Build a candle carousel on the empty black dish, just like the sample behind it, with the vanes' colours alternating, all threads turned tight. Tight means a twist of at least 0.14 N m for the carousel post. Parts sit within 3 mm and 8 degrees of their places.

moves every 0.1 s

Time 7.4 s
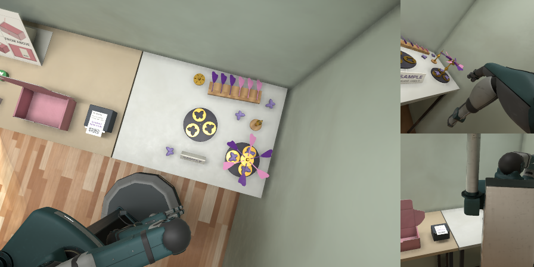C585 R460804197543588518584453527096t515488623i521606624m504606625e474708197

hold
Rm500498500
Ri498500500m500481499
Ri496500500m500456485
Ri495500500m501445462
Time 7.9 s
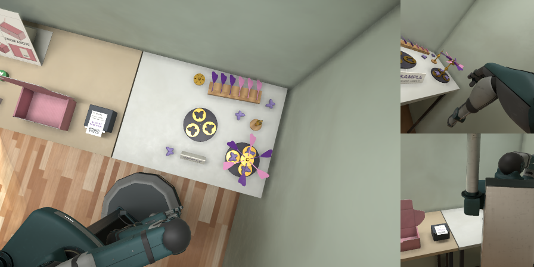C585 R460804197543588518584453527086t515488623i518605624m504573618e474708197

Rm502459456
Ri498500500
Rm501496487
Rm501499493
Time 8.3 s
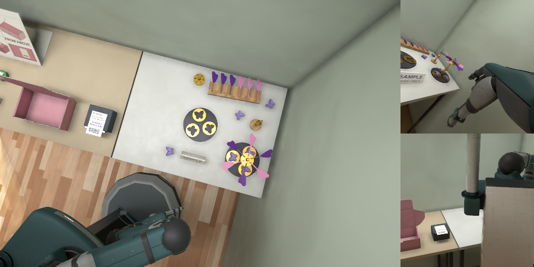C585 R460804197543588518584453527072t515488623i516605624m506544579e474708197

Rt500501500i499499500m500500495
R500501502500499500500t500511501i499489501
R500502505499497500500t500514501
R499505515497493501500t500515501i500486501
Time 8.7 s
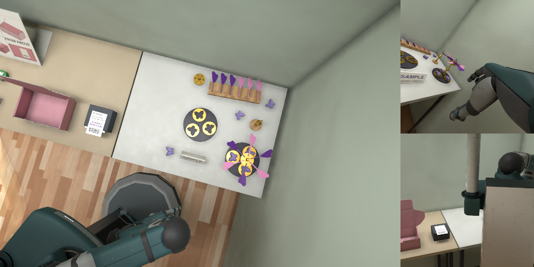C585 R460804198543589518584454529055t515499624i515595625m506544574e473708199

R498508526494487501500t500513500i500487500
R497513538492482501500t500513500i501487500
R497517546491479500500t500512500i500489500
R496521549491479500500t500505500i500496500
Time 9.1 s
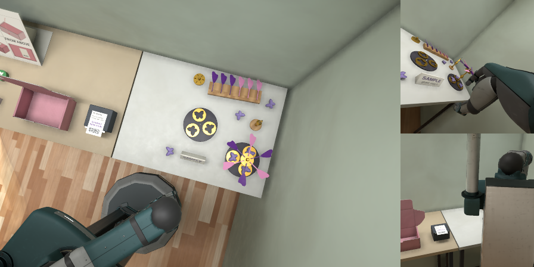C585 R459811214538591518573459555032t515514624i515579625m506544574e467704213

R495524549492480499500t501513499i501488499m500500497
R495526548493481498500t500502500i500498500m501500500
R495527547494482497500t500502500i500495500
R495528546493483496500t499497500i499503500m500500502
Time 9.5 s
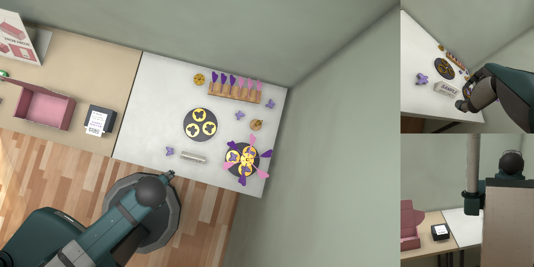C585 R457822234536591519554463575025t515519624i515574625m507544574e456704227

R495528543491483496500i500502500
R495527540488482495500t500499500
R495526536485481494500
R495526533483480493500
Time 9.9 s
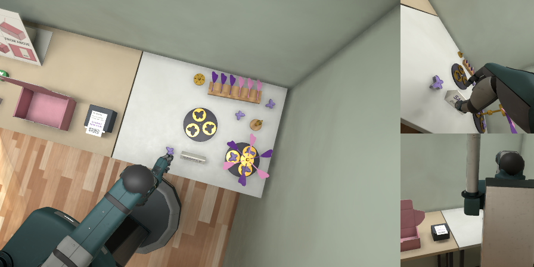C585 R456833249540591511530475592027t515518624i515576625m506544575e447707235

R495526532482479493500
R495524529483481494500
R496522526485482494500
R496516519489487496500
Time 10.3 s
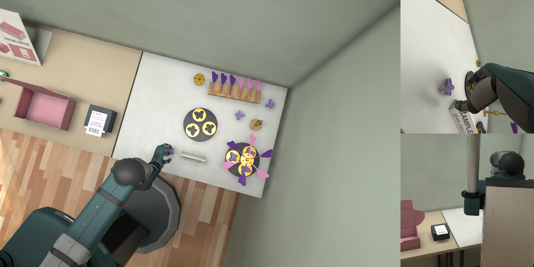C585 R455843260547588502502496600028t515517624i515576625m506544575e440708240

R497509512494492498500
R498503506497496499500
hold
hold
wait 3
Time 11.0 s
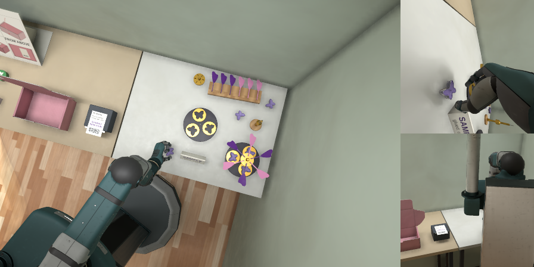C585 R454845262548587501497500600028t515517624i515576625m506544575e438709241

hold
R500504500
R500508501500501501500
R500514501
R500518501
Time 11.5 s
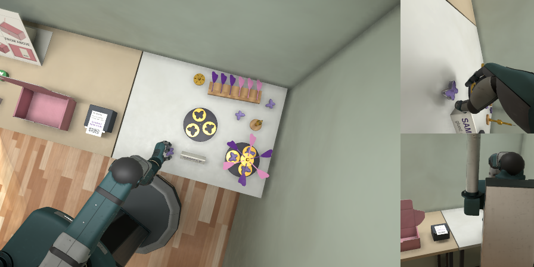C585 R454848262548588501498500600028t515517624i515576625m506544575e438712240

R500519500
R500517500
R500512500
R500507500
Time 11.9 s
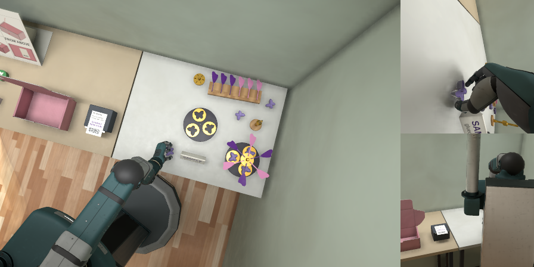C585 R455855262548588501498500600028t515517624i515576625m506544575e437718239

hold
hold
hold
Rt500512500i500489500
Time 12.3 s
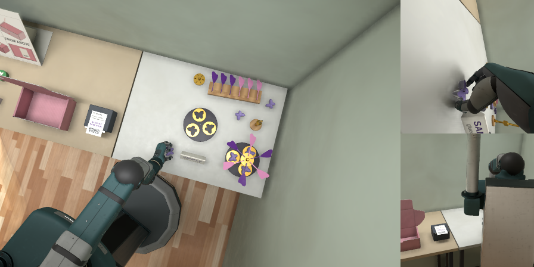C585 R454855262548588501498500600027t515518624i515576625m506544575e437719239

hold
Rt500512500i500488500
Rt500501499i500498499m500500499
Rt500502499i500497499m500500497
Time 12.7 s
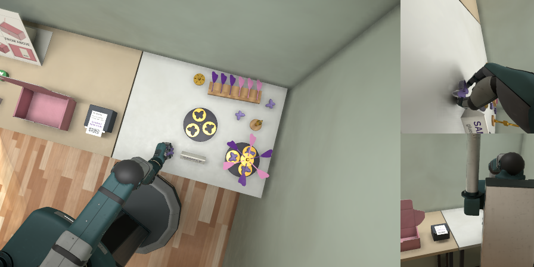C585 R454855262548588501498500600016t515525625i515568626m506544574e437719239

hold
Rt500507499i500494499m500500497
Rm500500497
hold
Ri501494499m500500497
hold
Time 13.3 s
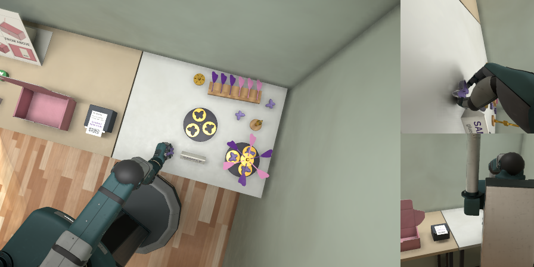C585 R454855262548588501498500600015t515526624i515568625m506544569e437719239

R500498501
R499494501
R494490506500498500500
R487488515500495500500
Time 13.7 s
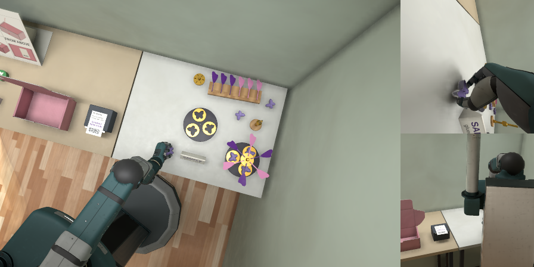C585 R454853263548588501497500600015t515526624i515568625m506544568e436717240

R482491521500494500500
R481498522500494500500
R485506516500495500500
R492511508
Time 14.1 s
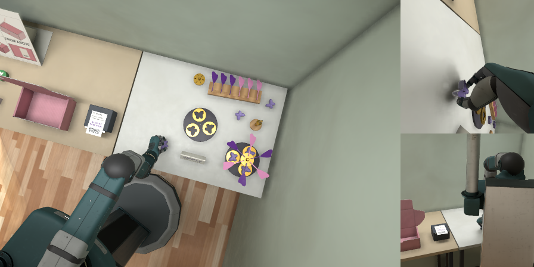C585 R447852271547588505489500599015t515526624i515568626m506544568e430716243

R497511502
R499507501
R499504500
R499501500
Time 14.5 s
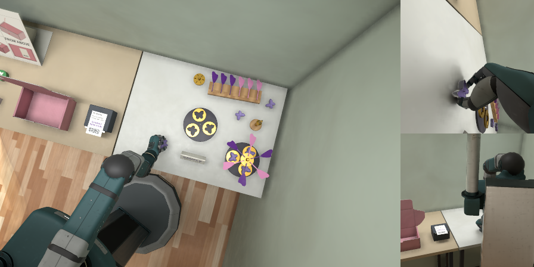C585 R446855272547588506488500599015t515526624i515568626m506544568e429719243

hold
R500500500500500500500
R500500500
hold
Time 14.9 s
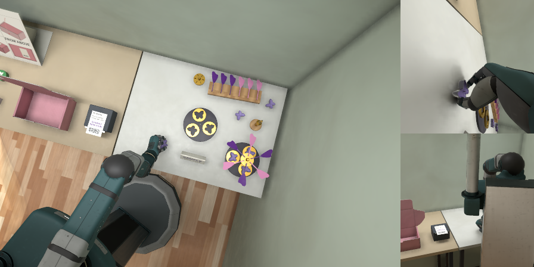C585 R446855272547588506488500599015t515526624i515568626m506544568e429719243

R500499500500502502500
R501500500500505505500
R502499501500509509500
R502499501500513512500
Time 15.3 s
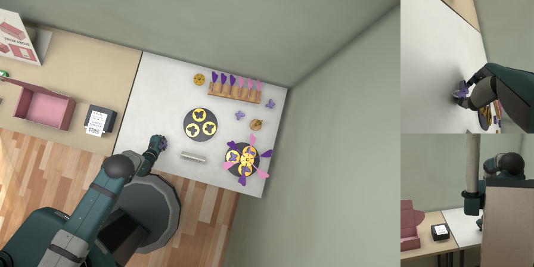C585 R446855272541591503495499600015t515526624i515568626m506544568e430718243

R503499501500516515500
R503499501501519516500
R503499501502520516500
R503500500503520515500
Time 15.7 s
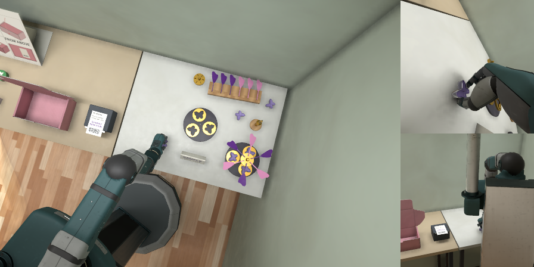C585 R446855272520598496520500598015t514526624i515568625m506544568e432715243

R503501499504520514500
R503501499505521513500
R503500499506521513500
R502500498507521512500
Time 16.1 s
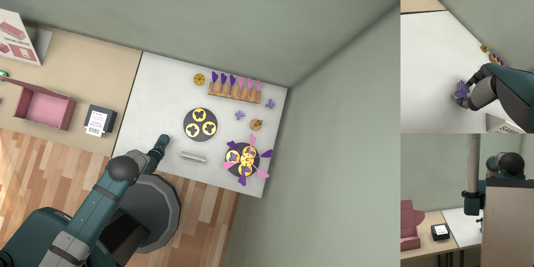C585 R447855272500600500548500588015t514526624i515568625m506544568e434715242

R502501498508520512500
R502501497509520511500
R502501497511520511500
R502501497512520510500
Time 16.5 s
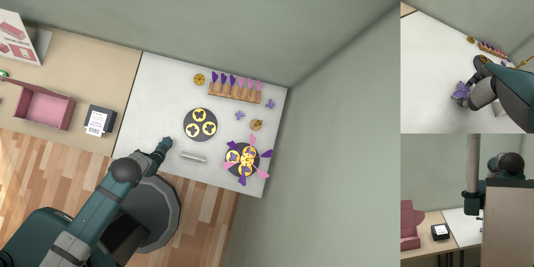C585 R447855272486598515571500570015t514526624i515568625m506544568e436717240

R501502497512519510500
R501502496513519510500
R501502496515518509500t502505499
R501502497515516508500
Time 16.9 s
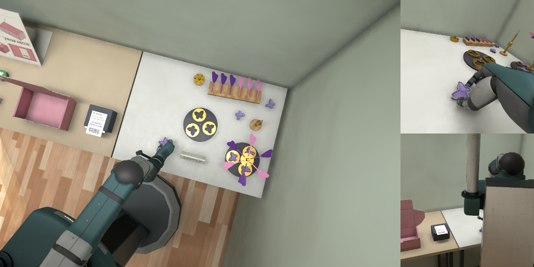C585 R447855271479590538587500548015t515526624i515568625m506544568e436721238

R500502497514513506500
R500502497511510505500
R500501498507506503500
R500501499504503502500t500503500i500497500
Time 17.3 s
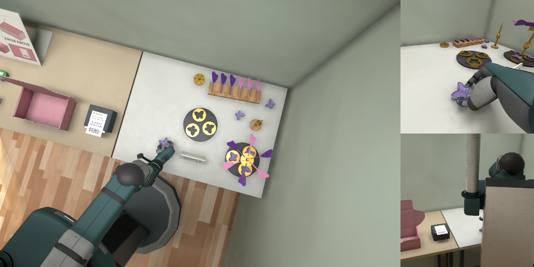C585 R447856271479581554594500535015t516526624i515568625m506544568e436727236

Rt499500500i499500500
Rt500498500i500502500
Rt500496500i500504500
Rt500492500i500508500m500500502
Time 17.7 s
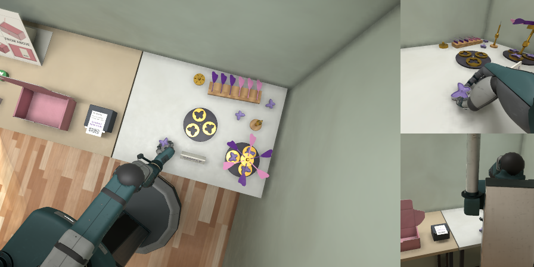C585 R447856271480581556594500534018t515524625i515570626m506544568e436728236

Rm500499503
Ri500504500m500500505
Rm500500504
hold
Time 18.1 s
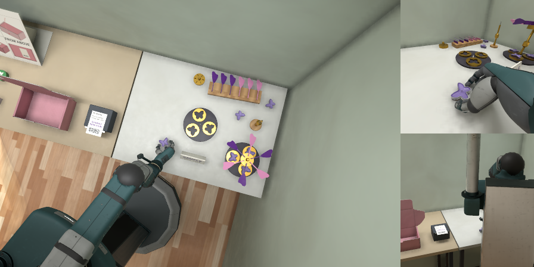C585 R447856271480581556594500534028t515517625i515577626m506543572e436728236

Rm500500502
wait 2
R500498500t500498500i500502500
R500495500
R500490500500499498500
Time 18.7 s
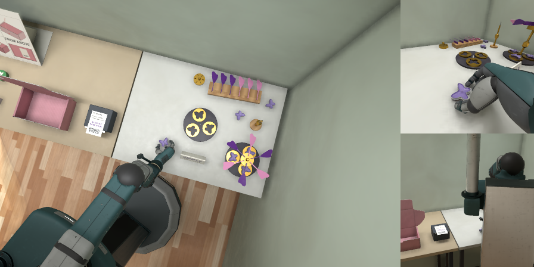C585 R447855271480581556594500534030t515516625i515578626m506543574e436727236

R500486500498496496500t500501500i500498500
R500486501495492492500
R499488502492487488500
R498492503490483484500
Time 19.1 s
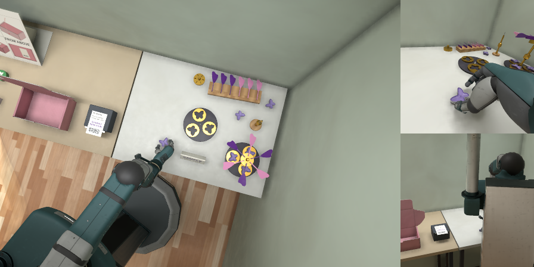C585 R447850271483586548589493544028t515517625i515576626m506543574e437721238

R498494503490481482500
R497496503489480481500
R497496503489480481500
R497498503489480481500
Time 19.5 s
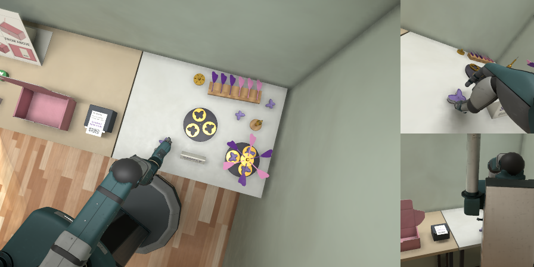C585 R447848272496595531570480569028t515517625i515576626m506543574e436717240

R497499502489480481500
R496499502490480481500
R496499502490480481500
R496500502490479480500
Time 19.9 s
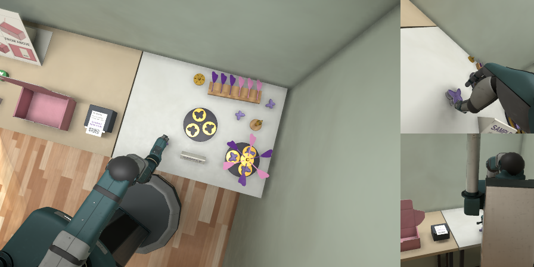C585 R446848272516597519540476588028t515517625i515576626m506543574e434715242

R497501502490479480500
R497501501490480480500
R497501501490480481500
R496501501490480480500
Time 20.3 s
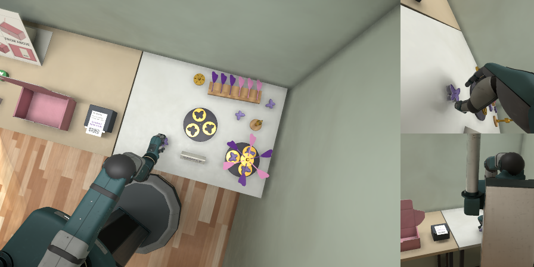C585 R446848272538591513507483598028t515517625i515576626m506543574e431715243

R497501501491480481500
R497501500492482482500
R498501500493485485500
R498501500496490490500
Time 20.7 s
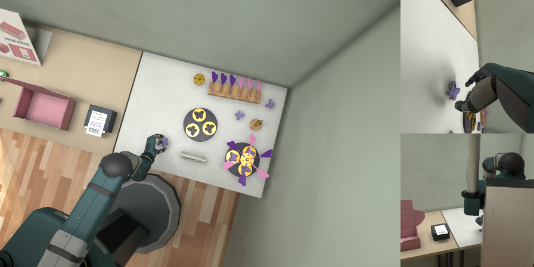C585 R446848272557581515478497598028t515517625i515576626m506543574e429716244

R499500500498495495500
R500500500499498498500
hold
hold
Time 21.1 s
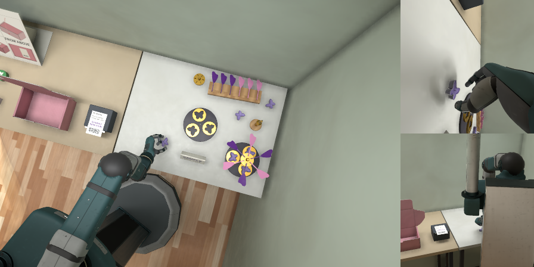C585 R446848272560578517474500596028t515517625i515576626m506543574e428717244

hold
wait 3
R500504500
R500508500
R500513500
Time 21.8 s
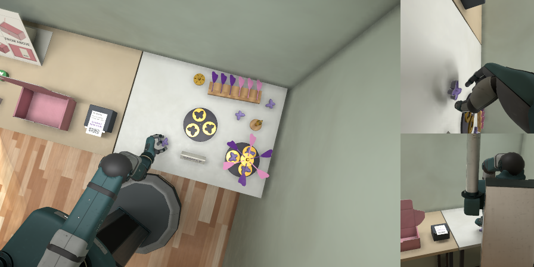C585 R446850273560578517474500596028t515517625i515576626m506543574e428718244

R500516500
R500514500
R500509500
R500504500
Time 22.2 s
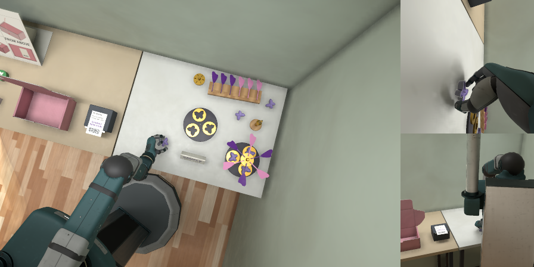C585 R446855273560578517474500596028t515517625i515576626m506543574e427723242

hold
hold
Rt500506500i500492500
Rt500512500i500486500
Rt500512500i500487500
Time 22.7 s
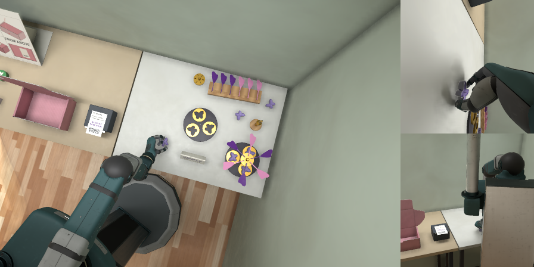C585 R446855273560578517474500596020t515522625i515570626m506543574e427724242

Rt500510499
Rt500501499i500496499
Rt500504499i501492498m500500498
Rm500500497
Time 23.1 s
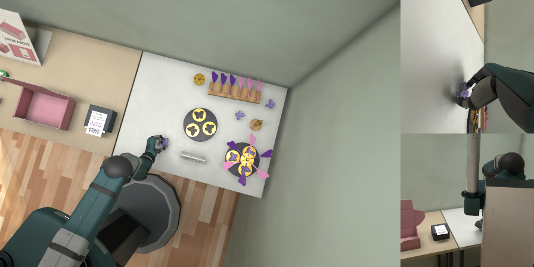C585 R446855273560578517474500596013t515526625i515564626m506543574e427724242

Rt501506499m500500497
Rm500500497
hold
Rm500500497
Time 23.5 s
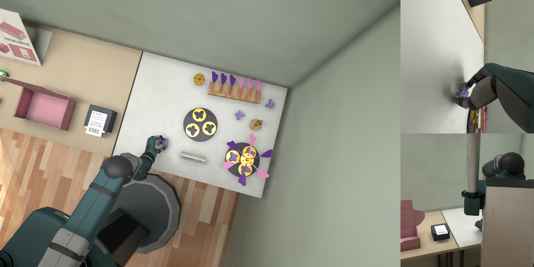C585 R446855273560578517474500596013t515526625i515563626m507544570e427724242

hold
R500498500
R501495501
R507487505
R514480511500502500500
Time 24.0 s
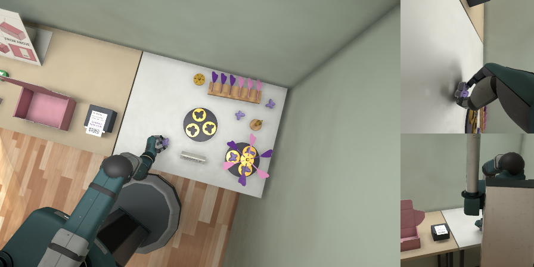C585 R447853273560578516474500597013t515526625i515563626m507544568e428721243

R524475519500503500500
R532473526500504500500
R539477531500505500500
R543484534500505500500
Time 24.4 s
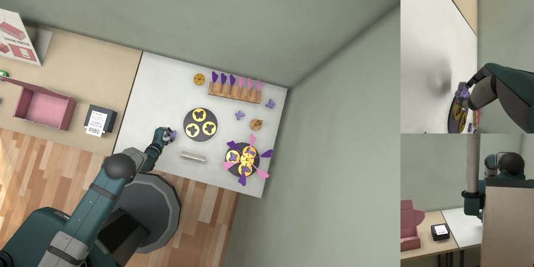C585 R459843283561578513479500598013t515526625i515563626m507544568e433711243

R545493535500505500500
R546499536500504500500
R545507535500504500500
R542512534500504500500
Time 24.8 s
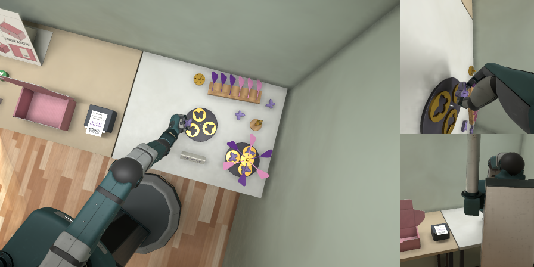C585 R478842298562578509485500599013t515526625i515563626m507544568e437716240

R535515528
R526514522500502500500
R515511513
R506506506
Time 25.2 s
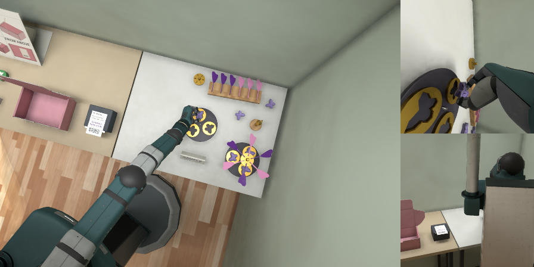C585 R489848307562579507489500599013t515526625i515563626m507544568e436731234

hold
hold
R499501500
R500501500501500500500
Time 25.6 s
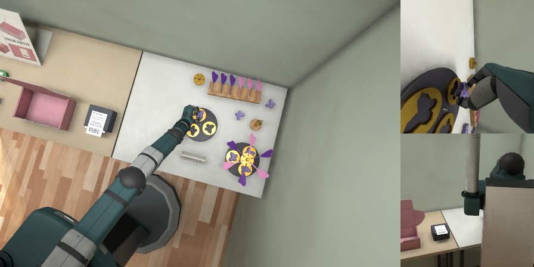C585 R490848308562578507489500599013t515526625i515563626m507544568e436733233

hold
hold
hold
R500501500500501501500
R500503500501502502500
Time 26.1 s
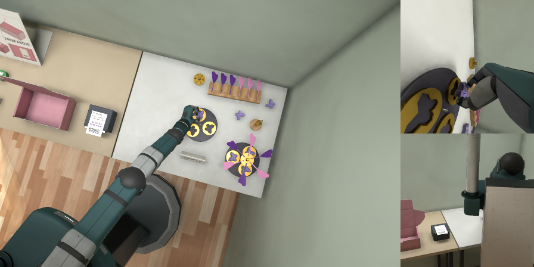C585 R490849308562578507489499599013t515526625i515563626m507544568e436733233

R500505500502503503500
R500506501502503503500
R500506501
R500506500
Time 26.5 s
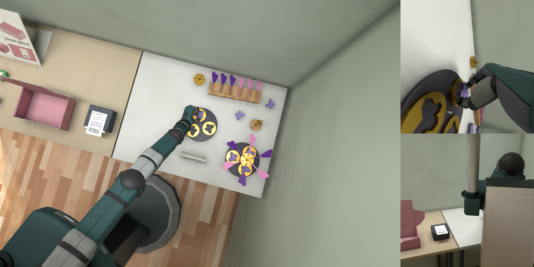C585 R490851308559581507493497600013t515526625i515563626m507544568e435737231

R500504500
R500504500t500504499i501495499m500500499
Rt500501500i500498500
Rt500498500i500501500m500500501
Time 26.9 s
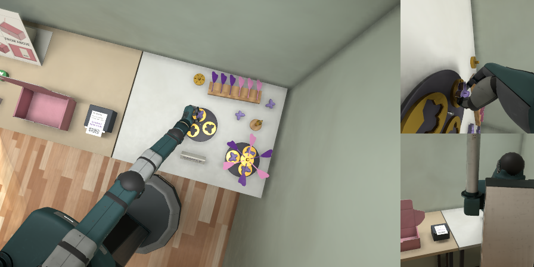C585 R490852308559580507493497600012t515526624i515564626m507544568e434740229

Rt501496500i500503499m500500501
Rt501494500i500505499
Rt501489500i500513499m500500502
Rt501488500i500510500
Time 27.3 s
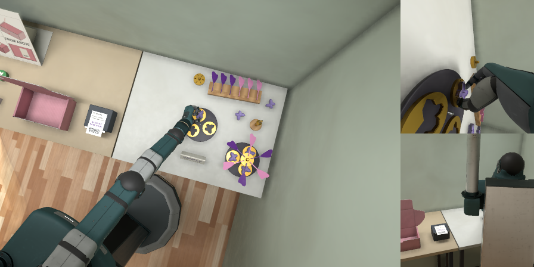C585 R490852308559580507493497600019t514522624i515570625m507544569e434740229

Rt502489500i500505500m500500502
Rt503492500m500500504
Rt501501500i500501500
Rt500509500i501496500m500500502
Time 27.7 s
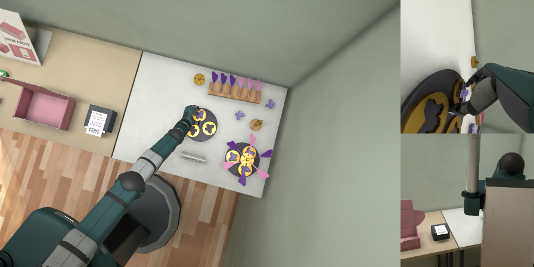C585 R490852308559580507493497600032t516512624i515575625m507544573e434740229

Rt500510500m500500497
hold
Rm500500497
R500499500m500500497
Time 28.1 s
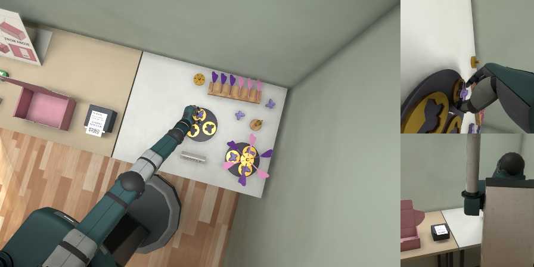C585 R490852308559580507493497600026t515518624i515573625m507544570e434740229

R499495500
R496487501i500499500
R491477502501499501500t500501500i499503500m500500506
R479471502502499502500
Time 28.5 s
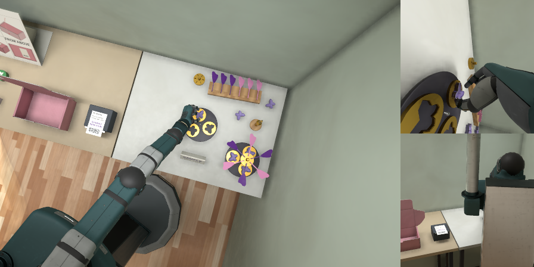C585 R488847308559581508492496600022t515521624i515572625m507543569e436731234

R468467502502498502500i500502500
R460466503502496502500
R456465503502496503500t500499500
R454466503503496504500
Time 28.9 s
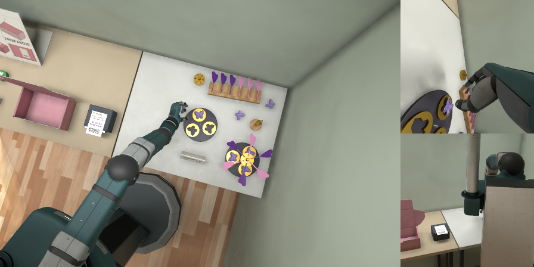C585 R473834309556582513488492599024t515520624i515574625m507544574e434710243

R453465504503496504500
R453466504503495503500
R453466504503495503500
R453467504502495504500
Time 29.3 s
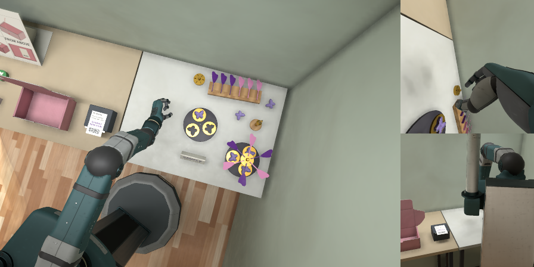C585 R453820311551584520482487598025t515519624i515574625m507544574e426693248

R452467505502495504500
R451468505502494504500
R450470504503494504500
R450471504503494505500
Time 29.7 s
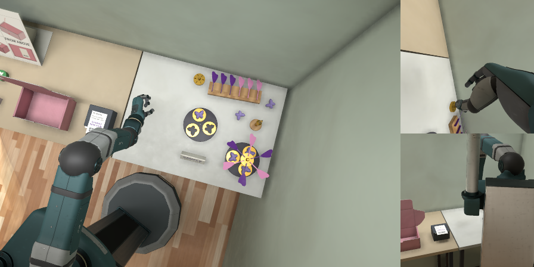C585 R434807312544586527475483595025t515519624i515574625m507544574e416679250

R450471504502494505500
R450470505502494505500
R450470505502494505500
R450471504502494505500
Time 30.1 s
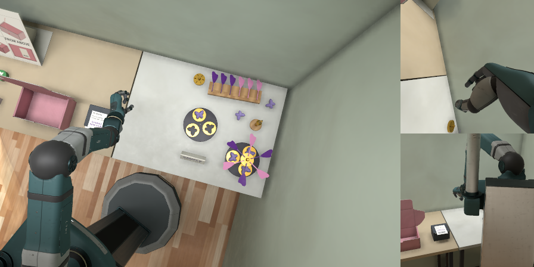C585 R413795314536587533469478592025t515519624i515574625m507544574e404668250

R450471504502493504500
R450471504501493504500
R449471504501494505500
R449471505501494505500
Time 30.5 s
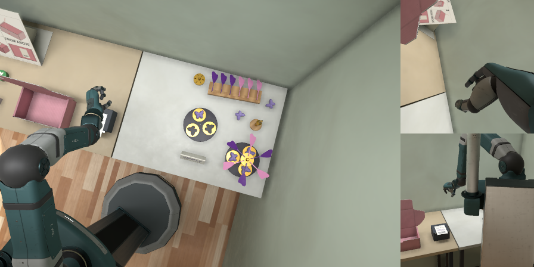C585 R393783316527588538462474589025t515519624i515574625m507544574e393658246

R449472505501494505500
R448474504501494505500
R447475504501494506500
R447476504501494506500
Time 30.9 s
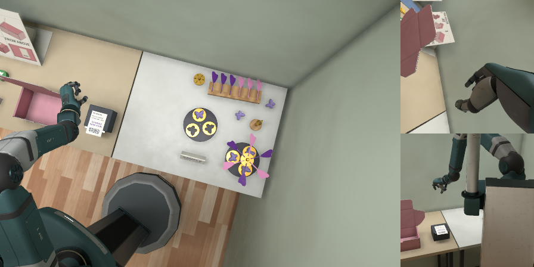C585 R372772318517590541457469585025t515519624i515574625m507544574e384650241

R447476504501494505500
R447476504501494505500
R448476504500494506500
R452479504500495505500
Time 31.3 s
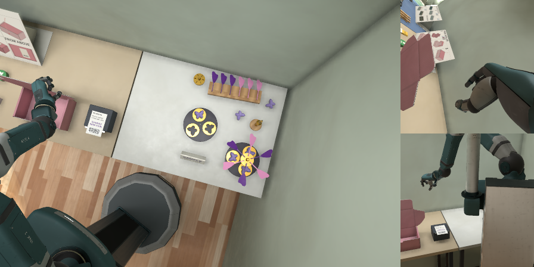C585 R350762320507590543452465581025t515519624i515574625m507544574e375645236

R459482503500496504500
R473488502500497503500
R485493501
R494497500
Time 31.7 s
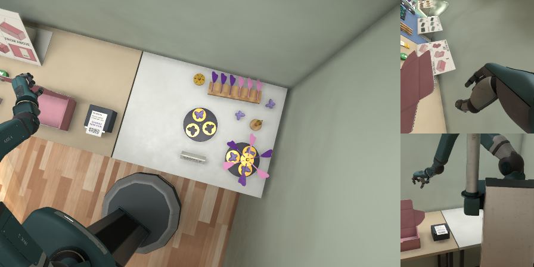C585 R338757321501590543450463578025t515519624i515574625m507544574e371644234

R497499499
hold
hold
hold
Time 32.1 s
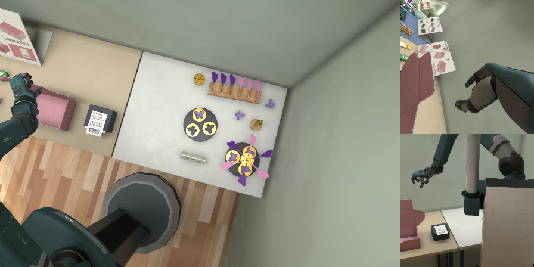C585 R338756321501590543450463578025t515519624i515574625m507544574e371644234

B500500494
B500500483
B500500469
R502500500 B500500457
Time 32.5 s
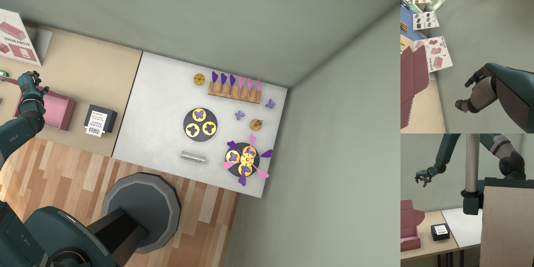C585 R347756323503590543454463581025t515519624i515574625m507544574e374644234

B500500446
R502500500 B500500437
B500500429
B500500424
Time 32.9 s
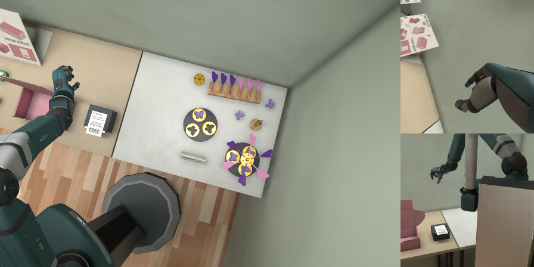C585 R379757327511590541470463588025t515519624i515574625m507544574e388644235

R501499500 B500500420
B500500418
B500500418
B500500422
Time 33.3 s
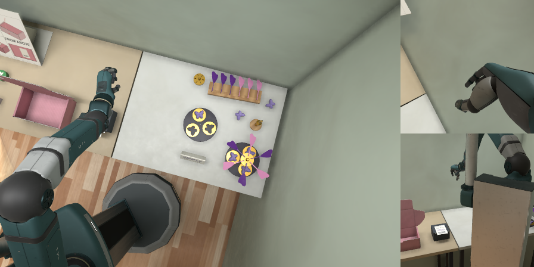C585 R418756324521590538491463593025t515519624i515574625m507544574e406644232

B500500426
B500500433
R500500500 B500500441
B500500452
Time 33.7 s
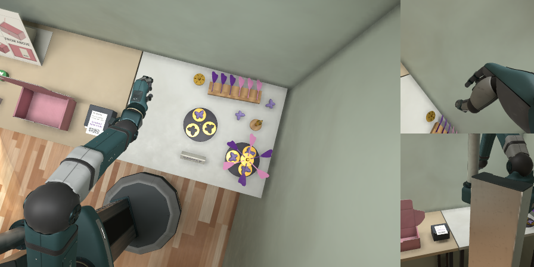C585 R449756315527590533509463593025t515519624i515574625m507544574e420644227

R499500500 B500500463
B500500475
R499500500 B500500488
R499500500500500500500 B505500497
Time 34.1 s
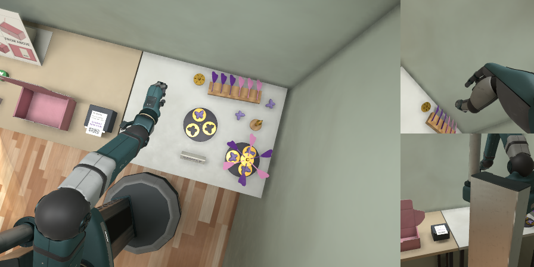C585 R458756311529590532514463592025t515519624i515574625m507544574e425644224

B516500501
B530500501
B543500500
B554500499
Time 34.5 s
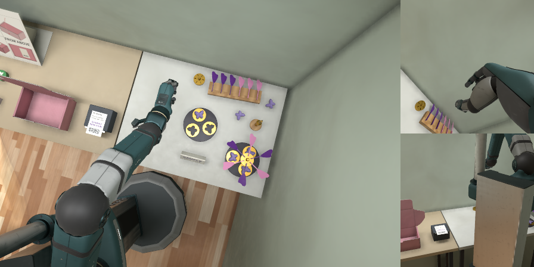C585 R471756314529590532514463592025t515519624i515574625m507544574e436644226

B561500499
B565500500
B565500500
B563500500
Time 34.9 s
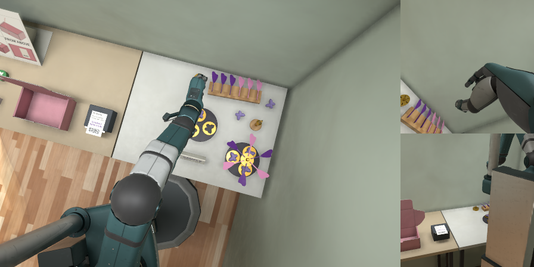C585 R497756319529590532514463592025t515519624i515574625m507544574e461644231

B557500499
B548500499
B537500499
B524500500
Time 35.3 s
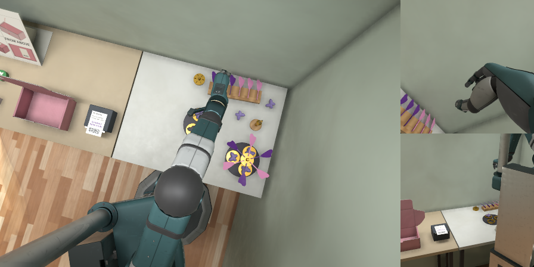C585 R516757322529590531515463592025t515519624i515574625m507544574e481644235

hold
hold
hold
hold
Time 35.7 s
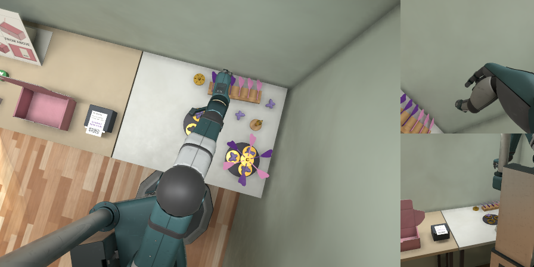C585 R516756323529590532514463592025t515519624i515574625m507544574e484644235

hold
hold
hold
hold
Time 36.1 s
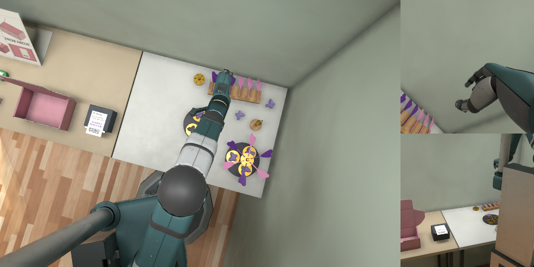C585 R516756323529590532514463592025t515519624i515574625m507544574e484644235

R500501500
R501504500e500504500
R501508500e500508500
R500513499e500513499
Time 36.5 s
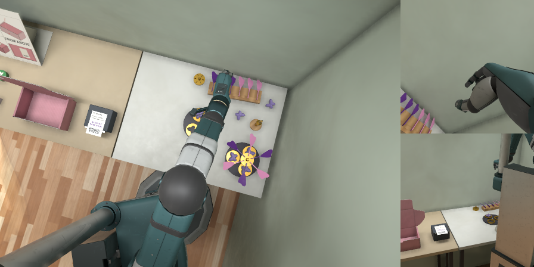C585 R517759323529590531514463592025t515519624i515574625m507544574e484645236

R500516499e500517499
R500520500e500521500
R500524500e500523501
R500528500e501526503
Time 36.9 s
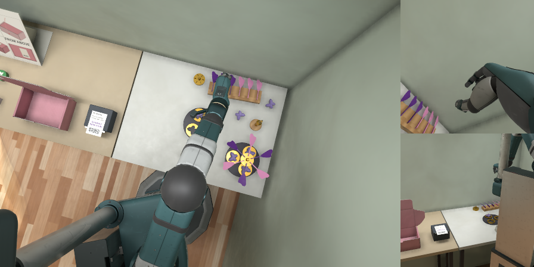C585 R517768323529590531514463592025t515519624i515574625m507544574e484654236

R500527500e501525502
R500523500e500523501
R500520500e500521499
R500520499e500521499
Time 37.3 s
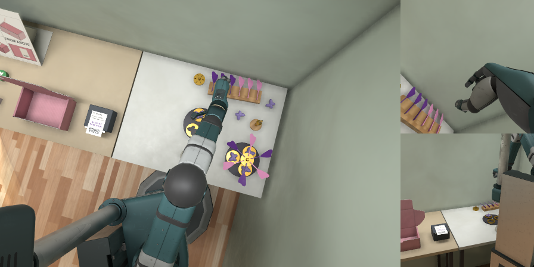C585 R517778323529590531514463592025t515519624i515574625m507544574e484663236

R500522499e500522500
R500521500e500521500
R500522500e500522500
R500522500e500523500
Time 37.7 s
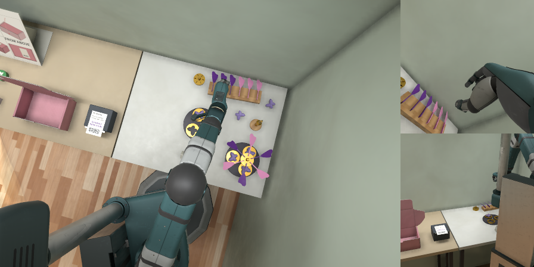C585 R517787323529590531514463592025t515519624i515574625m507544574e484672236

R500522500e500523500
R500522500e500522500
R500522500e500522500
R500521499e500521500
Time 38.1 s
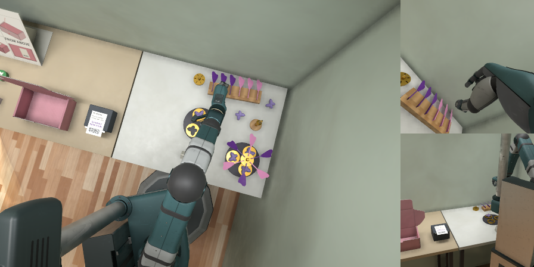C585 R517796323529590531514463592025t515519624i515574625m507544574e484682236

R500520500e500520500
R500519500e500520500
R500520500e500520499
R500521499e500521500
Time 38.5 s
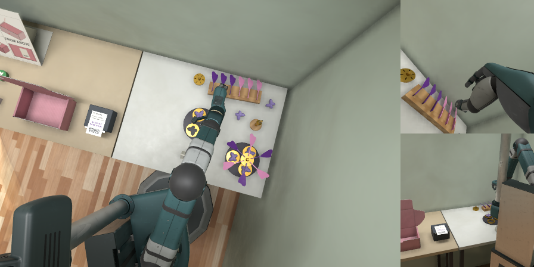C585 R517804323529590531514463592025t515519624i515574625m507544574e484690236

R500521499e500521500
R500521500e500521500
R500521500e500521500
R500521500e500521500
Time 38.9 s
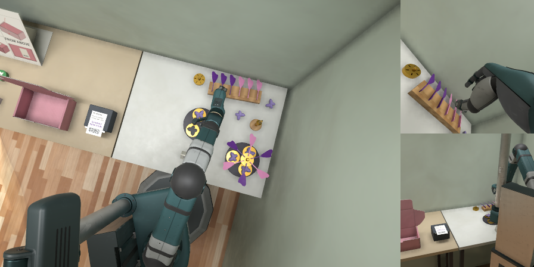C585 R517813323529590531514463592025t515519624i515574625m507544574e484699236

R500520500e500521500
R500521500e500521500
R500521500e500521500
R500521500e500521500
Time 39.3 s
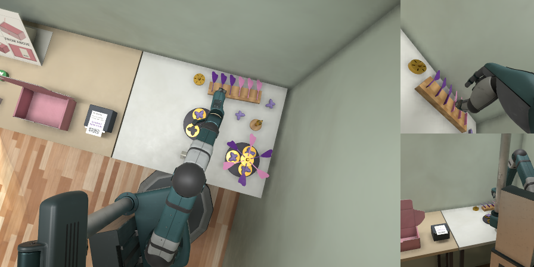C585 R517822323529590531514463592025t515519624i515574625m507544574e484708236

R500520500e500521500
R500520499e500520499
R500518499e499519498
R500515500e499517497
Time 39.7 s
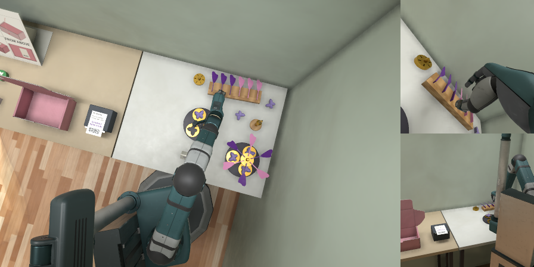C585 R517830323529590532514463592025t515519624i515574625m507544574e484716236

R500510500e499512498
R500506500e500507499
hold
hold
hold
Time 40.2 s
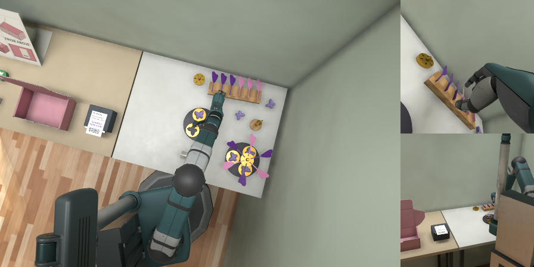C585 R517832323529590531514463592025t515519624i515574625m507544574e484719235

R503501500500501501500t500498500i500502500
R508500501501502502500
R520500502502506504500
R533500503503509505500
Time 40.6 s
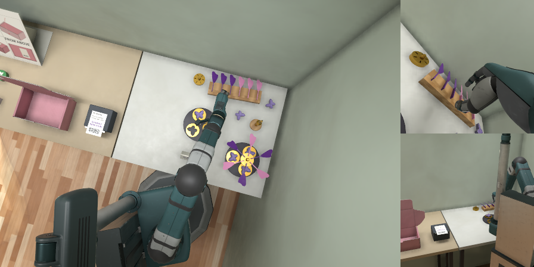C585 R522832323527591531521462590027t515518624i515576625m507544574e485720235

R544500504504511506500
R550500504504511505500
R553500502503511504500
R554500501502511504500
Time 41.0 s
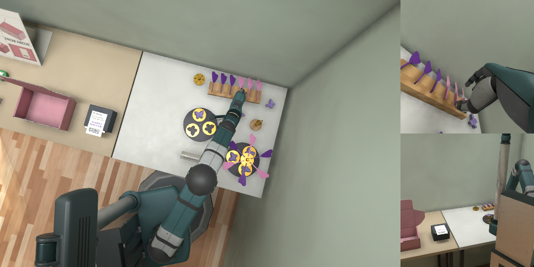C585 R542832325525591531537461584027t515518624i515576625m507544574e493725235

R554500499499510505500
R554500498495509506500
R555499497492508506500
R553502496490507507500
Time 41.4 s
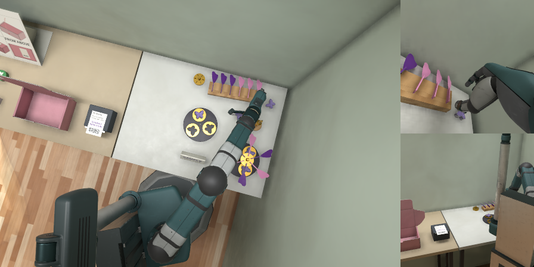C585 R563832325521596521551471581027t515518624i515576625m507544574e502731234

R549509495488506509500
R544517496487506510500
R536525496488504509500
R527527497490503508500
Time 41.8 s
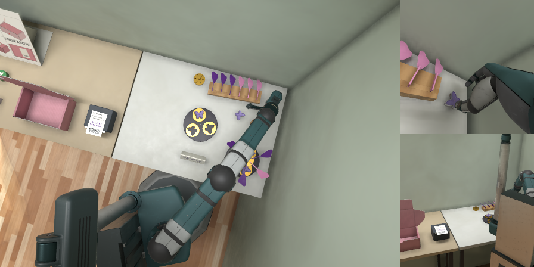C585 R579841322508600503559493581027t515518624i515576625m507544574e510747235

R517520497493502506500
R509511498496501503500
hold
R501501499500500500500
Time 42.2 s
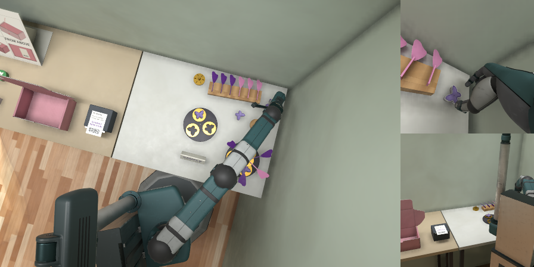C585 R582845322504600497560500580027t515518624i515576625m507544574e513758236

hold
hold
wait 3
R501503500
R501508500
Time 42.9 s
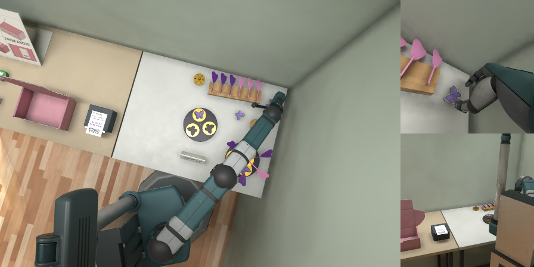C585 R583846322504600497560500580027t515518624i515576625m507544574e513759236

R501514500
R500517500
R500518500
R500517500
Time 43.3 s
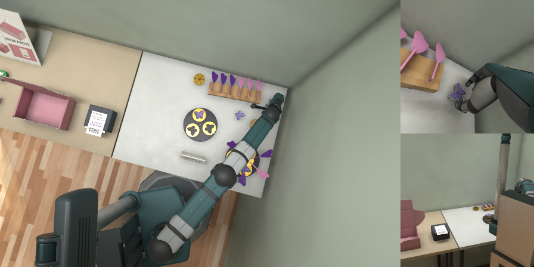C585 R583852322504600497560500580027t515518624i515576625m507544574e514764236

R500513499
R500507500
hold
hold
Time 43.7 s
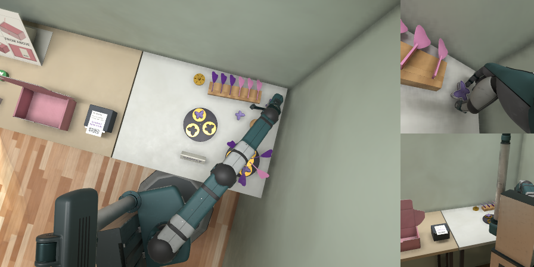C585 R583855322504600497560500580027t515518624i515576625m507544574e514768236

hold
Rt500512500i500488500
hold
Rt500512500i500488500
Rt500501499i500498499
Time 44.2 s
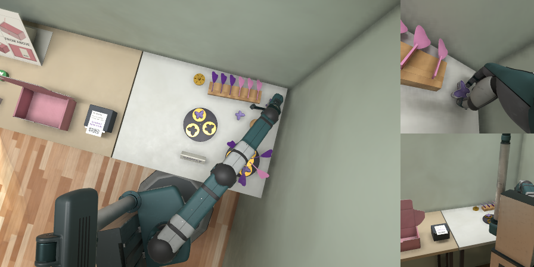C585 R583855322504600497560500580015t515526625i515568626m507544574e514767236

Rt501502499i501496499m500500497
hold
Rt500507499i500494499m500500497
Ri500494499m500500497
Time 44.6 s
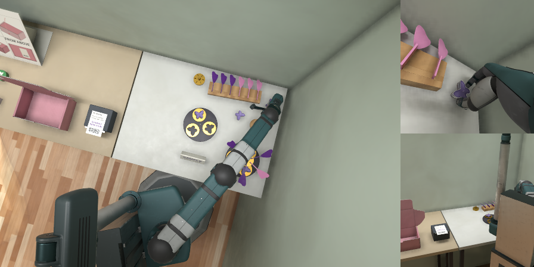C585 R583855322504600497560500580015t515525624i515567626m507544571e514768236

hold
Rt500506499m500500497
hold
R500498499
R499495499
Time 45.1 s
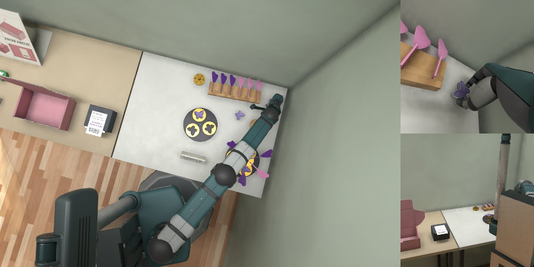C585 R583855322504600497560500580015t515526624i515567626m507544568e514767236

R495487500
R488476502500499500500
R479468503500498500500
R468466504500496500500
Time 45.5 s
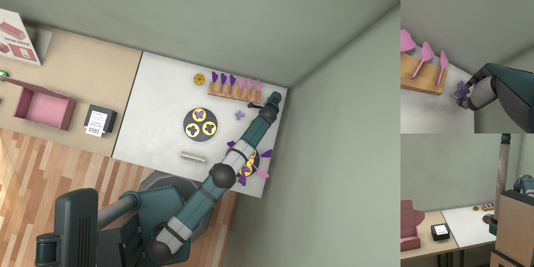C585 R577845322504600498558500581015t515526624i515567626m507544568e512756236

R458471505500495500500
R451480505499494500500
R447489506499493501500
R445496507499492501500
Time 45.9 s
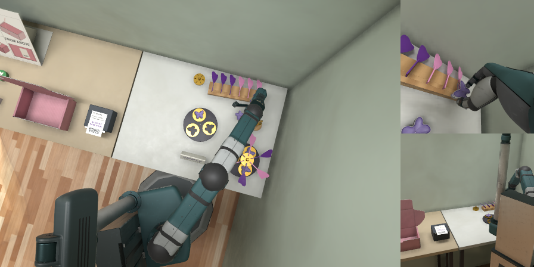C585 R557838324504600498551500586015t515526624i515567626m507544568e503739237

R443499507500492500500
R442500507500492500500
R442500507500491501500
R442500508499491501500
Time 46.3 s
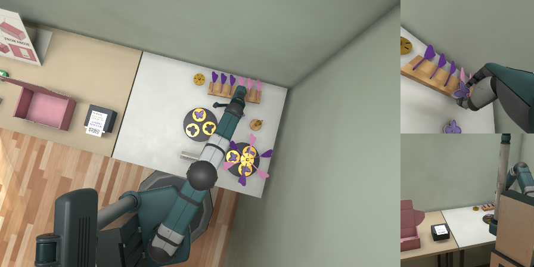C585 R534838327504600499540500592015t515526624i515567626m507544568e494730238

R441500508499491501500
R441499507500491500500
R441500507500491500500
R442500507500491500500
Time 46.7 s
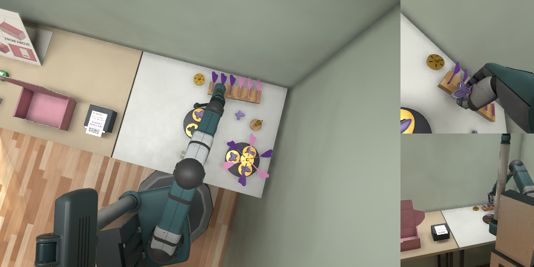C585 R510838330504600499527500596015t515526624i515567626m507544568e484726240

R443503507500491500500
R445506507500491500500
R448514506500491500500
R453524506499492500500
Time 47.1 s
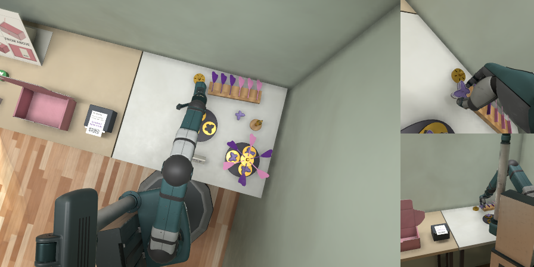C585 R489842332505600500515500599015t515526624i515567626m507544568e474725242

R462529505499494500500
R472529504500496500500
R482524501501497500500
R491517501
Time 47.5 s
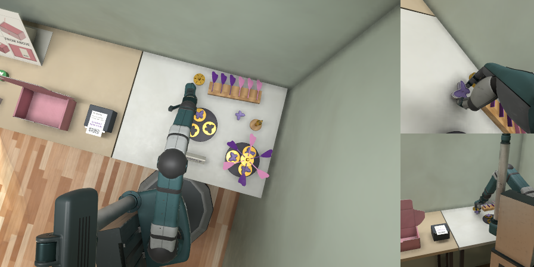C585 R479853333505600500508500600015t515526624i515567626m507544568e470733247

R497511500
R499506500
R499503500
hold
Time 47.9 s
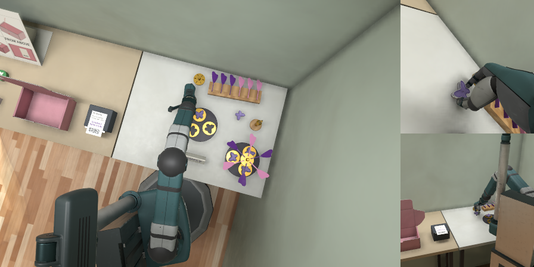C585 R479855334505600500508500600015t515526624i515567626m507544568e469735249

hold
hold
R500500499500499499500
R500500499500497498500
R499500500500493495500
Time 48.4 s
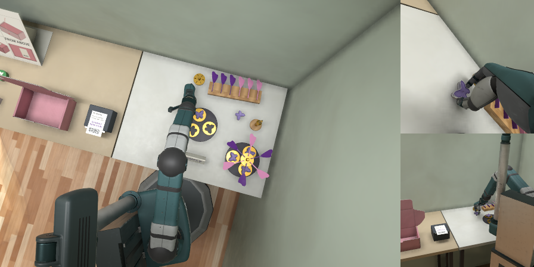C585 R479855334506600500507499600015t515526624i515567626m507544568e469735249

R498500500500488492500
R498501499500484488500
R498501499501482487500
R497501499502482486500
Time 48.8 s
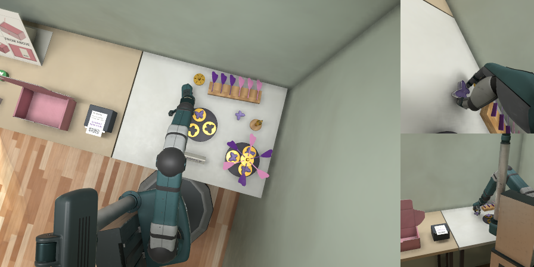C585 R478855333520598503486500599015t515526624i515567626m507544568e468735249

R497501498503482485500
R497501498505482485500
R498501498506483484500
R498502497507483484500
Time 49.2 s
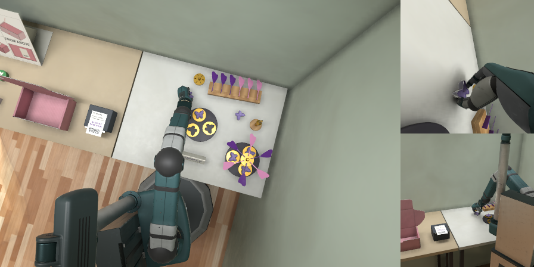C585 R478855333538591517461499592015t515526624i515567626m507544568e467734249

R498502497507485484500
R498502497507487486500
R499502498507490489500
R500502498505493492500
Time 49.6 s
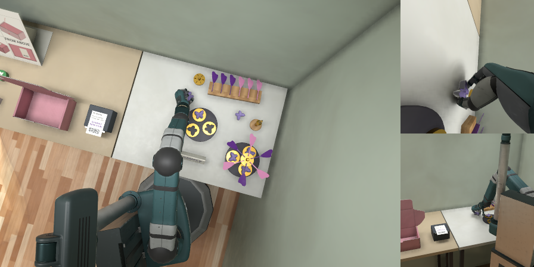C585 R478856333551579534445500583015t515526624i515567626m507544568e466735249

R500501499503496495500t500504499i501495499
R500500500502498497500t500501500i500498500
Rt500499500i500501500
Rt500497500i500504500
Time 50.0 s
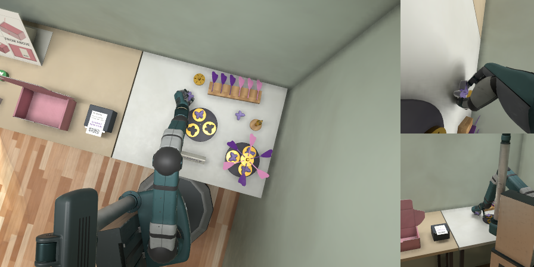C585 R478856333553575539441500581016t515525625i515568626m507544568e465736249

Rt500495500i500505500
Rt500491500i500509500m500500502
Rt500494500i500506500m500500505
hold
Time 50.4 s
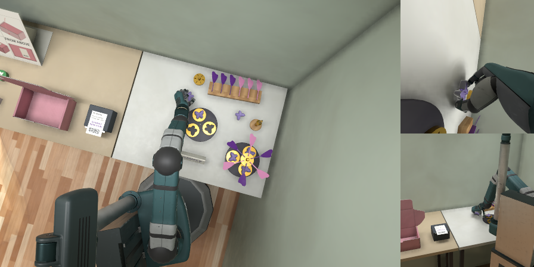C585 R478856333553575539441500581028t514517625i515576626m507544570e465736249

Rm499500504
Rt501500500
hold
hold
R500498499t500499500i500501500
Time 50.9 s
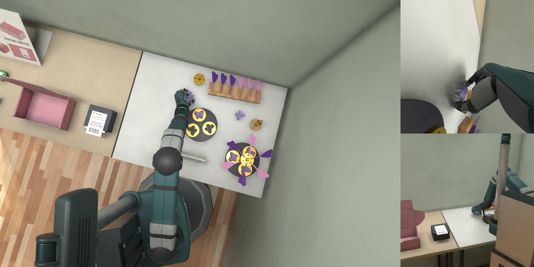C585 R478856333553575539441500581029t515517625i515577626m506544574e465736249

R500496499
R500491500500502502500
R500486500500504505500t500501500i500499500
R501485499500508510500
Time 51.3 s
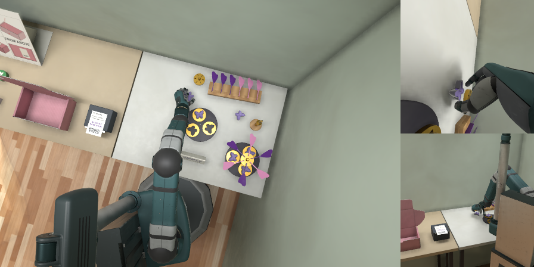C585 R478852333551578537445497583029t515516625i515577626m506544574e465733248

R501487498501512515500
R502491498501516519500
R502493498501518521500
R502495498502519522500
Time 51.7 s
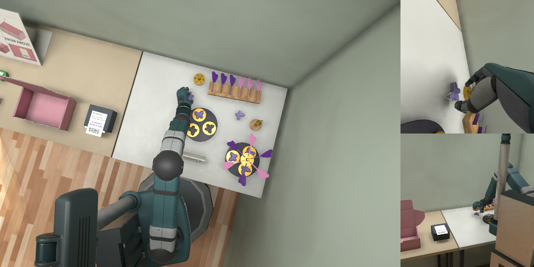C585 R478848332535589528468484593028t515517625i515577626m506544574e467729246

R503496497502520523500
R503498496502520523500
R503498497502520522500
R502499497502519522500
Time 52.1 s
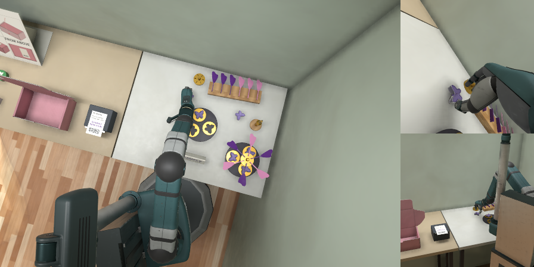C585 R478848330512596524502476597028t515517625i515577626m506544574e468728245

R503499496502520522500
R503500496502520522500
R503500496503520522500
R502500496503520522500
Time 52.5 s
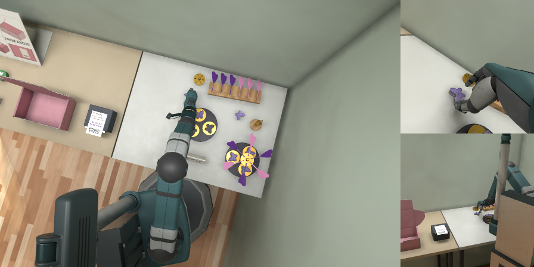C585 R478848329488596527536479591028t515517625i515577626m506544574e470728245

R502500495503520522500
R502501495503520522500
R503502495503519521500
R503501496502517519500
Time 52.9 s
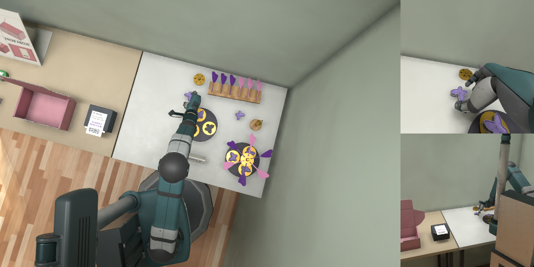C585 R478848327468588537564491576028t515517625i515577626m506544574e471728245

R502501496502514516500
R501500497502510511500
R501500498501506506500
R500500499
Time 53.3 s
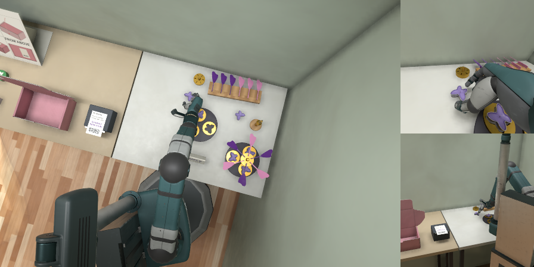C585 R478848327461582543574500567028t515517625i515577626m506544574e472728244

hold
R500500500500500500500
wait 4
R500500502
R501500506
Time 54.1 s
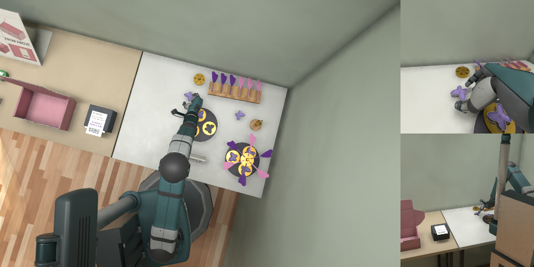C585 R478848327461582543574500567028t515517625i515577626m506544574e472728245

R502501511
R503503515501501501500
R502508512
R501513507
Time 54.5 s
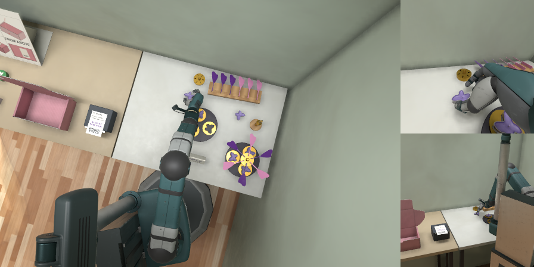C585 R479849332461581544575500567028t515517625i515577626m506544574e472731246

R501515502
R501514501
R501510500
R501505500
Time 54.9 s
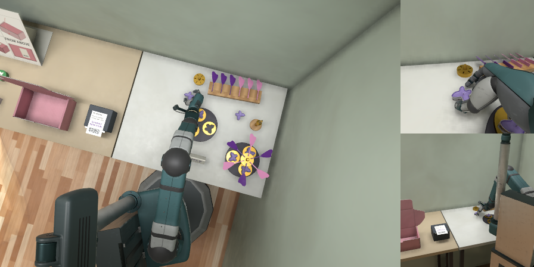C585 R479855333461581544575500567028t515517625i515577626m506544574e472736249

R500502499
hold
R500500500
Rt500506500i500492500
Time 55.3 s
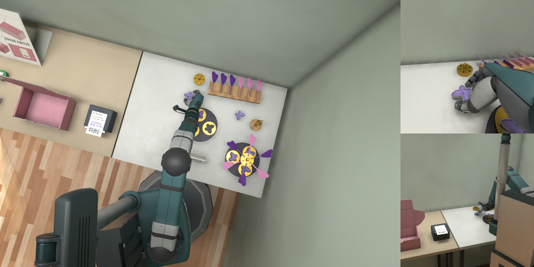C585 R479856333461581544575500567028t515517625i515577626m506544574e473737249

Rt500512500i500486500
Rt500512500i500486500
Rt500510500i500492499
Rt500501500
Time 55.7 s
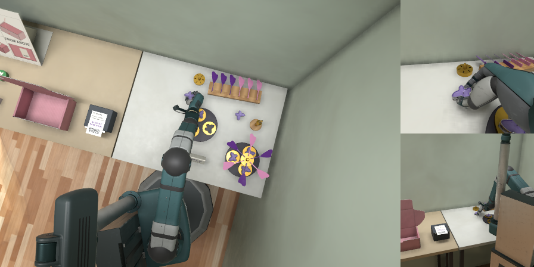C585 R479856333461581544575500567012t515527625i515565626m506544574e473737249

Rt500503499i501493498
Rt500504498i501492498m500500497
hold
Ri501494499m500500497
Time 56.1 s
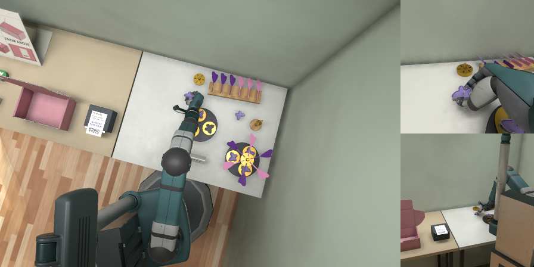C585 R479856333461581544575500567012t515526624i515563625m506544571e473737249

Rm500500497
hold
Rm500500497
R500498499
R500495498
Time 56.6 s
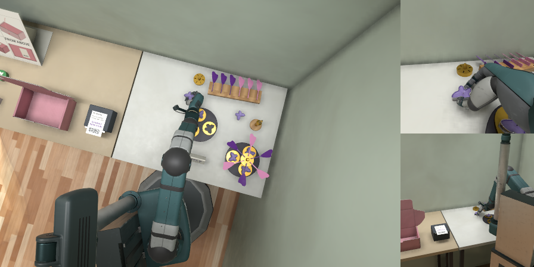C585 R479856333461581544575500567012t515526624i516563626m506544568e473737249

R501489494
R501482489
R502475479500501500500
R502473469
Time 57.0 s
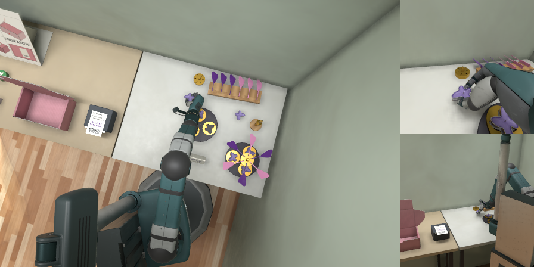C585 R480849328462581544575500566012t515526624i516563626m506544568e473729245

R503477461500502500500
R503483457500502500500
R503492453499503500500
R503499452499503500500
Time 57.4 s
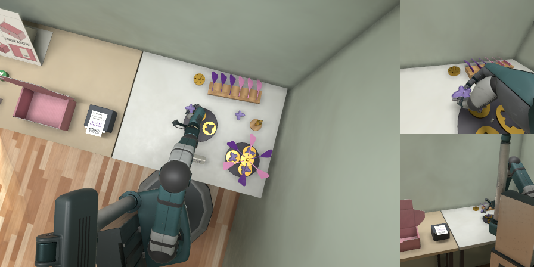C585 R481841311463581545577500564012t515526624i516563626m506544568e473718238

R503507452500503500500
R503513455500503500500t501505499
R503516463499502500500
R502515473499502500500
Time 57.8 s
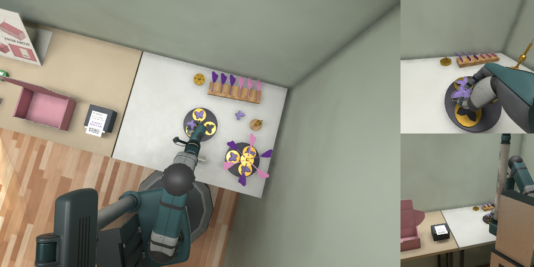C585 R483846293465581547580499560012t515526624i516563626m506544568e476718237

R501512484
R500507492
hold
hold
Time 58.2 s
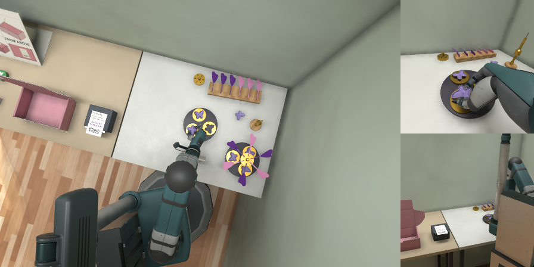C585 R483849288466582547580500559012t515526624i516562626m506544568e478720238

hold
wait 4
R501502500
R501505499
R501507499501501500500t502506499i500495499
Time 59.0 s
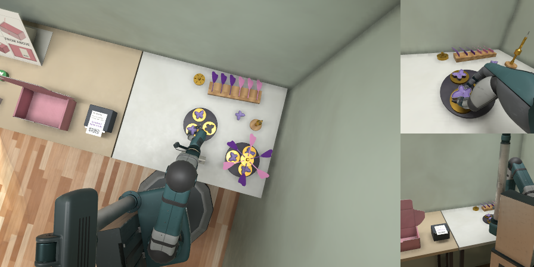C585 R483850288466582546580500559012t515526624i516562626m506544568e478721239

R501507500
R501506500
R500505500t500504499i500496499
Rt500501500i500499500
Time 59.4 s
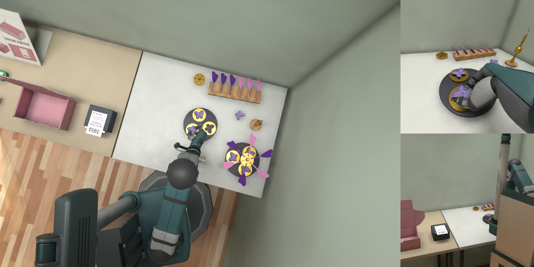C585 R483852288466581548581499559012t516526624i515562626m506544567e479723240

Rt500499500i500502500
Rt500497500i500504500
Rt499495500i499506500
Rt498489500i499515500m500500502
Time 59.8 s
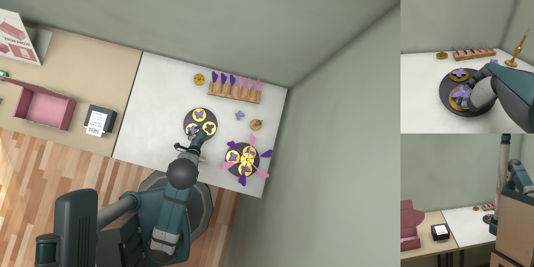C585 R483852288466581548581499559015t517524624i516563625m506544567e479724240

Rt497489500i499517500m500499504
Rt497489500i499517500
Rt497492499i499511499m500500504
R500502499499500500500m500501503
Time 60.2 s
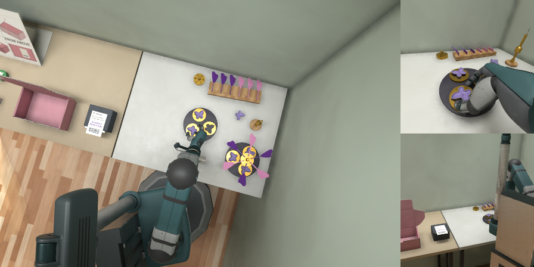C585 R483852289466581548581499559031t517516624i515580625m506543572e478724240

R500502499t496494500i500496500
Ri501493501
Rt495497501m500500501
Rt495498501
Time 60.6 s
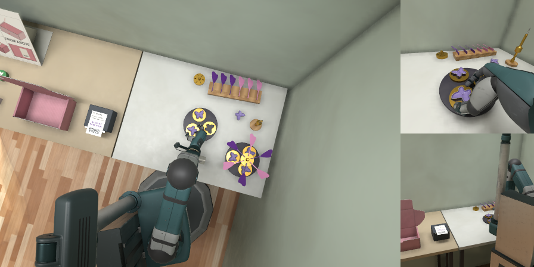C585 R483852289466581547581500559032t517513624i515576625m506544574e478723240

Rt497502501i499500500
Rt498504500
Rt499505500
Rt499502500i501497500
Rt499504499i501494499m500500498
Rm500500497
Rm500500497
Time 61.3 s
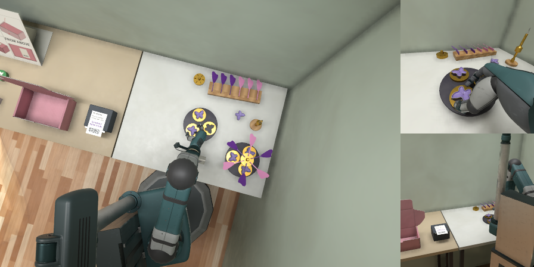C585 R483852288466581547581500559029t517517624i515577625m506544573e478723240

Rm500500497
Rt498502500m500500497
Rm500500497
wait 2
R500499499
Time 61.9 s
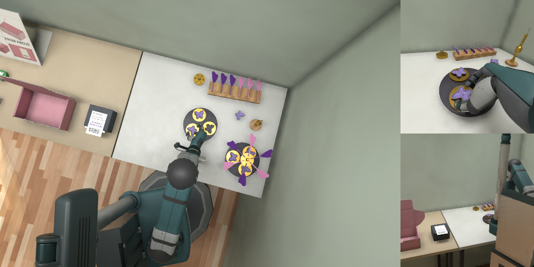C585 R483852288466581547581500559028t517518624i515576625m506544568e478723240

R500496499
R500486499500498498500
R500474500501496494500t499502500i500496500m500500499
R499463500501491489500t500503500
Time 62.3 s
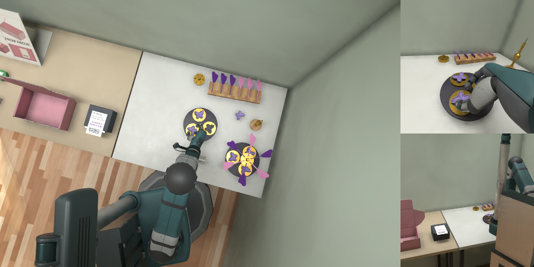C585 R483845288468583546578495562023t515520624i515571625m506544568e477718237

R498456500501487483500t500500501i500503501m500500506
R497452500502484478500
R497454501502484478500t500499500m500500506
R498472501501490486500m500500502
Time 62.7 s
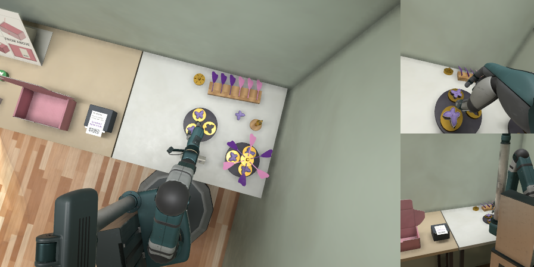C585 R483826288484589543559474576024t515520625i516574626m506544574e473704224

R499490501500496495500
hold
hold
hold
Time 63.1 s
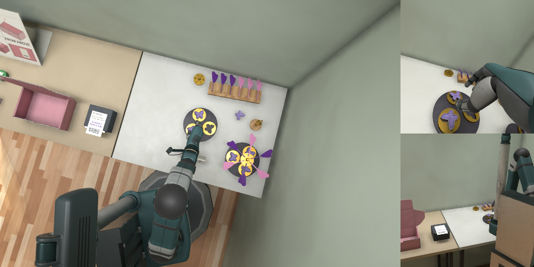C585 R483826288485589543557473577024t515520624i516574626m506543574e472702222

R499481499501494491500
R498466499501489483500
R498471498501491485500
R498489499501496494500
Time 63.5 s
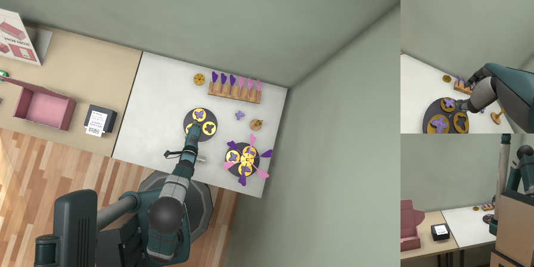C585 R483816288495590543543463582024t515520624i516574626m506543574e470697214

hold
hold
hold
B493500500
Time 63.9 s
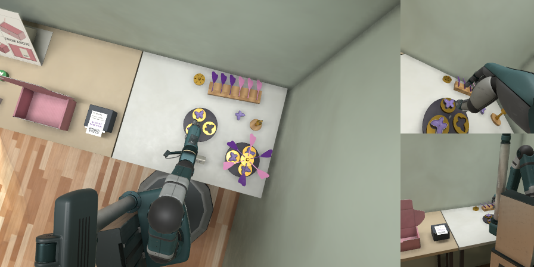C585 R483816288495590543543463582024t515520624i516574626m506543574e469697214

B481500500
B466500500
B454500501
B445500501
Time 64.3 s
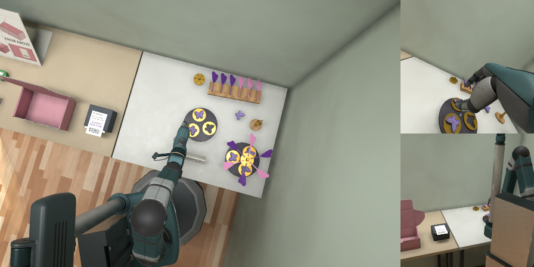C585 R468816285495590543543463582024t515520624i516574626m506543574e458697212

B439500500
B435500500
B434500500
B438500500
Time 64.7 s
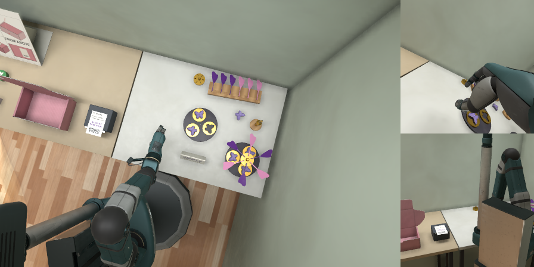C585 R442816280495590543543463582024t515520624i516574626m506543574e432697207

B445500500
B455500500
B467500500
B481500500
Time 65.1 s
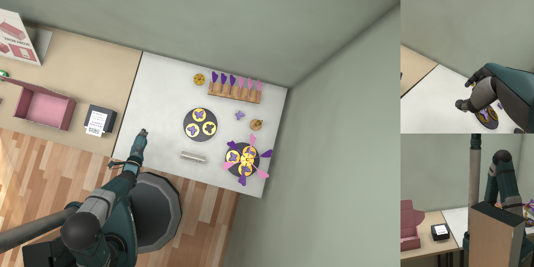C585 R425816277495590543543463582024t515520624i516574626m506543574e413697203

B494500502
B502500509
B505500520
B506500532
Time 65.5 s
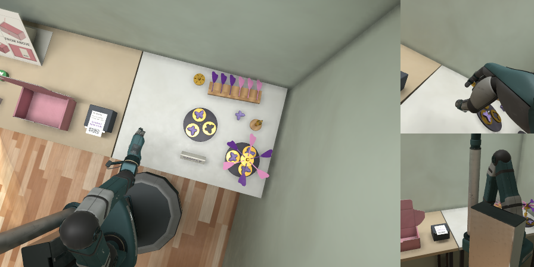C585 R422817279493590543540463584024t515520624i516574626m506543574e411697204

B508500543
R500500500 B510500552
B512501561
R499500500 B513501569
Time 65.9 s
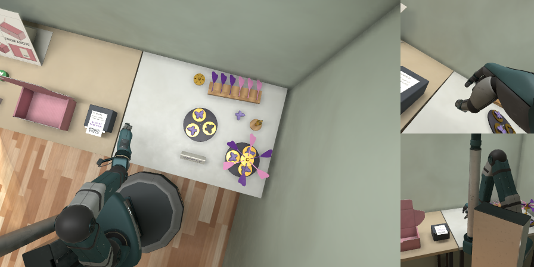C585 R406816284487590541526463589024t515520624i516574626m506543574e408697208

B514501575
B515501579
R500500500 B516501583
B516501585
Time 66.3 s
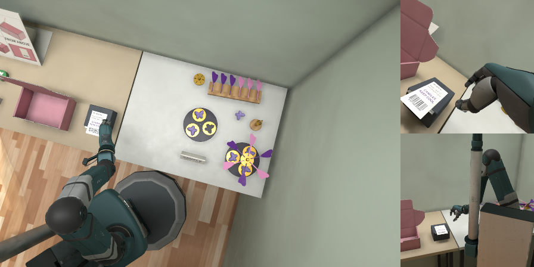C585 R383817287478590537505463593024t515520624i516574626m506543574e402697213

R499500500 B515501584
B515501583
B515501579
B514501573
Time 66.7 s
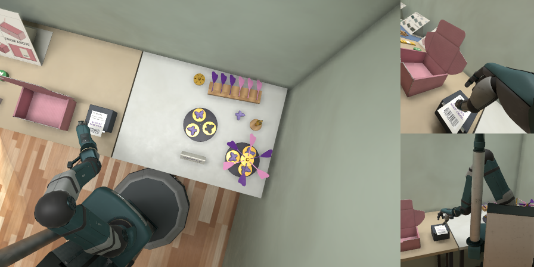C585 R359817285470590531484463592024t515520624i516574626m506543574e395697217

B513501567
B511501560
R500500500 B510501551
R501500500 B508501540
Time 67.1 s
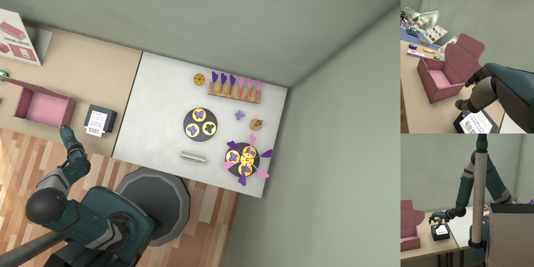C585 R343817280465590526469463588024t515520624i516574626m506543574e388697219

B506500529
B503500518
R500499500
R501499500
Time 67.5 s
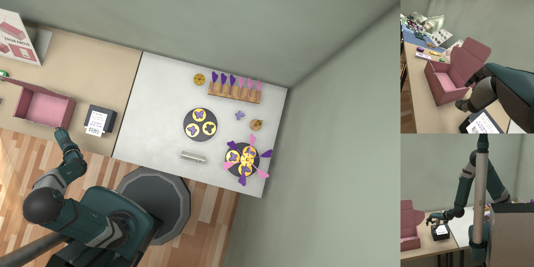C585 R339816278464590524465463586024t515520624i516574626m506543574e386697220

hold
hold
hold
R503500502500501500500t500498500i500502500
R507500506501502499500
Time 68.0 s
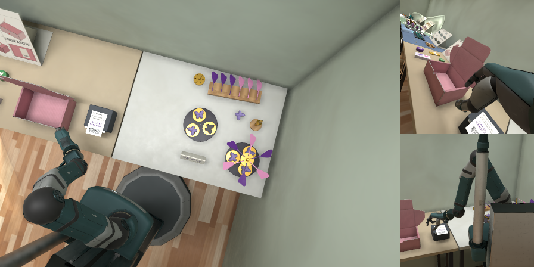C585 R339816278464590524466463586025t515519624i516575626m506544574e387697220

R517501515502504499500t500498500
R527501524502507498500
R536502532503509497500
R541502536503510496500
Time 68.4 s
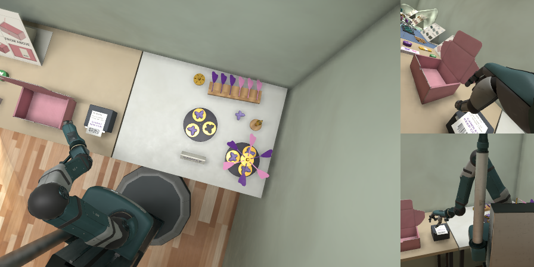C585 R349817287469590530472461588027t515518624i516576626m506544574e390697223

R544502539504510496500
R545502540504510496500
R546502540504510496500
R547502540503510495500
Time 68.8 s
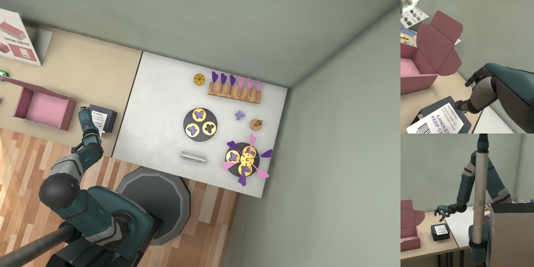C585 R366818303478590538482458589027t515518624i516576626m506544574e396700230

R548502538503510495500
R549503536502510496500
R552505531502510497500
R554506526501511497500
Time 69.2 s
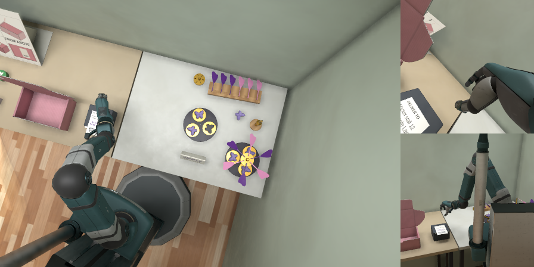C585 R385819318488590542492457590027t515518624i516576626m506544574e403703237

R556506522501511498500
R557507520500511499500
R558508519500511499500
R559508519500511499500
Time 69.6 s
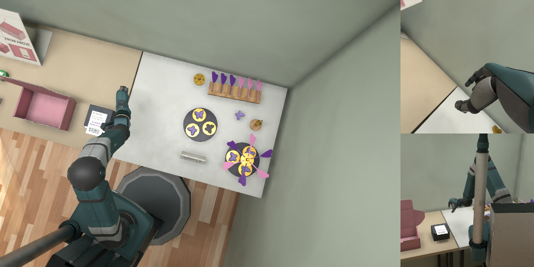C585 R408822327496590544505457590027t515518624i516576626m506544574e412707242

R559507516501511499500
R559507512500511499500
R560507507500511499500
R561507504500511498500
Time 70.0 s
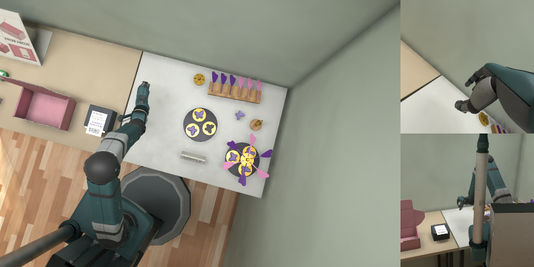C585 R431825332504590544518456588027t515518624i516576626m506544574e421711245

R561507502500510498500
R560506501500510499500
R560507500500510499500
R560507499499510499500
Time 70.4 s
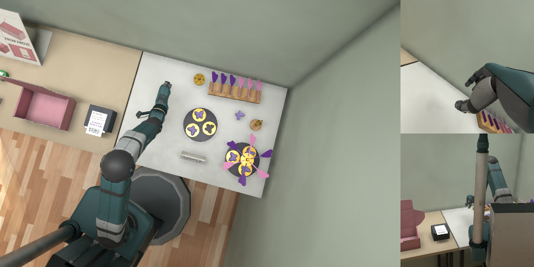C585 R455828333511590543530456585027t515518624i516576626m506544574e432716246

R560508495498510500500
R559508491496510501500
R558509486494510502500
R557509482492510503500
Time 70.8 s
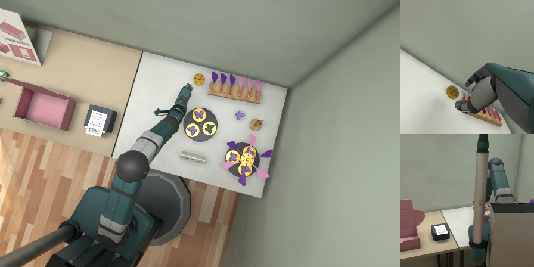C585 R479832330515592536543461582027t515518624i516576626m506544574e442719245

R556510480491510503500
R556510479491509504500
R557510479491509504500
R557510479491509505500
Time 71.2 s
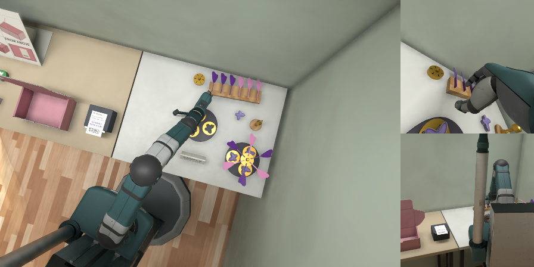C585 R501836322514597522555474579027t515518624i516576626m506544574e452722242

R557510479492509505500
R557510479492509505500
R557510479492509506500
R556510479492508506500
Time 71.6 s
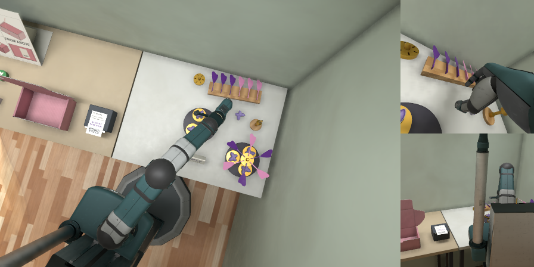C585 R524841314508599508567489574027t515518624i516576626m506544574e462729239

R551509480493507505500
R543508483495506504500
R529505488497504503500
R516503493498502502500
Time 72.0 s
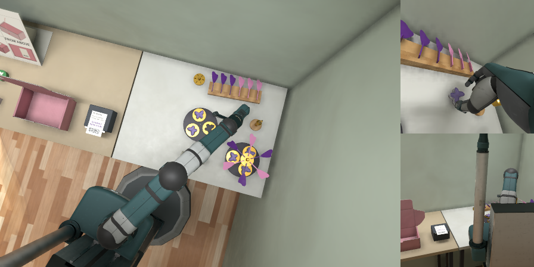C585 R541844307501600500573499568027t515518624i516576626m506544574e470738237

R507501497
hold
hold
hold
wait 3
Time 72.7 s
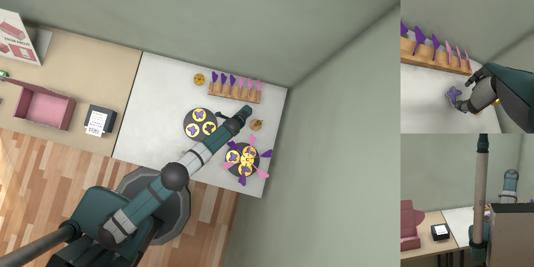C585 R543844306501600499573500568027t515518624i516576626m506544574e471739237

R499502502
R498506505
R497512507
R497517507
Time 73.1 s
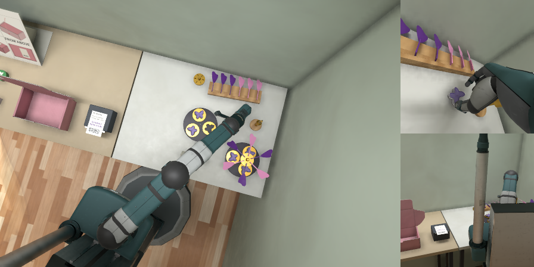C585 R542848308500600499573500568027t515518624i516576626m506544574e471742238

R498520505
R500519502
R500514500
R500508500500500499500
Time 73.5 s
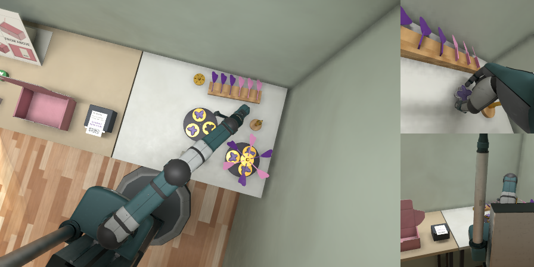C585 R541855309500600500573500568027t515518624i516576626m506544574e472747239

R500503500
R500501500500500500500
hold
Rt500506500i500494500
Rt500512500i500488500
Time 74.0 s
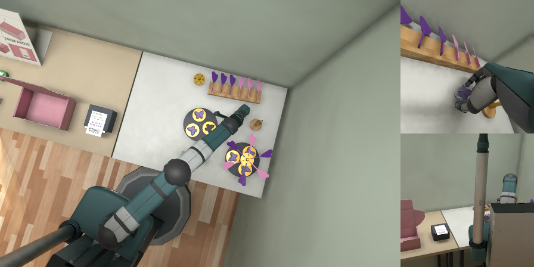C585 R542855309500600500573500568026t515519624i516575626m506544574e472748240

Rt500512500i500488500
Rt500505500i500497499
Rt500502499i500496498m500500499
Rm500500497
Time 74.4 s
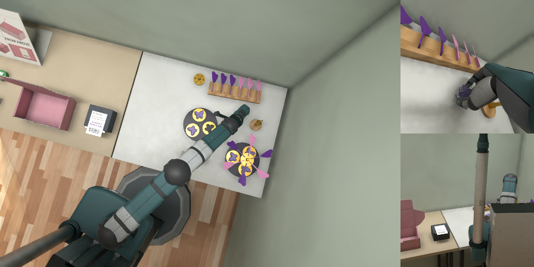C585 R541855309500600500573500568016t515525625i515568625m506544574e472748240

Rt500504499i500494499
Rm500500497
Rm500500497
hold
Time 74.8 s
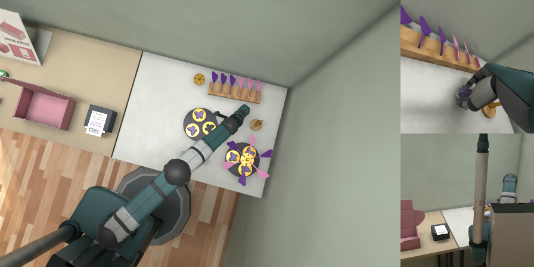C585 R541855309500600500573500568016t515525624i515567625m506544569e472748240

Rt501505499m500500497
hold
R500500500499498498500
R499500500497494497500
R499501501495490495500
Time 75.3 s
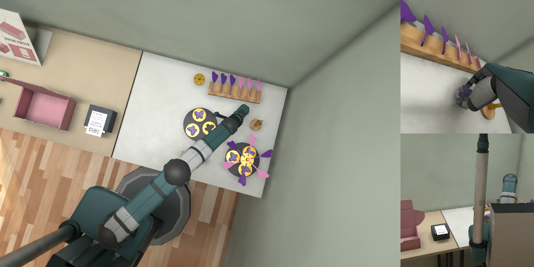C585 R541855309503600497569500572015t515525624i515567625m506544567e472748240

R499501501494487493500
R498501501494485491500
R498501501494486491500
R498501501495489493500
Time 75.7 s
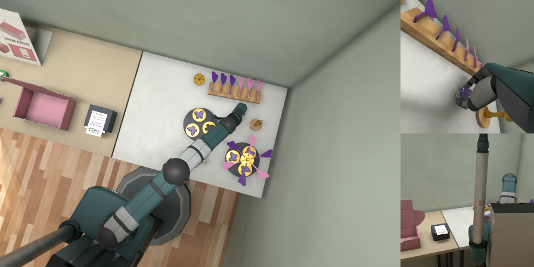C585 R541855309516598491554499584015t516525624i515567625m506544567e471748240

R499501501496492495500t500503499i501496499
Rt500501500i500499500
Rt500499500i500501500
R499500500500500500500t500497500i500503500
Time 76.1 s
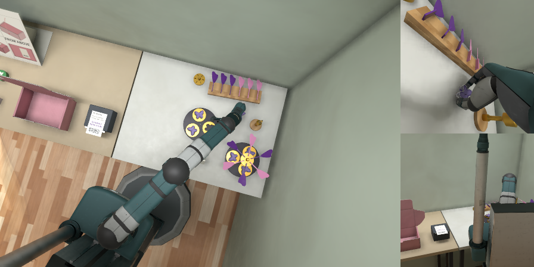C585 R541855309520597489549500587017t515524624i515568625m506544567e471748241

Ri500503500
hold
Ri500502500m500500503
R501499500m500500505
Rt500506500i500495500m500500507
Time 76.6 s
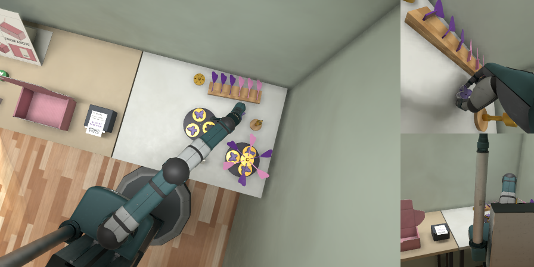C585 R541855309520597489549500587021t515522624i515572625m506543570e471747241

R500499500t500502500i500496500
Rt500504499i501495499m500500501
Rt500504499i501496499m500500497
Rt500505499
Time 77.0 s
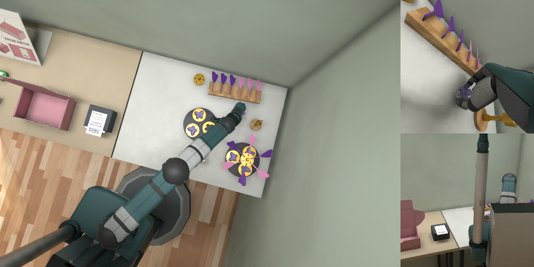C585 R541855309520597489549500587016t515525624i516568625m506543573e471747241

Rm500500497
Rt500504500m500500497
Rm500500497
hold
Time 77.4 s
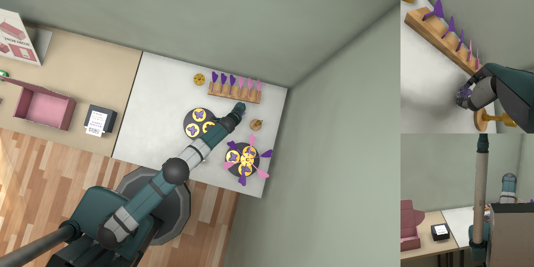C585 R541855309520597489549500587015t515526624i516568625m507543568e471747241

hold
R500498500
R499495499
R495489498
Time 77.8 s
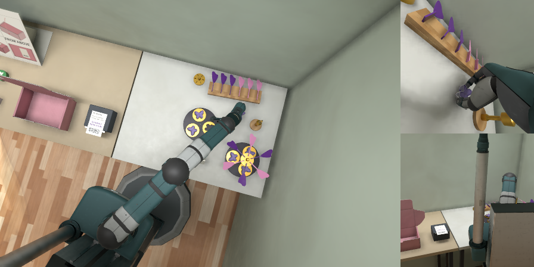C585 R541854309520597489549500587015t515526624i516568625m507543568e471746240

R490482495500499500500
R481476491
R473473488500498500500
R466476485500498500500
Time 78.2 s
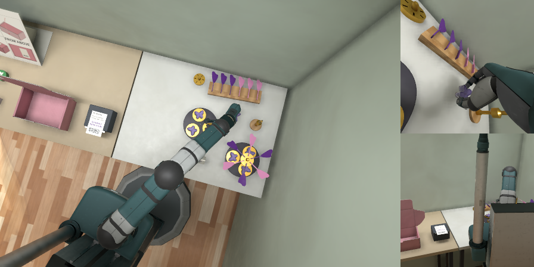C585 R532844305521597490547499588015t515526624i516568625m507543568e467734238

R462482483500497501500
R458491482499497501500
R456499481499497501500
R457508481500497501500t501504499m500501499
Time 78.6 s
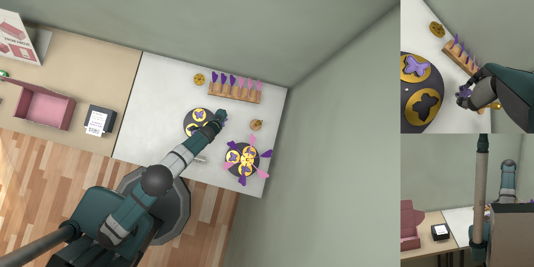C585 R515841298521597491544499590015t515526624i516568625m507543568e459721235

R460513482500497500500
R467516486500497500500
R475515489499498501500
R485511494499499501500
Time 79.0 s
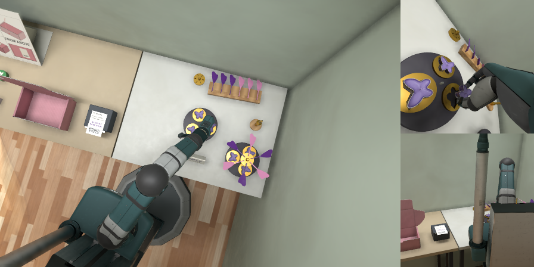C585 R503847292521597491540500591016t516526624i516568625m507544567e456718235

R493506498
hold
R499501500
R499500500500500500500
hold
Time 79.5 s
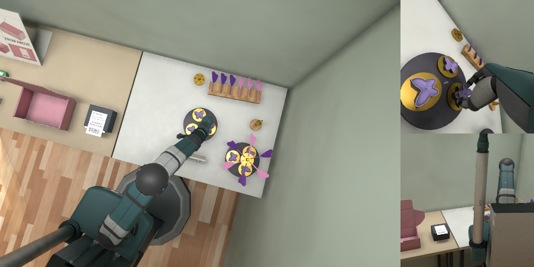C585 R502848292520598491540500592015t516526624i516568625m507544567e456719236

R500500500
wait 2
R500501500
R500503500500499499500
R500506499
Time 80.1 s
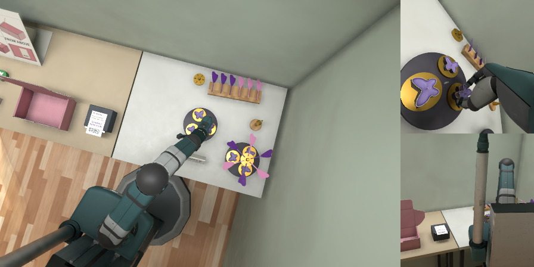C585 R502849292521597492540499592015t516526624i516568625m507544567e456719236

R500507499499499499500
R500507500
R500505500
R500504500500500500500
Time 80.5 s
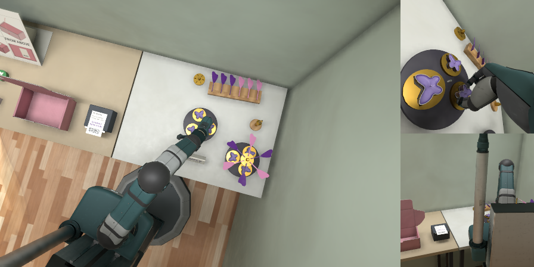C585 R502852292522597491539500592015t516526624i516568625m507544567e457721237

R500503500t501503500i500497500
Rt500501500i500499500
Rt500499500i500501500
Rt500497500i500504500
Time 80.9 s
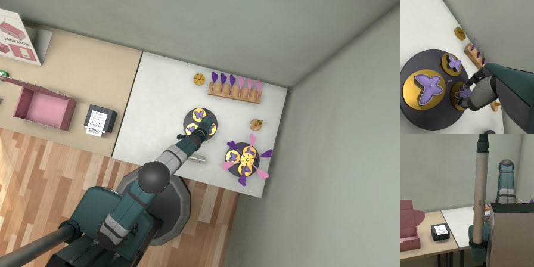C585 R502852292522597491539500592016t516525624i516568625m507544567e457721237

Rt500495500i500505500
hold
hold
Rt501497500i501503500
Rt501497500i500503500
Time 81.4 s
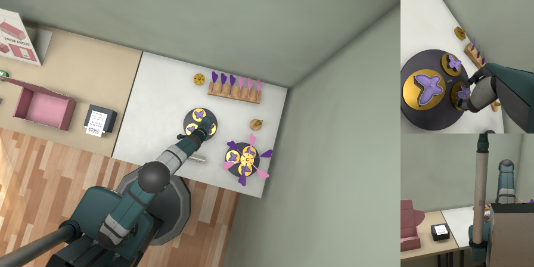C585 R502852292522597491539500592021t515522624i516572625m507544567e457722237

Rt501497500i500503500
Ri500503501
Rt501497501
hold
R500501500t501496501i500505501m500500502
R500496500t501495500i500506500m500499504
R500489500t500495500m500499505
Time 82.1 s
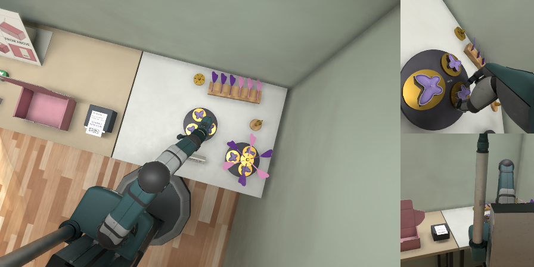C585 R502851292522597491539500592028t516517625i516577626m507544569e457721237

R500480500t499499500i499501500m500500505
R500475499t499501500i499498500
R500477499t499502500
R500483500
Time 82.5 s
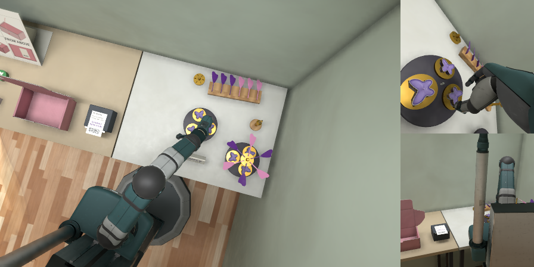C585 R502842292522597491539500592029t515516625i515577626m507544574e454715234

R500491500
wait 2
R500500500
hold
Rt500497501i501504501m499499505
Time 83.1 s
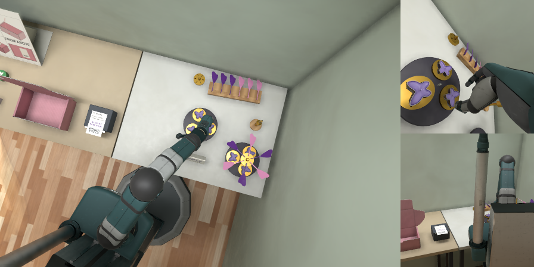C585 R502840292522597491539500592029t515517624i515577626m507544574e453713233

Rt500488501i503514501m499501521
Rt500479500i505519500m498522542
Rt500476498i506523498m500555544
Rt500482497i506515498m501554528
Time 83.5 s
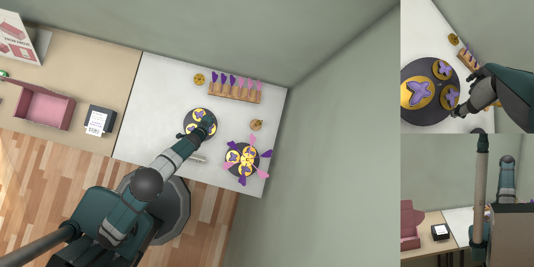C585 R502840292522597491539500592068t515498625i520597626m504564617e453713233

Ri504509498m502539509
Rt500496499m501518500
hold
hold
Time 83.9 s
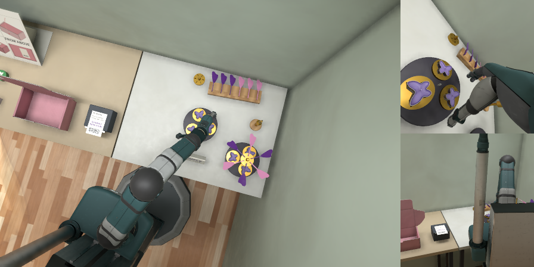C585 R502840292522597491539500592096t515487623i523606624m506605625e453713233

hold
R503498500501501499500t500505501i500492501m500494500
R507495500504502498500t500512501i500485501m500488500
R517487501509506496500t500515501i500486501m500488500
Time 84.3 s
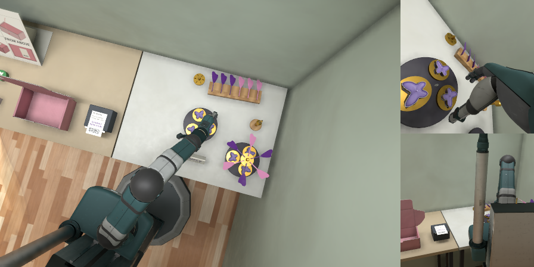C585 R504839292523597494541496591085t515496624i523594625m506597625e453713232

R527480502514508494500t500513500i500488500m500488500
R537474504516510492500t500512500i500488500m500488500
R543472505516510491500t500513500i500489500m500488500
R547472506511508493500t500512500i500495500m500488500
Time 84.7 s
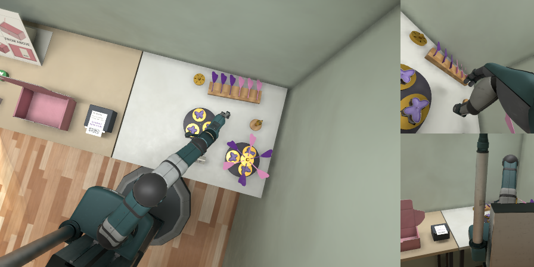C585 R519828295533594511551472582055t515512624i523580626m506583625e456712229

R549475506505505495500t500504500i500495500m500495500
R549477506499503497500t500503500m500496500
R545482506495501498500t500501500i500498500m500499500
R538486506491499500500t500504500i500498500m500497500
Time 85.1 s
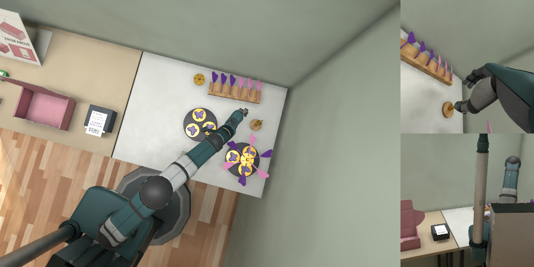C585 R538819297537593507553473581046t515516624i523577626m506577625e460714227

R532490506488496501500t500501500m500499500
R528493505486495502500t500504500i500497500m500497500
R526495505486494502500t500499500i501500500m501500500
R523496505487494502500t500499500
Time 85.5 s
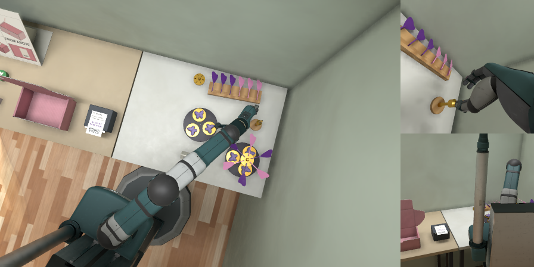C585 R550817299534594492547491588042t515518624i524575626m507575625e464720228

R519496504489494502500t500499500i500501500m500501500
R513497502493496502500
R507498501497498501500
R502499500499499500500
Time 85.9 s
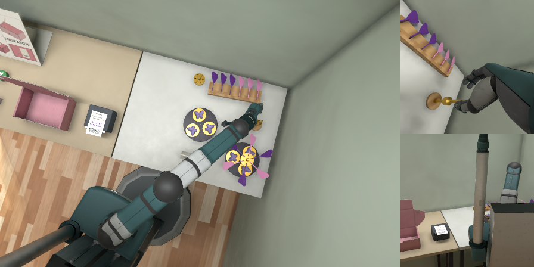C585 R554816300532593485542500591044t515517624i524576626m506576625e468725230

hold
hold
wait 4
R501502500
R502504500
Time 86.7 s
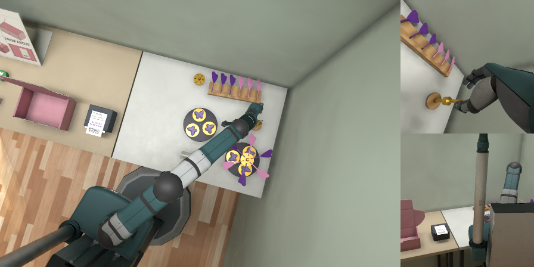C585 R554816300533593485542500591044t515517624i524576626m506576625e468725230

R504509499500501500500
R506515498
R508521497500501500500
R509524496500501500500
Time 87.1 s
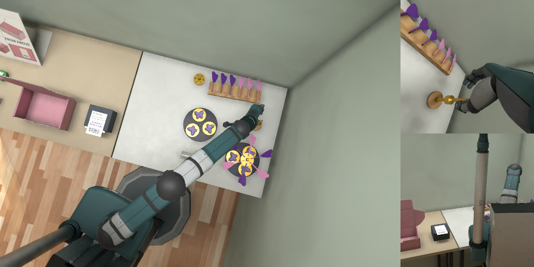C585 R557821299532593485543500590044t515517624i524576626m506576625e470729231

R509526495500502500500
R509526495
R509525496500501500500
R508523496500501500500
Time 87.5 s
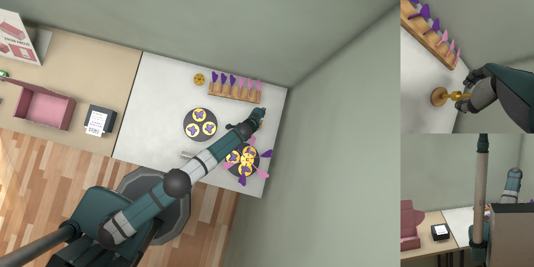C585 R560832297532593484545500589044t515517624i524576626m506576625e474737232

R506518497
R504512498
R502506499
R501504499
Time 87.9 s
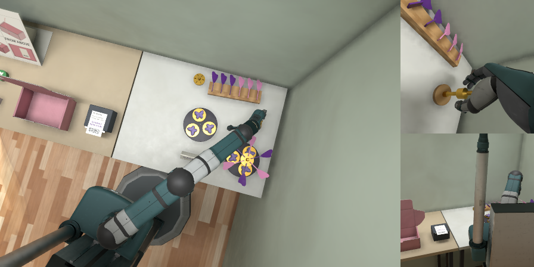C585 R562838296532593483546500589044t515517624i524576626m506576625e476741232

hold
hold
Rt500505500i500495500m500495500
hold
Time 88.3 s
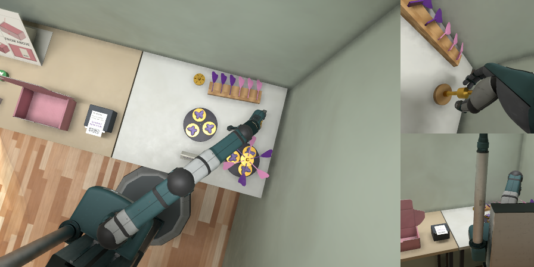C585 R562838296532593483546500589042t515518624i524575626m506575625e476742232

Rt500505500i500495500m500495500
Rt500504500i500494500m500495500
Rt500504500i500494500m500495500
Rt500504500i500494500m500495500
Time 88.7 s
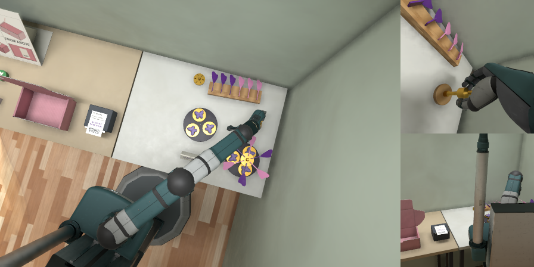C585 R562838296532593483546500589029t515524624i524567626m506568625e476742232

Rt500504500i500494500m500495500
Rt500505500i500494500m500495500
Rt500505500i500496500m500495500
Rt500500499i500499499m500495500
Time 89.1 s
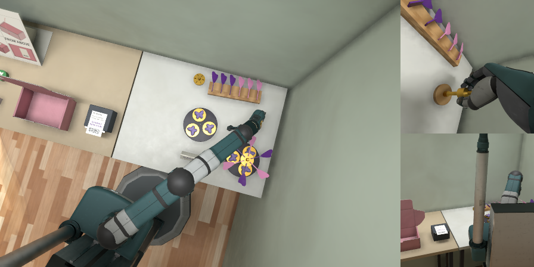C585 R562838296532593483546500589021t515527625i524563626m506562625e476741232

Rt500502499i500497499m500499500
Rt500508499i499494499m500498499
Rt501513497i499493498m500497498
Rt501514497i499492498m500496498
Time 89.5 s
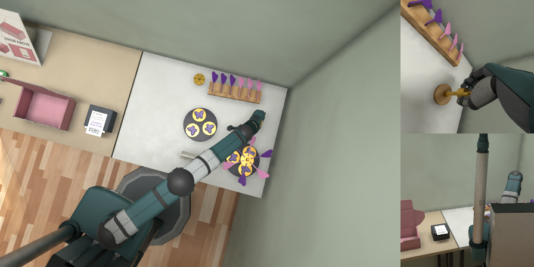C585 R562838296532593483546500589019t515527625i524562626m506561625e476742232

Rm500495498
hold
Rt501513497
Rt501514496i498492497
hold
Rt502514496i498491497
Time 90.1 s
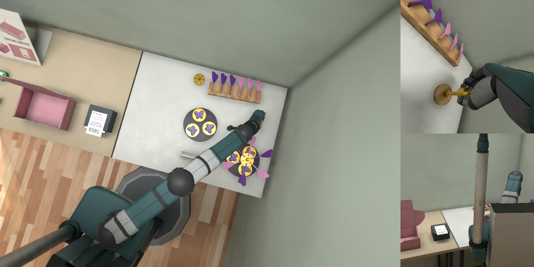C585 R562838296532593483546500589018t515528624i524562626m507561625e476742232

R500498500m499494497
R500495500
R500488500
R498481499
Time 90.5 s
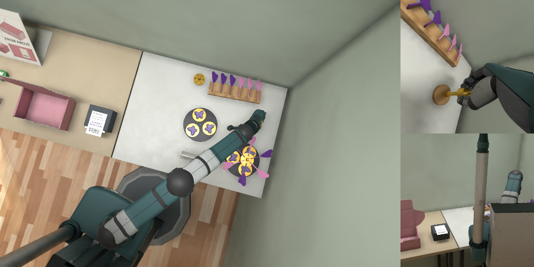C585 R562835296532593483546500589018t515528624i524562626m506561625e475740232

R491475499
R482472500500499500500
R469475500500497500500
R459481500500496500500
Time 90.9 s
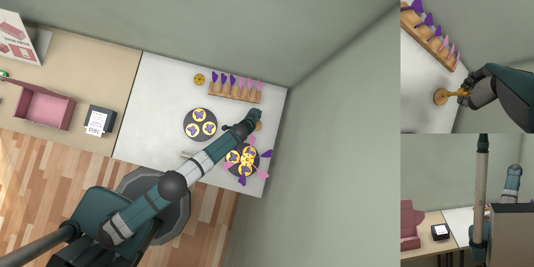C585 R553826296533593485543500590018t515528624i524562626m506561625e470729230

R451488500500495500500
R448494500500494500500
R446498501499494501500
R445500501499494501500
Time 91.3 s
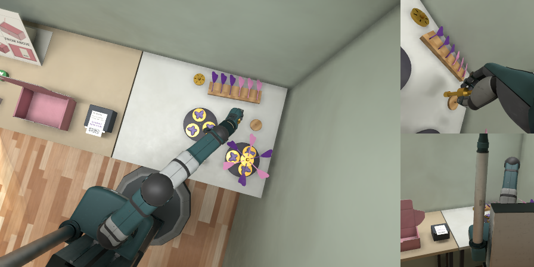C585 R532823296534593487536500593018t515528624i524562626m506561625e460716229

R445500501500493501500
R445500500500493500500
R445501500500493501500
R446503501499492501500m500496498
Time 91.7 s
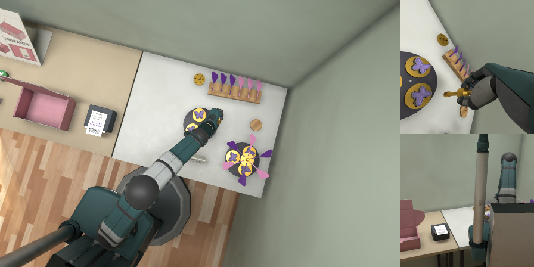C585 R510824296535593491526500597018t515528624i524562626m506561625e451708228

R450509501499492501500
R455516501500493500500
R466520501500495501500
R476520501500496501500
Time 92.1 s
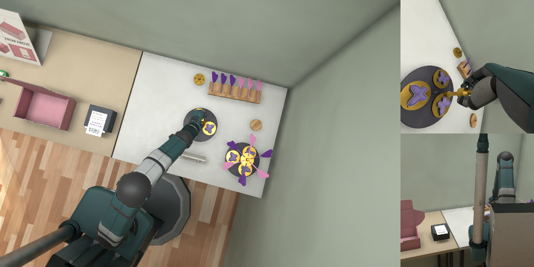C585 R494830296536593494517500598018t515528624i524562626m506561625e445706230

R487514501
R494507501
hold
R499500500
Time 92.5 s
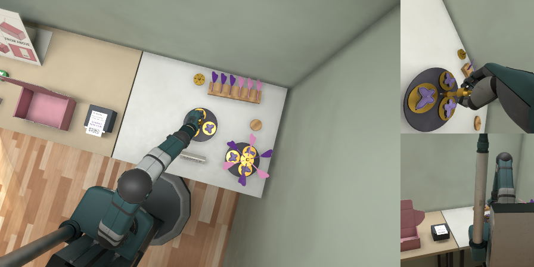C585 R491833296535593494516500599018t515528624i524562626m506561625e445708232

hold
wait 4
R501501500500501501500
R501503500500502502500
R501505500500503503500
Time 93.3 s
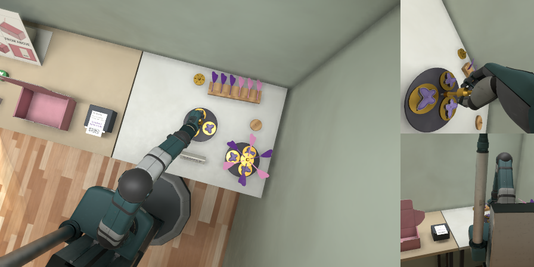C585 R492834296534594494518500598018t515528624i524562626m506561625e446709232

R501506500500503503500
R501507500
R500507500
R500505500
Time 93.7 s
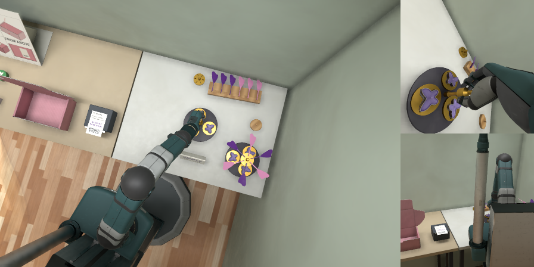C585 R492837296531595493520501598018t515528624i524562626m506561625e447710234

R500502500
hold
R500500500
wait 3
Rt500507499i499495499m500498500
Rt501500500i500499500m500499500
Rt500498500i500502500m500502500
Rt500496500i500504500m500504500
Rt500491499i500511499m500512499
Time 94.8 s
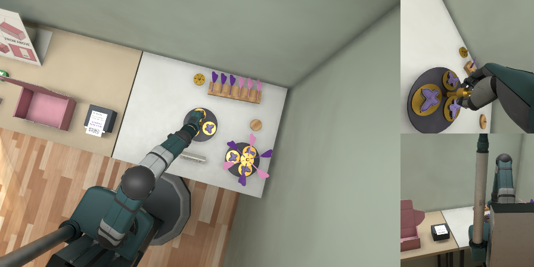C585 R492838296531595493520501598023t515525625i524564626m506563625e447711234

Rt500485499i499517499m500517500
Rt500490500i500513500
Rt500496500
Ri500501500
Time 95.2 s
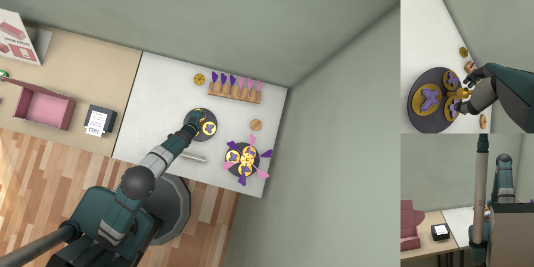C585 R492838296531595493520501598051t515513624i524580626m506579625e447711234

Rm501500500
R498497500495493497500
R494491499486479492500
R491487499479468488500
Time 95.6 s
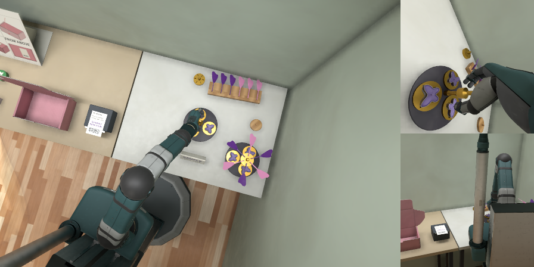C585 R491836296537592489508509599050t515514624i524579625m507579625e446710234

R490487498477463487500
R491489497477462488500
R492490497478461489500
R494491496479461491500
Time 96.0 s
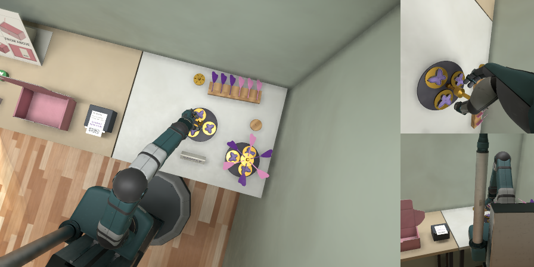C585 R488831295560579488462541583050t515514624i524579625m507579625e442707232

R496492496480461492500
R499493496481461493500
R501494495482461494500
R504495496483461496500
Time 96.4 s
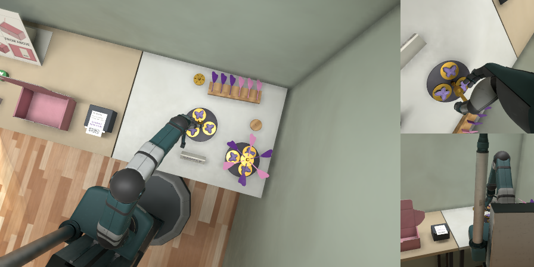C585 R487828294570571505433564537050t515514624i524579625m507579625e440706232

R507495497484461498500
R509496500485462499500
R511497502486462501500
R512499504487461502500
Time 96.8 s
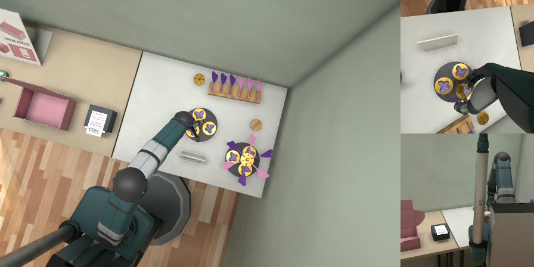C585 R490826295563573527428568483050t515514624i524579625m507579625e443708234

R513501506488461504500
R511502506491470504500
R505501503496485502500
R501500501
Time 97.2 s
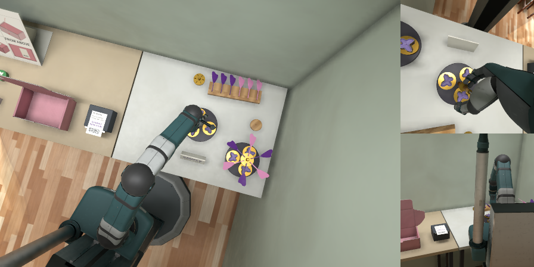C585 R494827297545580540440560447050t515514624i524579625m507579625e446712236

R499499500500499500500
R500500500500500500500
hold
R501502501
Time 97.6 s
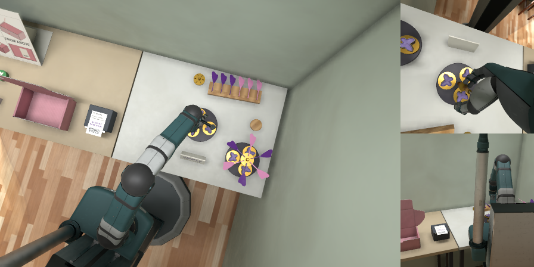C585 R493827297545580540440560447050t515514624i524579625m507579625e446712236

R503506503
R504508504
R503507503
R503505502500511500500m500501501
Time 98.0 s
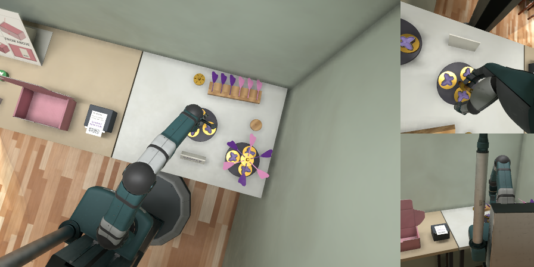C585 R494828298545580540440560447049t515514624i524579625m507578624e447714238

R503505501500529500500
R503504501501544499500
R503504501501550499500i500502500m500502502
R503504500501551499500
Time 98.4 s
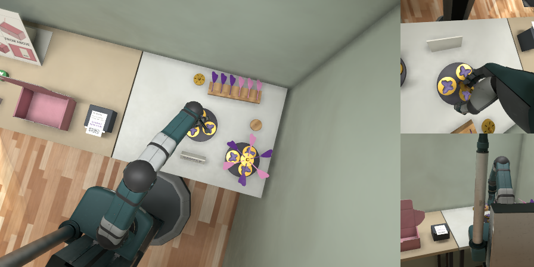C585 R495828296559580512422560483049t515514624i524578625m507578624e448716239

R503504500501552499500i500503500
R503504499501552499500m499503502
R502505499500553500500m499503502
R502505499500553500500i499502501m499503503
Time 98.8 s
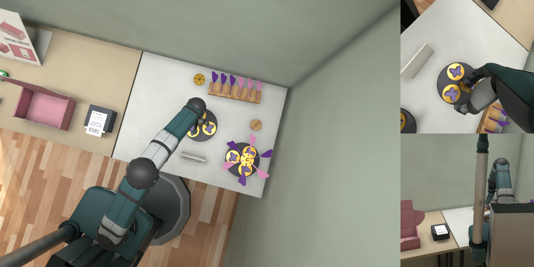C585 R494828295552580470431560540049t515514624i524580625m507578624e449719241

R502504498501553500500m499504503
R502504497501553499500
R501505497500554500500m499505502
R501505498500554500500m500505502
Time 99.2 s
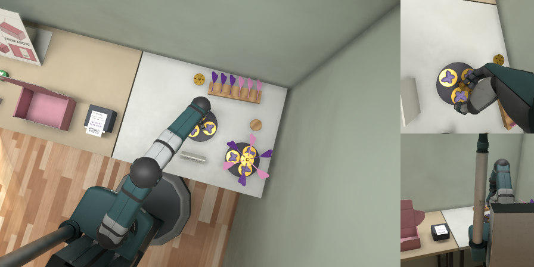C585 R492828294518580443476560576049t515514624i524580626m506577626e451721241

R501505498500554500500m500506502
R500505497500554500500
R499505497499554501500m500507501
R499505498499553501500i500502499m500508501
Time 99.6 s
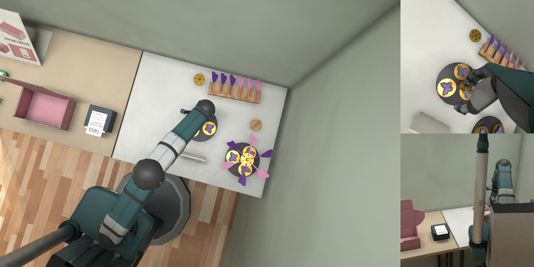C585 R491828294474581446535559572049t515514624i524579626m506577626e453721240

R498505498499553501500
R498504499499553501500
R498504499499553501500m501508502
R498504500499552501500i500499500m501508502
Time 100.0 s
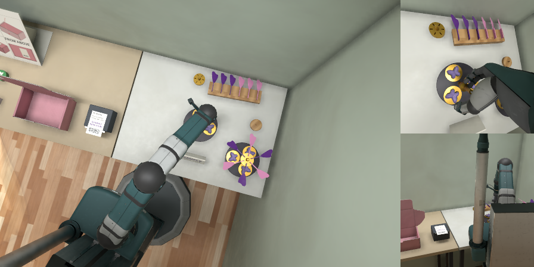C585 R490829296445580478574560530051t515514624i524581625m506579625e454719237

R497504500499552501500
R497505500499552501500
R497505500499551501500i500499500
R497505500499550501500m499506502
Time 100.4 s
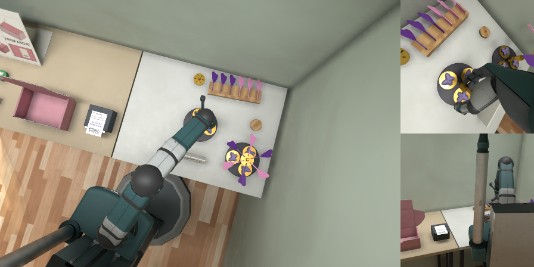C585 R490828298444580521576560474051t515514624i524580625m508581625e452716235

R497505501499550501500
R498505501499550501500
R498506502499550501500m498504502
R498506502499550501500m498504502
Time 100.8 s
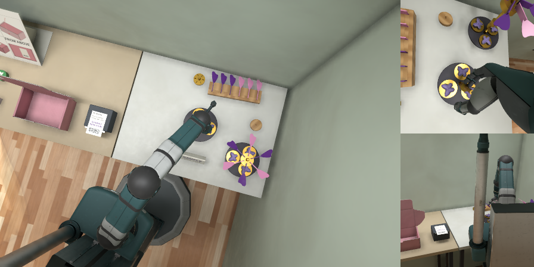C585 R491828299470580552540560431051t515514624i524580625m507581625e450714235

R498506502500549500500m498503503
R498506503500549500500
R499506503500549500500
R499506504500539500500m499503503
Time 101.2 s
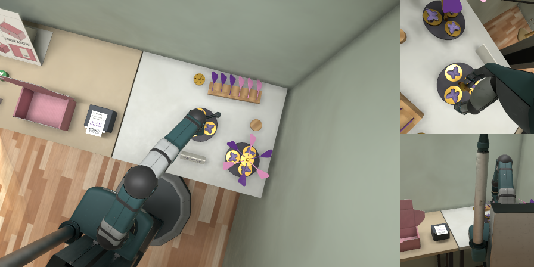C585 R493828298509580559487560421051t515514624i524580625m506581625e448713235

R500505504500521500500
Rm499503502
R502505503m500504502
hold
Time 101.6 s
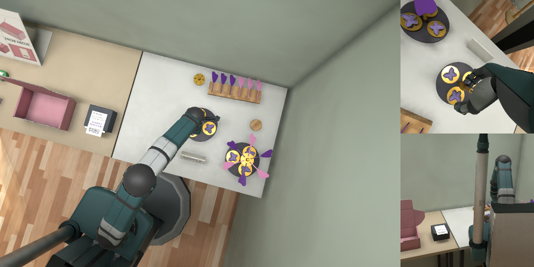C585 R493828299520581556473559424050t515514624i524579625m505579626e448713236

hold
R502500501i500500501m501504501
R501496498501497499500
R501495497501482499500
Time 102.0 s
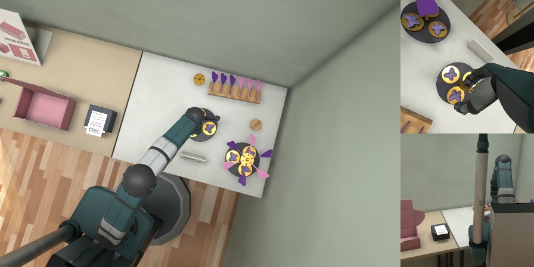C585 R493828298518580557476560423052t515514624i524580626m506582627e448713236

R501496496501464500500m502502500
R501498498501454500500m501498498
R501500500500452500500m500497498
R501500501500452500500
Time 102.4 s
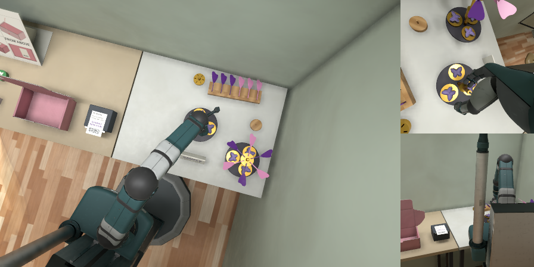C585 R492827298480580557526560424051t515514624i524580626m507580625e449712234

R501500501500452500500
R501500501501452500500
R501500501501451500500
R500500501500450500500
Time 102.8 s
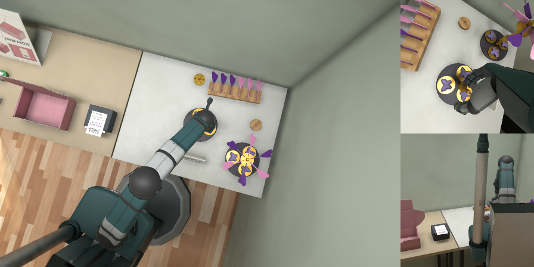C585 R491827297448580531568560459051t515514624i524580626m506580625e452714234

R500500501500450500500
R500500501500450500500
R499500501500450500500
R499500502500449500500
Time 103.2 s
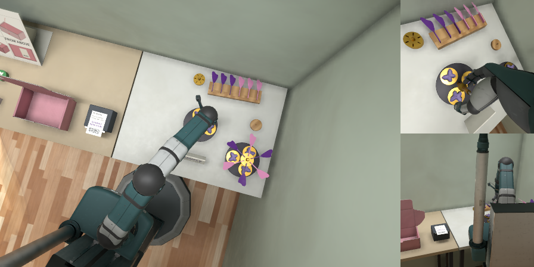C585 R490827296441580490579560513051t515514624i524580626m506580625e454717236

R499500502500448500500
R499500501500447500500
R499500500500447500500
R499500500500447500500
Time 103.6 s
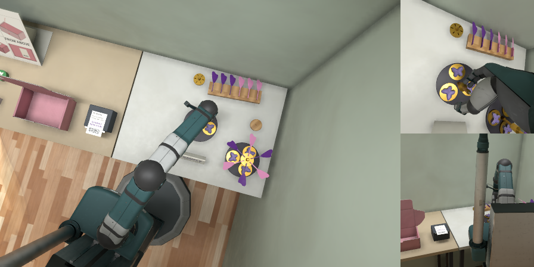C585 R491827295463580452548560563051t515514624i524580626m506580625e454721239

R499500500500447500500
R498500500500447500500
R499500500500447500500
R499500500500447500500
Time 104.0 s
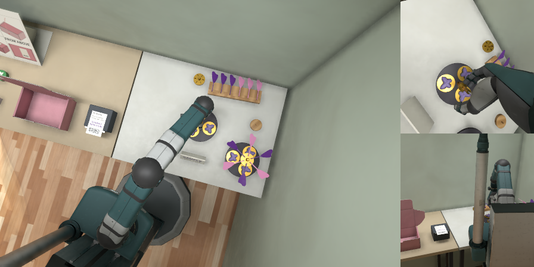C585 R492827295506580440491560579051t515514624i524580626m506580625e452721241

R499500499500447500500
R499500499500447500500
R499500499500447500500
R499500499500448500500
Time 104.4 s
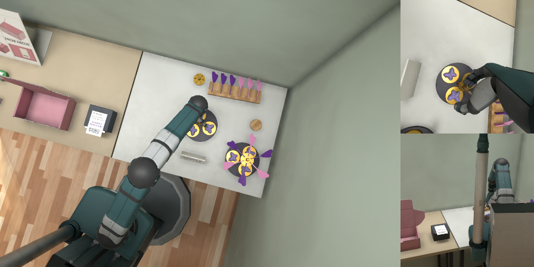C585 R493827295546580461440560552051t515514624i524580626m506580625e449719241

R499500498500448500500
R500500498500448500500
R501500498500449500500
R501500499499450500500
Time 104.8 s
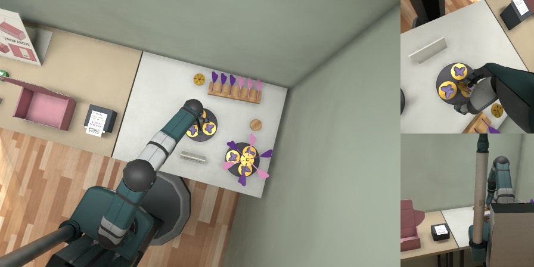C585 R494827296560580502420560499051t515514624i524580626m506580625e447716239

R501499499500451500500
R500500499500451500500
R500500499500454500500
R501500500500470500500
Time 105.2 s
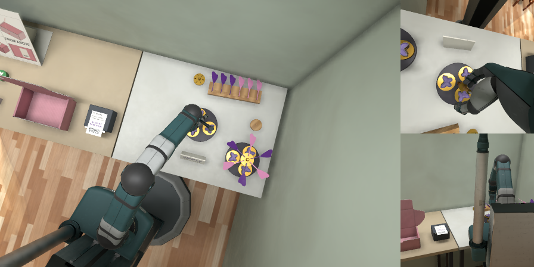C585 R493827297547580538438560450051t515514624i524580626m506580625e446713237

hold
R500500500500498500500
hold
hold
R502504502
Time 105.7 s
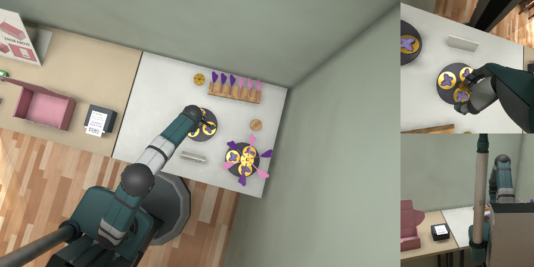C585 R493827297545580540440561447051t515514624i524580626m506580625e446712236

R504507503
R504508503
R502505502500503500500
R503505502500520500500
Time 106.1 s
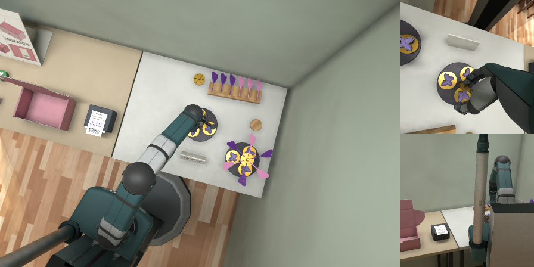C585 R494828298546580538438560449049t515514624i524578626m506579625e447714238

R503505502500538500500i500501500m500500501
R503505501501548499500
R503505501501550499500
R503504500501551499500i500503500m500501502
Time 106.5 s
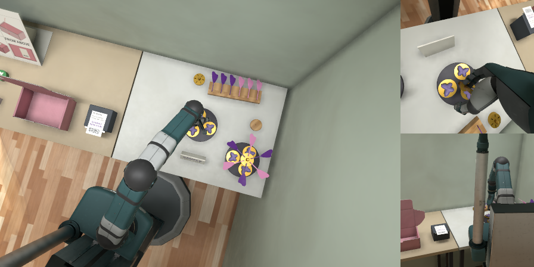C585 R494829296560580501420560497049t515514624i524577625m506578624e448717240

R503504500501552499500
R503504499501553499500i500503500
R503504499500553500500m500502502
R502504498500553500500i500504500
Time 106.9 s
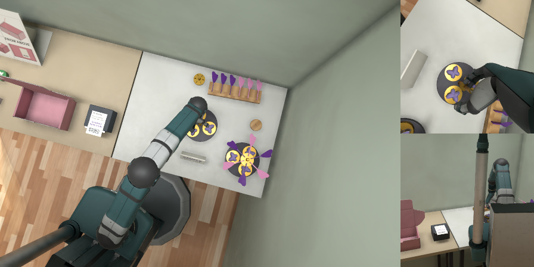C585 R494828294546580460439560551049t515514624i524579625m506578625e449720241

R501505498500553500500
R501505497501554499500m501503501
R500504497500554500500i499503500
R500504497500554500500
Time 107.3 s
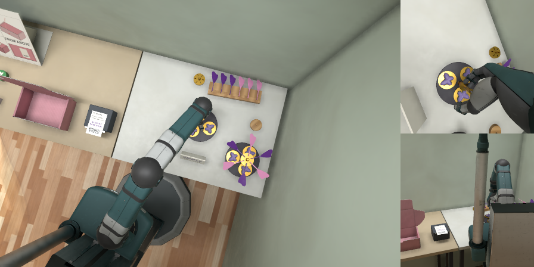C585 R492829294507580440491560579050t515514624i524580625m507578625e452721241

R499505498500554500500i499503500m500504501
R499504498500554500500
R499504498499553501500
R499504498499553501500i500500501m500505502
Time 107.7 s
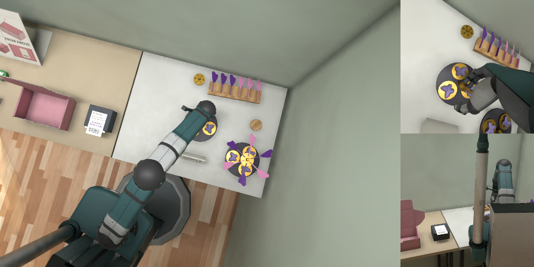C585 R490829294465580452548560565051t515514624i523582625m507578625e454721240

R498504498499553501500i500498500m499505502
R498503498499553501500
R498504499499553501500
R497504500499552501500m499505502
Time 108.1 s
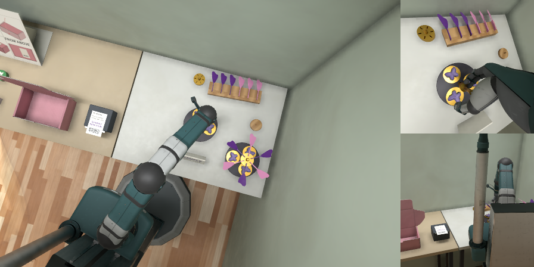C585 R490829296441580489579560516050t515514624i523580625m507579625e454719237

R497504500499552501500
R497504500499551501500
R497505500499551501500
R497505500499550501500
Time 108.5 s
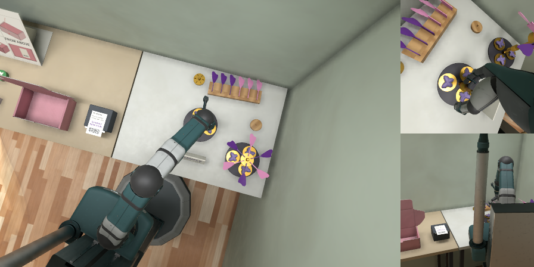C585 R490828298448580531570560461051t515514624i523580625m506580625e452715235

R497505501499550501500
R497505502499550501500
R498505502499550501500m499504502
R498505502500549500500m499503503
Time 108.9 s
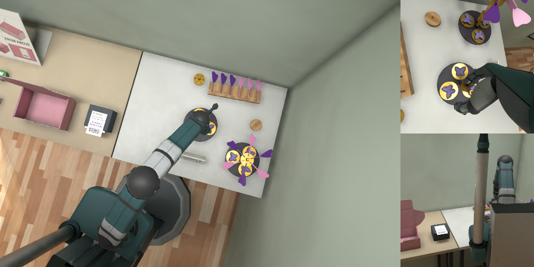C585 R492828299479580557528560425051t515514624i523580625m506580625e450713235

R498505503500549500500
R499505503500549500500
R500506504500546500500
R501506504500530500500
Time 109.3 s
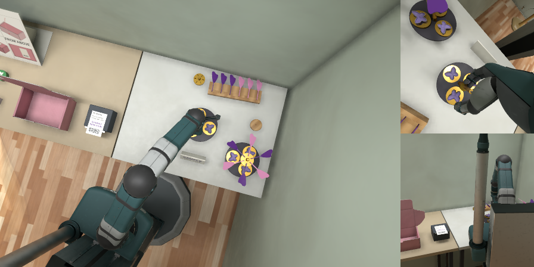C585 R493829298517580557477560423050t515514624i523580625m506579626e448713236

R501505504500513500500
R502505503m500504502
Ri501499500
hold
Rm501505501
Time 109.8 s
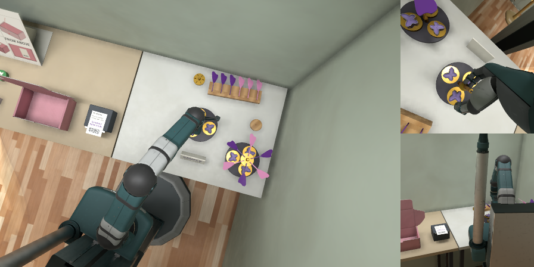C585 R493829299519581556473559424049t515514624i524579625m505578626e448714236

R502504503
R501500501m502505501
R500496498501498499500
R501495497501482499500m502505501
R501496497501464500500m501501500
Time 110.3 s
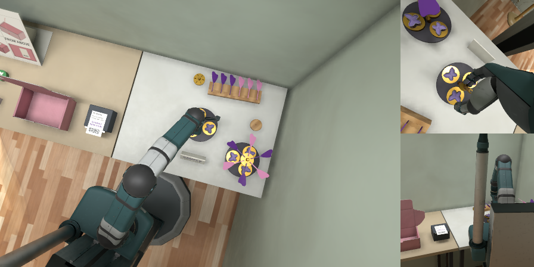C585 R493828298515580558480560422052t515514624i524579625m507583627e448712235

R501497498501454500500m499497499
R501499500500452500500m499496499
R501500500500452500500m499497499
R501500501500452500500
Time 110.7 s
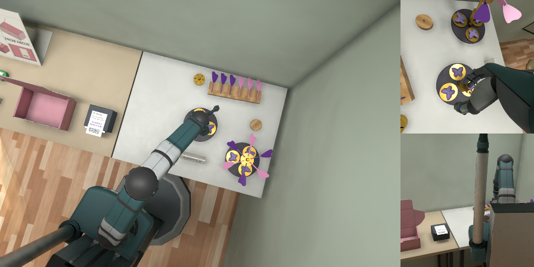C585 R492827298475580555532560427050t515514624i524579625m507580626e450712234

R501500501501451500500
R501500501501451500500
R500501501500450500500
R500500501500450500500
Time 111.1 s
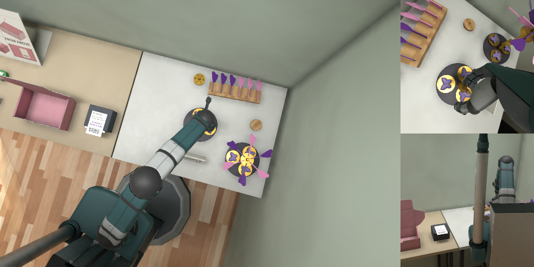C585 R491827297446580526572560465050t515514624i524579625m506580625e452715234

R500500501500450500500
R500500501500449500500
R499500502500449500500
R499500502500448500500
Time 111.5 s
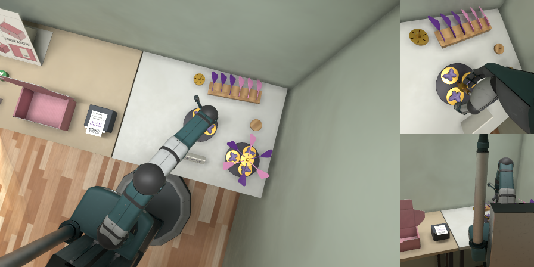C585 R490827296442580484577560521050t515514624i524579625m506580625e454718237

R499500501500448500500
R499500500500447500500
R499500500500447500500
R499500501500447500500
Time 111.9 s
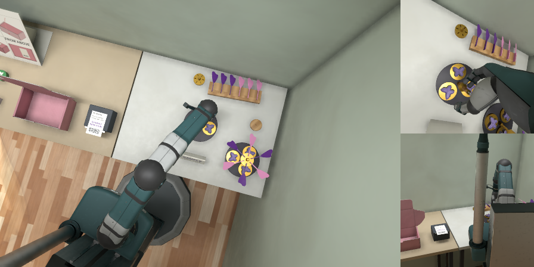C585 R491827295468580449542560568050t515514624i524579625m506580625e454721240

R498500500500447500500
R498500500500447500500
R499500499500447500500
R499500499500447500500
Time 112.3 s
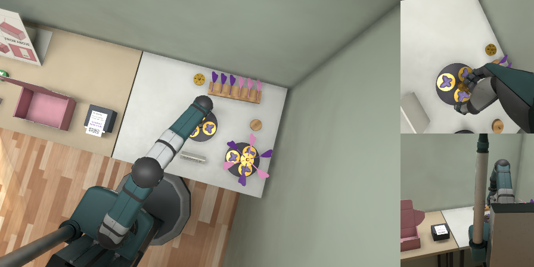C585 R492827295512580441484560578050t515514624i524579625m506580625e451721241

R499500499500447500500
R499500499500447500500
R499500499500448500500
R500500498500448500500
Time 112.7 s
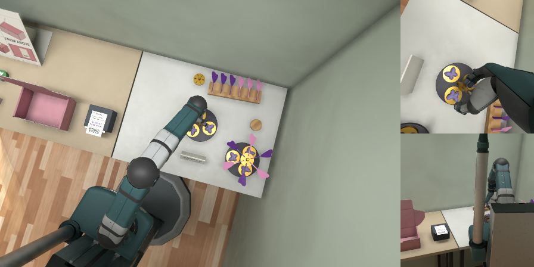C585 R493827295549580465435560547050t515514624i524579625m506580625e449719241

R500499498500449500500
R500500499500449500500
R500500499499449500500
R501500499500450500500
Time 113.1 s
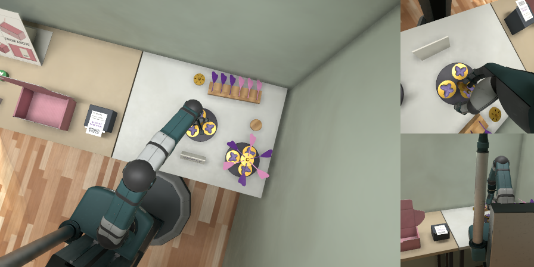C585 R494827296560580507421560491050t515514624i524579625m506580625e447715239

R501500498500451500500
R501500499500454500500
R501500500500470500500
hold
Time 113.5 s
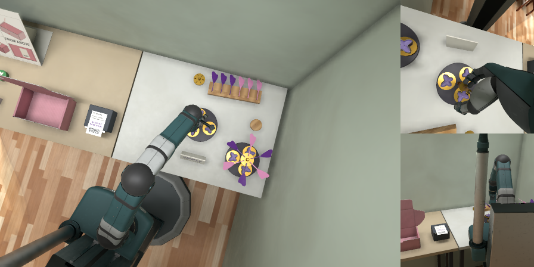C585 R493827297546580540440561448050t515514624i524579625m506580625e446713236

hold
hold
R501504501
R503507503
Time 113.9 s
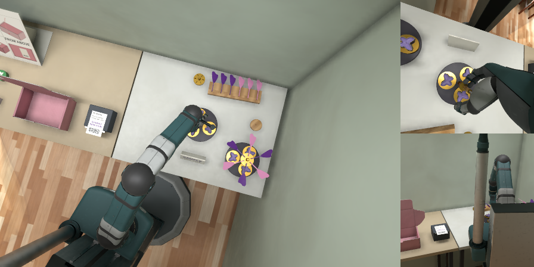C585 R494828297545580540440561447050t515514624i524579625m506580625e447713237

R504508503
R503505502500503500500
R503504502500519500500
R503504501500538500500i499501501
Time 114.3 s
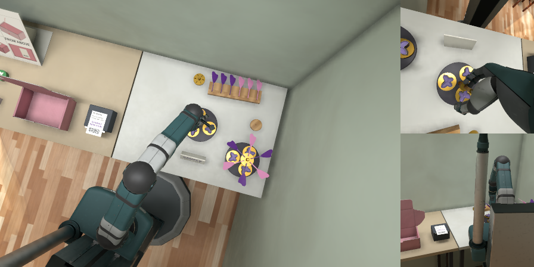C585 R494829297551580531432560458049t515514624i524578625m506579624e447715238

R503504501500548500500
R503504500501551499500
R503504500501551499500i499503500m500501502
R503504500501552499500
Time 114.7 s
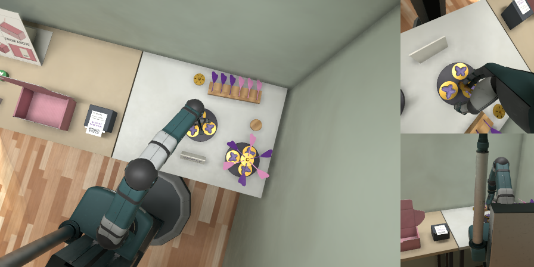C585 R494829295559580490421560512049t515514624i524578625m506579625e448718240

R503504500501552499500m501501502
R502504499501553499500
R502504498500553500500i499503500
R502504497500553500500m500502501
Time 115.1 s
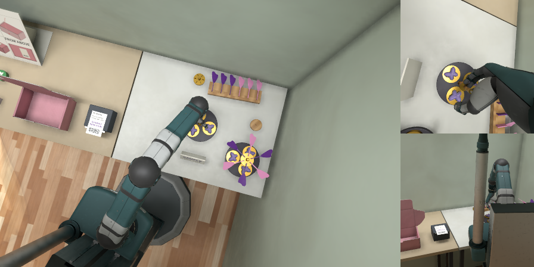C585 R493829294538580453450560562050t515514624i523579625m507578625e450720242

R501504497500554500500i500502500
R500504497500554500500m500503501
R500504497500554500500
R500504497500553500500
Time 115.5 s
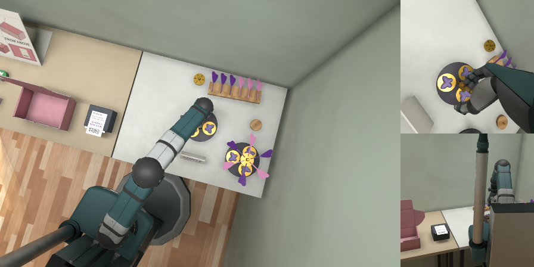C585 R492829294496580440506560580050t515514624i523580625m507579625e452722241

R499504498500554500500m499503502
R499504498500554501500
R499504498499553501500m499504502
R498504498499553501500i500499500
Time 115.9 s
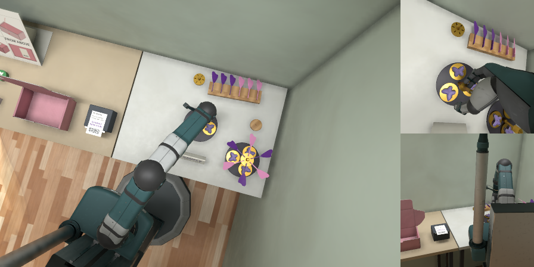C585 R490829295457580459559559555050t515514624i523581625m507578625e454720239

R498504499499553501500
R497504499499553501500m499505502
R497504499499552501500
R497504499499552501500
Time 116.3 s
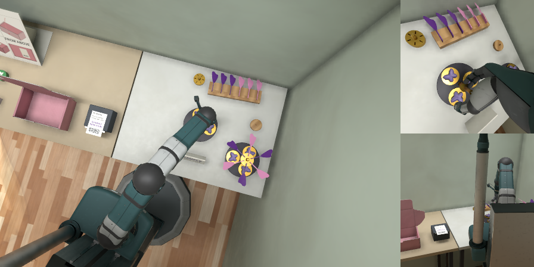C585 R490829297440580500580560502050t515514624i523580625m506579625e453718237

R497504500499551501500m499505502
R497505500499551501500
R497505501499551501500
R497505501499550501500
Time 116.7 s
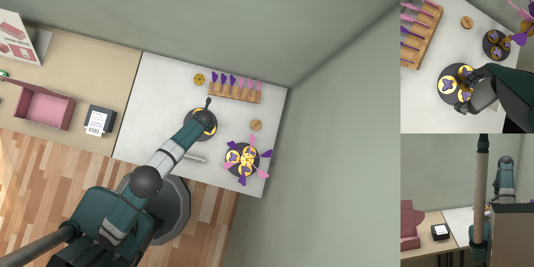C585 R490829298454580539561560449051t515514624i523580625m506580625e452715235

R497505502499549501500m500504502
R497505502499549501500
R498505503500549500500
R499505503500550500500
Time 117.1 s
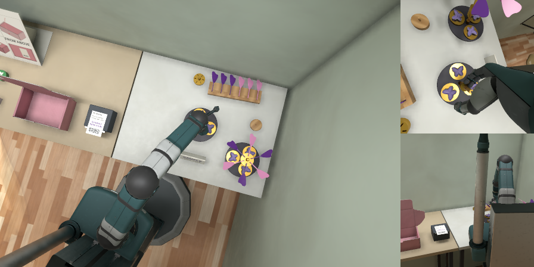C585 R492829299489580559515560422051t515514624i523580625m507581625e450713235

R500505503500549500500
R500506503500546500500m499503502
R500505503500530500500m499503502
R500505504500513500500m499503502
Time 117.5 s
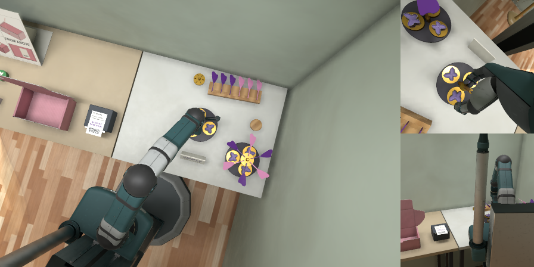C585 R493829298519580556474560424051t515514624i523580625m506580625e448713236

hold
hold
Ri501499500
hold
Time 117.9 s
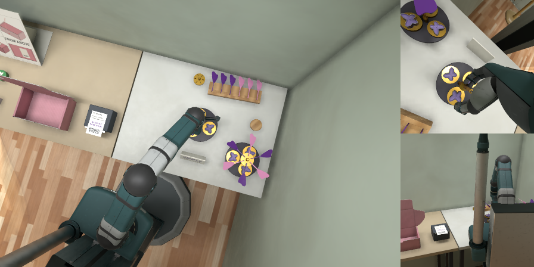C585 R493829299520581556473559424050t515514624i524580625m506579625e448714236

R502504503
R501500501m500504501
R500496499501497499500
R500495497501482499500m501503501
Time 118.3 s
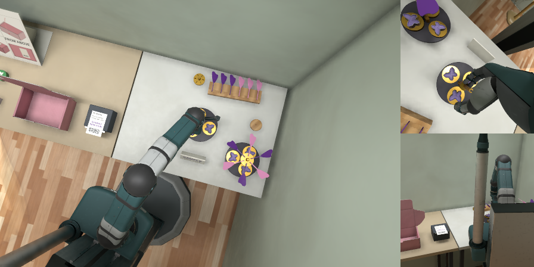C585 R493828299518580557476560423052t515514624i524579625m506582626e448713236

R500496496501464500500m501500500
R501497498501454500500m500497499
R501499500500452500500m500497499
R502500501500452500500
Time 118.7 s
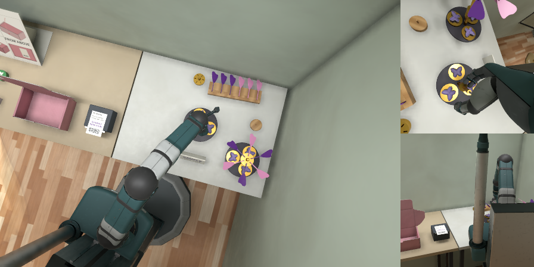C585 R492827298480580557526560424050t515514624i524579625m506580626e449712234

R501500501500452500500
R501500501500452500500
R501500501500451500500
R500500501500450500500
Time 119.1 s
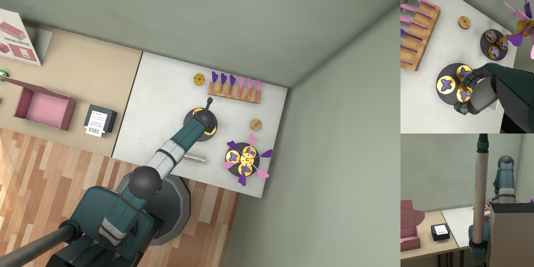C585 R491827297448580531568560458050t515514624i524579625m506580626e452714234

R500500501501450500500
R500500501501450500500
R500500501500449500500
R499500502500449500500
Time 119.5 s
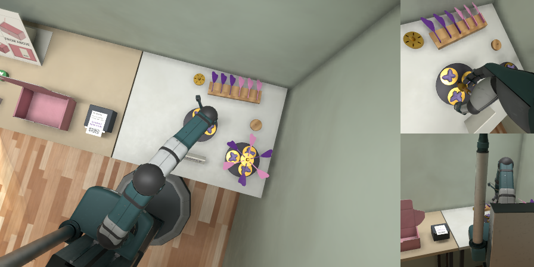C585 R490827296441580489579560514050t515514624i524579625m506580626e454717236

R499500502500448500500
R499500501500448500500
R499500500500447500500
R499501500500447500500
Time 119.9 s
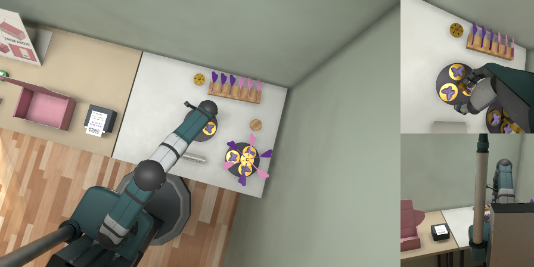C585 R491827295464580452548560564050t515514624i524579625m506580626e454721239

R499500500500447500500
R498500500500447500500
R498500500500447500500
R499500500500447500500
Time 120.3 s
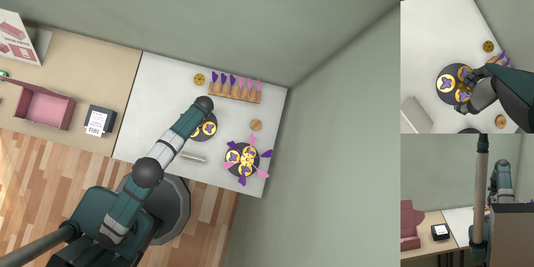C585 R492827295506580440492560579050t515514624i524579625m506580626e452722241

R499500499500447500500
R499500499500447500500
R499500498500448500500
R499499499500448500500
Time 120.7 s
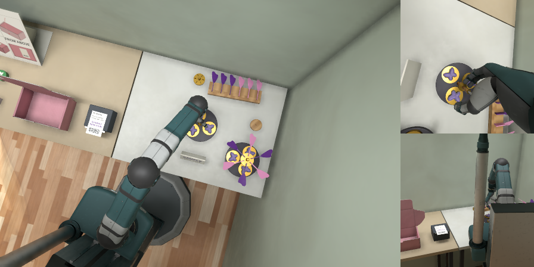C585 R493827295546580461440560553050t515514624i524579625m506580626e449719241

R500500499500448500500
R500500499500448500500
R500500498499449500500
R500500498499450500500
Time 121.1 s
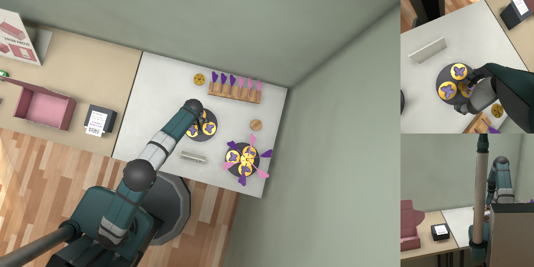C585 R493827296560580501420560499050t515514624i524579625m506580626e447716239

R501500499500450500500
R501500499500450500500
R501499499500454500500
R501499499500471500500
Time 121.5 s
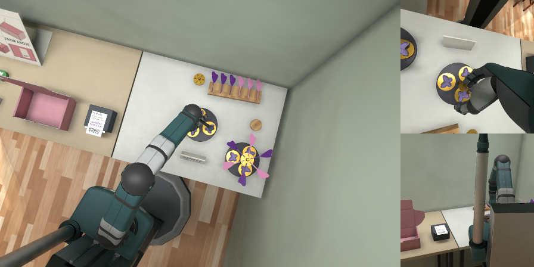C585 R493827297547580538438560450050t515514624i524579625m506580626e446713237

R500500500
R500500501500498500500
hold
R500500500
R500501500
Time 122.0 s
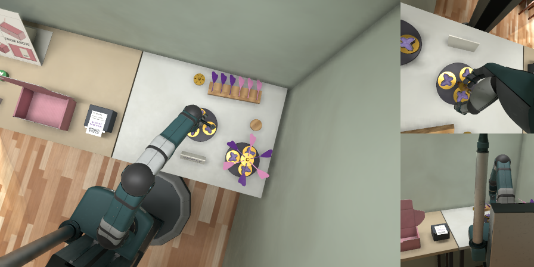C585 R493827297545580540440560447050t515514624i524579625m506580626e446713236

R502504501
R504507503
R504508503
R502506502500504500500
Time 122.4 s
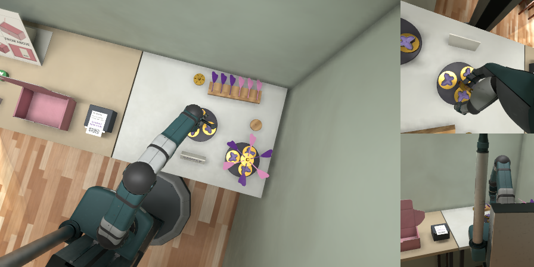C585 R494829298545580540440560447050t515514624i524579625m506579625e447714238

R502504502500520500500i499500500
R503504501500538500500
R503504501501548499500
R503504500501550499500
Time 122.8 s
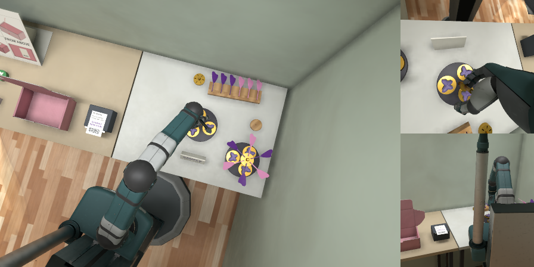C585 R494829297557580517423560477049t515514624i524579625m506578624e448716239

R503504500501551499500i500501500
R503504500500552500500m500502502
R503504499500553500500
R502503499501553499500i499502500m500503502
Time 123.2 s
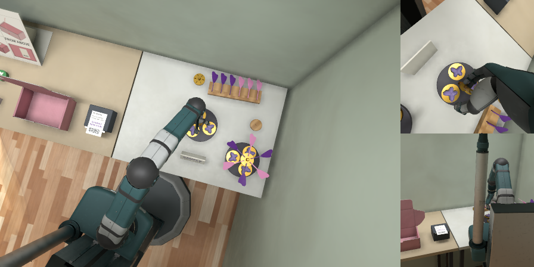C585 R494829295554580474427560533049t515514624i524579625m507578625e449719241

R502504498501553499500
R501504498501553500500i499502501
R501504498500553500500i500501501m500504502
R501504497500554500500
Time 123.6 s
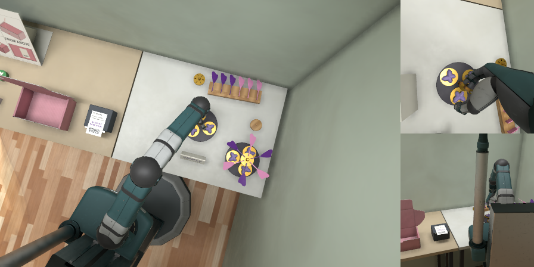C585 R493829294524580445469560574049t515514624i524579626m507578625e451721242

R501504497500554500500
R500504498500554500500m499505502
R499504498500554501500
R499504498499554501500i500502500
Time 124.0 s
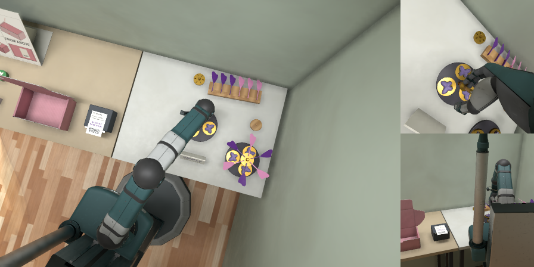C585 R491829294480580444528559575049t515514624i524579626m506578625e453721240

R499504498499553501500
R498504498499553501500
R498504499500553501500i500501499m500506501
R498504499499553501500i500500499
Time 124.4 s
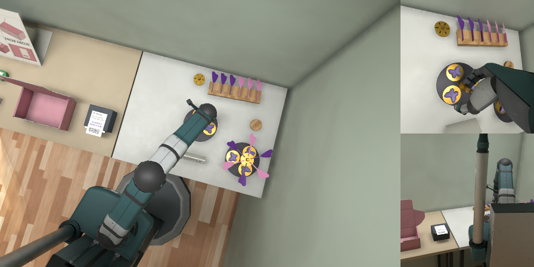C585 R490829295447580473572559537050t515514624i524581626m506578625e454719238

R497504499499552501500i500499500m500506502
R497504500499552501500m499506502
R497504500499551501500
R497505500499551501500
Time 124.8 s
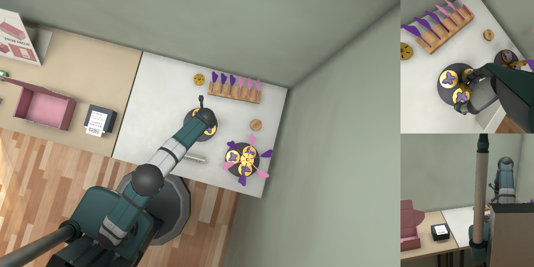C585 R490829298442580516578560480051t515514624i524580626m507580625e453716236

R497505500499550501500
R497505500499550501500
R497505501499550501500
R497505501499550501500m498503502
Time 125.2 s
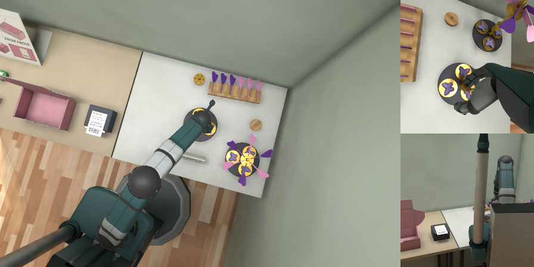C585 R491829299466580550546561435051t515514624i524580626m507581625e451714235

R497505502499549501500
R498506502499549501500
R499506502500549500500
R500505503500546500500m499502503
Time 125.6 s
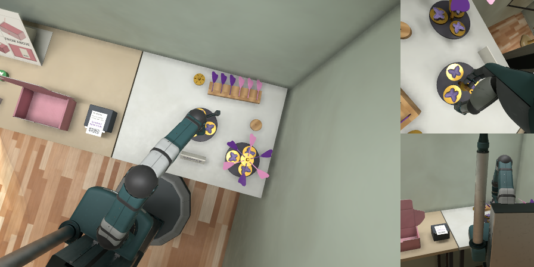C585 R492829299504580560494560420050t515514624i524580626m506580625e449713236

R500504503500530500500
R501504503500513500500
hold
Rm500504501
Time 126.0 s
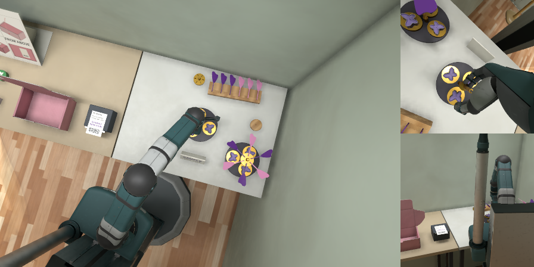C585 R493829299520581556473559424050t515514624i524580626m505579626e448714236

Ri500499499m501504501
hold
Rm501504501
R501500500m501504501
R500496498501497499500i500500501
R500495497501482499500
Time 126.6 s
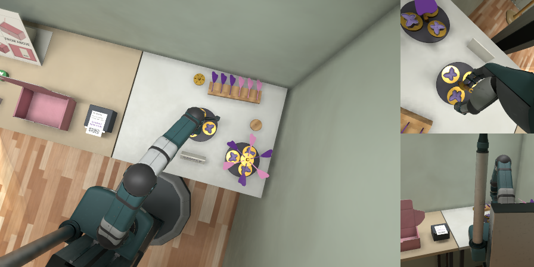C585 R493828299519580556474560424051t515514624i524579625m506581627e448713236

R501495497501464500500m501501499
R501497498501455500500m500498499
R501499500500452500500m500497499
R501500501500452500500
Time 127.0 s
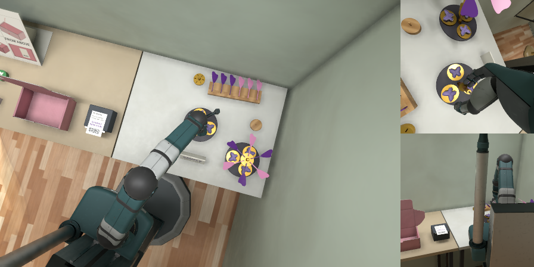C585 R492827298485580558519560422051t515514624i524579626m507581626e449712234

R501500501500451500500
R501500501500451500500
R501500501500451500500
R501500501500451500500
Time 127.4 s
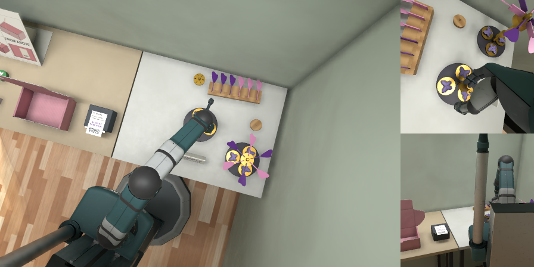C585 R491827297451580535564560453050t515514624i524579626m507580626e452714234

R500500501501450500500
R500500501501450500500
R499500501500449500500
R500500502500448500500
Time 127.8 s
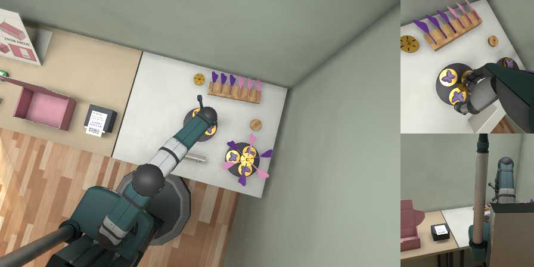C585 R490827296440580495580560506050t515514624i524579626m507580626e454717236

R499500501500448500500
R499500501500448500500
R499500500500448500500
R499501501500447500500
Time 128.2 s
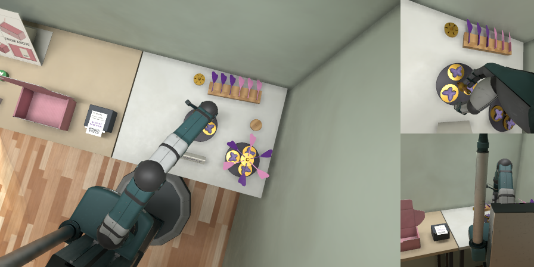C585 R491827295459580456554560558050t515514624i524579626m507580626e454721239

R499500501500447500500
R498500500500447500500
R498500499500447500500
R499500499500446500500
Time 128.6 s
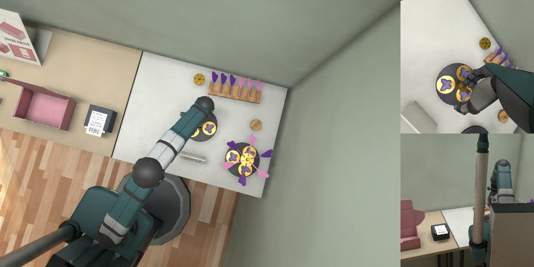C585 R492827295501580440499560580050t515514624i524579626m507580626e452722241

R499500499500447500500
R499500499500447500500
R499500499500448500500
R499499499500448500500
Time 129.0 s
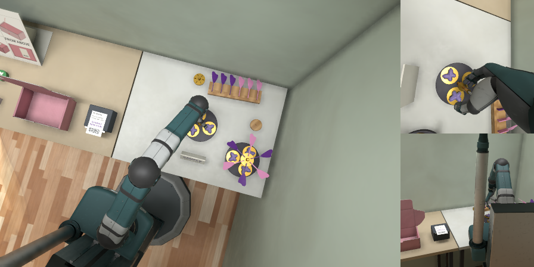C585 R493827295542580457445560558050t515514624i524579626m507580626e449719241

R499500499500448500500
R500500499500449500500
R501500498499449500500
R501500498499449500500
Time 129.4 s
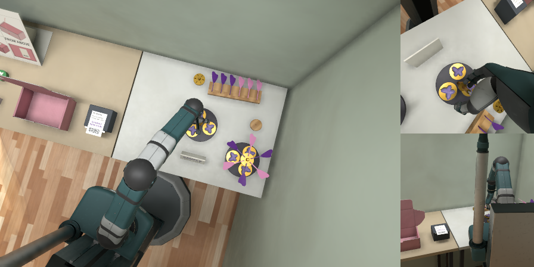C585 R493827296560580496420560506050t515514624i524579626m507580626e447716240

R501500499500450500500
R500500499500451500500
R501499499500454500500
R501499499500471500500
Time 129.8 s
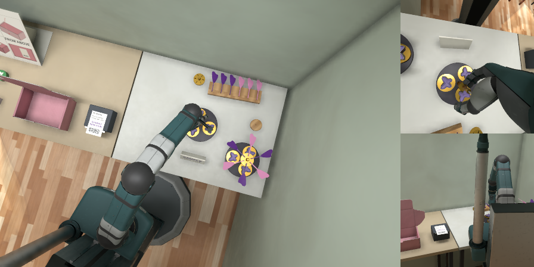C585 R493827297549580535435560453050t515514624i524579626m507580626e446713237

R500500500500489500500
hold
hold
R502504501
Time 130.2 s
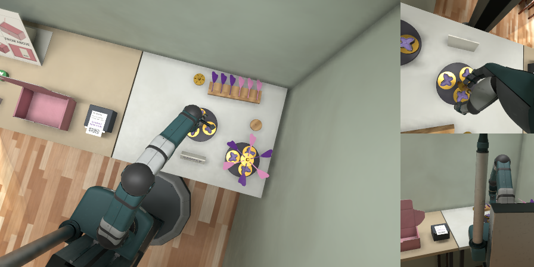C585 R493827297545580540440560447050t515514624i524579626m507580626e446713236

R504508503
R504508503
R502505502500503500500
R503505502500519500500i500501500
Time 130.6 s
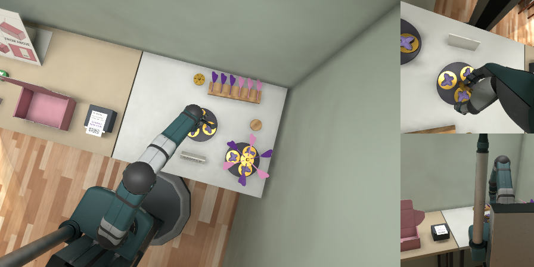C585 R494829298546580539439560448049t515514624i524578625m506579625e447714238

R503504501500538500500
R503504501501548499500
R502504500501550499500i500503500
R503504500501551499500
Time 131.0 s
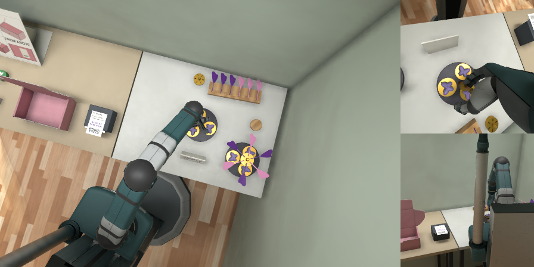C585 R494829296560580507421560490049t515514624i524578625m507579624e448717240

R503504500500552500500
R503503499500553499500m499501502
R502503499501553499500
R502504498501553499500m499502502
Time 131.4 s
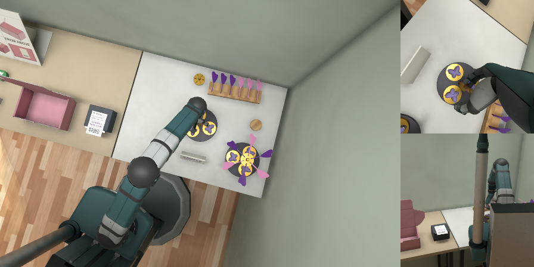C585 R494829295549580465435560546050t515514624i524580625m507579625e450720241

R501504498500553500500
R501504498500553500500
R501504498500554500500
R500503497500554500500
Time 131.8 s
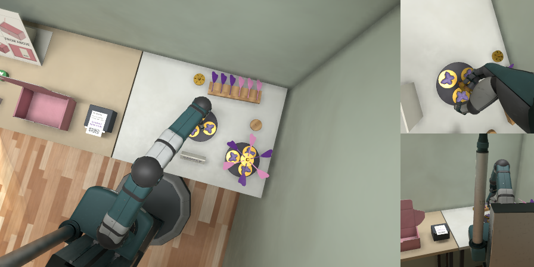C585 R492829294513580441483560578050t515514624i524580625m506578625e452722242

R500503497500554500500m500504502
R499504498500554500500
R499504498500554500500
R498503498499554501500i500499500m500505502
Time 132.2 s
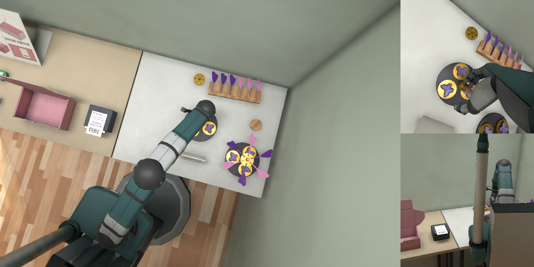C585 R490829294470581449542559569050t515514624i524580625m507578625e454721240

R498503498499553501500
R498504498499553501500
R497504499499553501500m499504501
R497504499499552501500
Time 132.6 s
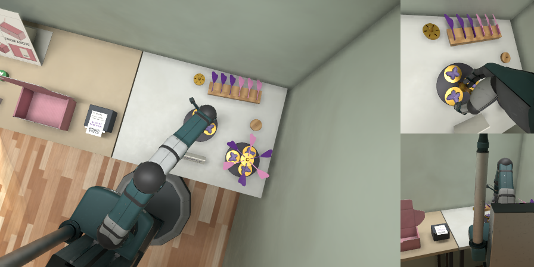C585 R489829296443580484577559523050t515514624i524580625m507580625e454719237

R497504499499552501500
R497504499499551501500m498503502
R497504499499551501500
R497505500499551501500m498502502
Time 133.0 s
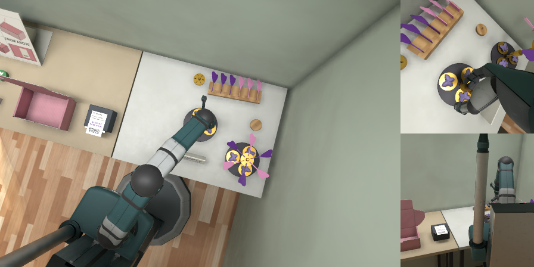C585 R490829298446580526573560468051t515514624i524580625m507581625e452715235

R497505500499550502500
R496505500499550502500m498500501
R496505501499550501500
R496505502499550501500
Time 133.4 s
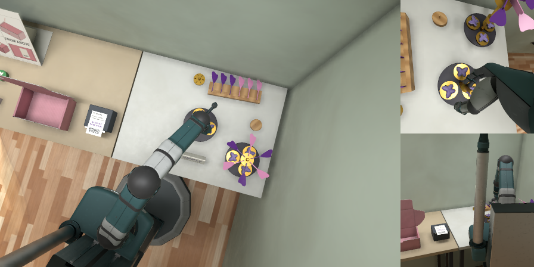C585 R492829299475579555534561428051t515514624i524580625m507581625e450714235

R497505503499549501500m498500502
R498505503499549500500m498499502
R499505503500546500500
R498505504500530500500
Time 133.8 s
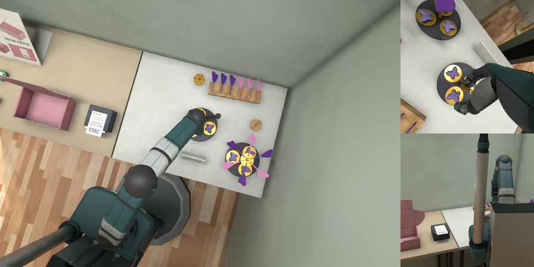C585 R493829298513580558482560422050t515514624i524580625m506580625e448713236

R499505504500513500500m498500502
R501504503
R502504503501501499500
Ri499500500
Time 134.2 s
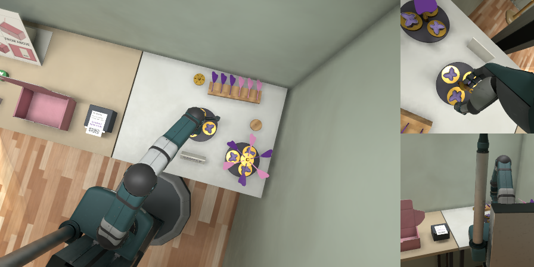C585 R493829299520581556473559424049t515514624i524579625m504578626e448714237

R501504503
R501503503
R500499501
R500495498501498499500m501503500
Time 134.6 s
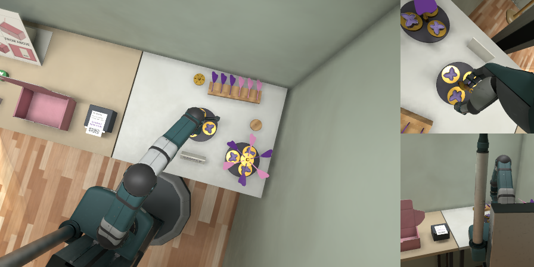C585 R493829299520580556473560424050t515514624i524579625m504579627e448713236

R498494492504485497500
R497494486507470493500m502500499
R497496485508462490500
R500499487507460489500
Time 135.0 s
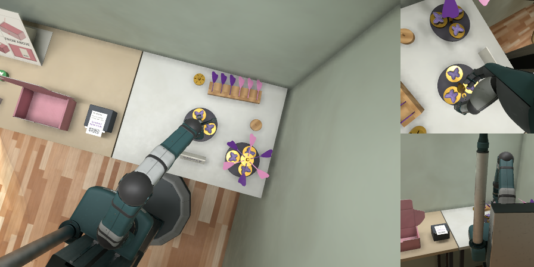C585 R491827294501573568511567427050t515514624i524579625m506580626e446707230

R502502490505461487500
R503503493504461486500
R503505495502461484500
R504505498501461483500
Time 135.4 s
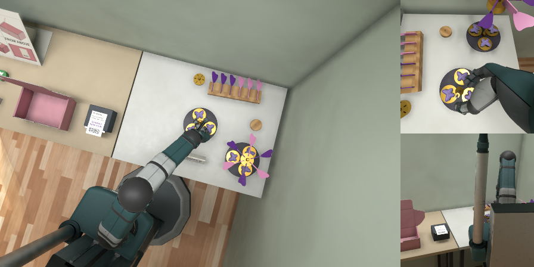C585 R491828292478572565560563451050t515514624i524579625m507580626e447705226

R504506501500461482500
R504506503499460480500t500505500i500495500m500494499
R502507505498460479500
R501508506497461478500i500495500m500495500
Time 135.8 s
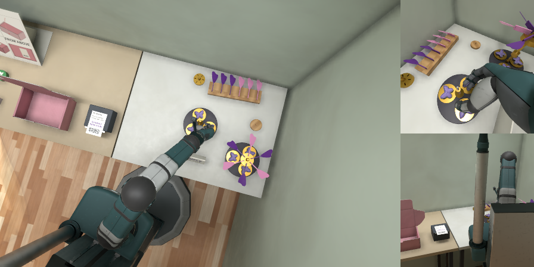C585 R492831293468582548592540494042t515518624i524575625m507575625e449706227

R499510508496461476500t500504500i500496500m500496500
R498511509495461475500t500504500i500497500
R497513509494462474500i500499500
R498514508494465475500i500499500m500499500
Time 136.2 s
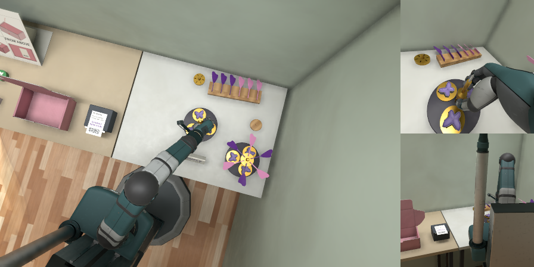C585 R492836295480595525590508543035t516522624i524572625m506572625e450709230

R498510505496478483500t500503500i500498500m500498500
R499504502498491493500t499500500i501500500m500500501
Rm500500501
Rt500499500m500501500
Rm500500499
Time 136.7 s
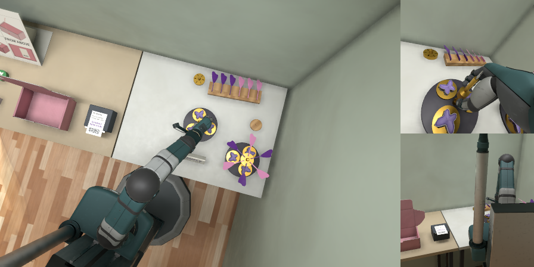C585 R492838296487597520583500555034t515522624i524572625m506572625e450711232

Ri499499500
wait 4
R499500501
hold
hold
hold
Rt500503500i500499500m500499500
R500500499t500507499i500497500m500497500
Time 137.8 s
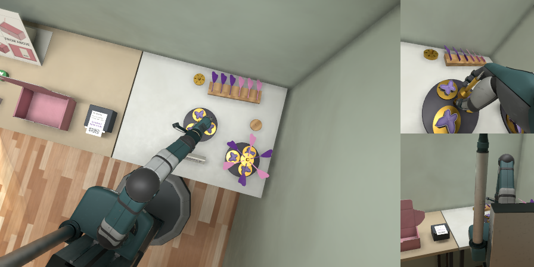C585 R492838296486597520583500555033t515523624i523571625m506571625e450711232

Rt500505500i500496500m500496500
Rt500504500i500496500m500496500
Rt500502500i500496500m500496500
Rt500503500i500496500m500496500
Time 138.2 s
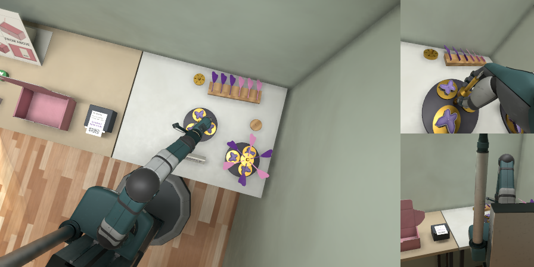C585 R492838296486597520583500555023t515528624i523566625m506567625e450711232

Rt500498500i500496500m500496500
Ri501500500m500496500
Rt500502500i500499500m500499500
R500501500t501514497i499494498m500495498
Rt502522494i498490497m499492496
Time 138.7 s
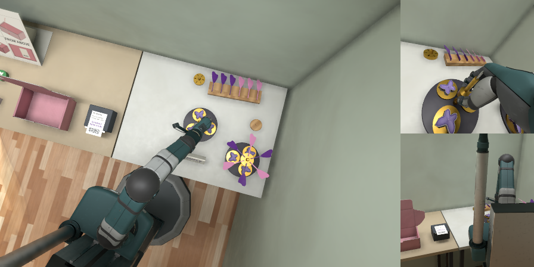C585 R492838296486597520583500555018t515530624i524563625m506563625e450711232

Rt501517495i499492498m499493497
Rt502518494i499491497m499492497
R501500500501501500500t502518494m500492497
R501501500502503501500t502519494i498490497
R501502499504506503500t502520493i498491497m500491496
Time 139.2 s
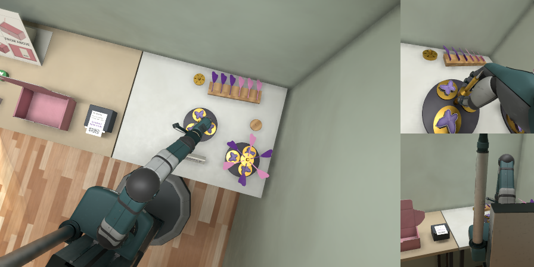C585 R492838296486596523585500553018t515530624i524562625m506563625e450712232

R501503499507509504500t502523492i498490497m500490496
R501503498509511505500t503525490i498488496m500489495
R501503498510512505500t504526490
R501503498511512505500t505526490m499488495
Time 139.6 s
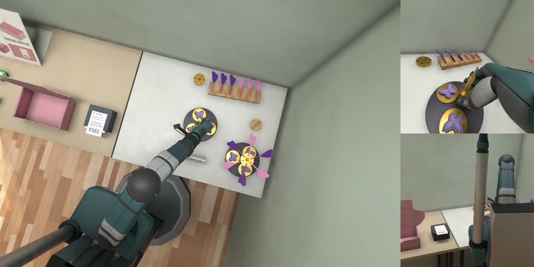C585 R492838296485592537592500539018t513530624i524562625m507563624e451712232

R500503497512512505500
R501504497512512504500
R501504497512511504500
R501504498512510504500
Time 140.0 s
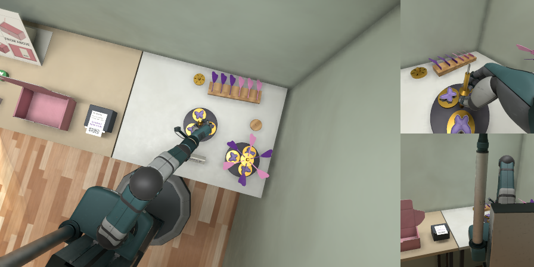C585 R492839295487583554597500525018t513531623i524563625m506564624e453714233

R500504498512509503500
R500504498512508503500
R501504498511507502500t508525491i497486495
R501504498510506502500
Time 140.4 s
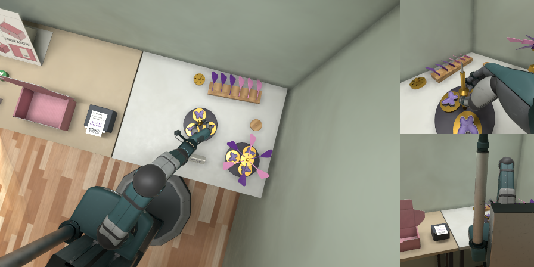C585 R492839295490574567599499515018t512531623i524563626m506564624e454717235

R501504499510506502500
R501504499509505502500t506519493i499489496m500491496
R501504499506503501500t502507498i500496499m500497499
R500503500t500499500i500501500m500501500
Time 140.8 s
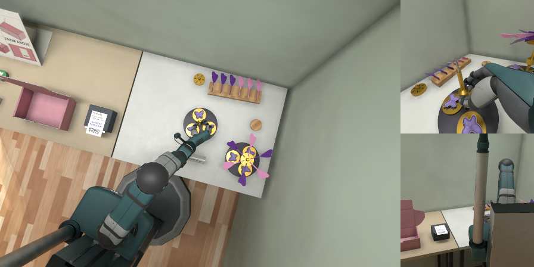C585 R492839295493566574600500510019t512530623i524564626m507564624e456720237

Rt500497500i499503500m500503500
Rt500495500i499505500m500505500
Rt502494501i500506500m500506501
Ri500504500m500504501
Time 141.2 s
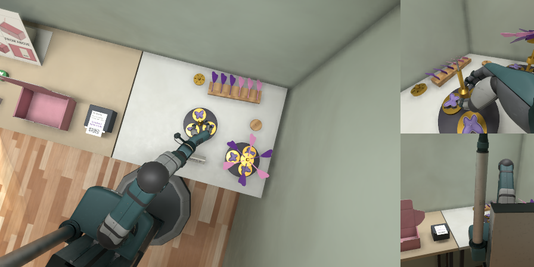C585 R492839295493566575600500510031t513524624i524570626m507570625e456721237

R501500499t502498501m500501501
hold
hold
hold
R501497502491495499500
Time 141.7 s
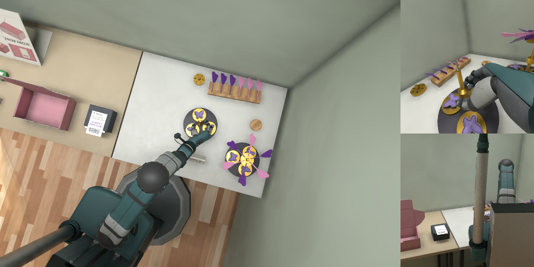C585 R492840295492567574599500510032t514523625i524571626m507570625e456721237

R501495503482490497500
R501493504475484494500
R501495504471478492500
R501496506470473490500
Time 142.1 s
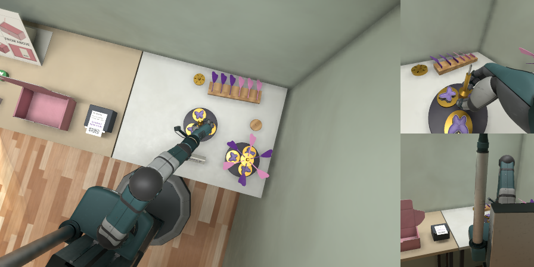C585 R492838296485589542594499535032t515523625i524571626m507570625e452713233

R500498505474472489500t501506500i500494500m500495500
R499498503484481493500
R499499501494492497500t500506500i500494500m500495500
Rt500502500i500494500m500494500
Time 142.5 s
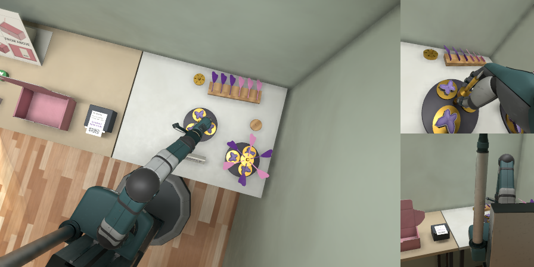C585 R492838296487597521583500555022t515528625i524565626m507565626e450711232

R500500501500500500500t500500499i500494500
Rt500502499i500498499m500499499
Rt501514497i499495498m500496498
Rt502525492i498491496m499491495
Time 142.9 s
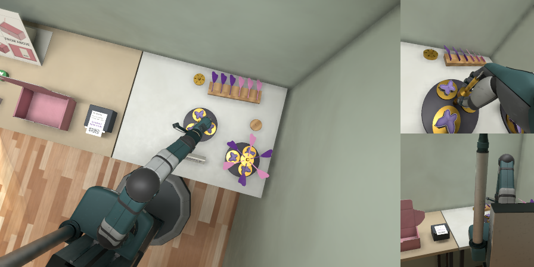C585 R492838296486597521583500555019t515529624i524563626m507563625e450711232

Rt503530489i498486495m499487494
hold
R501500500i498485495
R501501500502503501500
R501502499504506503500
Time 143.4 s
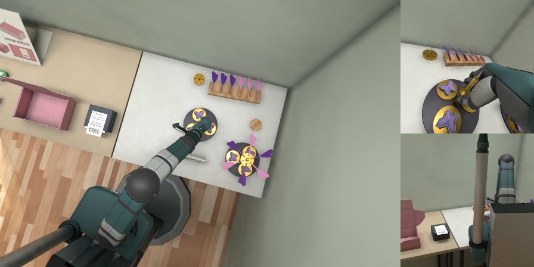C585 R492838296486596523585500553017t515530624i524562625m506562625e450712232

R501502499507509504500
R501503498509511505500
R500503498510512505500
R500503498511512505500
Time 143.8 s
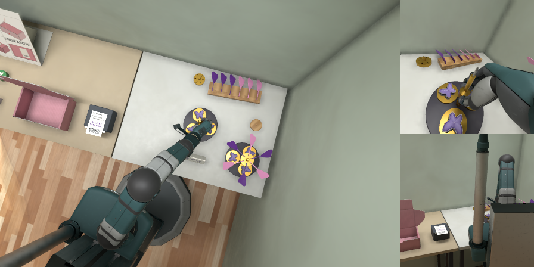C585 R492838296484592537592500540017t513531624i524562626m506563625e451712232

R501503497512512505500
R501504497512512504500
R501504497512511504500t508527490
R501504497512510504500
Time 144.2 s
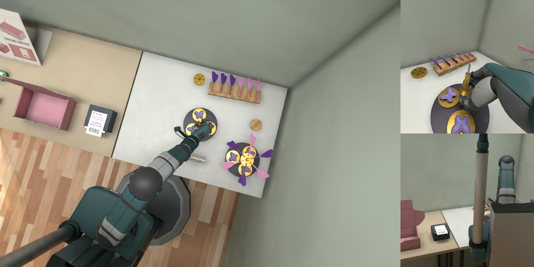C585 R492838295486583553597500525017t511531624i525562626m506564625e452714233

R501504498512509503500
R501504498512508502500t510527490m499486494
R501504498512507502500
R501504498511507502500
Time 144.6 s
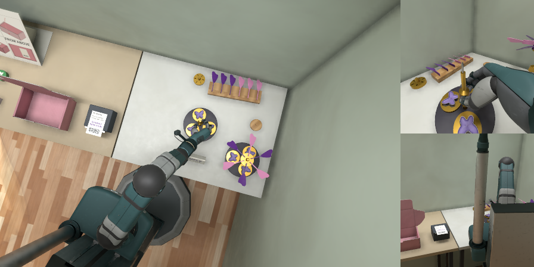C585 R492839295490574567599499515017t511531624i525562626m506564624e454717235

R501504498510506502500t511527490i496484494
R501504498509505502500t509521493i497488495m500489496
R501504499506504501500t503507498i499496498m500496499
R501503499t499499500i501501500m500501500
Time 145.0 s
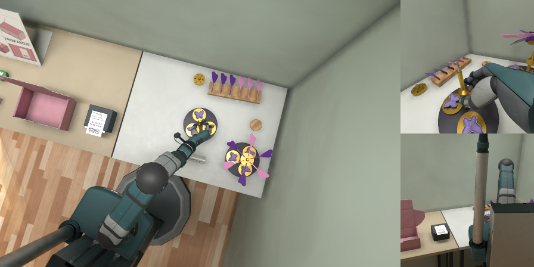C585 R492839295493567574599500510019t512530624i525564626m506564624e456720237

Rt499497500i500503500m500503500
R501502500501501500500t499496500i500504500m500505500
Rt501494500i500508499m500508501
Rt503495500i499505499m500505501
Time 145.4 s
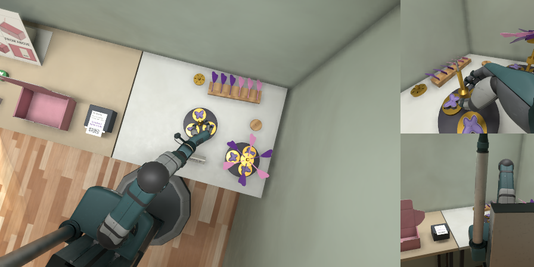C585 R492839295493566575600500510031t512525624i525570625m506571625e456721237

Rm500501501
Rt502499500i499500500
hold
hold
R500497501491495499500
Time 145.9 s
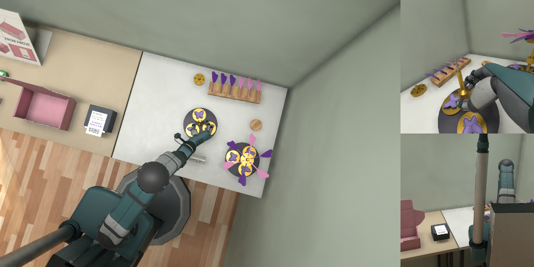C585 R492839295493567574600500510033t514523624i524571625m506570625e456721237

R501495503481490497500t501501501
R501494504474483494500
R501496504471478492500
R501496505471474490500
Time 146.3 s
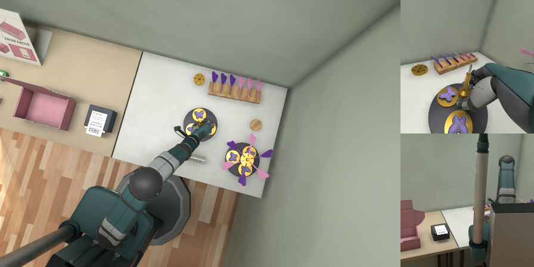C585 R492838296485589542594499535032t515523625i524571625m506570625e452713233

R500497505474472489500t500506500i500496500m500495500
R499498504484481493500
R500499502493492497500t500506500i500495500m500495500
Rt500500499i500495500m500495500
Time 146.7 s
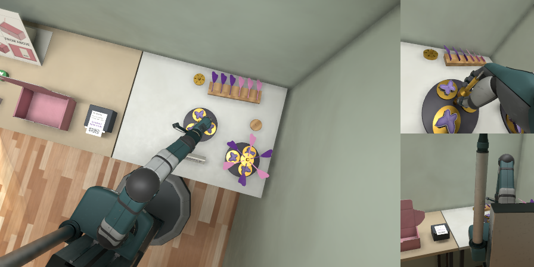C585 R492838296486597520583500555023t515528625i524566625m506565625e450711232

Ri500495500m500495500
R500500500i500495500m500495500
Ri500495500m500500499
Rt501507499i499498499m500497498
Rt502518495i499494497m500492496
Rt502521494i498491497m500490496
hold
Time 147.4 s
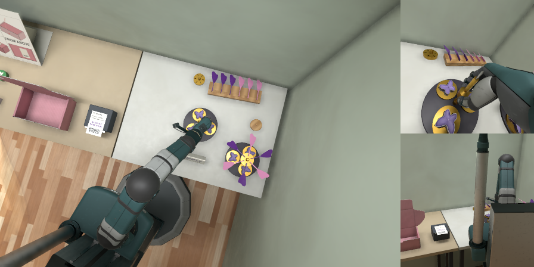C585 R492838296486597521583500555018t515529624i524562625m507562625e450711232

Ri498490497m499489496
Rt502519494
R500501500502503501500t502520494
R500502499504506503500t503522493i498489496m500489495
R500503498507509504500t504525492i498488496m500488495
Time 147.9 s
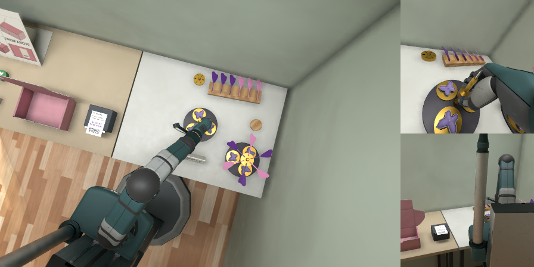C585 R492838296485596525586500551018t514529624i524562625m506562625e451712232

R500503498509511505500t504527490i498487495m500487494
R500503498510512505500
R500503498511512505500m499486494
R500503498512512505500t506526490
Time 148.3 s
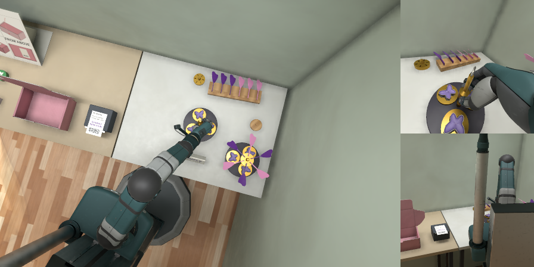C585 R492838296485590541593499536017t512530623i524562625m506562625e451712232

R500504498512512505500
R500504497512511504500t508525491
R500504497512510503500
R500504498512509503500
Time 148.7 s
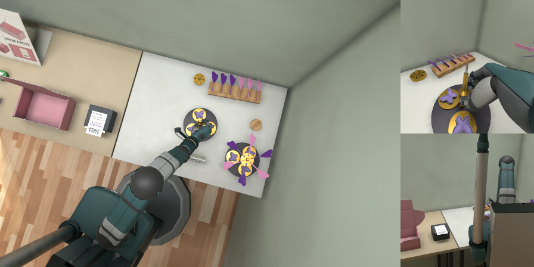C585 R492838295487581557598500522017t511530623i524562625m506563625e453714234

R500504498512508503500t509525491i497487495
R500504498511507502500
R500504498511506502500
R500505498510506502500t511525491i497486495
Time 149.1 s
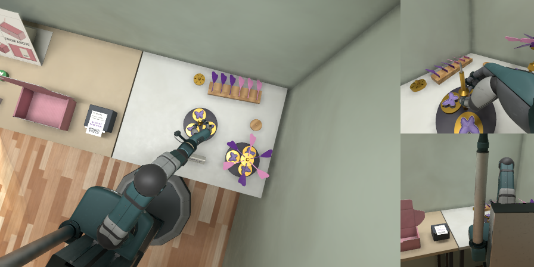C585 R492838295491571570599499513017t511530623i524562625m506563625e455718236

R500504498509505502500t509519494i498489496m500488495
R501504499506503501500t503506499i499496499m500496499
Rt499499500i500501500m500501500
Rt499497500i500502500m499503500
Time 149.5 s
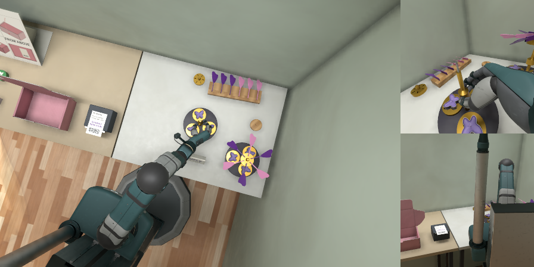C585 R492839295493566575599499510021t511528623i524564626m506564625e456720237

Rt499495500i500504500m499505500
Rt502494500i500507499m500507500
Rt503495501i500505500m501505500
Rt503498501m501502500
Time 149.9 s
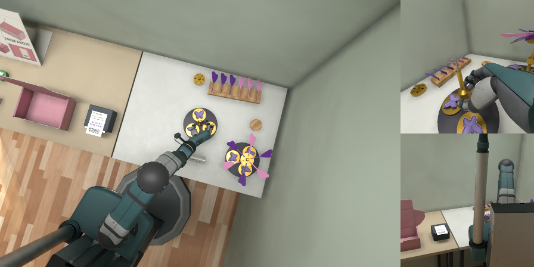C585 R492839295493566575600500510034t513522624i524571626m506571625e456721237

Rt502500501
hold
Rt501501500
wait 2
R500497501491496499500
R500495503482490497500
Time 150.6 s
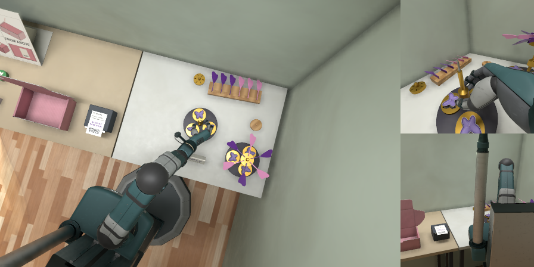C585 R492839295491572569599500514032t515523624i524571626m507571625e456719237

R501493504474484495500
R501495505471478493500
R501496505471473490500
R500498505474472489500t500505500i500493500m500495500
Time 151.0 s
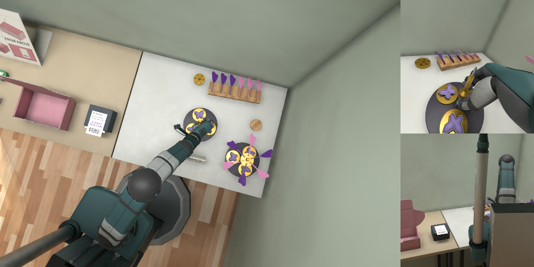C585 R492838296485594532590499545032t515523624i524570626m507570625e451712232

R500498503484481492500
R500499501494492497500t500505500i500493500m500495500
Rt500499500i500493500m500495500
R500500501500500500500t500499500i500495500m500495500
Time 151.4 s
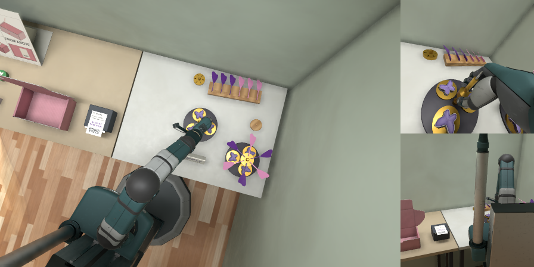C585 R492838296487597521584500555022t515526625i525563626m507564625e450711232

Ri499499499m500495500
R499500500i499500499m500497500
Rt501512497i498491498m500496498
Rt502520494i498486496m499492495
Rt502524492i498484495m499489494
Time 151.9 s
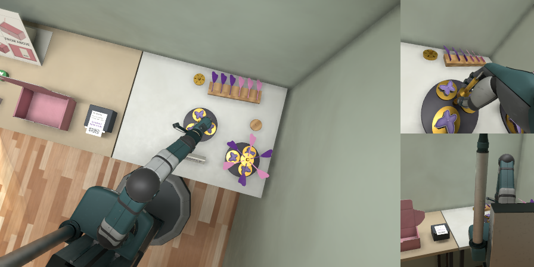C585 R492838296487597521583500555019t515528624i524561626m506562625e450711232

Rt503525491i497484494m499488494
Rt503519495i497488496m500491497
R500500499
R500501499502503501500t503520494i498487495m500491496
R500502498504506503500t503523492i498485494m499489495
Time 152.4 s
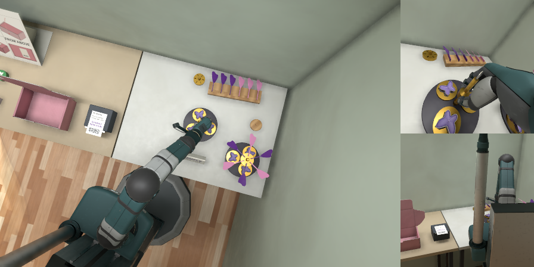C585 R492838296486596523585499553018t514528624i525560626m507562625e450711232

R500503498506509504500t504526491i497484494m499488494
R500503498509511505500t505527490i496484494m499487494
R500503497510512505500
R500504497511513505500
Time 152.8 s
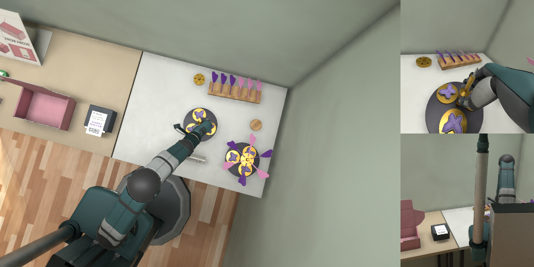C585 R492838296485592537592500540017t512529624i525560626m506562625e451712232

R500504497512512505500
R500504497512512504500
R500504497512511504500t509525491i496482493
R500504497512510504500
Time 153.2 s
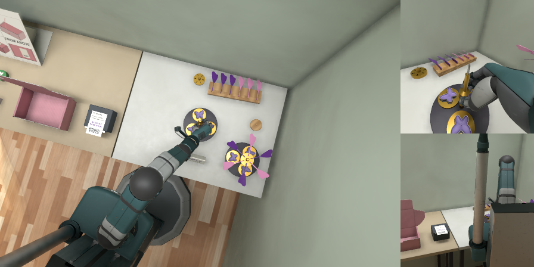C585 R492838296486583554597500525017t511530623i525561626m506563625e452714233

R500504497512509503500
R500504497512508502500
R500504498511507502500
R500504498511507502500
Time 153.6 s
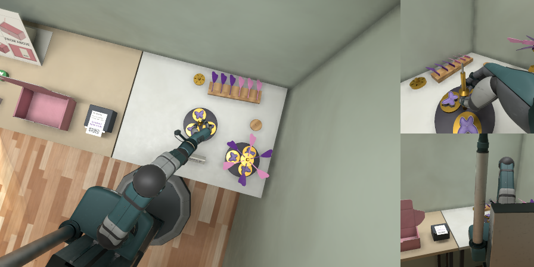C585 R492838295490574567599500515017t511530623i525561626m506563625e454717235

R500504498510506502500t511525491i496481492
R500504498509505502500t508519494i497485494m499489496
R501503498506504501500t503506499i498495499m500496499
Rt500499500i499501500m500501500
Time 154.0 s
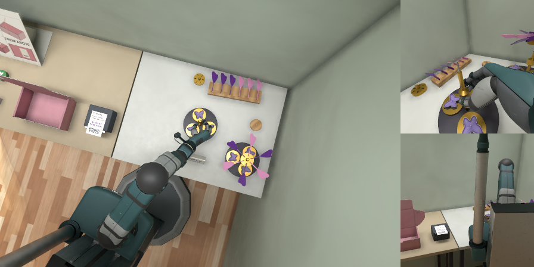C585 R492839295493567574599500510019t512529623i525562627m506564625e456720237

Rt500497500i499503500m500503500
Rt500495500i499504499m500504500
Rt501493500i500510498m500507500
Rt503494500i499510498m500504500
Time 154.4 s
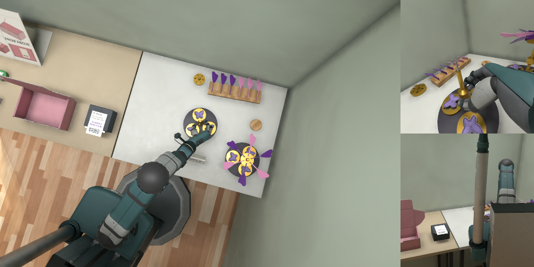C585 R492839295493566575600500510031t512523623i525569625m506570625e456721237

Rt503498500i499505499
Rt502501501i499500500
Ri500498501
hold
R500500500500500500500i500499500
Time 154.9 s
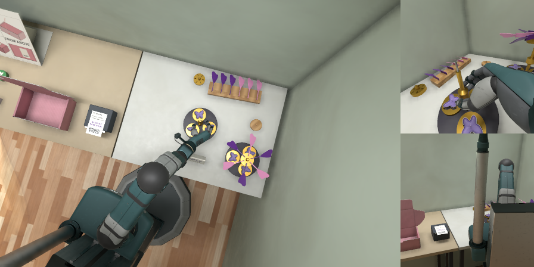C585 R492839295493566575600500509033t515523624i524571626m506571625e456721237

hold
R500500501499499500500
R500497502491495499500
R501495503482490497500
R501494504475484494500
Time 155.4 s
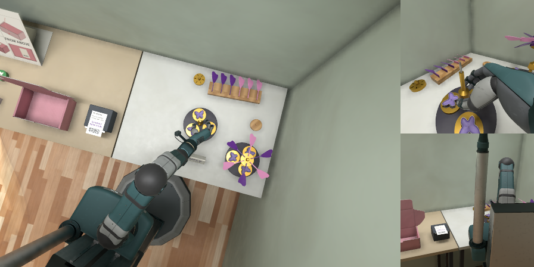C585 R492839295490575566599500516032t515523624i524571625m506570625e454717235

R501496504471478492500
R500496505471473490500
R500497505474472489500t501505500i500496500m500496500
R500498504484481493500
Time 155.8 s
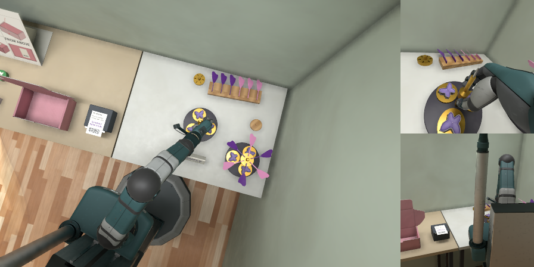C585 R492838296486595527587499549031t515524624i524570625m506570625e451712232

R500499501493492497500t500505500i500495500m500496500
Rt500499500i500495500m500496500
Rt500499500i500495500m500496500
R500500501i500495500m500496500
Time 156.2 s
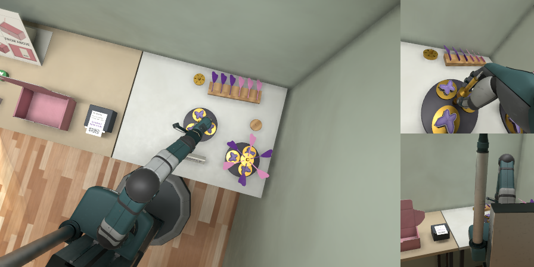C585 R492838296487597520583500555023t515526625i524564625m506564625e450711232

Ri500501500m500496500
Rm500496500
Rt501507499i499496499m500498499
Rt501517496i499490498m500494497
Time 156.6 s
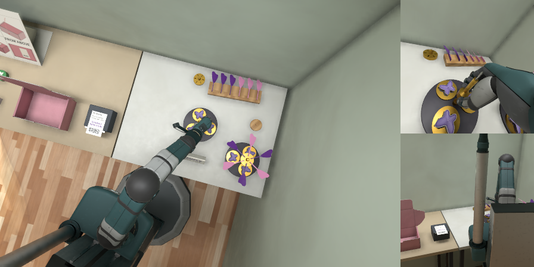C585 R492838296486597520583500555021t515527625i524563625m506562625e450711232

Rt502525492i498486496m500490495
Rt502522493i498489497
Rt502520493i498489496
Rt502520494
hold
R500501499502503501500
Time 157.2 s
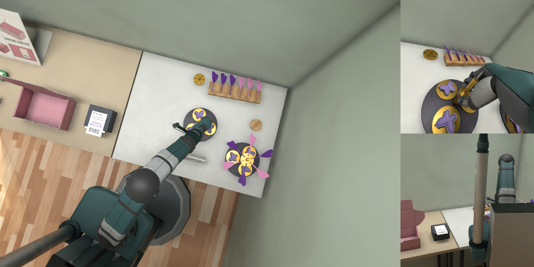C585 R492838296486597521584500555018t515528624i524561625m507561625e450711232

R500502499505506503500
R500503498507509504500
R500503498509511505500t504523492i498488496m499489496
R500503498510512505500t505526491i498486495m499488495
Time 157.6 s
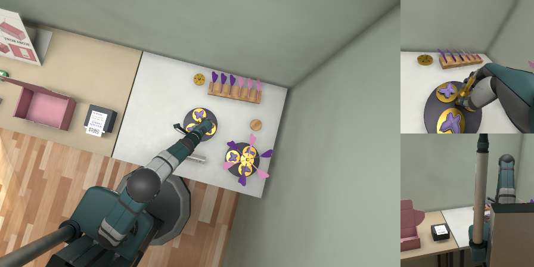C585 R492838296485593533590500543018t513529624i524561625m507562625e451712232

R500504498511512505500t506528489i497485494m499486494
R500504498512512505500t507528490i497485495
R500504498512512505500
R500504498512511504500t509527490i497485494
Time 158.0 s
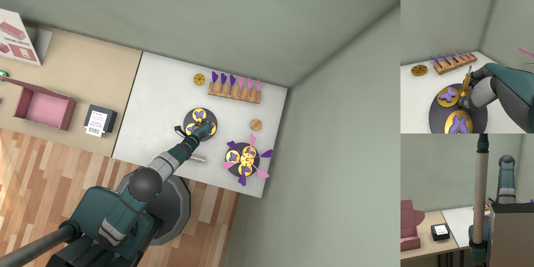C585 R492838295486586550596500528017t511530624i525561626m507562625e452713233

R500504498512509503500
R500504498512509503500
R500504498512508503500
R500504498511507502500
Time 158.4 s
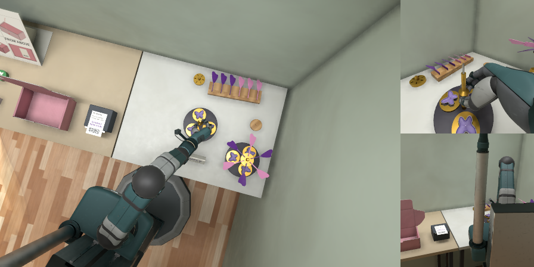C585 R492838295489576564599500517017t511530623i525561626m507563625e454716235

R500504498511506502500t511527490i496484493
R500504499510506502500
R501504499509505501500t509520493i497487495m499488495
R501503499506503501500t503507499i499496499m499495499
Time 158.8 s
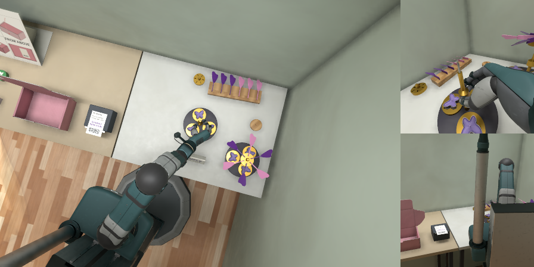C585 R492838295492567574599499511018t512530623i525562626m507563625e455719237

R501503499t500499500i500501500m500501500
Rt500497500i500503500m500503500
Rt500495500i500505500m500505500
Rt502493500i500508499m500506500
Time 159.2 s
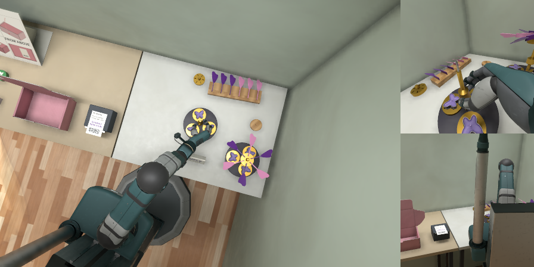C585 R492839295493566574600500510026t511526624i526566626m507568625e456720237

Rt503495500i499507499
Rt503498500i499503499m500502500
Rt502501501i499500500
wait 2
Rm499500500
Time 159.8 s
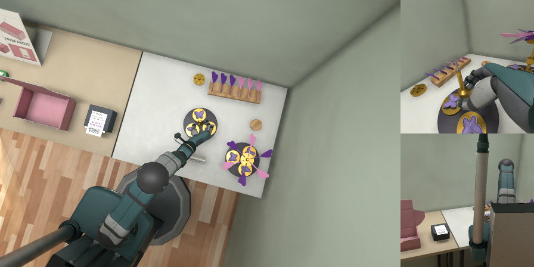C585 R492839295493566575600500510032t515523625i524571625m507571625e456720237

hold
Rt500494500i499506500m500505500
R500498498t500493500i499507500m500507500
R500495495500501500500
R501489488500502500500i500502500
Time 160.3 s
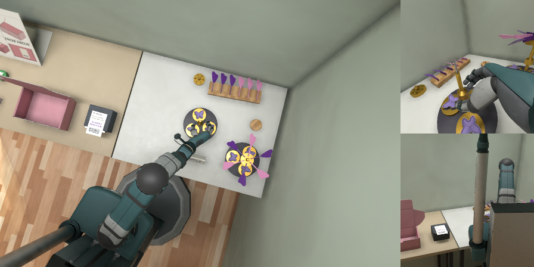C585 R492838294493566575600500509045t515517625i523577625m506577625e456720236

R501485483500503500500
R502478480500503500500
R501474480500503500500
R501469481500503500500
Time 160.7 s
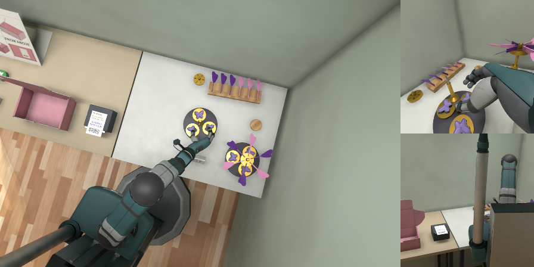C585 R493828285497566575600500504046t515517625i524577625m506578625e454711230

R501468484500503500500
R501475488500502500500
R501485493
R500494497
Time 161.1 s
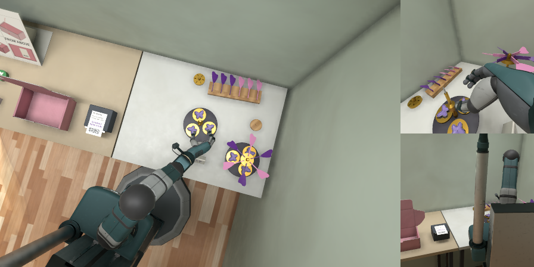C585 R493819281499566575600500502046t515517625i524577625m506578625e448703222

hold
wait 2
Rt500499500i500502500m500499500
Rt500493501i498509502m499490497
Rt500483501i495518501m499472478
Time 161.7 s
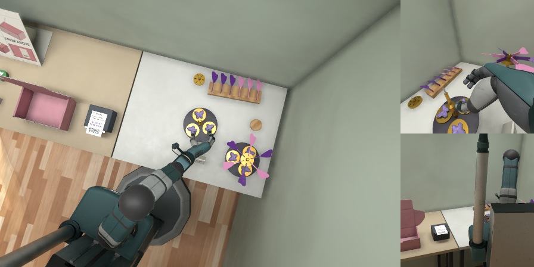C585 R493819281499566575600500502048t515515625i523580626m506575625e448702221

Rt501478500i493523499m499470463
Rt500479497m500479458
Rt500487497i498511497m500492475
Ri498504498m501498487
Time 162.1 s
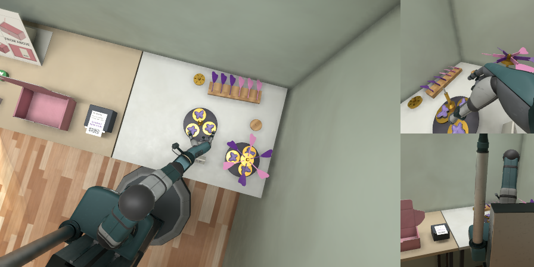C585 R493819281499566575600500502068t515490624i517603625m506544580e448702221

Rt500497499m501499494
Rm501500496
hold
Ri500501500
hold
Rt500509502i499492502
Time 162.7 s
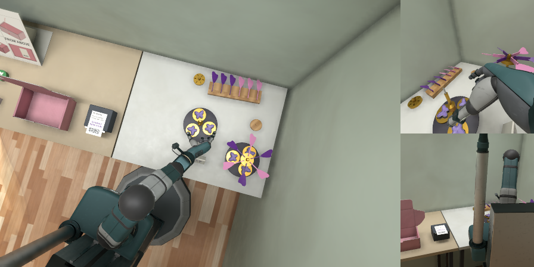C585 R493819281499566575600500502072t515488623i515606623m507543575e448702221

R500500501500499499500t500510502i499488502
R500499503498498498500t500509501
R500497509495494494500i500497500
R500495515492489489500t500505501i501495501m500500499
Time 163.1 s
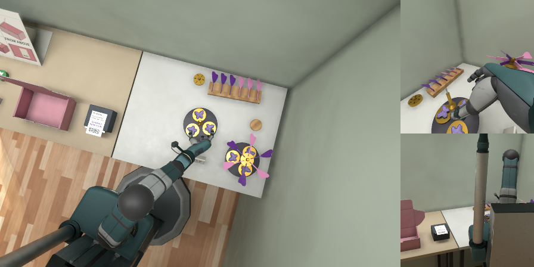C585 R493819283498570572600494508056t515498624i515595625m507544575e448702221

R499493520489486485500t500501500i501500500m499500500
R499492524488484482500
R498492526487483481500
R497492526487482481500
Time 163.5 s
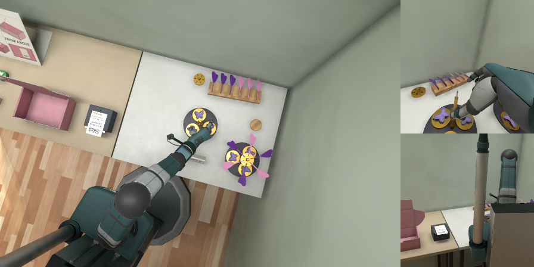C585 R493816292502581558590473533055t515499624i516594625m506543574e445702223

R497492526487483480500m501500500
R497492527488483480500
R497493531489483481500
R497495536490484483500
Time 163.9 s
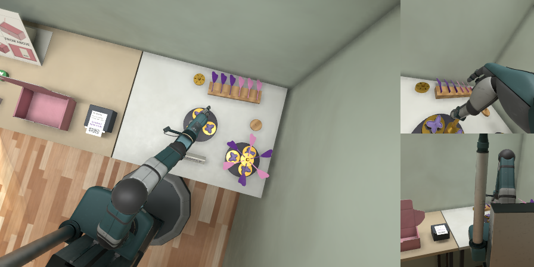C585 R493813304514588546570459559055t515499624i516595625m507544574e443702225

R496497544491485485500
R496499550492486487500
R496501553492486488500
R496503553491486488500
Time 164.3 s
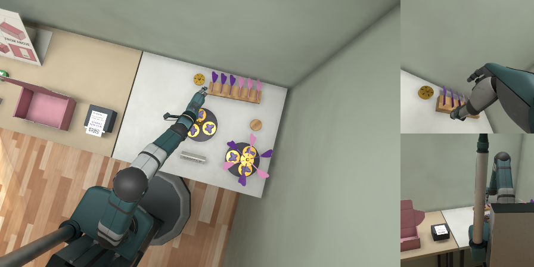C585 R492813324522590538547456576055t515499624i516595625m507544574e442707233

R496511548489486488500
R496520543486486488500
R496529538483485488500
R496534534481484488500
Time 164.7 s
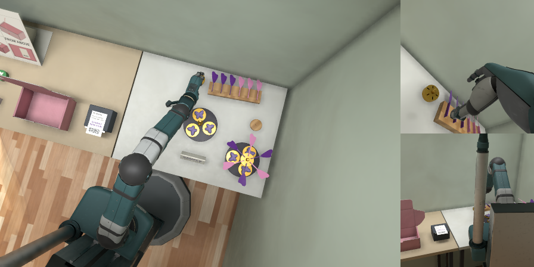C585 R491822340531592524523469592055t515499624i516595625m507544574e443718243

R496538532481483489500
R497538531481483489500
R497535528483483490500
R497529523486485492500
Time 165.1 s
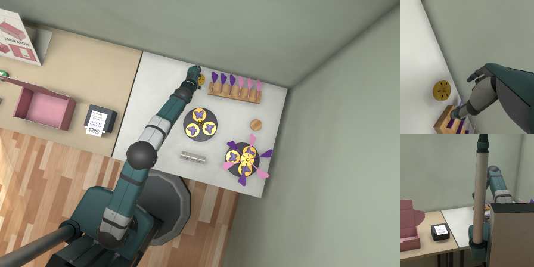C585 R490837352541591508496493600055t515499624i516595625m507544574e444734254

R497520516490490494500
R498511509495494497500
R499504504
hold
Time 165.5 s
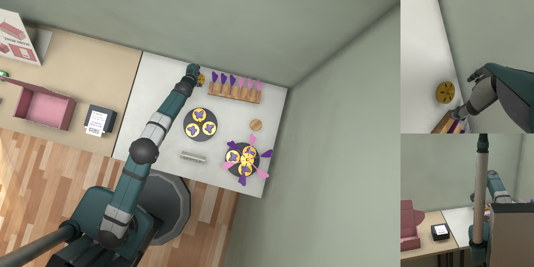C585 R490841355544590505488500599055t515499624i516595625m507544574e444743257

R500500500500500500500
hold
R500500500
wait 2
R500504500
R500510500
R500518500
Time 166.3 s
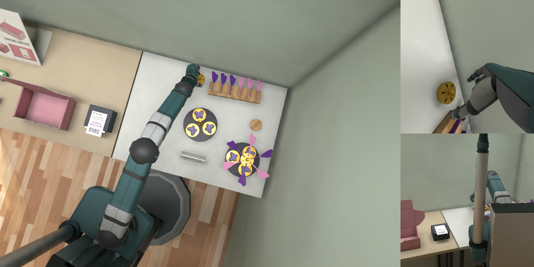C585 R490843355544590505488500599055t515499624i516595625m507544574e444744258

R500525500
R500526500
R500524500
R500516500
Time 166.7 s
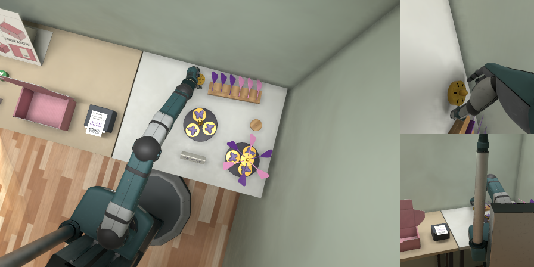C585 R490853355544590505488500599055t515499624i516595625m507544574e445751260

R500509500
hold
hold
Rt500506500i500493500
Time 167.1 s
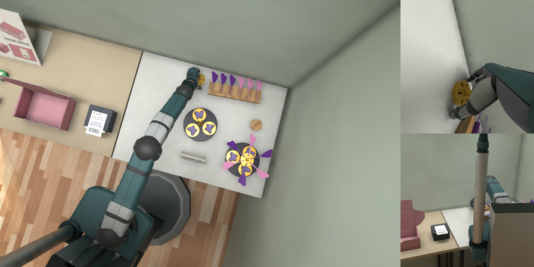C585 R490856355544590505488500599055t515499624i516595625m507544574e445753260

Rt500512500i500487500
Rt500512500i500487500
Rt500511500i500489500
Rt500503500i500495500
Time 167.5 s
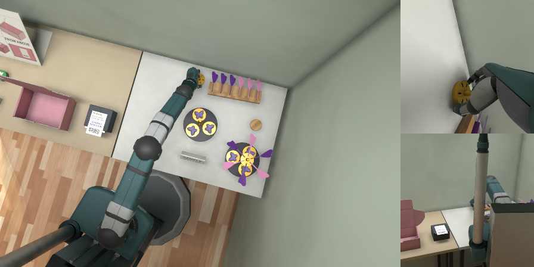C585 R490856355544590505488500599037t515511625i515582625m507544574e445753260

Rt500501500i500498500
Rt500504500i500494500m500500498
Rt500509499i500490499m500500497
Rt501510499m500500497
Rt501511499i501489499m500500497
Rt500512499i501489499m500500497
Rm500500497
Rm500500497
hold
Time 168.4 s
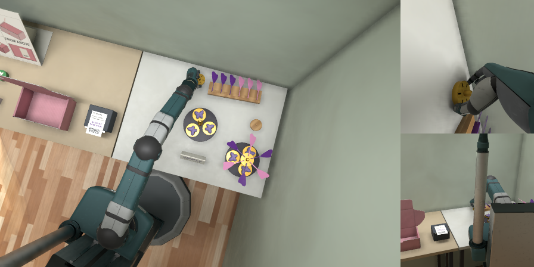C585 R490856355544590505488500599036t515511624i515580625m507544568e445753260

R500498500m500500497
R500495499
R500485498m500500497
R500475495
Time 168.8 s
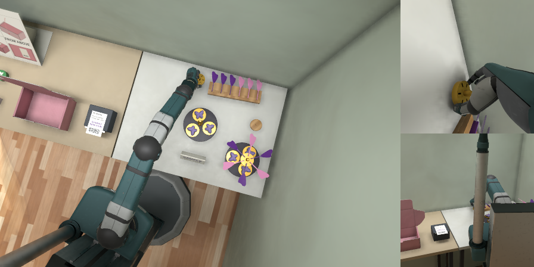C585 R490853355544590505488500599036t515511624i515580625m507544565e445751260

R500463491
R500455486500501500500t500511499m500501499
R501448483
R501447481500501500500
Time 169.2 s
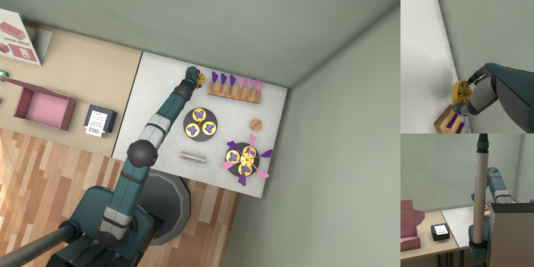C585 R490836350545589505489500599037t515511624i515580625m507544563e444735254

R501446480500501500500
R501446479499502500500
R501447478499502501500
R501452475
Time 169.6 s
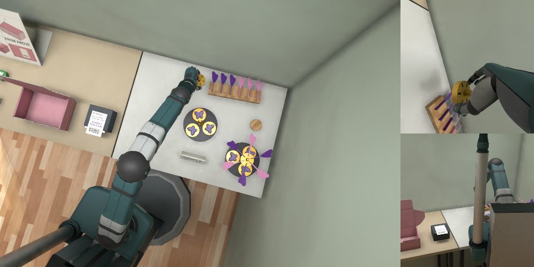C585 R490814341545589505491499600037t515511624i515580625m507545563e441717244

R502463468500503500500
R502475460500504500500
R502488452499504501500
R503497446499505501500
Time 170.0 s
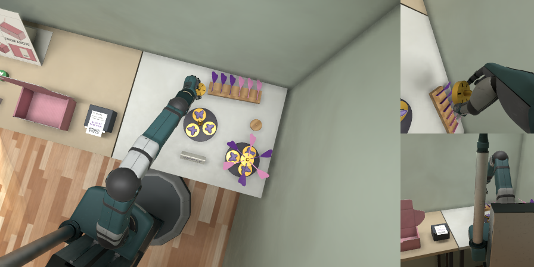C585 R490803326545589503495499600037t515511624i515580625m507545563e437704232

R503505444499506500500
R503509445500506500500
R503512451499505500500
R503513459499505500500
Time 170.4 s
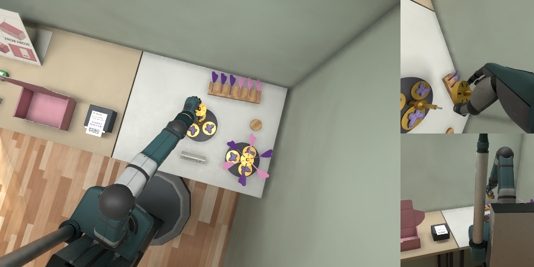C585 R491806304545589500503499600037t515511624i515580625m507545563e436697222

R502510472
R502505484499502500500
R502502493
hold
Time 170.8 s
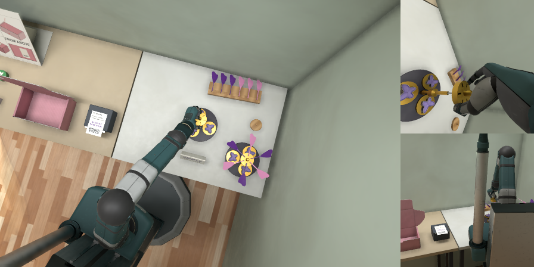C585 R491809296545589498506500600037t515511624i515580625m507545563e436696219

hold
hold
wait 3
R500500500
R500502500500501501500
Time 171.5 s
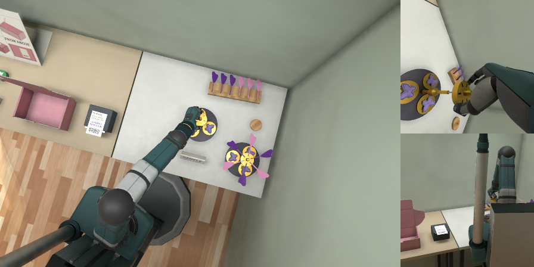C585 R492809296545589497506500600037t515511624i515580625m507545563e436696219

R500505500
R500508501500501501500
R501510501
R501510501
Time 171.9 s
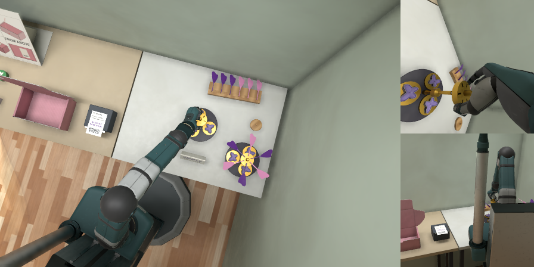C585 R492813297543590497507500600037t515511624i515580625m507545563e437697221

R501510500501501500500
R500509500
R500509500
R500508500
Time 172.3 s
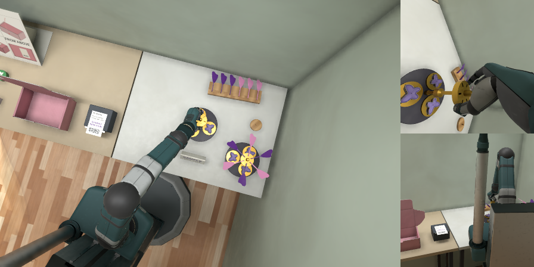C585 R492817297543590497508499600037t515511624i515580625m507545563e439699223

R500508500
R500506500
R500504500
R500502500
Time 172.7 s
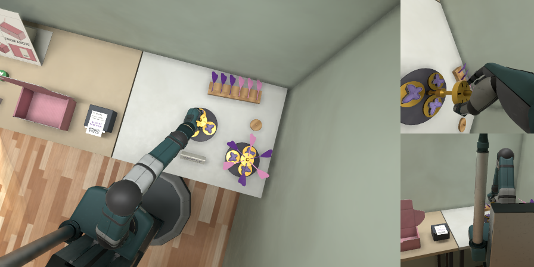C585 R492819297543590497508499600037t515511624i515580625m507545563e440700224

R500502500
R500501500
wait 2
Rt500509499i501492499
Rt500503500i500497500
Rt500499500i500501500
Rt500497500i500503500
Rt500495500i500505500
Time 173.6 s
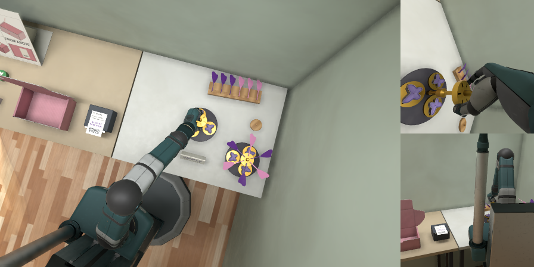C585 R492819297543590497508499600039t515509624i515582625m507545563e440701225

Rt500489500i500512500m500499505
Rt500493500i500509500m500500506
Rm500500506
Rm500500506
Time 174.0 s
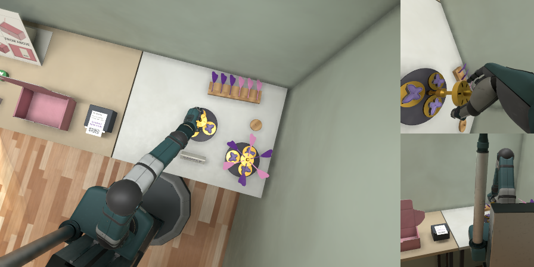C585 R492819297543590497508499600053t515501624i515592625m507544569e440701225

Rm500499505
hold
hold
R500498500t500498500i500502500
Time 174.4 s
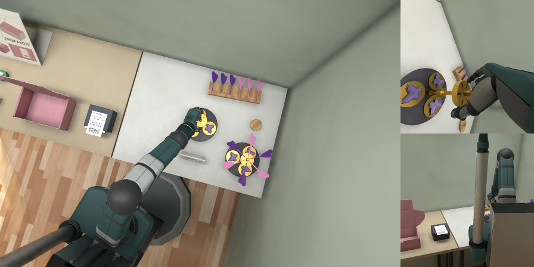C585 R492819297543590497508499600052t515501624i515592625m507543574e440701225

R500495500
R501488500
R502480502501501500500t500501500i500499500
R507474507505504501500t500506501i500495501
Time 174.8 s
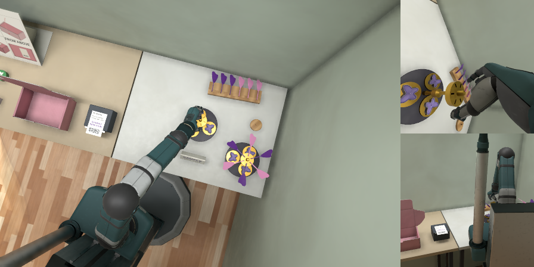C585 R492814297543590498509498600054t515500624i515593625m507543574e438699222

R513472514510508502500t500504500i500497500
R523476524514511502500t500504500i500497500
R531483532517511502500t501500500i500500499
R537492538515510502500t500499500
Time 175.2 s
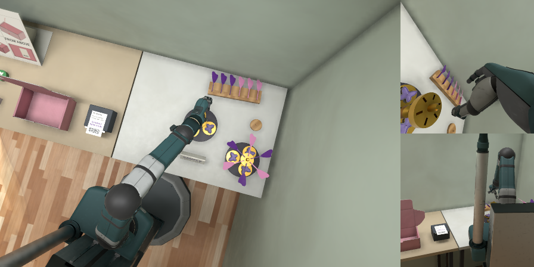C585 R502805308541591510524479595048t515504625i515590625m507543574e440699222

R539497541511508502500i500501500
R540500543504503501500
R540502543497499500500
R536508541491496499500
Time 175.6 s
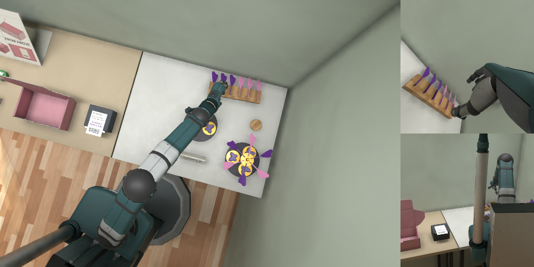C585 R518805326539591510528478593049t515503624i515591625m507543574e448710232

R530516535489494499500
R522531526490494499500
R515544518492495500500
R510554513493496500500
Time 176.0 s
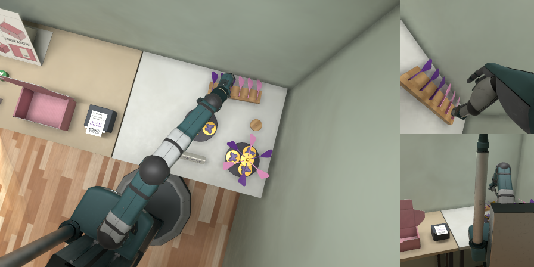C585 R527819335539592500521491597049t515503624i515591625m507543574e456728243

R507556510494496500500
R505552508495496500500
R504545506495497500500
R503530504
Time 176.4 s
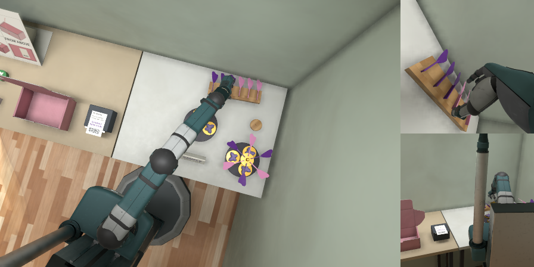C585 R529839338538592494517500599049t515503624i515591625m507543574e461746249

R501517502499499499500
R500505501500499499500
hold
hold
R500500500
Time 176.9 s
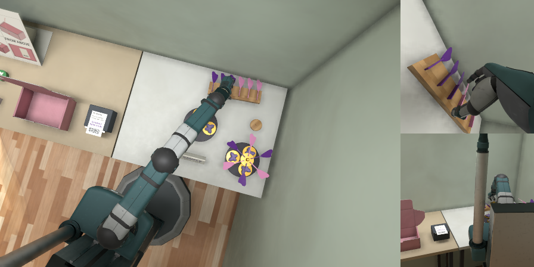C585 R529841338539592494516500599049t515503624i515591625m507543574e461750250

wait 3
R501502500
R502504500
R504508500
R506512499
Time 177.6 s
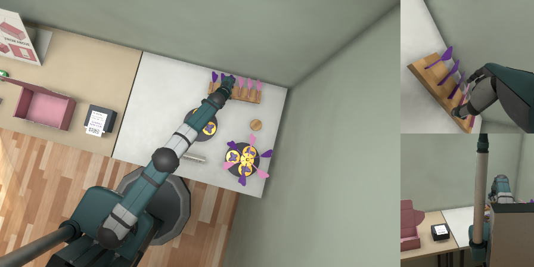C585 R530843338539592494516500599049t515503624i515591625m507543574e462752250

R507516499500501500500
R507516499
R507516499
R507514499
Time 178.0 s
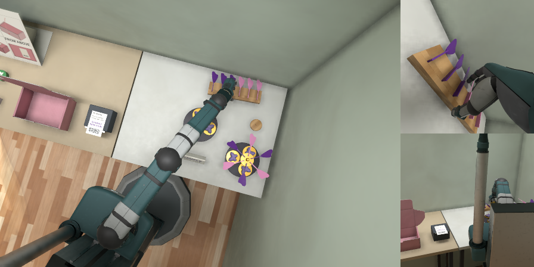C585 R533849338539592493517500599049t515503624i515591625m507543574e463759250

R506513498500501500500
R505512498
R504509499
hold
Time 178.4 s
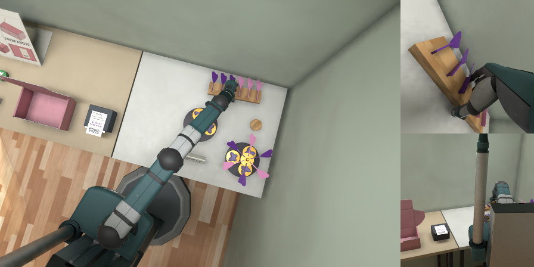C585 R535854337539592493518500598049t515503624i515591625m507543574e464764250

R501502500
hold
Rt500511500i500489500
Rt500506500i500494500
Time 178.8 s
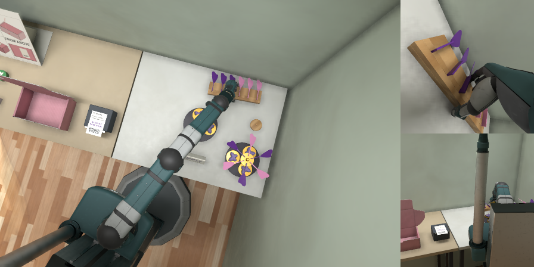C585 R535855337539592493518500598046t515505625i515589626m507543574e464765250

Rt501516500i501484500m500500497
Rt502525497i502476497
Rt502528496i503473496m500500497
Rt502530494i503471494m500500497
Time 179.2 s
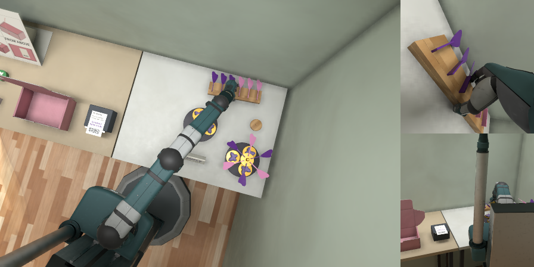C585 R535855337539592493518500598038t515510625i516583626m507543570e464765250

Rt502530494m500500497
Rm500500497
Rt502529495i502472495m500500497
R499497500t502527496i502475496m500500497
R499494500t501524496i501477496m500500497
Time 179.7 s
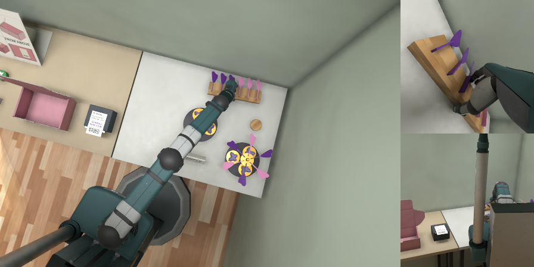C585 R535854337539592493518500598038t516510625i516583626m507543566e464765250

R500490500t501523497i501479497
R500489499t500522497i501480497m500501498
R500490500t500521497
R500493500t500520498i502481498m500501499
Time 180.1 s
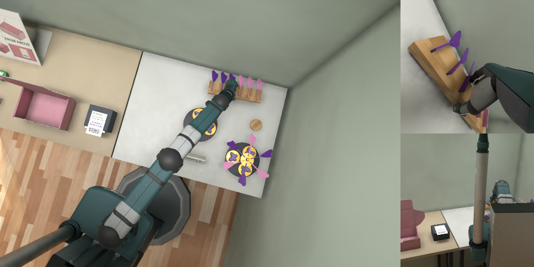C585 R535851337539592493518500598039t516510624i515583625m507544563e464762250

Rm500501499
Ri502480498
Rt500522497i501479497
Rt501524497i502477497
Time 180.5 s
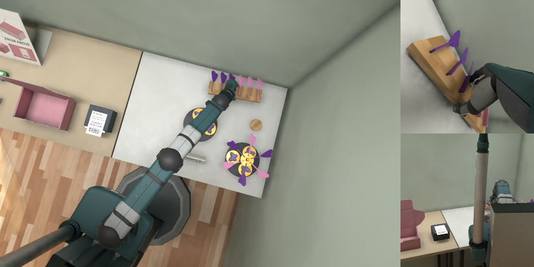C585 R535851337539592493518500598039t515510625i515583626m507545563e464761250

hold
hold
R499497500i501476496
R497494499
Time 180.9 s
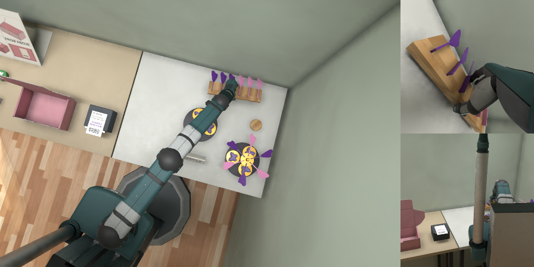C585 R535850337539592493518500598039t515510625i516583626m507545562e464761250

R490487498500499500500
R481481496500498500500
R472477493500497500500
R466476491500497500500
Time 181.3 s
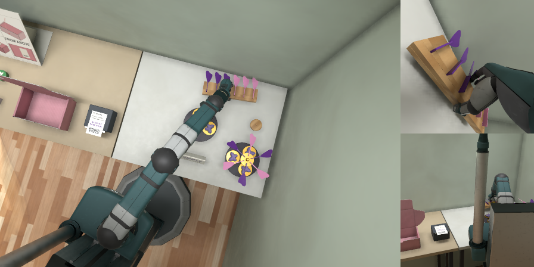C585 R527843335540592494515500599039t515510625i515583626m507545562e461749250

R462475491500496500500
R461476491500496500500
R461477491499496501500
R461478490499496501500i501477497
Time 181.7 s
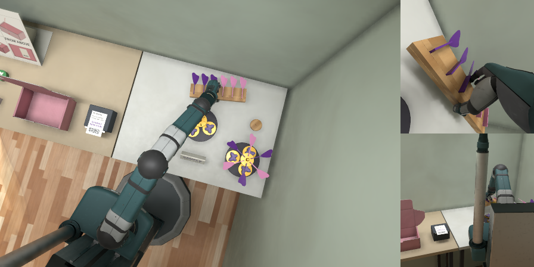C585 R511834331540592496509500600039t515510625i515583626m507545562e454731247

R460482490500496501500
R458487490500495500500
R457493490499494500500
R456497490499494500500
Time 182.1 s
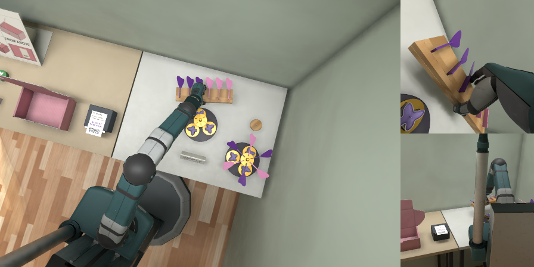C585 R494829327541591499502500600039t515510625i514583625m507545562e446719243

R455499490500494501500
R455499490500494501500
R455499490500494501500
R455500489499493501500
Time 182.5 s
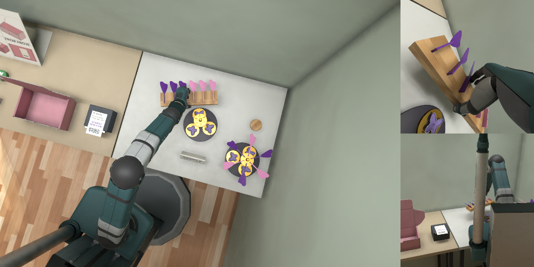C585 R476829323540592503493500600039t515510625i514583625m507545562e438713241

R455501489499493500500
R456504490500493500500
R458510491500493500500
R459516491500493501500
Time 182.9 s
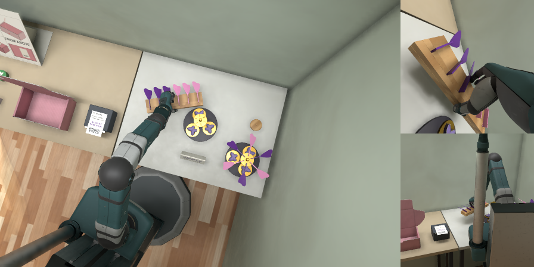C585 R459832319540591507483500599039t515510625i514583625m507545562e431709240

R460520491500493501500
R461522490500493501500t500523497i503477497
R461523490500493500500
R462523491500493500500
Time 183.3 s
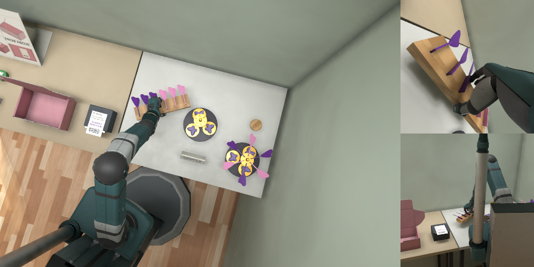C585 R443842315539592511473500596039t515510625i516583626m507545562e426712245

R464522492500493500500
R468521493500494500500
R477519495500496501500
R486517496499498501500
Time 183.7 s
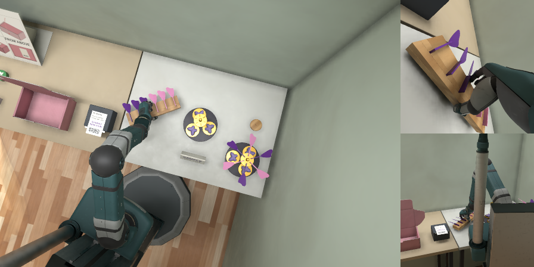C585 R432850312538592514466500594039t515510625i516583626m507545562e422717250

R493512498500499500500
R497509499500499500500t501524496i501476496
R499506500
R500504500t501518498i501482498
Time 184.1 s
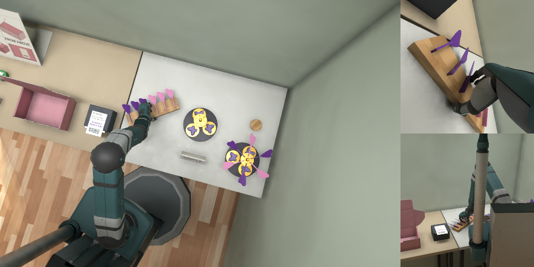C585 R431855312538592513466500594039t515510624i515583625m507545562e421720252

Rt500506500i501494500
Rt500499500i501501500
Rt500497500i501503500
R500500500t500495500i501505500
Rt500493500i500507500m500499505
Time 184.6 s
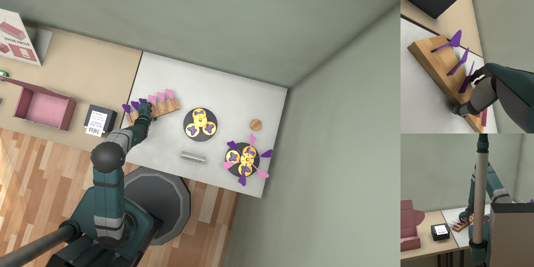C585 R431855312537592514466500594044t515507625i516587626m507545562e421721253

Rt500495500i499505500m500498507
Rt500498500i499502500m500499508
Rm500500506
Rm500500505
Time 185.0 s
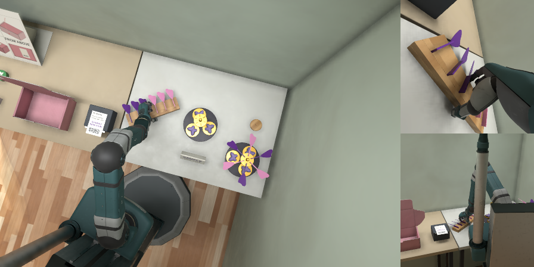C585 R431855312537592514466500594050t515502625i515591626m507544571e421721253

hold
hold
R498496499
R497492499500499500500
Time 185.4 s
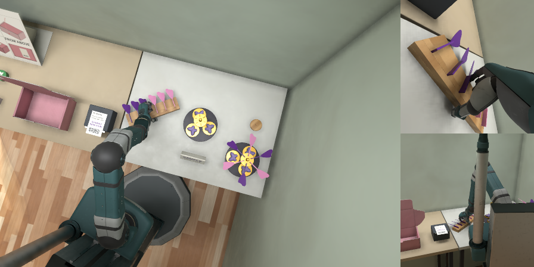C585 R431854312537592514465500594050t515502625i515591626m507543574e421720252

R494485498
R492480497500498500500
R490476496500498500500
R491477496500498500500
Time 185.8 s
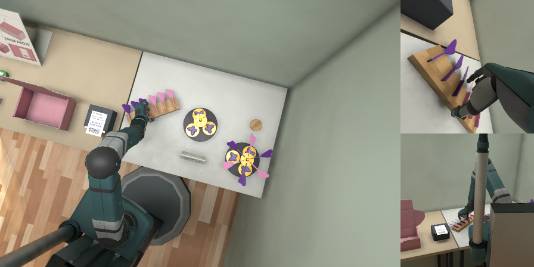C585 R428847311537592515463500593050t515502625i515591626m507543574e419714248

R493483497
R495489499500499500500
R497495499
hold
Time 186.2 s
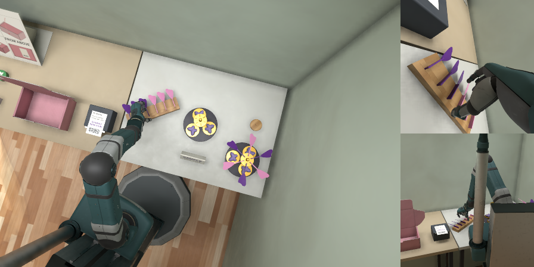C585 R426841310537592515462500592050t515502625i515591626m507543574e417710244

hold
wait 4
R500494497502502502500
R500487494505506504500
R500475488510511509500
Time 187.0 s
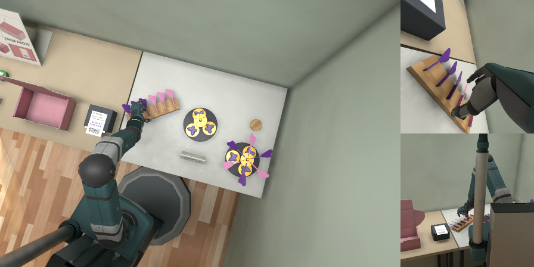C585 R425839309535592517465496594050t515502625i515591626m507543574e417708242

R500467483515515513500
R500463480518516515500
R500466480517515516500
R500476485513511513500
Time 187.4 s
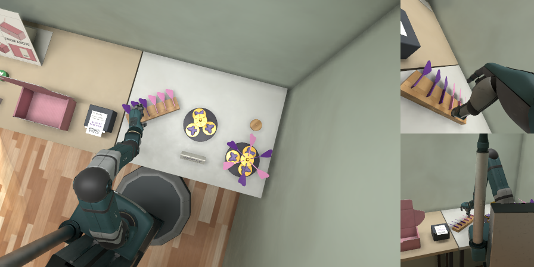C585 R425825302521592532488470595050t515502625i515591626m507543574e418700232

R501486491508507508500
R501494496504503504500
hold
hold
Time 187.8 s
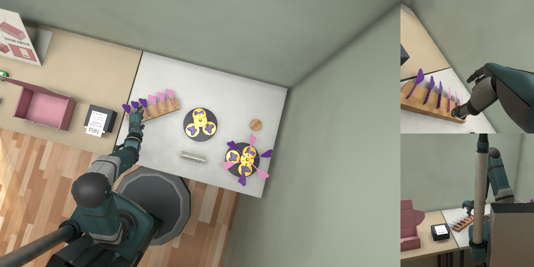C585 R424821300516591538497462593050t515502625i515591626m507543574e418698230

hold
B499500498
B497500493
B494500483
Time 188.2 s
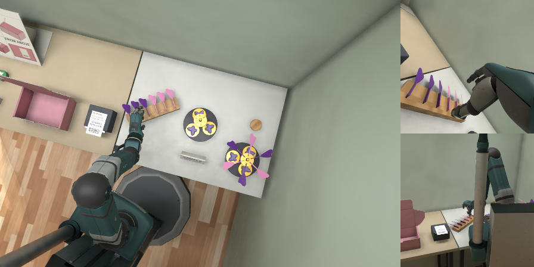C585 R426821299517591537498462593050t515502625i515591626m507543574e418699230

B491500473
B488500464
R501500499 B485501456
B483501447
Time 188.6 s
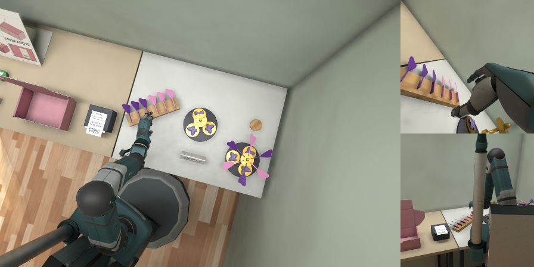C585 R437821292521591535508462592050t515502625i515591626m507543574e421699224

R501500499500500500500 B480501440
B478501434
B475502428
R500499500 B474502423
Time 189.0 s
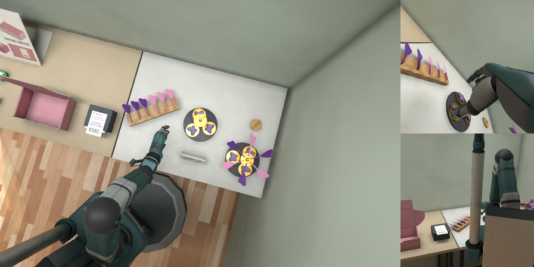C585 R455821275527591531526462589050t515502625i515591626m507543574e426699213

R501499500 B472502420
B471502417
B470502413
R500500499 B471503413
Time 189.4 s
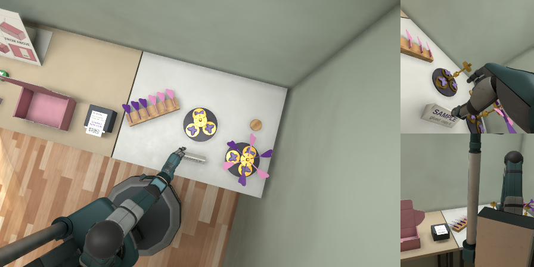C585 R471821251534591523546462580050t515502625i515591626m507543574e428698197

B470503412
B471503414
B471502418
B472502420
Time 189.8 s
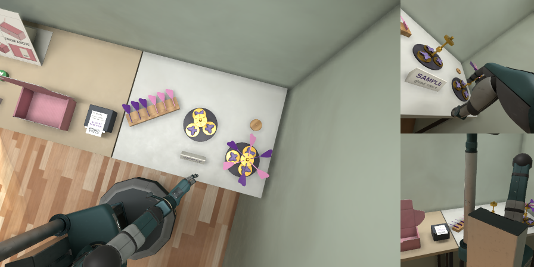C585 R481821223538591514564462567050t515502625i515591626m507543574e427698181

B473502423
B476502427
B477502434
B480502441
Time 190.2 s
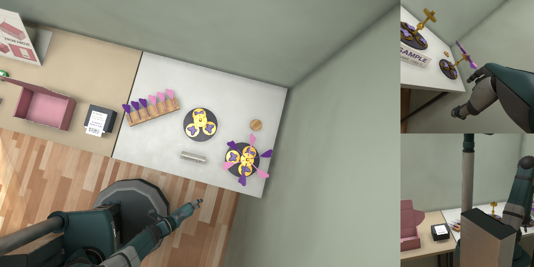C585 R485821198540591506577462552050t515502625i515591626m507543574e422698167

R500500500 B482502447
R500500500 B485501456
B487501465
R500500501 B490501473
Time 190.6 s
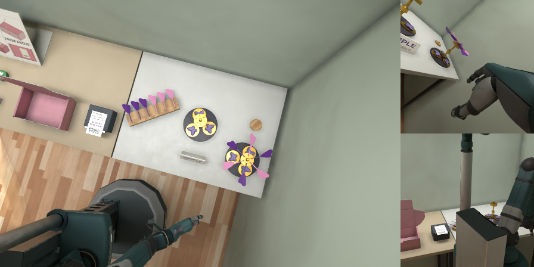C585 R484821183541591501582462542050t515502625i515591626m507543574e418699160

B494501481
R500500500 B497501490
B499501499
B498501507
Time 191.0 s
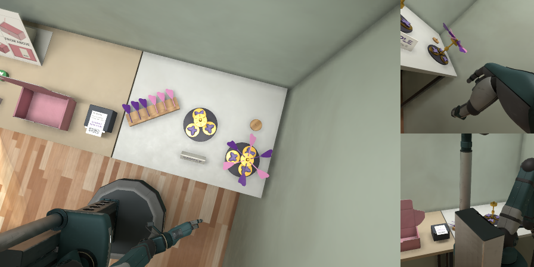C585 R483821180541591501583462541050t515502625i515591626m507543574e417699158

B497501515
B495501523
R500500501 B493501532
B491500539
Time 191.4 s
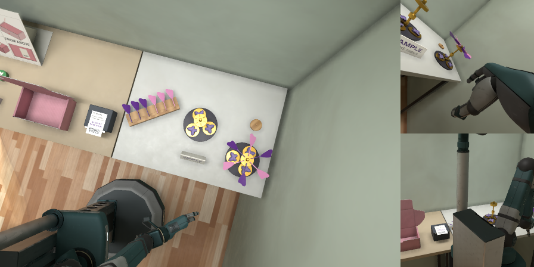C585 R478821189541591504580462546050t515502625i515591626m507543574e414699161

R499499501 B490500547
B488500553
B487500559
B485500566
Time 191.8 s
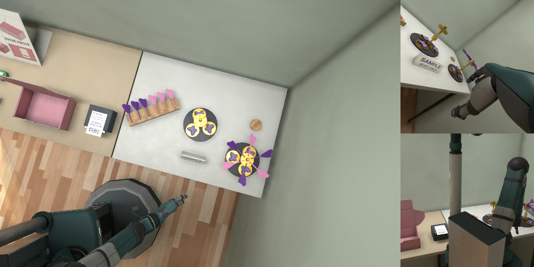C585 R466821207540591510572462558050t515502625i515591626m507543574e406698169

R499500501 B484500572
B483499577
B482499582
B481499586
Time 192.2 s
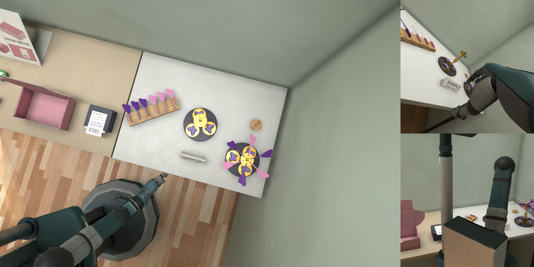C585 R443821228537591518559462572050t515502625i515591626m507543574e394698179

B480499589
B480499592
B479498595
B479498596
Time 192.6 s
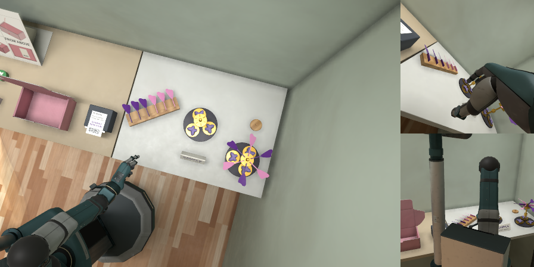C585 R412821247531591526539462584050t515502625i515591626m507543574e377698187

B479498596
B479498594
R500500500500500500500 B479498594
B480498591
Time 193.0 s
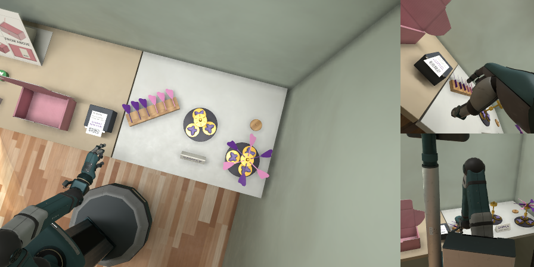C585 R376821258524591533517462591050t515502625i515591626m507543574e357698190

B480498589
B481498585
B481498582
B483498577
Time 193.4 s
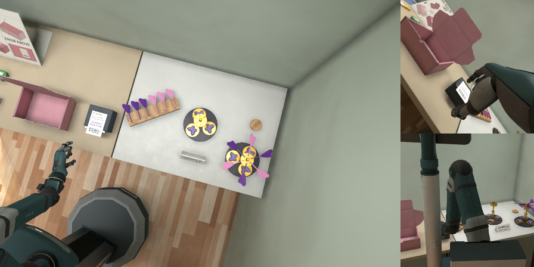C585 R342821259515591538495462593050t515502625i515591626m507543574e339698189

B484498571
B485499565
R501500500 B486499559
B488499553
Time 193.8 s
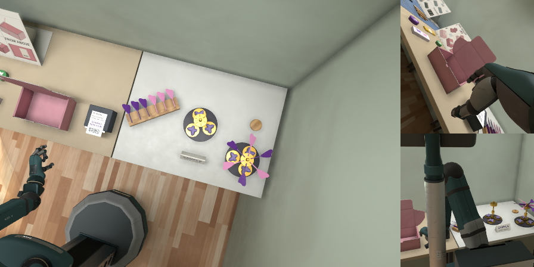C585 R316821254508591540479462590050t515502625i515591626m507543574e325698185

B489499547
B491499538
B492499531
B494499524
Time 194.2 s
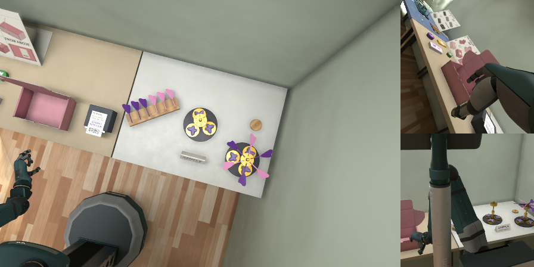C585 R301821250504591541469462587050t515502625i515591626m507543574e317698181

R501500501 B496499516
B498499509
B503499502
B512499500
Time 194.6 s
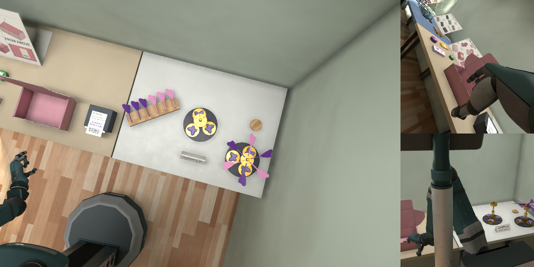C585 R299821249503591541467462587050t515502625i515591626m507543574e315698180

R501500501500500500500 B526499499
R501501502 B539499501
B551500502
B559500503
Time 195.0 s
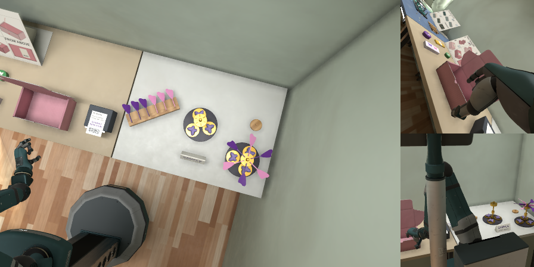C585 R302821266503591541467462587050t515502625i515591626m507543574e318698194

B565500502
B566500500
B565500500
B561500500
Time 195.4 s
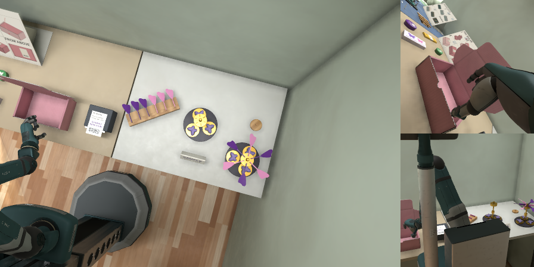C585 R307821292503591541467462587050t515502625i515591626m507543574e323698221

B553500500
B543500500
B530500500
B516500500
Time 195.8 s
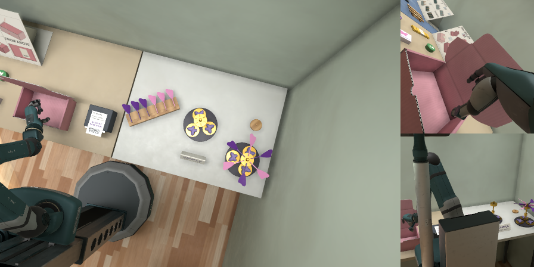C585 R310821309503591541467463587050t515502625i515591626m507543574e326698239

hold
hold
hold
hold
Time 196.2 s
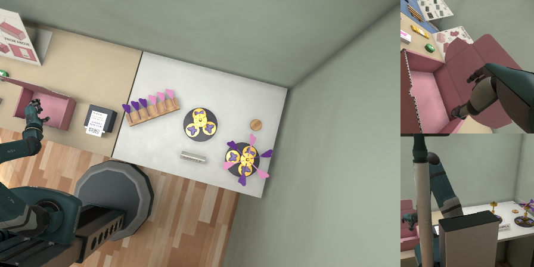C585 R310821308503591541467462587050t515502625i515591626m507543574e326698240

hold
hold
hold
hold
R502497500t500511500i500489500
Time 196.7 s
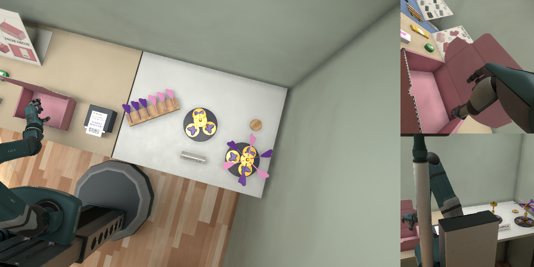C585 R310821308503591541467462587050t515502625i515591626m507543574e326698240

R504491500500501501500
R509479500500504502500t500510500i500490500
R515468500499506503500t500509500i500489500
R520456500499508504500t500509500i500488500
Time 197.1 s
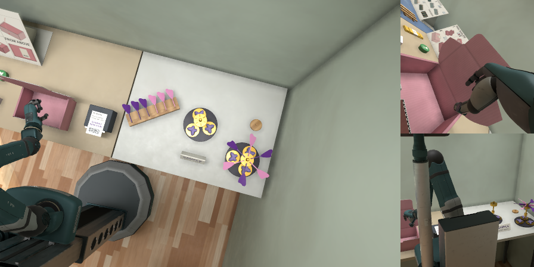C585 R314814309503591540472462588031t515514625i515578626m507543574e329694232

R524451500499509505500t500509500i500487500
R527452500499510505500t500509500i500493500
R532458501499511505500t500510500i500494500
R540470501500513505500t501506499i501491498m500500499
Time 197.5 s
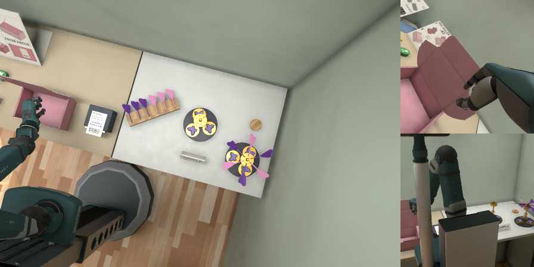C585 R324795309501592539488462592014t515526625i515566626m507543574e334686210

R549483501501515505500t500504500i500497500m499500500
R555493501501517505500t501506498i501493498
R559498501502518504500t501513496i502489496m500500497
R561500500502518504500t499500500i499502500m500500501
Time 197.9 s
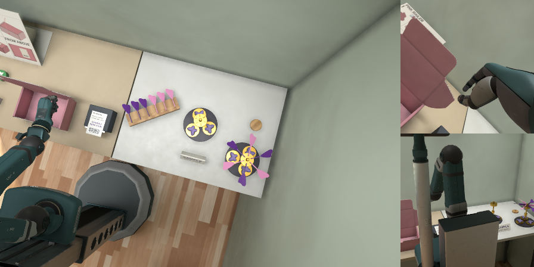C585 R344790309503592540512460591001t516534623i517556624m506543573e337685206

R562501500502518504500m500500501
R563501500502518505500t499494502
R563501500501519506500
R563501500500519508500
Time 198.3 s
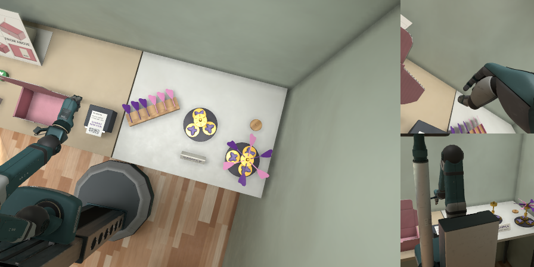C585 R368790310506591541537460584007t515531624i515562625m506543574e341686209

R563501500499519510500
R564501500499520511500
R564501499499519511500
R562503499499518511500
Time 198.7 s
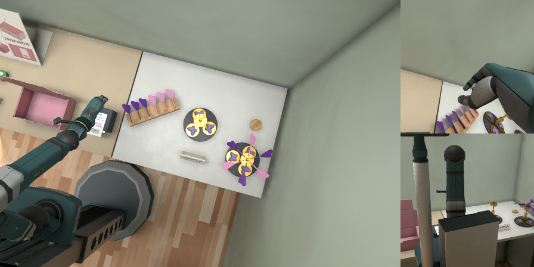C585 R392790310502592538564469571007t515531624i515562625m506543574e346688214

R559506498499518511500
R551517499500516510500
R541530499500513509500
R530544499500510508500
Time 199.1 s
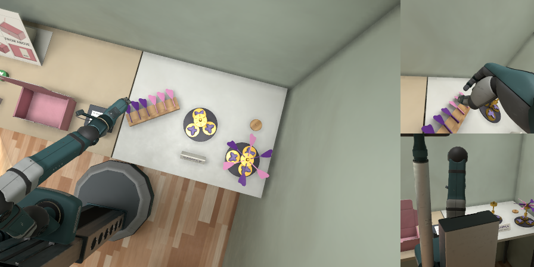C585 R412796310496593538581481555007t515531624i515562625m506543574e356692222

R523552498500509507500
R519557498500508507500
R518557498499507507500
R516557499499507507500
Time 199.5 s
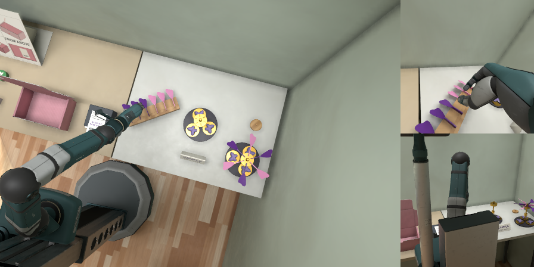C585 R420818310491592538589491545007t515531624i515562625m506543574e368702234

R516555499500507506500
R515550498500507505500
R513543498500506505500
R508529499500504503500
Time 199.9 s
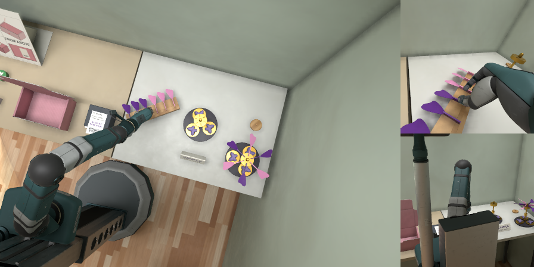C585 R425839310486591538593499537007t515531624i515562625m506543574e379715244

R505515499500502502500
R502505499
hold
hold
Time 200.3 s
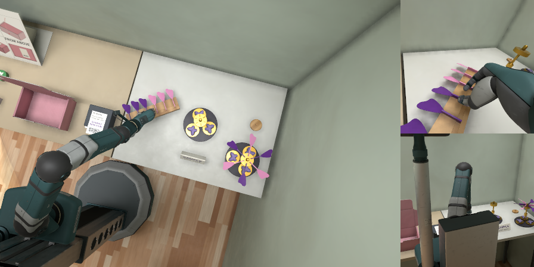C585 R426843310485591538594500535007t515531624i515562625m506543574e380719245

hold
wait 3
R501504499
R501509499501500500500
R500514500
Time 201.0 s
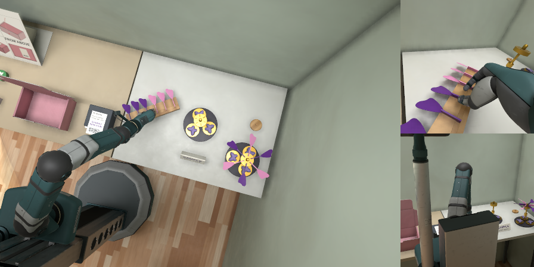C585 R426844310486591538594500535007t515531624i515562625m506543574e381720246

R500516500
R500513500500500500500
R500509499
R500504499
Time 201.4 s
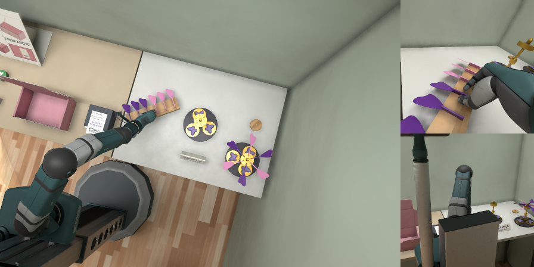C585 R426850310486591539594500535007t515531624i515562625m506543574e383724248

hold
R500501500
Rt500505500i500496500
hold
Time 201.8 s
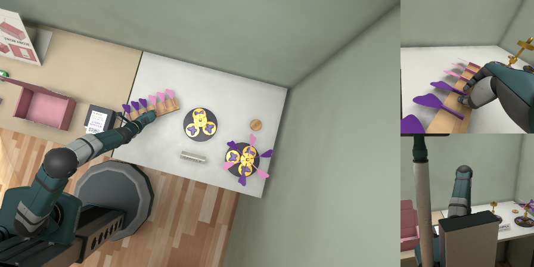C585 R426850310486591539594500534005t515532624i515561625m506543574e383724248

Rt500505500
Rt500505500i501496500
Ri500496500
Rt499505500i500496500
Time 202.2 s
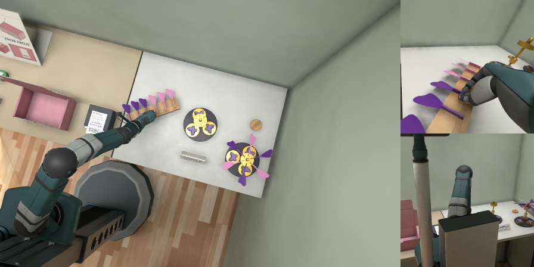C585 R426850310486591539594500534000t516537625i516556625m506543574e383724248

Rt499505500i500496500
Rt499505500i501496500
Rt499503499i500499500
Rt500506497i501495498m500500499
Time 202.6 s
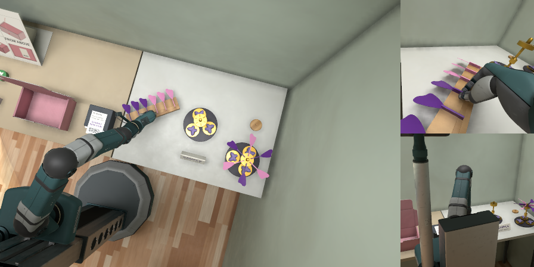C585 R426850310486591539594500534000t516539625i516554626m506543574e383724248

Rt500510496i501491496m500500497
Rt500511496i502490496
Rm500500497
R501499500t500508498i501494498m500500497
R501497500t499505499i500497499m500500497
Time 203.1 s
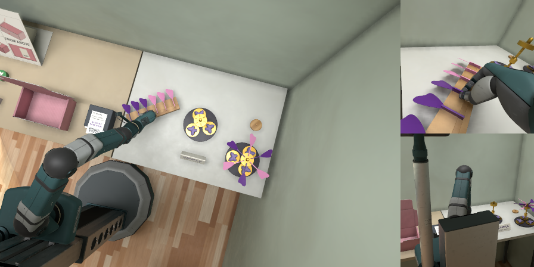C585 R426850310486591539594500534000t516540624i517553625m506544570e383724248

R502491500m500500497
R504482499500501500500m500500497
R510470499t500505498
R516461498500502500500
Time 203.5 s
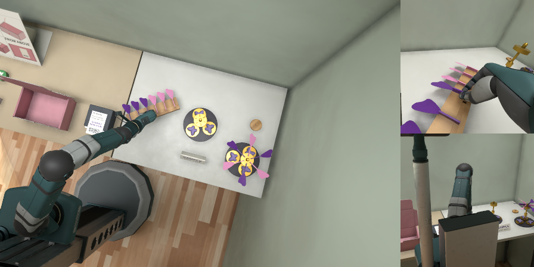C585 R428843310486591539594500533000t515540625i516554625m506544567e381719245

R521455498501503500500
R524451498501504500500
R526451498500504500500
R527451497500504500500
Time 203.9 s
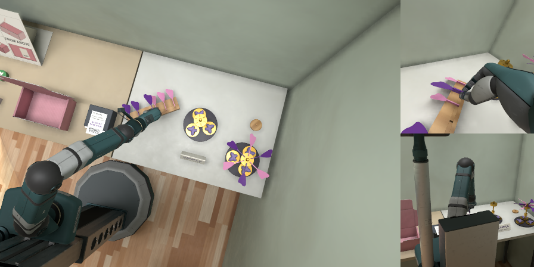C585 R438824309489591540596499529000t516540624i516554625m506544566e378709237

R530457496500504499500
R535465497500504499500
R542477496500505499500
R549489495500506499500
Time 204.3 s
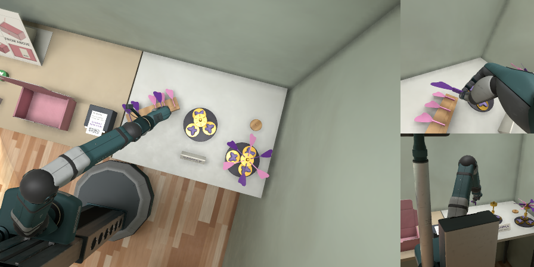C585 R452809308492591541597499523000t516540624i516554625m506544566e378706232

R554497494501507499500
R556500494501507499500
R556500494501506499500t501506498i501494498
R555501494500506499500t501507498i501493497m500501499
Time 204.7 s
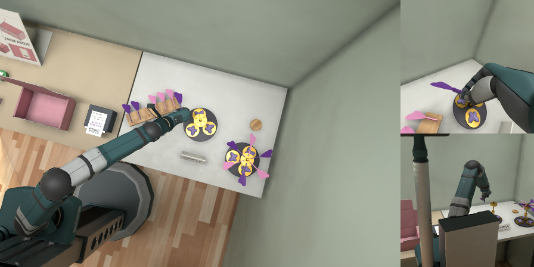C585 R474808306496591542599498514000t516540624i516554625m506544566e388715233

R548502494501505499500t501508498i501492497m500501498
R538504495501504499500t501509497i501491497m500501498
R525505496t502510497i502490497m500500498
R513504498500501499500t501508497i501492497m500500498
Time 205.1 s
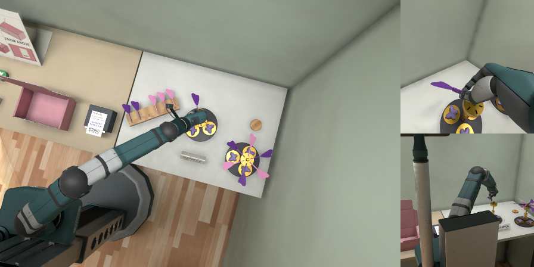C585 R490809305499591542600497508000t516540624i516554625m506545564e396724234

R505503498t501505498i501495498
Rt500504499i500496499m500500501
Rm500499502
Rm500499503
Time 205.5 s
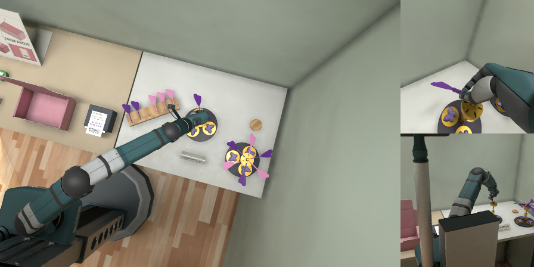C585 R491810304499591542600497508000t516540625i516554626m506544564e397726234

hold
hold
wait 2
R500501500501501499500
R499503500502501499500
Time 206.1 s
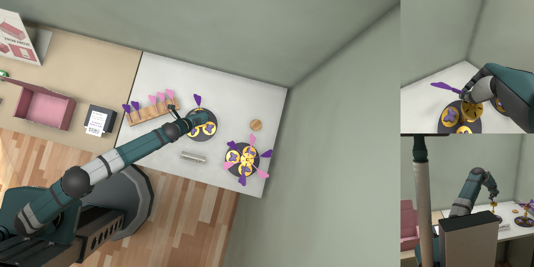C585 R491810304500590543600496507000t516540625i516554626m506544566e397725233

R498505500503501498500
R498507500503501498500
R499507500502501499500
R500505500
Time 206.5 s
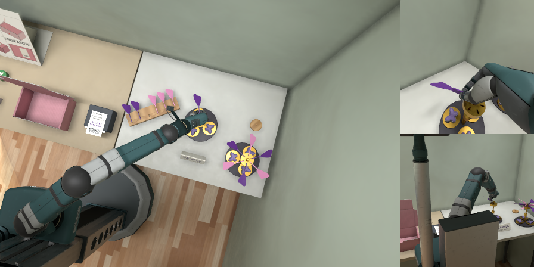C585 R491813304503589546600494506000t516540625i516554626m506544566e397726234

R500503500
R500503500
hold
hold
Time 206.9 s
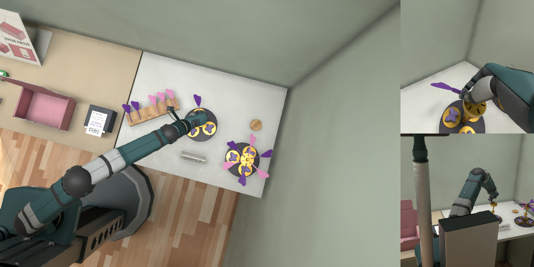C585 R491814304503589546600494506000t516540625i516554626m506544566e397726234

hold
hold
hold
hold
hold
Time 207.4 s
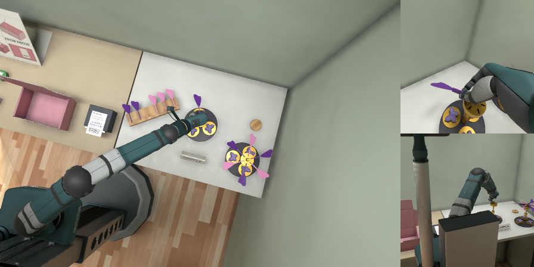C585 R491814304503589546600494506000t516540625i516554626m506544566e397726234

R499501500
R499502500
R500503500501500499500
R500504500
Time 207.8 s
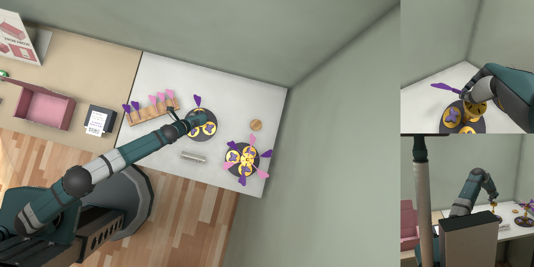C585 R491815304503588547600493506000t516540625i516554626m506544566e397726234

R499505500
R499504500t501503499i501496499
Rt500501500i500499500
Rt500499500i500501500
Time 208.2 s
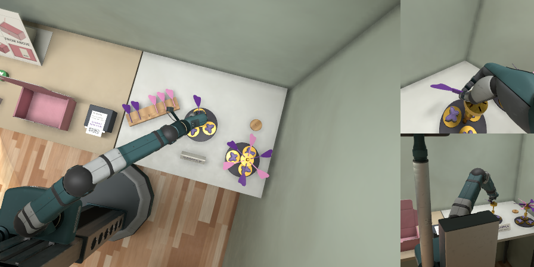C585 R491816304503588547600493506000t516539625i516554626m506544566e397727234

Rt500497500i500503500
Rt500495500i499505500
Rt500491499i499510499m500499503
Rt500493500i499508500m500498504
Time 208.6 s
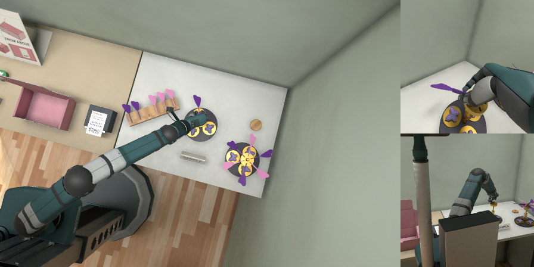C585 R491816304503588547600493506005t516533624i516561625m506543568e397727234

Ri499505500m500498504
Rm500499503
Rm500500502
Rt499501500m500501502
hold
hold
Ri500499500m500501502
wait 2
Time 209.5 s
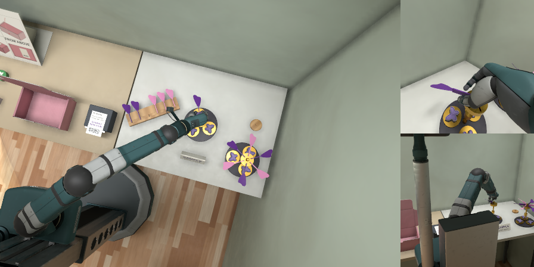C585 R491816304503588547600493506008t515531625i515563626m506543574e397727234

R499500500
R497500500498498500500
R493500500495495500500
R489499501492492500500
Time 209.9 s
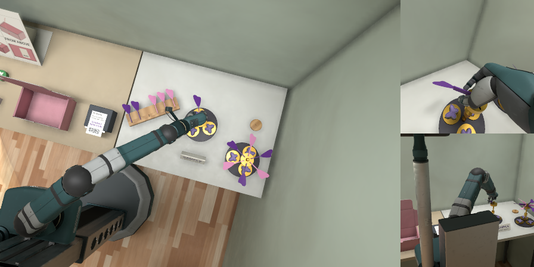C585 R489816304502590543599493510008t515531625i515563626m506543574e397726234

R485499501488488500500
R484499500485485499500
R483498498484483499500
R484498496484483499500
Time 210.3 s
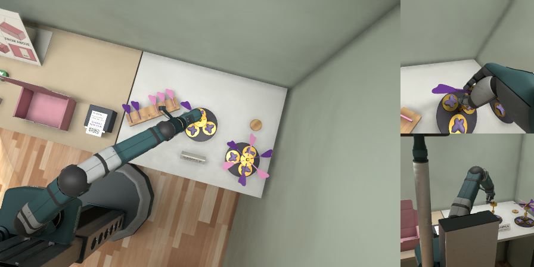C585 R482816303496597523595496532008t515531625i515563626m506543574e395724235

R486499494486484498500
R489499494488486498500
R492499495492491499500
R495500497496495499500
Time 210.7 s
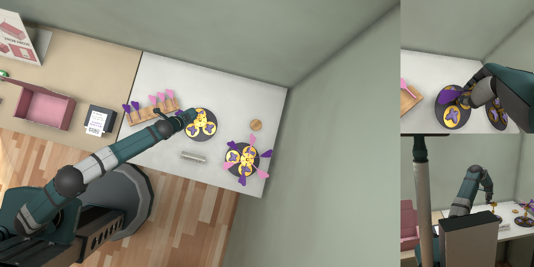C585 R478816300496600508588500548008t515531625i515563626m506543574e393721234

hold
hold
hold
hold
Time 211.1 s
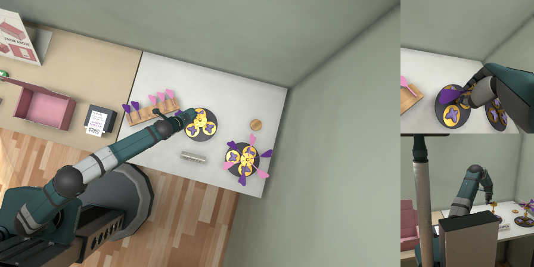C585 R478816300497600507587499548008t515531625i515563626m506543574e393721234

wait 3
R500498500t500498500i500502500
R499495500
R494488501502500498500
R487482503504499495500t501501500i500499500
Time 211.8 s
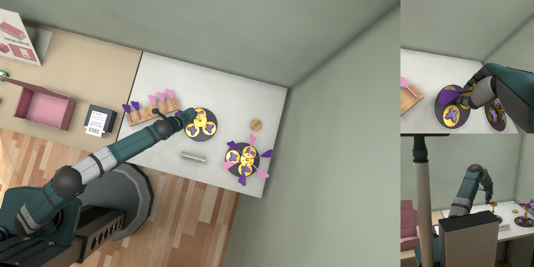C585 R477814300497600508587498548010t515529625i515565626m506543574e392719234

R474479507509499491500
R462480511513498489500
R453485514513498491500
R450494516512499496500
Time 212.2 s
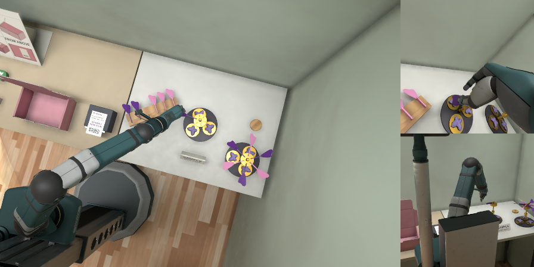C585 R464806304510597524585479549008t515530625i515563626m506543574e381708231

R454508516509500502500
R460522515507501507500
R469537513504503510500
R476547510502504512500
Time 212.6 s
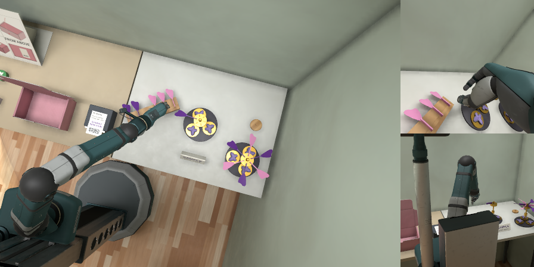C585 R447813310504594534587480545008t515530625i515563626m506543574e378707234

R481553508501505512500
R483553507501506512500
R485549506501506511500
R488541505501505509500
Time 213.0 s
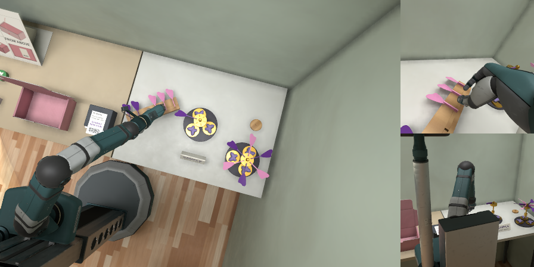C585 R440834313491593535593495538008t515530625i515563626m506543574e382718243

R492527503500503506500
R495515501500502503500
hold
R499502500
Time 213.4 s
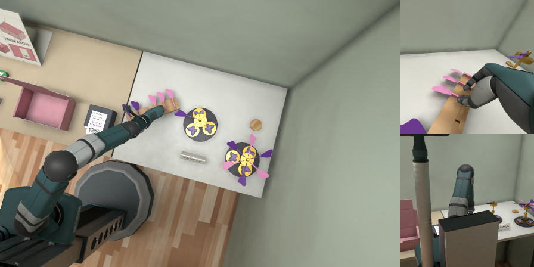C585 R437842314487592536594500534008t515530625i515563626m506543574e384722246

hold
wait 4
R500503500
R500506500
R500510500
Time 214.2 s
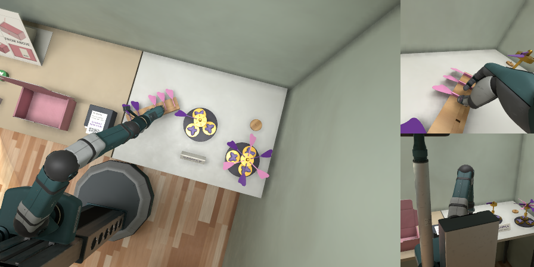C585 R437844314487592536594500534008t515530625i515563626m506543574e384723246

R500513500
R500513500
R500511500
R500508500
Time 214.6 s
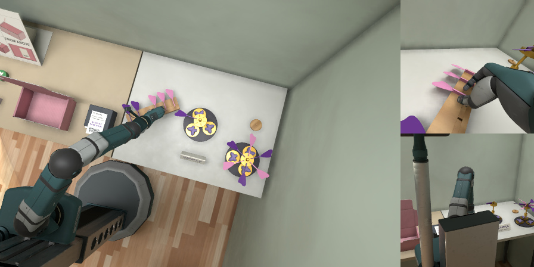C585 R437848314487592536594500534008t515530625i515563626m506543574e386727248

R500505500
R500502500
hold
Rt500506500i501494500
hold
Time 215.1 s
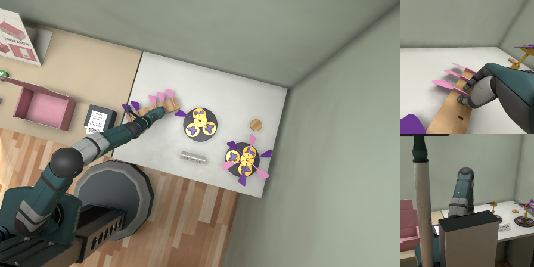C585 R437850314487592536594500534007t516531625i516562626m506543574e386728248

Rt499506500i500493500
Rt499506499i500493499
Rt499506499i501493499
R501501500t499506499
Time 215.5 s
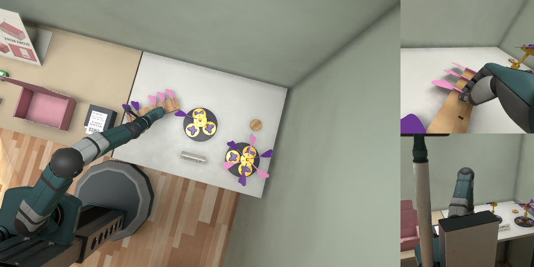C585 R437850314487592536594500534000t516538625i516554626m506543574e386728248

Rt499501500i500499500
Rt500505498i501496498m500500499
Rt500509497i501491497m500500497
Rt500511496i501490496
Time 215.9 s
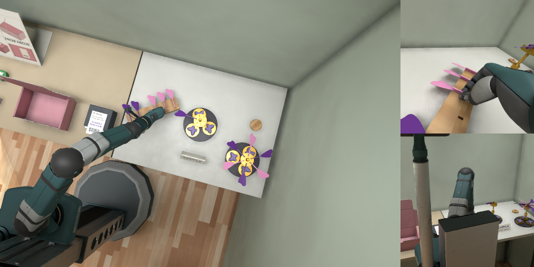C585 R437850314487592536594500534000t516539624i517553625m506544573e386728248

Rm500500497
R500499500t500505498i501495498m500500497
R500497500t500504499i501496499m500500497
R501491500m500500497
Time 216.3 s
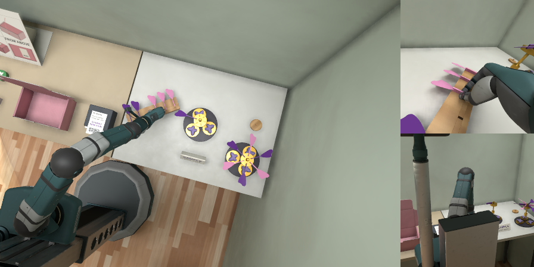C585 R437849314487592536594500534000t516539624i517553625m506544569e386727248

R503482499m500500497
R507470499500501500500
R512460498500502500500
R515453497500502500500
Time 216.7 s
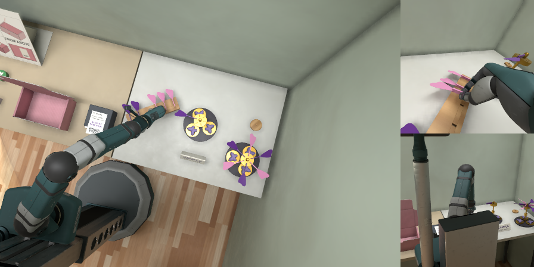C585 R440838314488592536594500533000t516539624i517553626m506544567e384720244

R518450497500503500500
R519449497500503500500
R519449497500503500500
R520451496500503500500
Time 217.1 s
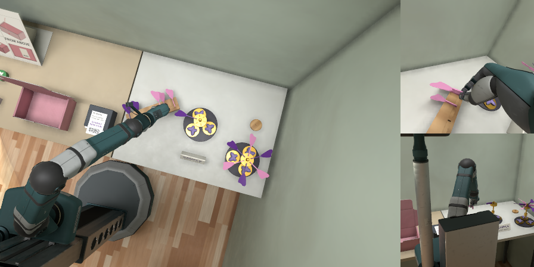C585 R447818312489592537596500529000t516539624i517553626m506544566e380711236

R524455495500503500500
R531465494500504499500
R539478493501505499500
R546490492501507500500
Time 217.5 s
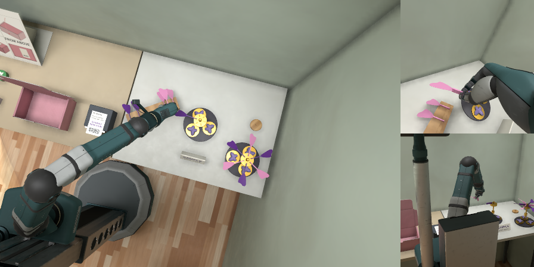C585 R460803310492592538597499524000t516539624i517553626m506544566e380708232

R550499491501507500500
R551506490501507499500
R551512489501506499500t501506498i501495498
R545515490501505499500t501507498i501493498m500501499
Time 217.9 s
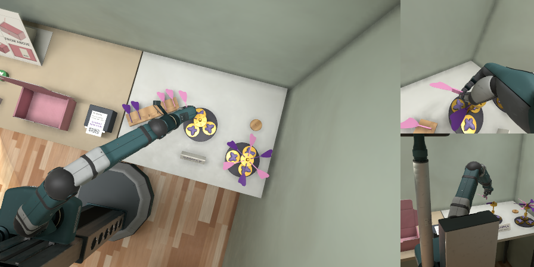C585 R480804307496592539599499514000t516539624i517553626m506544566e391717233

R535517492501504499500t501508497i501493497m500501498
R523514494501503499500t501508497i501491496m500501498
R512509497t501509497i501490496m500500498
Rt501506498i501494498
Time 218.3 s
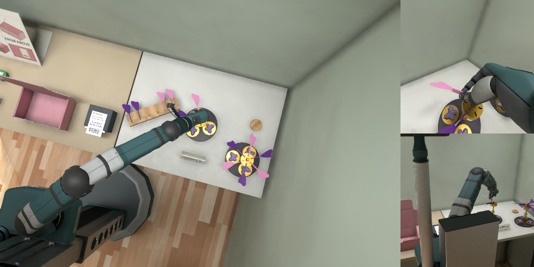C585 R491810305498592540599498510000t516539624i517552625m506545564e397726234

R501501499t501504499i501496499
R500501499500500499500m500500501
Rm500500502
hold
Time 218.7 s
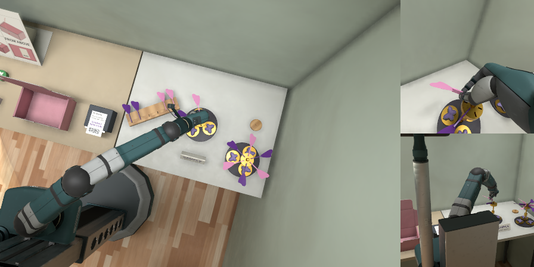C585 R491810305498592540599497510000t516539624i517553626m506544565e397726234

R500499500
hold
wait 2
R500501500501501500500
R499503499
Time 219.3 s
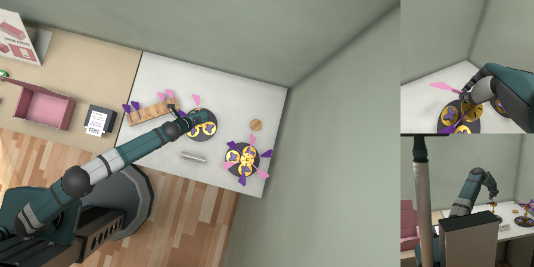C585 R491810305499591541599497510000t516539624i517553626m506544566e397726234

R499506499502502500500
R498507499502502500500
R499507499
R500505500
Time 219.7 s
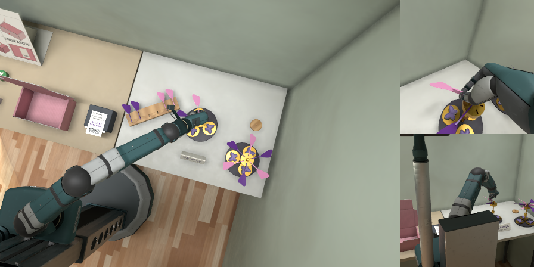C585 R490813304500590543600497508000t516539624i517553626m506544566e397726234

R500504500
R500503500
hold
hold
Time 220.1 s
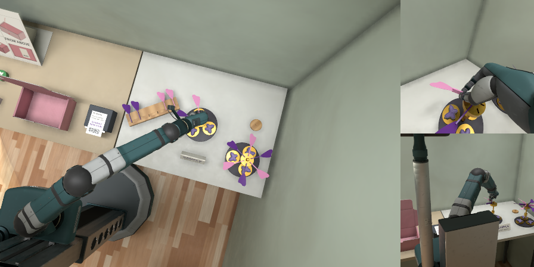C585 R491814304499590543600497508000t516539624i517553626m506544566e397727234

hold
hold
hold
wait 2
R500501500
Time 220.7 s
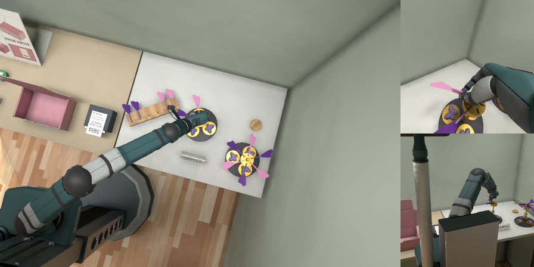C585 R491814304500590543600497508000t516539624i517553626m506544566e397727234

R499502500
R499504500
R500504500
R500504500
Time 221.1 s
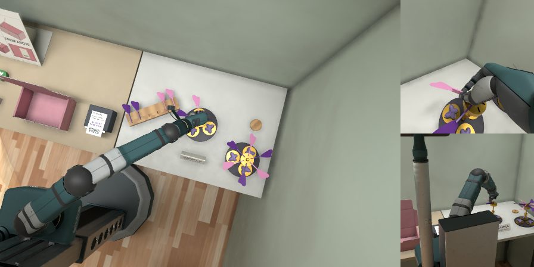C585 R490815304499590543600497508000t516539624i517553626m506544566e398727234

R500503500t501503499i500497499m500500501
Rt500501500i500499500
Rt500499500i500501500m500500499
Rt500497500i500503500m500500499
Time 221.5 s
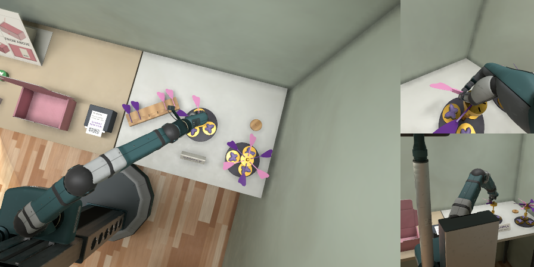C585 R490816304500590543600497508000t516537625i517554626m506544566e398728234

R500500500t500495500i500505500
Rt500491500i499510500m500500502
Rt500494500i499508500m500501504
Rm500499506
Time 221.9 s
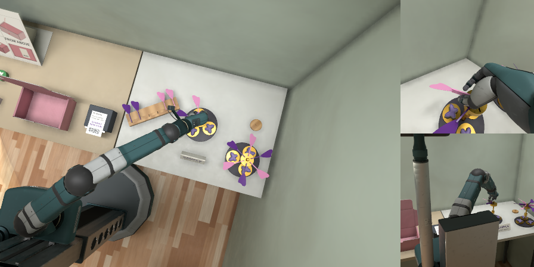C585 R490816304499590543600497508009t516530624i516563626m506545568e398728234

Rt499500500m500499505
Ri499500500m500499504
hold
Rm500500502
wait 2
R499500500
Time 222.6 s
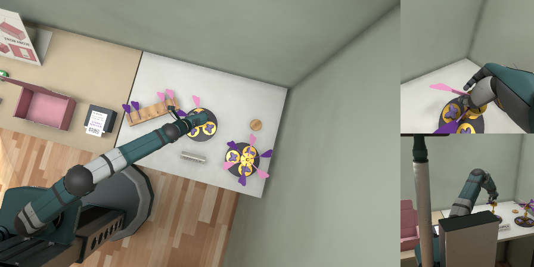C585 R490816304499590543600497508008t515530625i515563626m507543574e398728234

R497500500499499500500
R492499501496496500500
R488499501493493499500
R486499501490489499500
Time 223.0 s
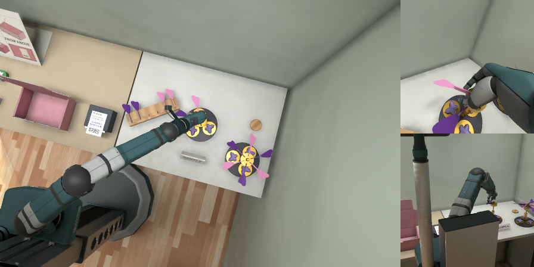C585 R487816304497593537599497515008t515530625i515563626m507543574e397726234

R484500500488486499500
R484499499487485498500
R485498497487484498500
R487499495488485498500
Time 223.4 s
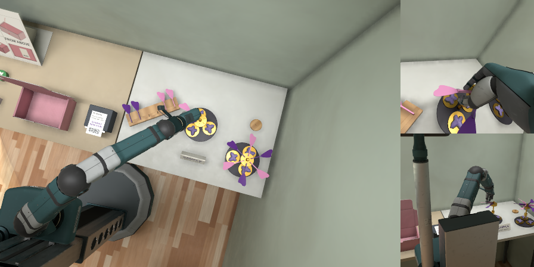C585 R481816303495598518593499536008t515530625i515563626m507543574e395724235

R488500495490487498500
R492500496493491498500
R495499497496495499500
hold
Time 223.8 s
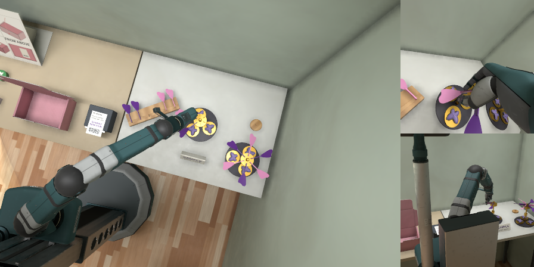C585 R478816301495599509589500546008t515530625i515563626m507543574e393722234

hold
R500500500500500500500
hold
R500500500
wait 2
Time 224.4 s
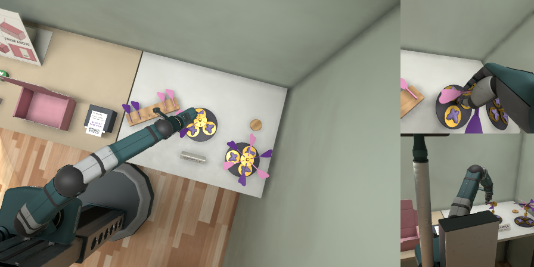C585 R478816301495599509589500546008t515530625i515563626m507543574e393722234

R500498500t500498500i500502500
R499495500
R495490500501499498500
R488485501503499495500t500501500i500499500
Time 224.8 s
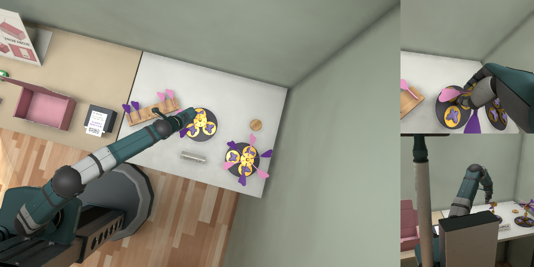C585 R477813301497599510588498547011t515529625i515565626m507544574e392720234

R476482502507497490500
R463481502511496485500
R453484502513496484500
R448488502513496486500
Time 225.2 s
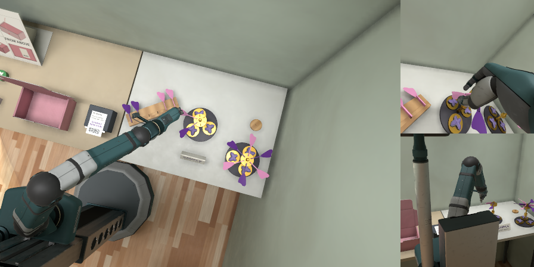C585 R462806302516595525583473549009t515530625i515564626m507544574e381707230

R446494504510496492500
R446498506508496498500
R448503506506497503500
R452510506504498506500
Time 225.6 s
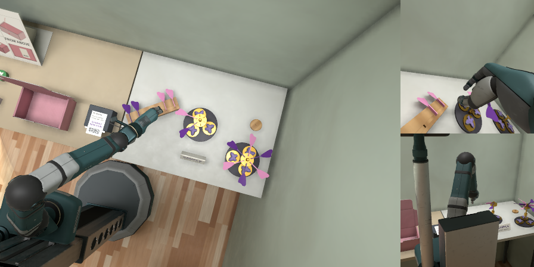C585 R441805303517592537580466550009t515530625i515564626m507544574e372700228

R459522505503500509500
R467532505503502512500
R472541504503504514500
R475546504502506515500
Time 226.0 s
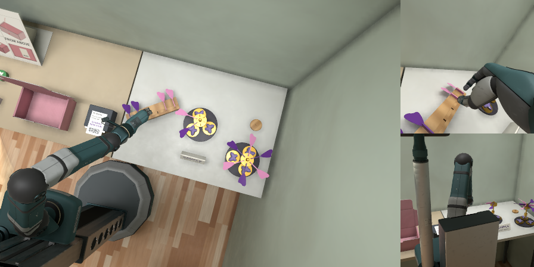C585 R427819305503592540586478545009t515530625i515564626m507544574e371702232

R477548503501506516500
R478548503501507515500
R480543502501506513500
R483536502501505511500
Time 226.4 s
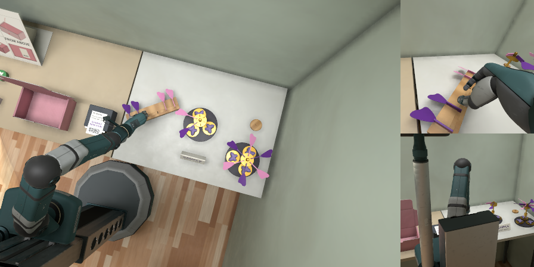C585 R418838306488590542593495537009t515530625i515564626m507544574e376712242

R488524501500504507500
R494513501500502504500
R498504500
hold
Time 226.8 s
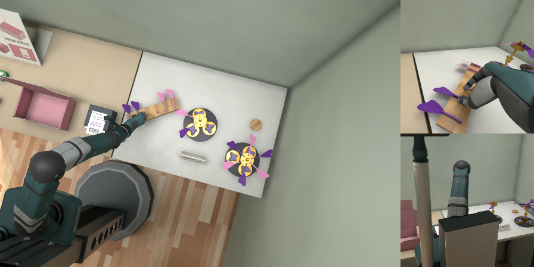C585 R415843306484589542594500535009t515530625i515564626m507544574e377716245

hold
R500500500
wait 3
R500503500
R500506500
R500511500
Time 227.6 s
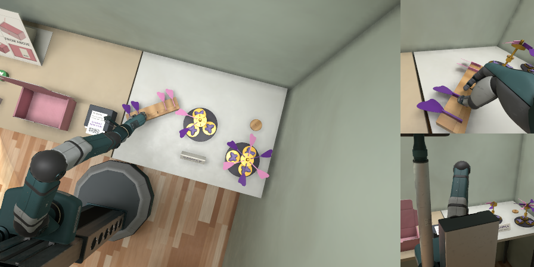C585 R415844306484589542594500535009t515530625i515564626m507544574e377717246

R500513499
R500513499
R501510500
R500507500
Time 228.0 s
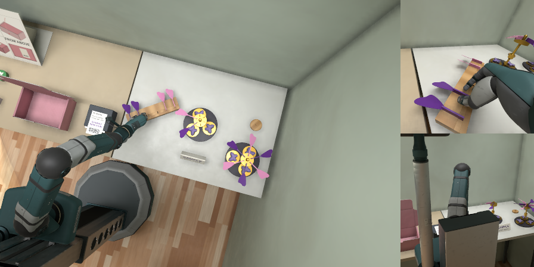C585 R415849306484589542594500535009t515530625i515564626m507544574e379720248

R500505500
hold
hold
Rt500505500i501494500
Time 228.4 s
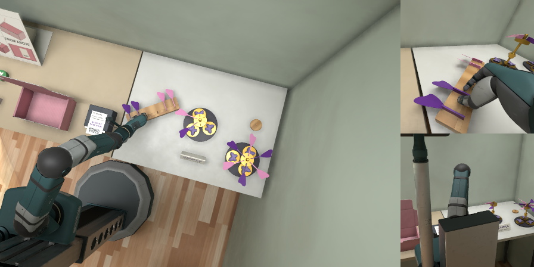C585 R415850306484589542594500535009t515530625i515563626m507544574e380721249

hold
Rt500506500i501494500
Rt499506500i500494500
Rt499506500i500494500
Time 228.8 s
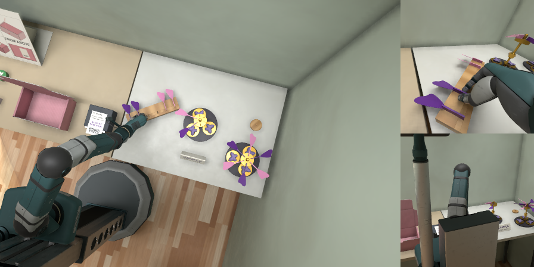C585 R415850306484589542594500535000t516535625i516556626m507544574e380721249

Rt499506499i500494499
Rt499507499
Rt499505498i501495498
Rt499509497i501492497m500500498
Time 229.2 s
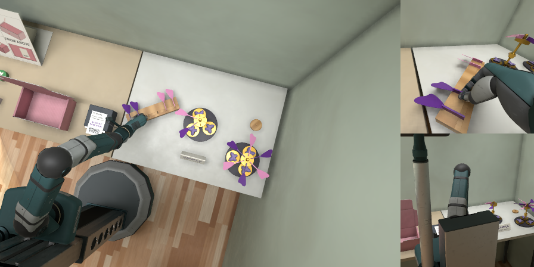C585 R415850306484589542594500535000t516538625i516553626m507544574e380721249

Rt500511496i502488496m500500497
Rm500500497
Rm500500497
R501499500m500500497
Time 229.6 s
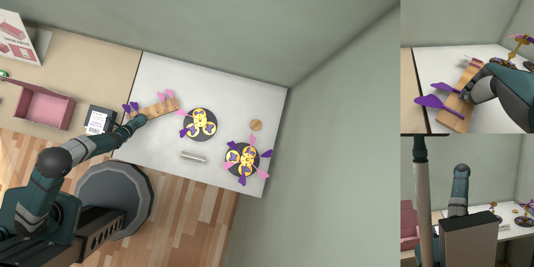C585 R415850306484589542594500535000t516539625i517552626m507544570e380721249

R501496500m500500497
R503486499500501500500t500509497i502491497m500500497
R506476499t500506498i501494498m500500497
R512464499500502500500t500505498i501495498m500500497
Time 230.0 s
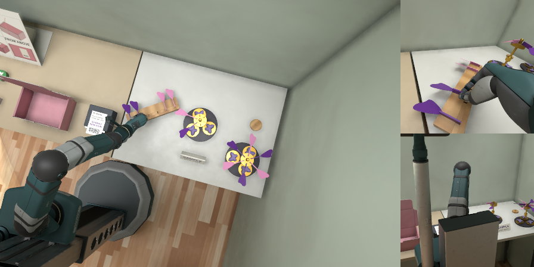C585 R417843306485589543594500534000t516538625i517552626m507544566e378717246

R517456500500503500500m500501499
R520451500500503500500
R522449499500503500500m500500501
R523449499500504500500
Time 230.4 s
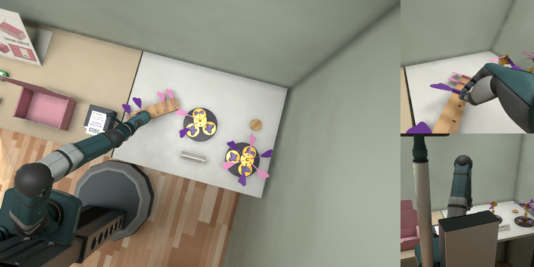C585 R426823306487589543596500529000t516538624i517552626m507544566e373706236

R524448500501504500500
R524449499500504500500
R525451499500503500500
R529459499500504499500
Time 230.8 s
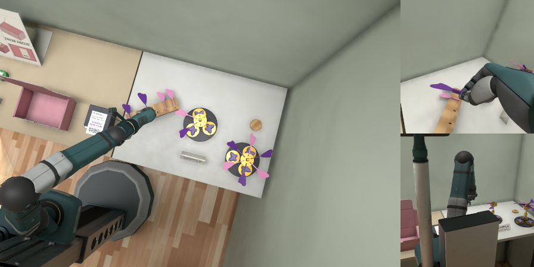C585 R436802306489589545597499524000t516538624i517552626m507544566e368698227

R536468499501505499500
R544481499500506500500
R551491498500507500500
R554499498501507499500
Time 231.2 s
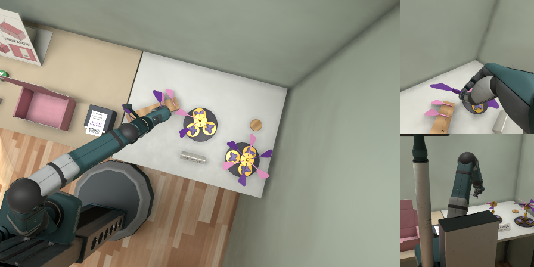C585 R454795306493589546599499516000t516538624i517552626m507544566e373700226

R555503498501507499500t501507498i501493498
R555509497501506499500t501508498i501492498m500500499
R554515497501506499500t501509498i501491497m500501498
R551522497501505499500t501510497i502490496
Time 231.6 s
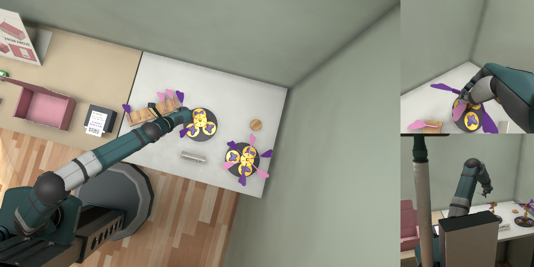C585 R476800305498588547600499507000t516539625i517552626m507545565e385710230

R548525497501505498500t501511496i502489496m500501498
R539525498501504498500
R529521498501503499500
R516514498m500500499
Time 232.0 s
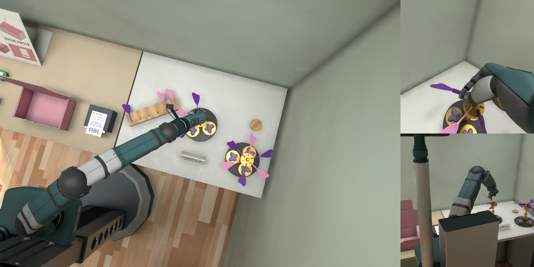C585 R490809305500588548600498503000t516539624i517552626m507545563e395723233

R507507498t501508497i501490496
R502503499t501505499i501494498
Ri501495499m500499502
hold
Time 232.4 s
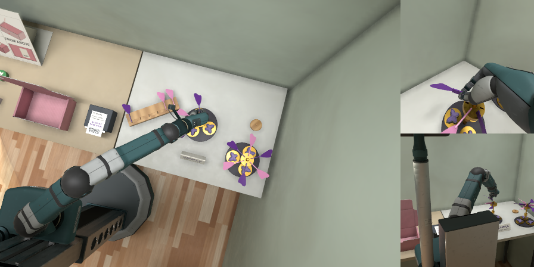C585 R491810305501588548600498502000t517539625i517552626m507545564e397725233

Rt500505498m500499503
hold
hold
hold
R500501499501500499500
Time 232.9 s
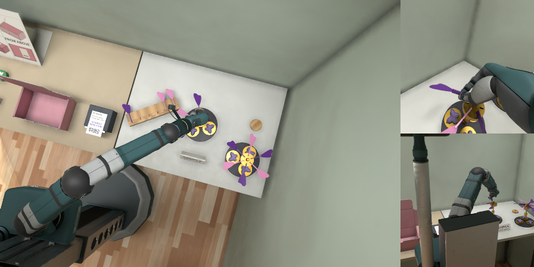C585 R491810305501588548600497502000t516537625i517551625m507544566e397725233

R500504499
R500507499501501499500
R500508500502501498500t501507498i500497499m500500501
R499508499
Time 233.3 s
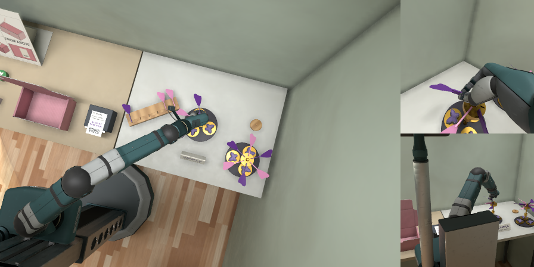C585 R492812305503587550600496501000t516537625i517551625m507544566e397726233

R499506500
R500505500
hold
R500502500
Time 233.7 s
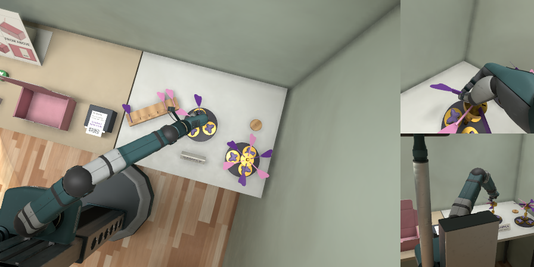C585 R492814305504587550600495501000t516537625i517551625m507544567e397726234

hold
hold
hold
hold
hold
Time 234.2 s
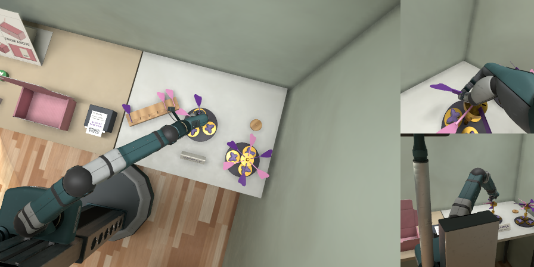C585 R491814305504587550600495501000t516537625i517551625m507544567e397727234

hold
R500501500
R500502500
R500503500499500500500
R500503500499499500500
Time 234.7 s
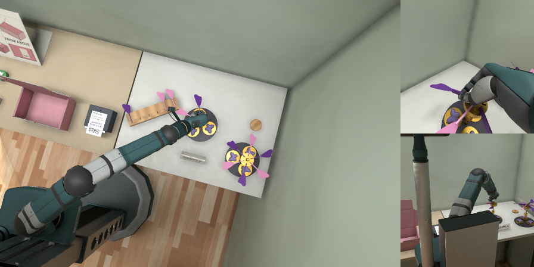C585 R491815305504587550600495502000t516537625i517551625m507544567e398727234

R500503501
R500502501t501506498i500498499
Rt500502500i500499500
Rt500499500i500501500
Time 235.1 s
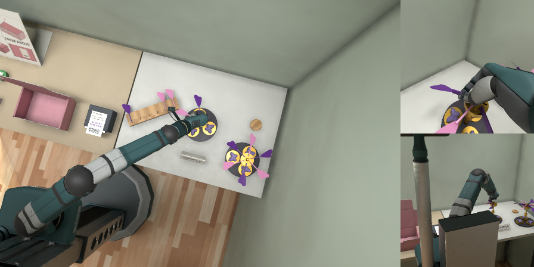C585 R491816305503587549600495502000t516537625i517551625m507544567e398728234

Rt500497500i500504501
Rt500495499i499507501
Rt500490499i498516501m500500503
Rt499492500i497518501m500500505
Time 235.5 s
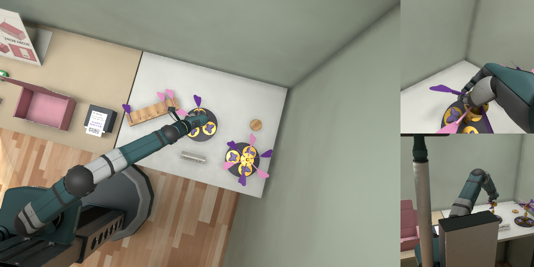C585 R491816305503587549600495502004t516531624i516556627m507544568e398728234

Rt499499500i498512500m500500505
Ri500501499m500500502
Rm500500502
hold
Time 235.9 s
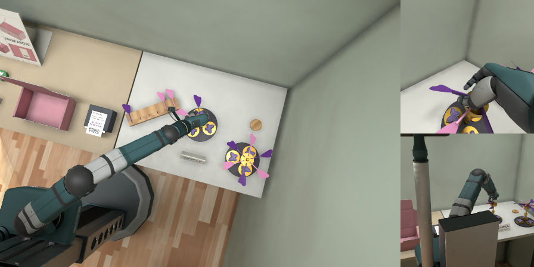C585 R491816305503587549600495502010t515530624i515564626m507544572e398728234

hold
Rm500500501
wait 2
R499500500499499500500
R497500500498499500500
R494499500497497500500
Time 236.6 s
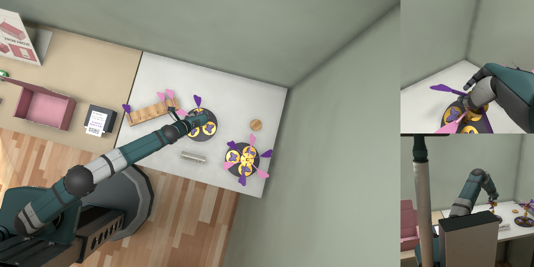C585 R491816305503588548600495503009t515530624i515564626m507544574e398727234

R490499500494495500500
R487499501491491500500
R485499501488489500500
R485499500486486499500
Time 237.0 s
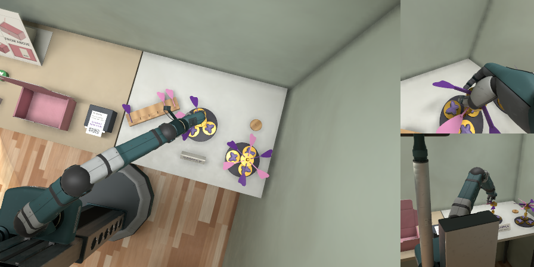C585 R486816304498593538599496515009t515530624i515564626m507544574e396725234

R485498499485484499500
R485499497485484498500
R486499494487485498500
R488500493489486498500
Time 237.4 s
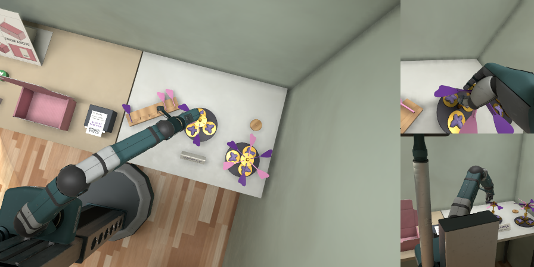C585 R480816302495598518593498537009t515530624i515564626m507544574e394723235

R491499493491488498500
R494500495494492498500
R497500497497496499500
hold
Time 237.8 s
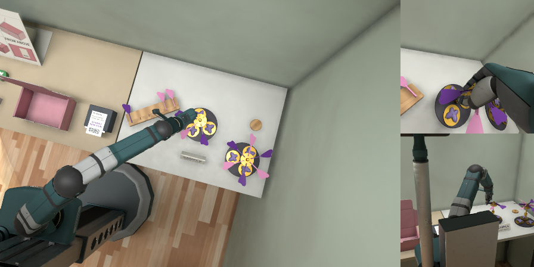C585 R477816299496600508588499548009t515530624i515564626m507544574e393721234

hold
hold
hold
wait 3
R499498500t500498500i500502500
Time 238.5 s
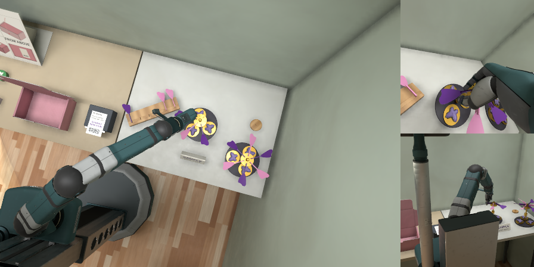C585 R477816299496600508588500548009t515530624i515564626m507544574e393721234

R499494500
R499486500
R496480499t500501500i500497500
R487477496502500498500t500502500i500498500
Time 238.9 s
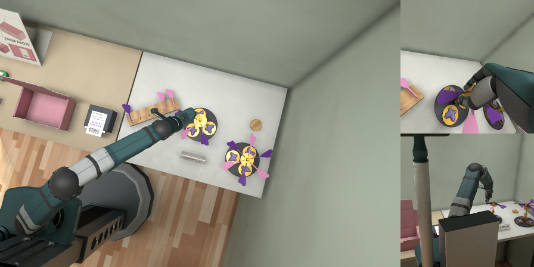C585 R476810299496600508588499548010t515529624i515564626m507544574e391718233

R476478494504500496500
R462485491506500494500
R451493489508500494500
R446498490509500495500
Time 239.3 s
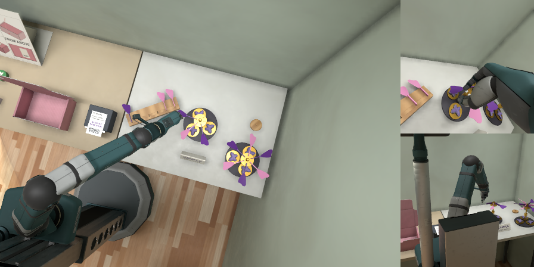C585 R460804295505598518587487547009t515530624i515563626m507544574e380705227

R446500495509500497500
R451504504509501501500
R460510513508502506500
R475521521506503509500
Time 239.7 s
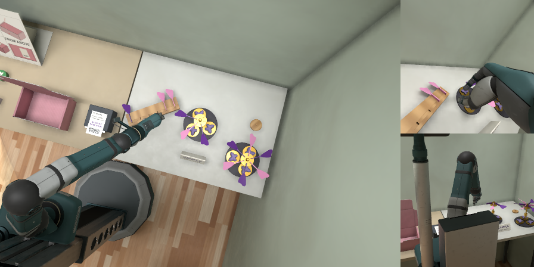C585 R442807298503595530589484544009t515530624i515563626m507544574e371699225

R489532525503503509500
R502541527502503508500
R509546527501503507500
R512548525501503506500
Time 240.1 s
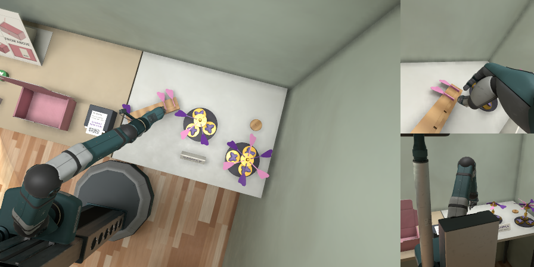C585 R443824309494595532592493539008t515530624i515563626m507544574e378709235

R513548524501503506500
R512543522501503505500
R510536518501503504500
R507524512501502503500
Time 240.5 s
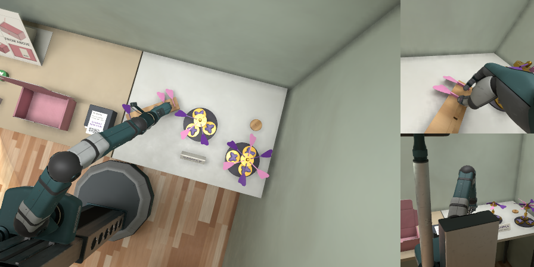C585 R447840317488594533594499535008t515530624i515563626m507544574e386724245

R504513506
R502505502
R501501500500500500500
hold
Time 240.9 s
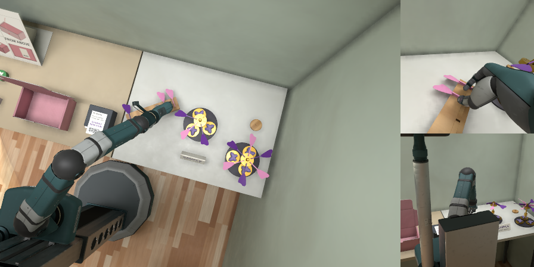C585 R447842318488594533594500535008t515530624i515563626m507544574e388728247

hold
hold
R500500500
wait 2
R500503500
R501507500
R501511500
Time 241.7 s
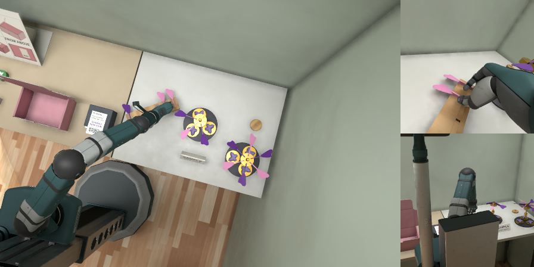C585 R448844318488594533594500535008t515530624i515563626m507544574e388729247

R501513499501501500500
R501513499
R501511500500500500500
R500508500
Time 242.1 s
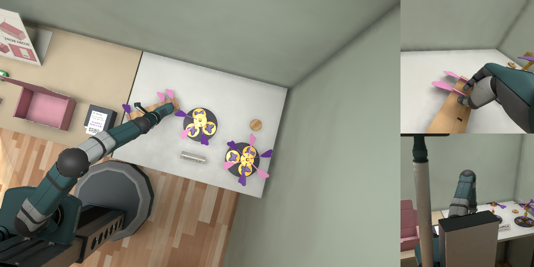C585 R448849318488593533594500534008t515530624i515563626m507544574e390732248

R500505500
hold
hold
Rt500505500i501494500
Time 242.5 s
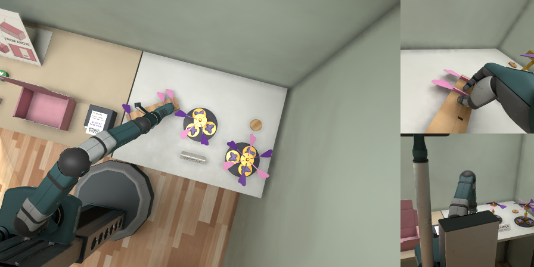C585 R448850318488594533594500534008t515530624i516563626m507544574e390733249

hold
Ri501493500
Rt499505500i500493500
R500501500t499505500i500494500
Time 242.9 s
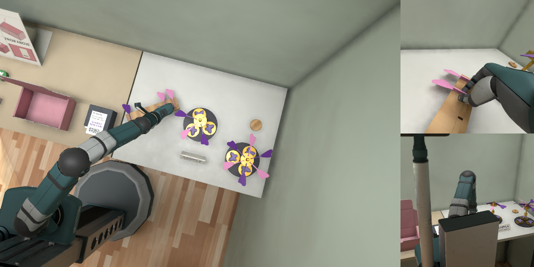C585 R448850318488594533594500534000t516535625i516555626m507544574e390733249

Rt499505500i500494499
Rt499506499
Rt499504499
Rt500506498i501494498
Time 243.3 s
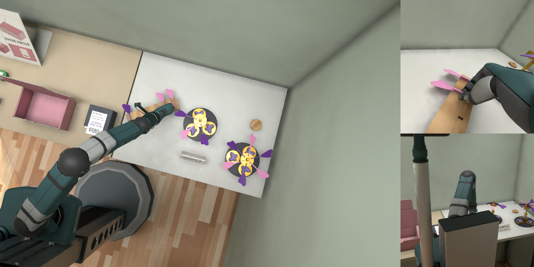C585 R448850318488594533594500534000t516537625i516552626m507544574e390733249

Rt500509497i502490497m500500497
Rt500512496i502488496
Rm500500497
Rm500500497
Rm500500497
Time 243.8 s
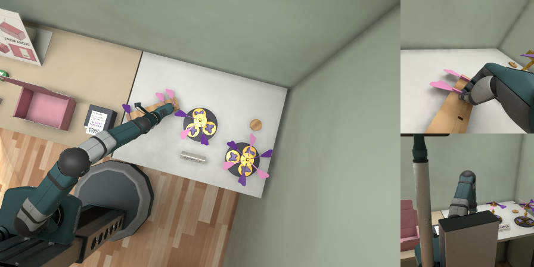C585 R448850318488594533594500534000t516538625i517551625m507544570e390733249

Rm500500497
hold
R500499500t501512496m500500497
R500496500
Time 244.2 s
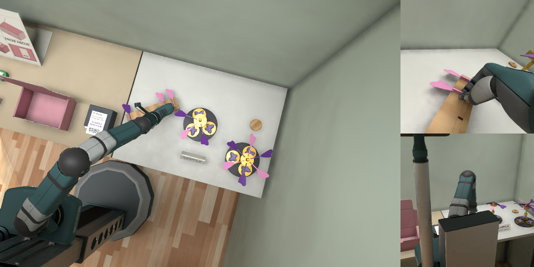C585 R448850318488594533594500534000t516538625i517551625m507544566e390733248

R500486500t501510497i502491497m500500497
R500474500t500507498i501494498
R500461500t500506498i500495498
R500452500m500500501
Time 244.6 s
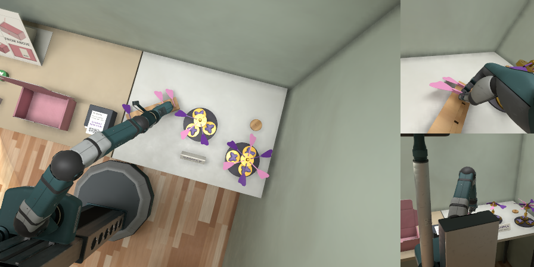C585 R448838318488593533594500534000t515537625i517550625m507544564e387726246

R500446500t501507498i501496499m500500502
R500445500
R503447500
R509452501500501500500t501508498
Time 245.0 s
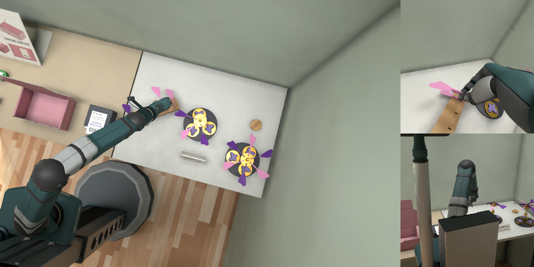C585 R449816318488594533594500534000t516537625i517551626m507544566e381714239

R521465502501503500500t501507498m500500501
R534478503501505500500
R546491503501506500500
R553497502501506500500
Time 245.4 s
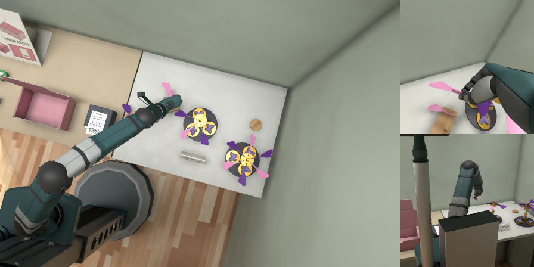C585 R464808319490593535596500528000t516538625i517551626m507544567e384715238

R553500496502507499500
R550501487503508499500t501508498i501493498m500500499
R544501475503509499500t501509497i501492497m500500498
R538501467502509499500t501510497i501491497
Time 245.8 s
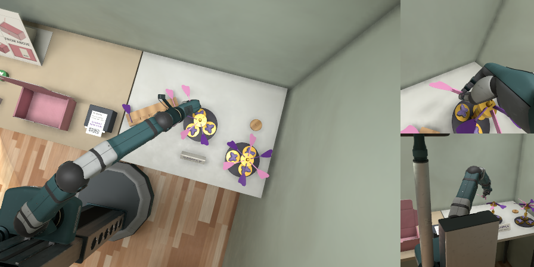C585 R483808313495592539599499516000t516538625i517552626m507544566e393724237

R529503468502507499500t501509497i501492497m500501498
R521505474502506499500t501505498i501494498
R512505485m500500501
R506503493t501507498i500497499
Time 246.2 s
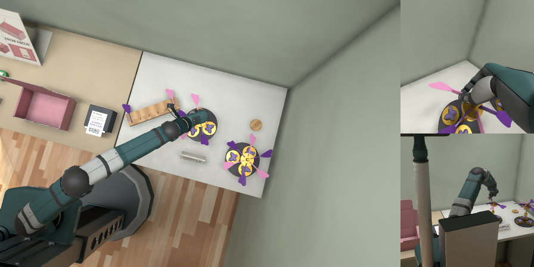C585 R491809305498591541600497510000t516536625i517550625m507544565e396725234

R502501497500500499500t501508498
hold
hold
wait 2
R500500500
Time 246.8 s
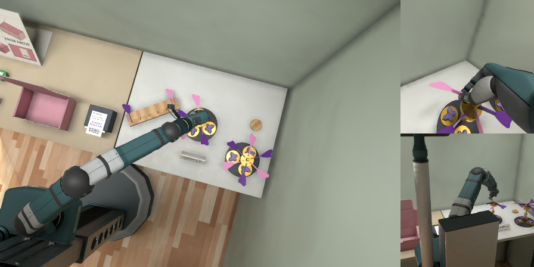C585 R491810304499591541599497510000t516537625i517550625m507544566e397725233

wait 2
R500502500500500501500
R500504500499501502500
R501506501499501503500
R501508501499501503500
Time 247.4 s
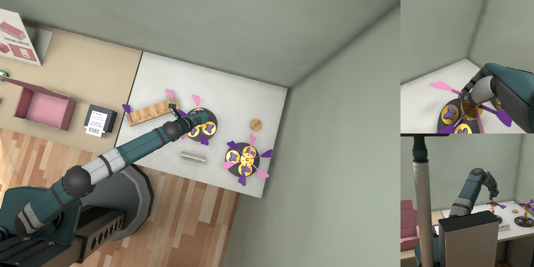C585 R491811304497592540600500509000t516537625i517551625m507544566e397727234

R500508500499500502500
R500506500499500501500
R500504500
hold
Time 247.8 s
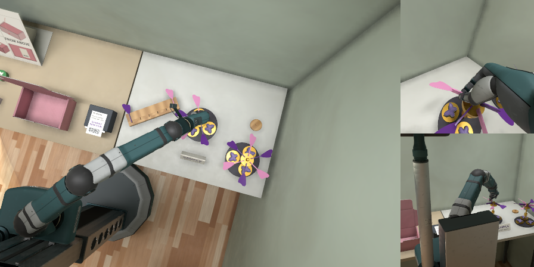C585 R491814304495592539600502509000t516537625i517551625m507544566e398729235

hold
hold
hold
R500501500
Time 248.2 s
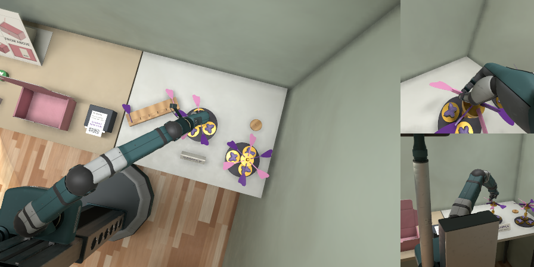C585 R491814304495592539600502509000t516537625i517551625m507544566e398729235

hold
hold
hold
R500496500
R500493500
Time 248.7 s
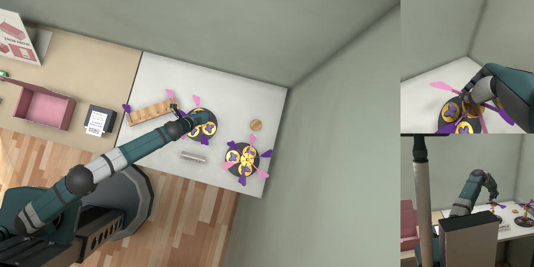C585 R491814304495592539600502509000t516537625i517551625m507544566e398729235

R500491500
R500492500
R500494500
hold
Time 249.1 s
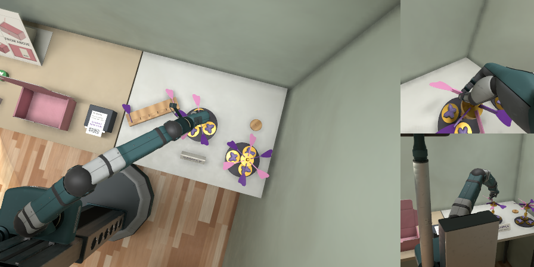C585 R491811304495592539600501509000t516537625i517551625m507544566e398727234

hold
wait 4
R500502500
R500503500
R499505501500499499500
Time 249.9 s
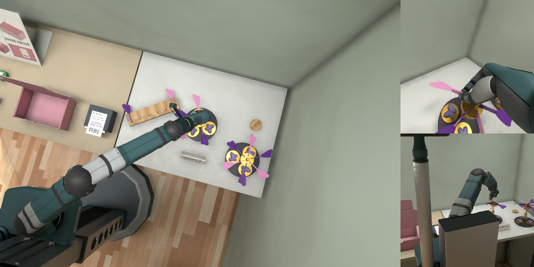C585 R491811304495592539600502509000t516537625i517551625m507544566e398727234

R499506501
R499507500
R500505500
R500504500
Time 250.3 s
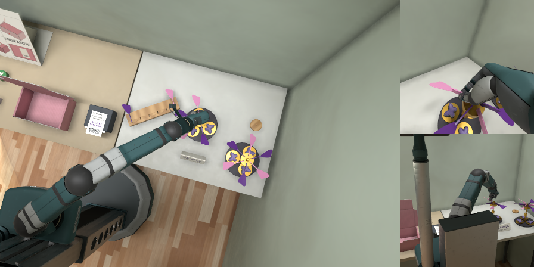C585 R491814304496592539600501509000t516537625i517551625m507544566e398728235

R500502500
hold
hold
hold
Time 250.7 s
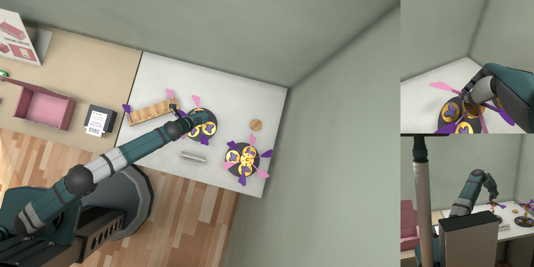C585 R491814304496592539600501509000t516537625i517551625m507544566e398729235

hold
R500500500
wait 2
R500501500501500499500
R500502500
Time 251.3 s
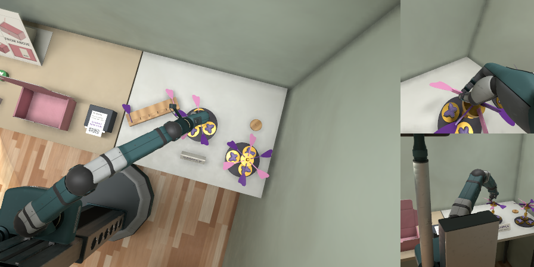C585 R491815305496592539600500509000t516537625i517551625m507544566e398728235

R500503500
R500504500
R500504500
R500503500t501506498i500497499m500500501
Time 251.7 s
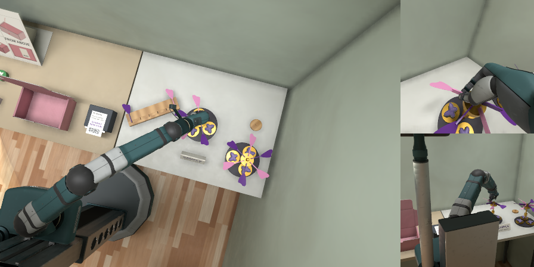C585 R491816305497592540600500509000t516537625i517551625m507544566e399729235

Rt500502500i500499500
Rt500499500i500501500m500500499
Rt500497500i500503501m500500499
Rt500495500i499505501
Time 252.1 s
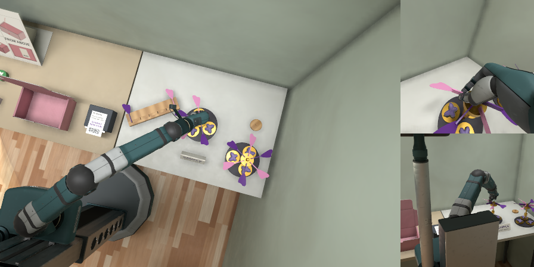C585 R491816305497592540600500509000t516536625i517553626m507544566e399729235

Rt500489499i498516500m500499504
R500500500t499494499i498512500m500500506
Rt499498500m500500506
Ri500500499m499500505
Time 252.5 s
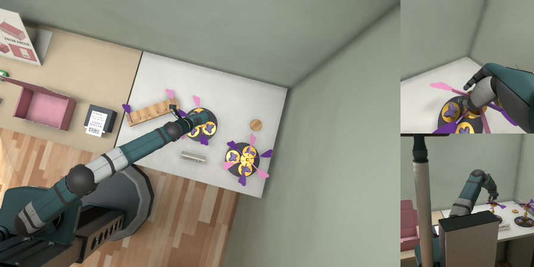C585 R491816305497592540600500509012t515528624i515566626m507544571e399729235

Rt500502500m499500502
Rm500500502
Rm500500501
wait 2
R499500500
R497500500499499499500
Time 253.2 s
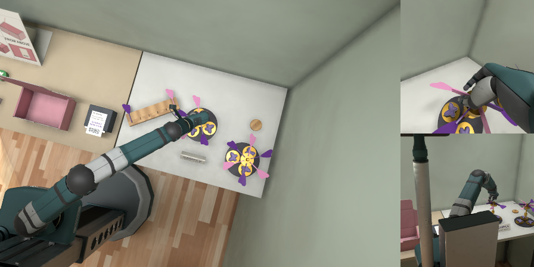C585 R491816305497592540600500509008t515530624i515563626m506544574e399729235

R493499500497496499500
R488499500495494499500
R485498500492491499500
R484498501490487498500
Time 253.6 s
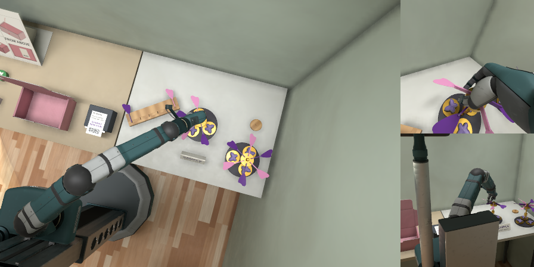C585 R487816304495594533598499517008t515530624i515563626m506544574e397727235

R484499500488485497500
R485500498488484497500
R486499495489486497500
R488499495491488497500
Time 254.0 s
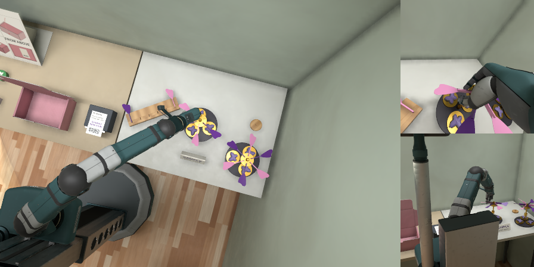C585 R481816303494598516593499538008t515530624i515563626m506544574e394724235

R492500496494491498500
R495500498496495499500
R498500499
hold
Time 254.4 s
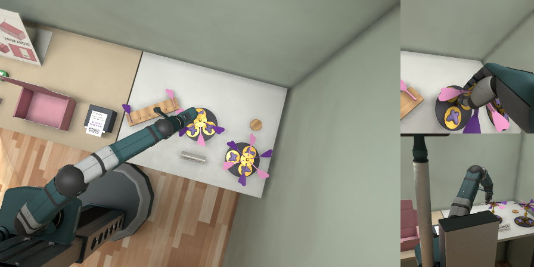C585 R478816301496599510589499546008t515530624i515563626m506544574e393722235

R500500500500500500500
hold
hold
hold
hold
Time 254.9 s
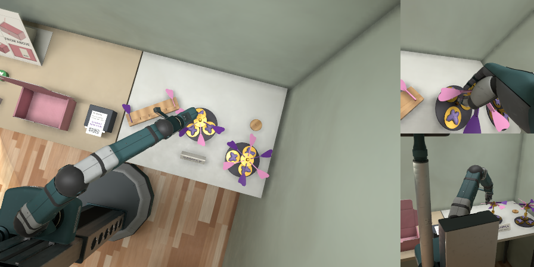C585 R478816301496599510589500546008t515530624i515563626m506544574e393722235

R500498500t500498500i500502500
R498495500
R493489500502499497500
R485485499504498494500t500501500i500498500
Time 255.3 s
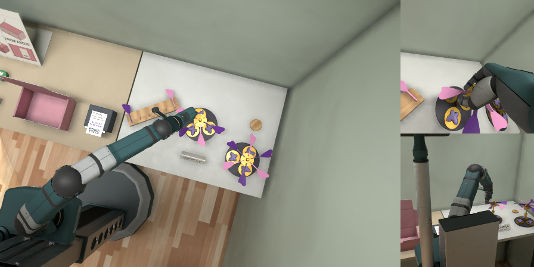C585 R477813301498599511588496546011t515529624i515565626m506544574e392720234

R471482499508496488500t500505499i500495499m500500498
R457482500511495483500t500501500i500499500m500500501
R446485499513494482500m500500501
R442489499513494485500m500500501
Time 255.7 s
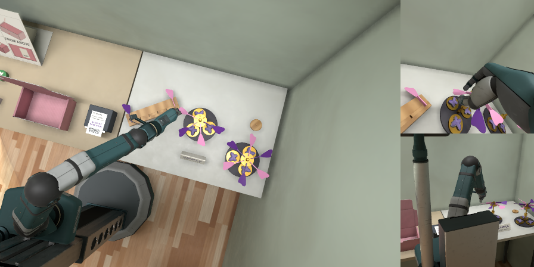C585 R460806301519594527581469550008t515530624i515563625m506544574e381707229

R441494500510494491500
R441498502507495497500
R442502502505495502500
R444507502504496505500
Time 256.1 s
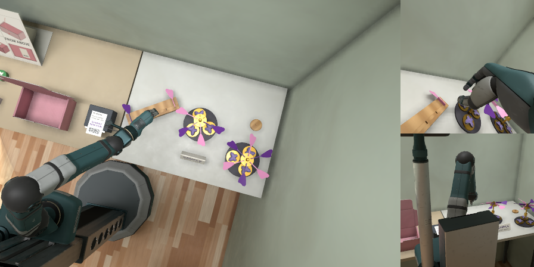C585 R436805301521590538576461552009t515530624i515563626m506544574e370699227

R451517503504498509500
R458529503504501513500
R464541503504504517500
R469547502503506519500
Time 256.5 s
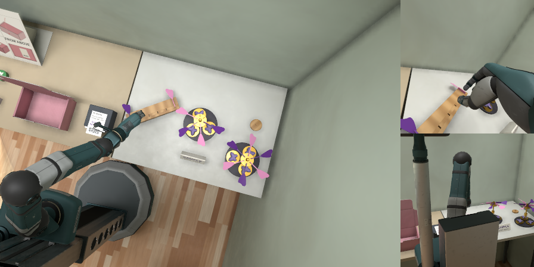C585 R419818302505590543584473547009t515530624i515563626m506544574e368700231

R471551501503507519500
R472550501503508518500
R475545501502507517500
R479538501501506514500
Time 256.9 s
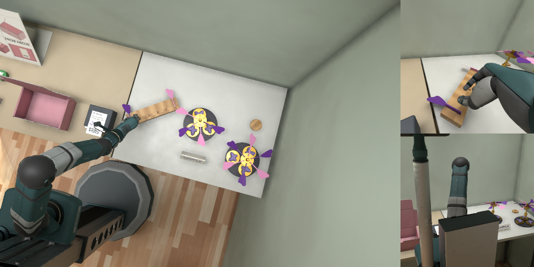C585 R408837302487588546593494537009t515530624i515563626m506544574e373710242

R485526501500504509500
R492514500500502505500
R497505500500501502500
hold
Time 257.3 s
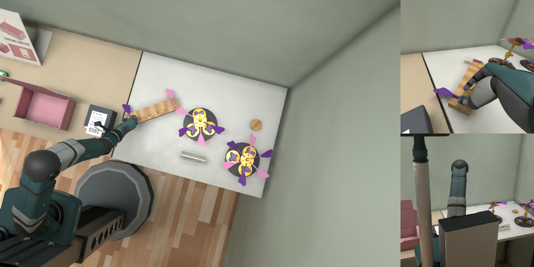C585 R405843302483587547594500534009t515530624i515563626m506544574e374714246

hold
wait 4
R500504500
R499509499
R499514500
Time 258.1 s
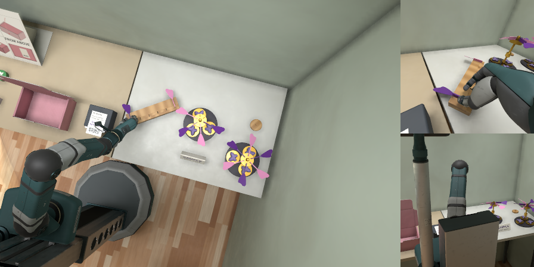C585 R405845302483587547594500535009t515530624i515563626m506544574e375715247

R500515500
R500513500
R500509499
hold
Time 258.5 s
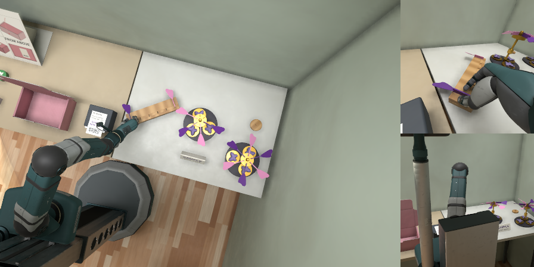C585 R405850302483587547594500535009t515530624i515563626m506544574e377720250

hold
Rt500505500i501495500
hold
Ri500494500
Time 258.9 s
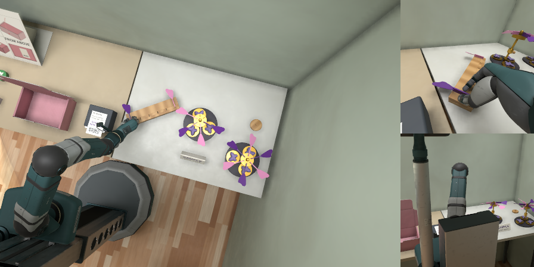C585 R404850302483587547594500535003t516533624i516559626m506544574e377720250

Rt499505500i500494500
Rt499504500i500494500
Rt499504500i501494500
Rt500505500i501495499
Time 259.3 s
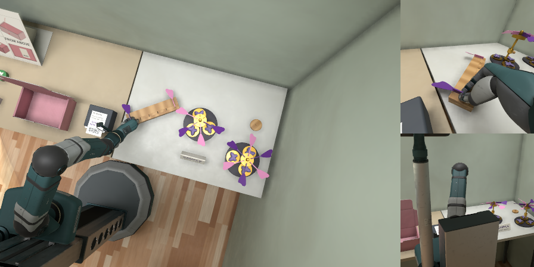C585 R404850302483587547594500535000t516537625i516554626m506544574e377720250

Rt499505500i500498500
Rt500502499i501496499
Rt500506498i501493498m500500499
Rt500509496i502488496m500500497
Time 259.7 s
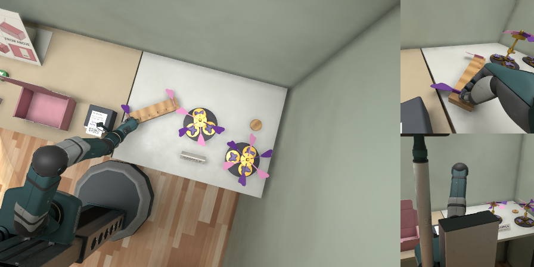C585 R405850302483587547594500535000t516538625i517552626m506544574e377720250

Rt500511496i502487495
Rt500508497i501491497m500500497
R500499500t500505498i501495498m500500497
R500498500m500500497
R502491500m500500497
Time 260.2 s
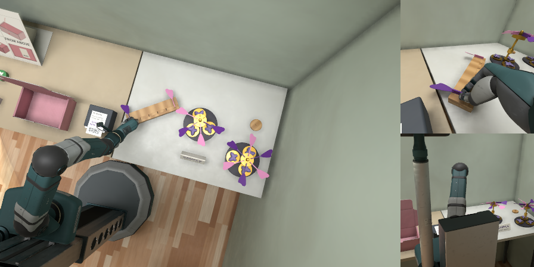C585 R405850302483587547594500535000t515537624i517550625m506544569e377720249

R504482500500501500500m500500497
R509471500500502500500
R516462500500503500500
R521455500500504500500
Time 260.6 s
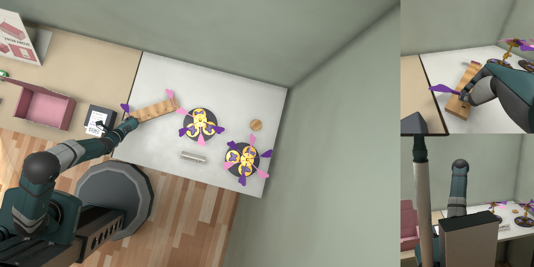C585 R408839302484587547595500532000t515536625i517549625m506544566e374711243

R524452500501504500500
R525451501501504500500
R526451501500504500500
R526451500500504500500
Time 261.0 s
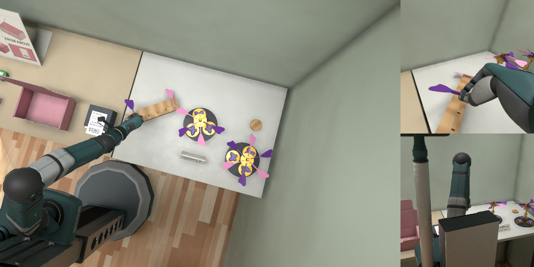C585 R418819302487586549596500527000t515536625i517549625m506544566e368700231

R526451499500504500500t501508498i500498500m500500501
R528455500500504500500
R532460500501505499500
R537470501501505499500
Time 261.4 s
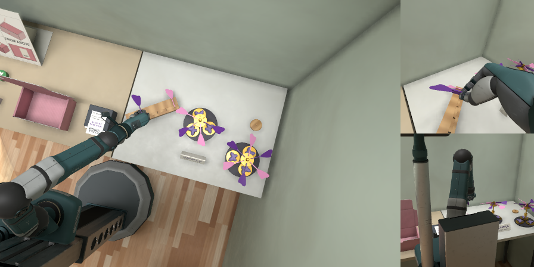C585 R430800303490586550598499521000t516538624i517552626m506544567e364695223

R544483500501506500500
R550493501501507500500t501505499i501494498
R555498500501507499500i501493498
R555501500501506499500t501507498i501492498m500500499
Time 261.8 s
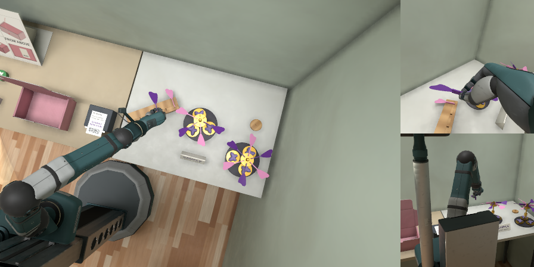C585 R449796304495585552599499512000t516538624i517552626m506544567e371698225

R555504499501506499500t501508497i501491497m500501498
R554509499501506499500t501509497i501491497m500500497
R553514499501506499500t502510496i502490496m500501497
R551519499501505499500t502511496i502488496
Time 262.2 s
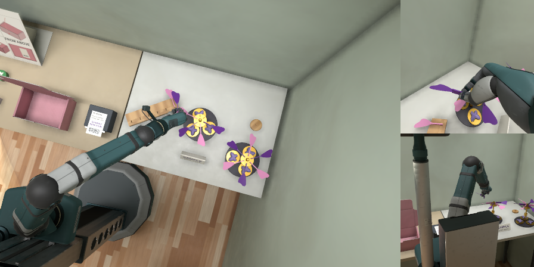C585 R471799304500585552600498503000t516539624i517552626m506544564e383708229

R550523499501505499500i502489496
R544524499501504499500m500500499
R535521499501503498500
R522515499501502498500
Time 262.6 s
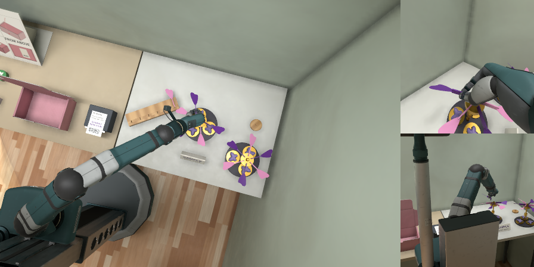C585 R489808304503585553600498498000t516539624i517552626m506545563e394721232

R511510499
R504505499t501509497i501491497
Rt501506498i501494498
Rt501505499i501495498m500500502
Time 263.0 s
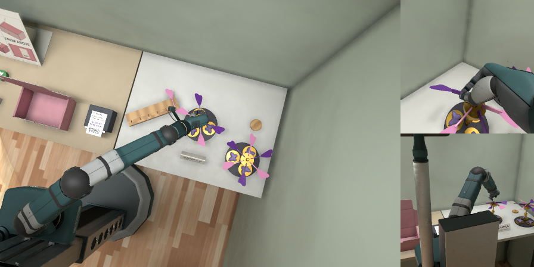C585 R492810304504584554600497497000t516539624i517552626m506545563e396724233

Rm500500503
hold
Ri500497499m500499502
hold
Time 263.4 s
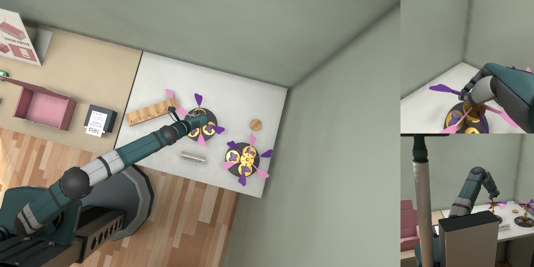C585 R492810304505584554600497497000t516537625i517550625m506544566e396724233

hold
R501501500500501502500
R501503500500502503500
R501506499500502504500
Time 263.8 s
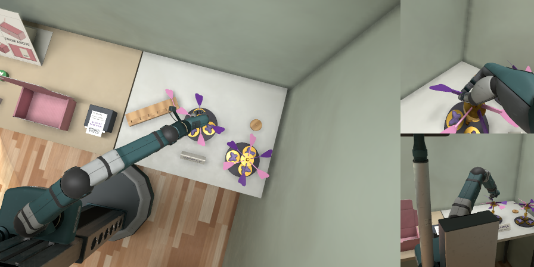C585 R492811304503584554600499496000t516537625i517550625m506544566e397725233

R501507499499502505500
R501506500
R501505500
R500504500
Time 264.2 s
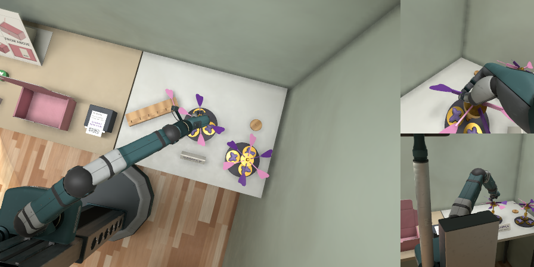C585 R492813304500585553600503494000t516537625i517550625m506544566e398727234

R500503500
hold
hold
hold
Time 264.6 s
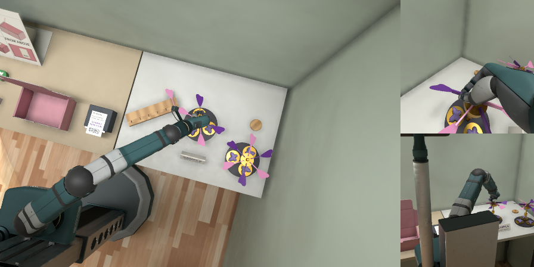C585 R492814304501585553600503494000t516537625i517550625m506544566e398727234

hold
hold
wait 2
R500501500
R500502500
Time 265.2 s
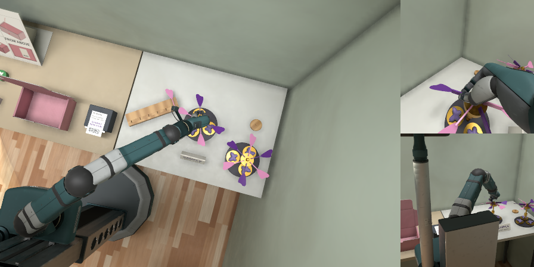C585 R492814304501585553600503494000t516537625i517550625m506544566e398727234

R499503500
R499504500499499500500
R500504501499499499500
R500503501t501506498i501498499
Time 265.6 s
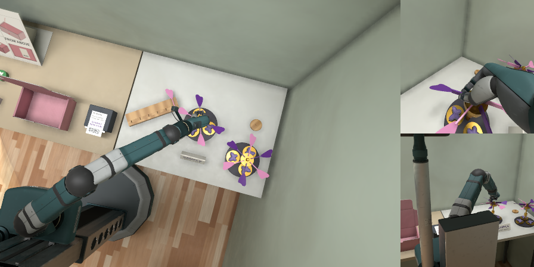C585 R492816304500585552600503495000t516537625i517551625m506544566e398728234

Rt500502500i500499500
Rt500499500i500501500
Rt500497500i499503501
Rt500495500i499505501
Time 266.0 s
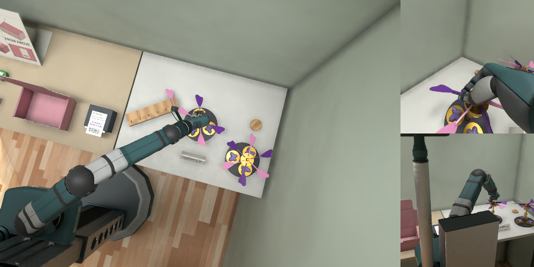C585 R492816304501585552600502495000t516535625i517551625m506544566e398728234

Rt500489499i498516501m500500504
Rt500492499i499514499m500500506
Rt500499499i499509499m500500506
Ri500502499m500499503
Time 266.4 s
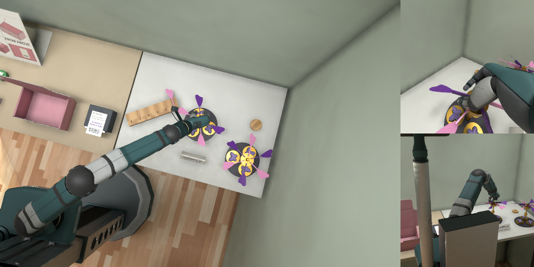C585 R492816304501585552600502495012t515527624i516564625m506544572e398728234

Rm500500502
hold
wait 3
R499500500499499500500
R497500500
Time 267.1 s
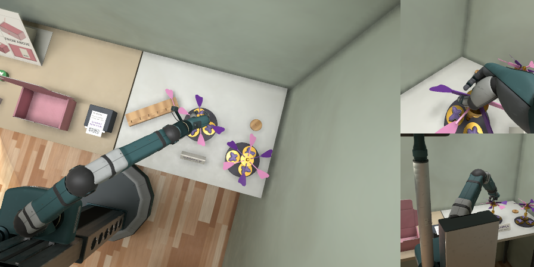C585 R492816304500586552600502495009t516530624i516563625m506544574e398728234

R493499501497496500500
R489499501494493500500
R487499502490490499500
R485499501488486499500
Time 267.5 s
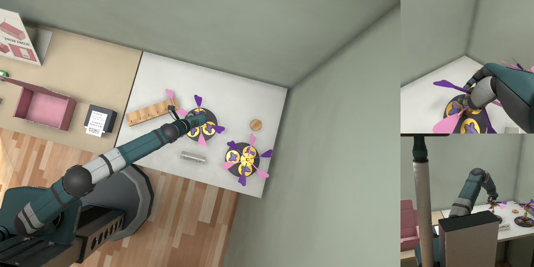C585 R488816304497589545600502504009t516530624i516563625m506544574e397727234

R484499500486484498500
R483498499485482497500
R484498497486482496500
R485499494487483496500
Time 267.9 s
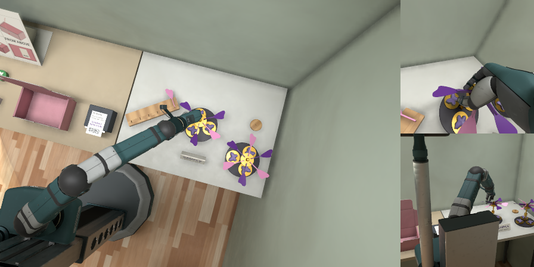C585 R481816303493597524596500528009t516530624i516564625m506544574e395724235

R487500492489485496500
R490499492491487496500
R494500494494491498500
R497500497496495499500
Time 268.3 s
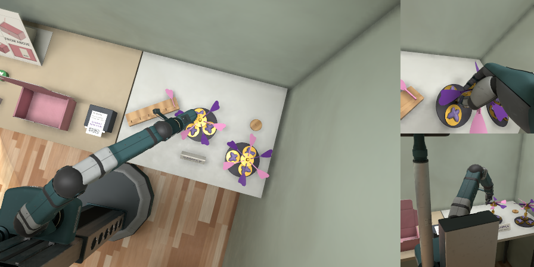C585 R477816299495599510590500544009t515530624i516564625m506544574e393721234

Rt500504499i500495499m500500499
Rt500507499i501492498m500500497
Rt500504499i500495499
Rt500501500i500497499m500500497
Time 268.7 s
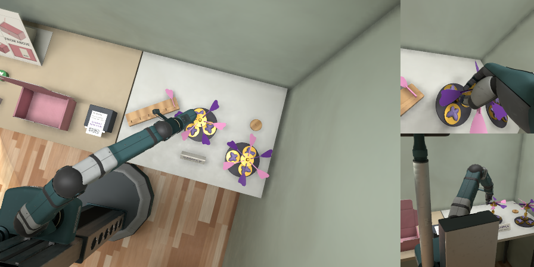C585 R477816299495600509589500546004t514533623i516561625m506544571e393721234

Rt501500500m500500497
Rm500500497
Rt501500500i500498500
Ri500499500m499500500
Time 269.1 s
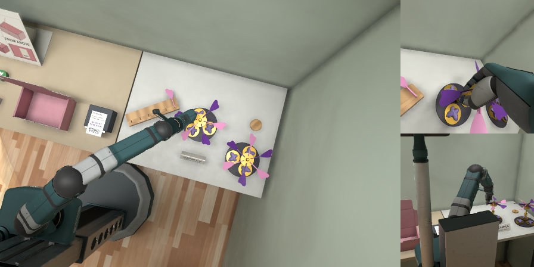C585 R477816299495600509589500546006t514532624i515562625m507544568e393721234

Rt501499500m500500501
Ri500500499m500500502
Ri500500499m500500502
R500498500t501499500i500501500m500500502
R500495500t501498501i500502501m500500502
R502489503499499501500t501497501i500503501m500499503
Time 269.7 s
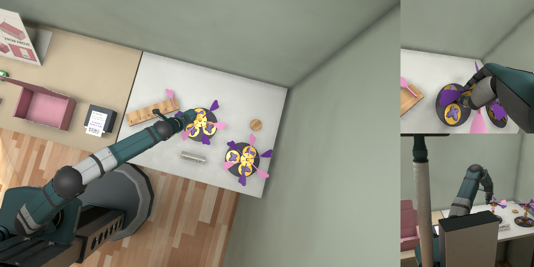C585 R477815299495600509589500546008t515531624i515563625m506544571e393720234

R506483509497498503500t501500500i500501500m500500503
R511480519495497505500t500501500i499499500
R512479529493496507500i500498500
R504484537494495508500
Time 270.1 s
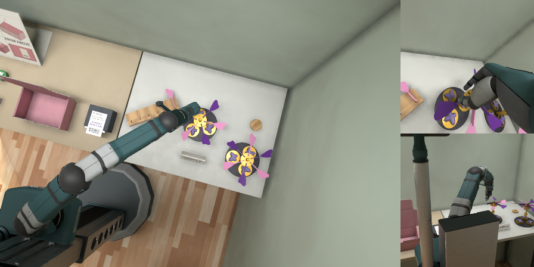C585 R481808306488599502587509549009t515530624i515564626m507544574e395727237

R492490540497496506500
R479496540500498504500
R472502537503500503500
R472514528505503501500
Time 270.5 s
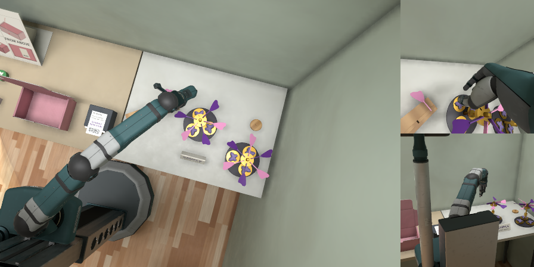C585 R474806321481598500584516552008t515530624i516563626m506544574e395737246

R475525517507505500500
R479537505509507499500
R482545497510508498500
R484551492511509498500
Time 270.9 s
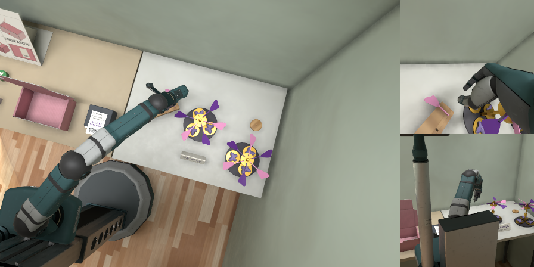C585 R465820325483598512588510546008t515530624i516563626m506544574e391732246

R485550491511509498500
R486546492510508498500
R488540493509506498500
R492526495506504499500
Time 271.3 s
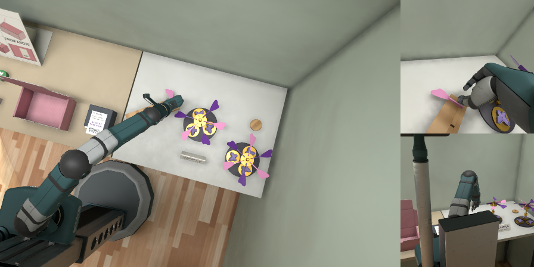C585 R459838323488595528593501536008t515530624i516563626m506544574e391733247

R496514497503503500500
R499505499
hold
hold
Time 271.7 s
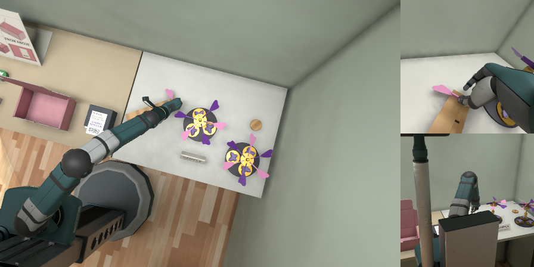C585 R458842322488594531594501534008t515530624i516563626m506544574e392734248

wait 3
R500500500
hold
hold
R500503500
R500507500
R500511499501500499500
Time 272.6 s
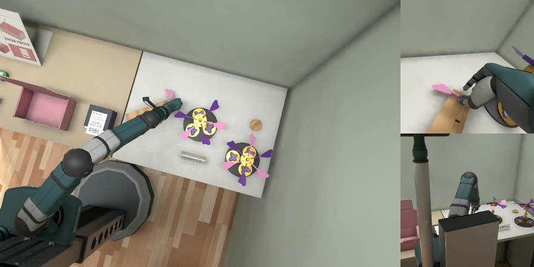C585 R458844322488594531594500534008t515530624i516563626m506544574e392735248

R500514499
R500514499
R500512500
R500508500
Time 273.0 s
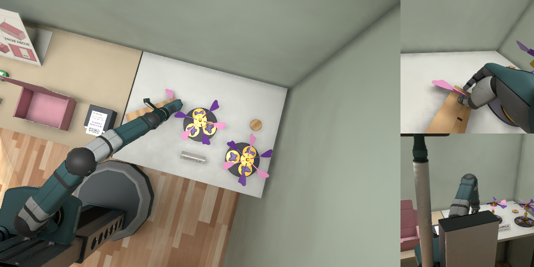C585 R458849322489594532594500534008t515530624i516563626m506544574e393739249

R500506500
hold
hold
Rt500504500i500495500
hold
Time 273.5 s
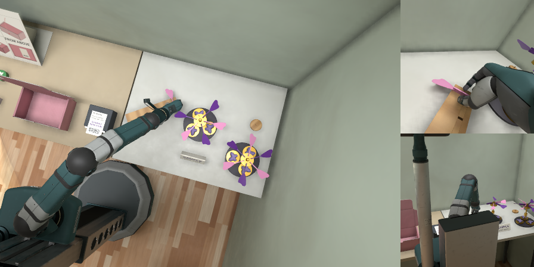C585 R458850322489594532594500534008t515530624i516562626m506544574e393739249

Rt500505500i500494500
Rt500505500i501494500
Rt500505500i501494500
Rt500506500i501494500
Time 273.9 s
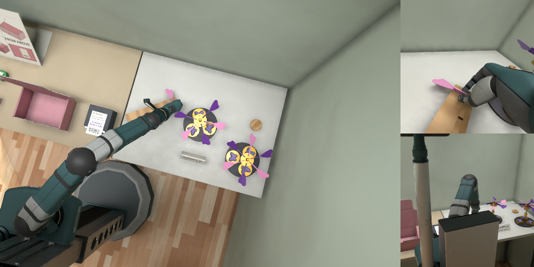C585 R458850322489594532594500534000t516534625i516555626m506544574e393739249

Rt499507499
Rt499507499
Rt499504499i500496499
Rt500508498i501493498m500500499
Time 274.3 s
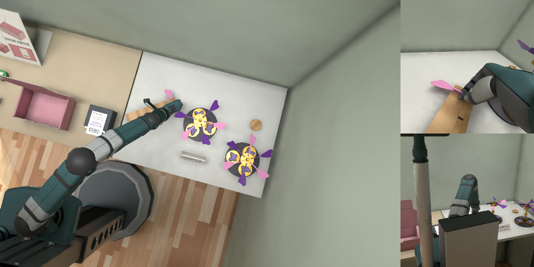C585 R458850322489594532594500534000t516537625i517552626m506544574e393739249

Rt500512496i502489496m500500497
Rt500513495i502489496
R500500500i502488496m500500497
R500496500m500500497
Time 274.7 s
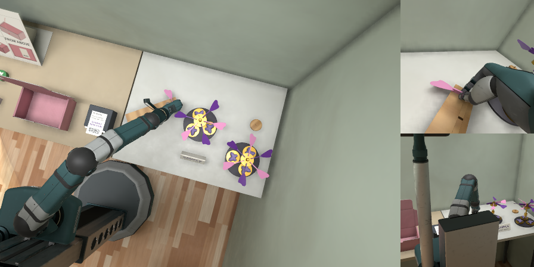C585 R458850322489594532594500534000t516538625i517551626m506544571e393739249

R498486500t500510497i501490496m500500497
R495475500t501508498i501494498m500500497
R493463499t501507498i501496499m500500497
R495455498501500500500t501509498
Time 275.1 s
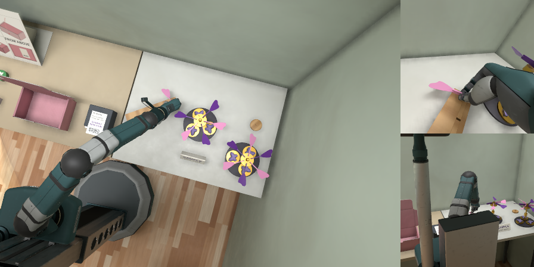C585 R457841322489594532594499534000t515536625i517550625m507544567e391732247

R505452496501501499500t501510497
R516454492501503500500t501508498
R527456490501505500500i500494498
R534459489501506500500m500500501
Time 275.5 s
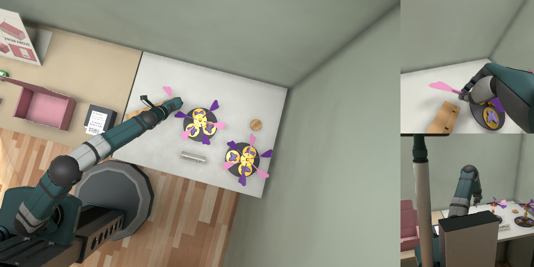C585 R462822319491594534595498530000t516538625i517551626m507544566e388722241

R538462486501506499500
R540468483501506499500
R541478478501507499500
R541490475501507499500
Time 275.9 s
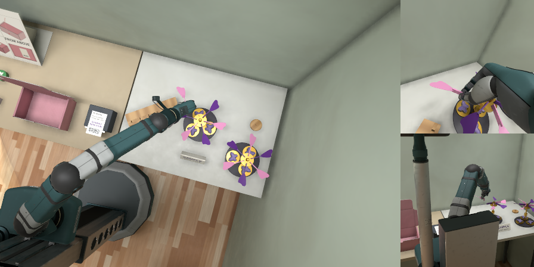C585 R478808313495593536598497522000t516538625i517551626m507544567e391721236

R535500476501506499500
R527505480500505499500
R516505488500503500500
R507504494
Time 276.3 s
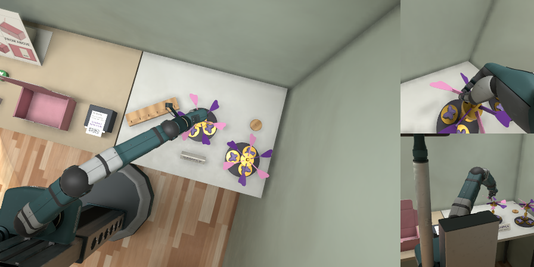C585 R490809305498593537599496515000t516538625i517551626m507544567e396725234

R502502498
hold
hold
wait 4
R500501500500500501500
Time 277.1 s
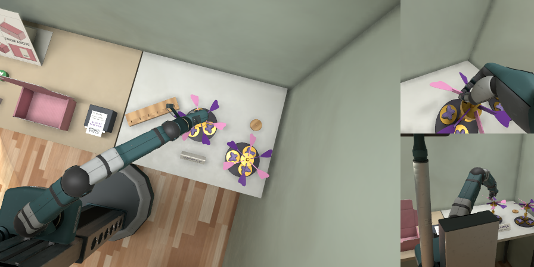C585 R490810305498593537599496515000t516538625i517551626m507544567e397726234

R500503500499500502500
R500506500499501503500
R500509500499501504500
R501508501
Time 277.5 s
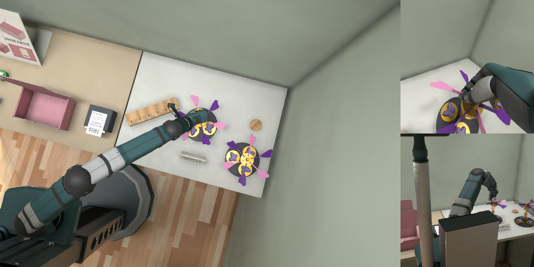C585 R490812305495593536599500513000t516538625i517551626m507544567e398727235

R501505501499500501500
R500504500
hold
R500502500
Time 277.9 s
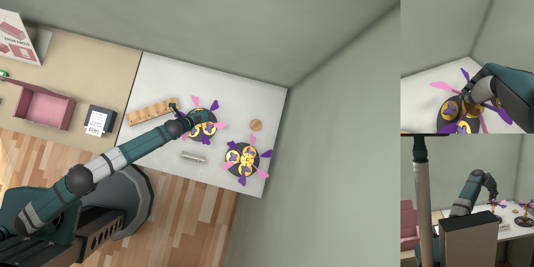C585 R490814305494594535599501513000t516538625i517551626m507544567e398729235

hold
hold
hold
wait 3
R500501500
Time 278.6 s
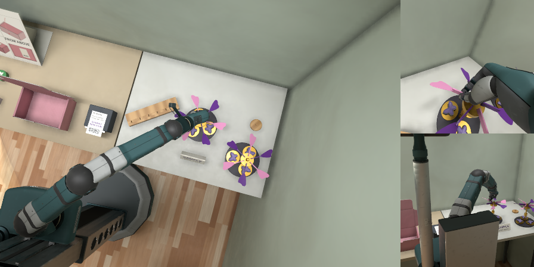C585 R490814305494594535599501514000t516538625i517551626m507544567e398729235

R500502500500500499500
R499503500500499499500
R499503500500499499500
R499503500
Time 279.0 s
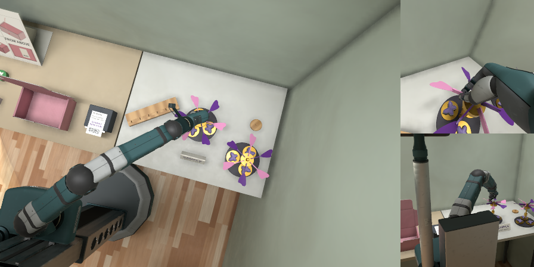C585 R490815305495594535599500514000t516538625i517551626m507544567e398729235

R500503500500500499500t501506499i500496499
R500502500t500502500i500499500
Rt500499500i500501500
R500501500500500500500t500497499i500503500
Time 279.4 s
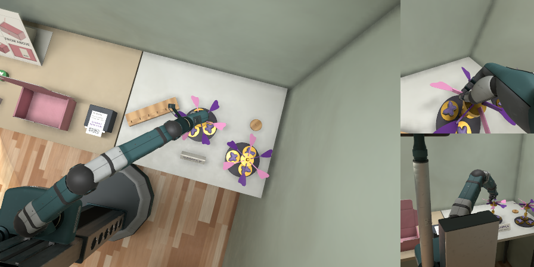C585 R490816305495594535599499515000t515537625i516552626m507544567e398729235

R500500500t500495499i499505500
R500500500t500489499i498516500m500500503
Rt500494500i499510500m500500502
Rt500498500m500500502
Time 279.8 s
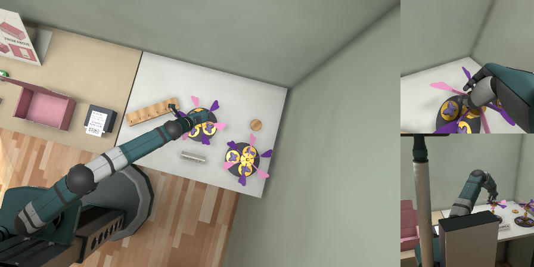C585 R490816305495594535599499515010t515529624i515564626m507544569e398729235

Rm500500502
Ri500499500
Rm500500502
Rm500500502
Rm500500502
Rm500500502
Rm500500502
R499500500
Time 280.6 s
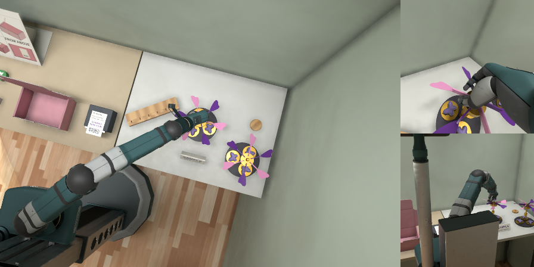C585 R490816305495594535599499515009t515530624i516563626m507544573e398729235

R496500500499499500500
R493499500498497500500
R488499499495493499500
R485499499492490498500
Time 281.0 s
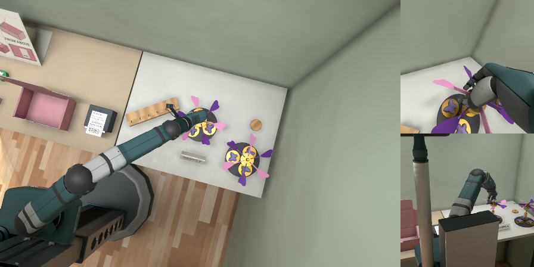C585 R488816304495595531598499519009t515530624i516563626m507544574e397728235

R486499500492490499500
R490499500493492499500
R495500500496495499500
R498500500
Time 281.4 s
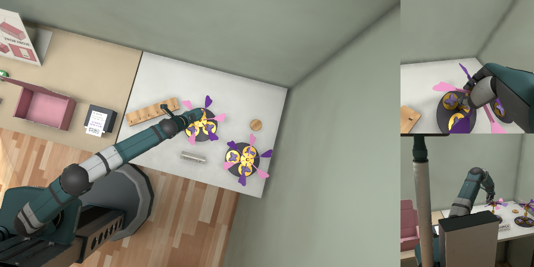C585 R483816304493597522595500531009t515530624i515563626m507544574e396726235

hold
hold
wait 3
R500498500
R498495500
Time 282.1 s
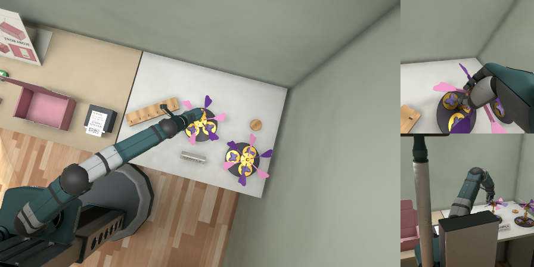C585 R483816304493597522595500531009t515530624i515563626m507544574e396725235

R493487500500499500500
R485481501500498499500
R471477501500496499500
R459476502500495498500
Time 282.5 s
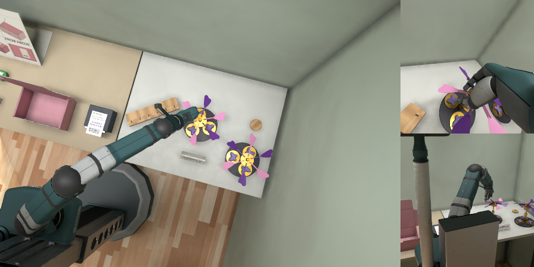C585 R477809304494597522594499533009t515530624i515563626m507544574e391718234

R450475502500494498500
R447476503500493498500
R445476504500492498500
R445477504500492497500
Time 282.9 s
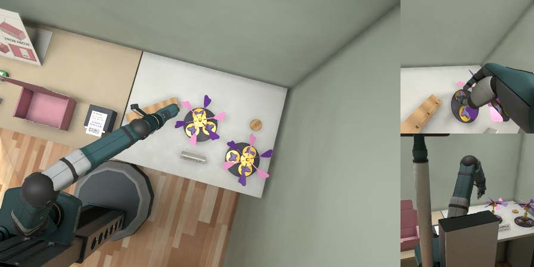C585 R456799305495597522590495542009t515530624i516563626m507544574e377704229

R444477503501492498500
R444477504501491498500
R444476504500491498500
R445477504500490498500
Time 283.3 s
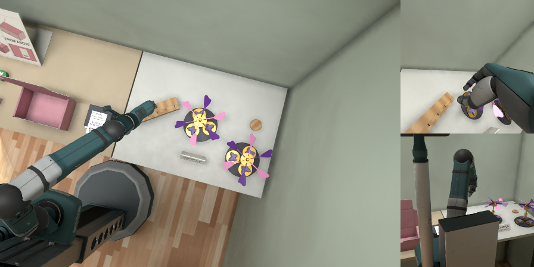C585 R434790305497597523584490553009t515530624i516563626m507544574e363694222

R444479504501490498500
R443483505501489498500
R441489505501489498500
R440495505501488498500
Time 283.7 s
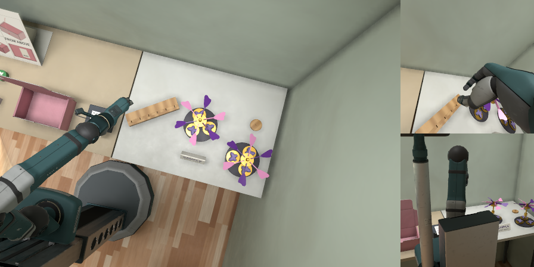C585 R412783306497597524575486564009t515530624i515563626m507544574e350688213

R439498505501488498500
R439499505501487498500
R438500505502486498500
R437500504502486498500
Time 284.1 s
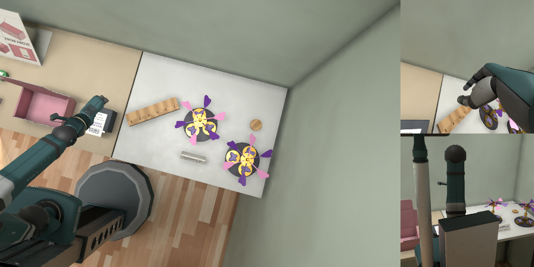C585 R388782307497597526562482576009t515530624i515563626m507544574e342686206

R438500504502486498500
R438500505502485498500
R437500505502484499500
R437500505502484499500
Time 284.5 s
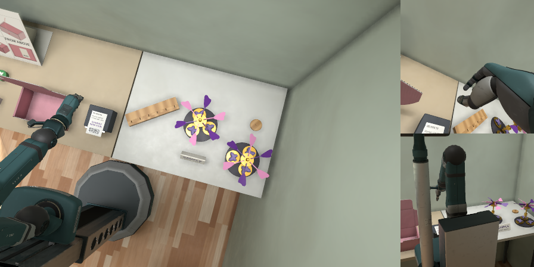C585 R364782308495596527544478587009t515530624i515563626m507544574e338685200

R437500504502484499500
R437500504502484499500
R437501504502484499500
R437502504503483499500
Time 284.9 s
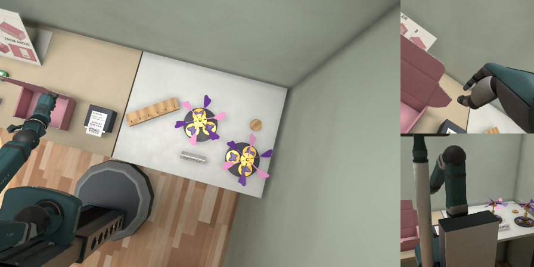C585 R341782309491595528524474594009t515530624i515563626m507544574e336685198

R437506503503484499500
R438510503503484499500
R438513503503484500500
R438515503503485500500
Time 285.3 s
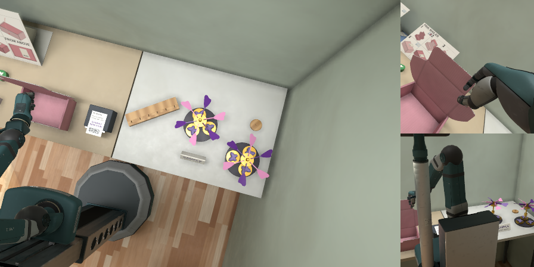C585 R317786310487595530502470595009t515530624i515563626m507544574e335685203

R439516503503485500500
R439516502503485500500
R439516502503486500500
R439516502503486500500
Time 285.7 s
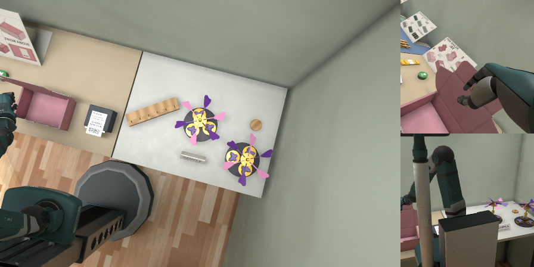C585 R294792311482594530483467593009t515530624i515563626m507544574e329687214

R440517502503487500500
R441516502503487500500
R446515501503489501500
R453512501503491501500
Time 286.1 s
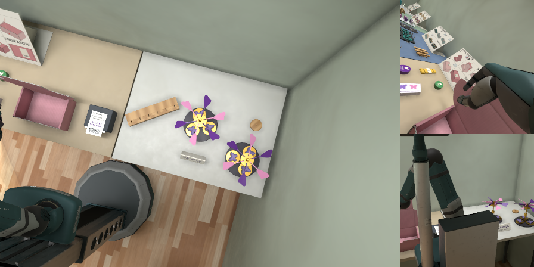C585 R271798312477593530467463587009t515530624i515563626m507544574e321691224

R468508500502494501500
R482505500501496501500
R491502499
hold
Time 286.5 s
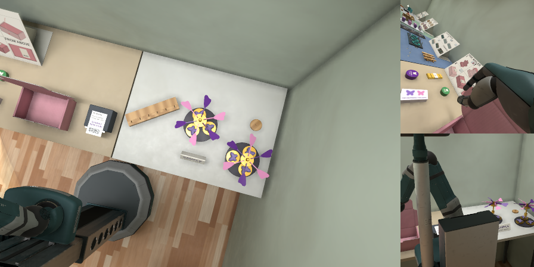C585 R262801312475592531462461584009t515530624i515563626m507544574e316694227

R499500500500500500500
hold
hold
B493500500
B481500500
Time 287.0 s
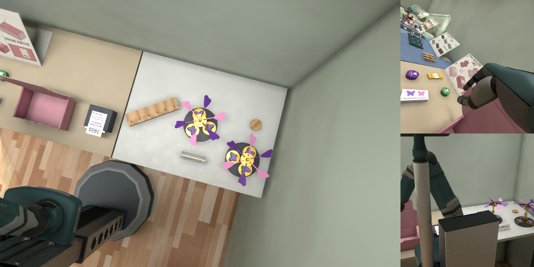C585 R262801312475592531462462584009t515530624i515563626m507544574e316694227

B467500500
B455500500
B445500499
B439500499
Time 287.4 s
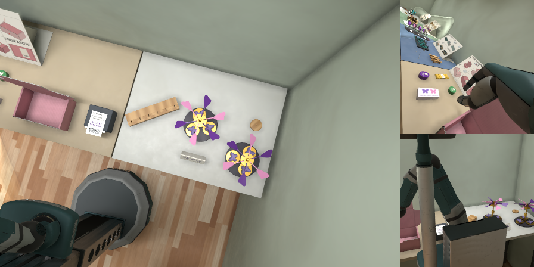C585 R259801295475592531462462584009t515530624i515563626m507544574e313694210

B435500499
B434500499
B437500499
B443500500
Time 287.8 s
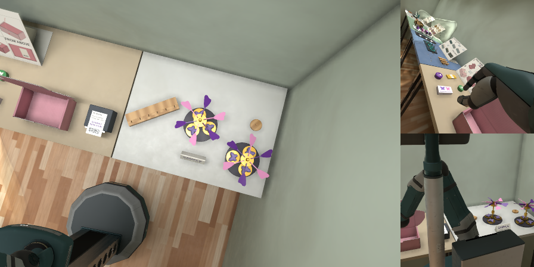C585 R254801269475592531462461584009t515530624i515563626m507544574e308694184

B452500500
B463500500
B477500500
B491500499
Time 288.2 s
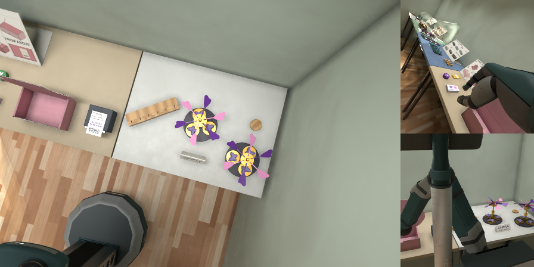C585 R251800253475592531462461584009t515530624i515563626m507544574e305694168

B499500494
B501500486
B500500476
B500500465
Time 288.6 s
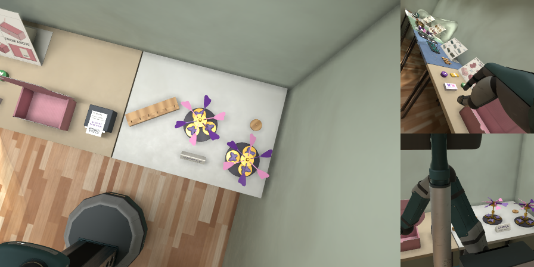C585 R256801256476592532465461585009t515530624i515563626m507544574e307694169

R501500500 B500500456
B500500447
R501500500 B500500440
B500500432
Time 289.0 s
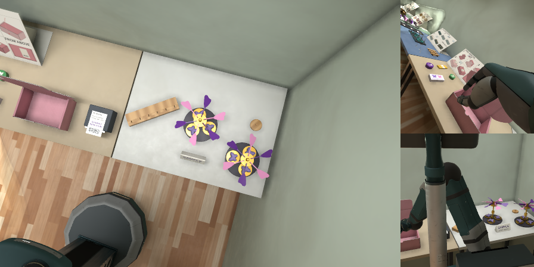C585 R276801264481592535478461590009t515530624i515563626m507544574e314694170

B500500427
R501500501 B500500421
B500500418
B500500415
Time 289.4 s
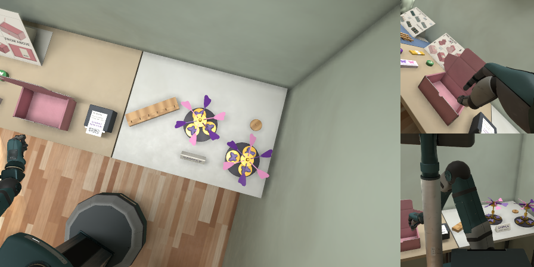C585 R309801270489592538498461592009t515530624i515563626m507544574e325694171

B500500414
B500500414
B500500415
B500500417
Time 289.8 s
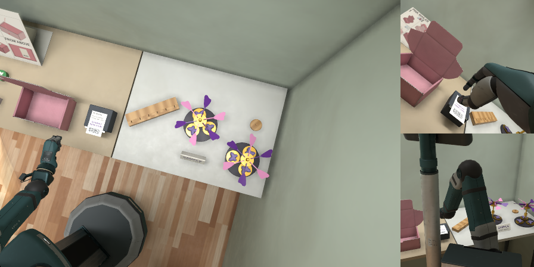C585 R346801269499592540521461590009t515530624i515563626m507544574e338694168

B500500420
B500500425
B500500431
B500500438
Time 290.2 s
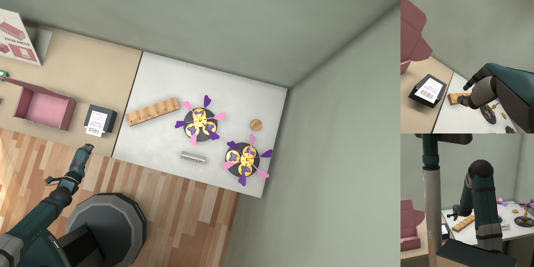C585 R378801260507592539540461583009t515530624i515563626m507544574e348694164

B500500444
B500500453
R499500500 B500500463
B500500472
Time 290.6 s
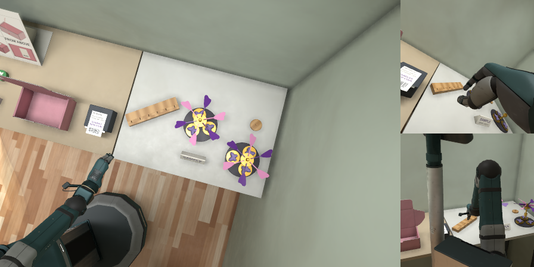C585 R396801251512592538551461577009t515530624i515563626m507544574e353694160

B500500481
hold
R499500500 B503500498
B509500501
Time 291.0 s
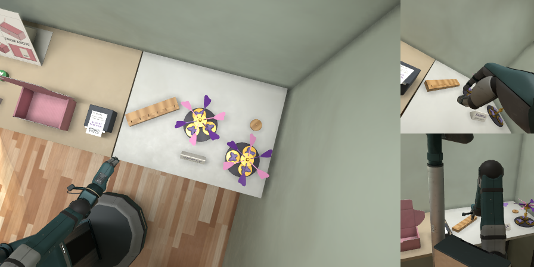C585 R401801248514592537553461575009t515530624i515563626m507544574e355694158

B518500501
B526500501
B533500501
B540500501
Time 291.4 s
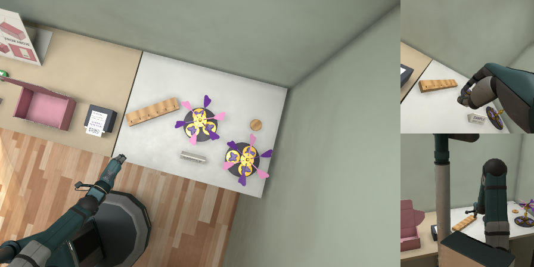C585 R410801251514592537553461575009t515530624i515563626m507544574e364694162

B546500500
B553500500
R501500500 B558500500
B563500501
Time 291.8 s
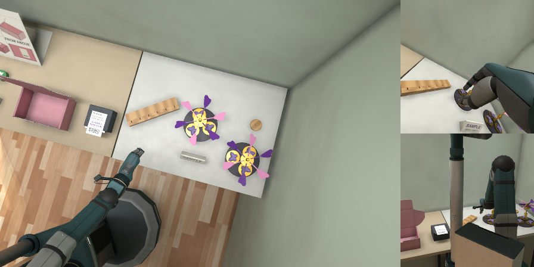C585 R429801258514592537553461575009t515530624i515563626m507544574e384694169

B567500500
B571500500
B573500500
B576500501
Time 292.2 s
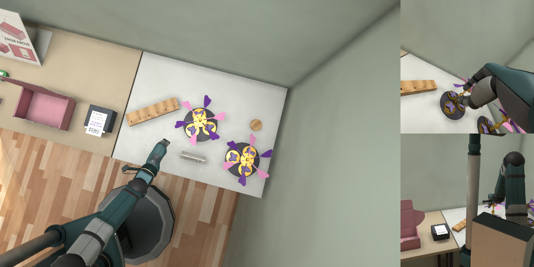C585 R456801268514592537553461575009t515530624i515563626m507544574e411694178

B576500501
B577500501
B575500500
B574500500
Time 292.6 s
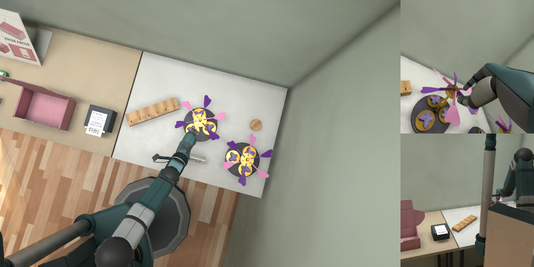C585 R485801279513592537553461576009t515530624i515563626m507544574e440694189

B572500500
B569500501
B565500501
B560500500
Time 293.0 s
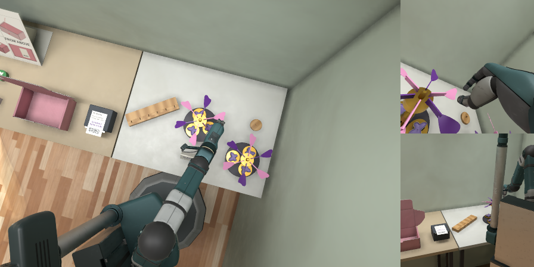C585 R512801289513592537553461576009t515530624i515563626m507544574e467694199

B555500500
B549500500
B543500500
B536500500
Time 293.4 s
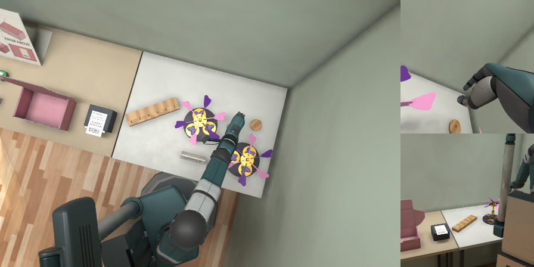C585 R532801296513592537553462576009t515530624i515563626m507544574e486694206

B529500500
B521500500
B513500500
hold
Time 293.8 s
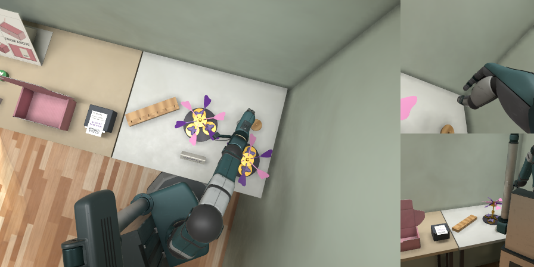C585 R541801299513592537553462576009t515530624i515563626m507544574e495694209

hold
hold
R497500501500499500500t500489500i500512500
R493500504500498499500t500477500i500524500
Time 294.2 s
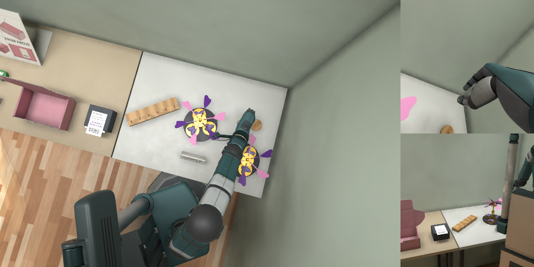C585 R540801299513592538553461576012t515528625i515565626m507544574e495694209

R481500508500495498500t500470500i500530500
R469500513500492498500
R459500518500489497500i500510499
R452500521500487497500
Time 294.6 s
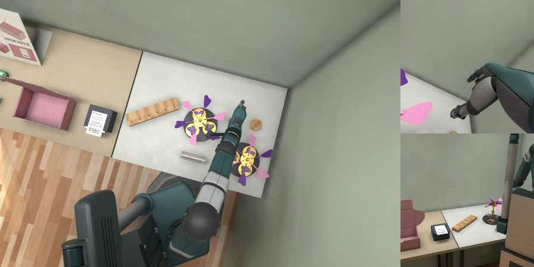C585 R529801304512591539543460581055t515499625i515595626m507544574e492694211

R449500522500486497500
R448500521500487497500
R446500519500487498500
R445500517500487498500
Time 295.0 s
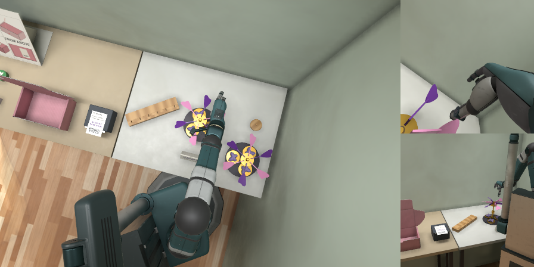C585 R509801312509591540526459587057t515498625i515595625m507544574e487694214

R444499514501488499500
R444499512501488499500
R443500509500488500500
R443500507500488500500
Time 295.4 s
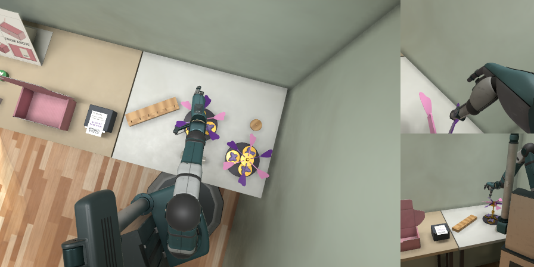C585 R487801317504591542509458590057t515498625i515595625m507544574e481695216

R444502505499488500500
R446505503498489499500
R450514501494489499500
R454523500490490499500
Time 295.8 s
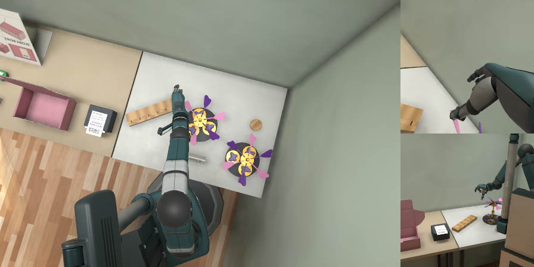C585 R466804318499592538494462592057t515498625i515595625m507544574e474696218

R457532498487491498500
R460537497485491498500
R461539497483492497500
R462539497483492496500
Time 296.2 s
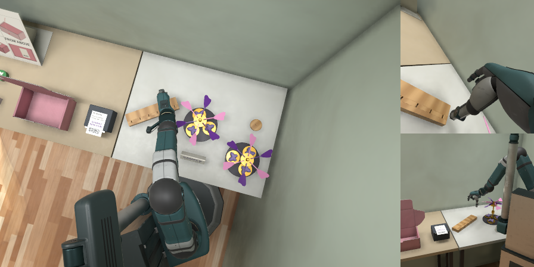C585 R450818317499598518482482597057t515498625i515595625m507544574e468702227

R461540497484491496500
R462539497484492496500
R466536497486493496500
R471530497488493496500
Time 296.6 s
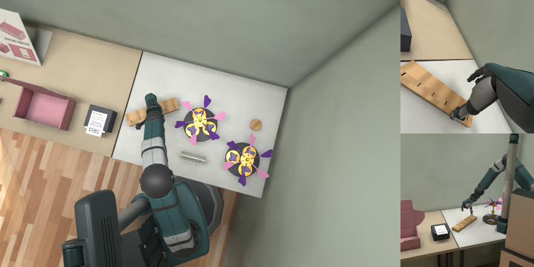C585 R435835315504600496470506595057t515498625i515595625m507544574e460713236

R480520498492495497500
R488510499496498499500
R495504499
R498501499500500500500
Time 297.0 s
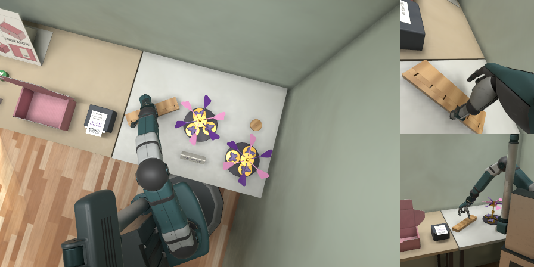C585 R430840314507599488466514593057t515498625i515595625m507544574e456718240

R500500499
hold
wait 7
R501501499
R501504499
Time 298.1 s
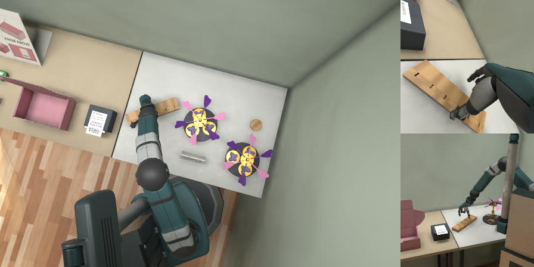C585 R430840314507599488466514593057t515498625i515595625m507544574e456717240

R501509499
R501514499
R501516498
R501516498
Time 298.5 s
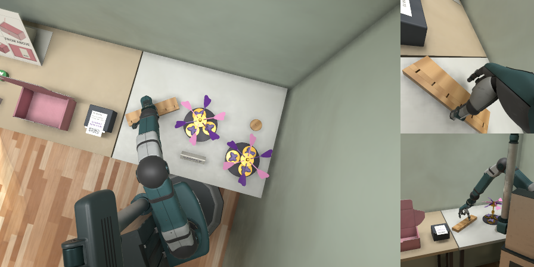C585 R430846313508599488466514593057t515498625i515595625m507544574e456720242

R501516498
R501516498
R501515498
R501512498
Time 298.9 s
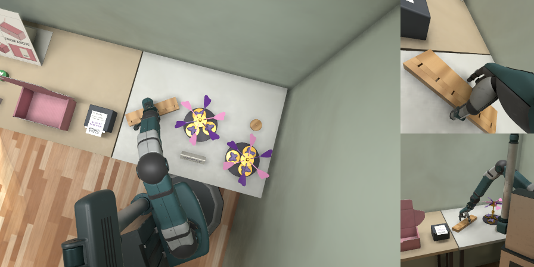C585 R431852313508599488466514593057t515498625i515595625m507544574e455724244

R501509499
R501505499
hold
hold
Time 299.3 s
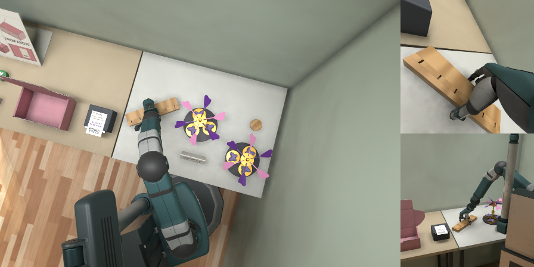C585 R431855312508599488466514593057t515498625i515595625m507544574e455726245

Rt500505500i500493500
Rt500511500i500487500
Rt500511500i500487500
Rt500510500i500495500
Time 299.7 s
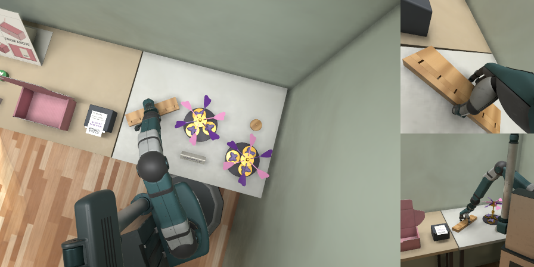C585 R431855312508599488466514593041t515508625i515585625m507544574e455726245

Rt500499500i500498500
Rt500502500i500494500m500500499
Rt500506500i501490500m500500497
Rt500508500i501490500
Rt500511499i501489499m500500497
Rm500500497
Rm500500497
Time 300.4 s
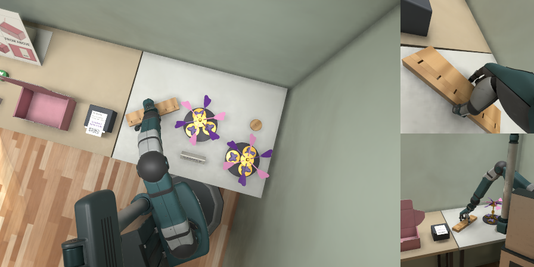C585 R431855312508599488466514593040t516508624i516583625m507544570e455726245

Rt500510500m500500497
Rm500500497
hold
R500500500500498499500m500500497
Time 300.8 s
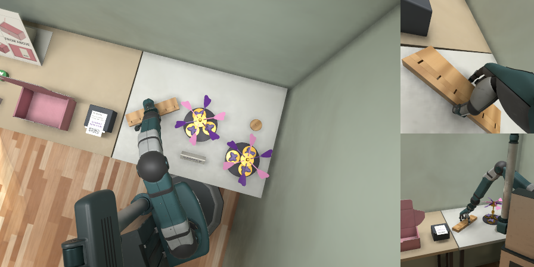C585 R431855312508599488466514593040t515508624i516583625m507544566e455726245

R500500500500496498500
R499500499501492496500
R498500499502489495500m500501498
R498500498503488494500
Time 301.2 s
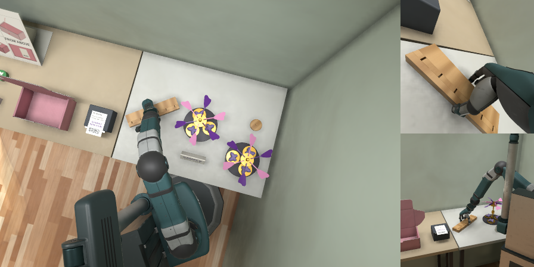C585 R431855312513599491458514590041t517508625i515583625m507544564e455726245

R498500499503489495500
R498500499502491496500
R498500499502493497500t498508500i501492500
Rt499503500i500497500
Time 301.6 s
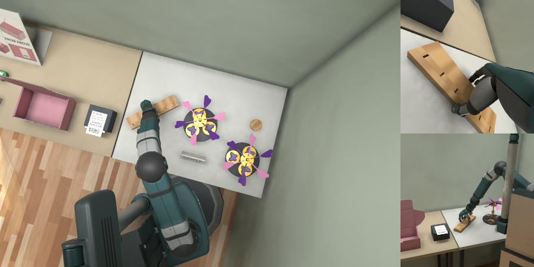C585 R431855312520598496448514584041t517508625i515583625m507545563e454726245

Rt500499500i500501500
Rt500497500i500503500
Rt500495500i500505500
Rt499495500i501507500m500499505
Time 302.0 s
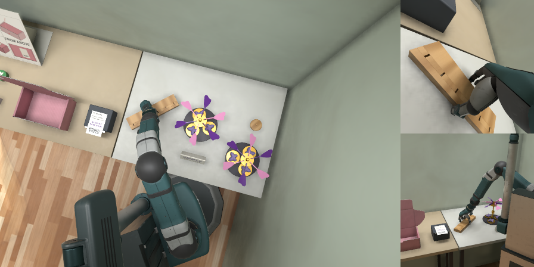C585 R431855312521598497447514584047t517504625i515587625m507545563e454726245

Rt498498500i501507500m500499506
Rt498500500i501506500m500500507
Rm499500506
Rm499500505
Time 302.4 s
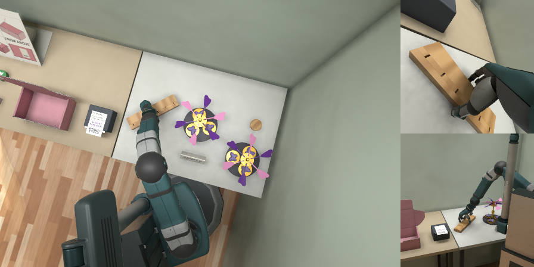C585 R431855312520598497447513584050t515503625i515592625m506544571e454726245

Ri500501500
Rm500500502
hold
Rt500505500i500495500
Rt500511500i500488500
Rt500511500i500488500
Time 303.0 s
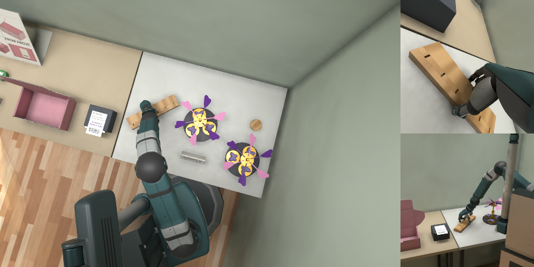C585 R431855312520598497447513584044t515506625i515588625m506544574e454726245

Rt500504500i500495500m500500499
Rt501513499i501487500m500500497
Rt501524497i502476497
R500499500t501527497i502474497m500500497
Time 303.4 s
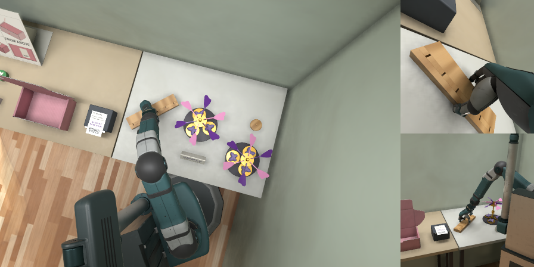C585 R431855312521598497447514584039t516510625i515584625m506544572e454726245

R500496500t502530495i503470495m500500497
R501492500t502530494i503470494m500500497
R501489500m500500497
R500489500m500500497
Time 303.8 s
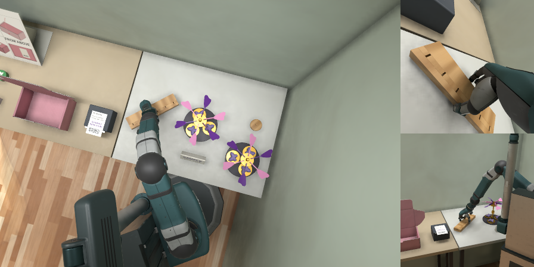C585 R431852312521598497447514584038t516511624i515584626m506544568e454724244

R500492500
R500496500t501527495i502473495m500500497
Rt501525496i502475496
Rt501523497i502477497m500501497
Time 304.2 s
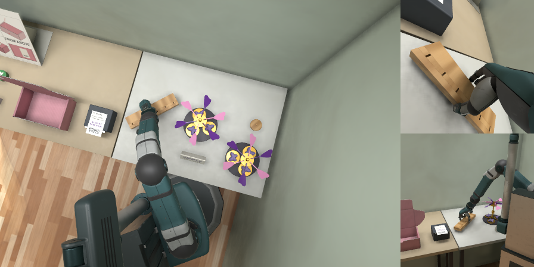C585 R431851312521598497447514583039t515510624i515584625m506544564e454723243

Rt501522497i502478497
Rt501521497i502479497
hold
hold
R500496500i502477497
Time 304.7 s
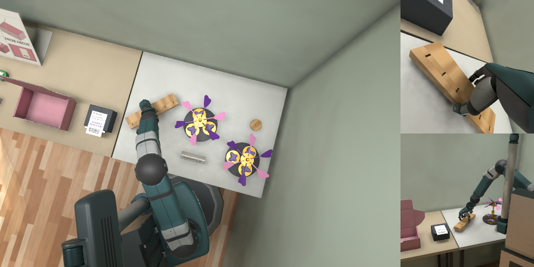C585 R431851312521598497447514583039t516511624i516584625m506545563e454723243

R500492500
R500481500
R501473500
R506468504500501500500t501522497
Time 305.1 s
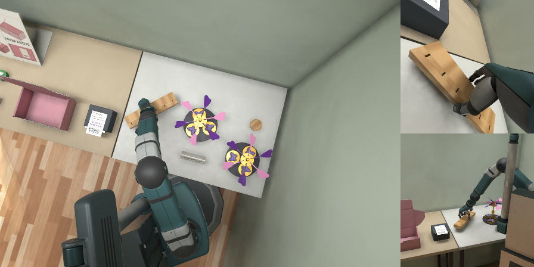C585 R431844313521598497447514584039t516510624i516584626m506545563e455719240

R512471508499503500500
R521480516499505500500
R529489521500506500500
R535496525500507500500
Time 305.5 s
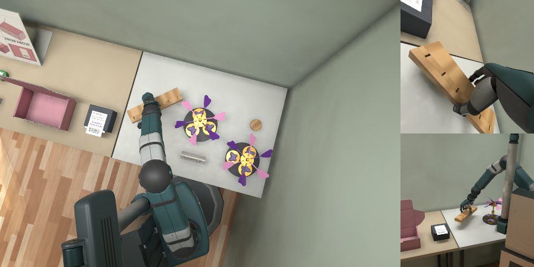C585 R438836318520598495452514587039t515511624i516584626m506545563e460715239

R538498526500508500500
R538499527500508500500
R538499527500508500500
R538499527501507500500
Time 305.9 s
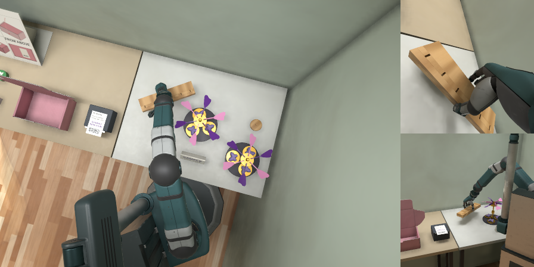C585 R453836329520598492462515591039t515511624i516584626m506545563e467720244

R539499527501507500500
R539499527501507500500
R539499527500507500500
R539499525500506500500
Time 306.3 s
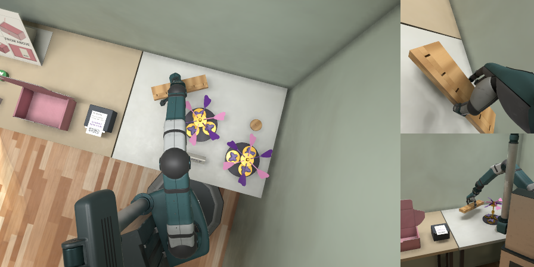C585 R468836340519598491472514595039t515511624i516584626m506545563e473726249

R539498523501506500500
R541498516501506500500
R543499509500507500500
R545499502500507500500
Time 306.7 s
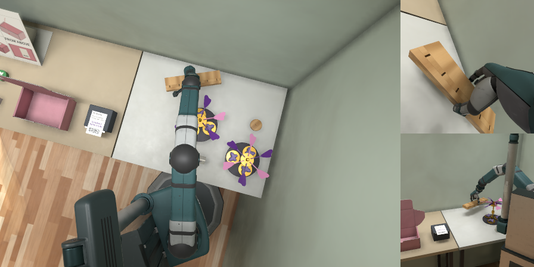C585 R485836347518598489481515597039t515511624i516584626m506545563e481732252

R546499497501507500500
R547498496501507500500
R547498495500508500500
R546499496500508500500
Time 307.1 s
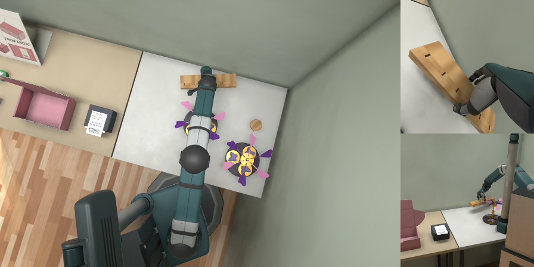C585 R503836346517598487491514599039t515511624i516584626m506545563e489732251

R547499495500507500500
R547499495500507500500
R547498495500507500500t502522497
R546499495500507500500
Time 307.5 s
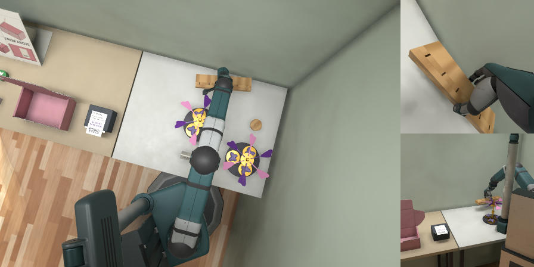C585 R522836345515598485502515599039t516511624i516584626m506545563e497735250

R545501496501507500500
R538508496501506500500
R530516496500504500500
R518524498500502500500
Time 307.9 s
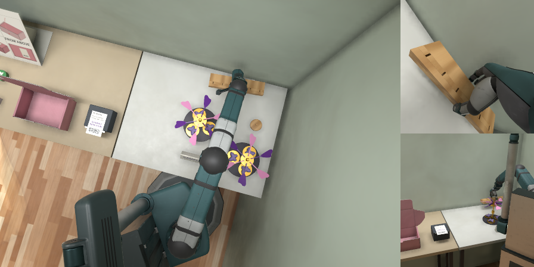C585 R537839343514598484510514598039t516511624i516584626m506545563e504740250

R508530499
R503529499
R502523499
R501516499
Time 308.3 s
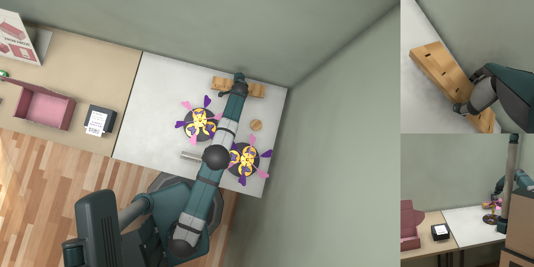C585 R540851343514598484511515598039t516511624i516584626m506545563e506748252

R500511500501500500500
R499506500
R500503499t501517498i500482498
R500501499t501506500i500494500
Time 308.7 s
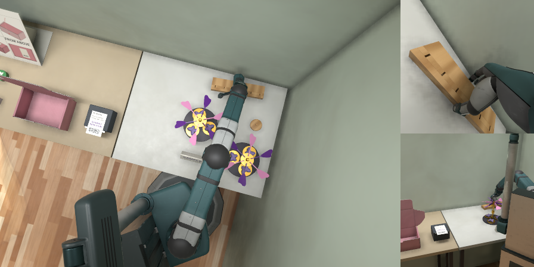C585 R540854343514598485511514598039t516510624i516584625m506545563e506750253

Rt500499500i500501500
Rt500497500i501503500
Rt500496500i501505500
Rt500489500i500511500m500499505
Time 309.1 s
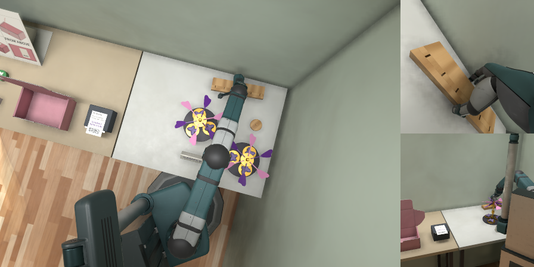C585 R540854343514598485511514598044t516507624i516587625m506545563e506750253

Rt499491500i499511500m500498507
Rt499494500i499509499m500498508
Rt499499500i499503499m500500506
Ri500499500m500501504
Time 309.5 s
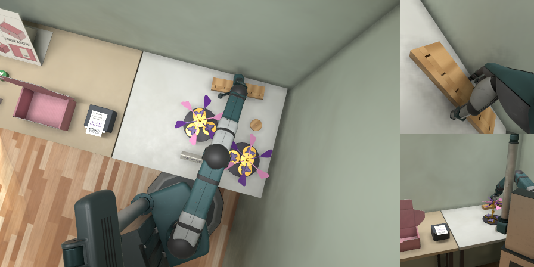C585 R540854343514598485511514598057t515498624i515599625m506543571e506750253

Rt500501500i500496500
Rm500500502
Ri500497500m500500501
R500499500
R500496501
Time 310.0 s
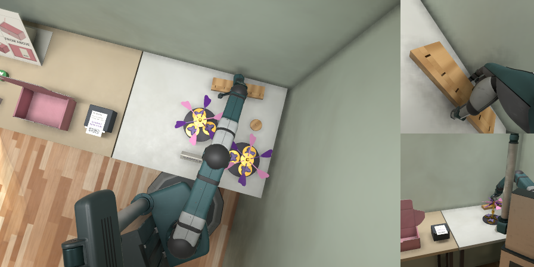C585 R540854343514598485511514598055t515499624i515595625m506543574e506750253

R499491501
R498484502
R497478503500499500500
R496475504
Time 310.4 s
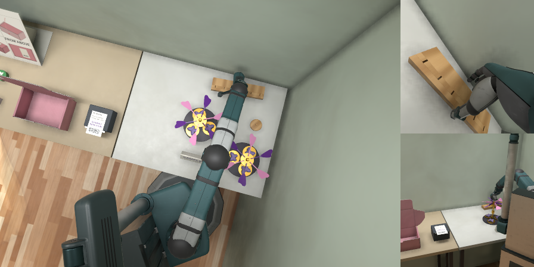C585 R539849344514598485511514598055t515499624i515594625m506543574e505747252

R496476504
R497482502
R498487502
R499494501
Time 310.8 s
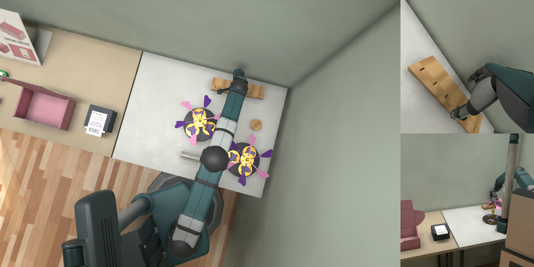C585 R538841345514598485510514599055t515499624i515594625m506543574e504743251

hold
hold
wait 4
R500497499
R500492499
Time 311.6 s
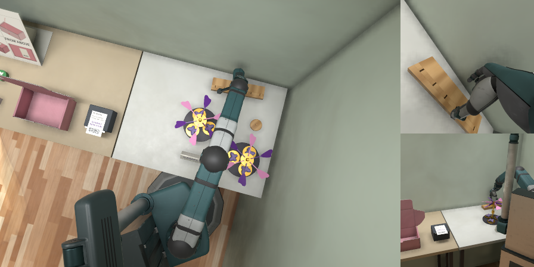C585 R538840345514598485510514599055t515499624i515594625m506543574e504742251

R499482498501500500500
R498472496503501500500
R497462491508504500500
R496456485513506500500
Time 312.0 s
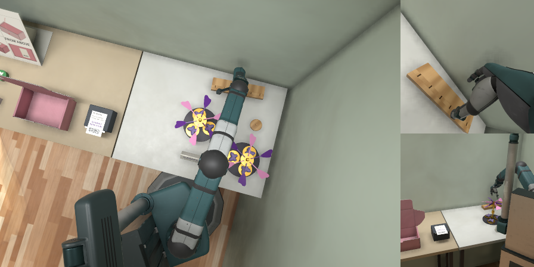C585 R537827343514599492514506599055t515499624i515594625m506543574e503732247

R494452480517508500500
R493452477519509500500
R492452475520509501500
R492454476520508501500
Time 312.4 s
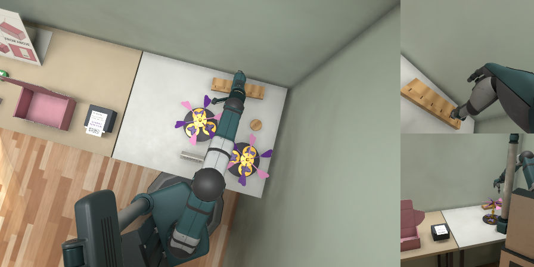C585 R534807335514597518526479594055t515499624i515594625m506543574e498711233

R493458478518507502500
R495466482515506502500
R497477488510504501500
R498488494505502501500
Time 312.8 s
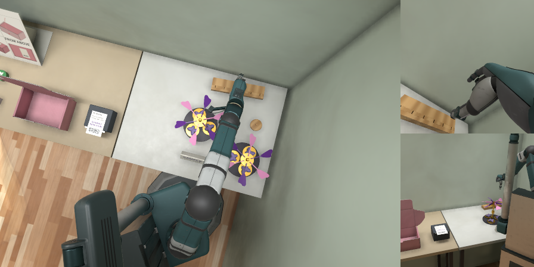C585 R532795329514592535533462586055t515499624i515594625m506543574e494700222

R499496498
hold
hold
hold
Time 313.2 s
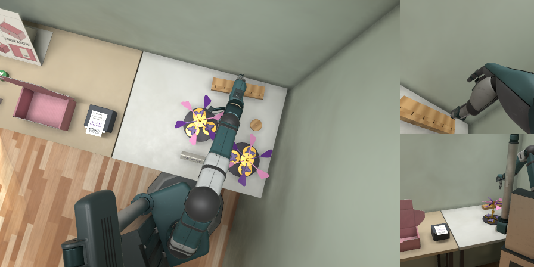C585 R531794329514592536533462586055t515499624i515594625m506543574e494700221

hold
hold
hold
hold
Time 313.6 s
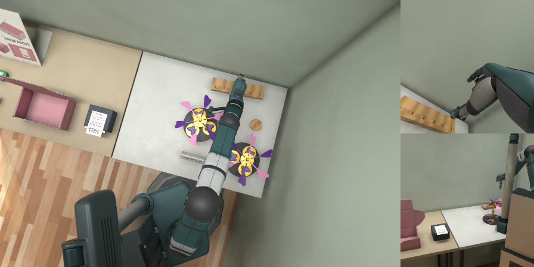C585 R531794329514592536533462586055t515499624i515594625m506543574e494700221

done
